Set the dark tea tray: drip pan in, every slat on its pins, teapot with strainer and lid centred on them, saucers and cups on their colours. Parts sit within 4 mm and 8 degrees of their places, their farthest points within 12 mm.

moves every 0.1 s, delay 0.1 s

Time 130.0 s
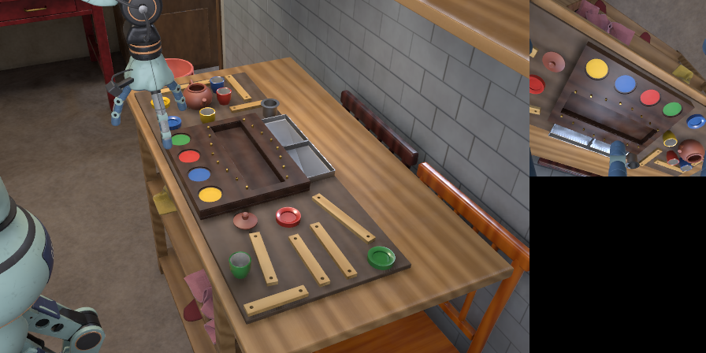C537 R446647489499600500458499591142t500418647i571541647m429541647e372547463

hold
B501502500
B505507499
B510513498
B514519497
B518525496
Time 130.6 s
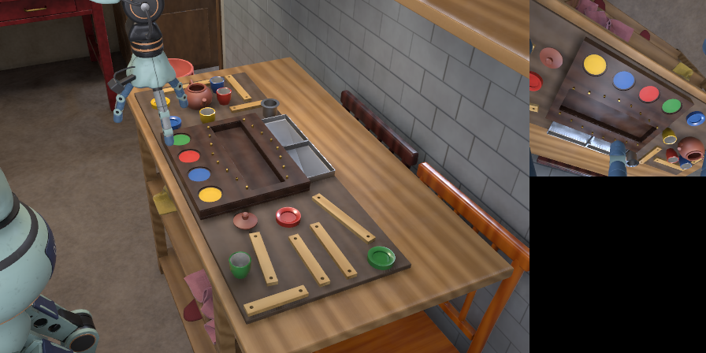C537 R447647493499600501458499591142t500418647i571541647m429541647e373547466

B521529495
B523532494
B524533494
B524534494
B523532495
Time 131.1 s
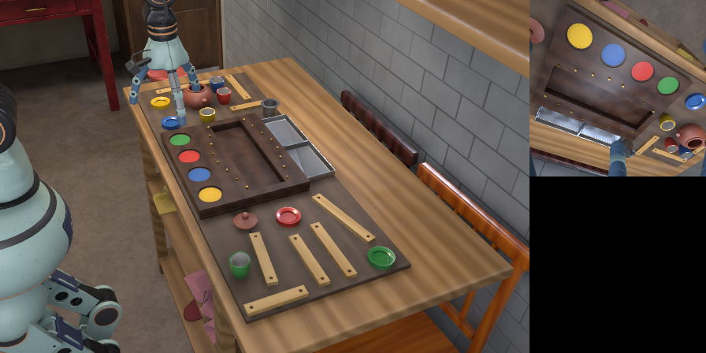C537 R452647512499600500460499592142t500418647i571541647m429541647e377547486

B522530495
B520526496
B516522496
B512517497
B507510498
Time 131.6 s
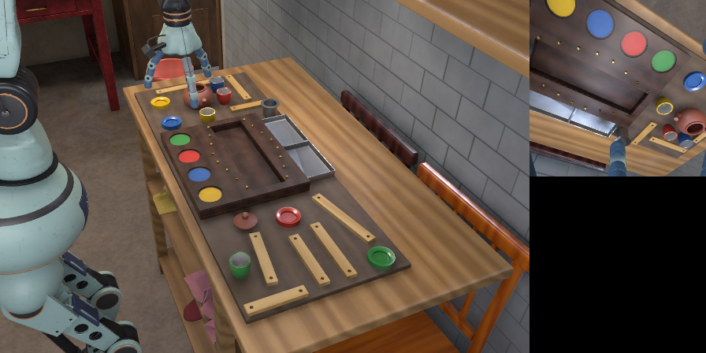C537 R456647529499600500461499592142t500418647i571541647m429541647e381547505

hold
hold
hold
hold
hold
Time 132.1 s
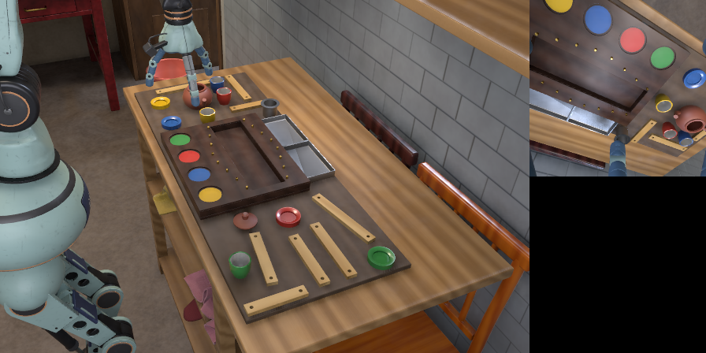C537 R457647530499600500462499592142t500418647i571541647m429541647e382547508

hold
hold
R507505503t500505500i495497500m505497500
R515510507t500512500i490494500m510494500
R523515510i490494500m510494500
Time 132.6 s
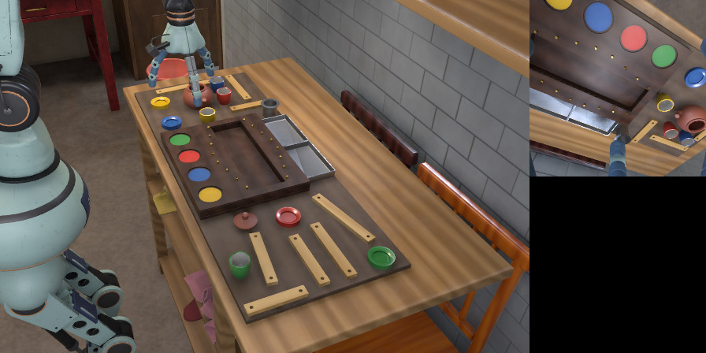C537 R459648531499600500462499592141t500421647i568539647m432539647e383547508

R528518512t500509499i491495499m509495499
R529520512t500506500i491495500m509495500
R530521513t500506500i490495500m510495500
R529520513t500506500i490494500m510494500
R530520513t500507500i490494500m510494500
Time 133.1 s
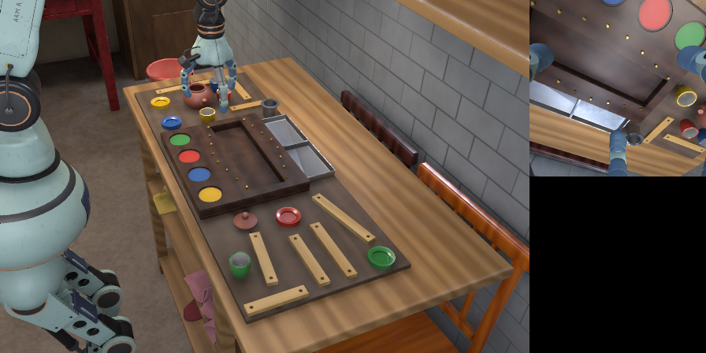C537 R474659538499600500462499592108t500435647i552530647m448530647e401552514

R530520513t500508500i490494500m510494500
R530521513500499499500t500508500i490494500m510494500
R530520512t500508500i490494500m510494500
R530520513t500508500i490494500m510494500
R530521513t500509500i489494500m511494500
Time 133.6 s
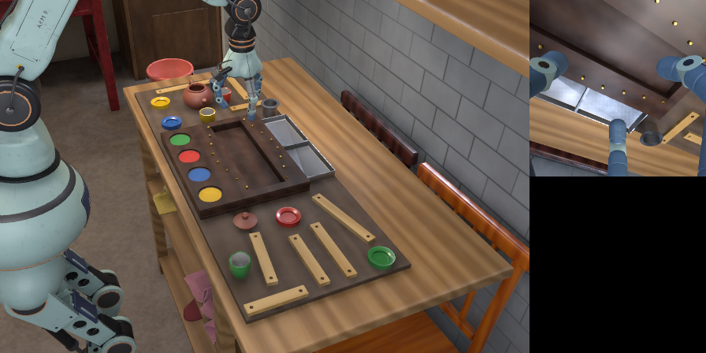C537 R491670545499600500461500592077t500447647i537522647m463522647e419561520

R530521513t500511500i489494500m511494500
R529520513t500512500i489494500m511494500
R529520513t500512500i489494500m511494500
R530520513t500512500i490494500m510494500
R530520513t500512500i495497500m505497500
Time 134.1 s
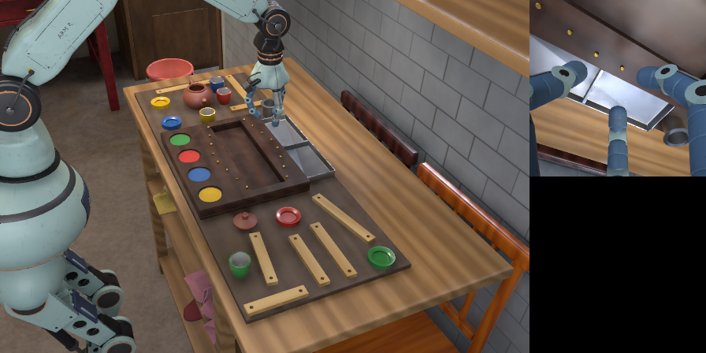C537 R507681553499600500461500592042t500464647i522513647m478513647e434575526

R530520512t500512500i496498500m504498500
R529520512t500504500i497498499m503498499
R525517510t500507497i489493495m512493495
R517512507t500505500i499500500m501500500
R508506504t500507498i493496497m507496497
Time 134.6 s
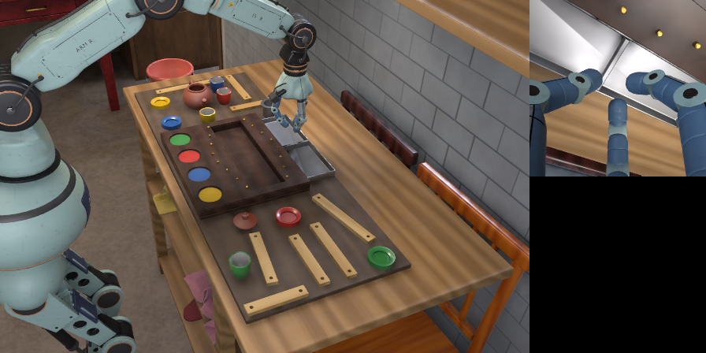C537 R522692559499600500461500592018t500478645i512507645m488507645e446593531

Rt500512496i488493493m511493493
R500499500500500499500t500500501i504502501m496502501
hold
R500502500
R500508501
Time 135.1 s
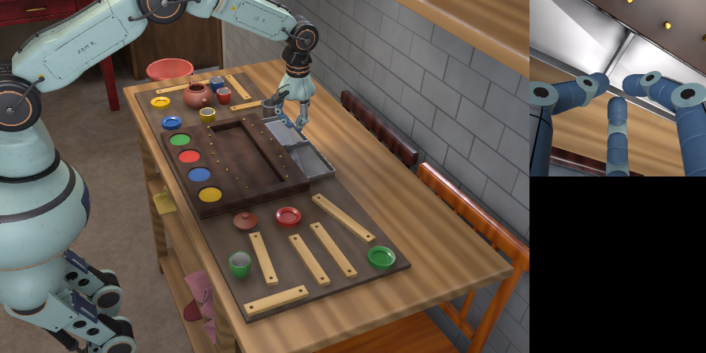C537 R523692560500600500461500592017t500482646i514508645m486508645e448596532

R500516501500501500500
R501525501
R501531501
R500526501
R500517500
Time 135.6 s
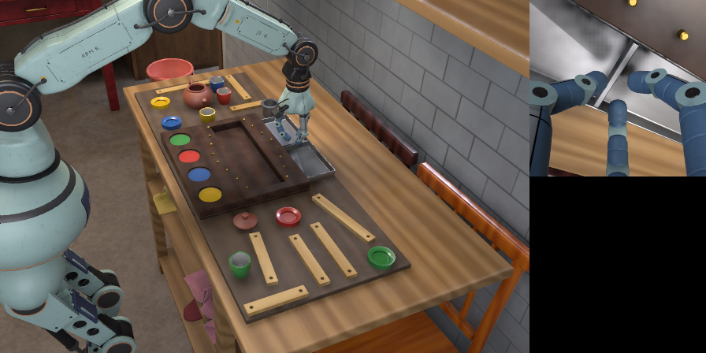C537 R523704560500600500462500592022t500481647i516509646m484509646e450601533

R500507500
hold
hold
Rt500505500i497498501m503498501
hold
Rt500505500i496498500m504498500
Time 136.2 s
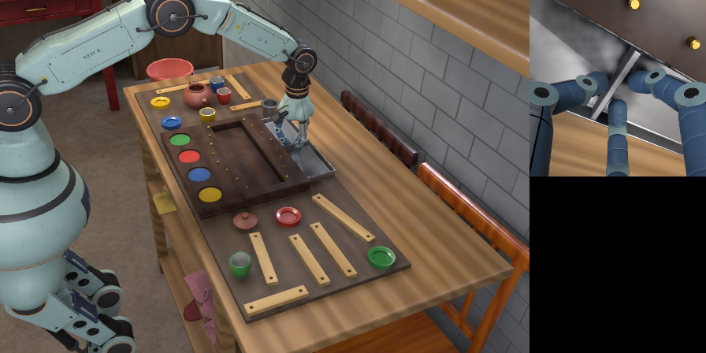C537 R523707560500600500462500592019t500483647i515509647m485509647e451604533

Rt500500499i495497500m505497500
Rt500499500i495497500m505497500
Ri495497500m505497500
Ri494497499m506497499
Ri494497499m506497499
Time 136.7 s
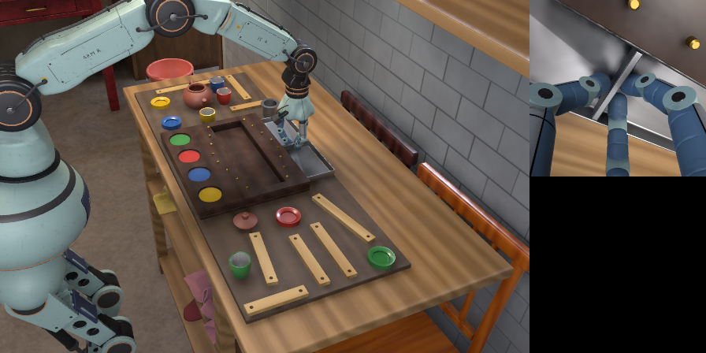C537 R523707560500600500462500592009t500484647i509505647m491505647e451604533

Rt500503499i497498498m503498498
Rt500507497i494496495m507496495
Rt500510495i489494492m511494492
Rt500510495i488493492m512493492
R500499500
R501496500
R502491501
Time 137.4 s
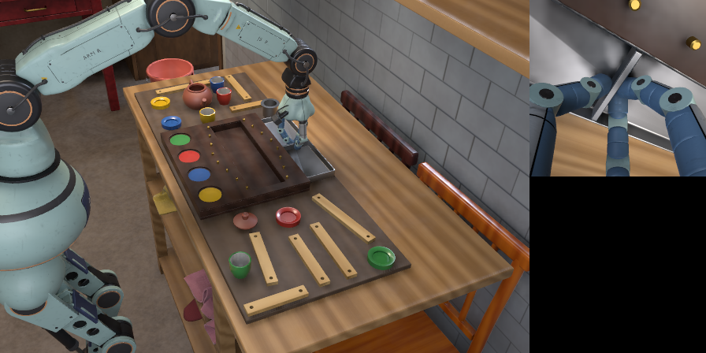C537 R523707560500600500462500592003t500486646i506503646m494503646e451604533

R502486501
R501484501
R500489500
hold
R500499500
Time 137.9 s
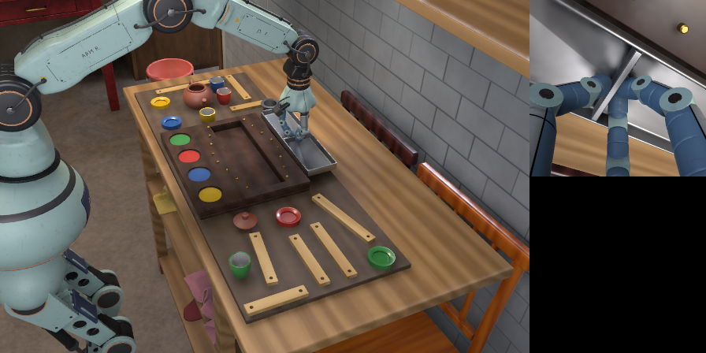C537 R524701561500600500462500592003t500486646i506503646m494503646e450601533

hold
R500499500
R499493500
R497486499
R491480496
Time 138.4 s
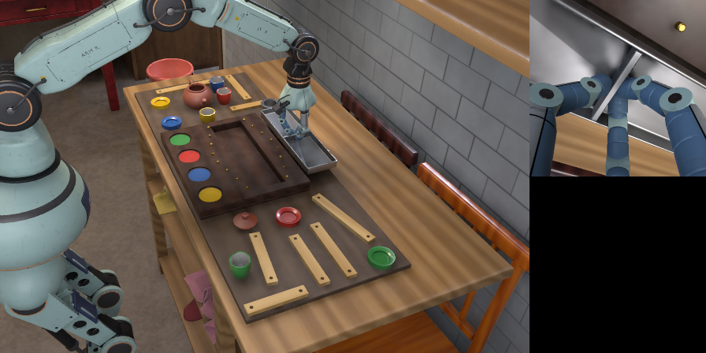C537 R524699561500600500462500592003t500486646i506503646m494503646e450601533

R483476492
R472481488499500500500
R464489485
R458497483499500500500
R457502481
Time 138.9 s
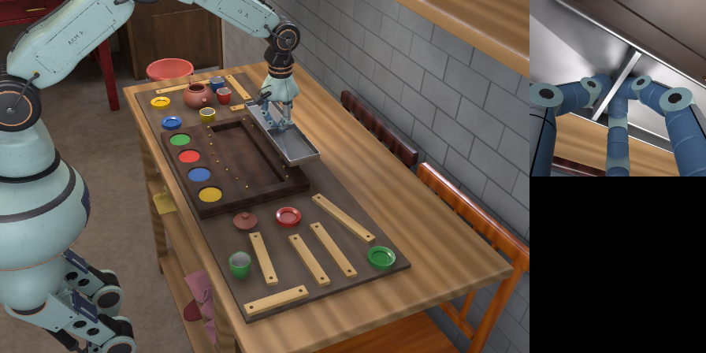C537 R510691555501600499462501592003t500486646i506503646m494503646e441584530

R459504482
R463503484
R473502488
R483502493499500500500
R492501497
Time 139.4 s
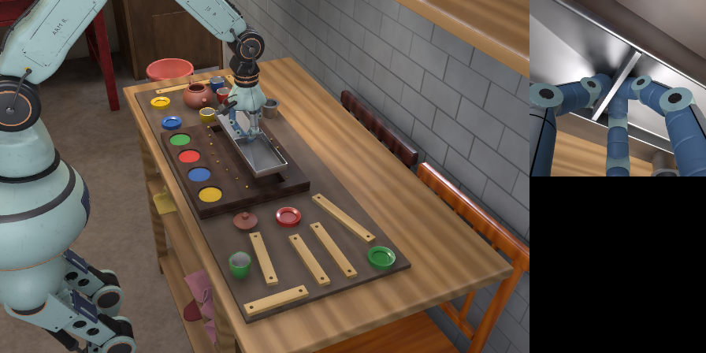C537 R491692546501600499462502592003t500486646i506503646m494503646e430571525

R497500499499500501500
hold
hold
R501505500
R501512501
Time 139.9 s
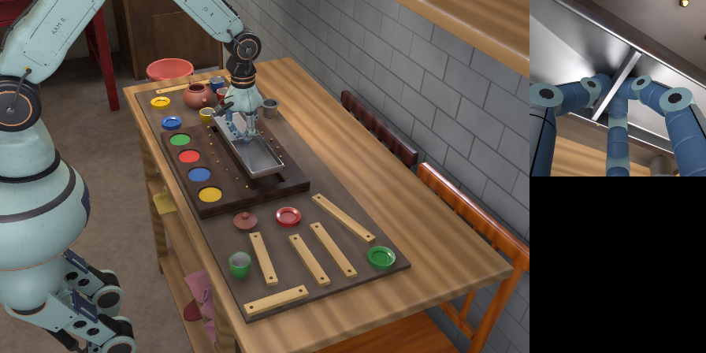C537 R490693545501600498462502592003t500486646i506503646m494503646e429570525

R501514501
R501513500
R500511500
R500510500
R500509500
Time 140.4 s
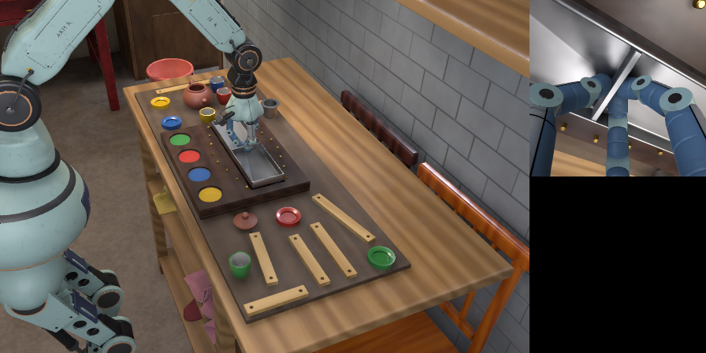C537 R490700546500600498462502592003t500486646i506503646m494503646e433574526

R499509500
R500508500
R500507500
R500504500
hold
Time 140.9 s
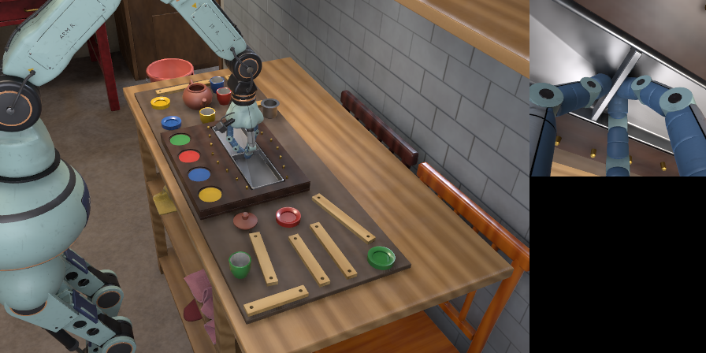C537 R490705546500600498462502592003t500486646i506503646m494503646e435577527

hold
R500500500t500507497i492495495m508495495
Rt500502499i497498498m503498498
Rt500499500i501501500m499501500
Rt500497500i503502500m497502500
Rt500495500i504502500m496502500
Rt500494499i508504500m492504500
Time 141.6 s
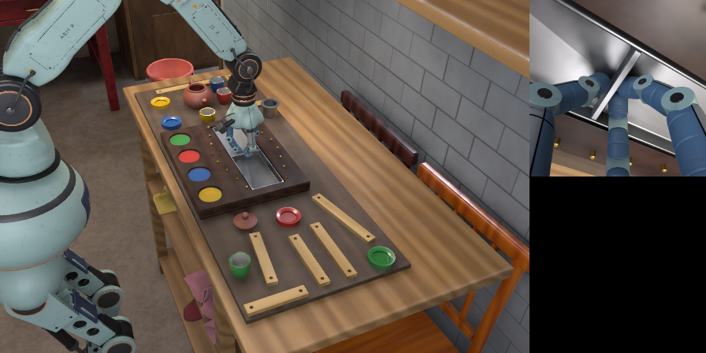C537 R490705546500600498462502592007t500484647i508505646m493505646e435577527

Rt500497500i507504501m492504501
Rt500501500i506503501
hold
hold
Ri501501500
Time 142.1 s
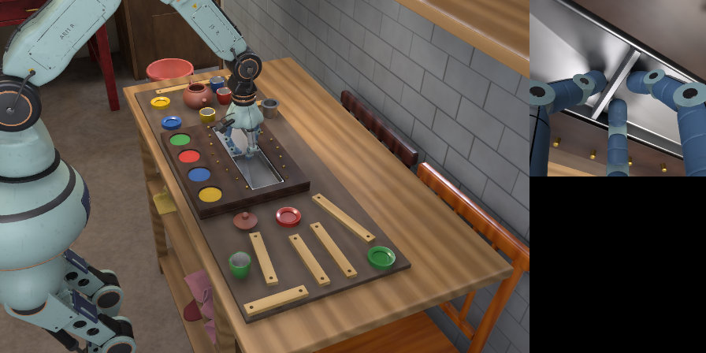C537 R490705546500600498462502592021t500480646i516509647m484509647e435577527

hold
hold
R500494500
R500488499t500494500i505503500m494503500
R500480499t500488500i510506500m489506500
R501473498500501500500m490506500
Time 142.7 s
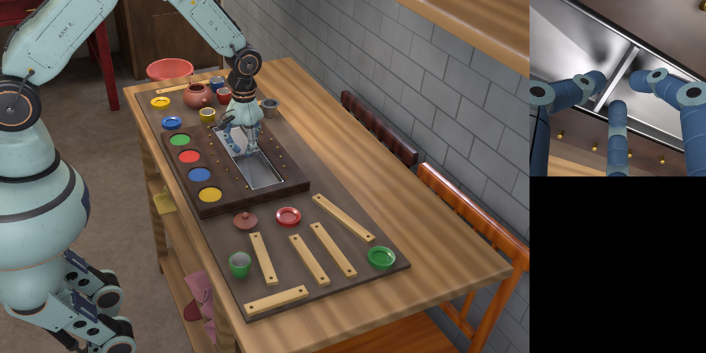C537 R490701545500600497462502592027t500478646i519511647m482510647e434575527

R503471494500505500500
R506473489500509500500
R510477484500514500500
R512481480500517500500
R515486474500519500500
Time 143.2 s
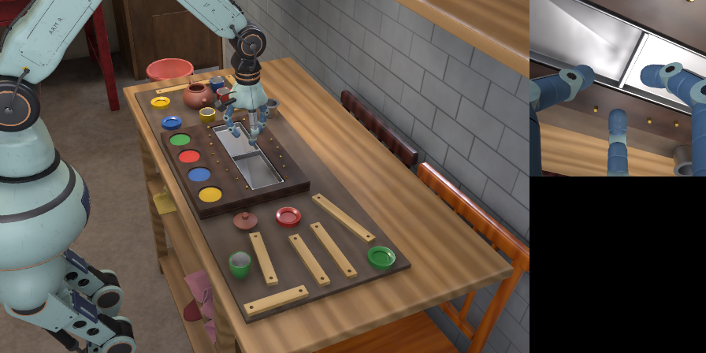C537 R493687540500600498478502597046t500469646i526515647m473515647e429569523

R518491469500519500500
R521496466500519500500
R522499464500519499500
R521503463500519499500
R522505462500519499500
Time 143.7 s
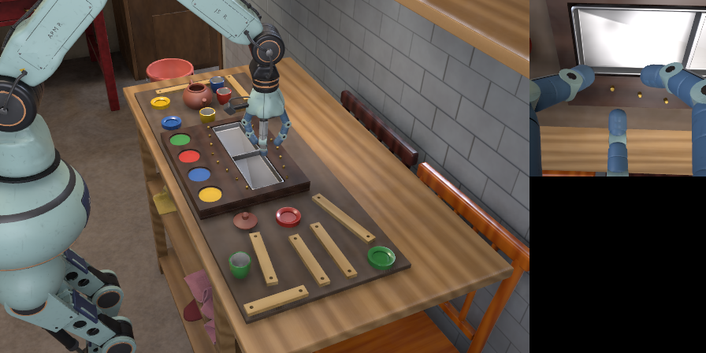C537 R504684522500600498514502599046t500469646i527515647m473515647e432571515

R523507463500519500500
R522508464500519500500
R522509463500519499500
R521508463500519499500
R521508464500519499500
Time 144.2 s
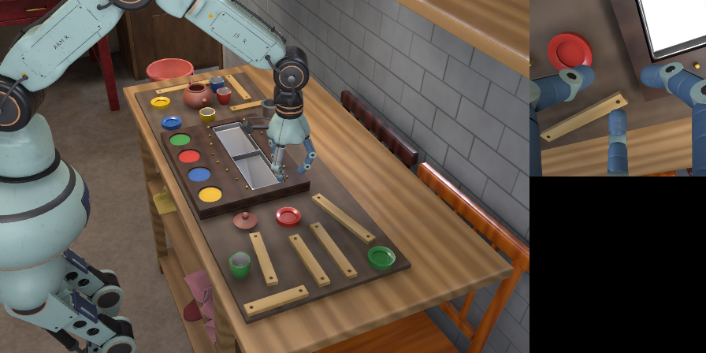C537 R517688502499600499549501587046t500469646i527515647m473515647e441579506

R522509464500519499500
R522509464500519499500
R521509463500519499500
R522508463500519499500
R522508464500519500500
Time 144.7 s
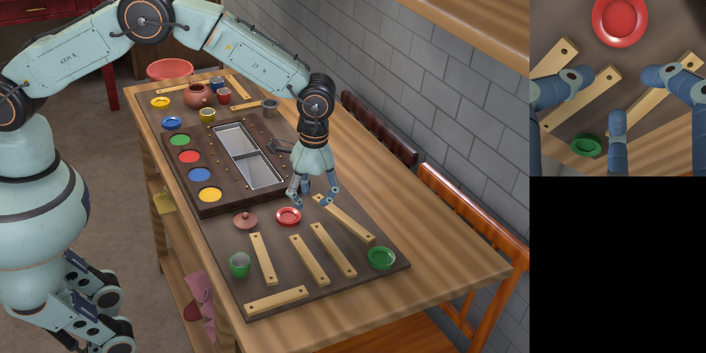C537 R529693482500600499577501564046t500469646i527515647m473515647e450591496

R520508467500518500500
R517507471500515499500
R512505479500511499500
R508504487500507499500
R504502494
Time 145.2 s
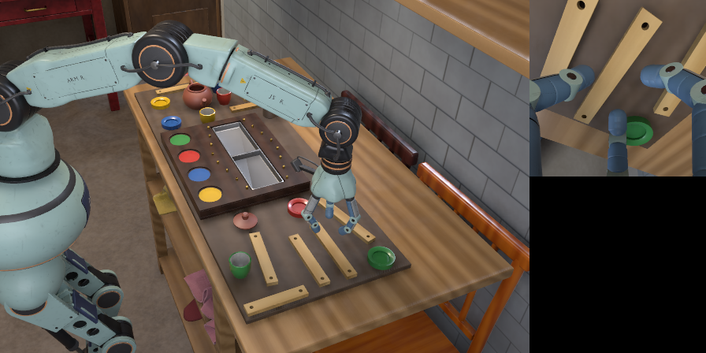C537 R538696467500600500592500540046t500469646i527515647m473515647e457608486

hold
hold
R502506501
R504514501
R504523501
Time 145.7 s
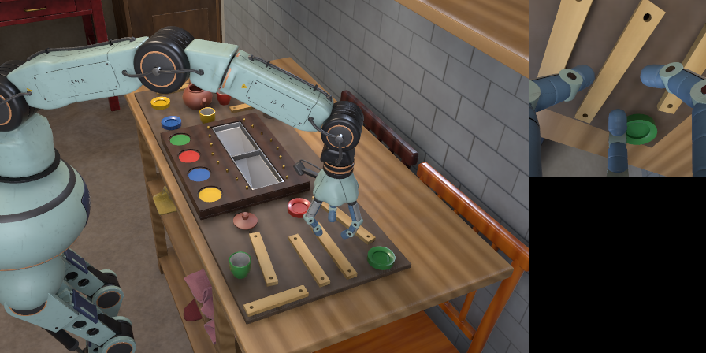C537 R539698466500600500592500539046t500469646i527515647m473515647e457610486

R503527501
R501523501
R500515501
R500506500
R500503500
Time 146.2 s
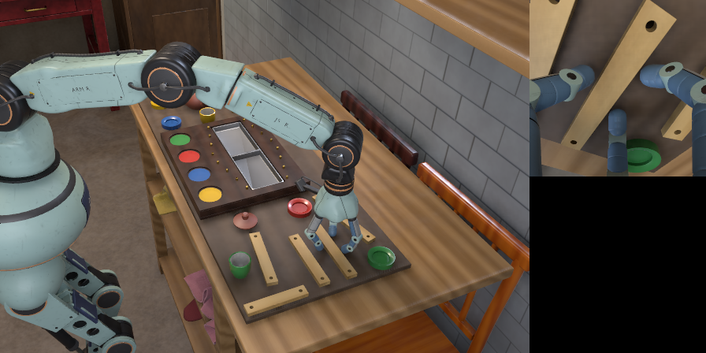C537 R540709466500600500592500539046t500469646i526515646m473515647e460618485

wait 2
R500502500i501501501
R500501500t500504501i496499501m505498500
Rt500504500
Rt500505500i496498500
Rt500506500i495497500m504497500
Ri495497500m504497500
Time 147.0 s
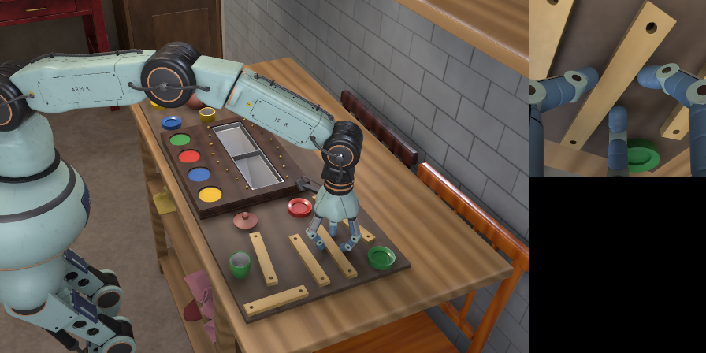C537 R540708467500600500592500539038t500474647i524514647m478513647e460618485

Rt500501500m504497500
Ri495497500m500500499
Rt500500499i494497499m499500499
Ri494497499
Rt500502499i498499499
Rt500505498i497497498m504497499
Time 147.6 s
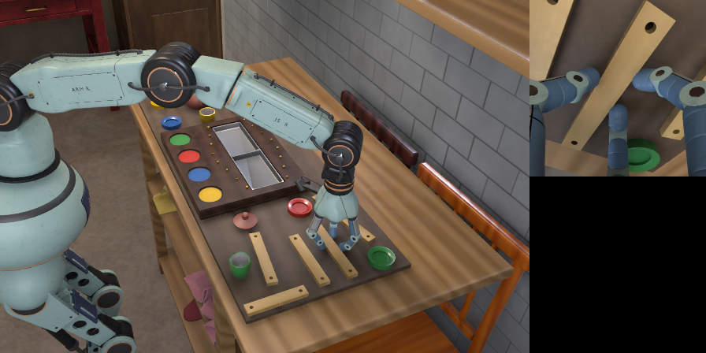C537 R540708467500600500592500539033t500474647i519511647m479513646e460618485

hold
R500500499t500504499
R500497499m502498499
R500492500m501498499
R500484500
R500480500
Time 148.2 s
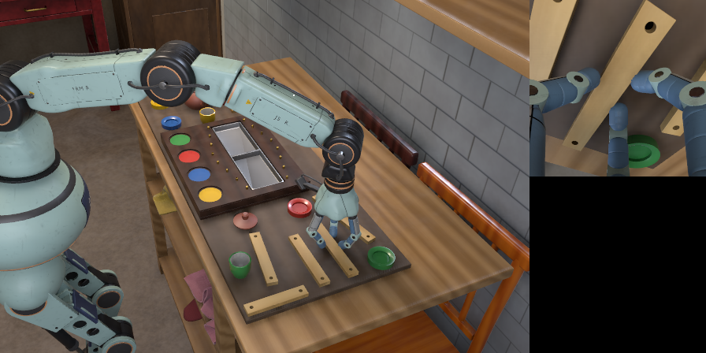C537 R540706466500600500592500539030t500475647i518511646m481512646e459617485

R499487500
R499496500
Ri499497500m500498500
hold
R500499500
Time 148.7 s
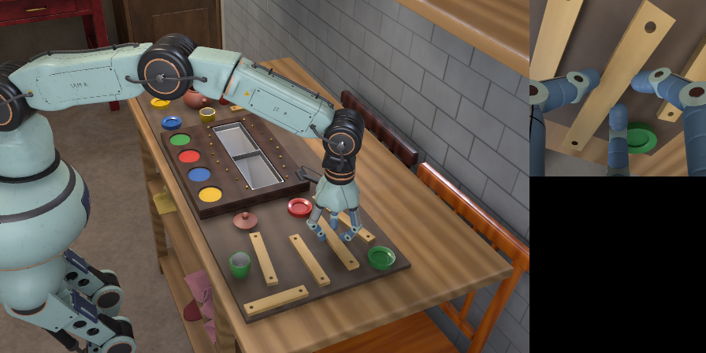C537 R540702466500600500592500539030t500475647i518511646m481512646e458614486

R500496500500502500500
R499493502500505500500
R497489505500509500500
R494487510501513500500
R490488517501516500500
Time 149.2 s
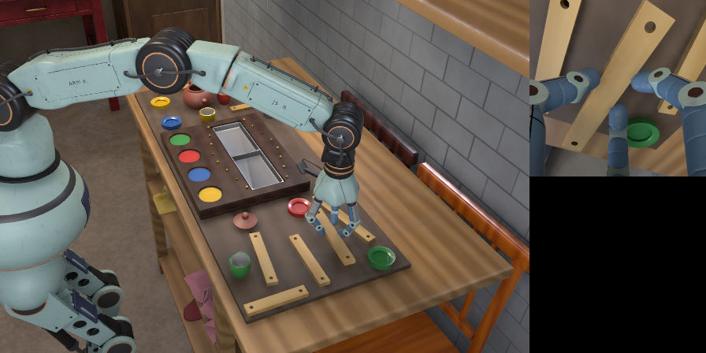C537 R539698468500600500596500529030t500475647i518511647m481512646e458611486

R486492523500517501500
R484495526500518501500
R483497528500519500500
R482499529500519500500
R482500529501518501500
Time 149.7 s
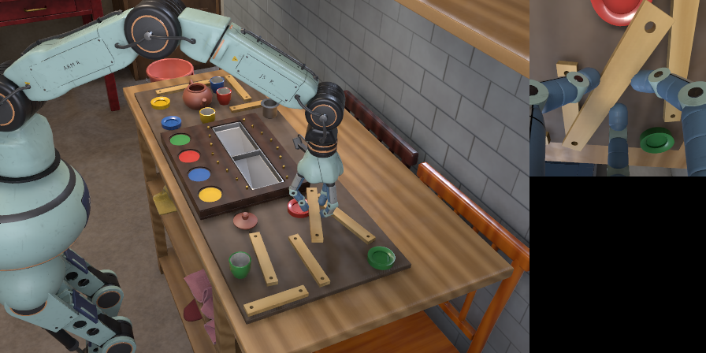C537 R531695481500600500600500495030t500475647i518511647m481512646e453597493

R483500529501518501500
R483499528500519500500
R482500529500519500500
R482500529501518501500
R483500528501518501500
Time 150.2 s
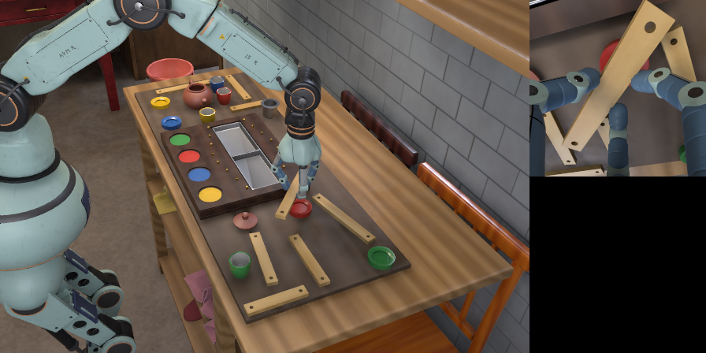C537 R521695497500600500592501461030t500475647i518511647m481512646e447587502

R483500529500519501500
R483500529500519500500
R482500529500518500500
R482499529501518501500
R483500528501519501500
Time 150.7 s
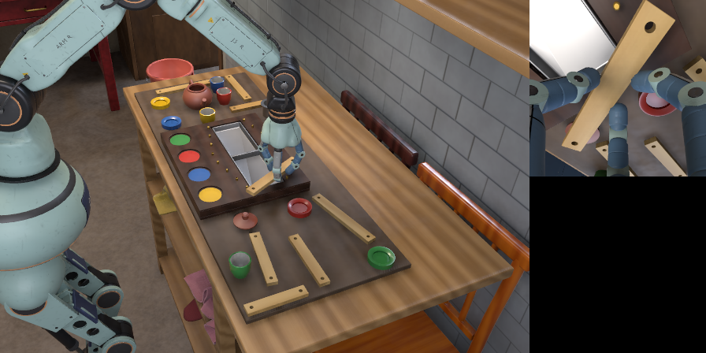C537 R511695513499600501573501431030t500475647i518511647m481512646e442580509

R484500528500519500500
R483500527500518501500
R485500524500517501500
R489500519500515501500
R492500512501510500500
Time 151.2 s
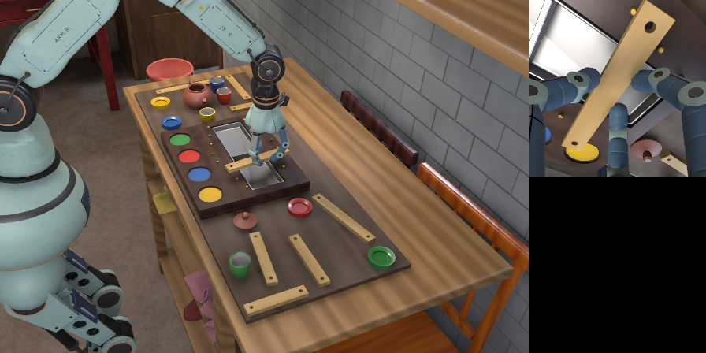C537 R502695527498600501545501411030t500475647i518511647m481512646e437576516

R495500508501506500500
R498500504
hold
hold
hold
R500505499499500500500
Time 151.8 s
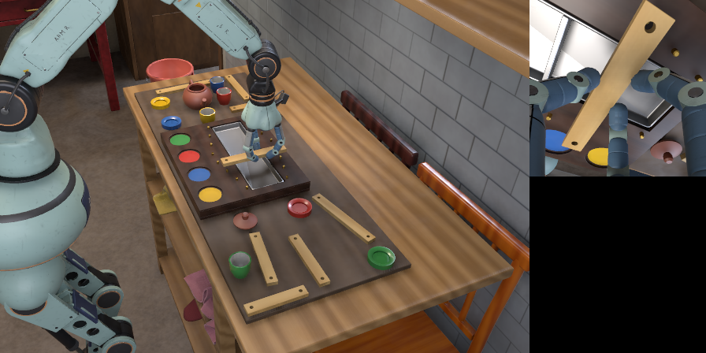C537 R500695530498600502538502407030t500475647i518511647m481512646e436575518

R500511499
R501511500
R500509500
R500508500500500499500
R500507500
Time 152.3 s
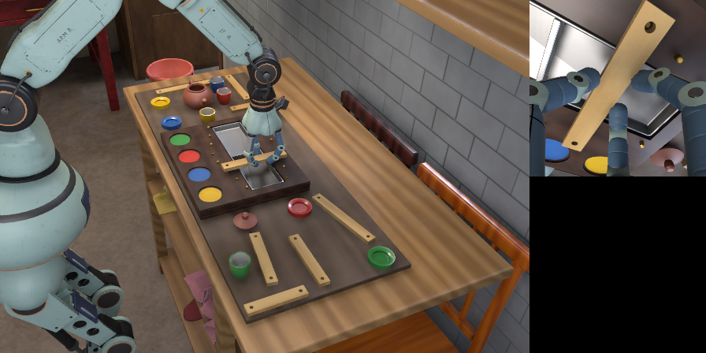C537 R500699530498600501538501407030t500475647i518511647m481512646e438577518

hold
R500501500
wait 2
Rt500502500i499498500
Rt500501500i499500500m500500501
Rt500498500i502501500m498501500
Rt500497500i503502500m497502500
hold
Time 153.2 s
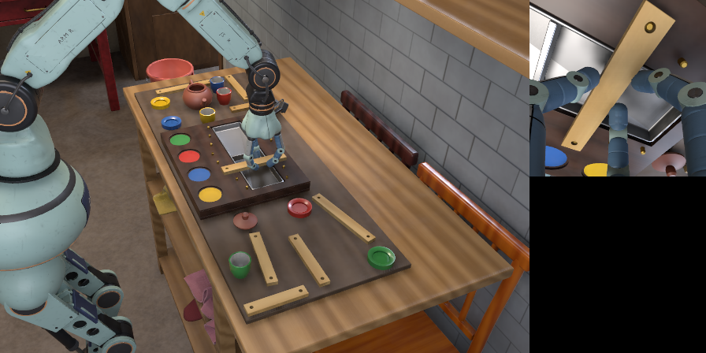C537 R500701530499600501538501407032t500474647i518512647m480512647e439578518

Ri503501500
Rt500501500i504501500m498500500
hold
hold
hold
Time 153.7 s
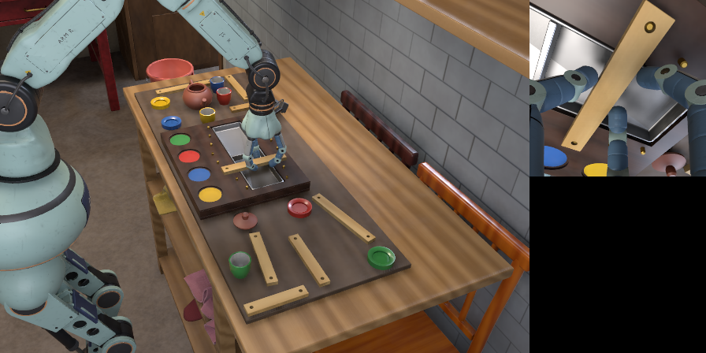C537 R500701530499600501538501407039t500472647i524514647m477513646e439578518

R500496500
R500490499t500497499i503502499m496502500
R500483498500499500500
R500478497500497500500t500497500i502501500
R500477494500493500500
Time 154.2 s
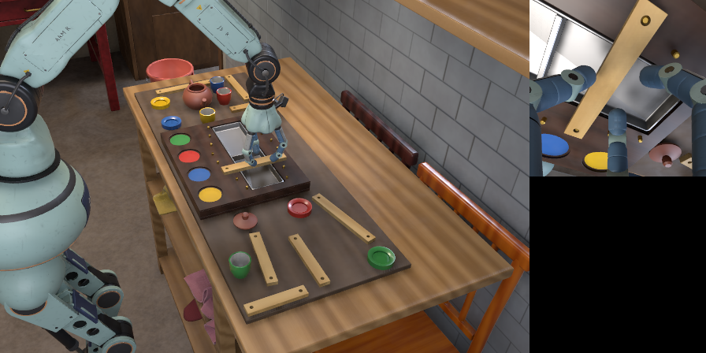C537 R500695529499600501539501408044t500470646i526515646m474515646e437576518

R500478489500488500500
R500481484499484501500
R500485480499483501500
R501489474500482500500
R500493471500481500500
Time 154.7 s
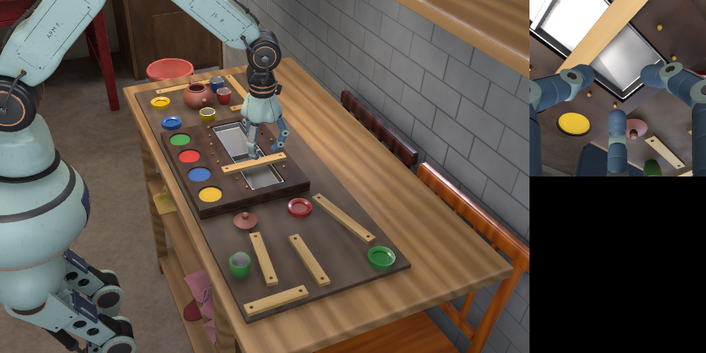C537 R501685521499600500562501421046t500469647i527515647m473515646e432570514

R500497467500481500500
R501501464500481500500
R501505462500481500500
R500507463499481500500
R500508464499481500500
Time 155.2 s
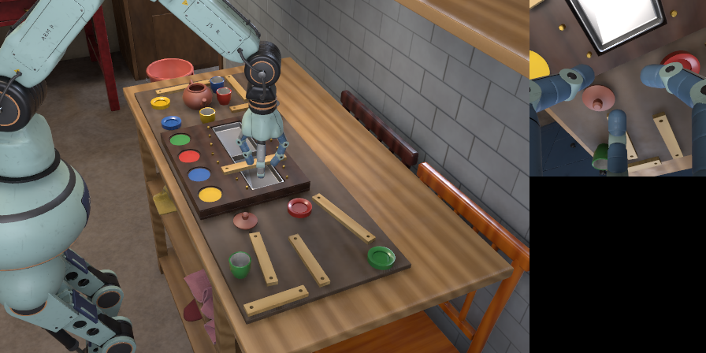C537 R501685502499600501586501448046t500469647i527515647m473515646e432569506

R500509464500481500500
R500510463500481500500
R501510463499481500500
R501510464499481500500
R501509465500481500500
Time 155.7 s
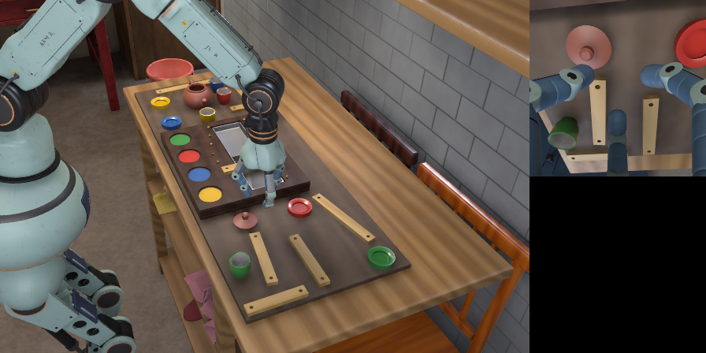C537 R501690482499600500598501482046t500469647i527515647m473515646e435572497

R500509465500481500500
R500509465499482499500
R500509468499482499500
R501507475500484500500
R501505482500489500500
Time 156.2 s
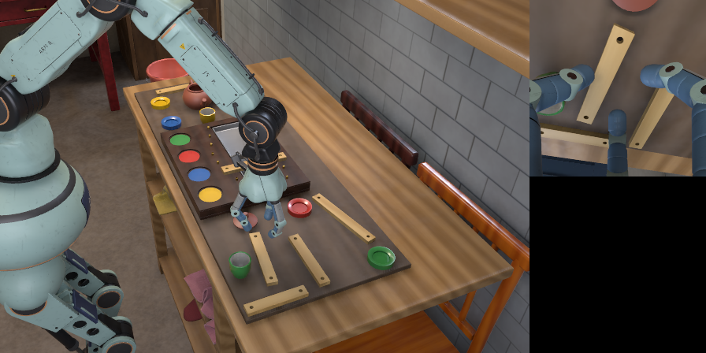C537 R502695463500600500599500517046t500469647i527515647m473515646e438577488

R500503488499493500500
hold
R500500499
R500500500500500500500
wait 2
R501507501
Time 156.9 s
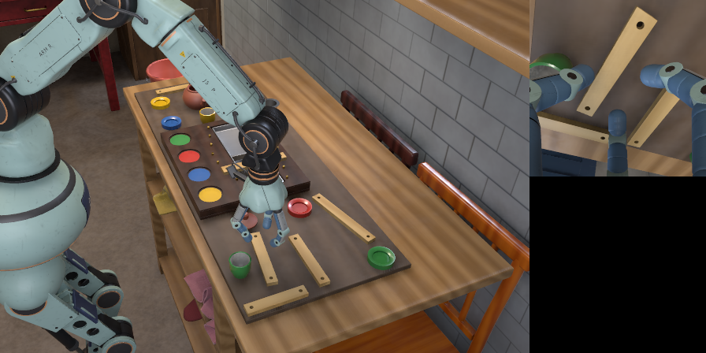C537 R502696459500600500596500526046t500469647i527515647m473515646e439579485

R502515501
R503523501500501500500
R502526501
R501523501
R500515500
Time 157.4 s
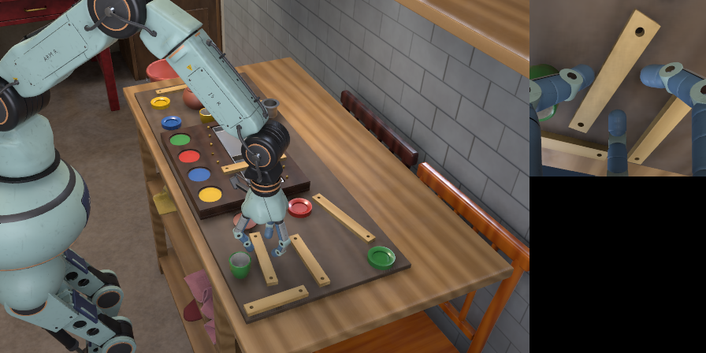C537 R503705460500600500597500525046t500469647i527515647m473515646e443584484

R500507500
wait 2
R499502499i501501500
R499501499t500505500i496498500m504498500
Rt500505500
R500501500t500506500m504498500
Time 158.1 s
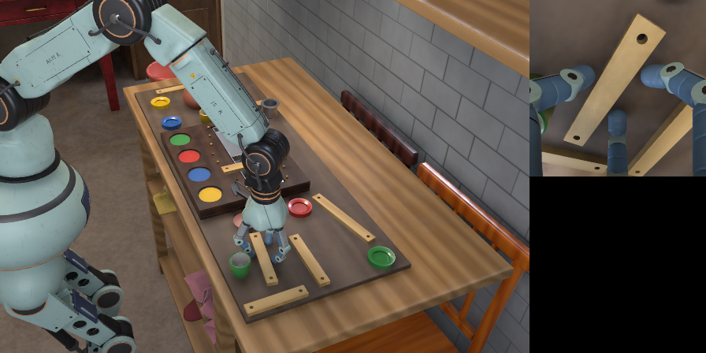C537 R503708460500600500597500525045t500470647i526516646m473515646e444586483

Rt500506500i496498500m504498500
Rt500506500i496498500m504498500
Rt500503499i496497500m504498500
Rt500500499i496497500m499500500
Ri496497500m499500500
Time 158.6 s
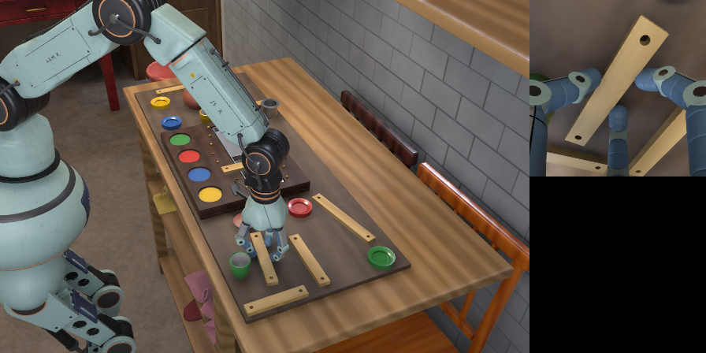C537 R503708460500600500597500525033t500475647i521513647m479513647e444586483

Ri495497500
Rt500503499i498499499m502498499
R499501499t500505498i497498498m505497498
R499497499t500505499
R500492500t500504499i498497499m503498499
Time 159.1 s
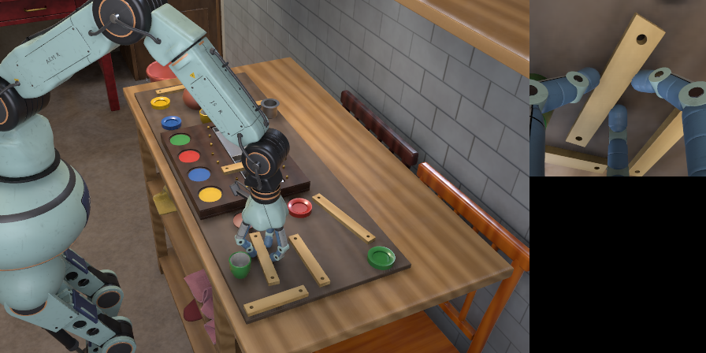C537 R503708460500600500597500525032t500475647i518512646m479512646e444586483

R500484500m501498500
R500480500m500498500
R500487500
R500495500
hold
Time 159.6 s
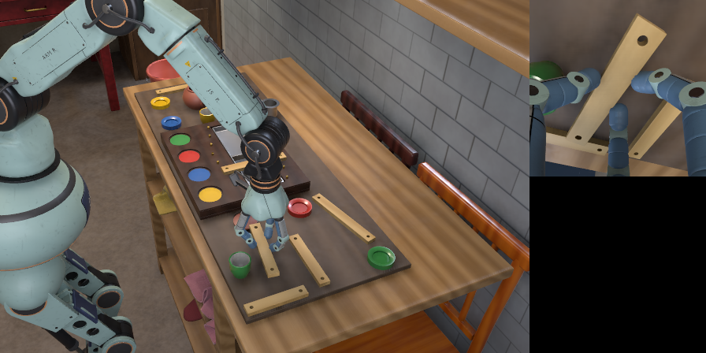C537 R503701460500600500597500525030t500475647i518511646m481512646e441582484

hold
R500494502500502500500i500496499
R499487507500505500500
R497485518500509500500
R495486530500513500500
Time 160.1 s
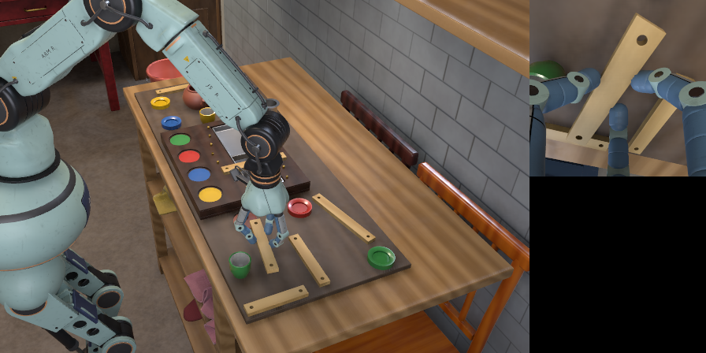C537 R503698461500600500598500522030t500475647i518511646m481512646e440580485

R493491541500516500500
R492496547500518500500m500497500
R492499548501518500500
R492500548501518500500
R492500550501519501500
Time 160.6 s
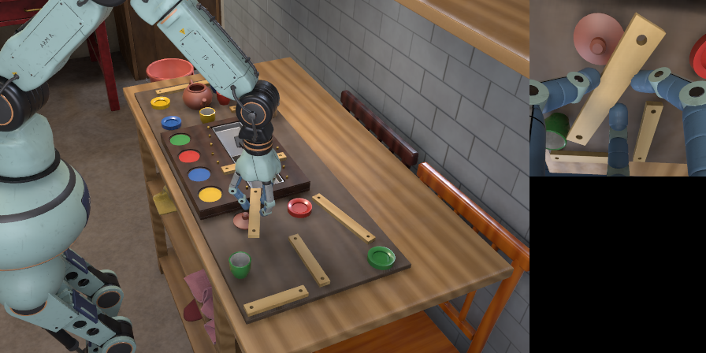C537 R499694483500600500600500492030t500475647i518511646m481512646e436573497

R492499549500518501500
R492500549500518500500
R492500549501518500500
R492500549501519500500
R492500548501518500500
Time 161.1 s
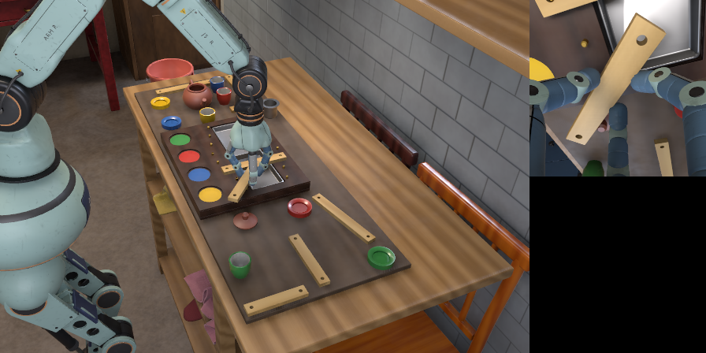C537 R494694510499600499591500458030t500475647i518511646m481512646e432570509

R492500549501518501500
R492500549500519501500
R492500549500519500500
R492500548501518500500
R492500549501518500500
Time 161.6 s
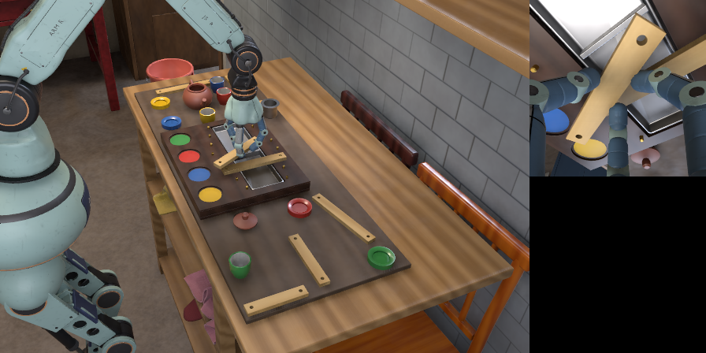C537 R489694537498600499571500429030t500475647i518511646m481512646e430570521

R493500548500518500500
R493500546500517500500
R493500542501515500500
R495500531501511500500
R497500519501507500500
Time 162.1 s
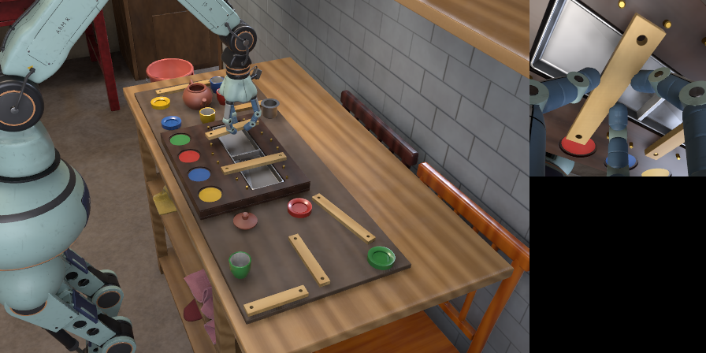C537 R485694563498600499544500410030t500475647i518511646m481512646e429573533

R498500510
hold
hold
hold
hold
R501506498500501502500
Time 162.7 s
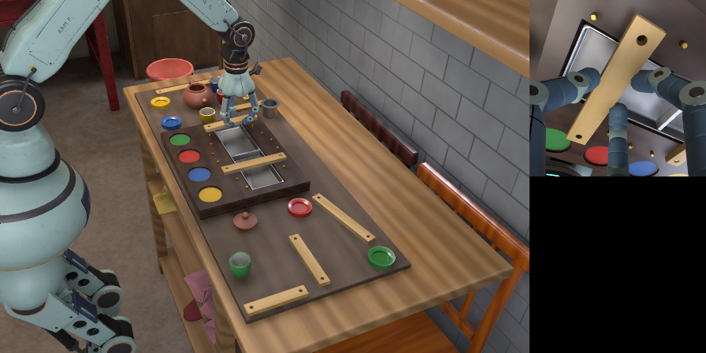C537 R484694568498600500539501408030t500475647i518511646m481512646e428574535

R501511497500502504500
R501512498
R501509499
R500508500
R500507500
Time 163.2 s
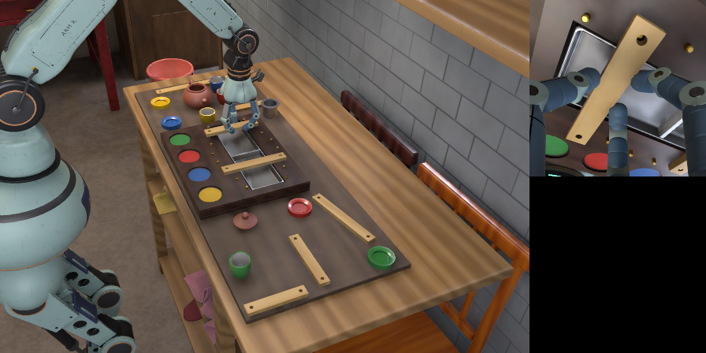C537 R484699567495600500537502407030t500475647i518511646m481512646e431577536

R500504500
hold
R500500500
hold
Rt500503499i499498500
Rt500501500i500499500m500499500
Rt500499500i501501500m499501500
Rt500497500i503502500m497502500
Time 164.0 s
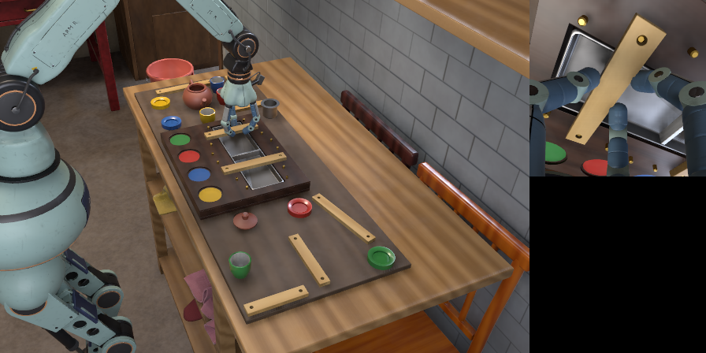C537 R484701567495600500537502407031t500474647i518511646m481512646e432578536

hold
hold
Rt500501500i503501500m498501500
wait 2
R500493500t500497499i504502500m496502500
R501486502
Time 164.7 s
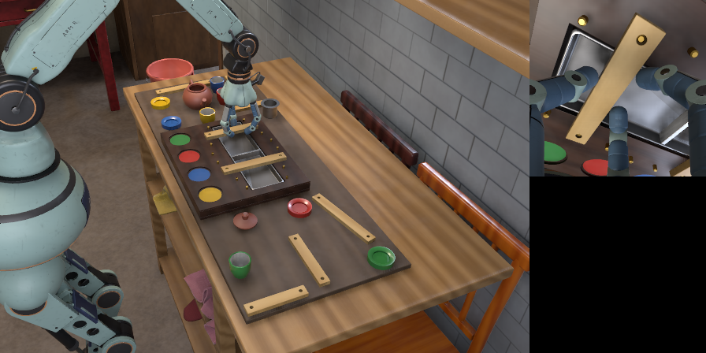C537 R484701567495600500537502407038t500473647i523513646m477514646e432578536

R503482510t500497500i503502500m497501500
R506483520
R511489532500499499500
R514495541
R516498547500500499500
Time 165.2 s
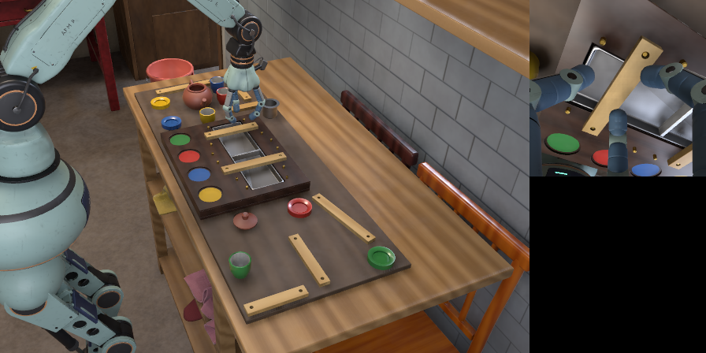C537 R487693576495600500538502407046t500469647i526515646m474516647e431578539

R516500548500500498500
R516500548500499498500
R515500547500499498500
R515503544
R514506540501500498500
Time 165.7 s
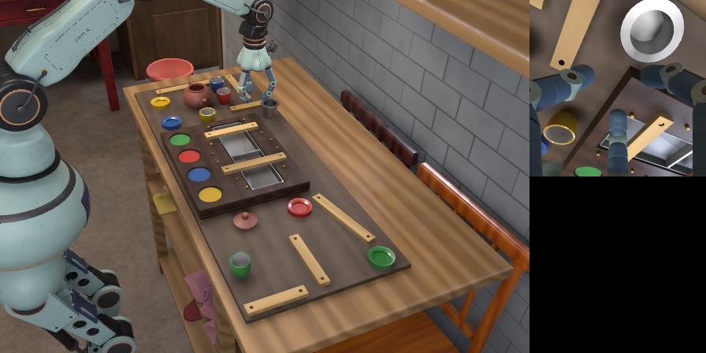C537 R495692602498600499539500408046t500469647i526516646m474515647e435593552

R509508528
R505509515
R502505506
R501502502
R501500501500499499500
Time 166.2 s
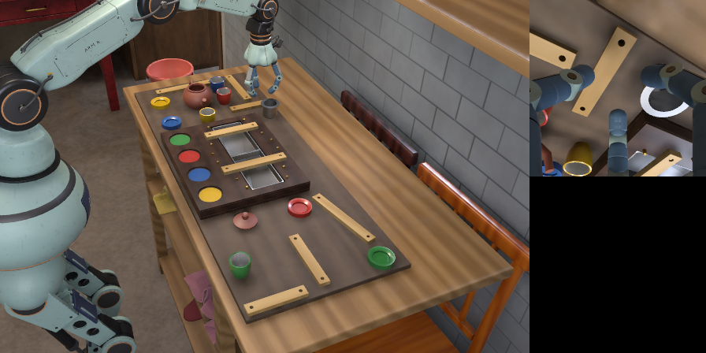C537 R499696615499600500539500408046t500469647i526516646m474515647e437608560

R500500500
hold
hold
R500507500
R500515501500501500500
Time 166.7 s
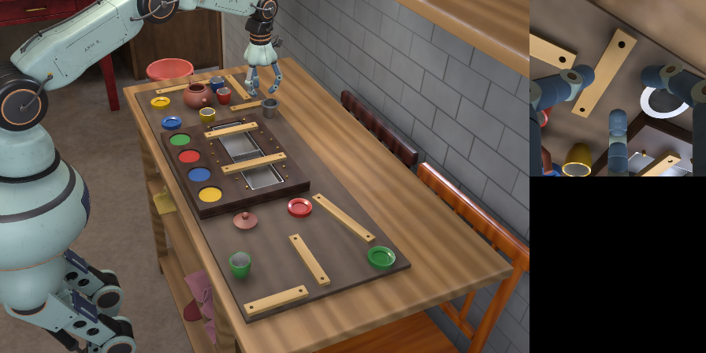C537 R499696615500600500540500408046t500469647i526516646m474515647e437607560

R500523501
R500526501
R500522501
R500514500
R500506500
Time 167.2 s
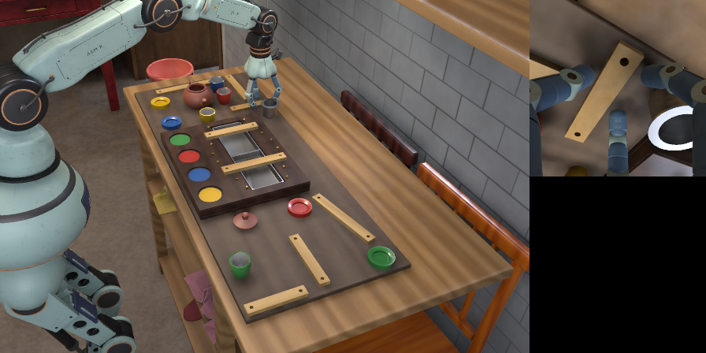C537 R499707615500600499539500408046t500469647i526516646m474515647e439614561

hold
hold
Rt500505500i496498500m504497500
hold
Rt500505500
R500501499500500500500t500505500i496498500m504498500
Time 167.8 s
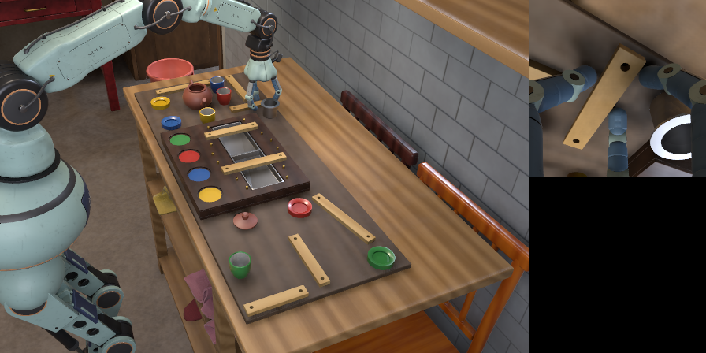C537 R499709615500600500539500408040t500472647i524514646m476514647e439614561

Rt500505500i497498500m504498500
Rt500506500i497498500m504498500
R500502500t500500499i496497500m499500500
Rt500500499
Ri496497500
Ri496496500m499500500
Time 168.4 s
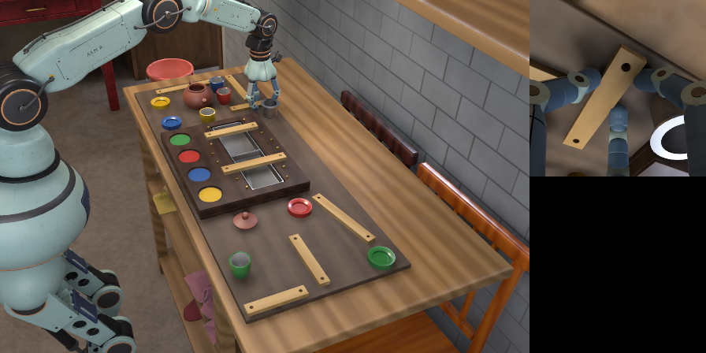C537 R499709615500600500539500408033t500474647i519512647m479512646e439614561

Ri495496500
hold
Rt500503499i497497498m503498499
Rt500505499i497497498m504498499
R499500500i497497498
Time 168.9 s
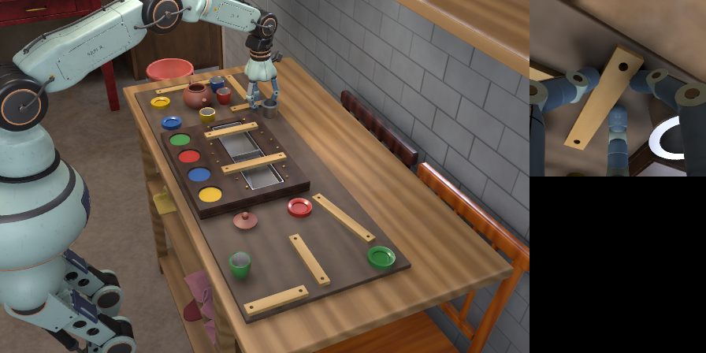C537 R499709615500600500539500408031t500474647i517511647m479512646e439614561

R499496500m502498499
R500489500
R500480500
R500481500
hold
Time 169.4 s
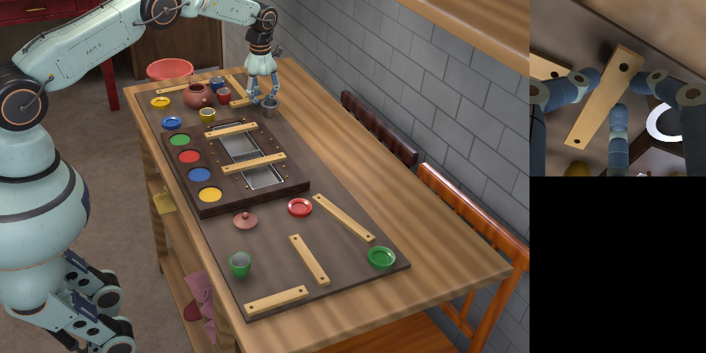C537 R499703615500600500539500408029t500475647i516511647m481512646e438611561

R500499500i498496499m500497500
hold
hold
R499493499
R498486496
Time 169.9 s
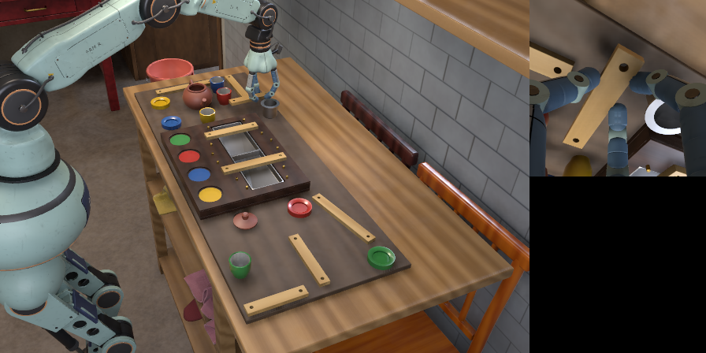C537 R499701615500600500539500408029t500474647i516511647m480511646e438610561

R495480488501500500500
R491480479
R486484468
R482492460500501501500
R481499456
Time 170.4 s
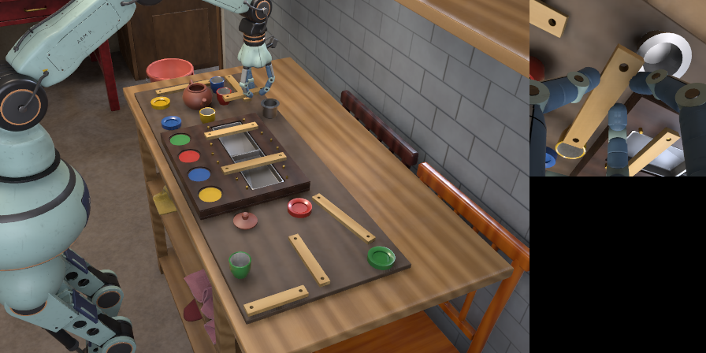C537 R494692604500600501539501408029t500474647i516511647m480511646e434595554

R481503456
R482504459500501500500
R483504463501501500500
R487503471
R492502482
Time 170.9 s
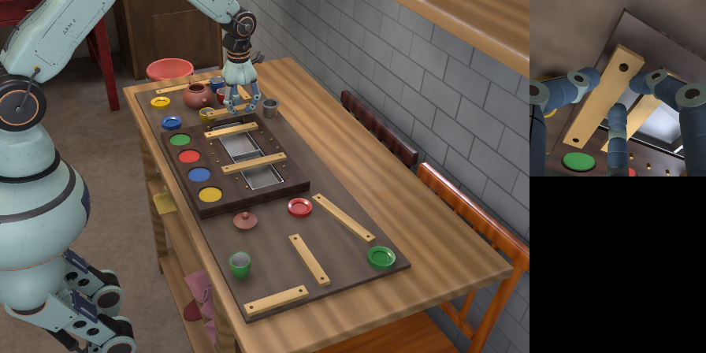C537 R485694582500600503537502407029t500474647i516511647m480511646e429578542

R496501492
hold
hold
R501506500499499502500
R501511499499498503500
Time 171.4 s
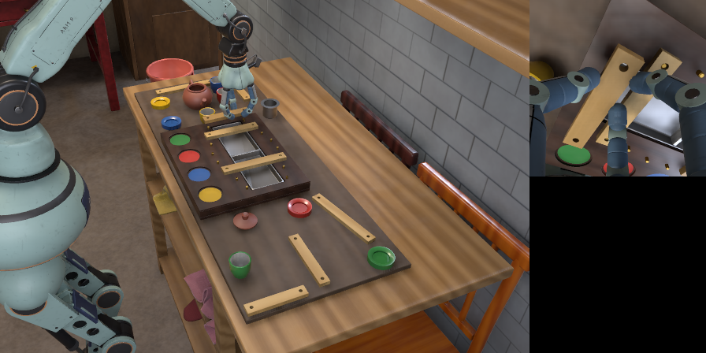C537 R483694578500600502537502407029t500474647i516511647m480511646e428575539

R501512500
R500510500500500501500
R500508500
R500507500
R500504500
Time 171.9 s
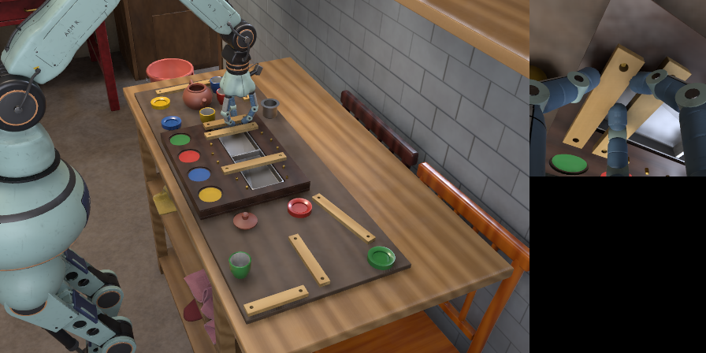C537 R483700578497600501538503408029t500474647i516511647m480511646e431579541

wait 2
Rt500502499i500498500m500499500
Rt500501500i499500500m501500500
Rt500498500i502501500m498501500
Rt500496500i504502500m496502500
hold
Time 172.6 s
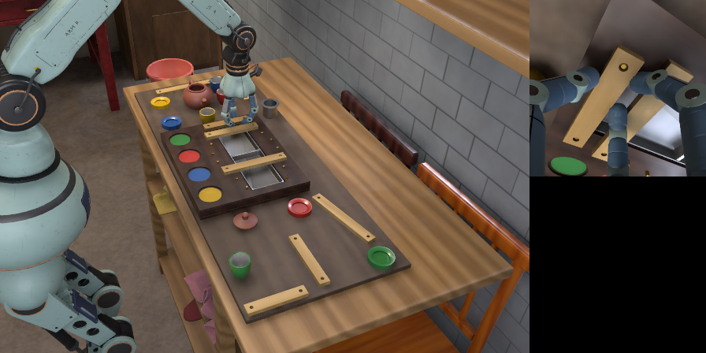C537 R483701578497600501538503408031t500473648i516511647m480512646e431580541

Rm498501500
Rt500501500
Rt500501500
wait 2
R500493500t500497500i507504500m497502500
R501486498i507503500m496502500
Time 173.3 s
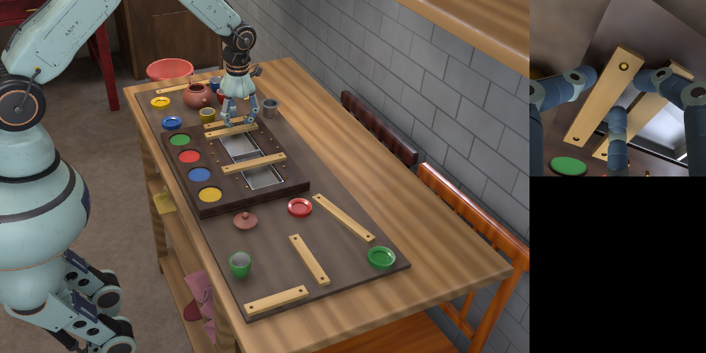C537 R483701578497600501538503408037t500471647i520513647m477513646e431580541

R503483490501498500500t500498499
R506485480501495500500
R511490468500491500500
R514496458499487500500
R516499453500484500500
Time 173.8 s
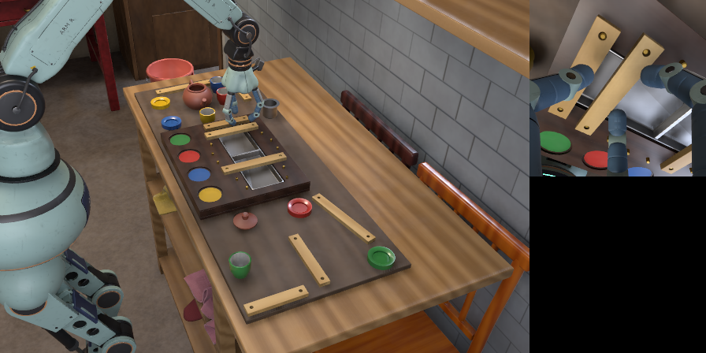C537 R486693570497600502545503411046t500468646i526516647m473515646e430575535

R516501452500482500500
R516502453500482500500
R516502452499481499500
R516502452499481499500
R516501452500481500500
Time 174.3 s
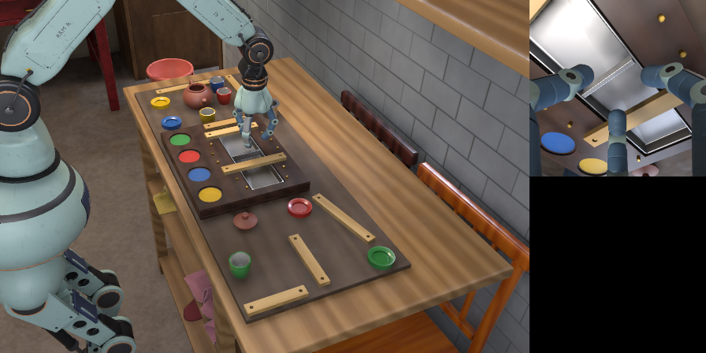C537 R495694544497600502572503431046t500468646i526516647m473515646e434574523

R516501452500482500500
R516502452499482499500
R516501453499481499500
R516501453500481499500
R516502453500482500500
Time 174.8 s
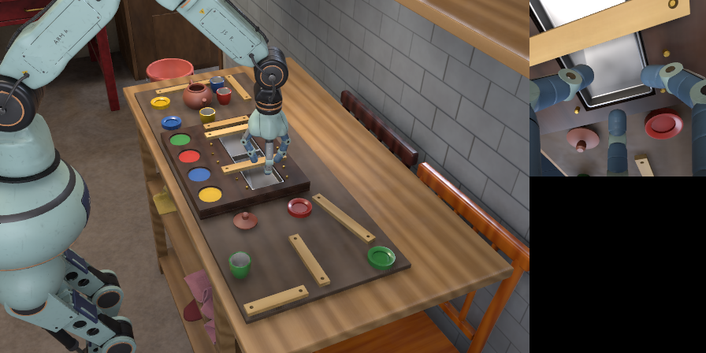C537 R505694517497600501592503460046t500468646i526516647m473515646e439576512

R516502451499481500500
R516502452499481499500
R516501452499481499500
R516501453499482499500
R516501452500482499500
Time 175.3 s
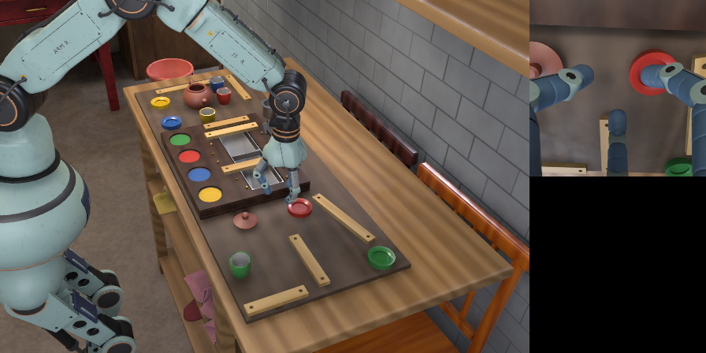C537 R514695491498600501600502495046t500468646i526516647m473515646e444582500

R516501452500481499500
R515502453499481499500
R514502456499484499500
R514501459499486500500
R510501469500490500500
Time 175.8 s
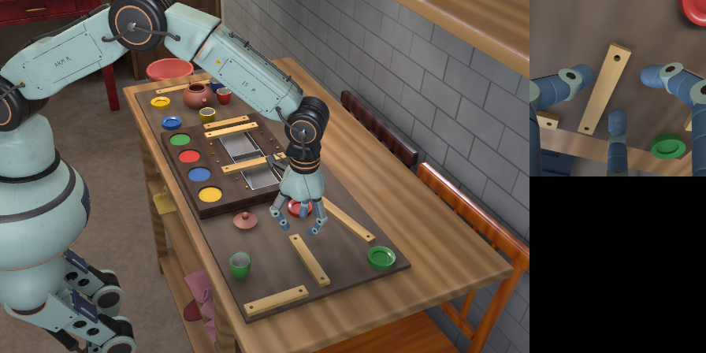C537 R523696465499600500596501529046t500468646i526516647m473515646e449592486

R506501481500494499500
R503500491499497499500
R501500498
hold
hold
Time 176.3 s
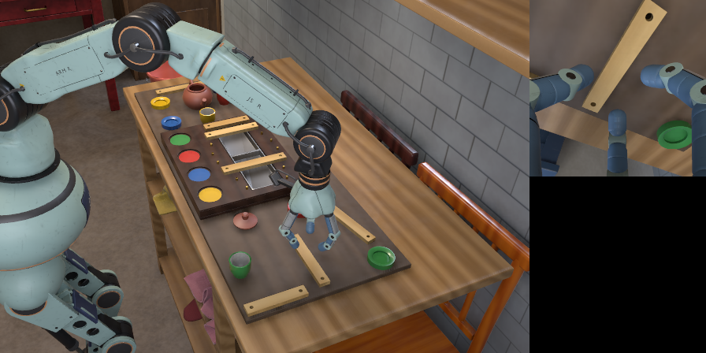C537 R526696456500600500592500539046t500468646i526516647m473515646e451597481

R502507501
R504514502
R504522502
R503527502
R502523501
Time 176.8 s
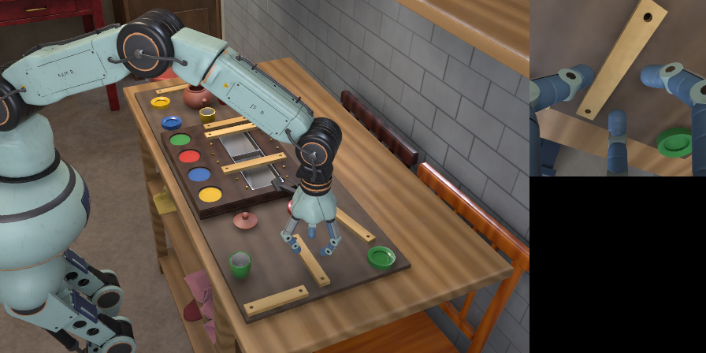C537 R527702456500600500592500539046t500468646i526516647m473515646e453601481

R501515501
R500507500
hold
hold
hold
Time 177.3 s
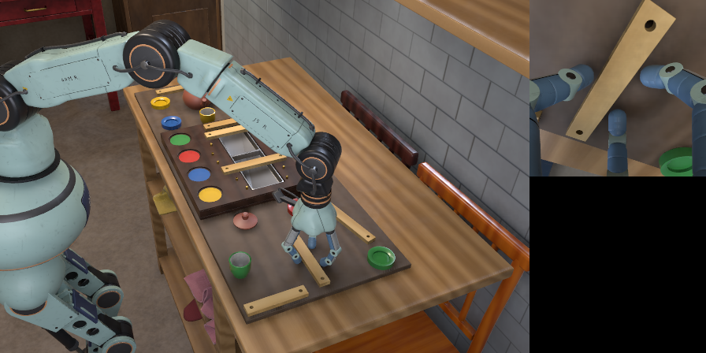C537 R528709457500600500592500539046t500468646i526515646m473515646e454605481

R500501500t500505500i497498500m504498500
hold
Ri496498500m504498500
Rt500505500i496498500m504498500
Rm504498500
Rt500505500i497498500m504498500
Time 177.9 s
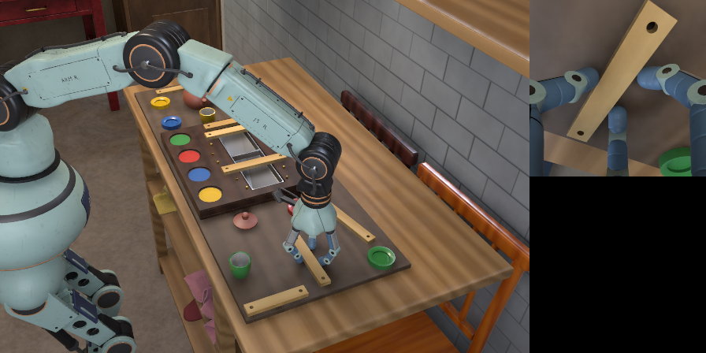C537 R528709457500600500592500539037t500474646i523514646m477513646e454605481

R500501499t500499500i497498500m499500500
Ri496497500m499500500
hold
Ri496497500
Ri496497500
Rt500504499i497498499m504498499
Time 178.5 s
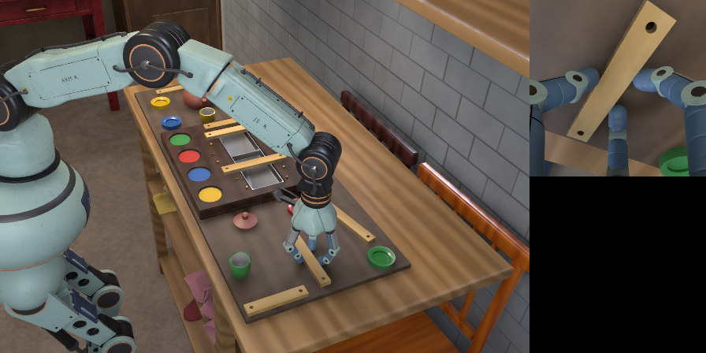C537 R528708457500600500592500539034t500473647i520512647m478513647e454605481

hold
R500497499t500505499m504497499
R500492500i498498499
R500484500i498497499
R499481500
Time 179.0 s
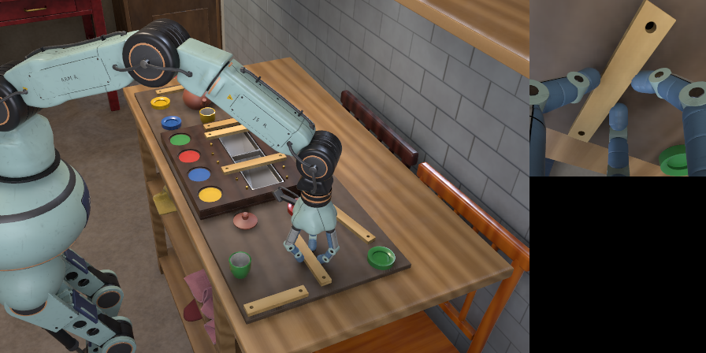C537 R528707457500600500592500539030t500475647i518512646m481512646e454604481

R499486500
hold
hold
hold
R500497500500498500500
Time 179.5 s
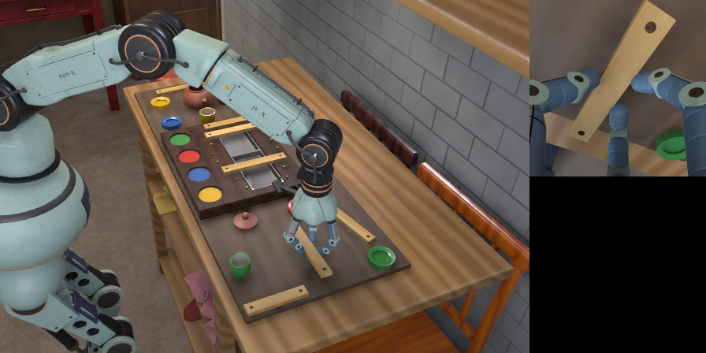C537 R528702457500600500592500539030t500475647i518511646m481512646e453601482

R500493501500496500500
R498489505500492500500i499496499m500497499
R495487510500487500500
R493488516500484500500
R490491521500483500500
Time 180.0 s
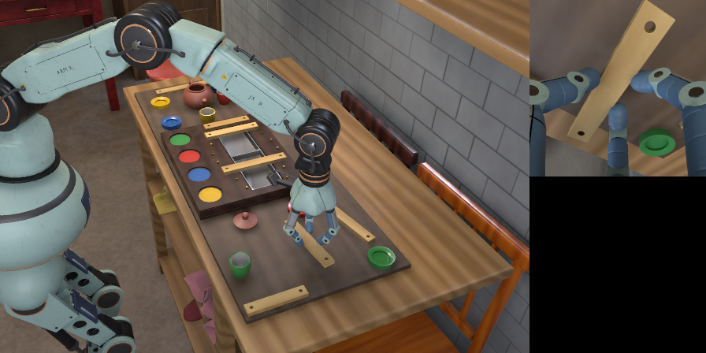C537 R526697460500600500585500553030t500474647i518511646m481511646e451597483

R488494525500482500500
R487497529500481500500
R487499530500482501500
R487499530500482501500
R487500529500482500500
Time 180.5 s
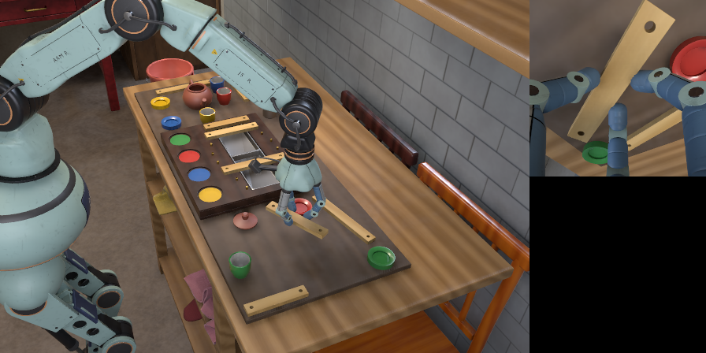C537 R519694475500600500562500579030t500474647i518511646m481511646e447587491

R486500529500481500500
R486500530500481500500
R487500530500482500500
R487500529500482501500
R487500529500482501500
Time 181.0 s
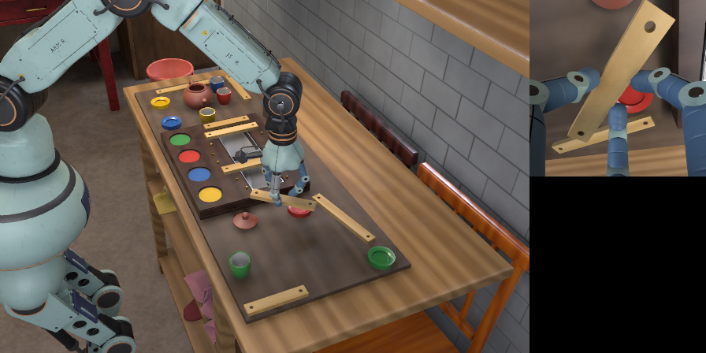C537 R512694491501600499530500595030t500474647i518511646m481511646e442580499

R487500530500482500500
R487500530500482500500
R486500529500481500500
R486500529500481500500
R487500528500482500500
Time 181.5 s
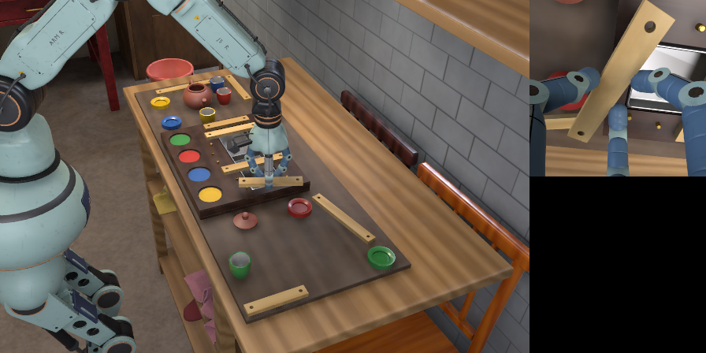C537 R504694507501600499495501600030t500474647i518511646m481511646e438575507

R488500527500482500500
R490500524500484500500
R492499519500486500500
R494500513500490501500
R496500508500494501500
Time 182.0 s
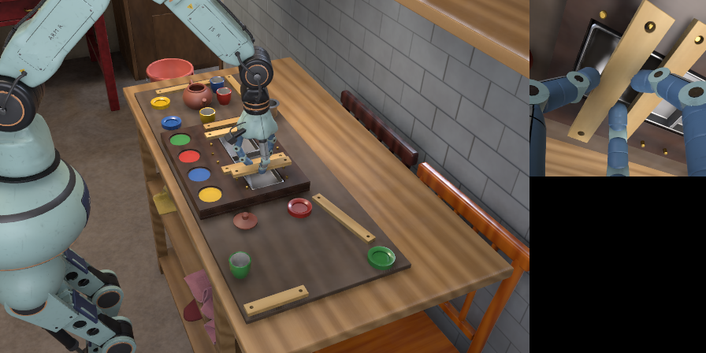C537 R498694520502600499465501594030t500474647i518511646m481511646e434572513

R498500504
hold
hold
hold
R502506501499500500500
R503512503
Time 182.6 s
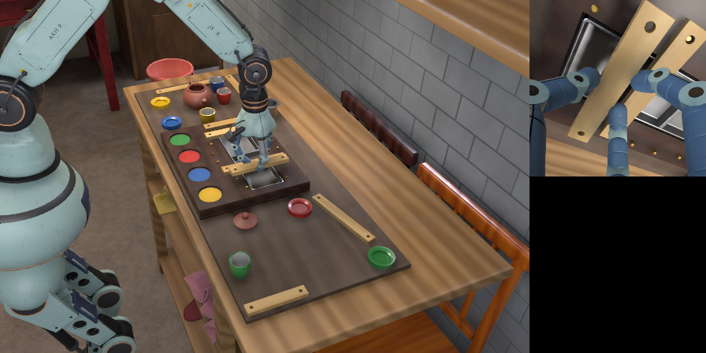C537 R497694521501600499462501593030t500474647i518511646m481511646e434572514

R502512503499500501500
R501509501
R500508500
R500507499
R500504500
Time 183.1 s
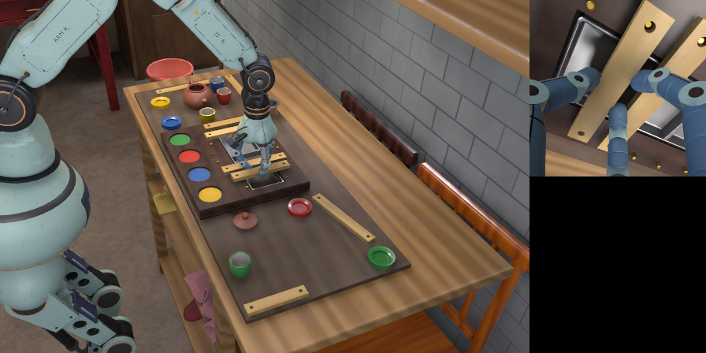C537 R498700522500600498462502592030t500474647i518511646m481511646e437575515

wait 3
Rt500502499i500499500m500499500
Rt500499500i499500500m501500500
Rt500498500i502501500m498501500
Rt500497500i503502500m497502500
hold
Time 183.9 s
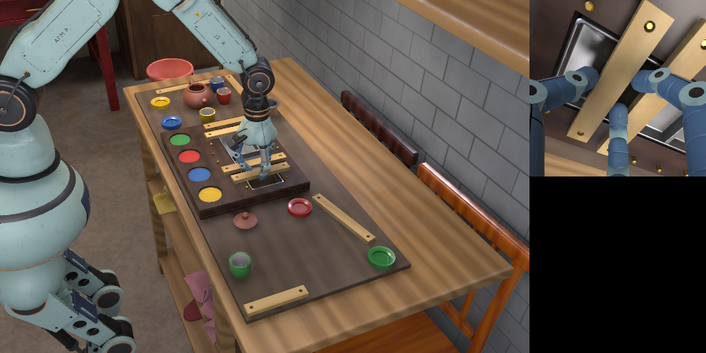C537 R498701522500600498462502592033t500472647i519512646m480512646e437576515

Rt500499500i502501500
hold
Ri502500500m499500500
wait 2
R500492498t500497499i505503500m496502500
R500484494t500498500m496503501
R501479484t500498500m496502501
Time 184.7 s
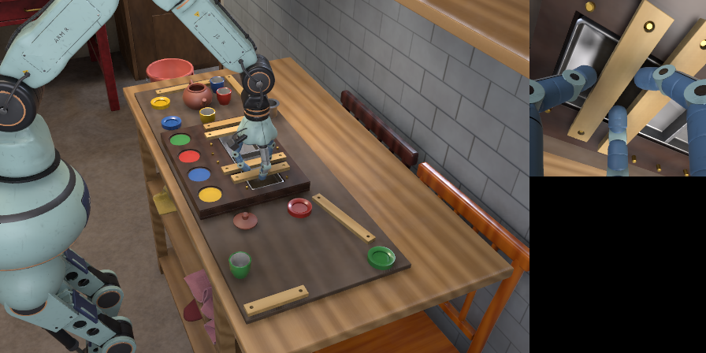C537 R498700522500600498462502592039t500470647i523513646m477513646e437575515

R502479472
R503484460
R504492451
R505499447
R504503447500500500500
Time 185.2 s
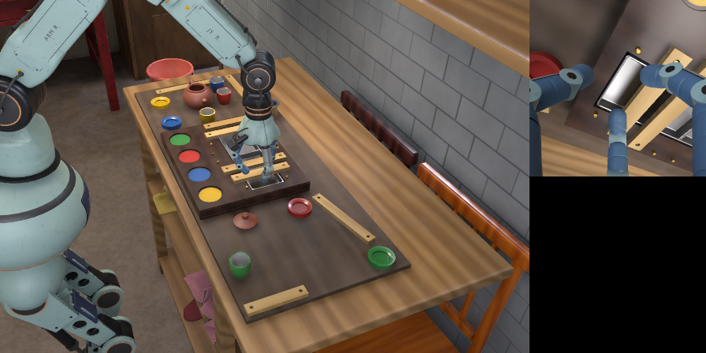C537 R500691504501600498462502592046t500469647i526515646m474515647e433571507

R504504447
R504504447500500500500
R504504446
R504504447
R504504447500500500500
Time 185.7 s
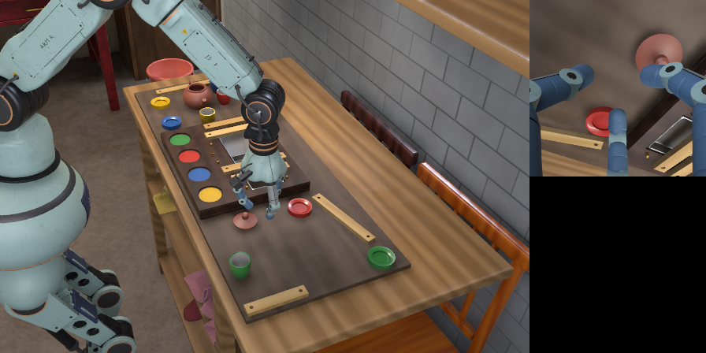C537 R502693474500600499462501592046t500469647i526515646m474515647e437575493

R504505446
R504505447
R504504447
R504504449500499500500
R504504453
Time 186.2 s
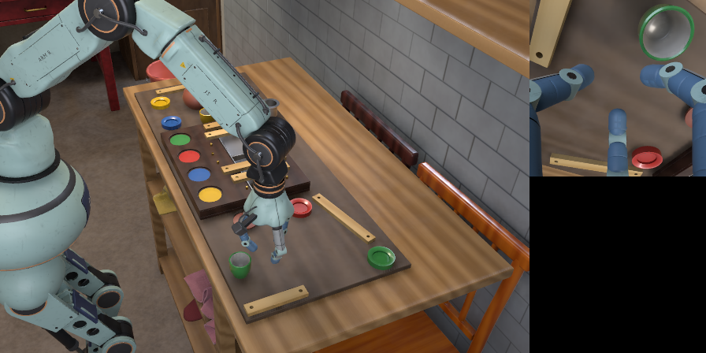C537 R505695445500600500462500592046t500469647i526515646m474515647e440583477

R503503464499500500500
R502502477
R501500489
hold
hold
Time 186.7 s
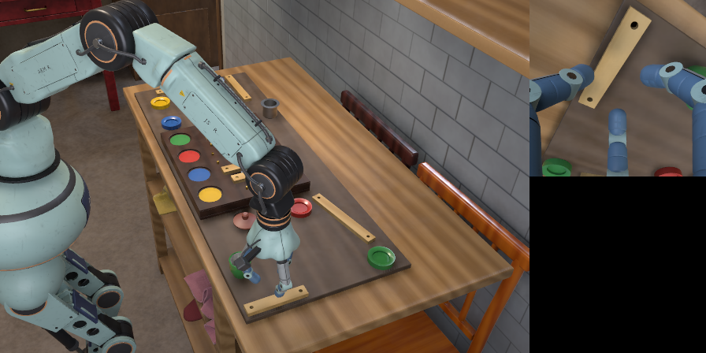C537 R507696428500600500461500592046t500469647i526515646m474515647e442591468

hold
R502507501
R504514502
R504522502
R503527502
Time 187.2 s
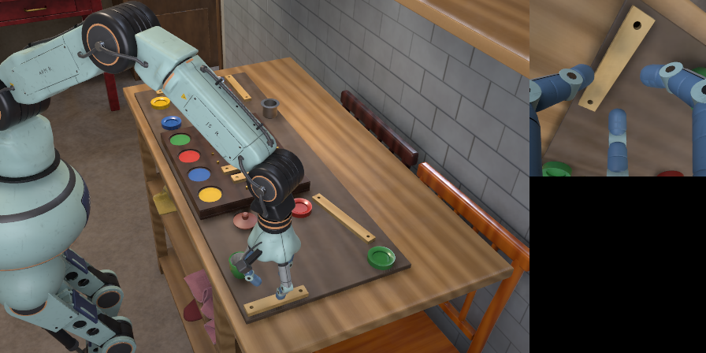C537 R507699429500600500461500592046t500469647i526515646m474515647e443592468

R502522501
R501514500
R500506500
R500502500
Rm499501500
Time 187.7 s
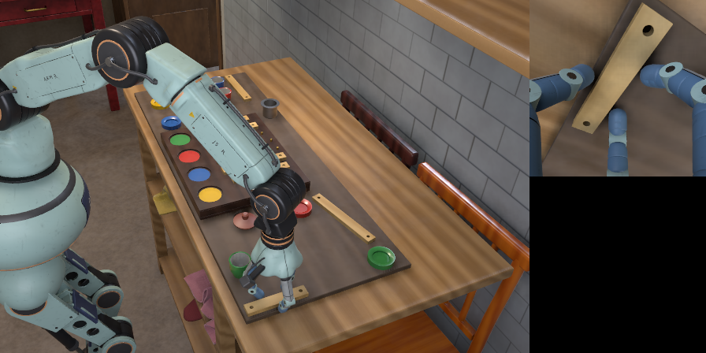C537 R508708429500600500461500592045t500469647i526515646m474515646e446598467

hold
Rt500506499i497498500m504498500
Rt500506500
hold
Rt500505500i497498500m504498500
Rt500505500i497498501m504498501
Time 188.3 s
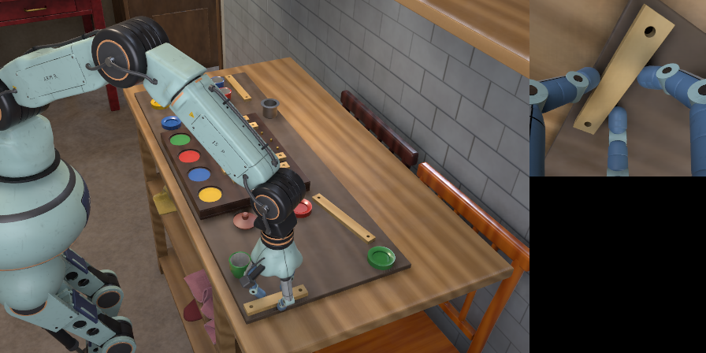C537 R509709429500600500461500592037t500475647i524514646m477514646e446598467

Rt500501499i497498500m504498500
Rt500500499i501501500m504497500
Rm505496500
Ri501501500
Rt500503499i497498499m503498499
Rt500504499i495497499m502498498
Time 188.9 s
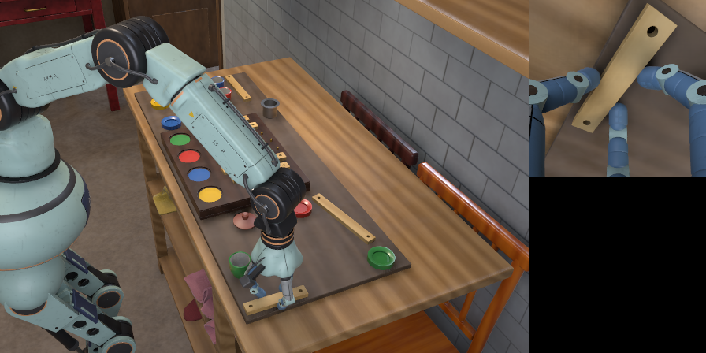C537 R509708429501600500461500592035t500474647i524514647m480512647e446598467

R499498500
R499493500i498498499
R500485500
R500480500i500498500
R500486500
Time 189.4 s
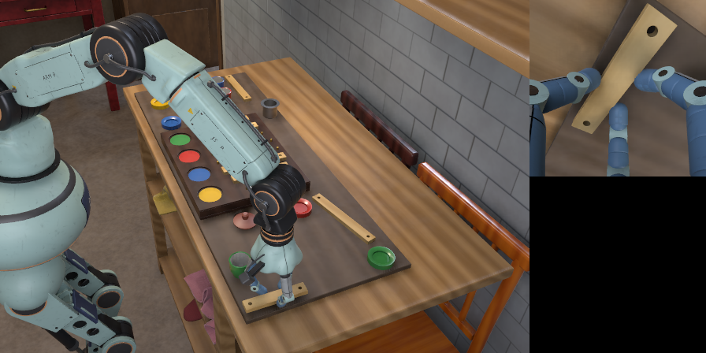C537 R508705429500600500461500592032t500475647i521513646m481512646e445596467

R499496500
Rm500497500
hold
R500498500
R500492503
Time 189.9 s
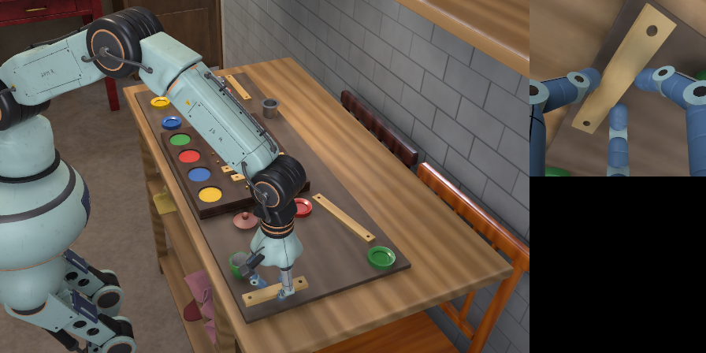C537 R508702429500600500461500592032t500475647i521513646m481512646e444594468

R500486508
R499485521
R499487536
R498491546500499501500i500497499
R498496552
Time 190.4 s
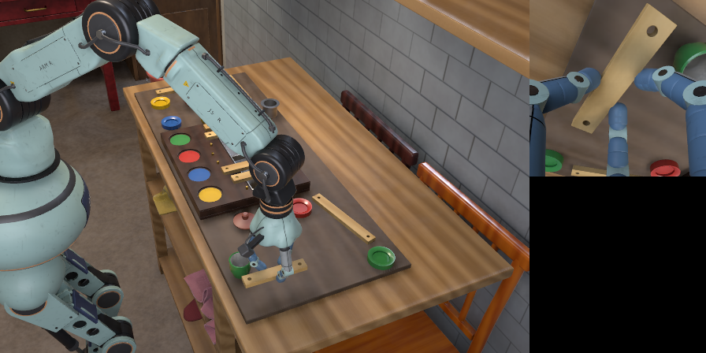C537 R508696438500600500461501592032t500475647i521513646m481511646e442587474

R498500554
R498500553500500500500
R498500552
R498500554
R498500554
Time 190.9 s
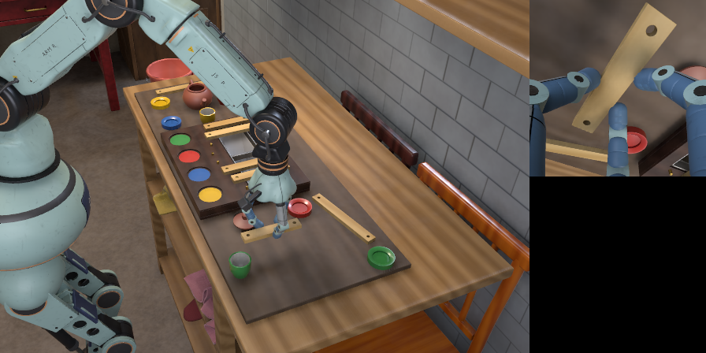C537 R506695467500600499460501592032t500475647i521512646m481511646e440579489

R498500554
R498500553500500500500
R498500552
R498500551500499501500
R499500546
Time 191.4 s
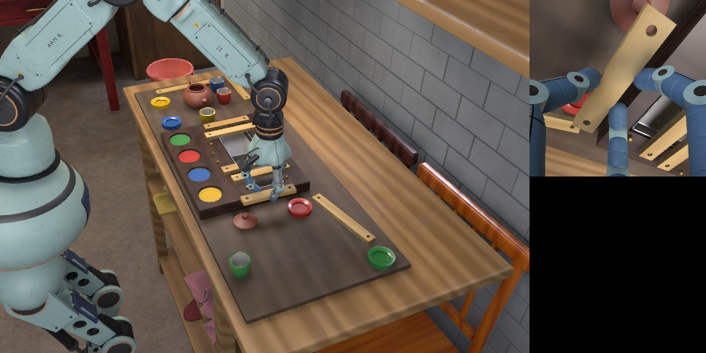C537 R505695497500600498460502592032t500475647i521512646m481511646e438575503

R499500536
R499500523
R499500511
R500500502
hold
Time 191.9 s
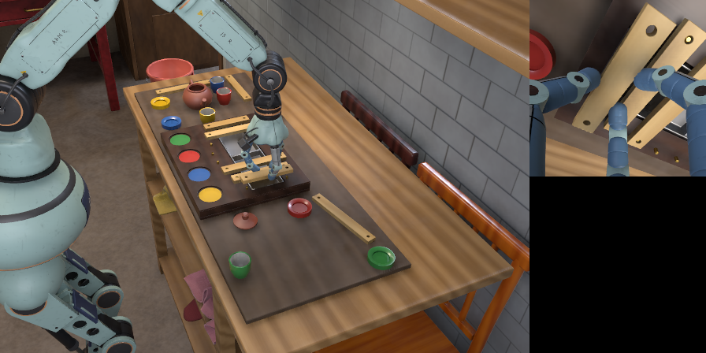C537 R504695513499600498460502592032t500475647i521512646m481511646e438576511

hold
R500506500500500499500
R500511500500500498500
R501511500500500498500
R500509500
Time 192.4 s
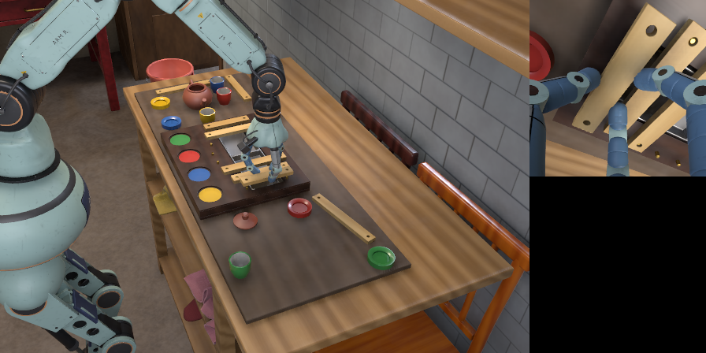C537 R504697513500600498460502592032t500475647i521512646m481511646e439576511

R500508500
R500507500
hold
R500501500
hold
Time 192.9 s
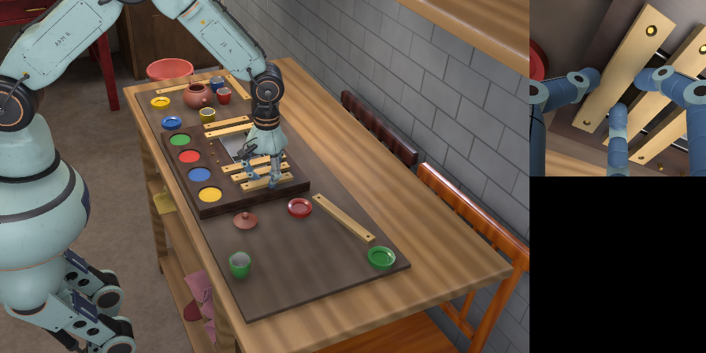C537 R504701513501600498460502592032t500475647i521512646m481511646e440578511

hold
Rt500502499i500499500m500499499
Rt500499500i500500501m500499500
Rt500498500i502501500m498501500
Rt500498500
Rm498501500
hold
Rm497502500
hold
Rm498501500
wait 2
R500492500500503500500t500497500i503502501m495503501
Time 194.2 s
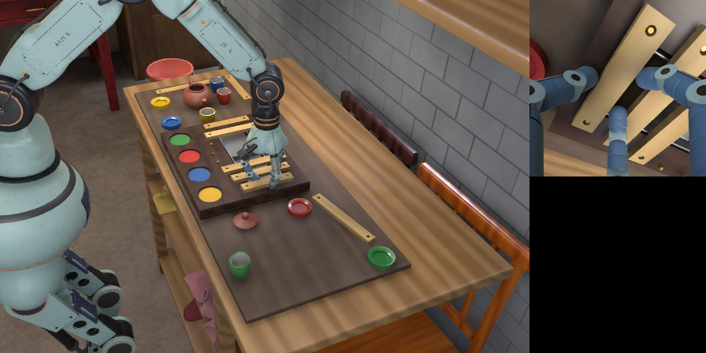C537 R504701513501600498460502592038t500472647i523513646m477513646e440578511

R500482500500506500500i504502501m494504501
R502469499500510500500m496502501
R503458498500514500500m499501500
R506451497501517500500
R510451495501519500500
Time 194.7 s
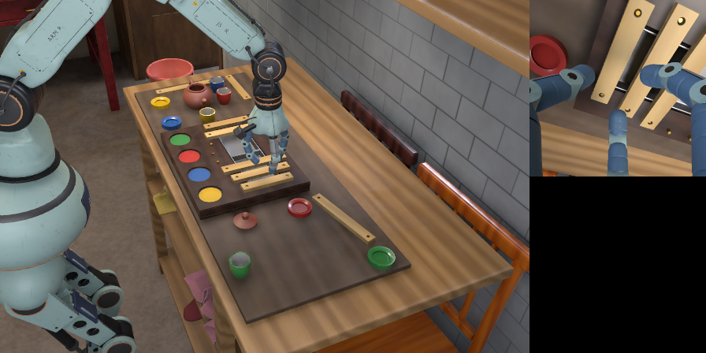C537 R505685513501600498477502597046t500469647i526515647m473516647e435572511

R515454492500519500500
R520460490500519500500
R525469488500519500500
R529478486500519500500
R534488483501519500500
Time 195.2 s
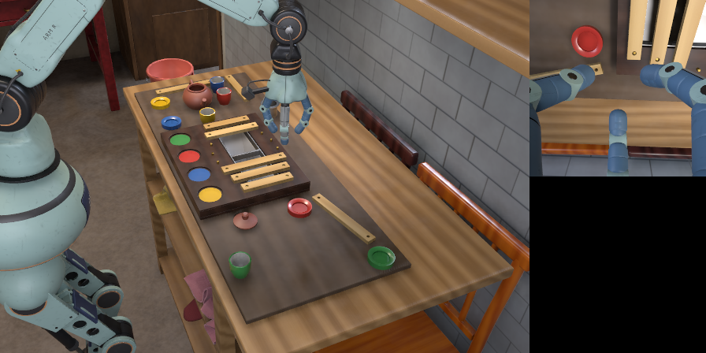C537 R516664508501600498513502599046t500469647i526515647m473516647e433570508

R538496481501519500500
R539505481500519499500
R536512483500518499500
R531520485500518499500
R526528487501519499500
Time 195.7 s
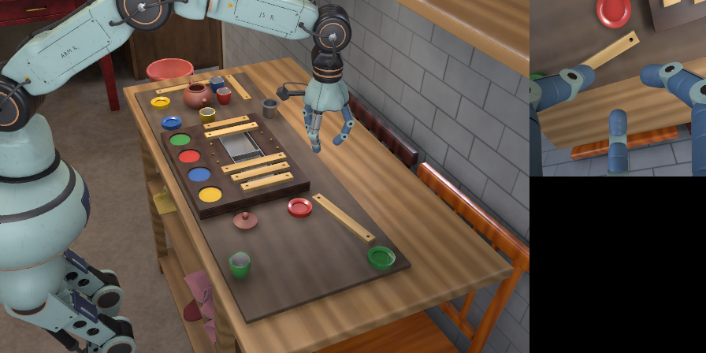C537 R536665498500600499547501588046t500469647i526515647m473516647e448587503

R522538490501519499500
R517545493500518499500
R511548495500517499500
R506544497500515499500
R503534498500512499500
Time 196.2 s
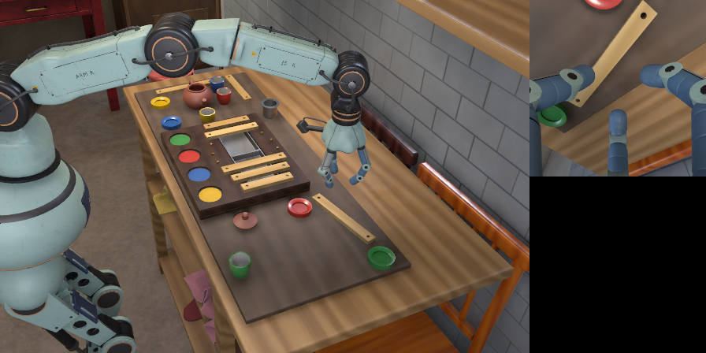C537 R545688494500600500575500567046t500469647i527515647m473516647e459609500

R502523499500507500500
R501511500501503500500
hold
hold
hold
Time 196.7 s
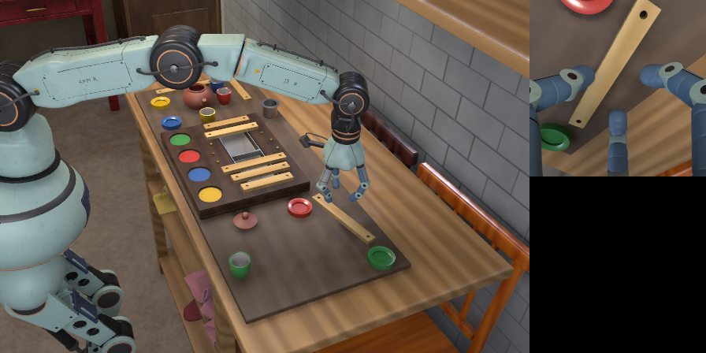C537 R545696494500600500581500559046t500469647i527515647m473516647e461615499

hold
R500507501
R500514501
R500522501
R500526501
R500522501
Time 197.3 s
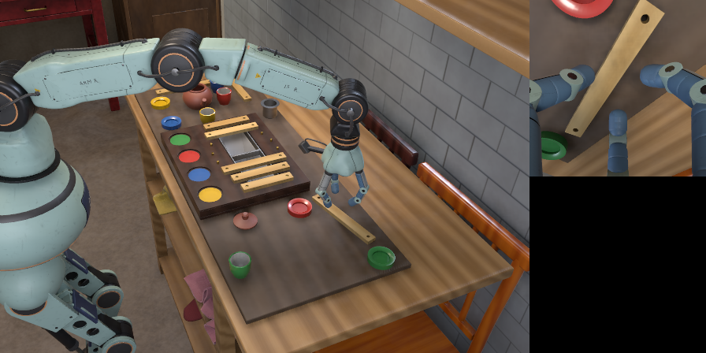C537 R545702494500600500581500559046t500469647i527515647m473516647e461618499

R501514501
R500507500
R500502500
R500501500499500500500
hold
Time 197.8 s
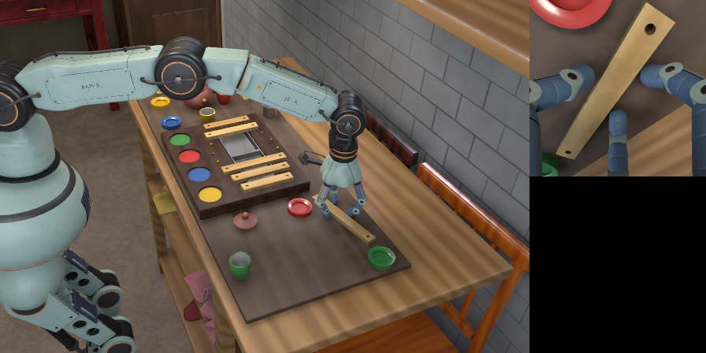C537 R545709494500600500581500559046t500469647i526515647m473516647e462622499

Ri501501500
Rt500505500i496498500m504497500
hold
Rt500505500m505497500
Rt500505500i496498500m505497500
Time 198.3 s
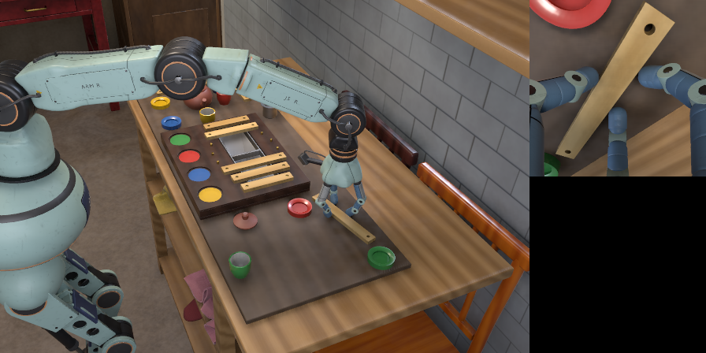C537 R545709494500600500581500559039t500473647i524514647m476514647e462622499

Rt500505500i496498500m505497500
Rt500501500i496498500m501499500
Rt500500499i495497500
hold
Ri495497500
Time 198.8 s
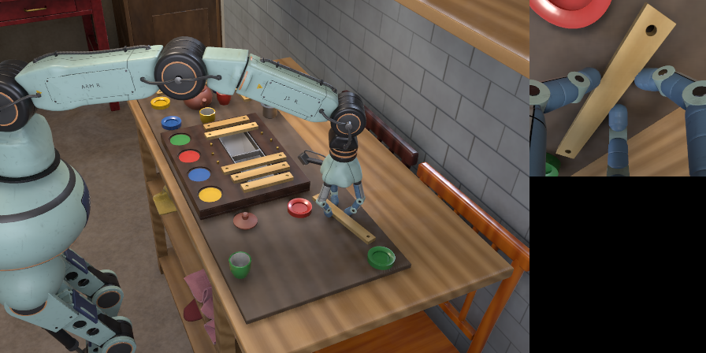C537 R545708494500600500581500559034t500474647i521513647m479513647e462622499

Ri495497500
Rt500504499i496497498m505497498
hold
R500501499t500505498
R500497500t500504499i499498499m502497499
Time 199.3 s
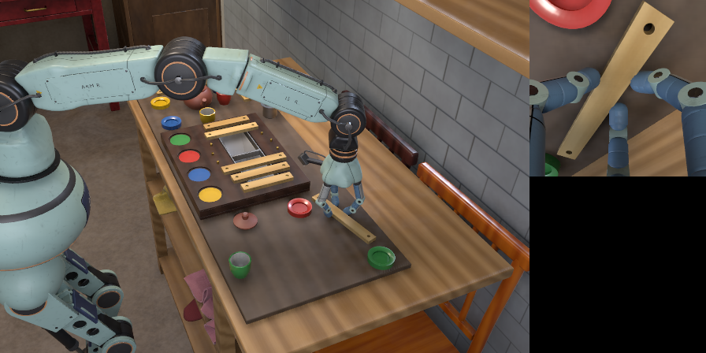C537 R545709494500600500581500559029t500475647i517511646m481512646e462622499

R500492500i499497499
R500484500
R500480500
R500486500
Ri500497500m500497500
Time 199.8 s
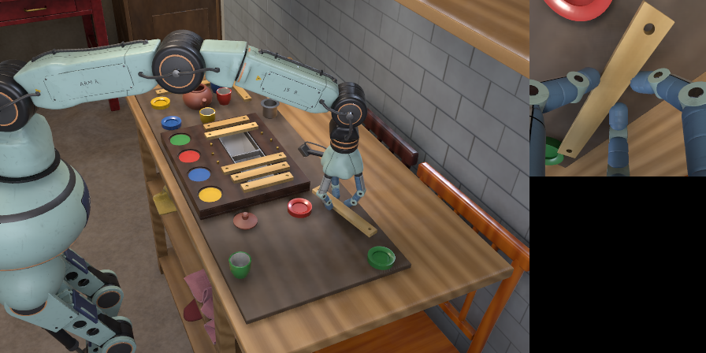C537 R545702494500600500581500559029t500474647i517511646m482512646e461618500

hold
R500500500
R500499500
R500497500500502500500
R500495500500504500500
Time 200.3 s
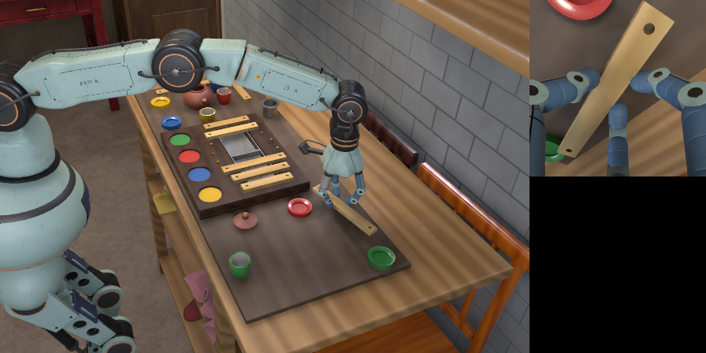C537 R545701494500600500581500559030t500474647i518511646m481511647e461618500

R498491502500508500500
R497488503500512500500
R494487506500515500500
R492487509500517500500
R488489512500518500500
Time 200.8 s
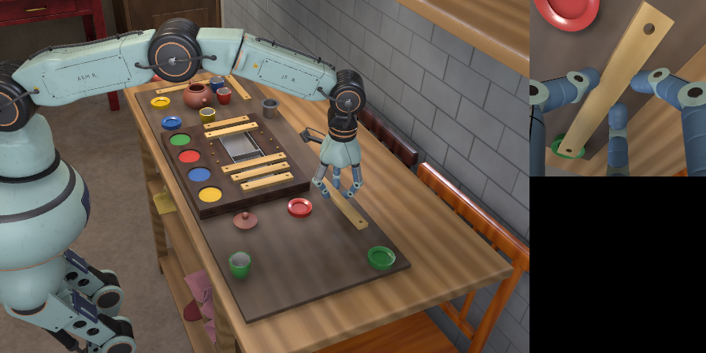C537 R544696496500600499591500541030t500474647i518511646m481511647e460612500

R486491515501518500500
R484494517501518501500
R482496518500518501500
R481498519500519501500
R481499520500519500500
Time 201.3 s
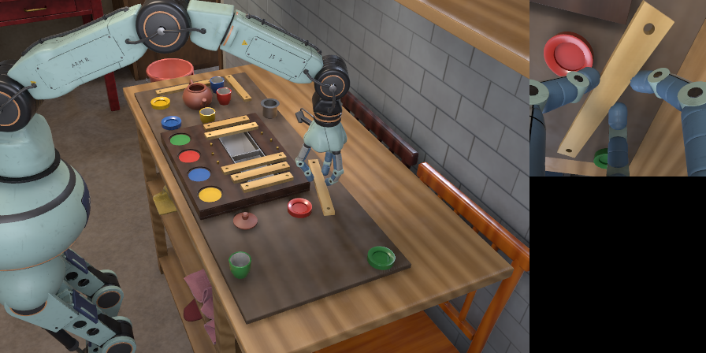C537 R535692505499600500600501507030t500474647i518511646m481511647e455599505

R481501520500518500500
R481501519500518501500
R482501519500519501500
R482502520500518500500
R481502520500518500500
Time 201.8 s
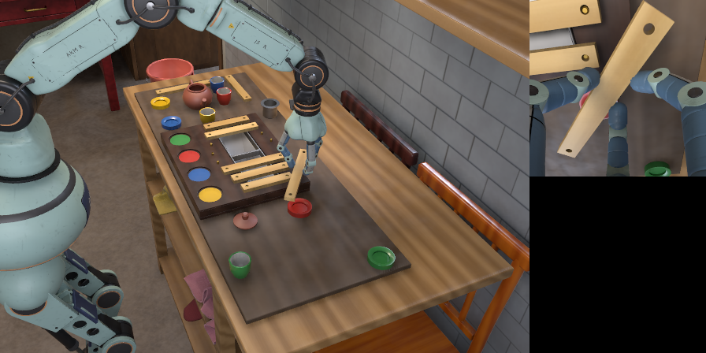C537 R524692516499600500596501471030t500474647i518511646m481511647e449589511

R481501520500519501500
R482501519500519501500
R482502519500518501500
R482502519500518500500
R481502520500518500500
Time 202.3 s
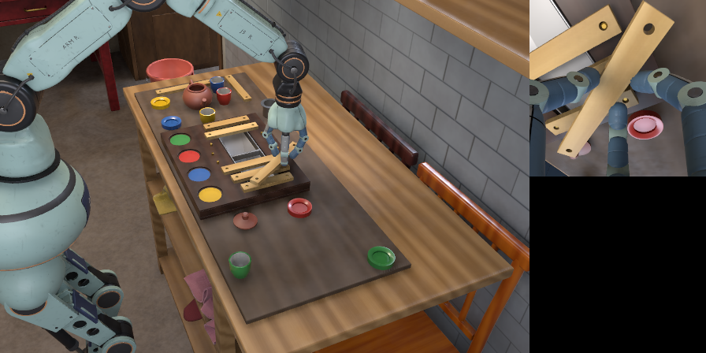C537 R514693526498600500579502439030t500474647i518511646m481511647e444583516

R481501519500518501500
R482501519500518501500
R484502517500518500500
R485501516500518500500
R487501513500516501500
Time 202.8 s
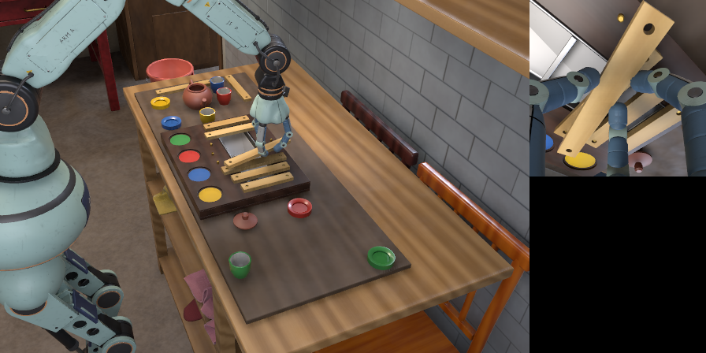C537 R504694536497600500554501416030t500474647i518511646m481511647e439578521

R490501510500513501500
R493500507500509500500
R495500505500505500500
hold
hold
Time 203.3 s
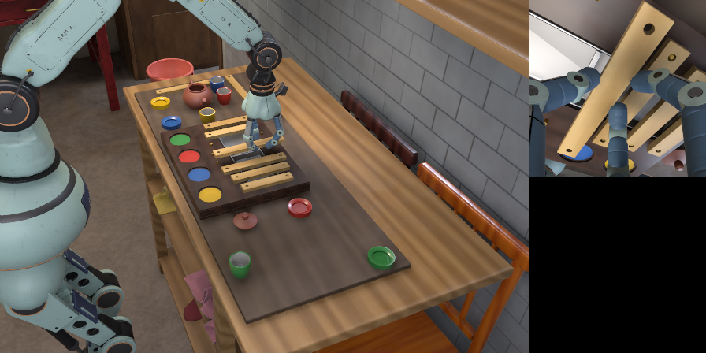C537 R499694541497600500537501407030t500474647i518511646m481511647e436576523

R500500500
hold
R500501500
R499506499501500501500
R498510498502500501500
R498511498
R499509499
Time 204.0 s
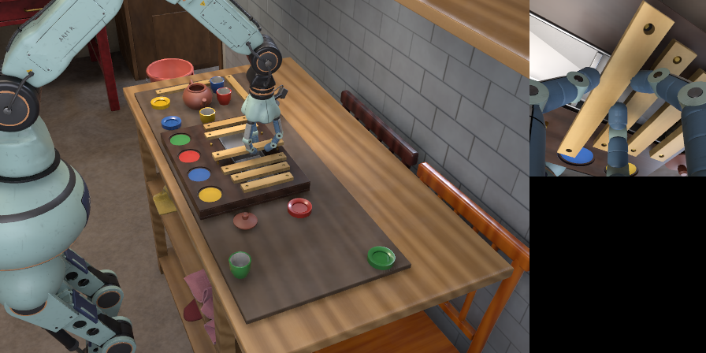C537 R499697541496600501537503407030t500474647i518511646m481511647e437578523

R500508500
R500507501
R500504500
R500501500
hold
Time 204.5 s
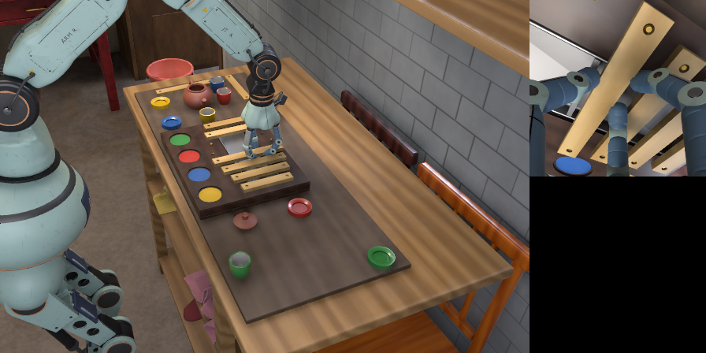C537 R499701540496600502538503407030t500474647i518510646m481511647e439579523

hold
Rt500503499i500499500m500499500
Rt500501500i501500500m501500500
Rt500498500i502501500m498501500
Rt500496500i504502500m496502500
hold
Rt500498500
Rt500501500
Ri502501501
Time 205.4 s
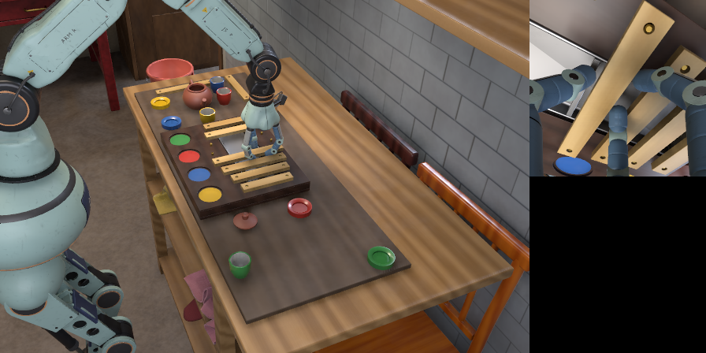C537 R499701540496600502538503407037t500471647i520512646m478513647e439579523

Ri502501501
Ri503501501
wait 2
R500493500t500497500i508504501m496502500
R499485501i510505501
R497475505i505503500
R494469510499499500500i501501500
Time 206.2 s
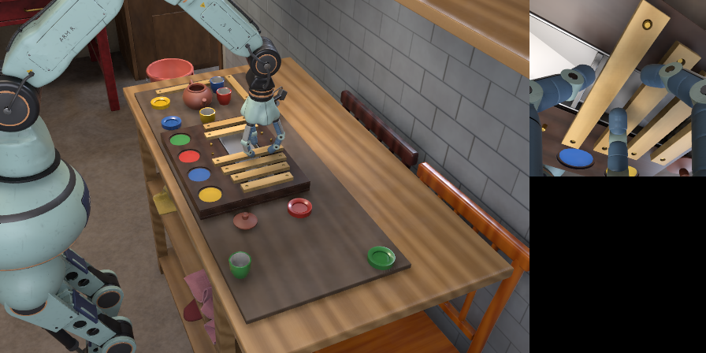C537 R498696541496600502537503407046t500469647i528516647m474515647e437578523

R491471517499499499500i498499500
R488478523
R484486530
R481493535500500499500
R479502539500499499500
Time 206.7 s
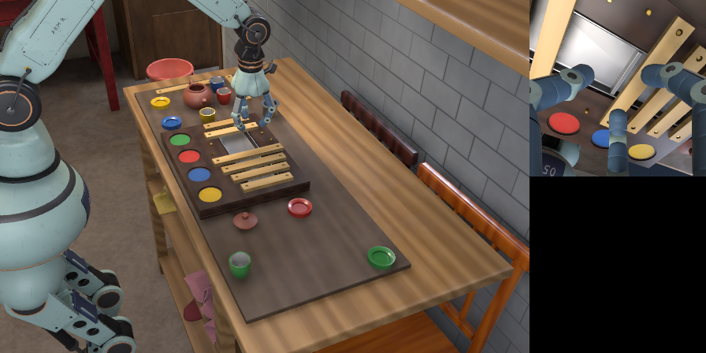C537 R492684553497600501538502408046t500469647i527515647m474516647e429570526

R477508542
R477512543
R476514543500500499500
R476514542
R477514542
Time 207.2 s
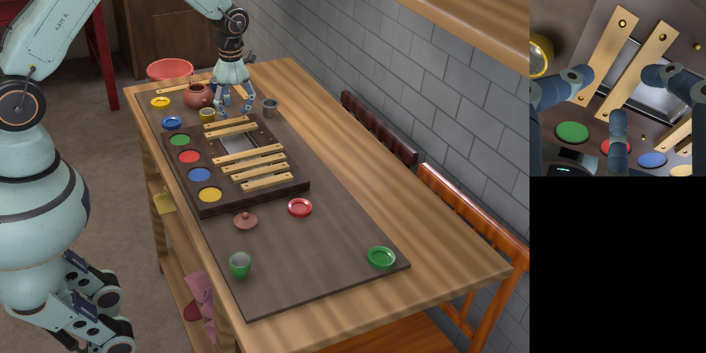C537 R479690576499600500539500408046t500469647i527515647m474516647e424571536

R479513540501499500500
R481512537500499499500
R485509527
R490506517
R495503508
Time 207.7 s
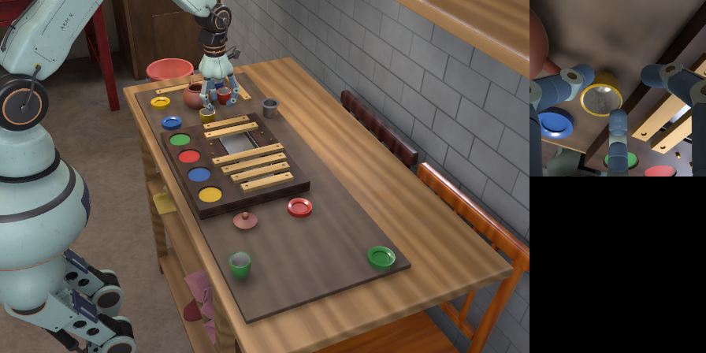C537 R468696595500600499540499408046t500469647i527515647m474516647e422575548

R499501502
hold
hold
R499493502
R497486506500499500500
R491484516
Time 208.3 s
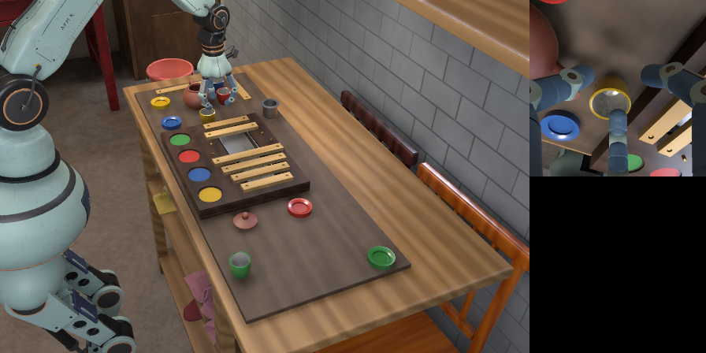C537 R467695596500600499540499408046t500469647i527515647m474516647e421576549

R486485527501499500500
R481490537
R478495542500499500500
R477499545
R476500545500499500500
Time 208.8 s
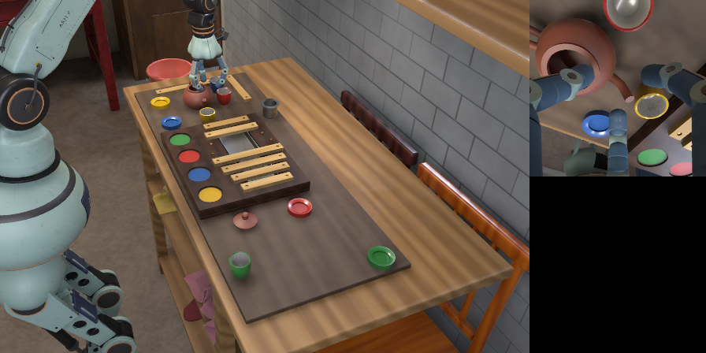C537 R459688612500600500542500409046t500469647i527515647m474516647e416576554

R477502544
R477504544501499501500
R479509541501498501500
R482513535
R488515523
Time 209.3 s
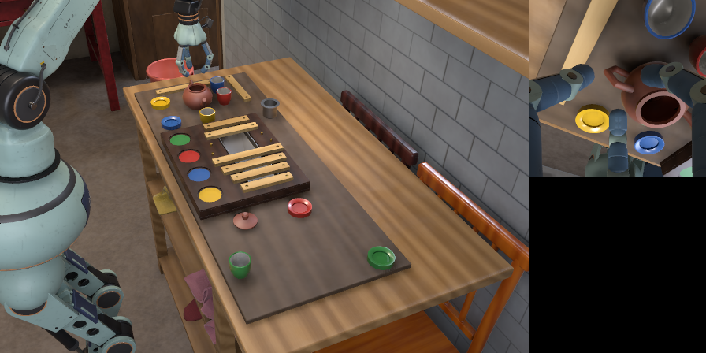C537 R446691636500600500544500410046t500469647i527515647m474516647e411586568

R494514512
R498508504
hold
hold
hold
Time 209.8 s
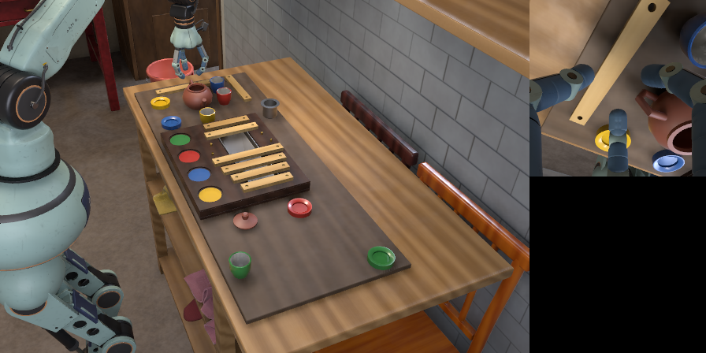C537 R442696642500600500544500410046t500469647i527515647m474516647e410592573

R500507499
R499514498500501500500
R499522498
R499526498500501499500
R499523498
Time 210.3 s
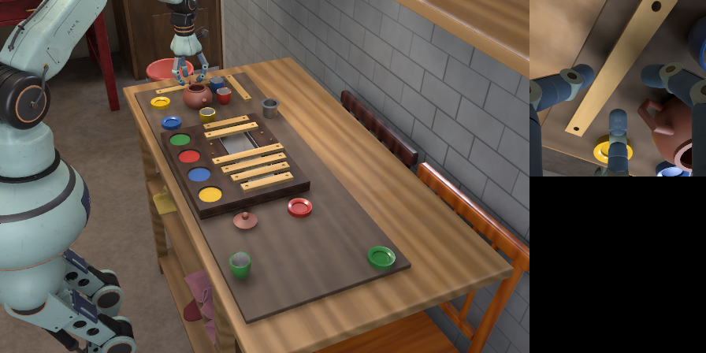C537 R442703642500600500543500410046t500469647i527515647m474516647e411594574

R499514500
R500507500
hold
hold
Rt500506500i495497500m504497500
hold
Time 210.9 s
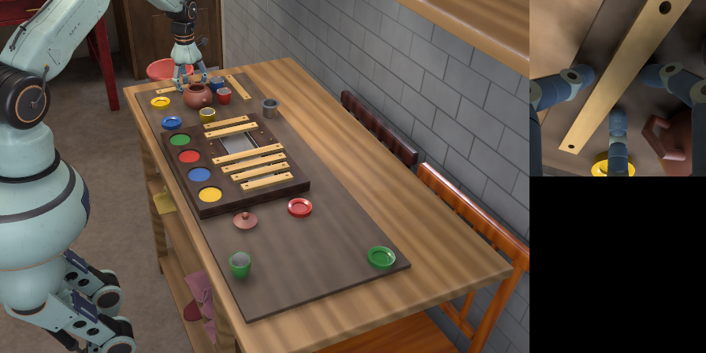C537 R442708641500600500543500410046t500469647i527515647m474516647e412597576

Rt500506500i495497500
Rt500506499i495497499m504498500
Rt500507499i495497499m504498500
Rt500502499i495497500m504498500
Rt500502499i498498499m502499499
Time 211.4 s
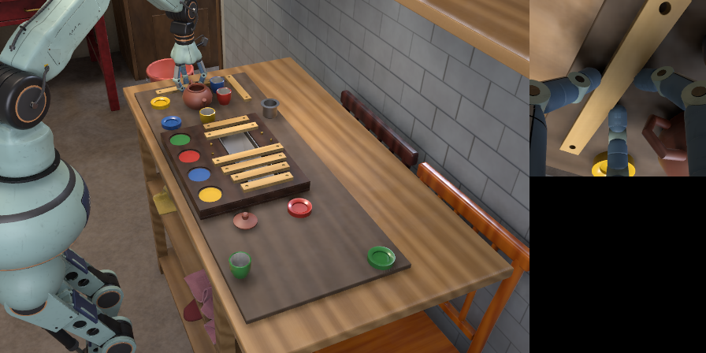C537 R442708641500600500543500410033t500475647i520512647m478512647e412597575

Rt500504498i497497498m504498498
R500501500500500500500i498498498
R500497500m502498499
R501492500i499497499m500498500
R500485500
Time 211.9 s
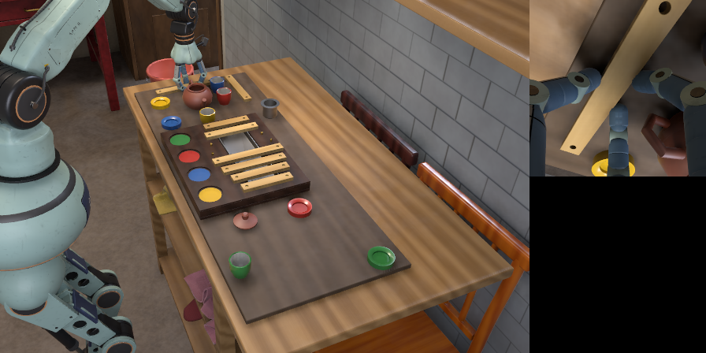C537 R442708641500600500543500410031t500475647i518512646m481512646e411597575

R500481499
R500486500
R500495500
hold
hold
R500492499i500497500m500497500
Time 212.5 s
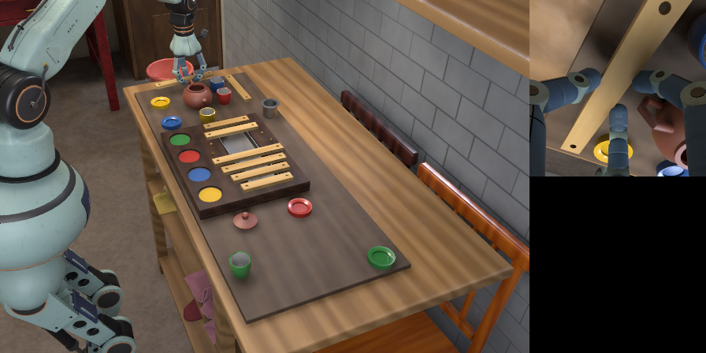C537 R442701641500600500543500410031t500475647i518512646m480512646e411593574

R501484498
R504476493
R507472486
R511474477500501500500
R515480470
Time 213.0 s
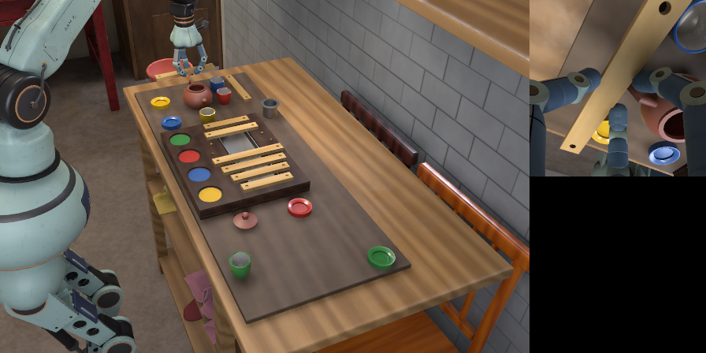C537 R444692638500600500543500410031t500475647i519512646m480512646e410587569

R520486463
R522492458
R523498455499501501500
R523502455
R524504454
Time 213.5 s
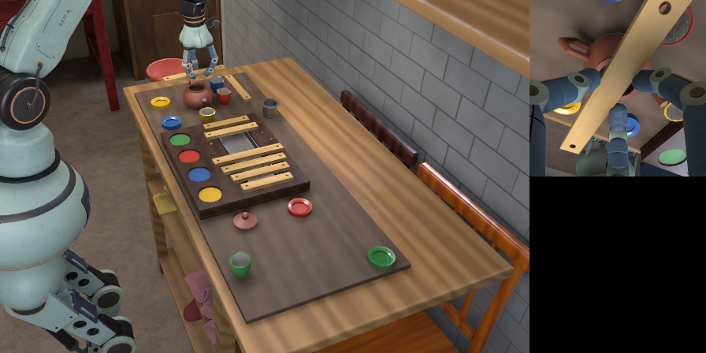C537 R455685617500600501541501409031t500475647i519512646m480512646e414576556

R524505454
R524506454
R524506454500501500500
R523506454
R524506454
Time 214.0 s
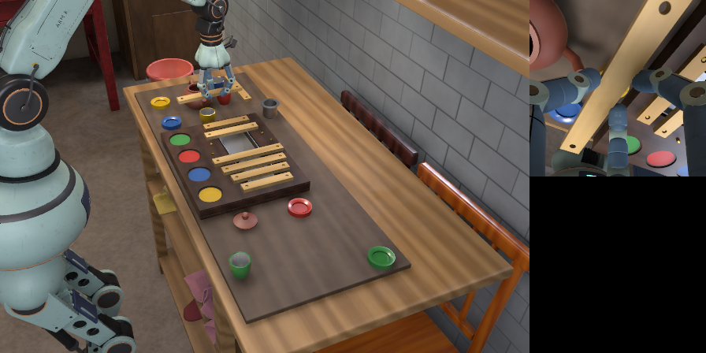C537 R468688592499600501540501409031t500475647i519512646m480512646e419571544

R524506455
R524506455
R523506455
R523506455499501500500
R522506457
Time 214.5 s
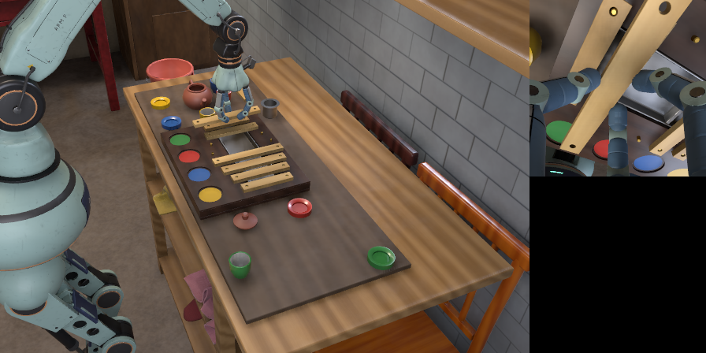C537 R481691567499600501540501408031t500475647i519512646m480512646e426571534

R520505461
R515504470
R510503481
R505501491
hold
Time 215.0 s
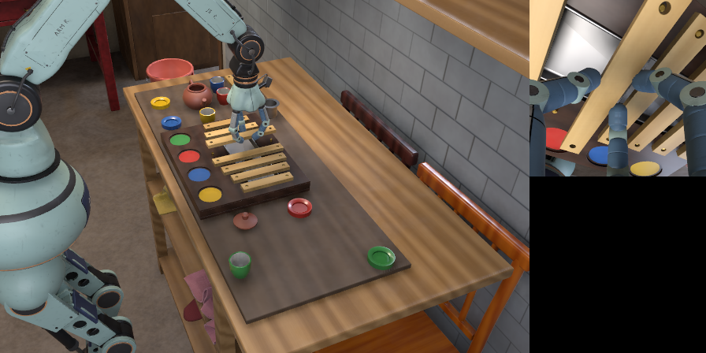C537 R491694549499600501539501408031t500475647i519512646m480512646e431572526

R500500500
hold
R500501500
R500506500
R499511500499501500500
R499512501
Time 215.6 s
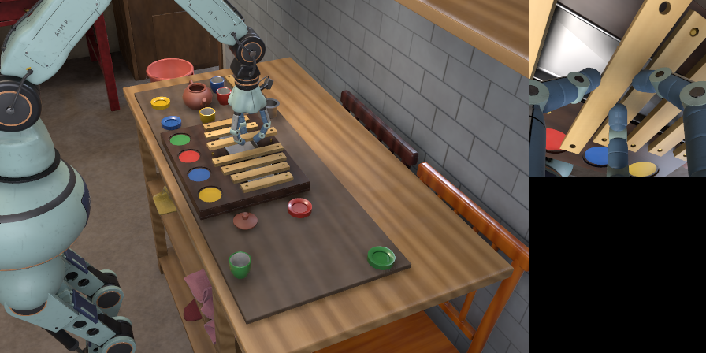C537 R491695548499600500539501408031t500475647i519512646m480512646e432573526

R500510501
R500508500
R500506500
R500504500
hold
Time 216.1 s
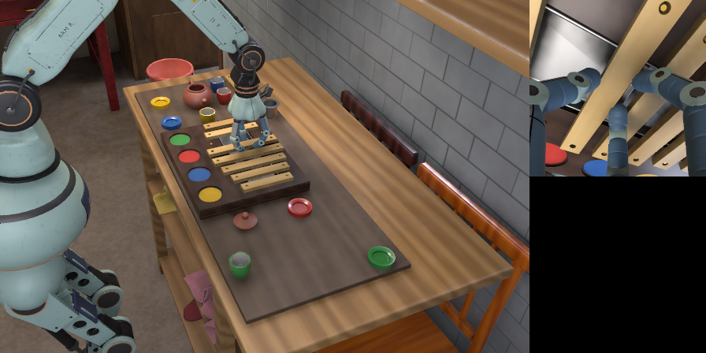C537 R491701548499600500538500408031t500475647i519512646m480512646e434576527

hold
Rt500503499
Rt500501500i500499500m500499500
Rt500499500i501501500m499501500
Rt500497500i503502500m497502500
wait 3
Rt500501500
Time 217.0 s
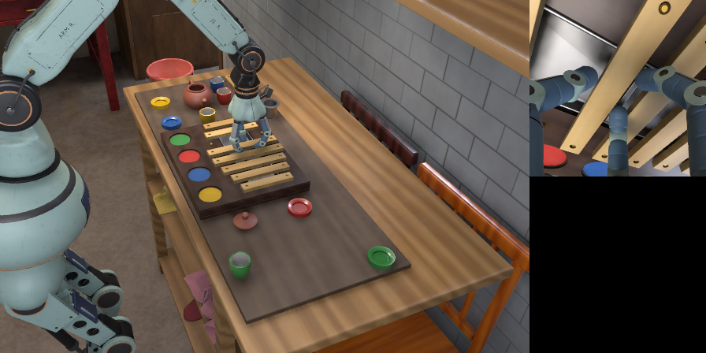C537 R491701548499600500538500408037t500472647i521514646m477514646e434576527

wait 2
R500492501500498500500t500496500i505502500m496502500
R500483502500495500500t500496500
R499471505500491500500
R499463509500487500500
R499462516500484500500
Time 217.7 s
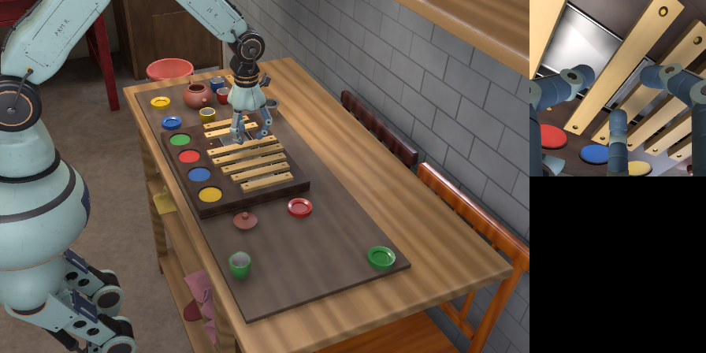C537 R491691550500600500548500412045t500469647i526515646m474516646e431572527

R498465522500482501500
R498471528500481501500
R498475533500481500500
R498480540500481500500
R497484544500481500500
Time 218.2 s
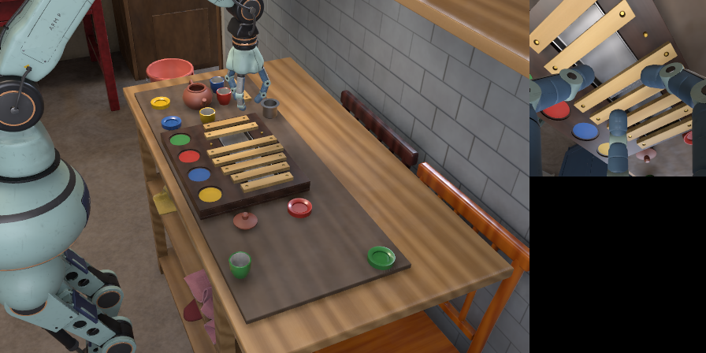C537 R490675565500600500575500434046t500469647i526516646m473516646e424567529

R497489548500481500500
R497492552500481500500
R497496553500481500500
R497499551501482500500
R497501551501482500500
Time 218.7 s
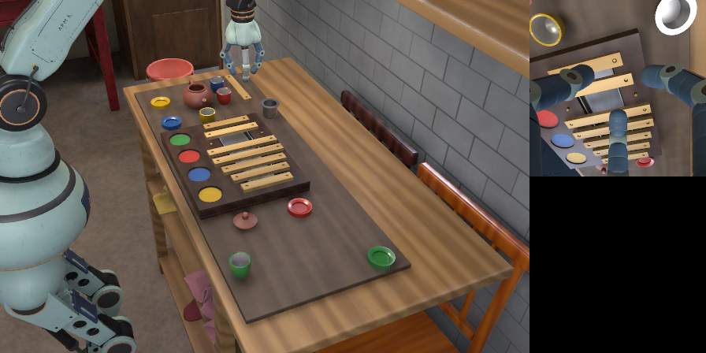C537 R488670592500600499594500465046t500469647i526516646m473516646e424573541

R497503551500481500500
R497507551500481500500
R497511550501482500500
R497515548501481500500
R498519543501481500500
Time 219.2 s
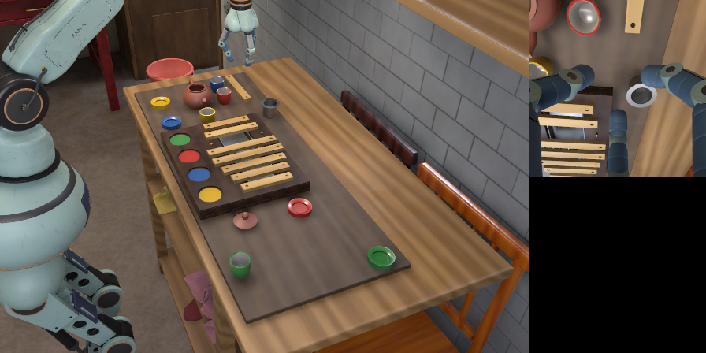C537 R486673621500600499600500501046t500469647i526516646m473516646e427589557

R498524535501482500500
R499528529501482500500
R499532522501483499500
R500534515501485499500
R500528508500490500500
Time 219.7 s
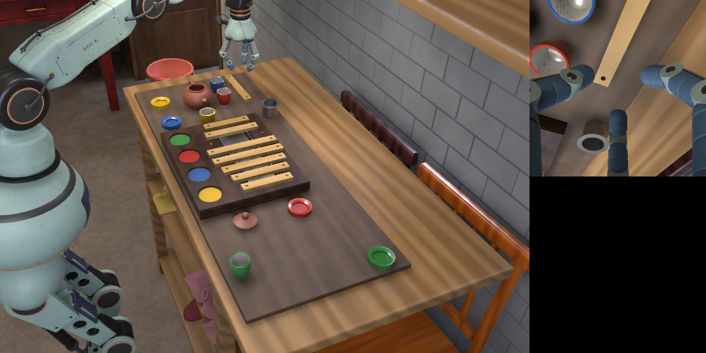C537 R485689637500600500594500534046t500469647i526516646m473516646e429612570

R500521504500494500500
R500511501
hold
hold
hold
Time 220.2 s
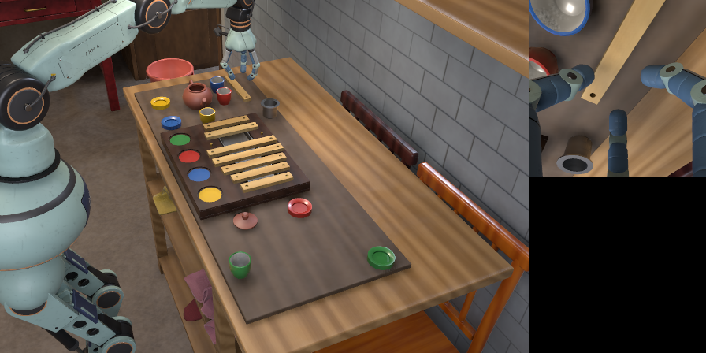C537 R484696638500600500591500542046t500469647i526516646m473516646e430619572

R500507500
R500515500500499500500
R500522500
R501527500
R501523500
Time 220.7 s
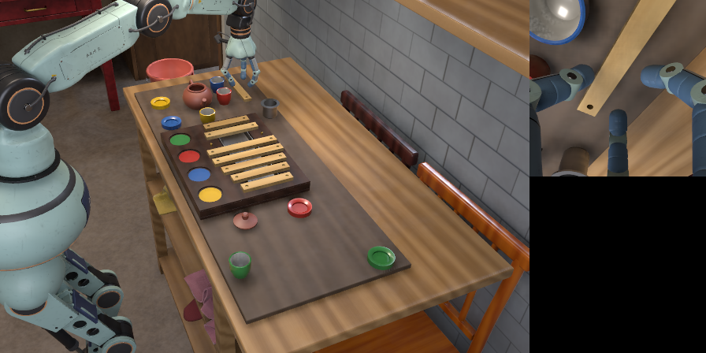C537 R484703638500600500591500542046t500469647i526516646m473516646e430621573

R500514500
R500506500
hold
hold
Rt500505500i496497500m504497500
hold
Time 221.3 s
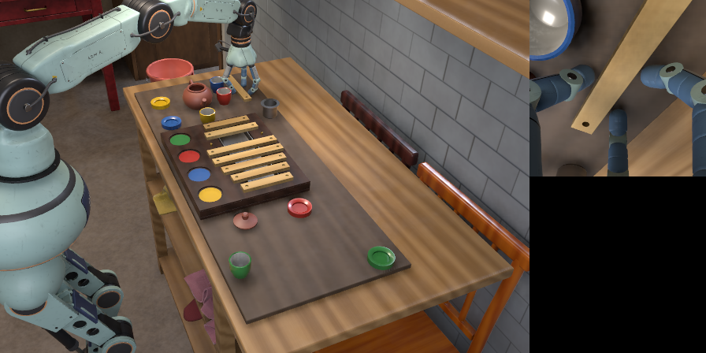C537 R485709638500600500591500542046t500469647i526516646m473516646e431625573

Rt500505500
Rt500505500i496498500m504498500
Rt500505500i496498500m504498500
Rt500505500i496498500m504498500
Rt500500499i496497500m500499500
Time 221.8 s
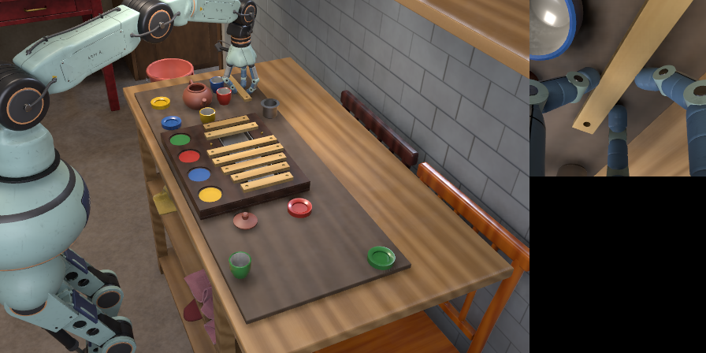C537 R484708638500600500591500542034t500475647i521513647m479513647e431625573

Rt500500499i495497500m499500500
Rt500502499i499499499m501499499
Rt500506498i497498498m505497498
R500499499
R500496500t500505499m503497499
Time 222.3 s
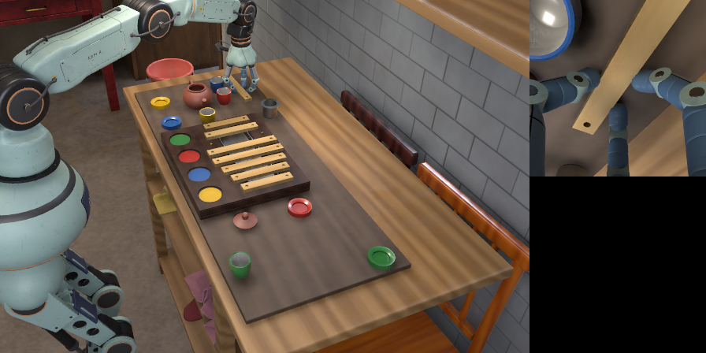C537 R485709638500600500591500542030t500475646i518512646m481512646e431625573

R500488500i498497499
R500481500
R500482500
hold
R500498500
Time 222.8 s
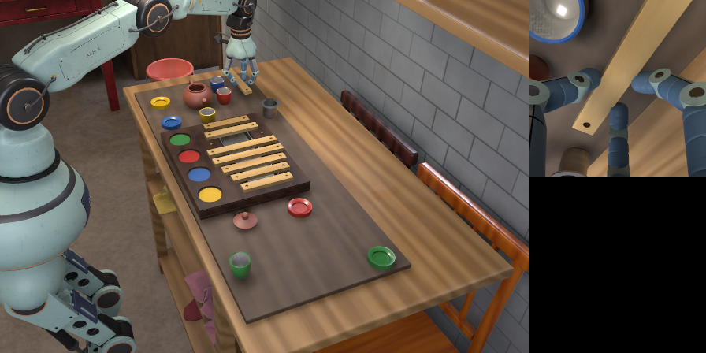C537 R485702638500600500591500542030t500475647i518512646m482512646e430621572

hold
hold
R500495500500498500500i499496499m500496499
R500490499500496500500
R500484497500492500500
R500480493500488500500
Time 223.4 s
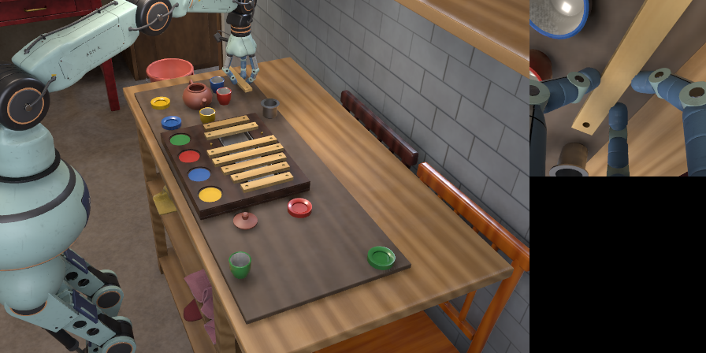C537 R485699638500600500589500545030t500475647i518511646m481511646e430620572

R500478488500484500500
R500480484499482500500
R500484479499482500500
R501487474499482500500
R501490469499482500500
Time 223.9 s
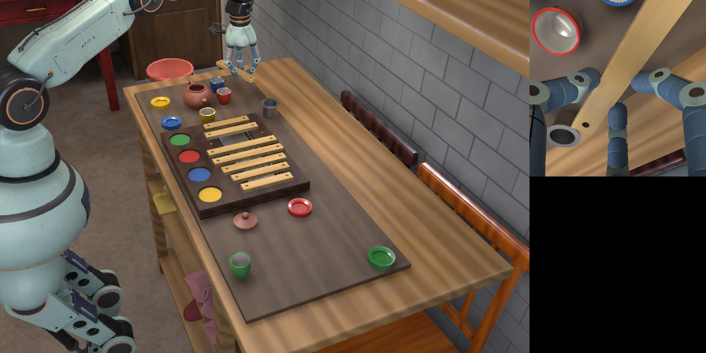C537 R485689631501600500572500569030t500475647i518511646m481511646e429605567

R500494467499482501500
R501497464499482501500
R501500463499482500500
R501503462499482500500
R500504463499482500500
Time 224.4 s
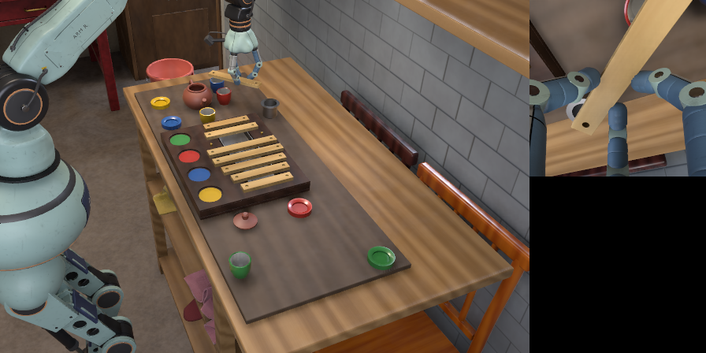C537 R486686612501600499544500590030t500475647i518511646m481511646e428589556

R501505463499482501500
R501506462499482501500
R501506463499482500500
R501506463499482500500
R501506462499482501500
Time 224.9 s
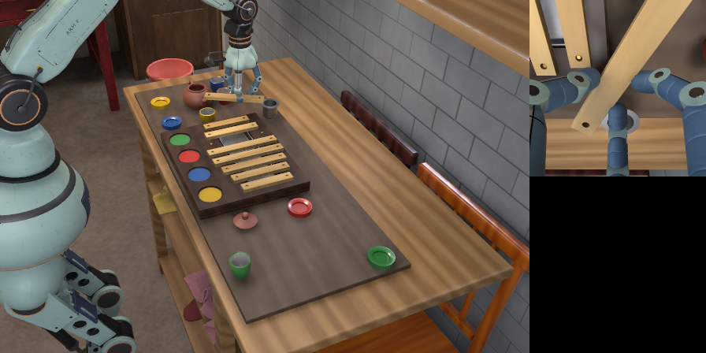C537 R486689591501600499511501599030t500475647i518511646m481511646e428580546

R501506463499482501500
R501506463499482500500
R501506464499482500500
R501505468499484500500
R501504473499486500500
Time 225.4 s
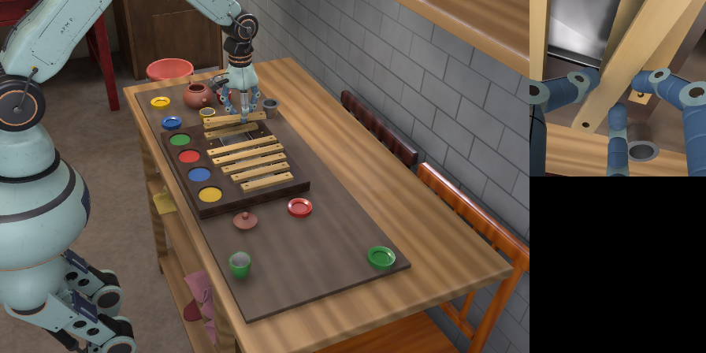C537 R487693571500600499476502597030t500475647i518511646m481511646e429575537

R500503481499490500500
R500502488500494500500
R500501495500497500500
hold
R500500500
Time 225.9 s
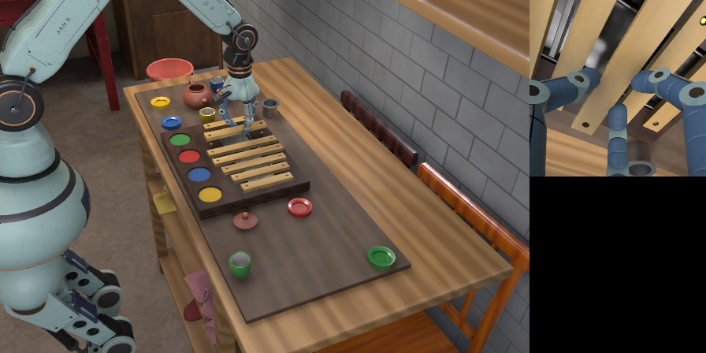C537 R487694561501600499461502592030t500475647i518511646m481511646e429573532

hold
R500501500
R501506501499500500500
R501511501498500500500
R501512501
R500510500
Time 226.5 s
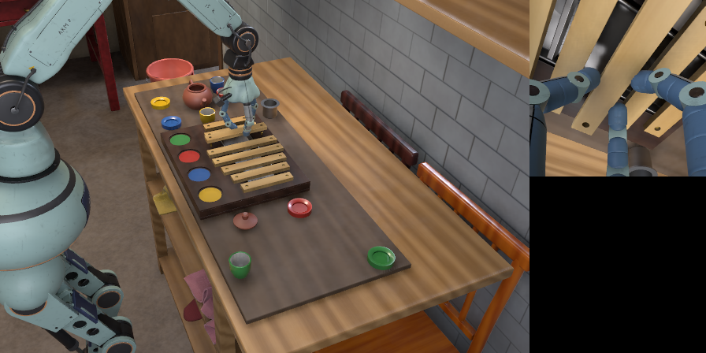C537 R488697562501600497460503592030t500475647i518511646m481511646e430575534

R500507500
R500506500
R500504500
hold
hold
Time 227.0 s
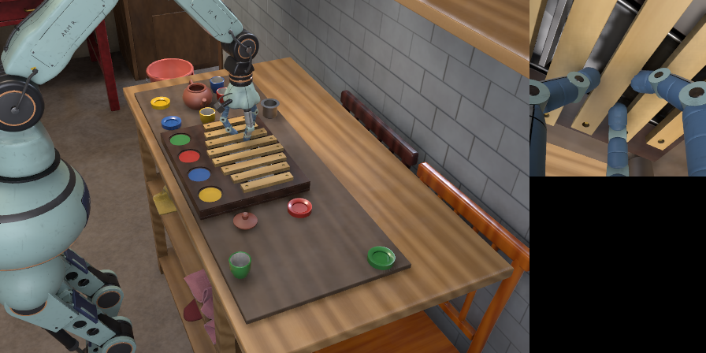C537 R488701562501600496461504592030t500475647i518511646m481511646e432577535

Ri500498500m500498500
Rt500501500i500499500m500499500
Rt500499500i501501500m499501500
Rt500497500i503501500m497501500
Rt500497500i503501500m497501500
hold
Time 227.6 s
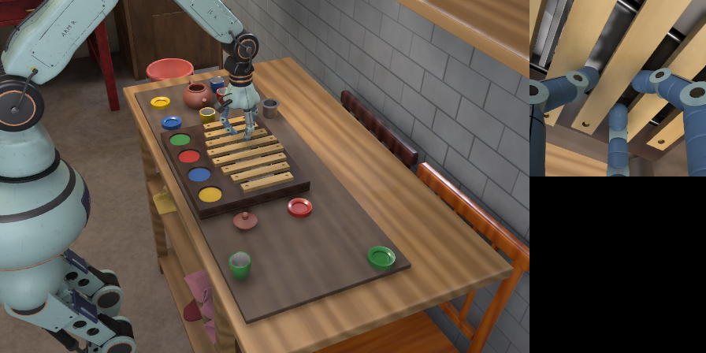C537 R488701562501600497461504592032t500473647i519512646m480512646e432577535

hold
R500501500t500499500
hold
Rt500498500
hold
Rt500498500
hold
R500499500t500498500
R500493500
R498487502t500492500i506504500m495503500
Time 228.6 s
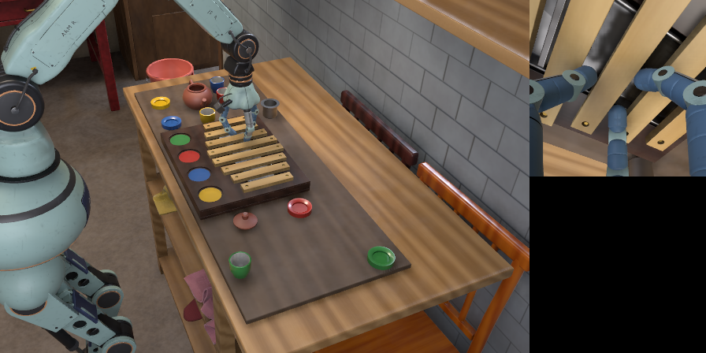C537 R488701562501600496461504592036t500471647i521513646m478512646e432577535

R493485511500498500500t500483499i517510500m484510500
R486486522500495500500t500474499i527515500m474515500
R480489534500492501500t500477500i525514500m475515500
R475492541501490501500i517509500
R474494543501490501500
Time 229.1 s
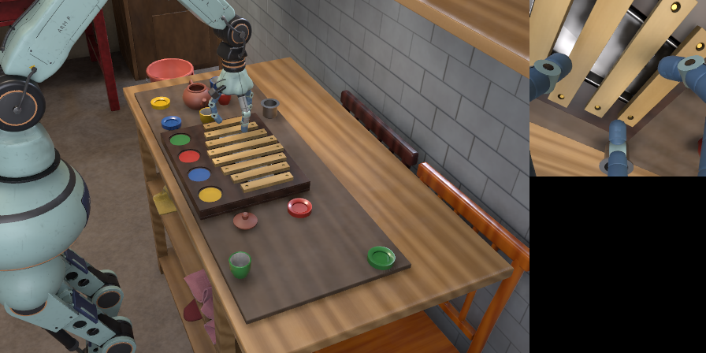C537 R482694571501600497454503589088t500446646i544526647m456525647e427573537

R473494544501489500500
R473495544501489500500
R472494545501489501500
R473494544501490501500
R474494544501490501500
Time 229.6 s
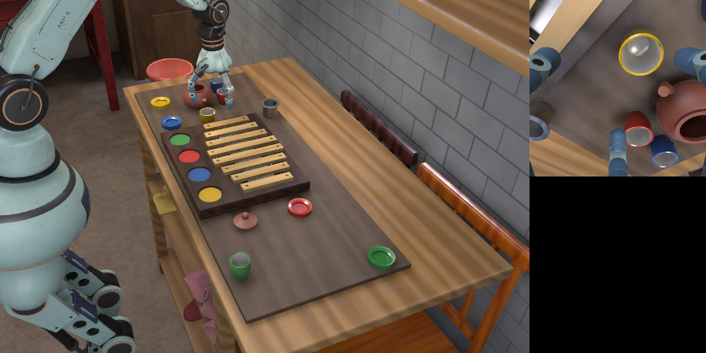C537 R467690595501600498437502577104t500440647i551530647m448530646e419573547

R475495542501489501500
R477496538502489500500
R482496529502491500500
R489497518501494501500
R495499509
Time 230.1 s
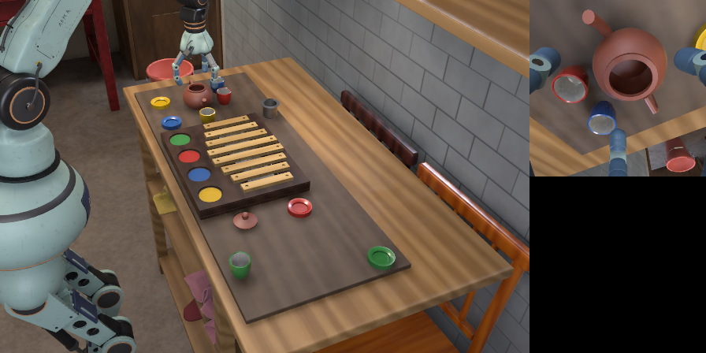C537 R453688616501600500423501564104t500440647i551530647m448530646e413576556

hold
hold
hold
R499504498
R498510497
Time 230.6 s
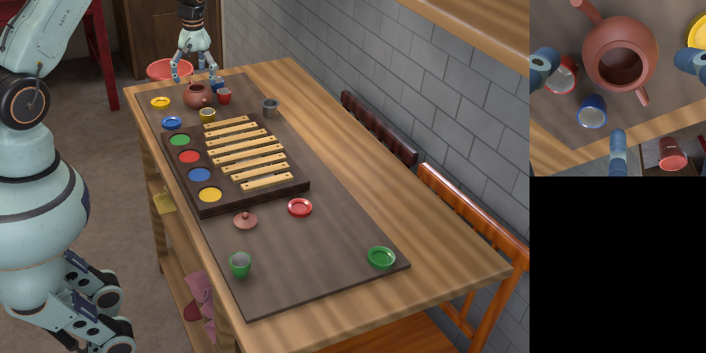C537 R452687618500600500422500562104t500440647i551530647m448530646e413576557

R498519498
R498526499
R499527500
R500523500
R500517500
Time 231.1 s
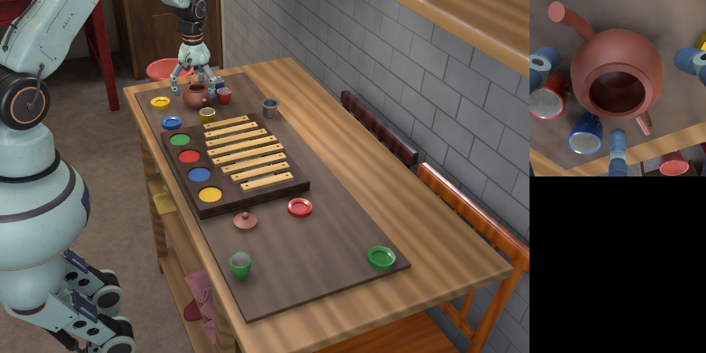C537 R451699617500600500422500562104t500440647i551530647m448530646e415580560

R500511500
hold
hold
Rt500507500i496498500m505497501
hold
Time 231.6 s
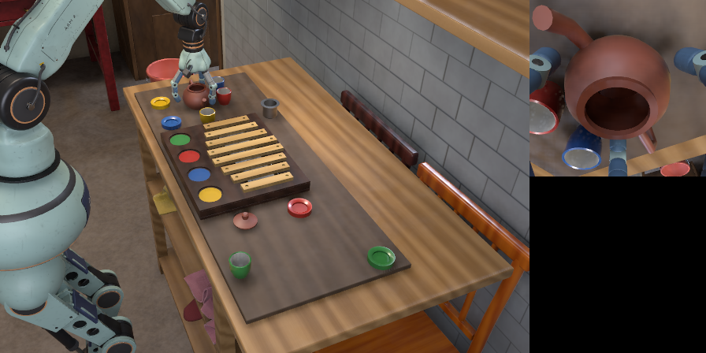C537 R451703617500600500422500562103t500440647i551530647m448530646e416583562

Ri496498500m505497500
Rt500501500i496498500m504498500
Ri496498500m504498500
Rt500501500i496497500m504497500
Rt500502500i501500500m504497500
Rt500504500i501500500m499500500
Rt500503500i494497500m505497500
Rt500510499i484491498m513492498
R500501500t500516498i476487496m522487496
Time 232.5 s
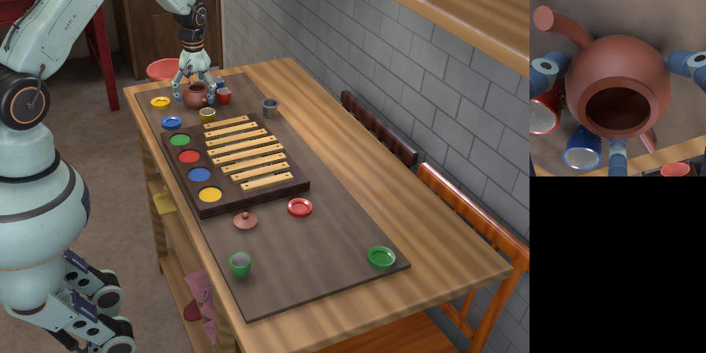C537 R451703617500600500422500562089t500447647i546526647m456525647e416583562

Rt500517498i476487495m523488495
R500500500
R500496500
R500492500i477487496
R500484500
R500480499
R500485500
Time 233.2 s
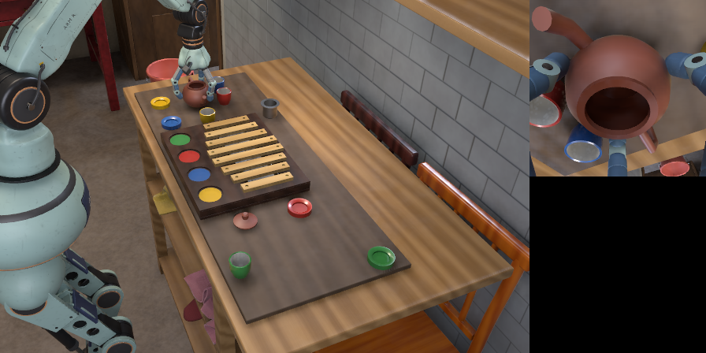C537 R451699617500600500422500562086t500448647i544526647m457524647e415581561

hold
hold
hold
R500498499
R500496499500502500500
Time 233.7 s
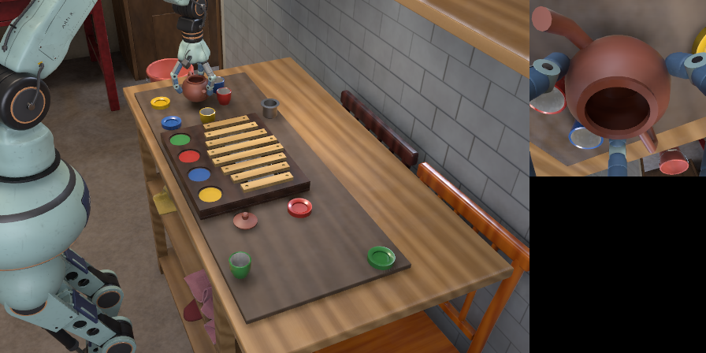C537 R451696617500600500422500562086t500448647i544526647m457524647e414579559

R500495499500505500500
R501494499500507500500
R501492498500509500500
R502490496500511500500
R503491493500513500500m523490496
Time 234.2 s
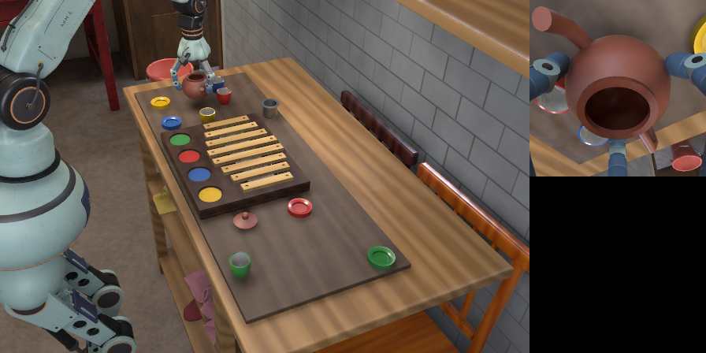C537 R452693617500600500429500570086t500448647i544526647m457524647e414578558

R504492492500516500500
R506492490500518500500
R507493488500518500500
R507495485500518500500
R507496484500518500500
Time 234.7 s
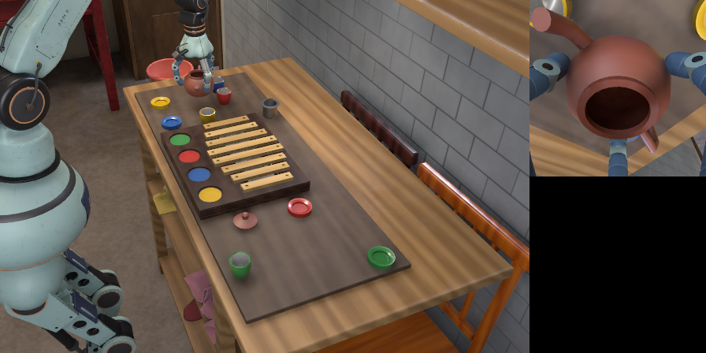C537 R454689612500600500453500588086t500448647i545525647m458525647e414574554

R508496484500518500500
R508497484500518500500
R508499484500518500500
R508499484500519500500
R509500483500519500500
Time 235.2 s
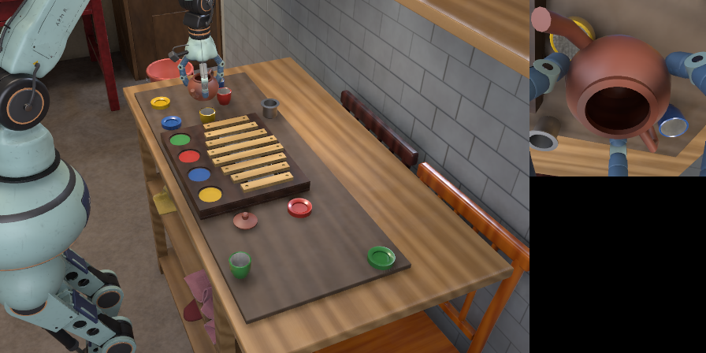C537 R459687603500600500486500599086t500448647i545525647m458525647e415571549

R509499484500518500500
R508499484500518500500
R508499483500519500500
R508500483500519500500
R508500483500519500500
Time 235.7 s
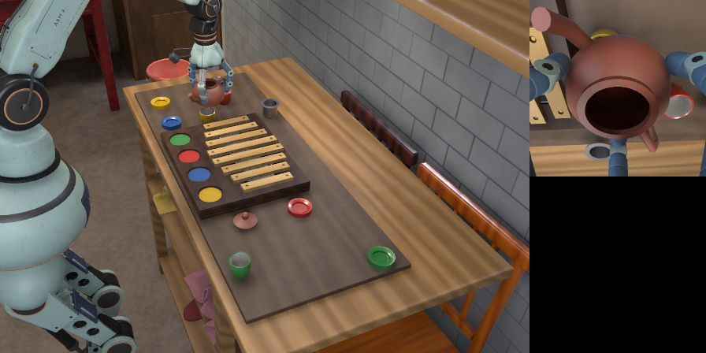C537 R463687594500600500522500598086t500448647i545525647m458525647e417570545

R508500484499518500500i476489496m522489496
R508499484500518500500
R508499484500518500500
R509499483500519500500
R508500484500518500500
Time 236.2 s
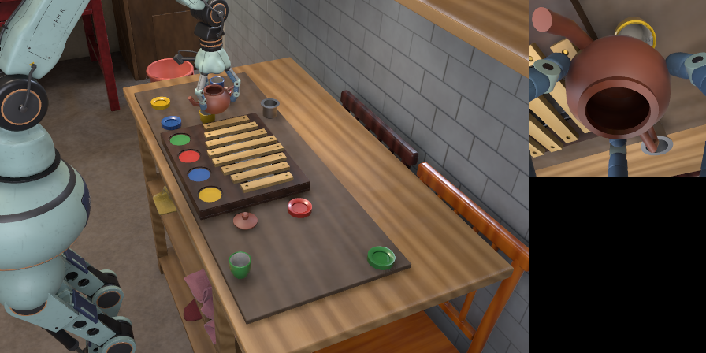C537 R468687585500600500555500584086t500449647i545526647m457525647e418568540

R508500484500518500500
R508499484500518500500
R508499483500519500500
R508499484500518500500
R508500484500518500500
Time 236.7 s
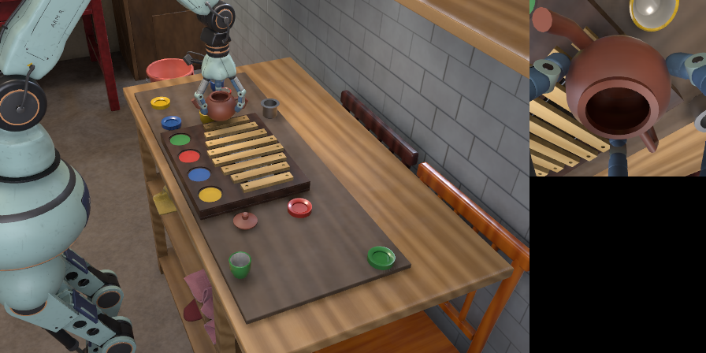C537 R473687576500600500581500559086t500449647i545526647m457525647e420568536

R508500484499519500500
R508499483499518500500
R508499484500518500500
R508499484500518500500
R509499484500518500500
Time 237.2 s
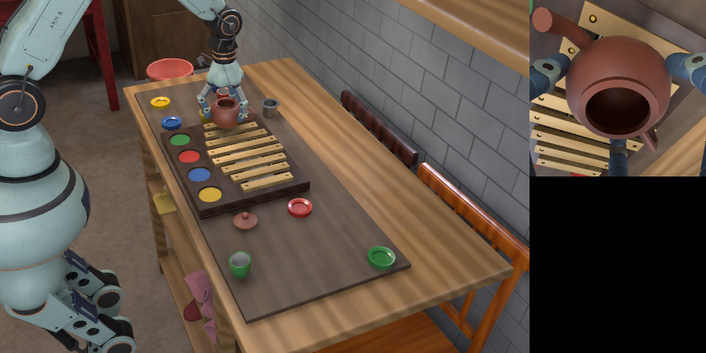C537 R477688567500600500596500527086t500449647i545526647m457525647e422567533

R509499483500519500500
R508500483500519500500
R508500484500518500500
R508499484500518500500
R508499484500518500500
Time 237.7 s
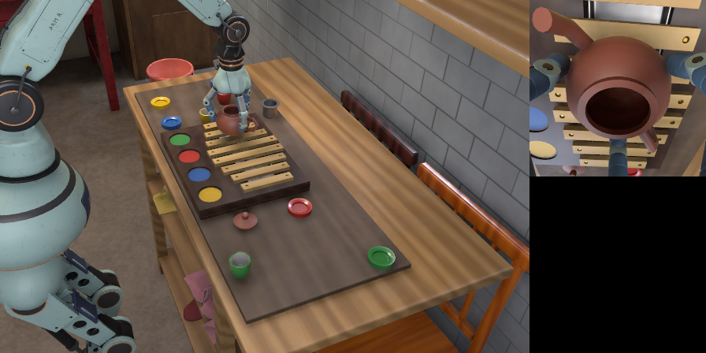C537 R482688558499600500600501492086t500449647i545526647m457525647e424567529

R508500484500518500500
R508500484499518500500
R507499485499518500500
R506499488500517499500
R505500489500515499500
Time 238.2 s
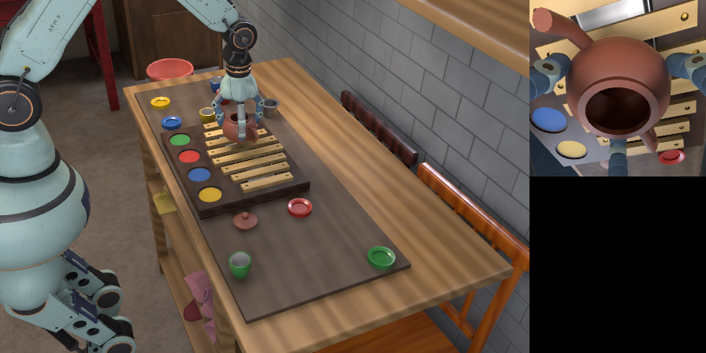C537 R486688550499600500591501458086t500449647i545526647m457525647e426568525

R505500490500512500500
R504499492500509500500
R503499494500508500500
R502499496500505500500
R501500497500503500500
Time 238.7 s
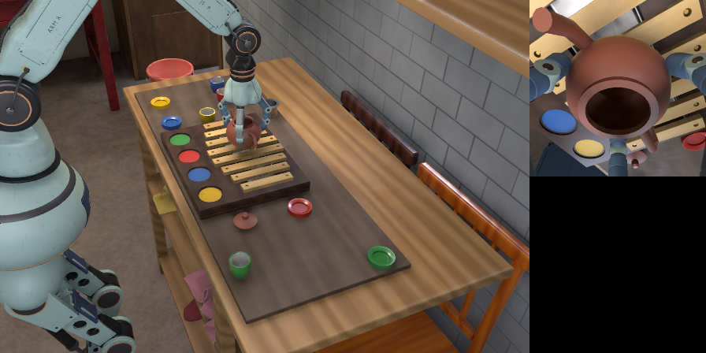C537 R489687545499600500579501439086t500449647i545526647m457525647e427568523

R501500498
hold
hold
hold
R500506500499499500500
R501512500498499501500
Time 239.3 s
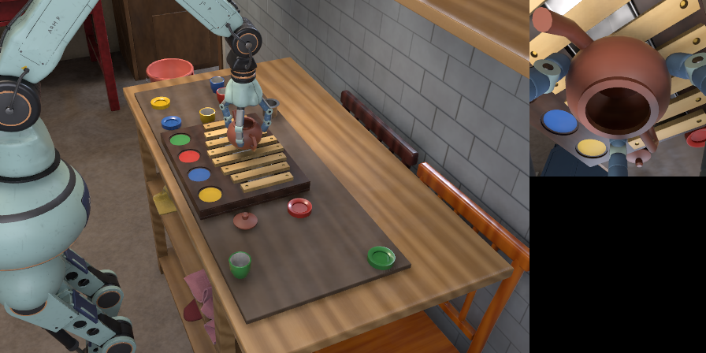C537 R489688544499600500577501437086t500449647i545526647m457525647e427568523

R501512501
R500509501
R499505500
Rm523490495
hold
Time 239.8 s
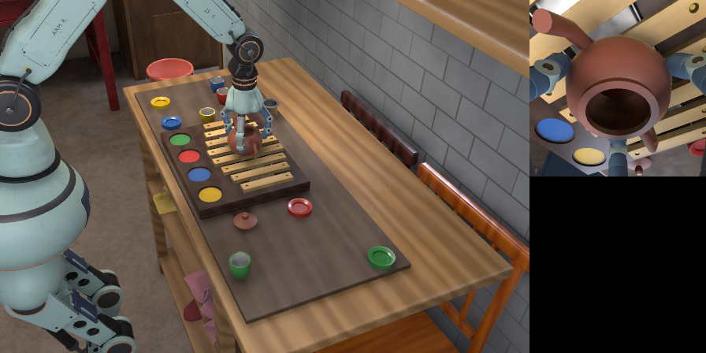C537 R490693544498600498578500437086t500449647i544526647m457525647e430571524

hold
Rt500508500i488494499m512495499
Rt500499500i499500500m500499500
Rt500498500i502501500m498501500
Rt500496500i503502500m496502500
R500501500t500493500i505503500m493504500
Ri505503500
Rt500497500i503501500
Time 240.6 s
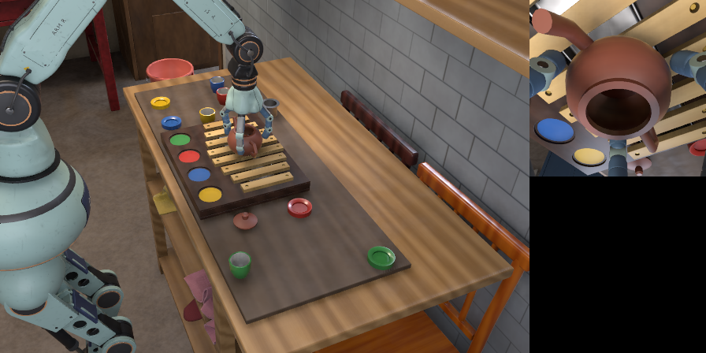C537 R490693544498600498578500437098t500443647i549529647m452528647e430571524

hold
Rt500501500
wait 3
R501491500
R501481502
R502473507
R504468514501499500500t500506500i495497500m504497500
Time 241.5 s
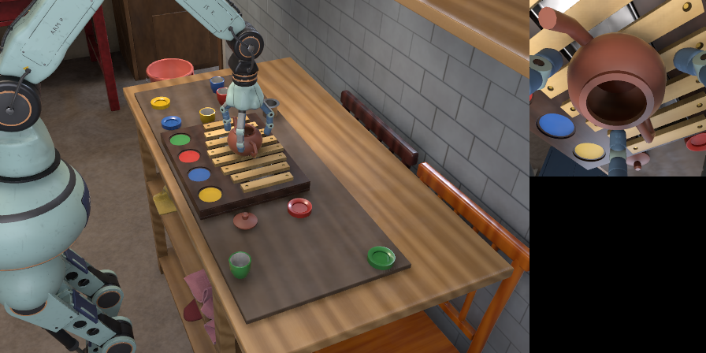C537 R490689544499600498578500437102t500442647i551529647m449530647e428569524

R507473523t500512500i490494500m510494500
R509481531i490494500
R512492540500500500500t500507500i490494500m510494500
R515501546t500503500i496498500m504498500
R516509549500499499500t500504500i496498500m504497500
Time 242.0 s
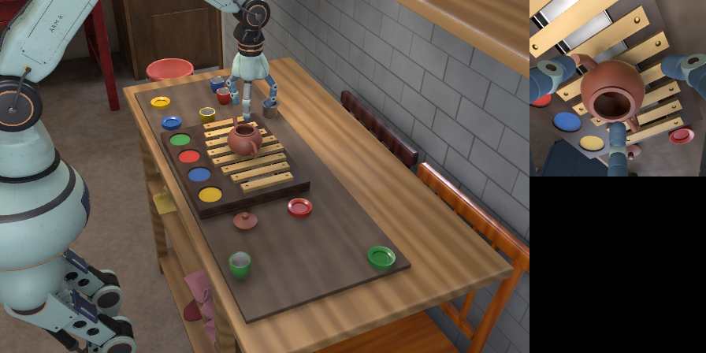C537 R494677559499600499579500438079t500453647i541523647m459524647e427569528

R516513550501499499500t500505500i497498500m503498500
R515515550t500504499i494497499m506497499
R515516549t500501500i499499500m501500500
R515516548501499499500t500501500i499500500m501500500
R514515545
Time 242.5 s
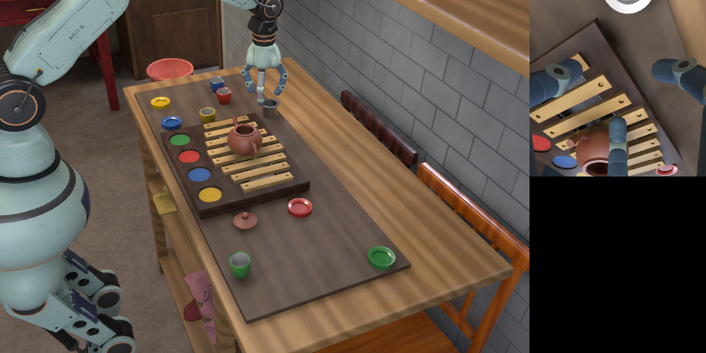C537 R502684586499600499579500439066t500458646i535520646m465521646e436586543

R511511535
R507507522
R503503510
hold
hold
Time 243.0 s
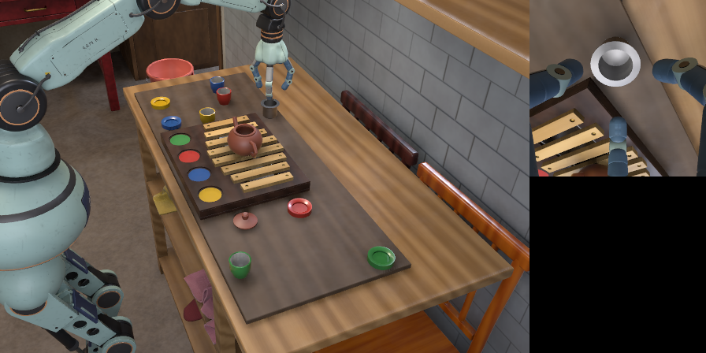C537 R507689602500600499580500440067t500459647i535521646m464521647e440602553

hold
R500506500
R499514501
R499521501
R499524501
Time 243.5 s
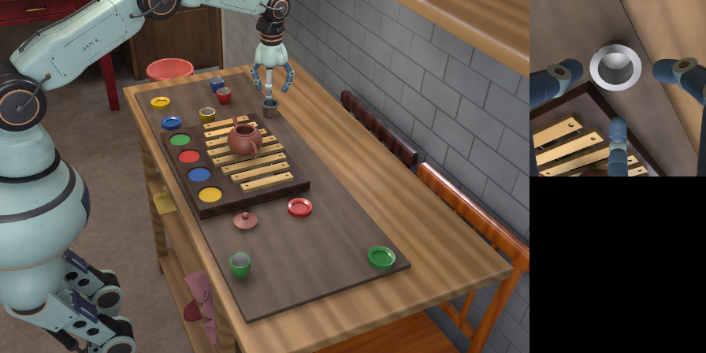C537 R507692602500600500580500440067t500459647i535521646m464521647e440603553

R499520500
R500513500
R500506500
hold
hold
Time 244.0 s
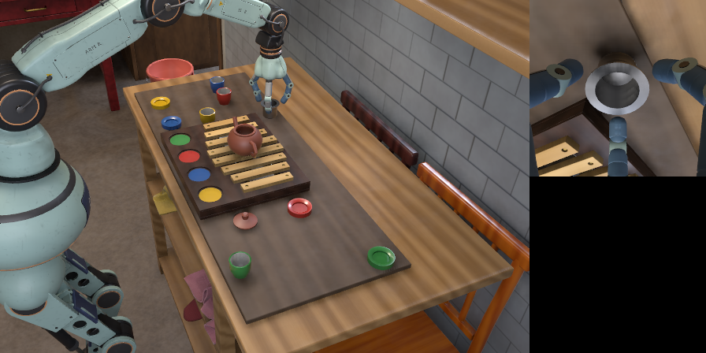C537 R507701603500600500580500440067t500459647i535521646m464521647e441607554

Rt500505500i496497500m504497500
hold
Rt500505500i496497500m504497500
Rt500505500i496498500m505497500
Rt500505500i496498500
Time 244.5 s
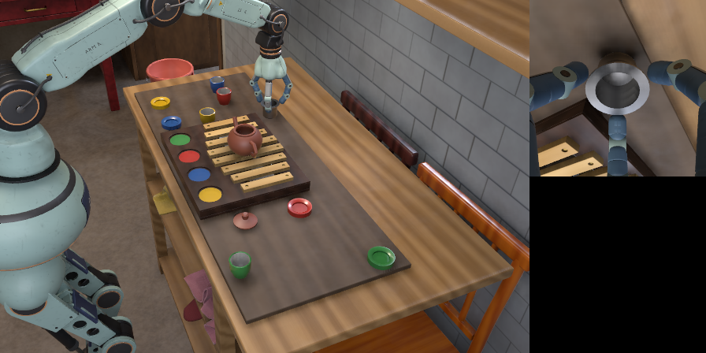C537 R506701603500600500580500440057t500464647i532518647m468518647e441606554

Rt500505500i496498500m505498500
Rt500501499i498499499m503499499
Rt500502499i497498499m504498499
hold
R500496500m503498499
R500491500
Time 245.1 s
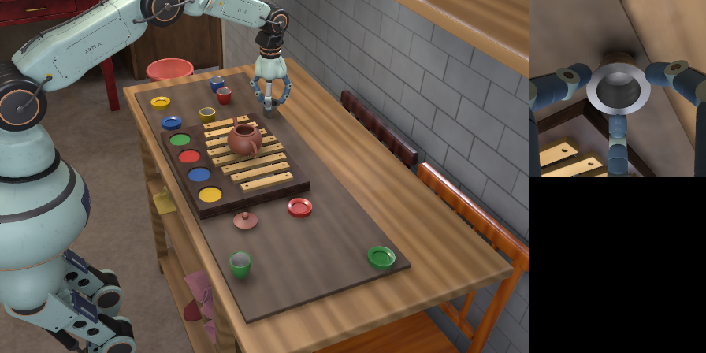C537 R506700603500600500580500440053t500466646i530517647m470517647e441606554

R500485500
R500481500
R500486500
R500495500
hold
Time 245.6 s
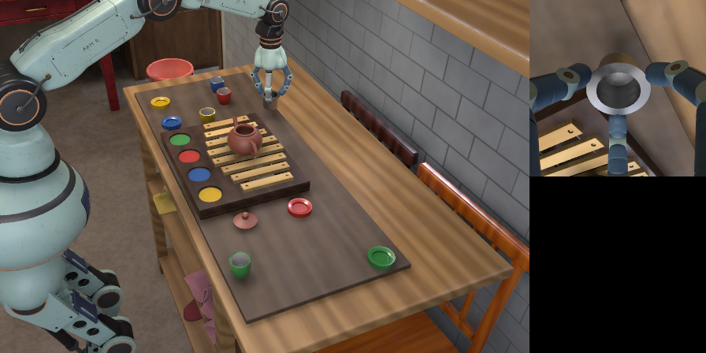C537 R506693603500600500580500440052t500466646i530517647m470517647e440603553

hold
R500492499
R499482497
R497472492
R496467487
R493467478
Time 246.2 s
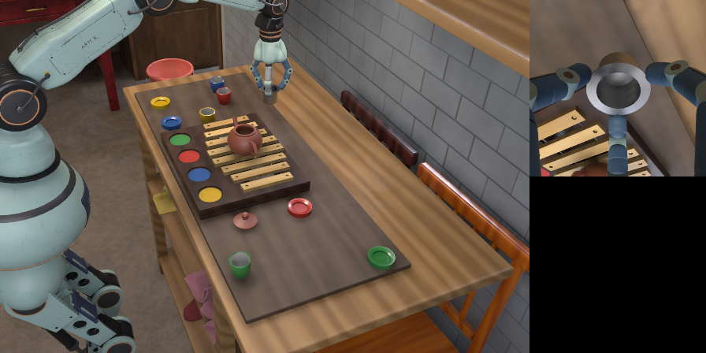C537 R506686601500600500580500440052t500466646i530517647m470517647e439598551

R491472470
R488478461
R486485455499500500500
R485492451
R485497450
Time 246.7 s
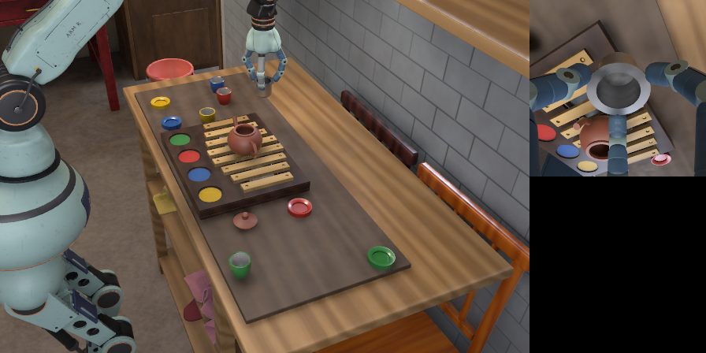C537 R501672583501600500580499440052t500466646i530517647m470517647e431579539

R485499449
R485500448499500500500
R485500451
R487500455
R490500465
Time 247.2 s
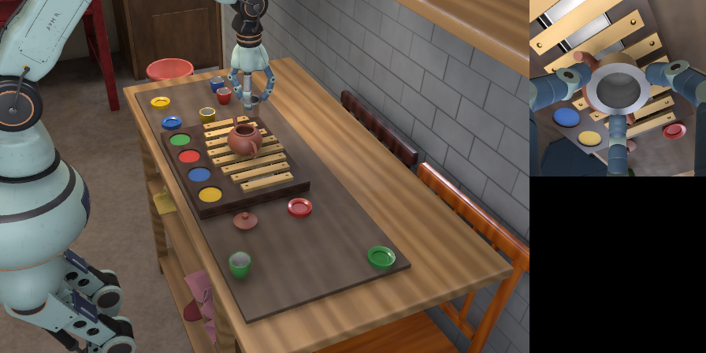C537 R493672555501600500580499440052t500466646i530517647m470517647e423565525

R493500477
R497500490
hold
hold
R501505501
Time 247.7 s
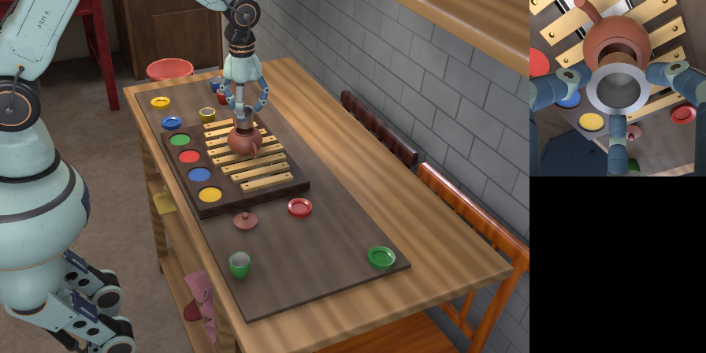C537 R490672544501600499580499440052t500466646i530517647m470517647e419562521

R501511501
R500518501
R500522501
R500520500
R500516500
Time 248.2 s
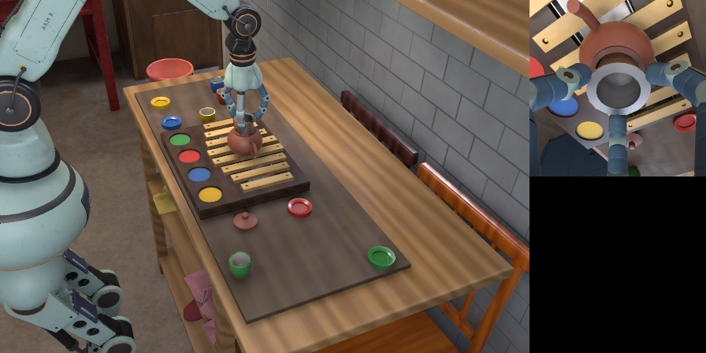C537 R490679544501600499580499440052t500466646i530517647m470517647e423564522

R500511500
R500508500
R500505500
hold
hold
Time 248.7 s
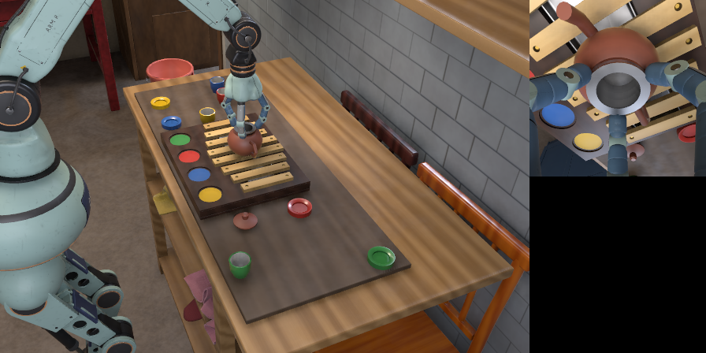C537 R490684544501600499580499440052t500467646i530517647m471517647e425567523

Rt500501500i498499500m501499500
Rt500499500i500500501m501500500
Rt500498500i502501500m498501500
Rt500496500i504502500m496502500
Rt500494500i505503499m494503500
Ri503502500
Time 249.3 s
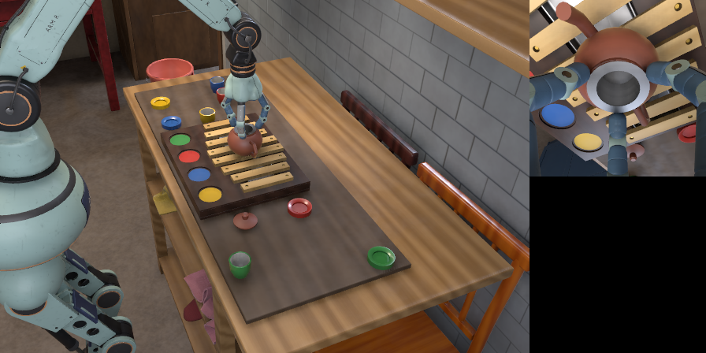C537 R490685544501600499580499440056t500464646i532518647m469518647e425567523

Rm498502500
hold
hold
hold
R500493499
R500485496t500506500i494497500m505497500
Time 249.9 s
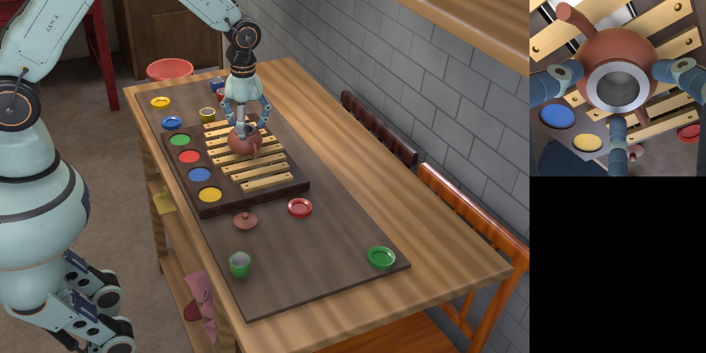C537 R490684544501600499580499440065t500459646i535520647m465521647e425567523

R499482487t500512500i489494500m510494500
R500484477t500512500i489494500m510494500
R500492466501500501500t500512500i489494500m510494500
R500500457t500502500i496498499m503498499
R501508453t500503499i496497498m504497498
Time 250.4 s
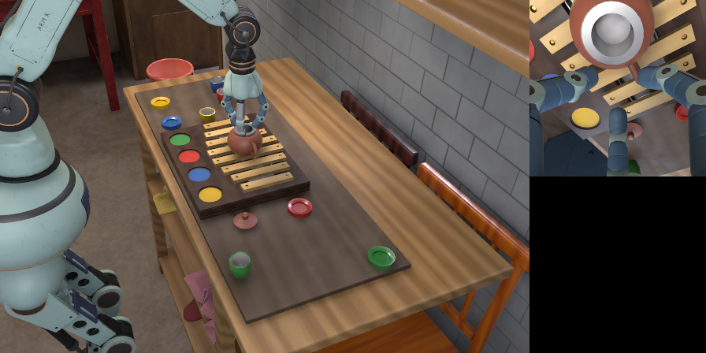C537 R490677532500600500580500440037t500474647i522513647m476514647e421563518

R501512453499500500500t500501500i498499500m501499500
R500515452t500504499i497498499m503498499
R500515452
R501515452t500502501i499500501m502499501
R501515453t500501500i498499500m501499500
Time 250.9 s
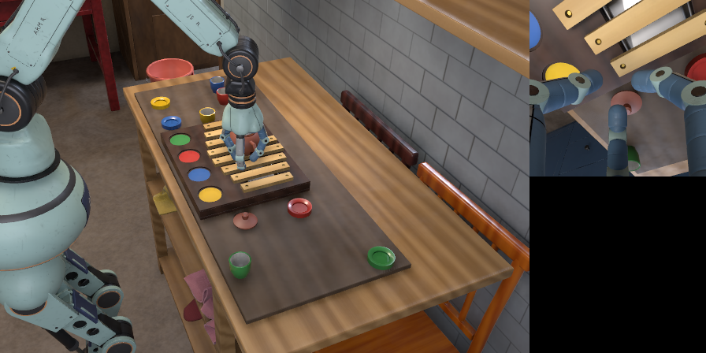C537 R491684506500600500580500440030t500477646i519511645m480512645e425563508

R500514456t500500501i501500501m501500501
R500512461500499500500
R501510470
R501506480499500500500
R500503491
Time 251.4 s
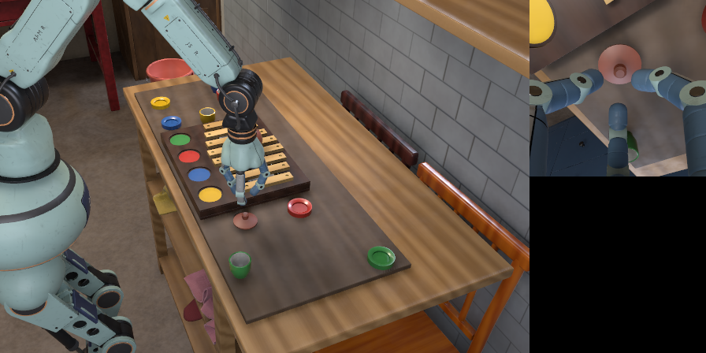C537 R491691485500600501580500440029t500477647i519511647m480512646e430567498

R499501498
hold
hold
R501506500
R502514500
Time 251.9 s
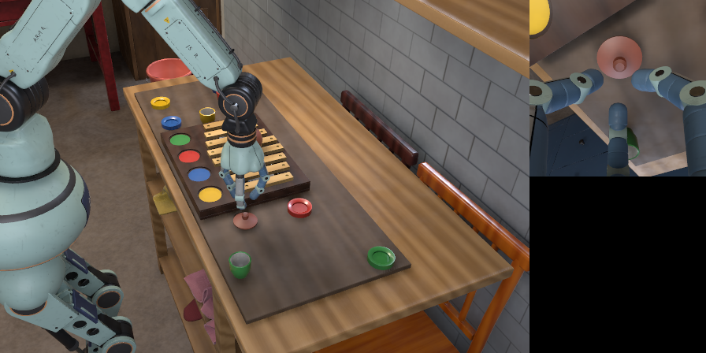C537 R491692483500600500580500440029t500477647i520511647m481512646e430568498

R502521501
R501525501
R500521500
R500514500
R500506500
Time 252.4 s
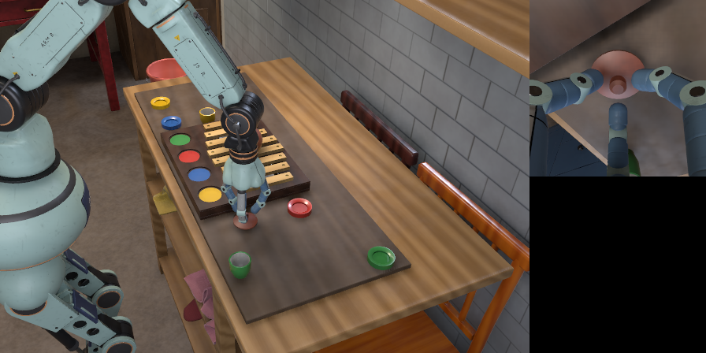C537 R492703484500600500580500440029t500477647i520511647m481512646e436573497

R500502500
hold
Rt500505500i496498500m504497500
hold
Rt500505500i496498500
Rt500505500i495498500m504498500
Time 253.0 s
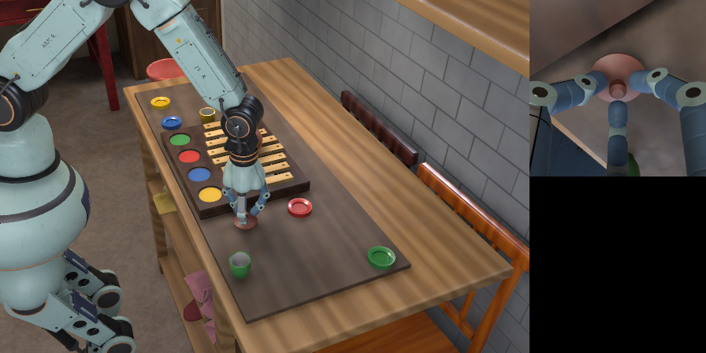C537 R492704484500600500580500440022t500481647i517509647m484509646e437574497

Rt500505500i496498500m504498500
Rt500505500i496497500m504498500
Rt500506500i495497500m504497500
Rt500502499i498498499m502499499
Rt500505497i494496496m506496496
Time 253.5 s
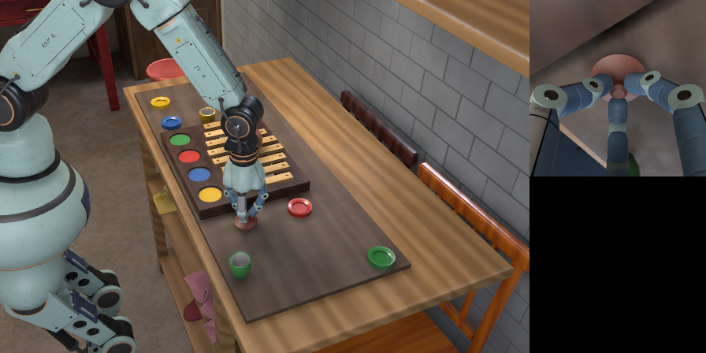C537 R492704484500600500580500440013t500487648i513508648m487508647e437574497

Rt500508495i490494493m510494494
R500498500t500509495i489493493m511494494
R500494500i489494494
R500488500
R500482500
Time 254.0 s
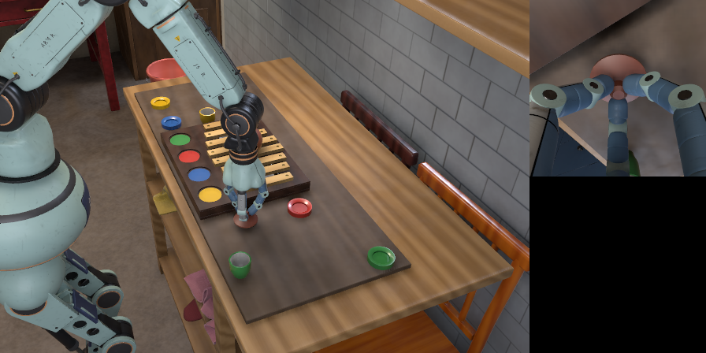C537 R492702484500600500580500440011t500487646i512507646m488507646e436573497

R500483500
R499491500
R500498500
hold
hold
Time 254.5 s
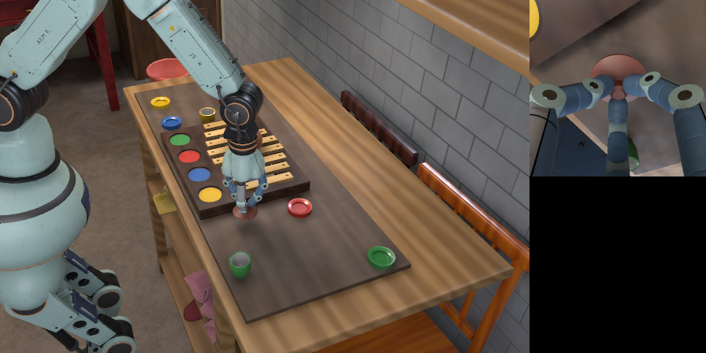C537 R492696484500600500580500440011t500488646i512507646m488507646e433570497

R500493501
R500484503
R499475510
R499471518
R499472529
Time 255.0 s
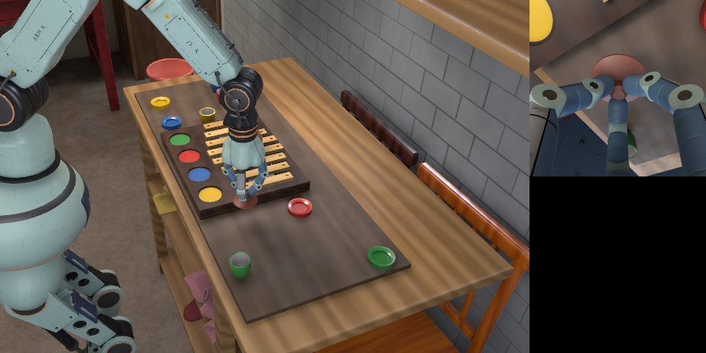C537 R491688487500600500580500440011t500488646i512507646m488507646e429567499

R499476538
R499481545
R499486548500500500500
R499490550
R499492551
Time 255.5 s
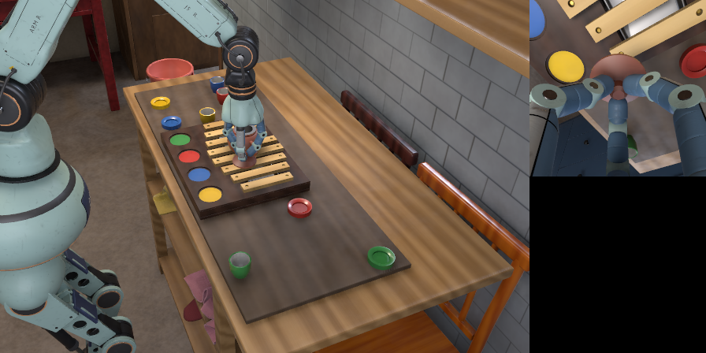C537 R491677510500600499580499440011t500488646i512507646m488507646e422561508

R499494551
R499494550
R499495547
R499495543
R499496533
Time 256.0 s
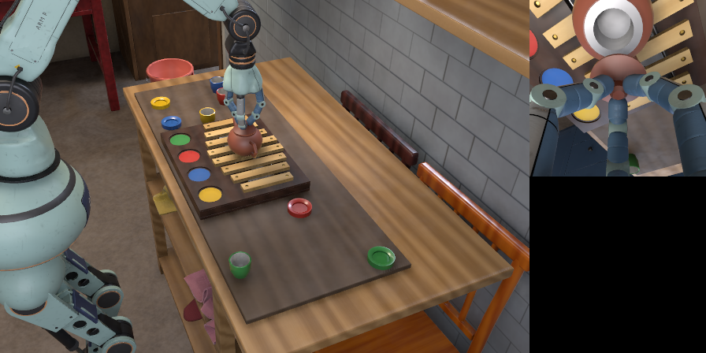C537 R490674537500600499580499440011t500488646i512507646m488507646e420562517

R500497521
R500499510
hold
R500500500
R500500500500500499500
hold
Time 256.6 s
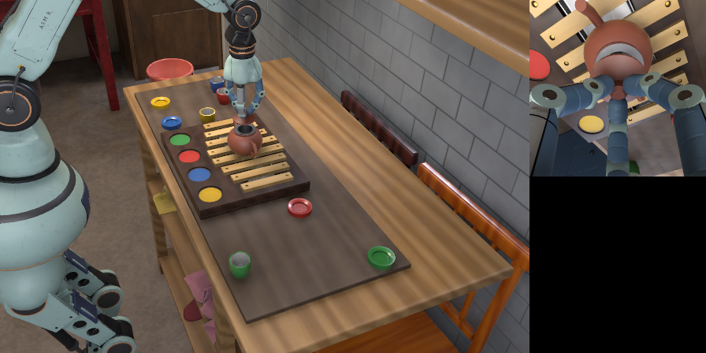C537 R489673545500600499580499440011t500488646i512507646m488507646e420563521

hold
R500505499
R501511499
R501513500500500501500
R500512500
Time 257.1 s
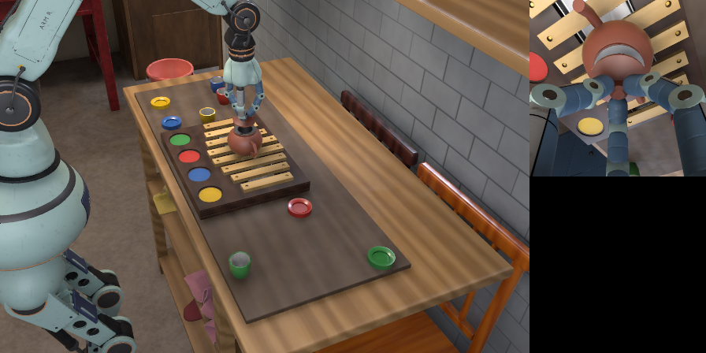C537 R490675545501600499580499440011t500488646i512507646m488507646e421563522

R500509500
R500507500
R500504500i490495495m511493494
hold
hold
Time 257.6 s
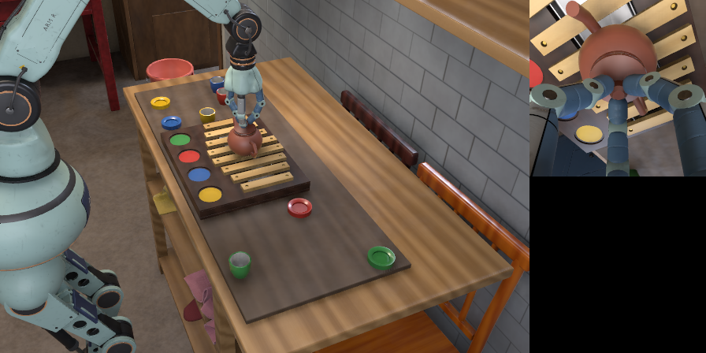C537 R490680545500600499580499440011t500488646i512507646m488507646e423565522

Rt500506497i492496496m508495495
R500500500t500502499i497498499m503498499
Rt500499500i501500500m499501500
Rt500497500i503502500m497502500
Rt500495500i504503500m496503500
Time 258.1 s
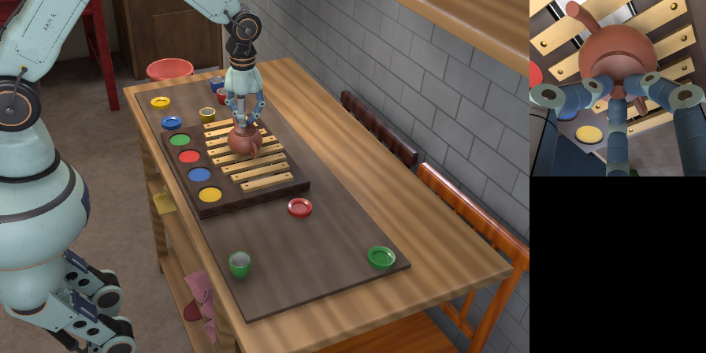C537 R490680545500600499580499440013t500486647i512508647m487507647e423565522

Rt500493500i506504500m494504500
Ri504502500m496502500
Rm498501500
hold
hold
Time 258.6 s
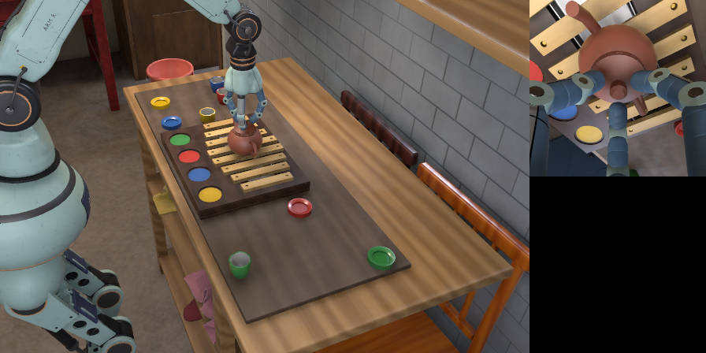C537 R490680545500600499580499440027t500479647i518511647m481511646e423565522

R500492500t500488500i511506500m490506500
R501484498t500479500i519510500m482510500
R504482492500499500500
R509484485500498500500
R518494474500498500500
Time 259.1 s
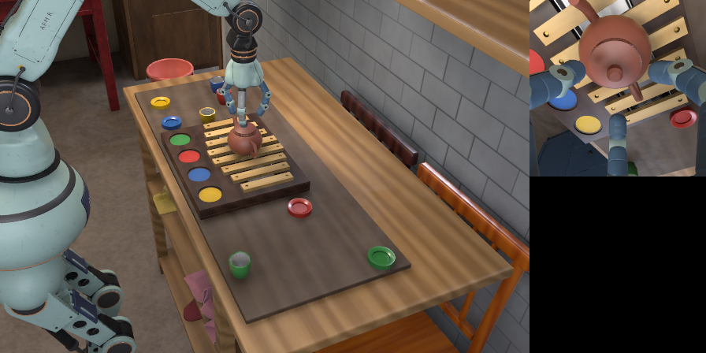C537 R491674542500600499581499441064t500459647i534520647m466520647e421563521

R524506464500497500500
R526516460500496500500
R526520460500496500500
R526522460500496500500
R527522459499497500500
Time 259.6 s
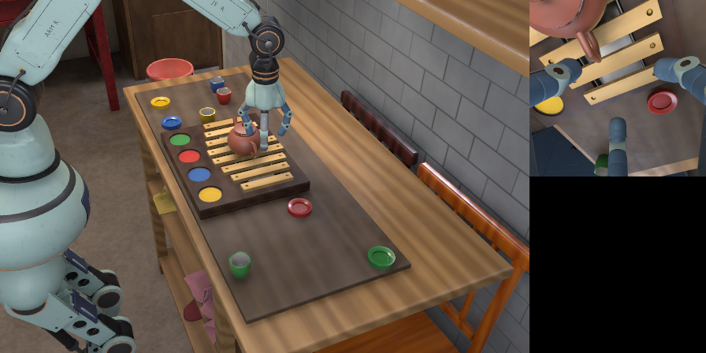C537 R504680523500600500584500447069t500458647i537521647m464521646e430568515

R527522459499497500500
R526522460500496499500
R524521462500496499500
R523519464500497500500
R517514474500498500500
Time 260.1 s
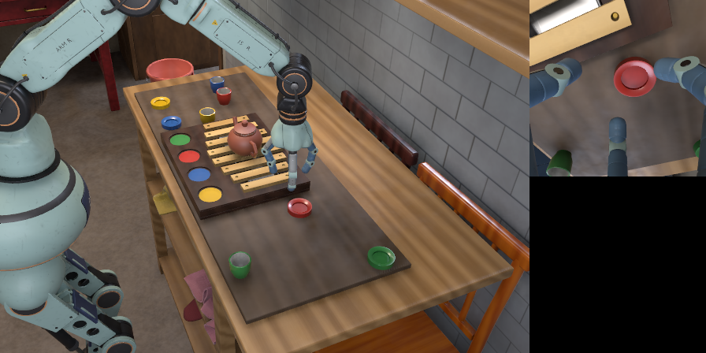C537 R519692501499600500588501452069t500458647i537521647m464521646e444582505

R511509483500498499500
R505504493
hold
R500500500
hold
R500501500
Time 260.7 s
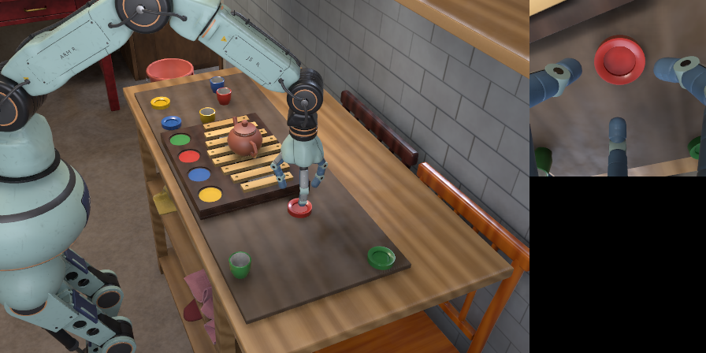C537 R523695495500600500589500454069t500458647i537521647m464521646e448588501

R500507501
R501514502
R502522501
R501526501
R501522501
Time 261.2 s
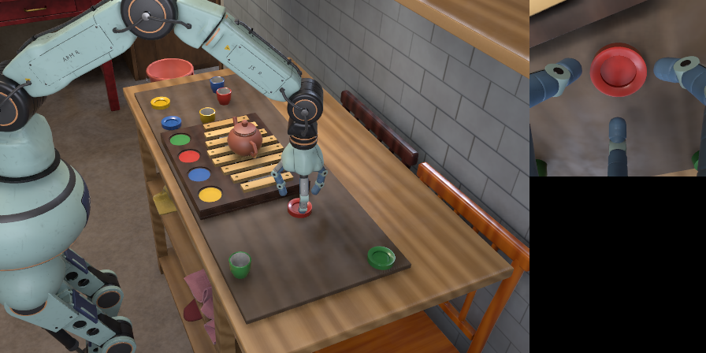C537 R523702495500600500589500454069t500458647i537521647m464521646e450591501

R500515500
R500507500
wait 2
Rt500505500i496498500m504498500
hold
Rt500505500i496498500m504498500
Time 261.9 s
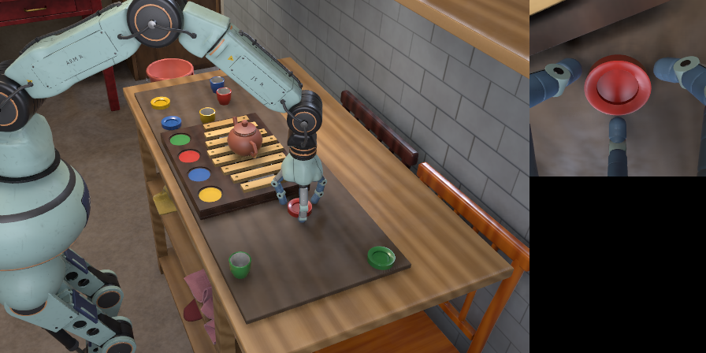C537 R523708495500600500589500454067t500459647i537521647m464521646e452595501

Rt500505500i495498500m504498500
Rt500505500i496498500m504498500
Rt500505500i496497500m504497500
Rt500500499i500499500m504497500
Rt500503499i496497499m503498499
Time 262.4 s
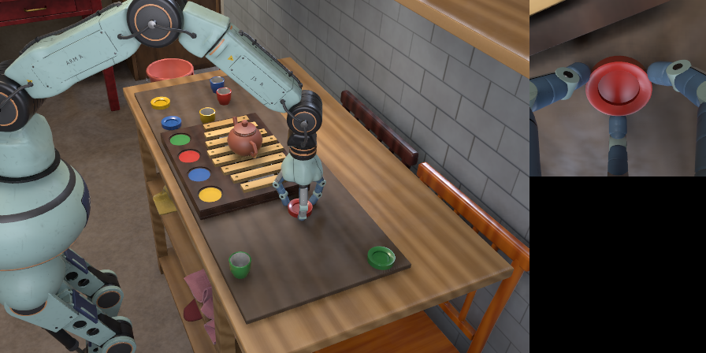C537 R523708495500600500589500454055t500465647i532518647m470517647e452595501

Rt500505498i493496498m505497498
Rt500506499
R500498500
R500494500
R500488500
R500481500
R500482500
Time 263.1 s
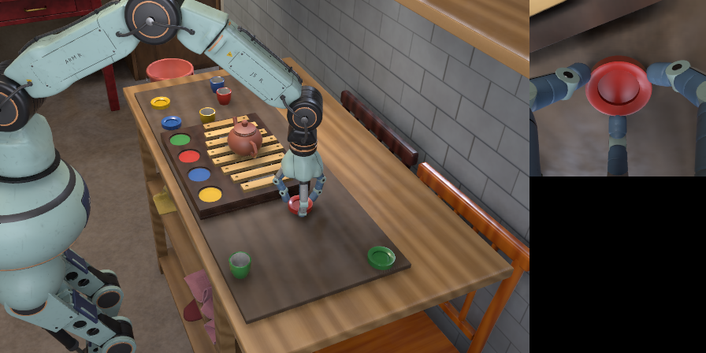C537 R523704495500600500589500454054t500466647i531518647m470517646e451593501

R499491500
R500498500
hold
hold
R499491500
R497482502499501500500
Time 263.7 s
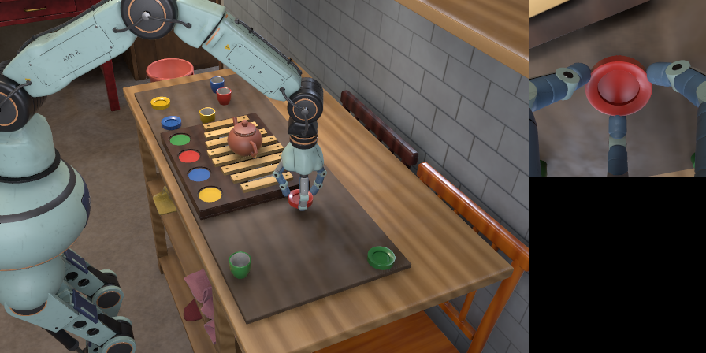C537 R523700495500600500589500454054t500466647i531518647m470517646e450591501

R491474506
R484469510500502500500
R476469516500503500500
R468475521500503500500
R462483525500503501500
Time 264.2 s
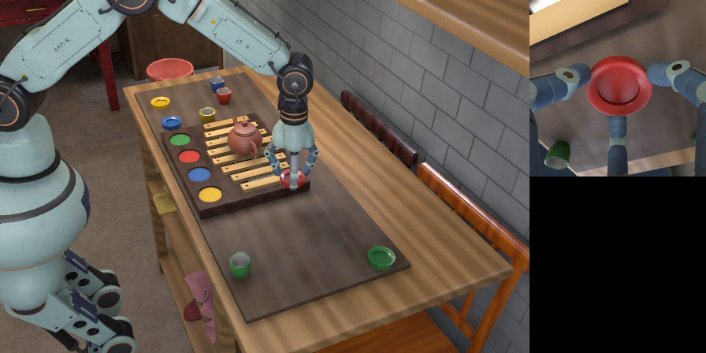C537 R516686500501600500587499452054t500466647i531518647m470517646e441579504

R457488528501502501500
R455493529501502501500i495495498m505498499
R454497530500503501500
R455499530500503500500
R454500531501503500500
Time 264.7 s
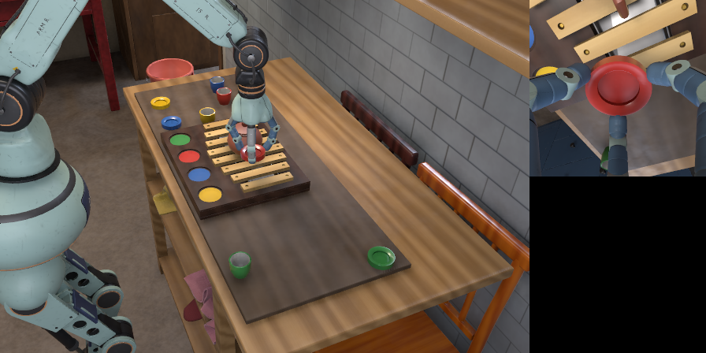C537 R493681515500600500585499447054t500466647i531518646m470518646e424564511

R454501530
R454503530500502501500
R455506530500503501500
R457510529501503501500
R463516525501503501500
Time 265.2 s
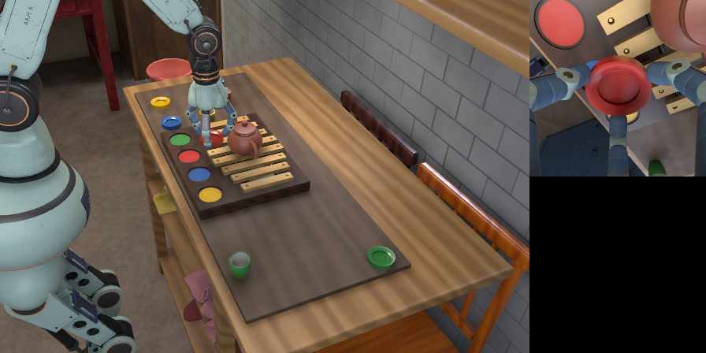C537 R467682531501600499582499443054t500466647i531518646m471518646e409555516

R471521519
R482522512501501500500
R493519505501501500500
R498511501i494497499m504496499
hold
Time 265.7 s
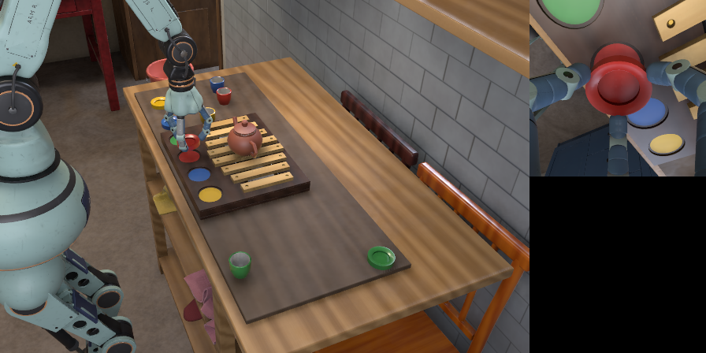C537 R454692540501600500580499440054t500466647i531518646m471518646e410556520

hold
R499505500
R499511499499500500500
R500514499
R500514500499500500500
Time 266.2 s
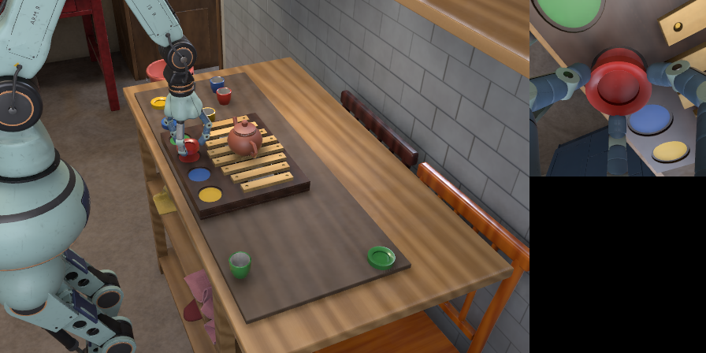C537 R453695540500600500580499440054t500466647i531518647m470517646e412558521

R500512500
R500509500
hold
hold
Rt500503499i496496499m504498499
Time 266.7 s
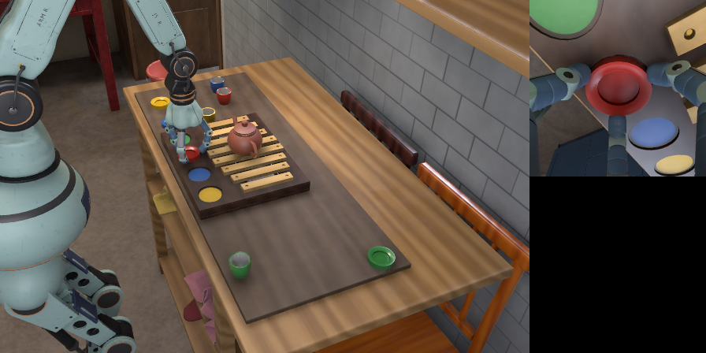C537 R453701540500600499580499440054t500466646i530518647m470517646e416561523

Rt500501500i499499500m501499500
Rt500499500i501501500m499501500
Rt500497500i503502500m497502500
Rt500494500i505503500m496502500
Rt500493500i505502500m495503500
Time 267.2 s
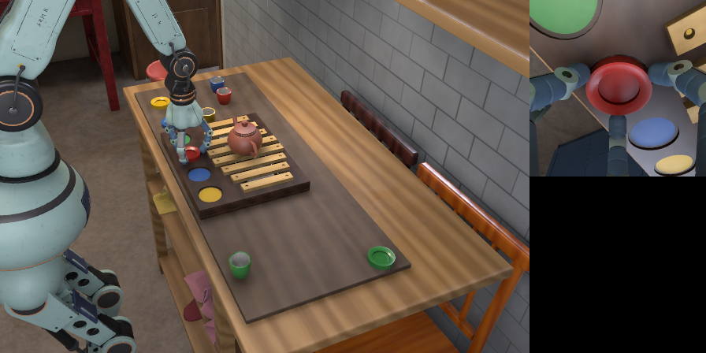C537 R453701540500600499580499440057t500465646i532519646m468518646e416561523

Rt500493500i505502500
Rt500494500i504501500
R500501500i504501500m499501500
Rt500498501
Rt500501501i498499500m502499500
Rt500505500i493496499m506497499
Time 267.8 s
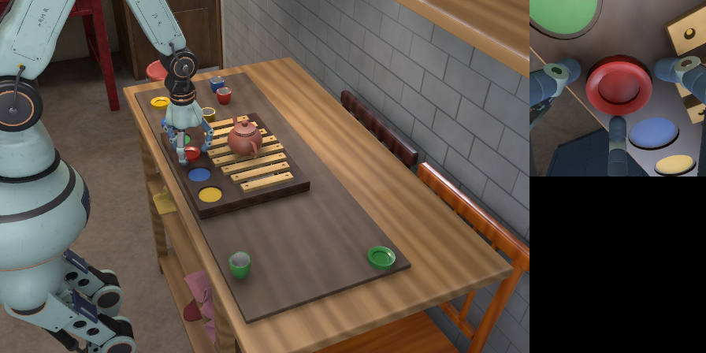C537 R453701540500600499580499440069t500457646i538521646m464521646e416561523

hold
R500500500m505497499
R500495501t500502500i499500500m501500500
R499488504t500498500i502502501m497502501
R495483513t500496500i505503501m494503501
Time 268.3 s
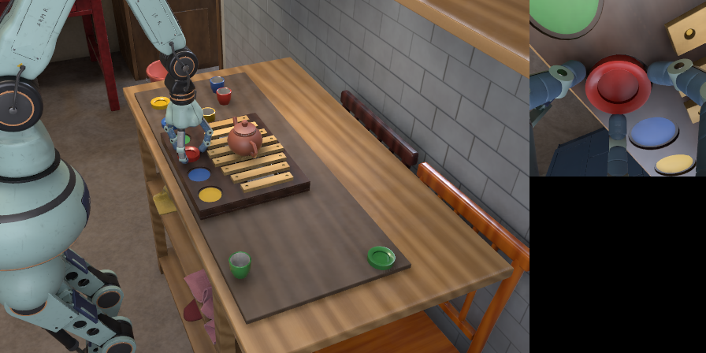C537 R453700540500600499580499440058t500461646i532518646m470518646e415560523

R491482523m494503501
R488487534
R486494542
R485499545501500501500
R484502545
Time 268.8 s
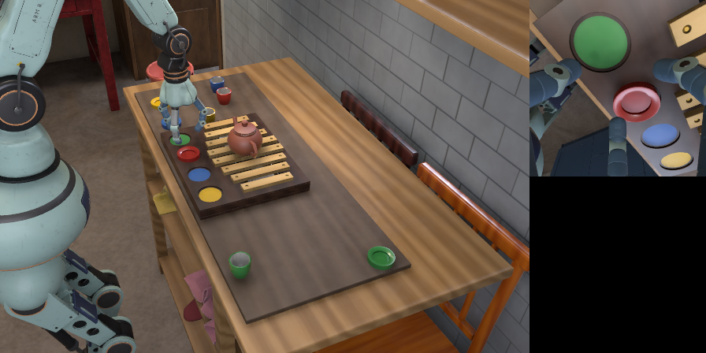C537 R448693554501600498580498440068t500458646i536521647m464521647e408557527

R484504545
R484504545
R485503543
R487503537
R490503527
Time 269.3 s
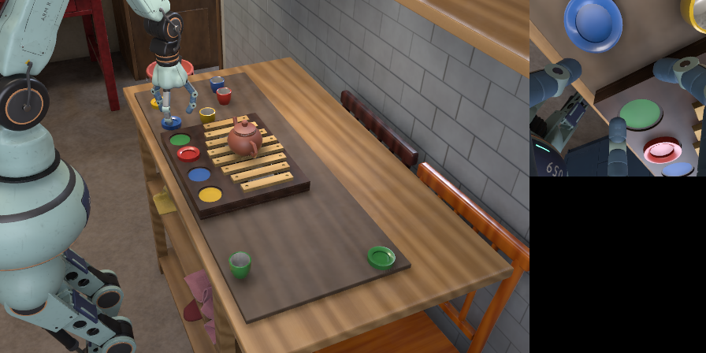C537 R439694579500600499580499440069t500458646i536521646m463521647e407561539

R494501517502501500500
R497500509
hold
hold
hold
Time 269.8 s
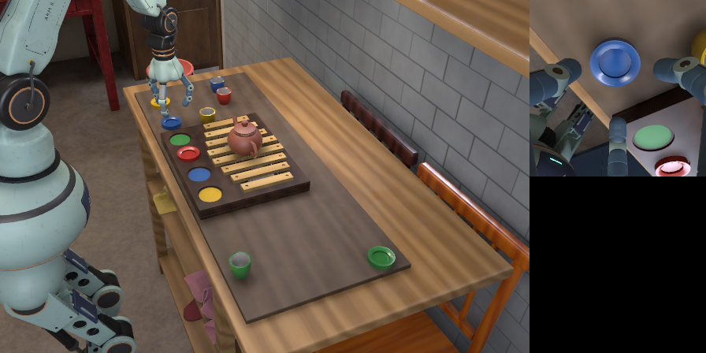C537 R436695587500600500579500439069t500458646i536521646m463521647e406563543

hold
R499507500
R498514500
R498522500
R499526501
R499521500
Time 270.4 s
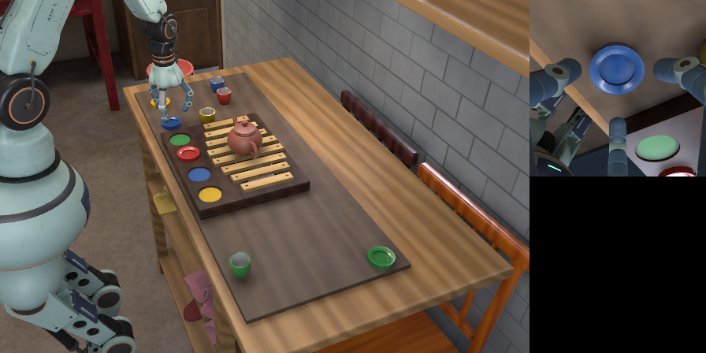C537 R435701587500600500579500439069t500458646i536521646m463521647e409566546

R500514500
R500506500
R500502500
hold
Rt500504500i496498500m505497500
hold
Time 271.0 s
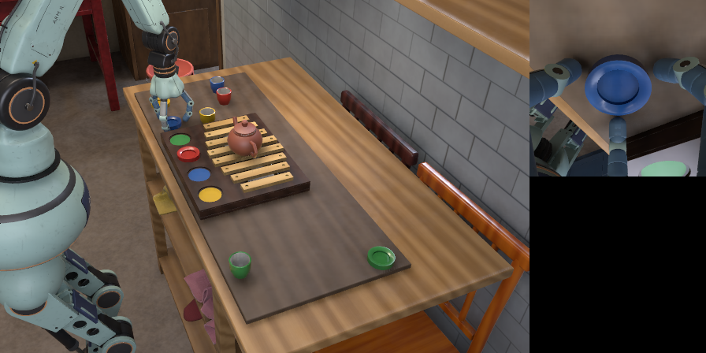C537 R435707587500600500579500439069t500458646i536521646m463521647e411570550

Rt500504500i496498500
Rt500504500i496498500m505497500
Rt500504500i496498500m505497500
Rt500504500i496497500m505497500
Rt500499500i499500500m501499499
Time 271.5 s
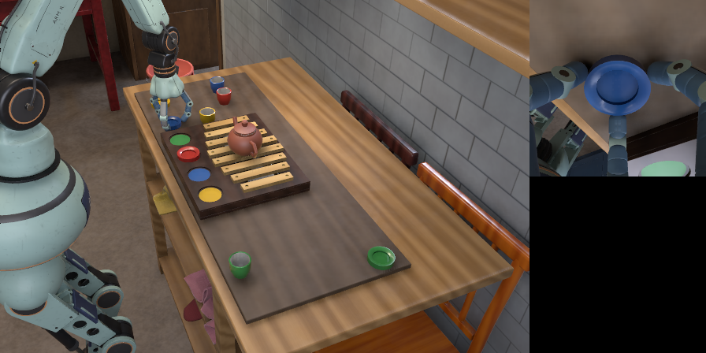C537 R435707587500600500579500439056t500464646i531518647m470517647e411570550

Rt500503499i495497498m505497498
Rt500504499i494497498m506497498
R500496500t500505499
R500491500
R500484500
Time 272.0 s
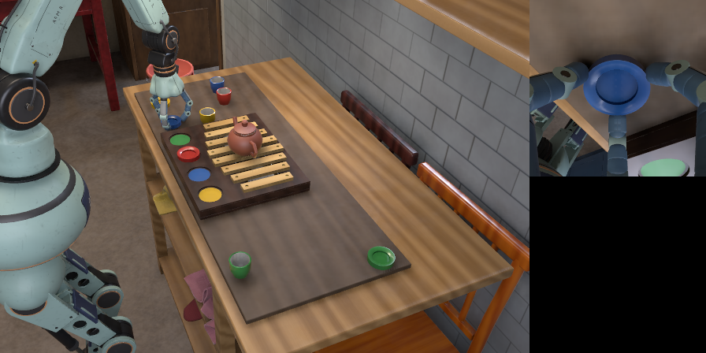C537 R435706588500600500579500439054t500464646i530517646m471517646e411569549

R500481500
R500487500
R500495500
hold
R500500500
R500499499
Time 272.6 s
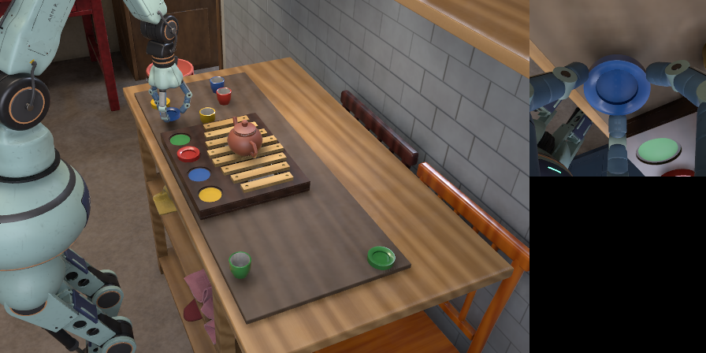C537 R435700588500600500579500439054t500464646i530518646m471517646e408565546

R501493497
R503486493
R508483480
R513486466
R517491456
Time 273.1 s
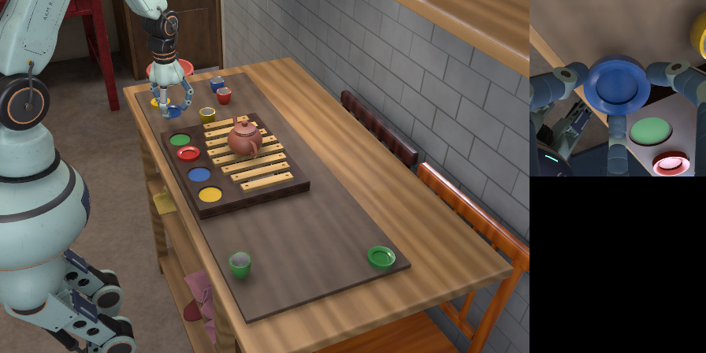C537 R438694581500600500579500439054t500464646i530518646m471517646e407562541

R518497452
R519500451
R519500449499499500500
R520499449
R520500450499500500500
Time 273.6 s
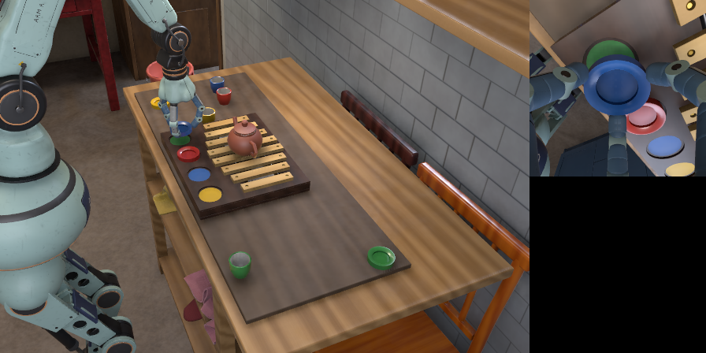C537 R448693555500600501580501440054t500464646i530518646m471517646e408558527

R520500449
R519500450
R518500451
R517500456
R513500467
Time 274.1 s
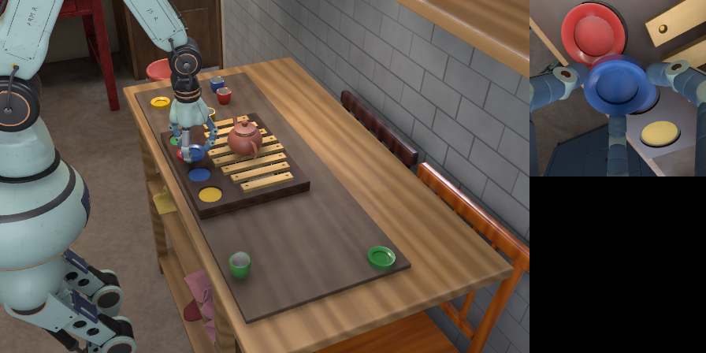C537 R459693528500600501580501440054t500464646i530518646m471517646e412557517

R509500478
R504500490
R501500497
hold
hold
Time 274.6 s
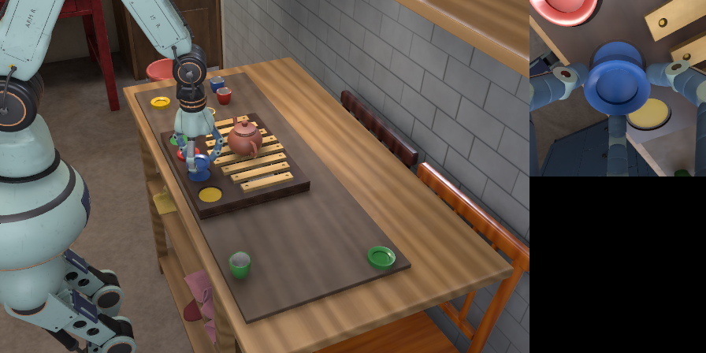C537 R462693520500600501580501440054t500464646i530518646m471517646e414557513

R501505502
R501510502
R500515502500500499500
R500516501
R500513500
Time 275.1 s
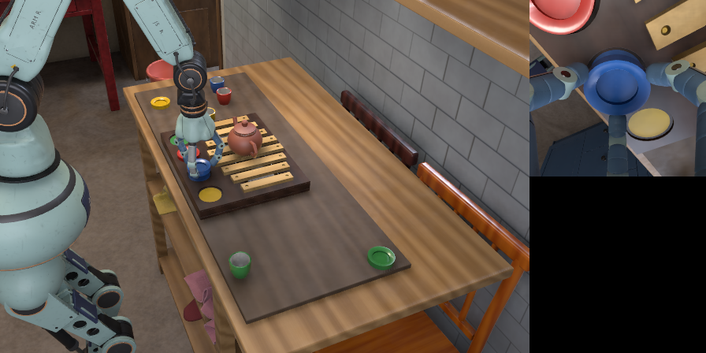C537 R462698520501600500580500440054t500464646i530518646m471517646e417559514

R500508500
R500504500
Ri495496499m505496499
hold
hold
Rt500502500i497498500m502498500
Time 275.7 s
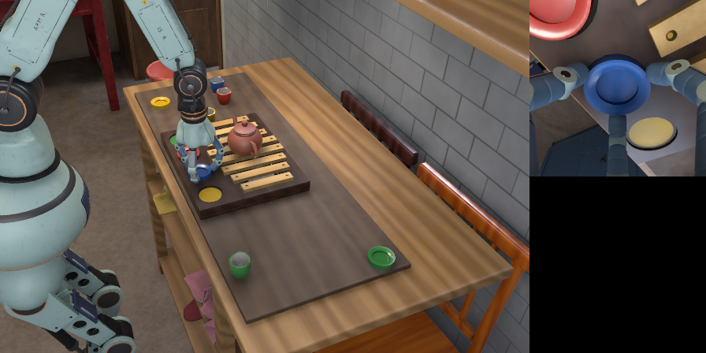C537 R462701520501600500580499440054t500464646i531517646m471516646e420561514

Rt500501500i500501500m500501500
Rt500498500i502501500m498501500
Rt500496500i503502500m496502500
Rt500495500i503502500m496502500
hold
Ri502502500
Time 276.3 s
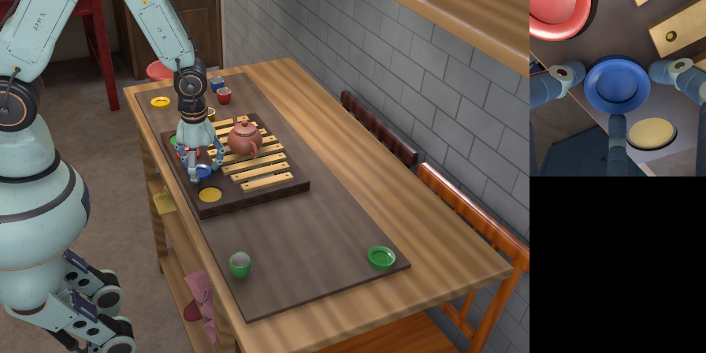C537 R462701520501600500580500440060t500460646i533519647m469518646e420561514

Rt500498500i502501500m497502501
Ri502501500
hold
Rm497502501
Ri500500499m496502501
Ri499500500m496503501
R500496501t500501500
R500488502
R500479507t500504500i497498500m502499500
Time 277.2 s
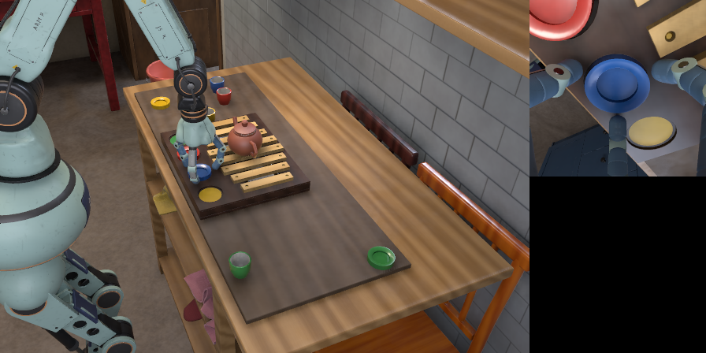C537 R462699521501600500580500440066t500459646i535520646m465520647e420561514

R501472515t500503500i496498499m505497499
R503471526t500503500i498499500m503498499
R505475537t500503500i496498500m504498499
R505482546t500499500i501500500m500500501
R506489551t500503499i496497499m504497499
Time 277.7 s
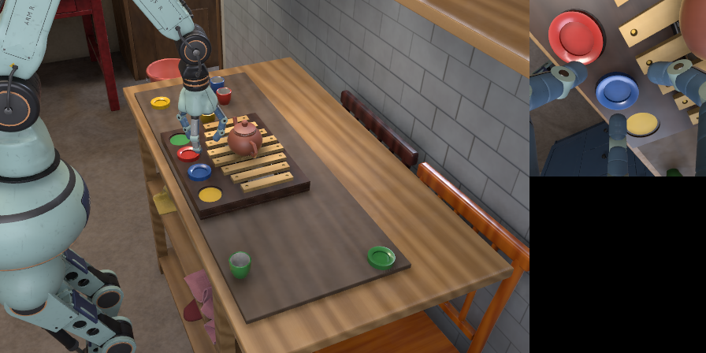C537 R464686534501600500580499440057t500463646i531518646m469518646e410556516

R506494554t500500501i501500500m499500500
R506498554
R506499555t500499501
R506500555
R506500553
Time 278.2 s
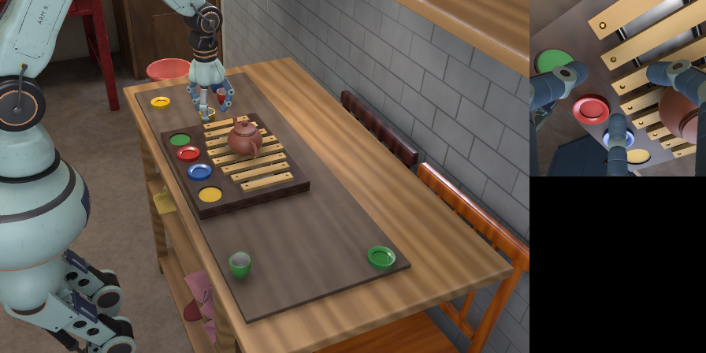C537 R467683564500600499580499440057t500463647i531518646m469518646e413560528

R506500555
R506501555
R506501555
R507501554
R507501553
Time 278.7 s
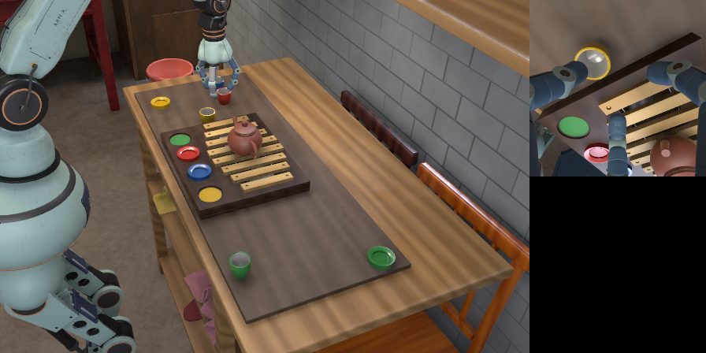C537 R470683594500600499580499440057t500463647i532518646m468518646e418570543

R506505553
R505510549
R504515538
R503516522501500500500
R502512509
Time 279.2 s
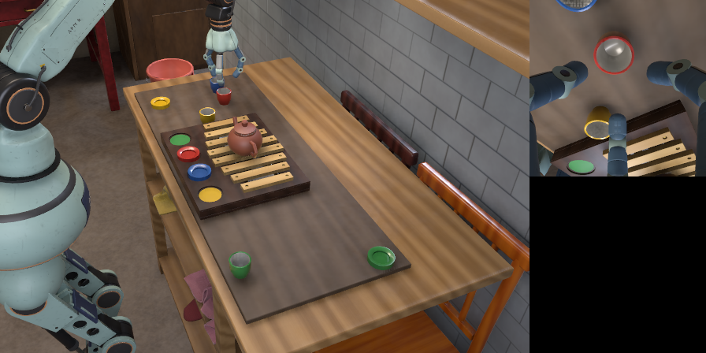C537 R472688619500600499580500440057t500463647i532518646m468518646e422585558

R500506502
R499502500500500500500
R500500500
hold
R500503500
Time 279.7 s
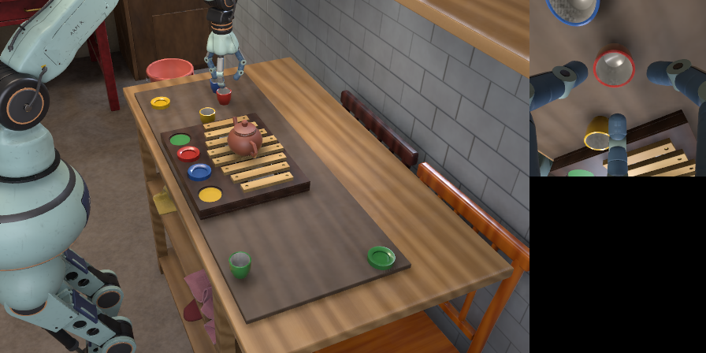C537 R472691621500600500580500440057t500463647i532518646m468518646e423588561

R498509500
R497517500
R498523500
R499523500
R500517500
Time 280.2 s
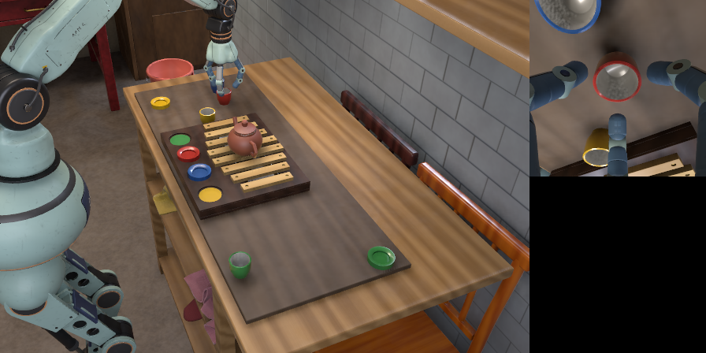C537 R471699620500600500580500440057t500463647i532518646m468518646e424591562

R500510500
hold
hold
Rt500506500i496498501m503498501
hold
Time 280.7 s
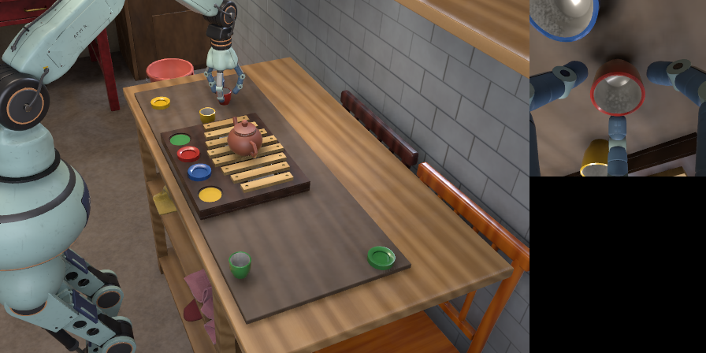C537 R471703620500600500580500440057t500463647i532518646m468518646e425593563

Rt500506499i496498500m504498500
Rt500506500i495497500m505498500
Rt500505500i495497500m505497500
Rt500505500i495497500m504497500
Rt500500499i500500499m505497500
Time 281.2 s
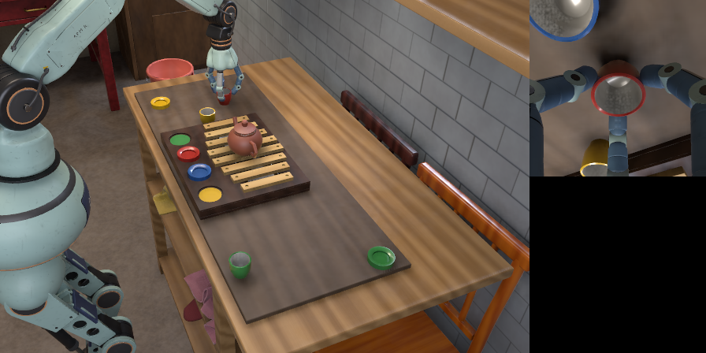C537 R471703620500600500580500440042t500472647i526515647m474515647e425593563

Rt500502499i497498499m502499499
Rt500506498i493496497m506497498
Rt500507498i491495497
Rt500507498i491495497m507496497
R500496500t500505499i493495498m506497498
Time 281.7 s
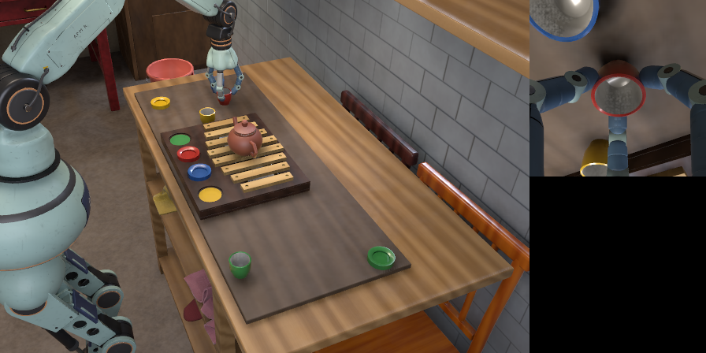C537 R471703620500600500580500440040t500473646i525515647m476514647e425593563

R500491500t500504499i494496498m505497498
R500485500
R500481500
R500486500m505498498
hold
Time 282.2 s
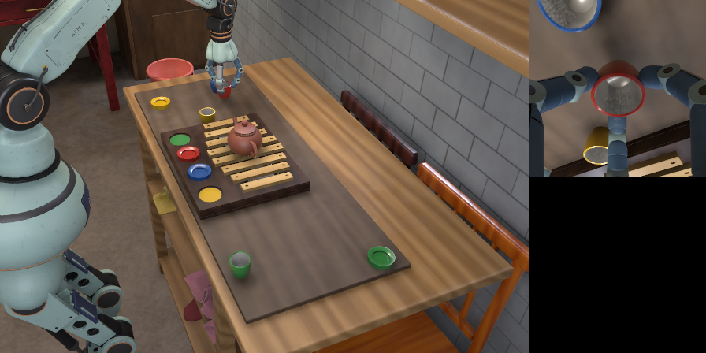C537 R471696620500600500580500440040t500473647i525515647m476514647e424590562

hold
hold
R499493498
R498485493
R496482481
R493482467
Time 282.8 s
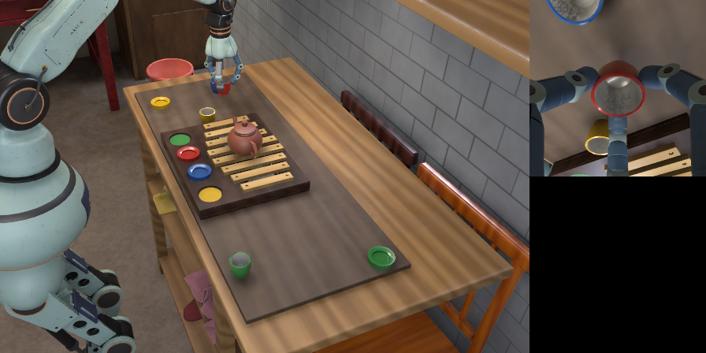C537 R471692619500600500580500440040t500473647i525515647m476514646e423587560

R490488456
R489495451
R488499449
R488499449t500506498i493495498m506497498
R488500449499500501500i493494498
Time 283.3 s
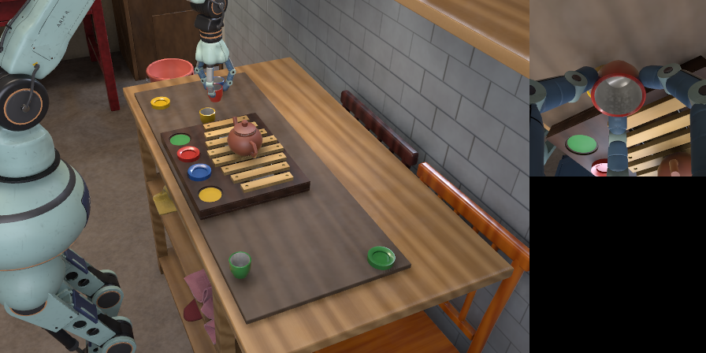C537 R466687596500600500580500440040t500473647i525515647m476514646e418571546

R488500450t500507498i492494497m507496498
R488500448t500506498i493495497m506497498
R489500449i492494497
R489500448i493495497
R489500450t500505498i494495498m505497498
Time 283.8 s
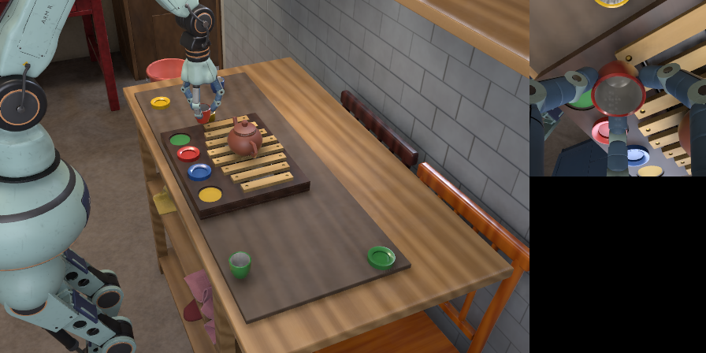C537 R460687567500600500580500440040t500473647i525514647m476514646e412561531

R489500451
R489500455t500506498i492495497m506496498
R492500467
R495500478
R498500490i494495498m506497499
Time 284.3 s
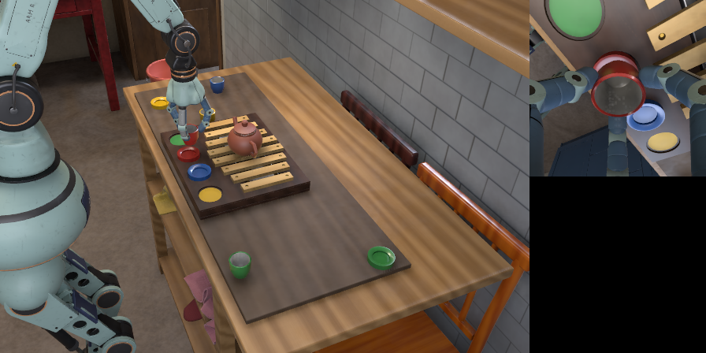C537 R454687542500600500580500440040t500473646i525514647m476514646e407555520

Rt500505499m505498499
R500500500
hold
R500501500499500500500i494496498
R500505500
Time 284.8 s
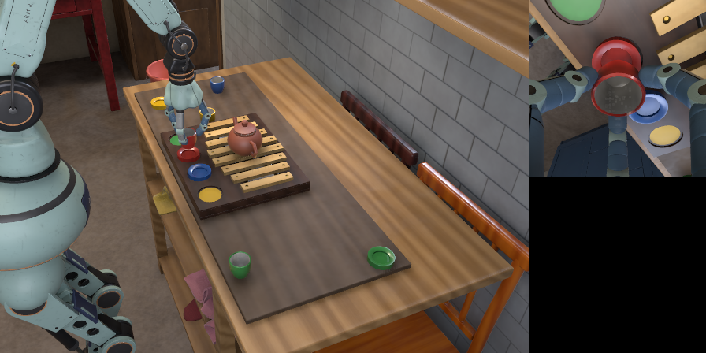C537 R454687540500600500580500439040t500473647i525514647m476514647e406554519

R499509500499500499500
R499513500
R500515500
R500512500
R500508500
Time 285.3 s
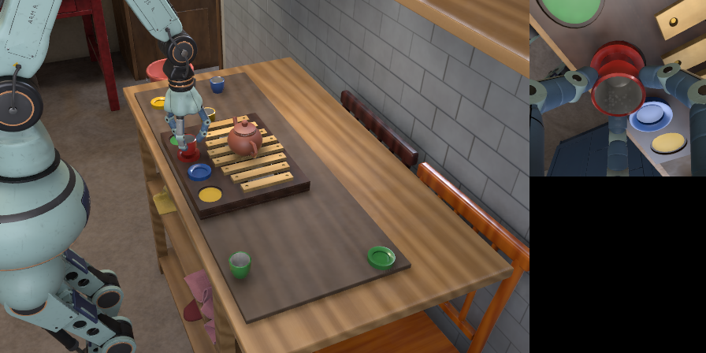C537 R453693540500600498580499439040t500473647i525514647m476514647e410557521

R500504500
hold
Rt500505498i494495498m505497498
Rt500506498i493495498m506496498
Rt500505498i494496498m505497498
Rt500501500i498499500m502499500
Rt500499500i501500500m499501500
Rt500496500i503501500m497502500
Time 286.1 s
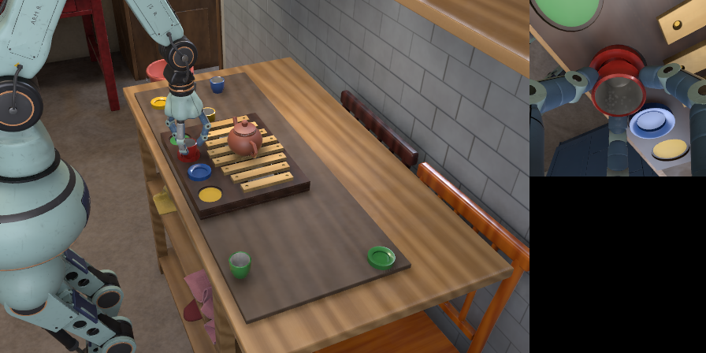C537 R453695540501600498580499439041t500473647i525515647m475514647e412558521

Rt500495500i504502500m495503500
Rt500492500i506504500m494503500
Ri504502500m496502500
Rt500497500
Ri500500499
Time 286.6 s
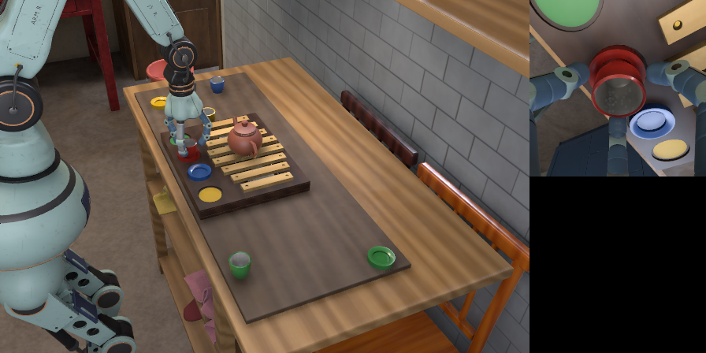C537 R453695540501600498580499439056t500464647i531518647m469518647e412558522

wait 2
R500492501
R500484502t500499500i501501501m499501500
R501479510
R503478521i501501500
R505484534
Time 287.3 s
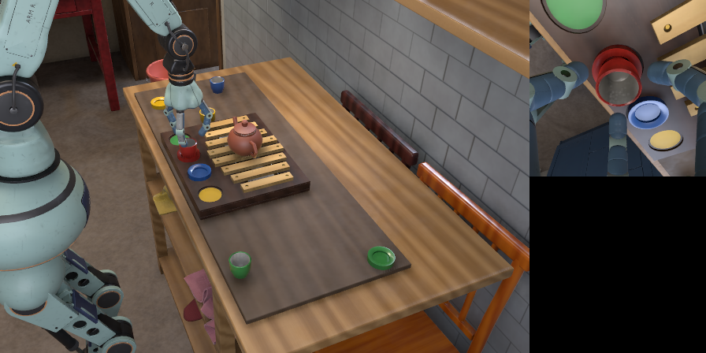C537 R454688543501600498580498439058t500463647i532519647m469518647e407555520

R506492545
R507499551
R507502553
R507504552
R507504552
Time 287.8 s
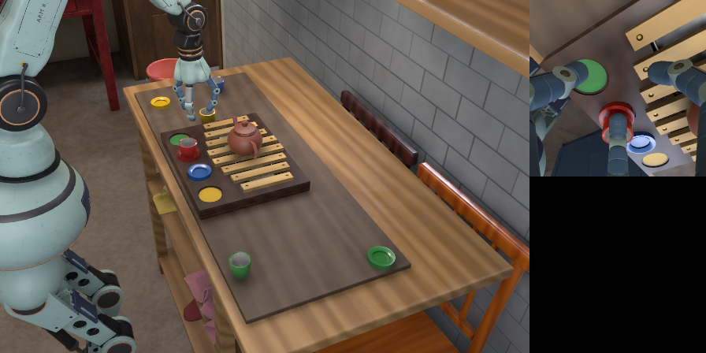C537 R457685569500600498580498440058t500463647i532519647m468519647e409559529

R506504551502500500500
R507504552
R507504551
R507504551
R507504552
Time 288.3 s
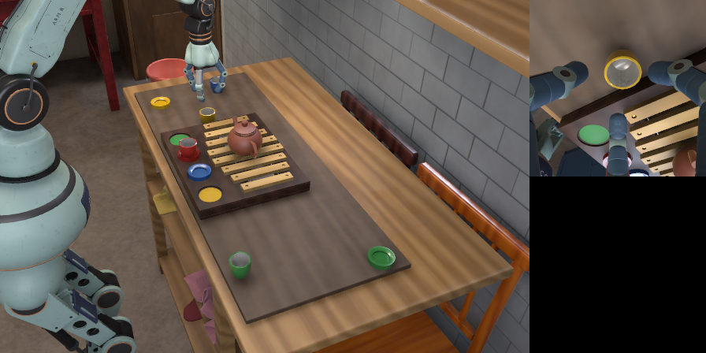C537 R460687597500600498580499439058t500463647i532519647m468519647e415569545

R506504551
R506504550501499500500
R507504551
R507504550501500500500
R506504545
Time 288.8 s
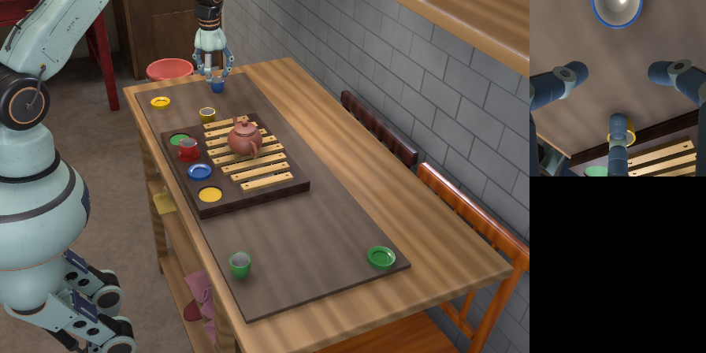C537 R463689625500600499580499440058t500463647i532519647m468519647e419585561

R504503533
R503502521
R502500510
hold
R500500500501500500500
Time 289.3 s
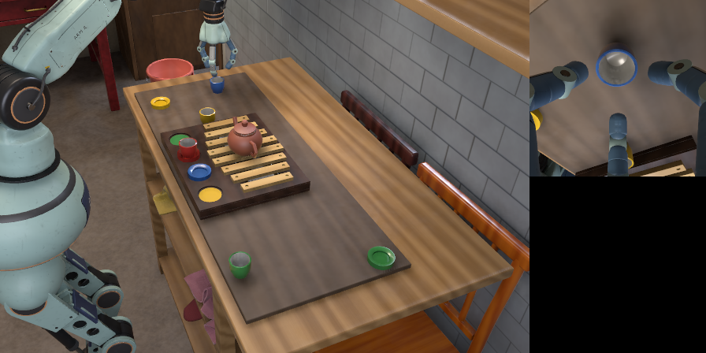C537 R465691639500600499580500440058t500463647i532519647m468519647e420598571

hold
hold
R500506500
R500513500
R500521500
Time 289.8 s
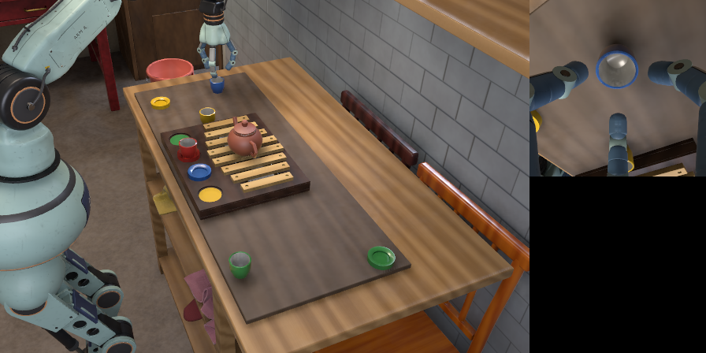C537 R465693639500600500580500440058t500463647i532519647m468519647e420598571

R500525500
R500521500
R500513500
R500507500
hold
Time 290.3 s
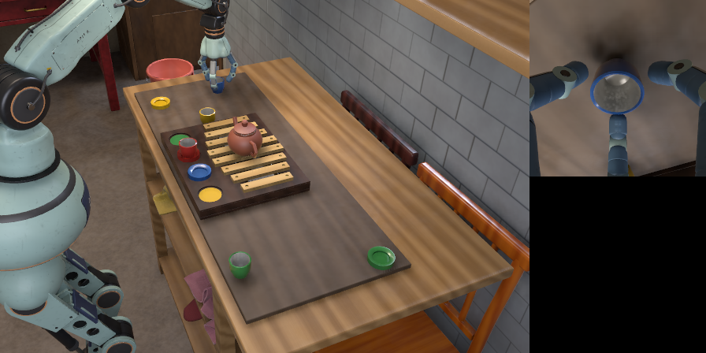C537 R465703638500600500580500440058t500463647i532519647m468519647e421603572

hold
Rt500506500i496497500m505497500
hold
Rt500506500i496497500m505497500
Rt500506500i496498500m505497500
Rt500506500i496498500m505497500
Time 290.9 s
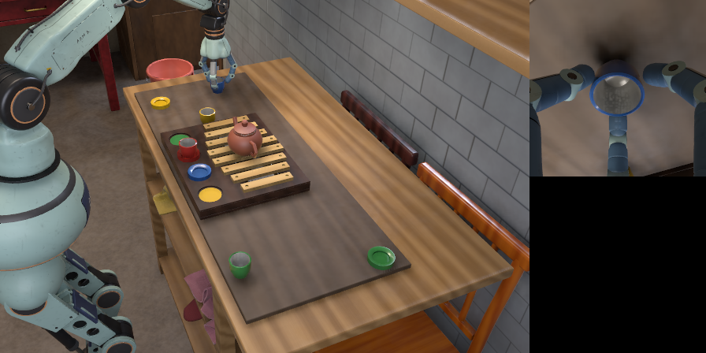C537 R465703639500600500580500440047t500470647i528516646m473516647e422603572

Rt500506500i496498500m505497500
Rt500500499i496498500m501499499
Rt500504498i497498499m505497498
Rt500507497i493496497m509494496
Rt500507498i495497498m508495497
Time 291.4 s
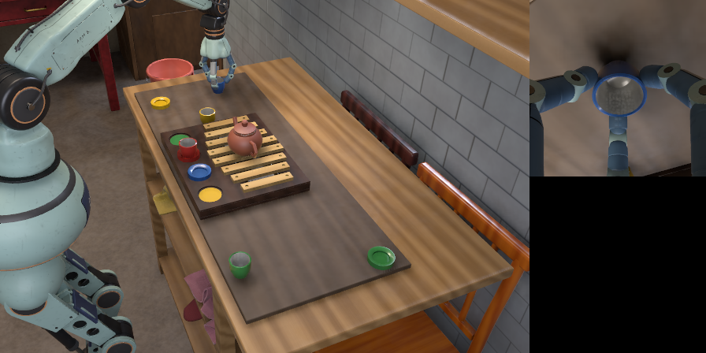C537 R465703639500600500580500440041t500473647i525515647m475515647e422603572

R500498500t500505499i496498499m506496498
R500494500i496498499
R499488500
R499482500
R500483500
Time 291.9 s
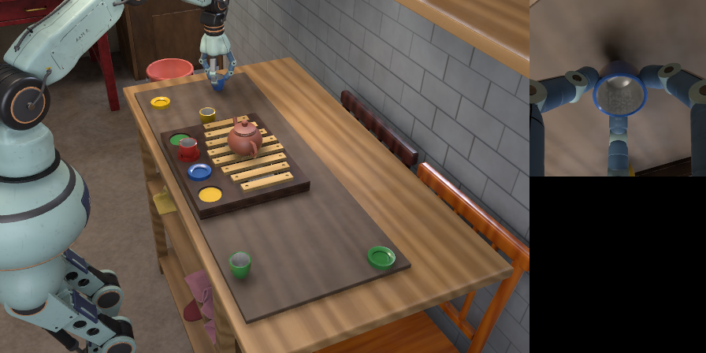C537 R465699639500600500580500440041t500473647i525515647m476515647e421602572

R500491500
hold
hold
R500493499
R500484496
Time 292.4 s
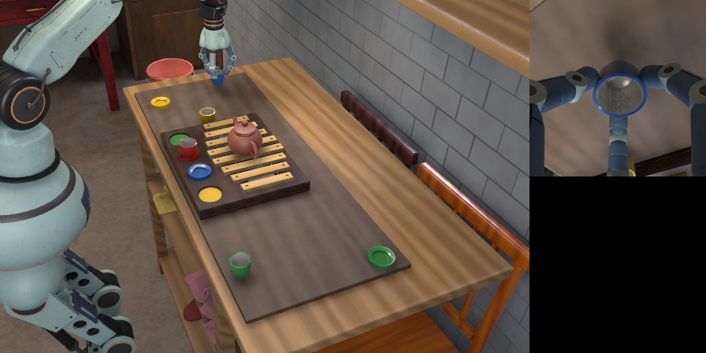C537 R465695638500600500580500440041t500473647i525515647m476515647e421600571

R500476489
R499472481
R499474470
R499479459i495497498m506495498
R498486452
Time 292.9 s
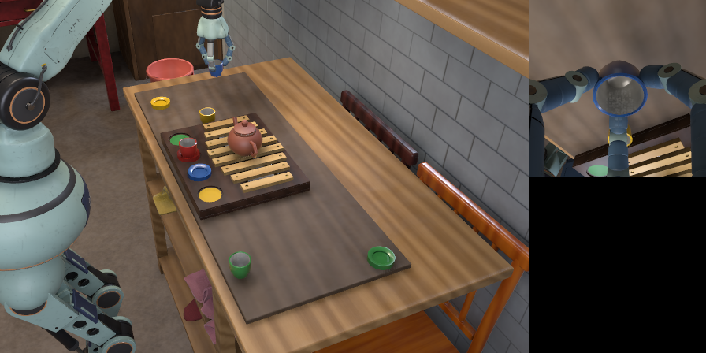C537 R465682628500600500580500440041t500473647i525515647m476515647e419587564

R498492450499500500500t500506498i494496498
R498496449m508494497
R498499449t500507498i494496498
R498500449
R498500449
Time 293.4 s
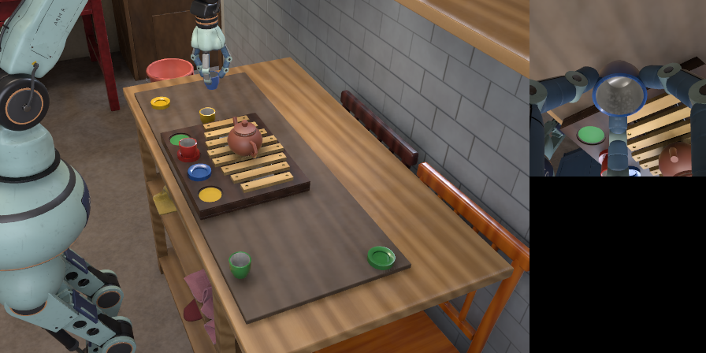C537 R464679600500600500580500440040t500473647i525514646m476514647e415570547

R498500448
R498500448
R498500448499500500500
R498500448
R498500448
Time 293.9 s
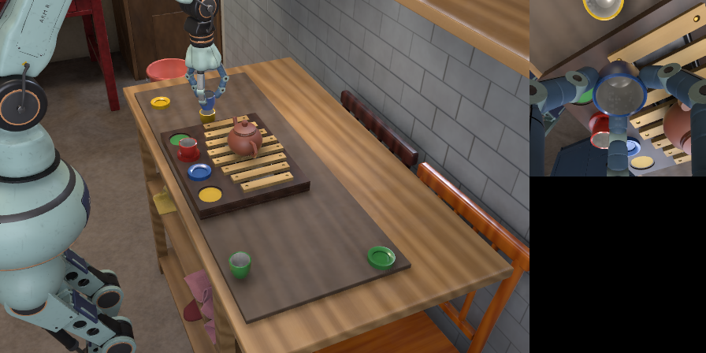C537 R463679571500600500580500440040t500473647i525514646m476514647e411560532

R498499449
R498499449
R498500448
R498502449
R499503450
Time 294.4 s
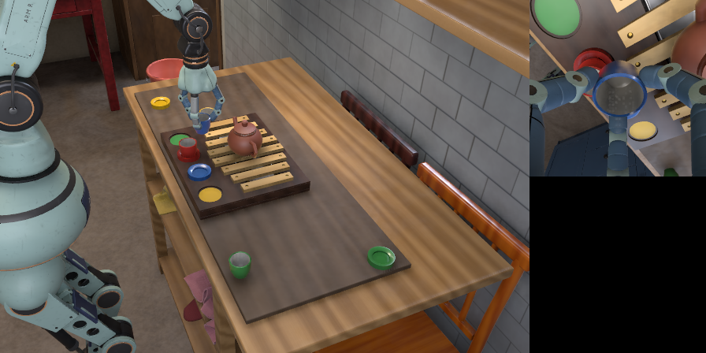C537 R462679542500600500580500440040t500473647i525514646m476514647e406554519

R499508453
R499513458499500499500
R499515472
R499514486
R500509496
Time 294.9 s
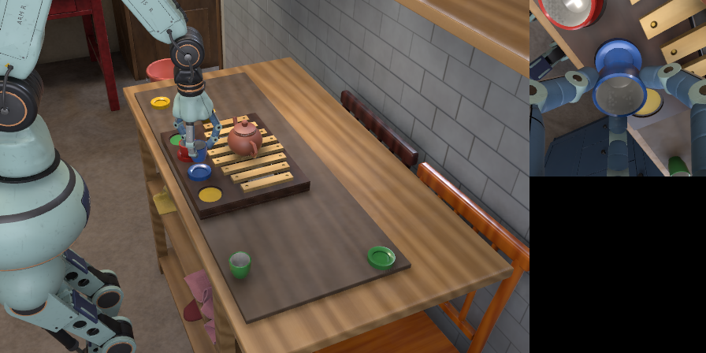C537 R462685521501600500580499440040t500473647i525514646m476514647e407554512

hold
R500500500
hold
R500501500
R500506501
R500511501
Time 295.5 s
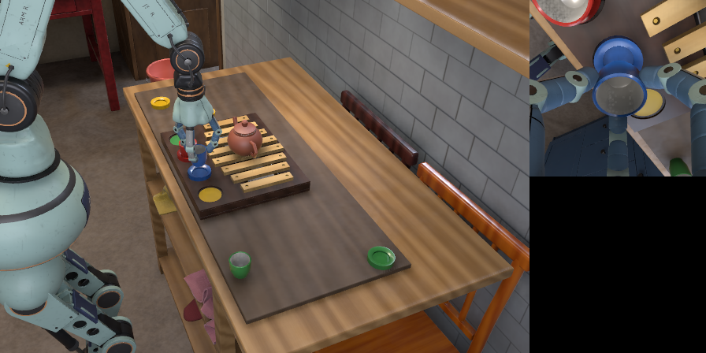C537 R462687521501600500580499440040t500473647i525514646m476514647e409555512

R500514500
R500515500500500501500
R500512500
R500509500
hold
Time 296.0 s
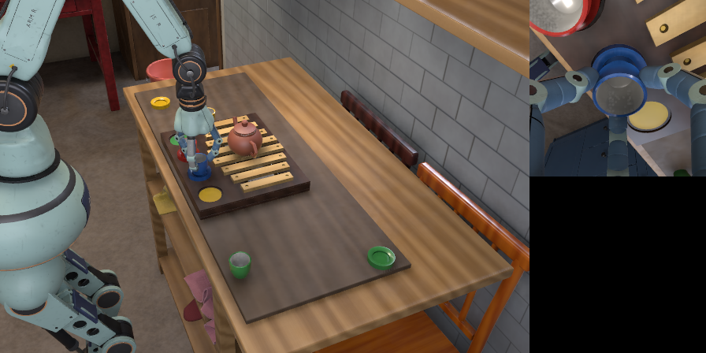C537 R462694521500600499580499440040t500473647i525514646m476514647e415558514

hold
hold
R500501500t500505498i495497498m505496498
Rt500502499i498499499m502499499
Rt500499500i501501500m499501500
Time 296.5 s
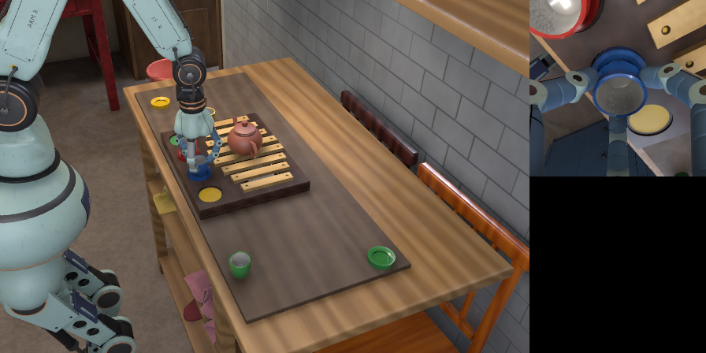C537 R462695521500600500580499440040t500473647i525515646m476514647e415558514

Rt500497500i503501500m497501500
Rt500495500i505502500m496502500
Rt500491500i507504500m494503500
Rt500494500i503502500m496502500
hold
hold
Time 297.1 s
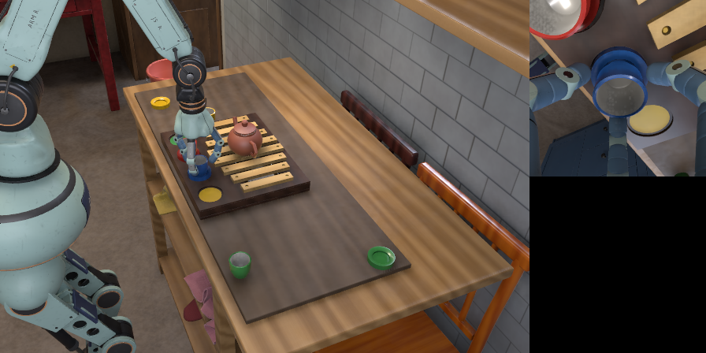C537 R462695521500600499580499440055t500465647i532518646m470518647e416558514

hold
R501493500
R504485499t500494500i505503501m495503500
R512480496t500493500i506503501m494503500
R522479494i505503500
R534485491
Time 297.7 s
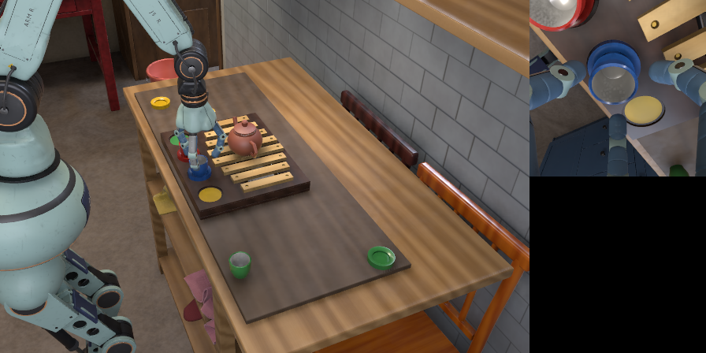C537 R464689520501600500580499440064t500460647i534520647m466520647e412557513

R543493488
R548500487
R548504487
R548506487
R549507487
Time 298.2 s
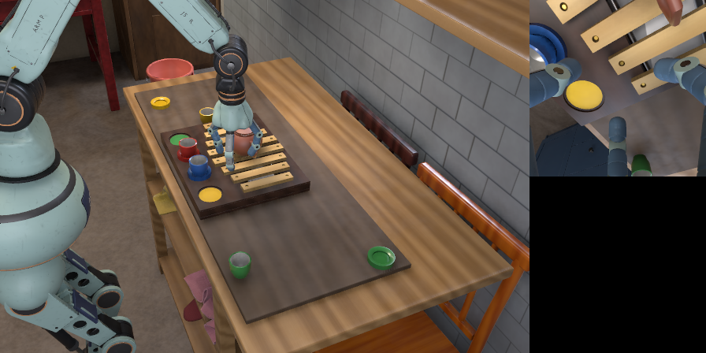C537 R487686514500600500580500440069t500458647i537521647m464521647e424563511

R549508487
R548508486
R549507486
R548507487
R548507488
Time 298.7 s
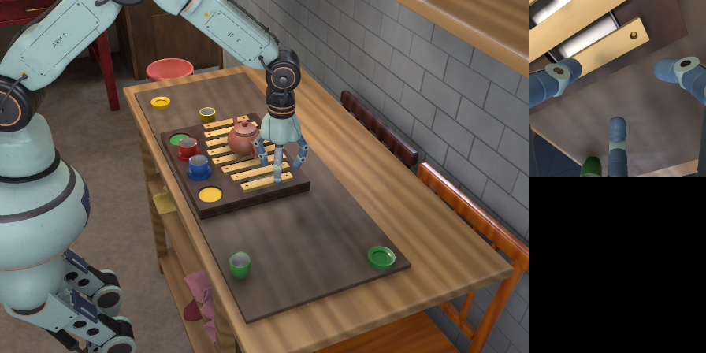C537 R514690507500600500580500440069t500458647i537521647m464521647e442579507

R548507487
R546507487
R542506489
R532505492
R521503495500501499500
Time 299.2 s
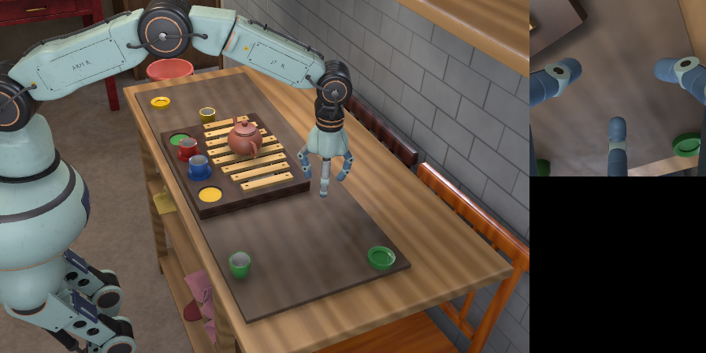C537 R539694501499600500580501440069t500458647i537521647m464521647e457604503

R511500497
hold
hold
hold
B500498500
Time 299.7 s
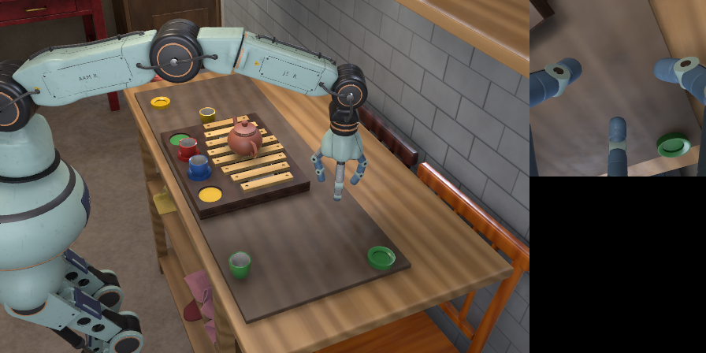C537 R545695499500600500580500439069t500458647i537521647m464521647e460613502

B500495500
B500490500
B500484500
B500478500
B500474500
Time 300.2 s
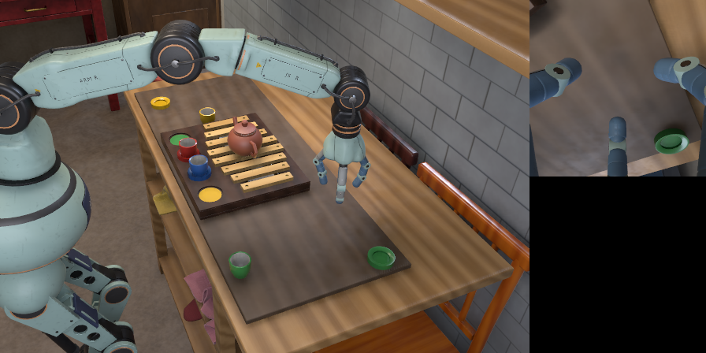C537 R546695496500600500580500439069t500458647i537521647m464521647e462613498

B500470500
B500468500
B500466500
B500465500
B500465500
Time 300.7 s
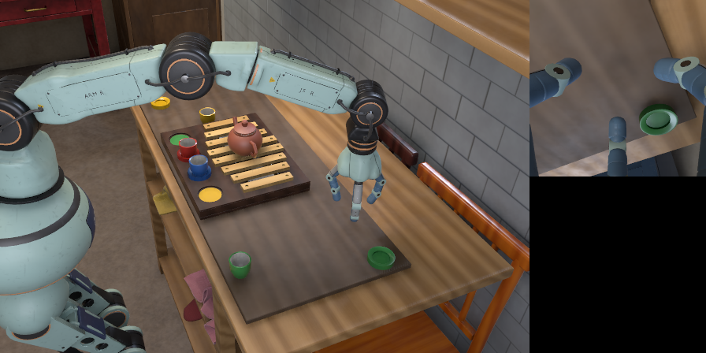C537 R553695480500600500580500439069t500458647i537521647m464521647e468613483

B500465500
B500467500
B500470500
B500473500
B500477500
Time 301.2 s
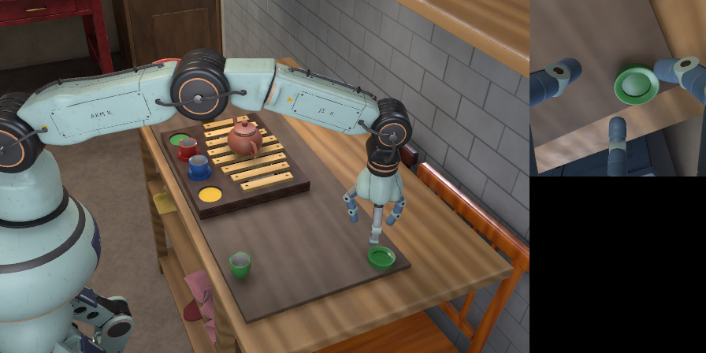C537 R560695463500600500580500439069t500458647i537521647m464521647e475613466

B500482500
B500487500
B500492500
hold
hold
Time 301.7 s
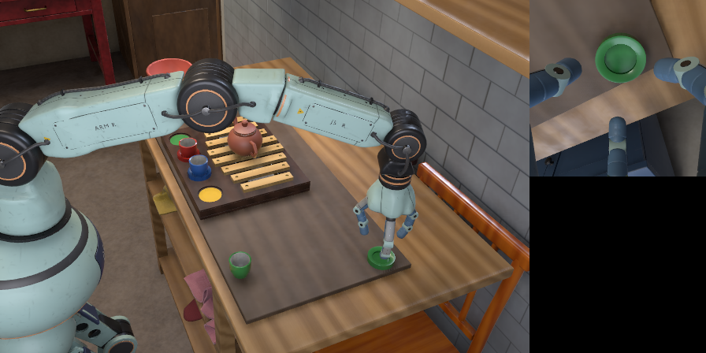C537 R564695454500600500580500439069t500458647i537521647m464521647e479613457

R501507502
R502515503
R502523503
R502527502
R501523501
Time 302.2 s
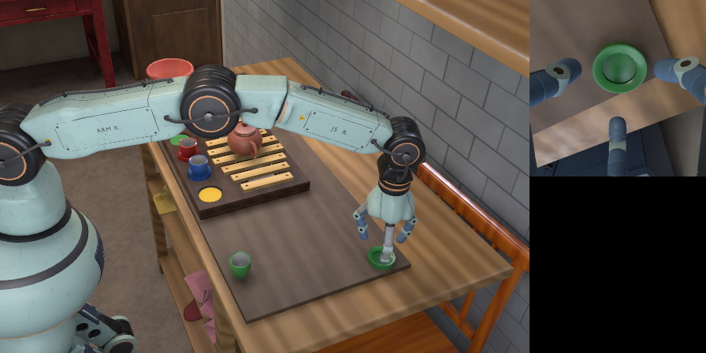C537 R564700456500600500580500439069t500458647i537521647m464521647e480617458

R501514501
R500507500
R500502500
hold
Rt500505500i496497500m505497500
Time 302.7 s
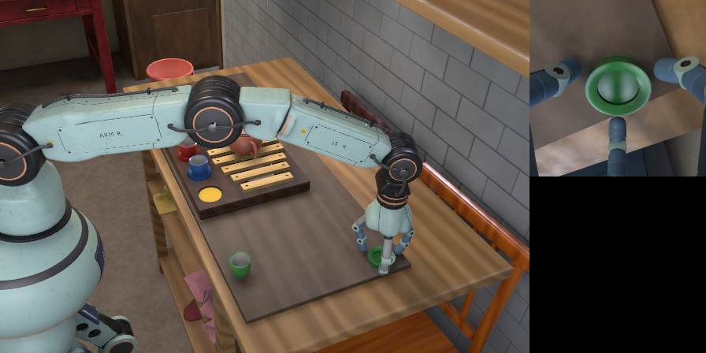C537 R565708456500600500580500439069t500458647i537521647m464521647e481621458

hold
Rt500505500i496498500
Rt500506500i495498500m505497500
Rt500506500i495498500m505497500
Rt500506500i496497500m505497500
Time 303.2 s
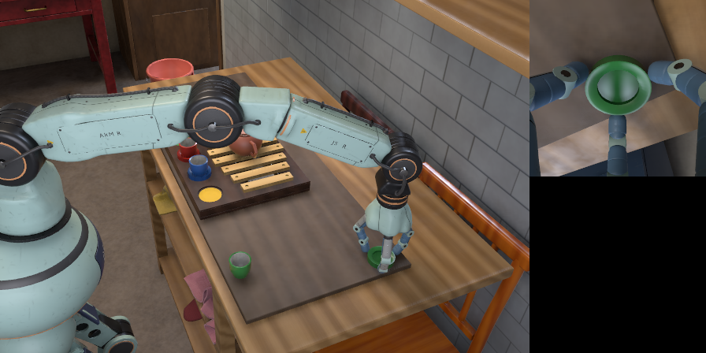C537 R565708456500600500580500439056t500465647i532518647m469517647e481621458

Rt500502499i497498499m504498499
Rt500505498i494496498m507496497
hold
R500496500
R500491500
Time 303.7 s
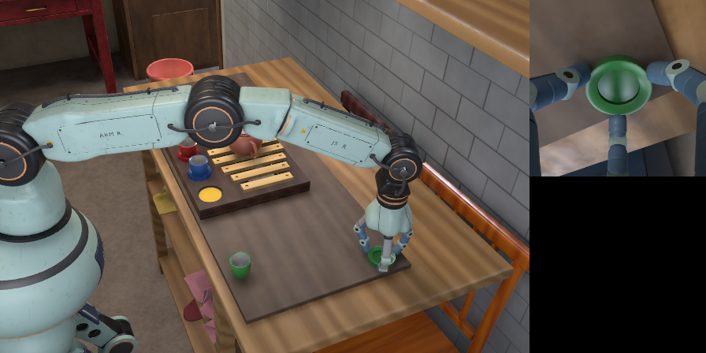C537 R565708456500600500580500439053t500466647i531518647m471517647e481621458

R500484500
R499481500
R499487500
R500495500
hold
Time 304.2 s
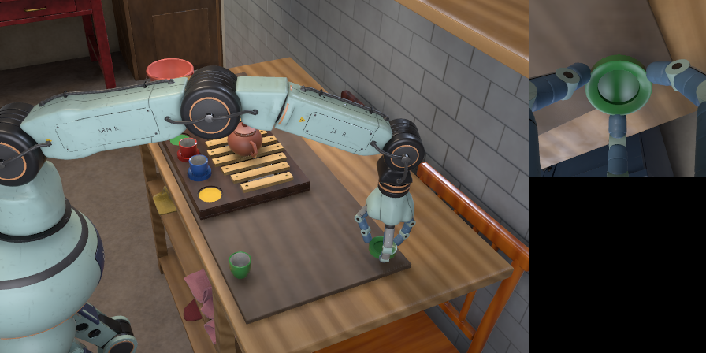C537 R565700456500600500580500439053t500466647i531518647m471517646e480617458

hold
hold
R499491500
R498481501
R495471505i493498498m505497499
R490466510
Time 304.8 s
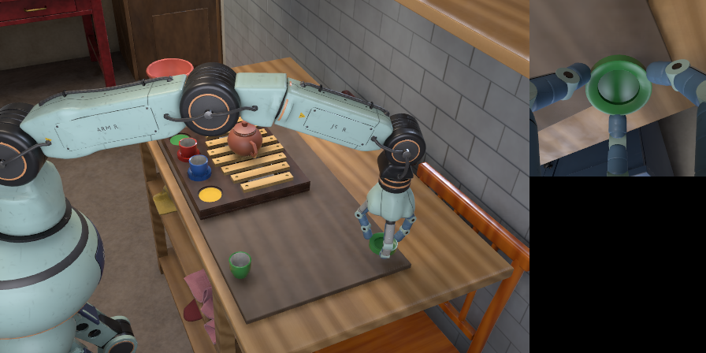C537 R564696456500600500580500439053t500466647i531518647m471517646e479614458

R483466515
R478470519
R472474524
R467478530
R463483534
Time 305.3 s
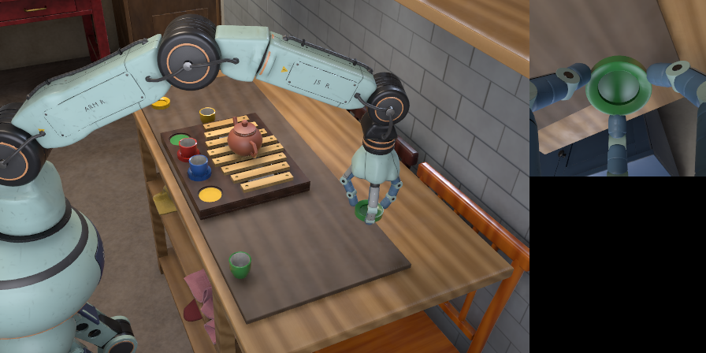C537 R554680465501600500579499439053t500466646i530519646m470517647e470593463

R460489535t500504499i495496499m507497498
R459493536
R459495537
R460498536
R459500537
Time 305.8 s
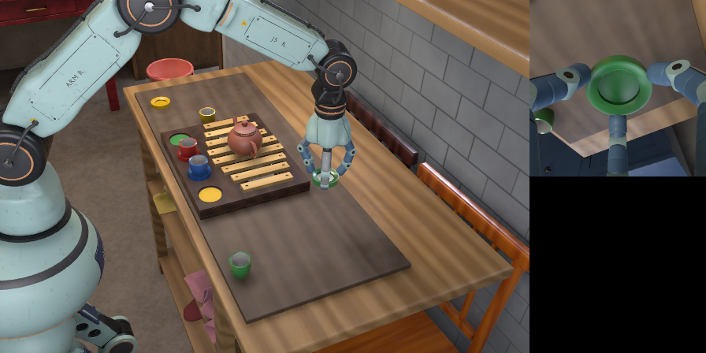C537 R532674484501600500579499439053t500466647i531518647m470517647e454574471

R459500536
R460499536
R459500537501500500500
R459500537
R460500536
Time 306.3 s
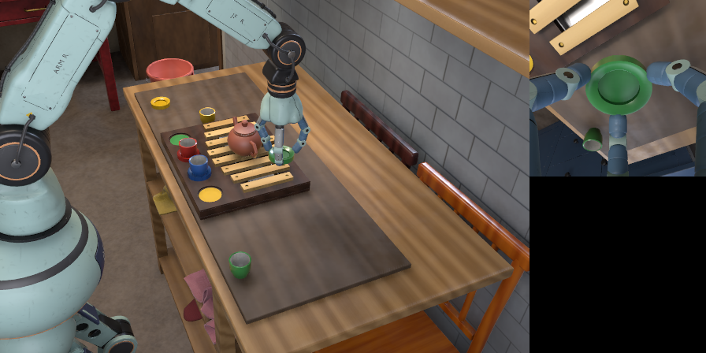C537 R509674504501600500579499439053t500466647i531518647m471517647e440564478

R460500536
R459500536
R458500537i493497498
R459500537
R459500537
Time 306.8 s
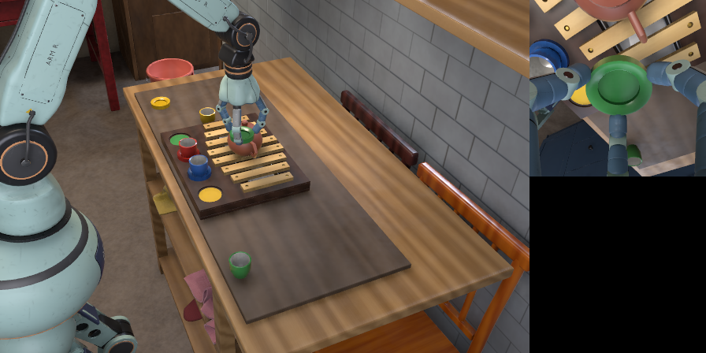C537 R486674524501600500579499439053t500466647i531518647m471517647e429559483

R459502537
R460504536
R460506536
R460509536
R463514533
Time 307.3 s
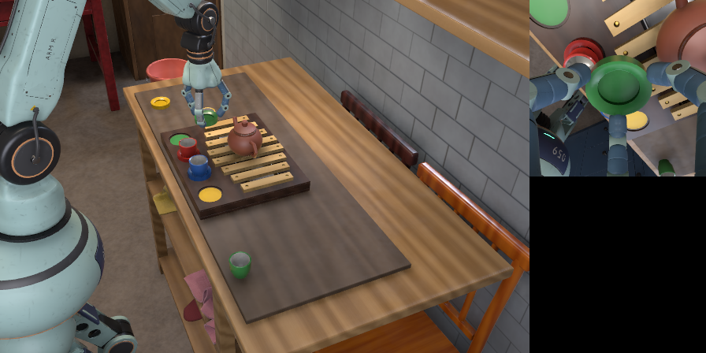C537 R463675544501600499579499439053t500466647i531518646m470517647e421558490

R467519530
R473525525
R481528518
R489526510
R495520504501499500500
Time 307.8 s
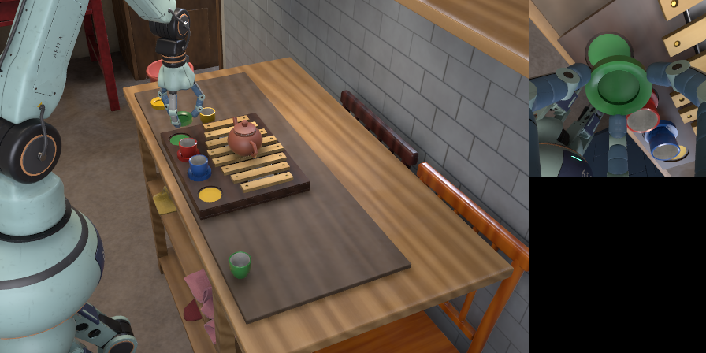C537 R447687558501600499579499439053t500466647i531518646m470517647e420563503

R499511501
hold
hold
hold
hold
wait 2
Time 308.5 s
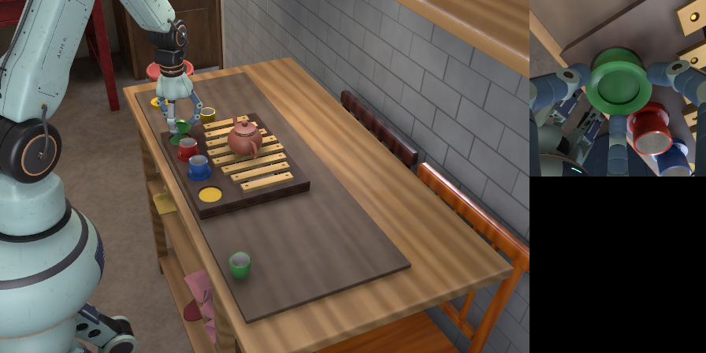C537 R445692560501600500580499440053t500466647i531518646m470517647e421565506

R500500499
hold
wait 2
R500505499
R499511498
R499515498
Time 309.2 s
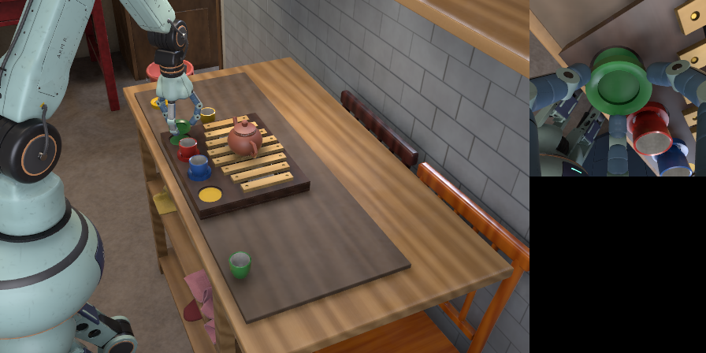C537 R445693559501600500580499440053t500466647i531518646m470517647e421566506

R500516499500500501500
R500514499
R500509500
hold
R500501500
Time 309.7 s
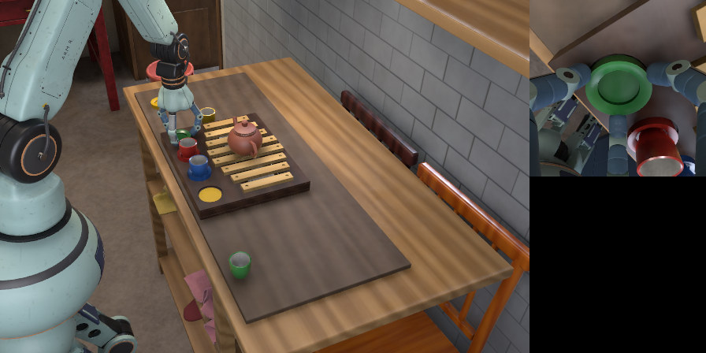C537 R445701559500600500580500440053t500466647i531518646m470517647e423569510

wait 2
Rt500502499i497499499m503498499
Rt500501500i500500501m501500500
Rt500498500i502501500m498501500
Rt500496500i504502500m496502500
Rt500494500i505503500m495503500
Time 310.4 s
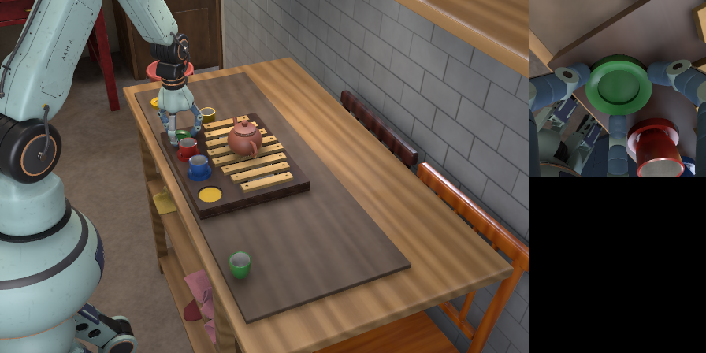C537 R445701558500600500580500440055t500465647i532518647m470517646e423569510

Rt500494500i505503500m494503500
Ri505503500m495503500
Rt500499500m496503500
hold
hold
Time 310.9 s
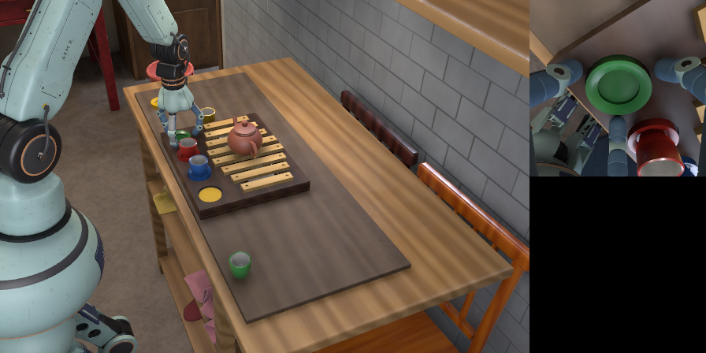C537 R445701559500600500580500440069t500459647i538522646m464521646e423569510

Rt500504500i495497500m505497500
Rt500505499i493496499m507496499
hold
R499496501t500501499
R498488503t500498500i501500500m498501500
R495482512t500495501i504502501m495503501
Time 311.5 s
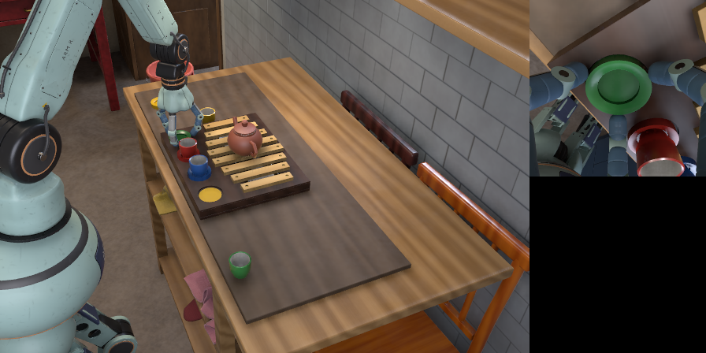C537 R445700559500600500580500440057t500463646i532519646m469518645e423569509

R491481525t500495501i505503501m494503501
R487486537
R484493546
R482499550
R481502551
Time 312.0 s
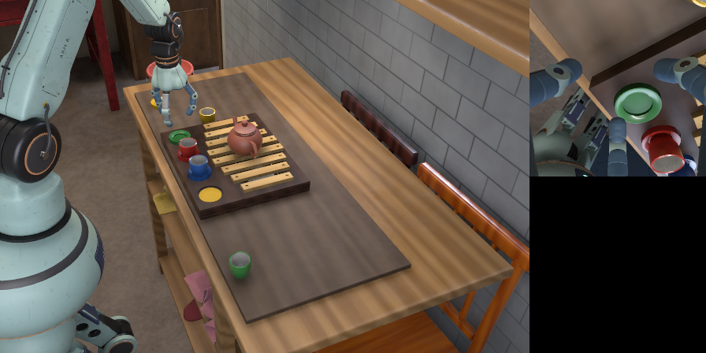C537 R439692574500600499580499440068t500458646i536521647m464521646e419570514

R481503551
R481504550
R482504549
R483503548
R485502540
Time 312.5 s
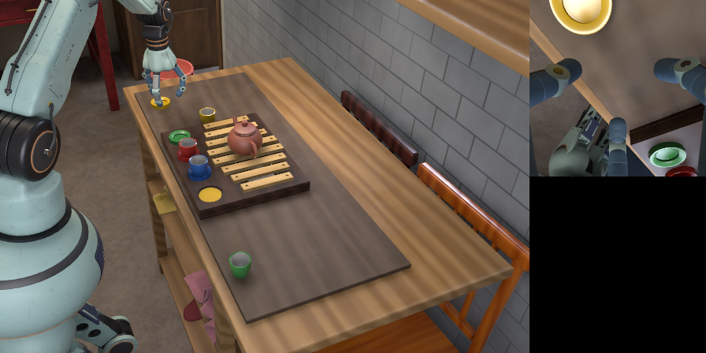C537 R429694602500600499580499440069t500458647i537521647m464521646e414585530

R490502528
R494501516
hold
R500500500501501500500
hold
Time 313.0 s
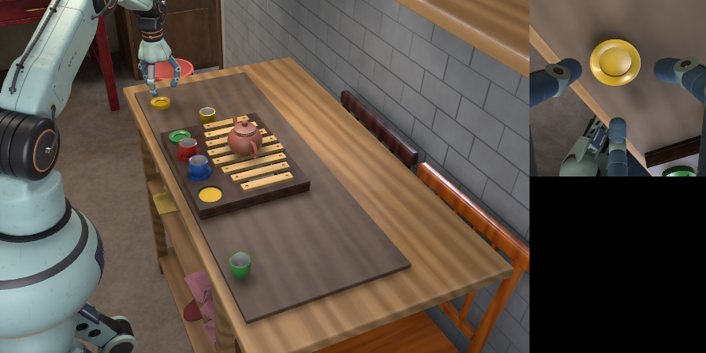C537 R423695615500600499580499440069t500458647i537521647m464521646e410595538

R500500500
R500504501
R499510501
R498518501
R498525501
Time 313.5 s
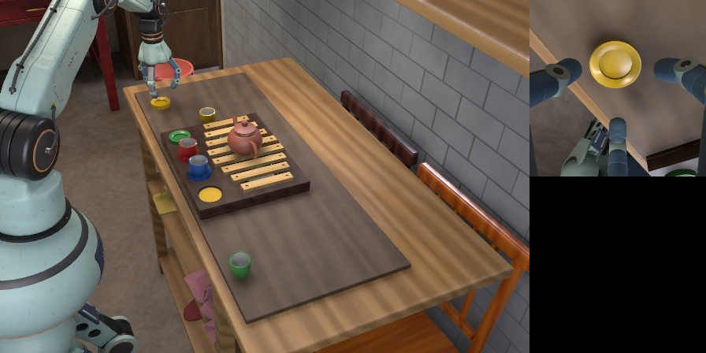C537 R423697615500600500579500439069t500458647i537521647m464521646e410596538

R499525501
R500518501
R500510500
hold
hold
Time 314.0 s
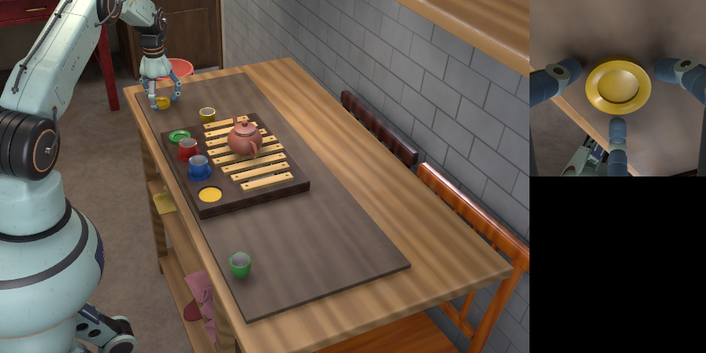C537 R423707616500600500579500439069t500458647i537521647m464521646e411601541

R500500500t500505500i496497500m504498500
hold
Rt500505500i496498500
Rt500505500i496498500m504498500
Rt500505500i496498500m504498500
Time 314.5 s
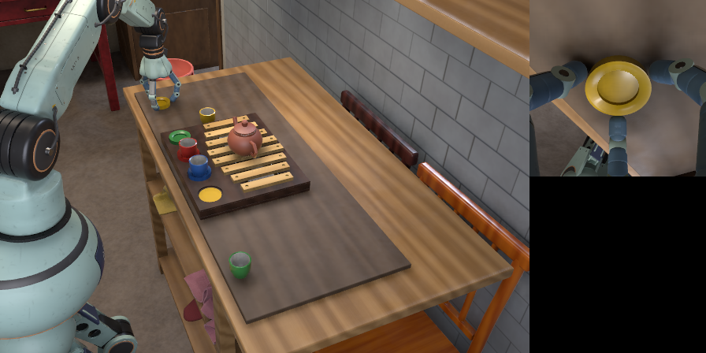C537 R423708616500600500579500439060t500463647i533519647m467519646e411601541

Rt500505500i496498500m504498500
Rt500501500i499500500m500500501
Rt500503499i495497499m504497499
Rt500504498i494496498m506496498
R500496500t500505499i493495498m507496498
R500491500i494496498
R500484500
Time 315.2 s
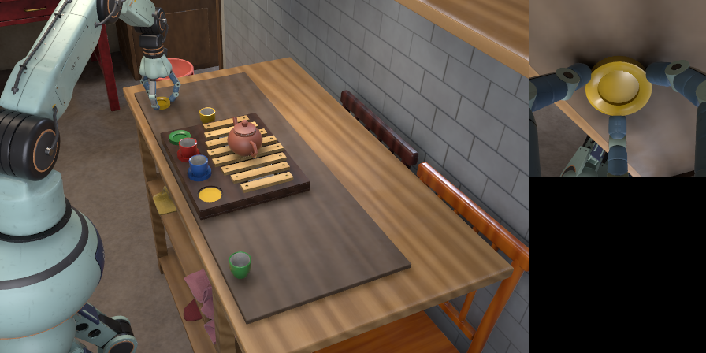C537 R423707616500600500579500439054t500466646i530518647m469517646e411601541

R500480500
R500487499
R500496500
hold
hold
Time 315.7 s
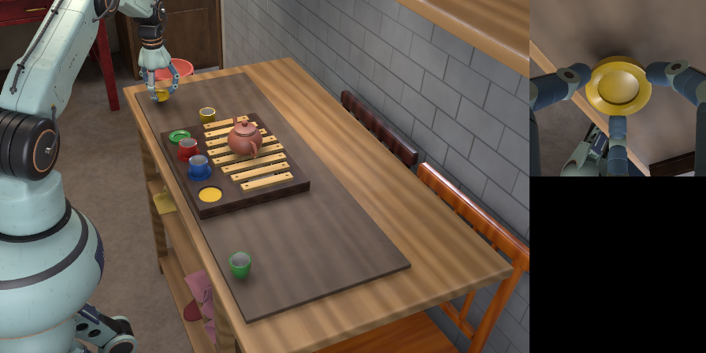C537 R423700616500600500579500439053t500466647i530517646m470517646e410597539

R500492499
R501483497
R503474491
R506469484
R510470475
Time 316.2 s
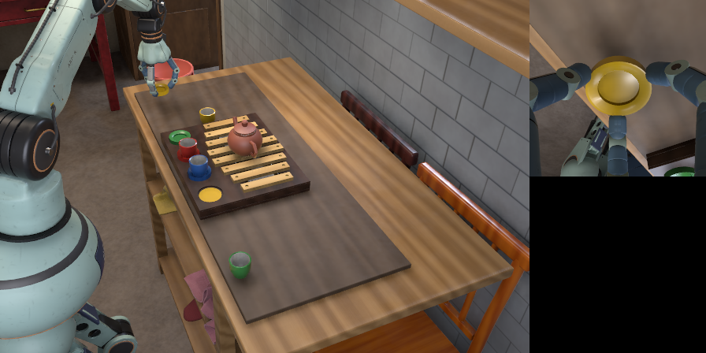C537 R423694614500600500580500439053t500466647i530517646m470517646e410593537

R513475467
R516482460
R518487455
R519491452
R519495451
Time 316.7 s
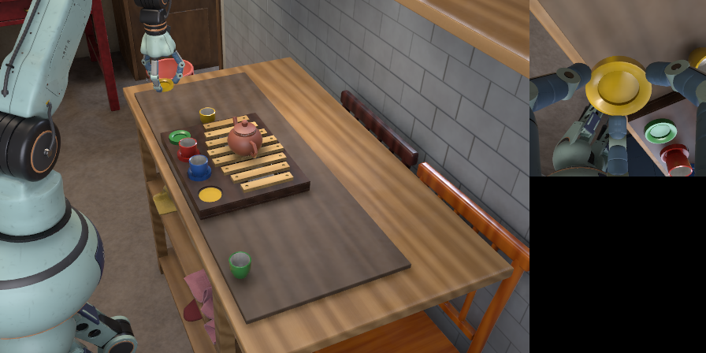C537 R431682595500600501579500439053t500466647i530517646m470517646e414575521

R519498451
R519500451
R519500451
R519500452
R519500451
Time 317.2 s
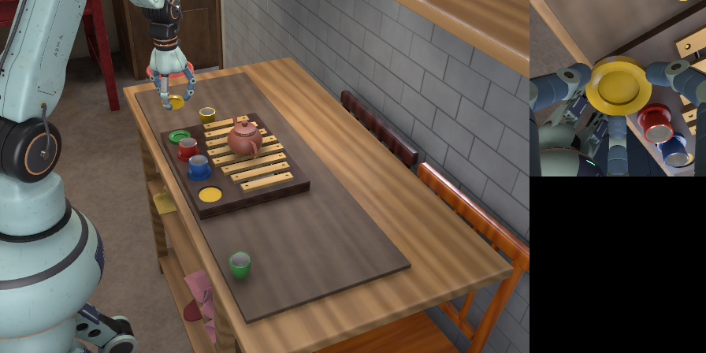C537 R442680568500600501579501439053t500466647i530517646m470517646e417563504

R519500452
R519500452
R520500451
R520500451
R519500451
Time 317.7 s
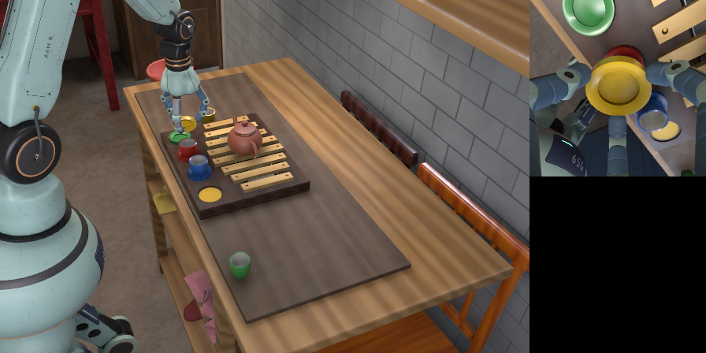C537 R453680541500600501579501439053t500466647i530517646m470517646e418556489

R519501452
R519503451
R519507452
R518511454
R515517461498499499500
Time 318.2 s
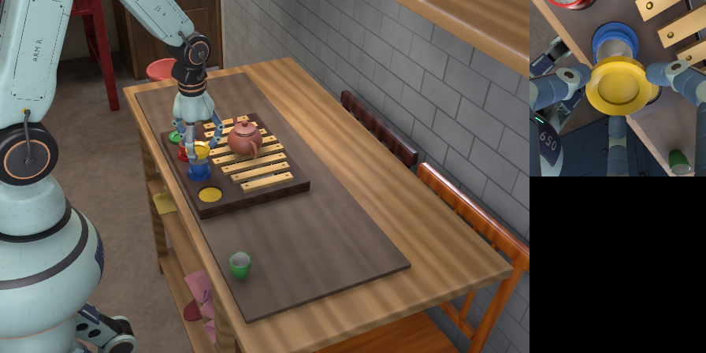C537 R464682515500600501579501439053t500466647i530517646m470517646e419553478

R513522469
R508521483499500500500
R503517493
R500510498
R500503500
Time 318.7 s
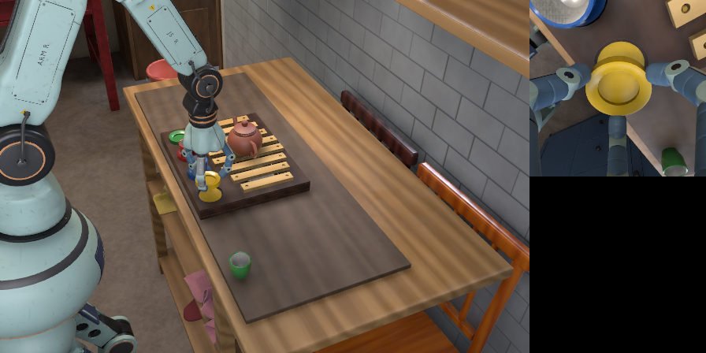C537 R469692501500600500580500440053t500466647i530517646m470518646e427556478

hold
hold
R501505501
R502510502501500500500i494498499
R503514502
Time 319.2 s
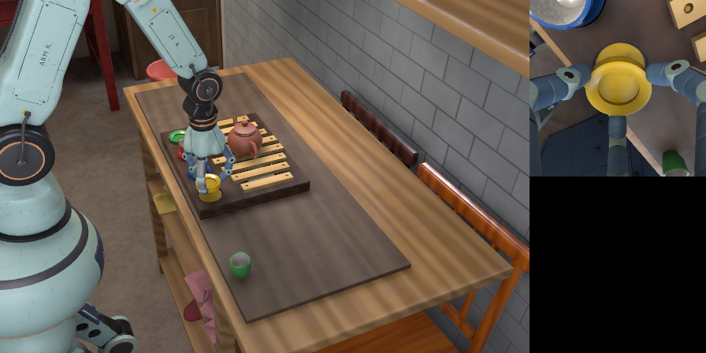C537 R469694501500600500580500440053t500466647i530517646m470517646e429557478

R502515501
R501512500
R500509500
R500504500
hold
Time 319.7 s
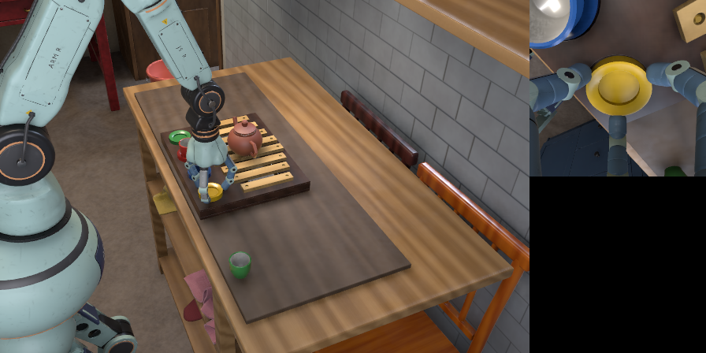C537 R470701501500600500580500440053t500467647i530518647m470518646e434561481

hold
Rt500502499i497498499m503499499
Rt500499500i499500500m500499500
Rt500498500i502501500m498501500
Rt500496500i504502500m496502500
Rt500493500i506503500m494504500
R500501500t500493500i506503500m494504500
Rt500494500m494504501
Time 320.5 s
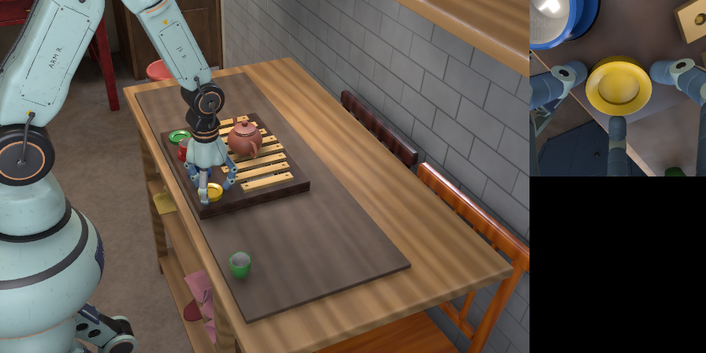C537 R470701501500600500580500440063t500461647i534520647m466520646e434561481

Ri504502500
Rt500499500
Rt500503499i497498499m502499500
Rt500506499i492496499m506497499
hold
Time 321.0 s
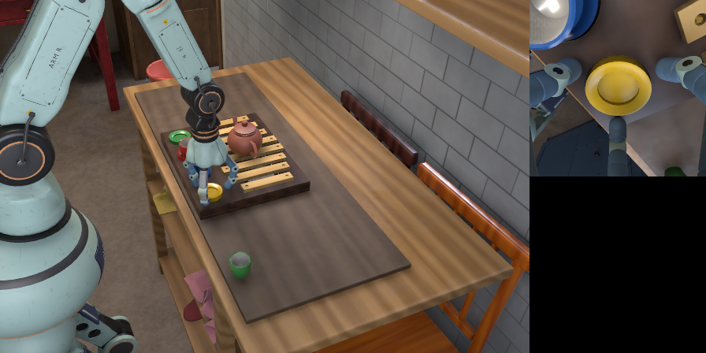C537 R470701501500600500580500440068t500459646i537521646m464521646e434561481

Rt500504500i495497500m506497500
Rt500497501i503501501m497501501
Rm496502501
R500501501m495503501
Ri503502500m495503501
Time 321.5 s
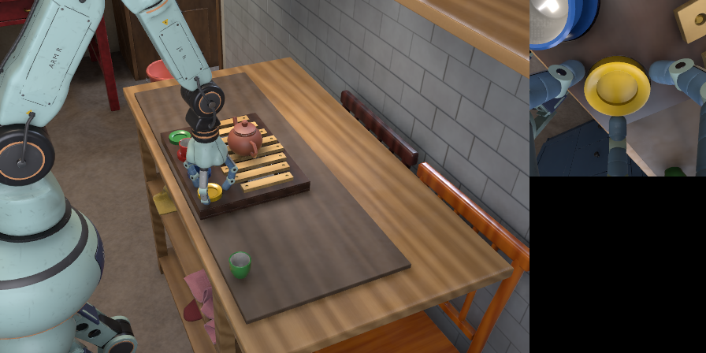C537 R470701501500600500580500440063t500460647i534519646m467519646e434561481

hold
Rm496502501
Rm496502501
R500500499
R500494498t500499500m495502501
R501486494t500504500i496498500m502499501
R506480482t500504499m506497499
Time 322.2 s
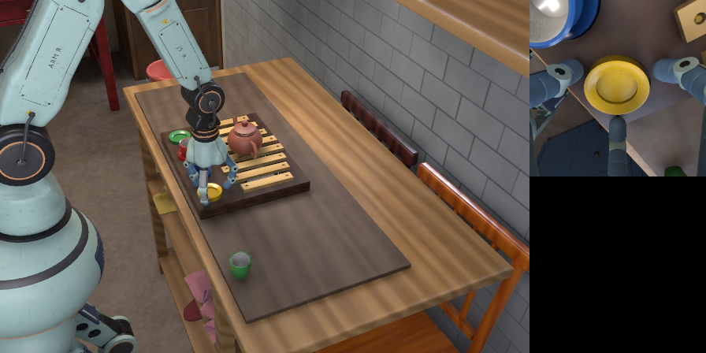C537 R470700501500600500580500440068t500459647i536521646m463521647e434560481

R510479469t500504500m504498499
R513486459t500502500i498498500m503498499
R515492451t500505500i494496499m505497499
R516497449t500500501i499500500m501499500
R517499448t500499500
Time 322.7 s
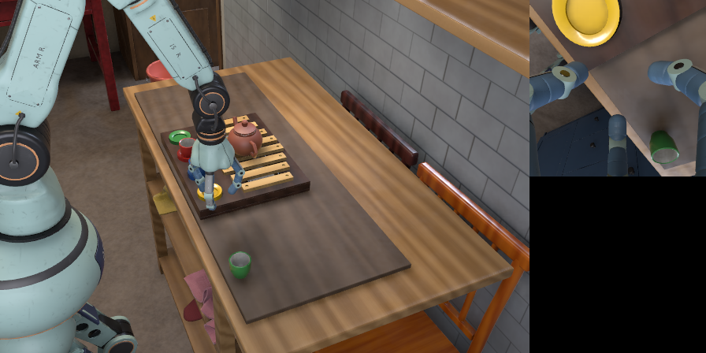C537 R476691483500600501580501440057t500464646i531518646m468518646e429556471

R517501448
R517501448
R516501450498500500500i501500500
R515500454
R511500466
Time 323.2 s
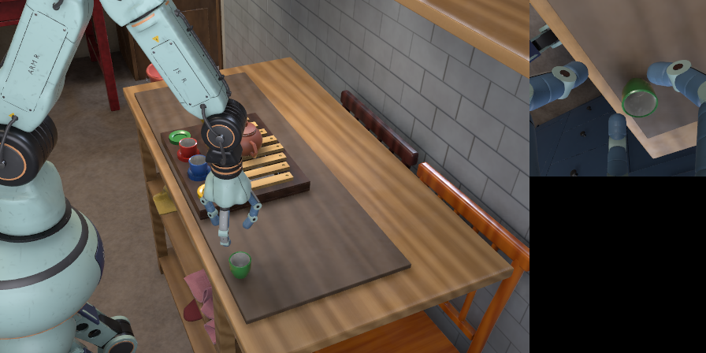C537 R485691455500600501580501440057t500463646i531519646m468518646e434558460

R507500478
R503501490
R501501497
hold
hold
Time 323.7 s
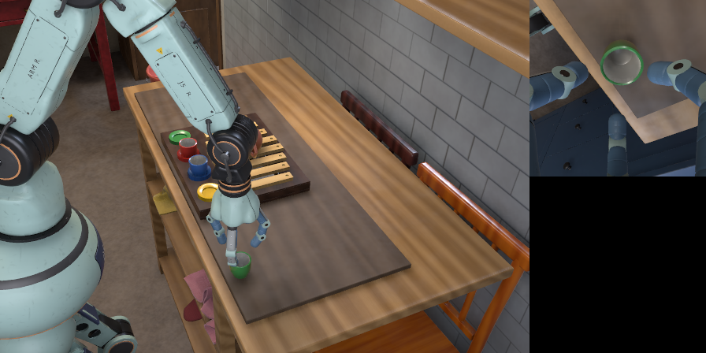C537 R489691445500600500580500440057t500463646i532518646m468518646e437559456

R502506501
R504512503
R503520503
R501524502
R501520501
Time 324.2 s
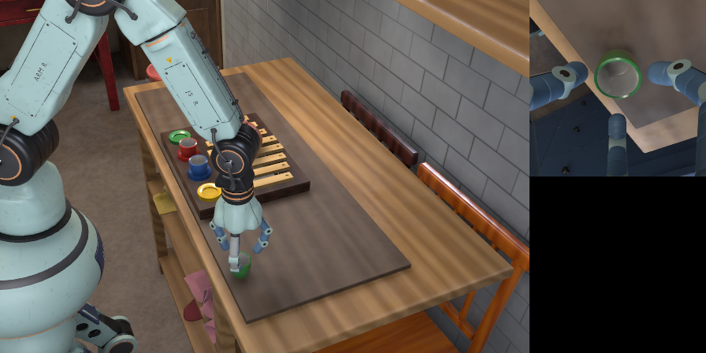C537 R490698445500600500580500439057t500463646i532518646m468518646e441562456

R501513500
R500506500
hold
hold
Rt500505500i496498500m504498500
hold
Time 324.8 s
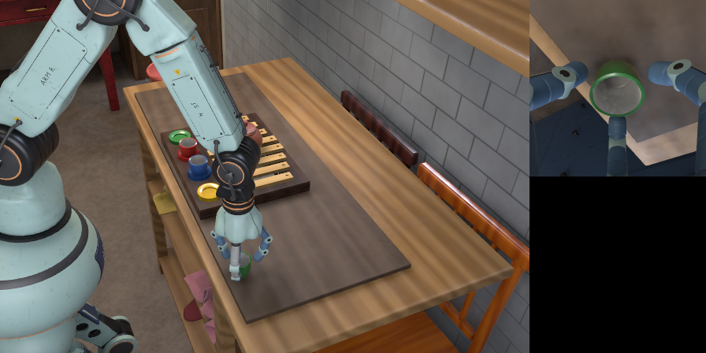C537 R490703446500600500580500439057t500463646i532518646m468518646e446565455

Rt500505500i496498500
Rt500505500i496498500m504498500
Rt500505500i496498500
Rt500505500i496498500m503498500
Rt500505500i496497500m503498500
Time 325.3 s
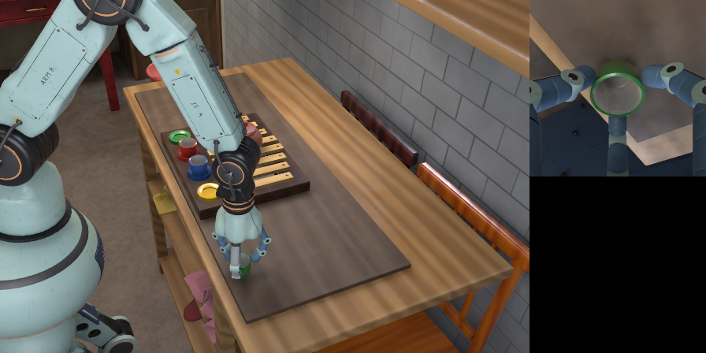C537 R490703446500600500580500439044t500471647i526516646m474515646e446565455

Rt500499500i501500500m503498500
Rt500502499i498498499m502499499
Rt500506498i493495497m506497498
Rm505497498
R500497500m505497498
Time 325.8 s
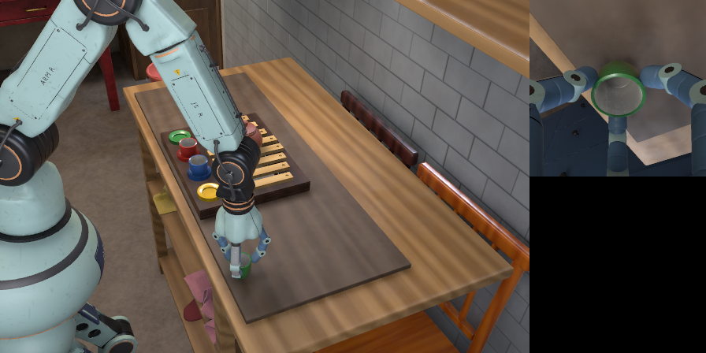C537 R490703446500600500580500439041t500473647i525515646m475514646e446565455

R500491500
R500484499
R500480499
R499487500
hold
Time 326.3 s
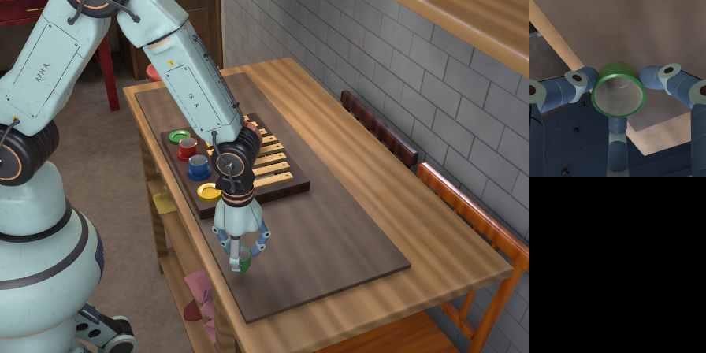C537 R490697445500600500580500440040t500473647i525515646m476514646e442562456

hold
R501500500
R500498500
R499492501
R499484504
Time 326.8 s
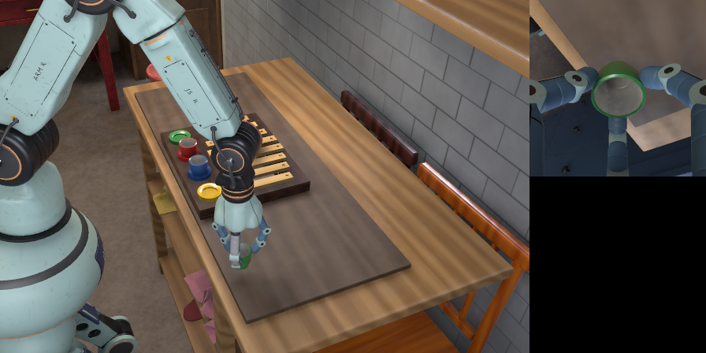C537 R490695445500600500580500439040t500473647i525515646m476514646e441561456

R496476512
R492472520
R488476531
R485482540
R483489546
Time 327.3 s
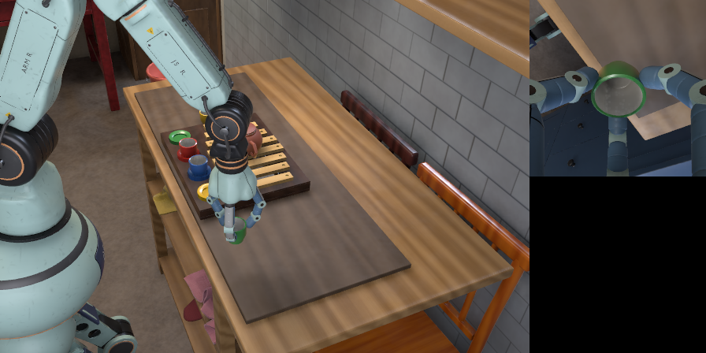C537 R487683454500600500580500439040t500473647i525515646m476514646e429555461

R482494549
R482498550
R481500550
R481500551
R481500550
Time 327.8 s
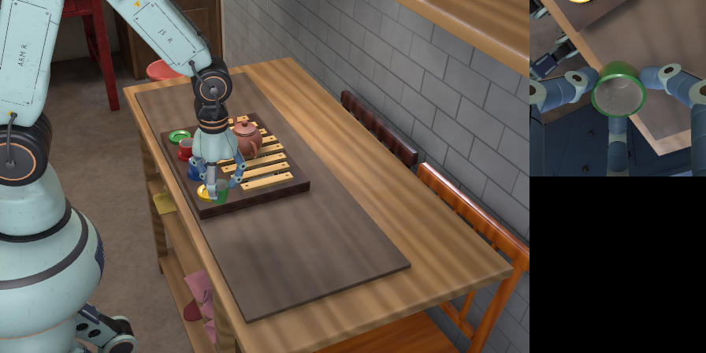C537 R476680481500600499580499440040t500473647i525515646m476514646e420552468

R481500551
R482501550
R482501550
R481501551
R481500552
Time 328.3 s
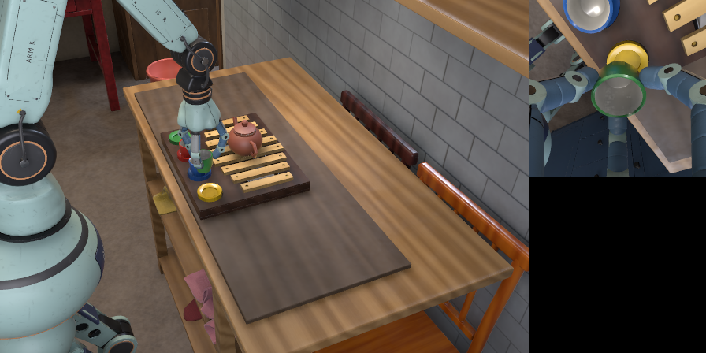C537 R466680508500600499580499440040t500473647i525515646m476514646e418552475

R482500550
R482500550
R481501551
R482502551
R482503550502500500500
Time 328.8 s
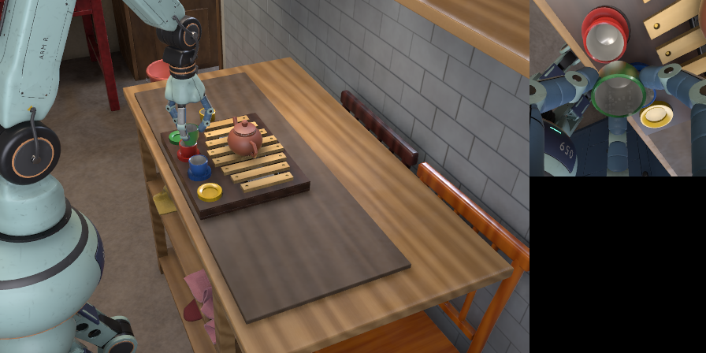C537 R455680535500600499580499440040t500473647i525515646m476514646e418555487

R483508546
R485513541
R490516527
R495515513
R498509505
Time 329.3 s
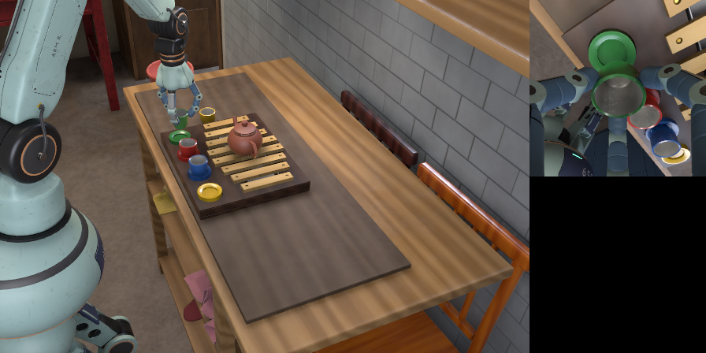C537 R446685558501600500580499439040t500473647i525515646m476514646e419562501

R500503501
hold
hold
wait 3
R500499499
hold
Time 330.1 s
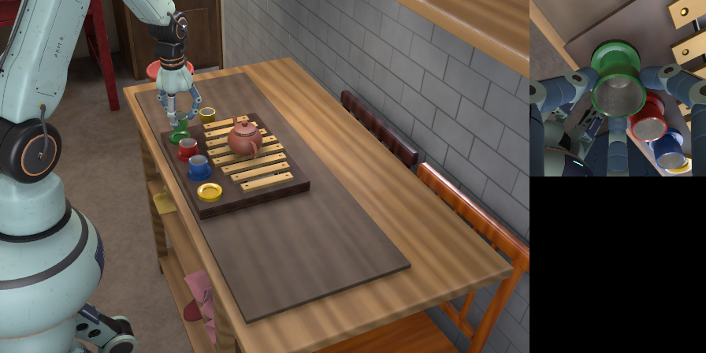C537 R446687559500600500580500440040t500473647i525515646m476514646e420563503

hold
hold
R499505500
R498511499499500501500
R498515499
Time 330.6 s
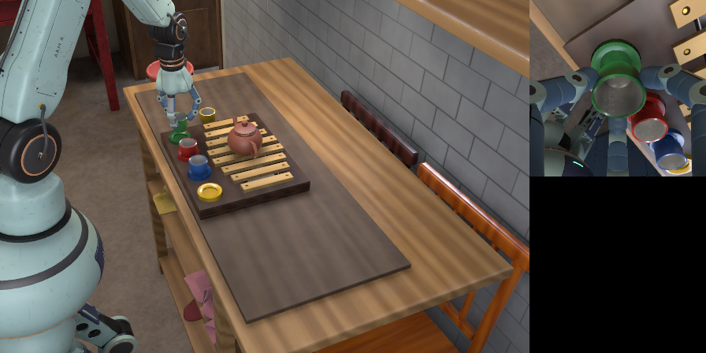C537 R445689559500600500580500440040t500473647i525515646m476514646e420563503

R499516500
R500513500
R500509500
R500504500
hold
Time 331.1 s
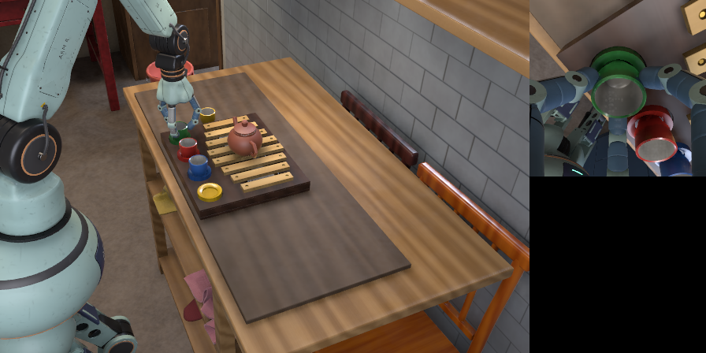C537 R445695559500600499580500439040t500473647i525515646m476514646e422566507

hold
R500502500t500503499i497498499m502498499
Rt500499500i499500500m501500500
Rt500498500i502501500m498501500
Rt500496500i504502500m496502500
Rt500492500i506503500m494504500
hold
Rt500496500i502501500m497502501
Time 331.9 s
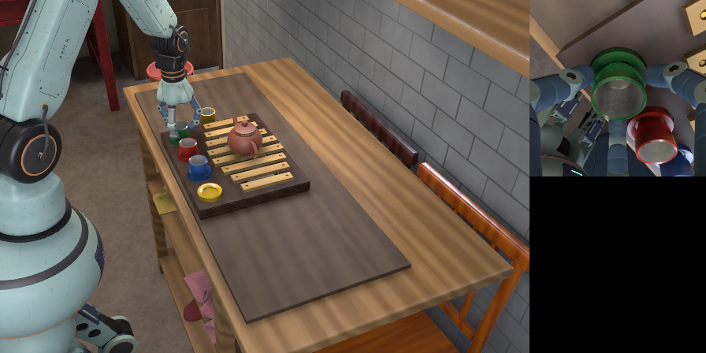C537 R445696559500600499580500439052t500467647i529518646m471517646e422567507

hold
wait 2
R500493500
R500485500t500499500i501500500m499500500
R502482503500501500500
R505484509500503500500
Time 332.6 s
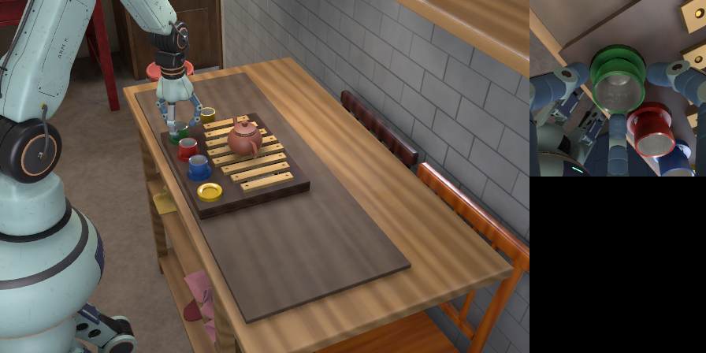C537 R445692559500600499580500440056t500464647i531518646m469518647e421565505

R512489522500507500500t500499500
R518494534500510500500
R522498540500511500500
R524500542500512500500
R523503541501512499500
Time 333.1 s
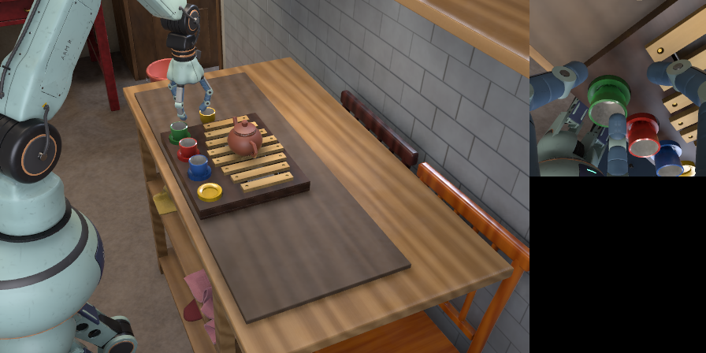C537 R452687572499600499571500429058t500463647i531518646m468518647e423570511

R520505537501511499500
R514508526501510499500
R508510514501508500500
R503506505500504500500
hold
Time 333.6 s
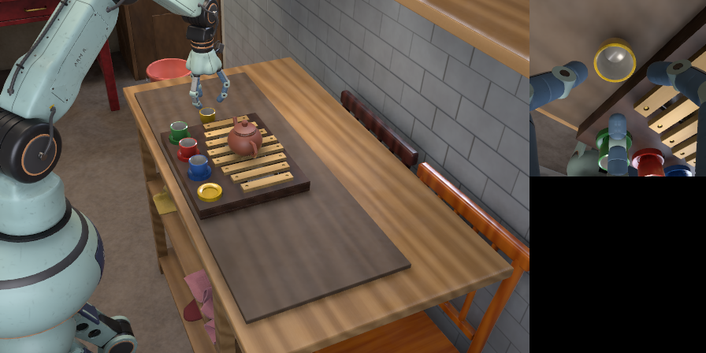C537 R461691589500600500555500417058t500463647i531518646m468518647e428583522

hold
R499506501
R498513502501500500500
R498521502
R499524501
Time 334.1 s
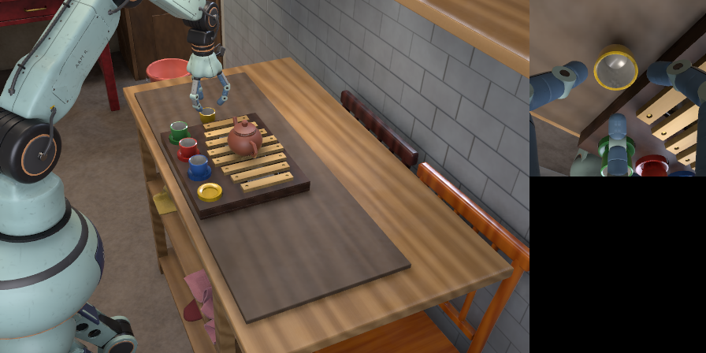C537 R461694590500600500554500416058t500463647i531518646m468518647e429585523

R500520500
R500513500
R500506500
R500502500
hold
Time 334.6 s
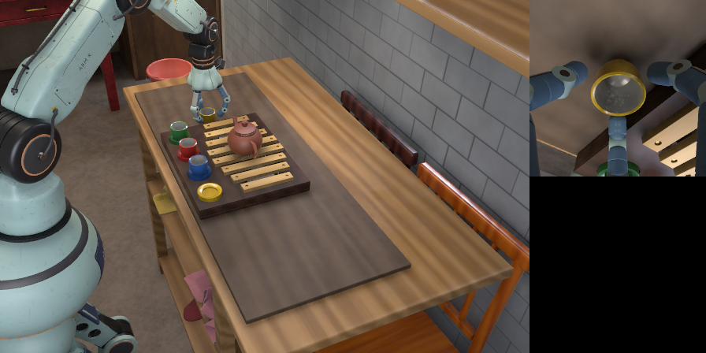C537 R461703590500600500554500416058t500463647i531518646m468518647e430589526

Rt500505500i496498500m505498500
hold
Rt500505500i496498500m505497500
Rt500505500i496498500m504497500
Rt500505500i496498500m504497500
Rt500505500i496498500m505497500
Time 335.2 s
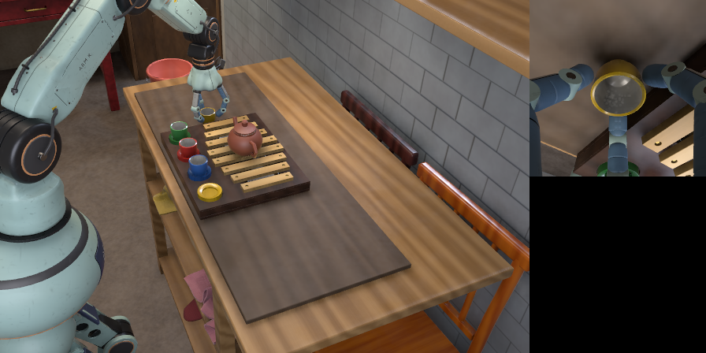C537 R461703590500600500554500416046t500469647i527516646m473515647e430589526

Rt500503500i496498500m505497500
Rt500503499i497498499m504498499
Rt500506497i493496497m507496496
hold
R500498500t500505498m507496497
R500494500
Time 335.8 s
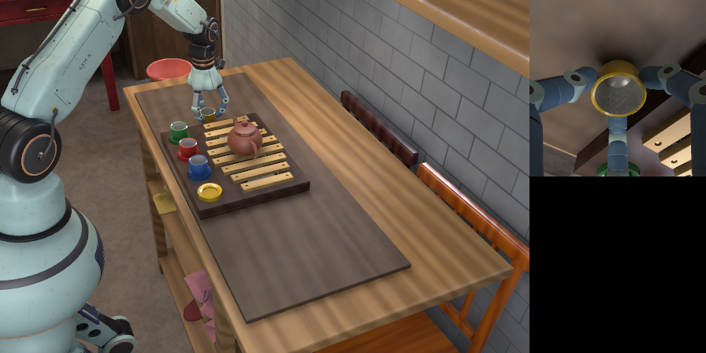C537 R461703590500600500554500416040t500472646i525515646m476514646e430589526

R500488500
R500482500
R500483500
R500490500
hold
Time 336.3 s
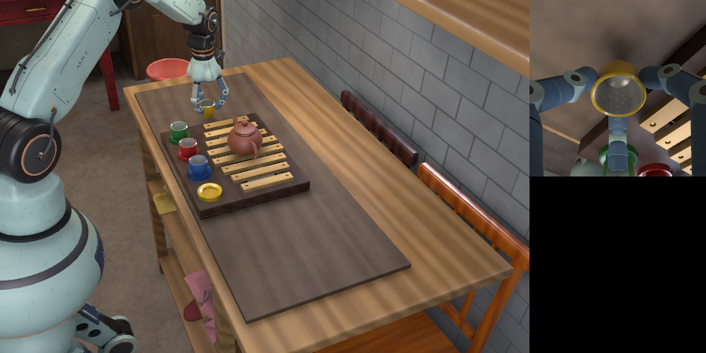C537 R461696590500600500554500416040t500472646i525515646m476514646e429586524

hold
hold
R500492498
R500482495
R501475487
R502472477
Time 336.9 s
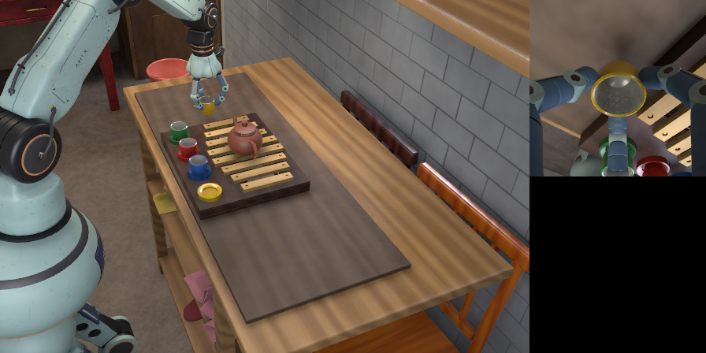C537 R461692589500600500554500416040t500472646i525515646m476514646e428583522

R503476465500500499500
R503481454
R504489448
R504494447
R504498446
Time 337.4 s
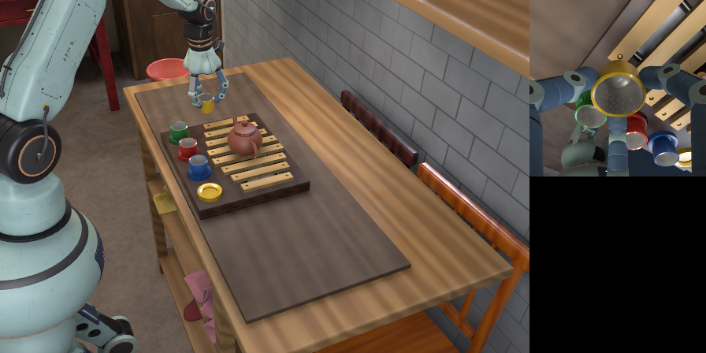C537 R463680569501600501554500416040t500472646i525515646m476514646e426568506

R504500445
R505500445
R505500446
R505500445
R504500445
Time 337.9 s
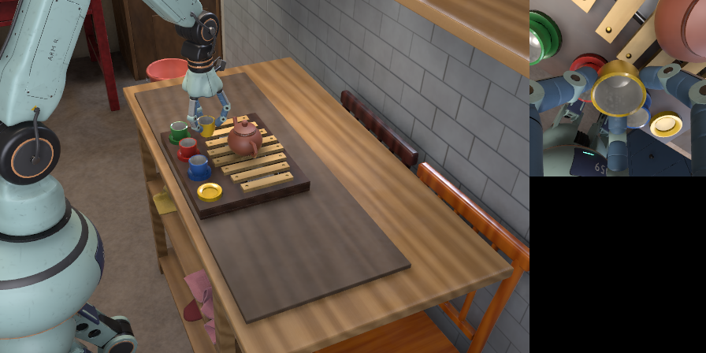C537 R466680539501600501554501416040t500472646i525515646m476514646e423558489

R504501445
R504503447
R505507449
R504512454
R503515470
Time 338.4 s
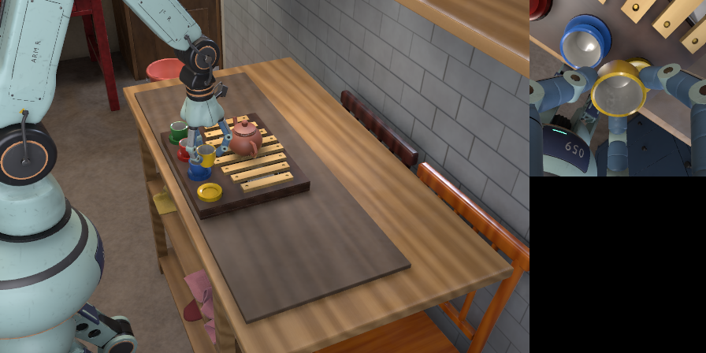C537 R468681509501600502554501416040t500472646i525515646m476514646e420553476

R502516486
R501510496
R500503499
hold
R500500500500500499500
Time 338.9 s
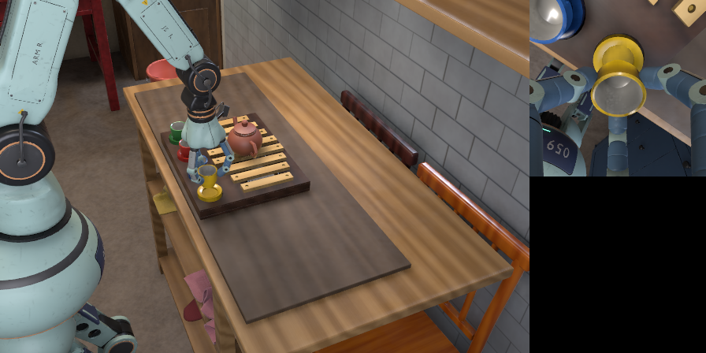C537 R469687500501600501554500416040t500472646i525515646m476514646e423554475

hold
hold
R500505501
R501510502
R501514502
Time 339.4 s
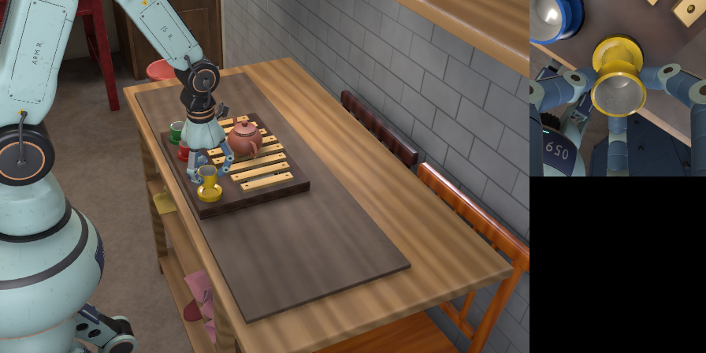C537 R469688500502600501554500416040t500472646i525515646m476514646e424554476

R501515501m506495498
R500513501
R500508500
R500504500
hold
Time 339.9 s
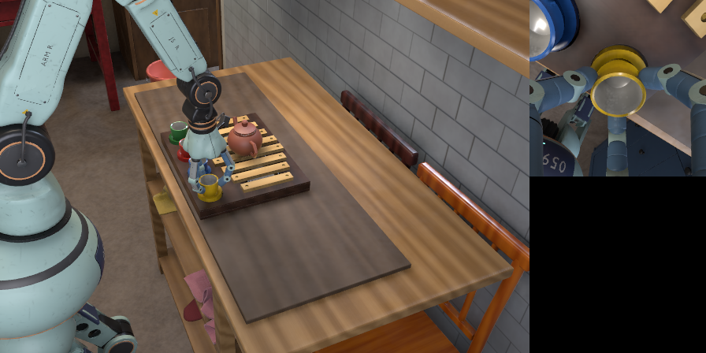C537 R470695501502600501554500416040t500472646i524515646m476513646e429557479

hold
R500501500500500501500t500502499i497498499m503498499
Rt500499500i499500500m500500501
Rt500498500i502501500m498501500
Rt500496500i504502500m496502500
Rt500494500i506503500m494503499
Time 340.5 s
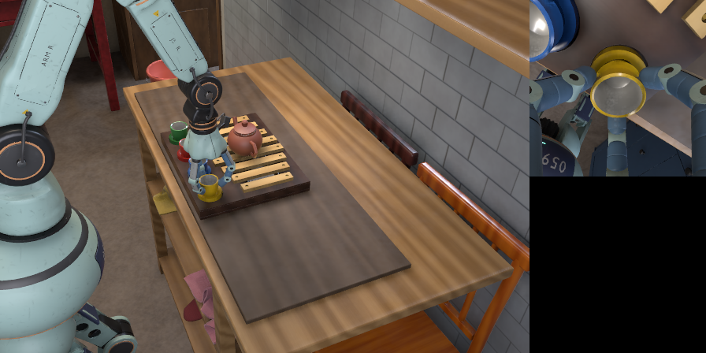C537 R470695501501600501554500416043t500471646i525515646m474514647e430558479

Rm495503500
hold
Rm499501500
Rm500501500
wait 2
R500493500
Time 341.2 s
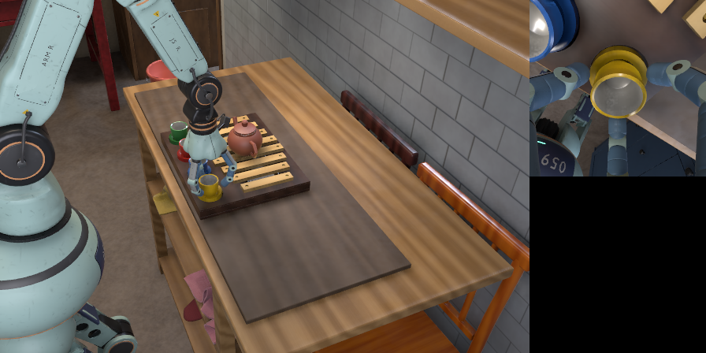C537 R470695501501600501554500416055t500465646i531518646m469518646e430558479

R500483500
R500470500
R499460499
R497454498
R493454497
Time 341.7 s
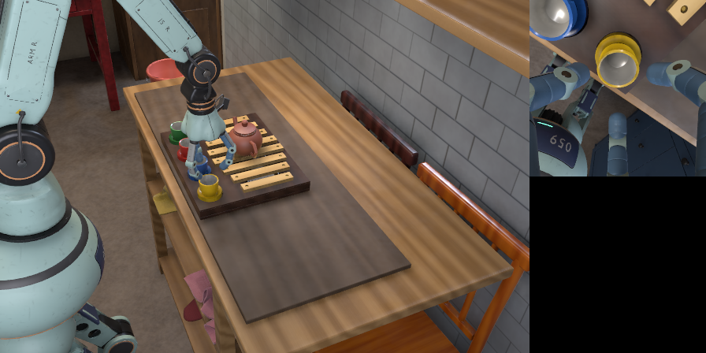C537 R469680501501600501554500416055t500465646i531518646m469518646e420553474

R487463495499500501500
R482473493
R482482493
R486488494
R493494497
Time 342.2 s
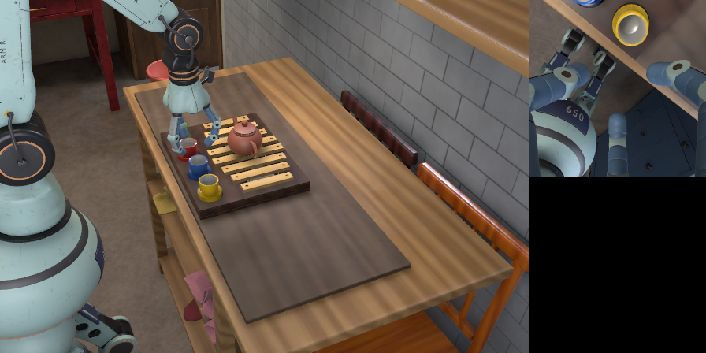C537 R462664498501600501554500416055t500465646i531518646m469518646e402547464

R498498499
hold
hold
hold
hold
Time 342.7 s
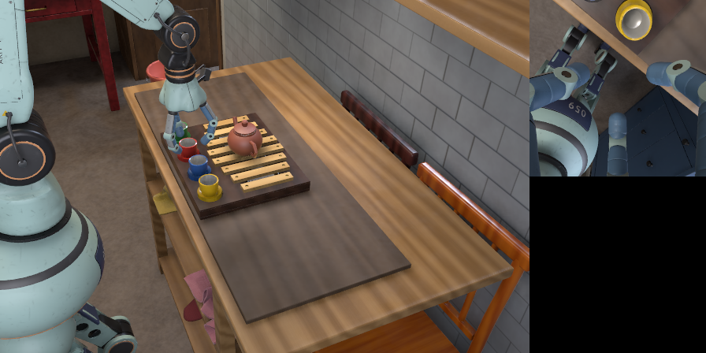C537 R460663497500600500554500416055t500465646i531518646m469518646e400547463

hold
hold
hold
hold
hold
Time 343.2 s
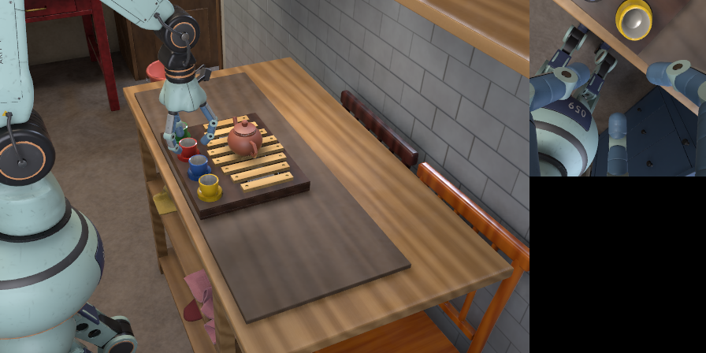C537 R460663497500600500554500416055t500465646i531518646m469518646e400547463

done
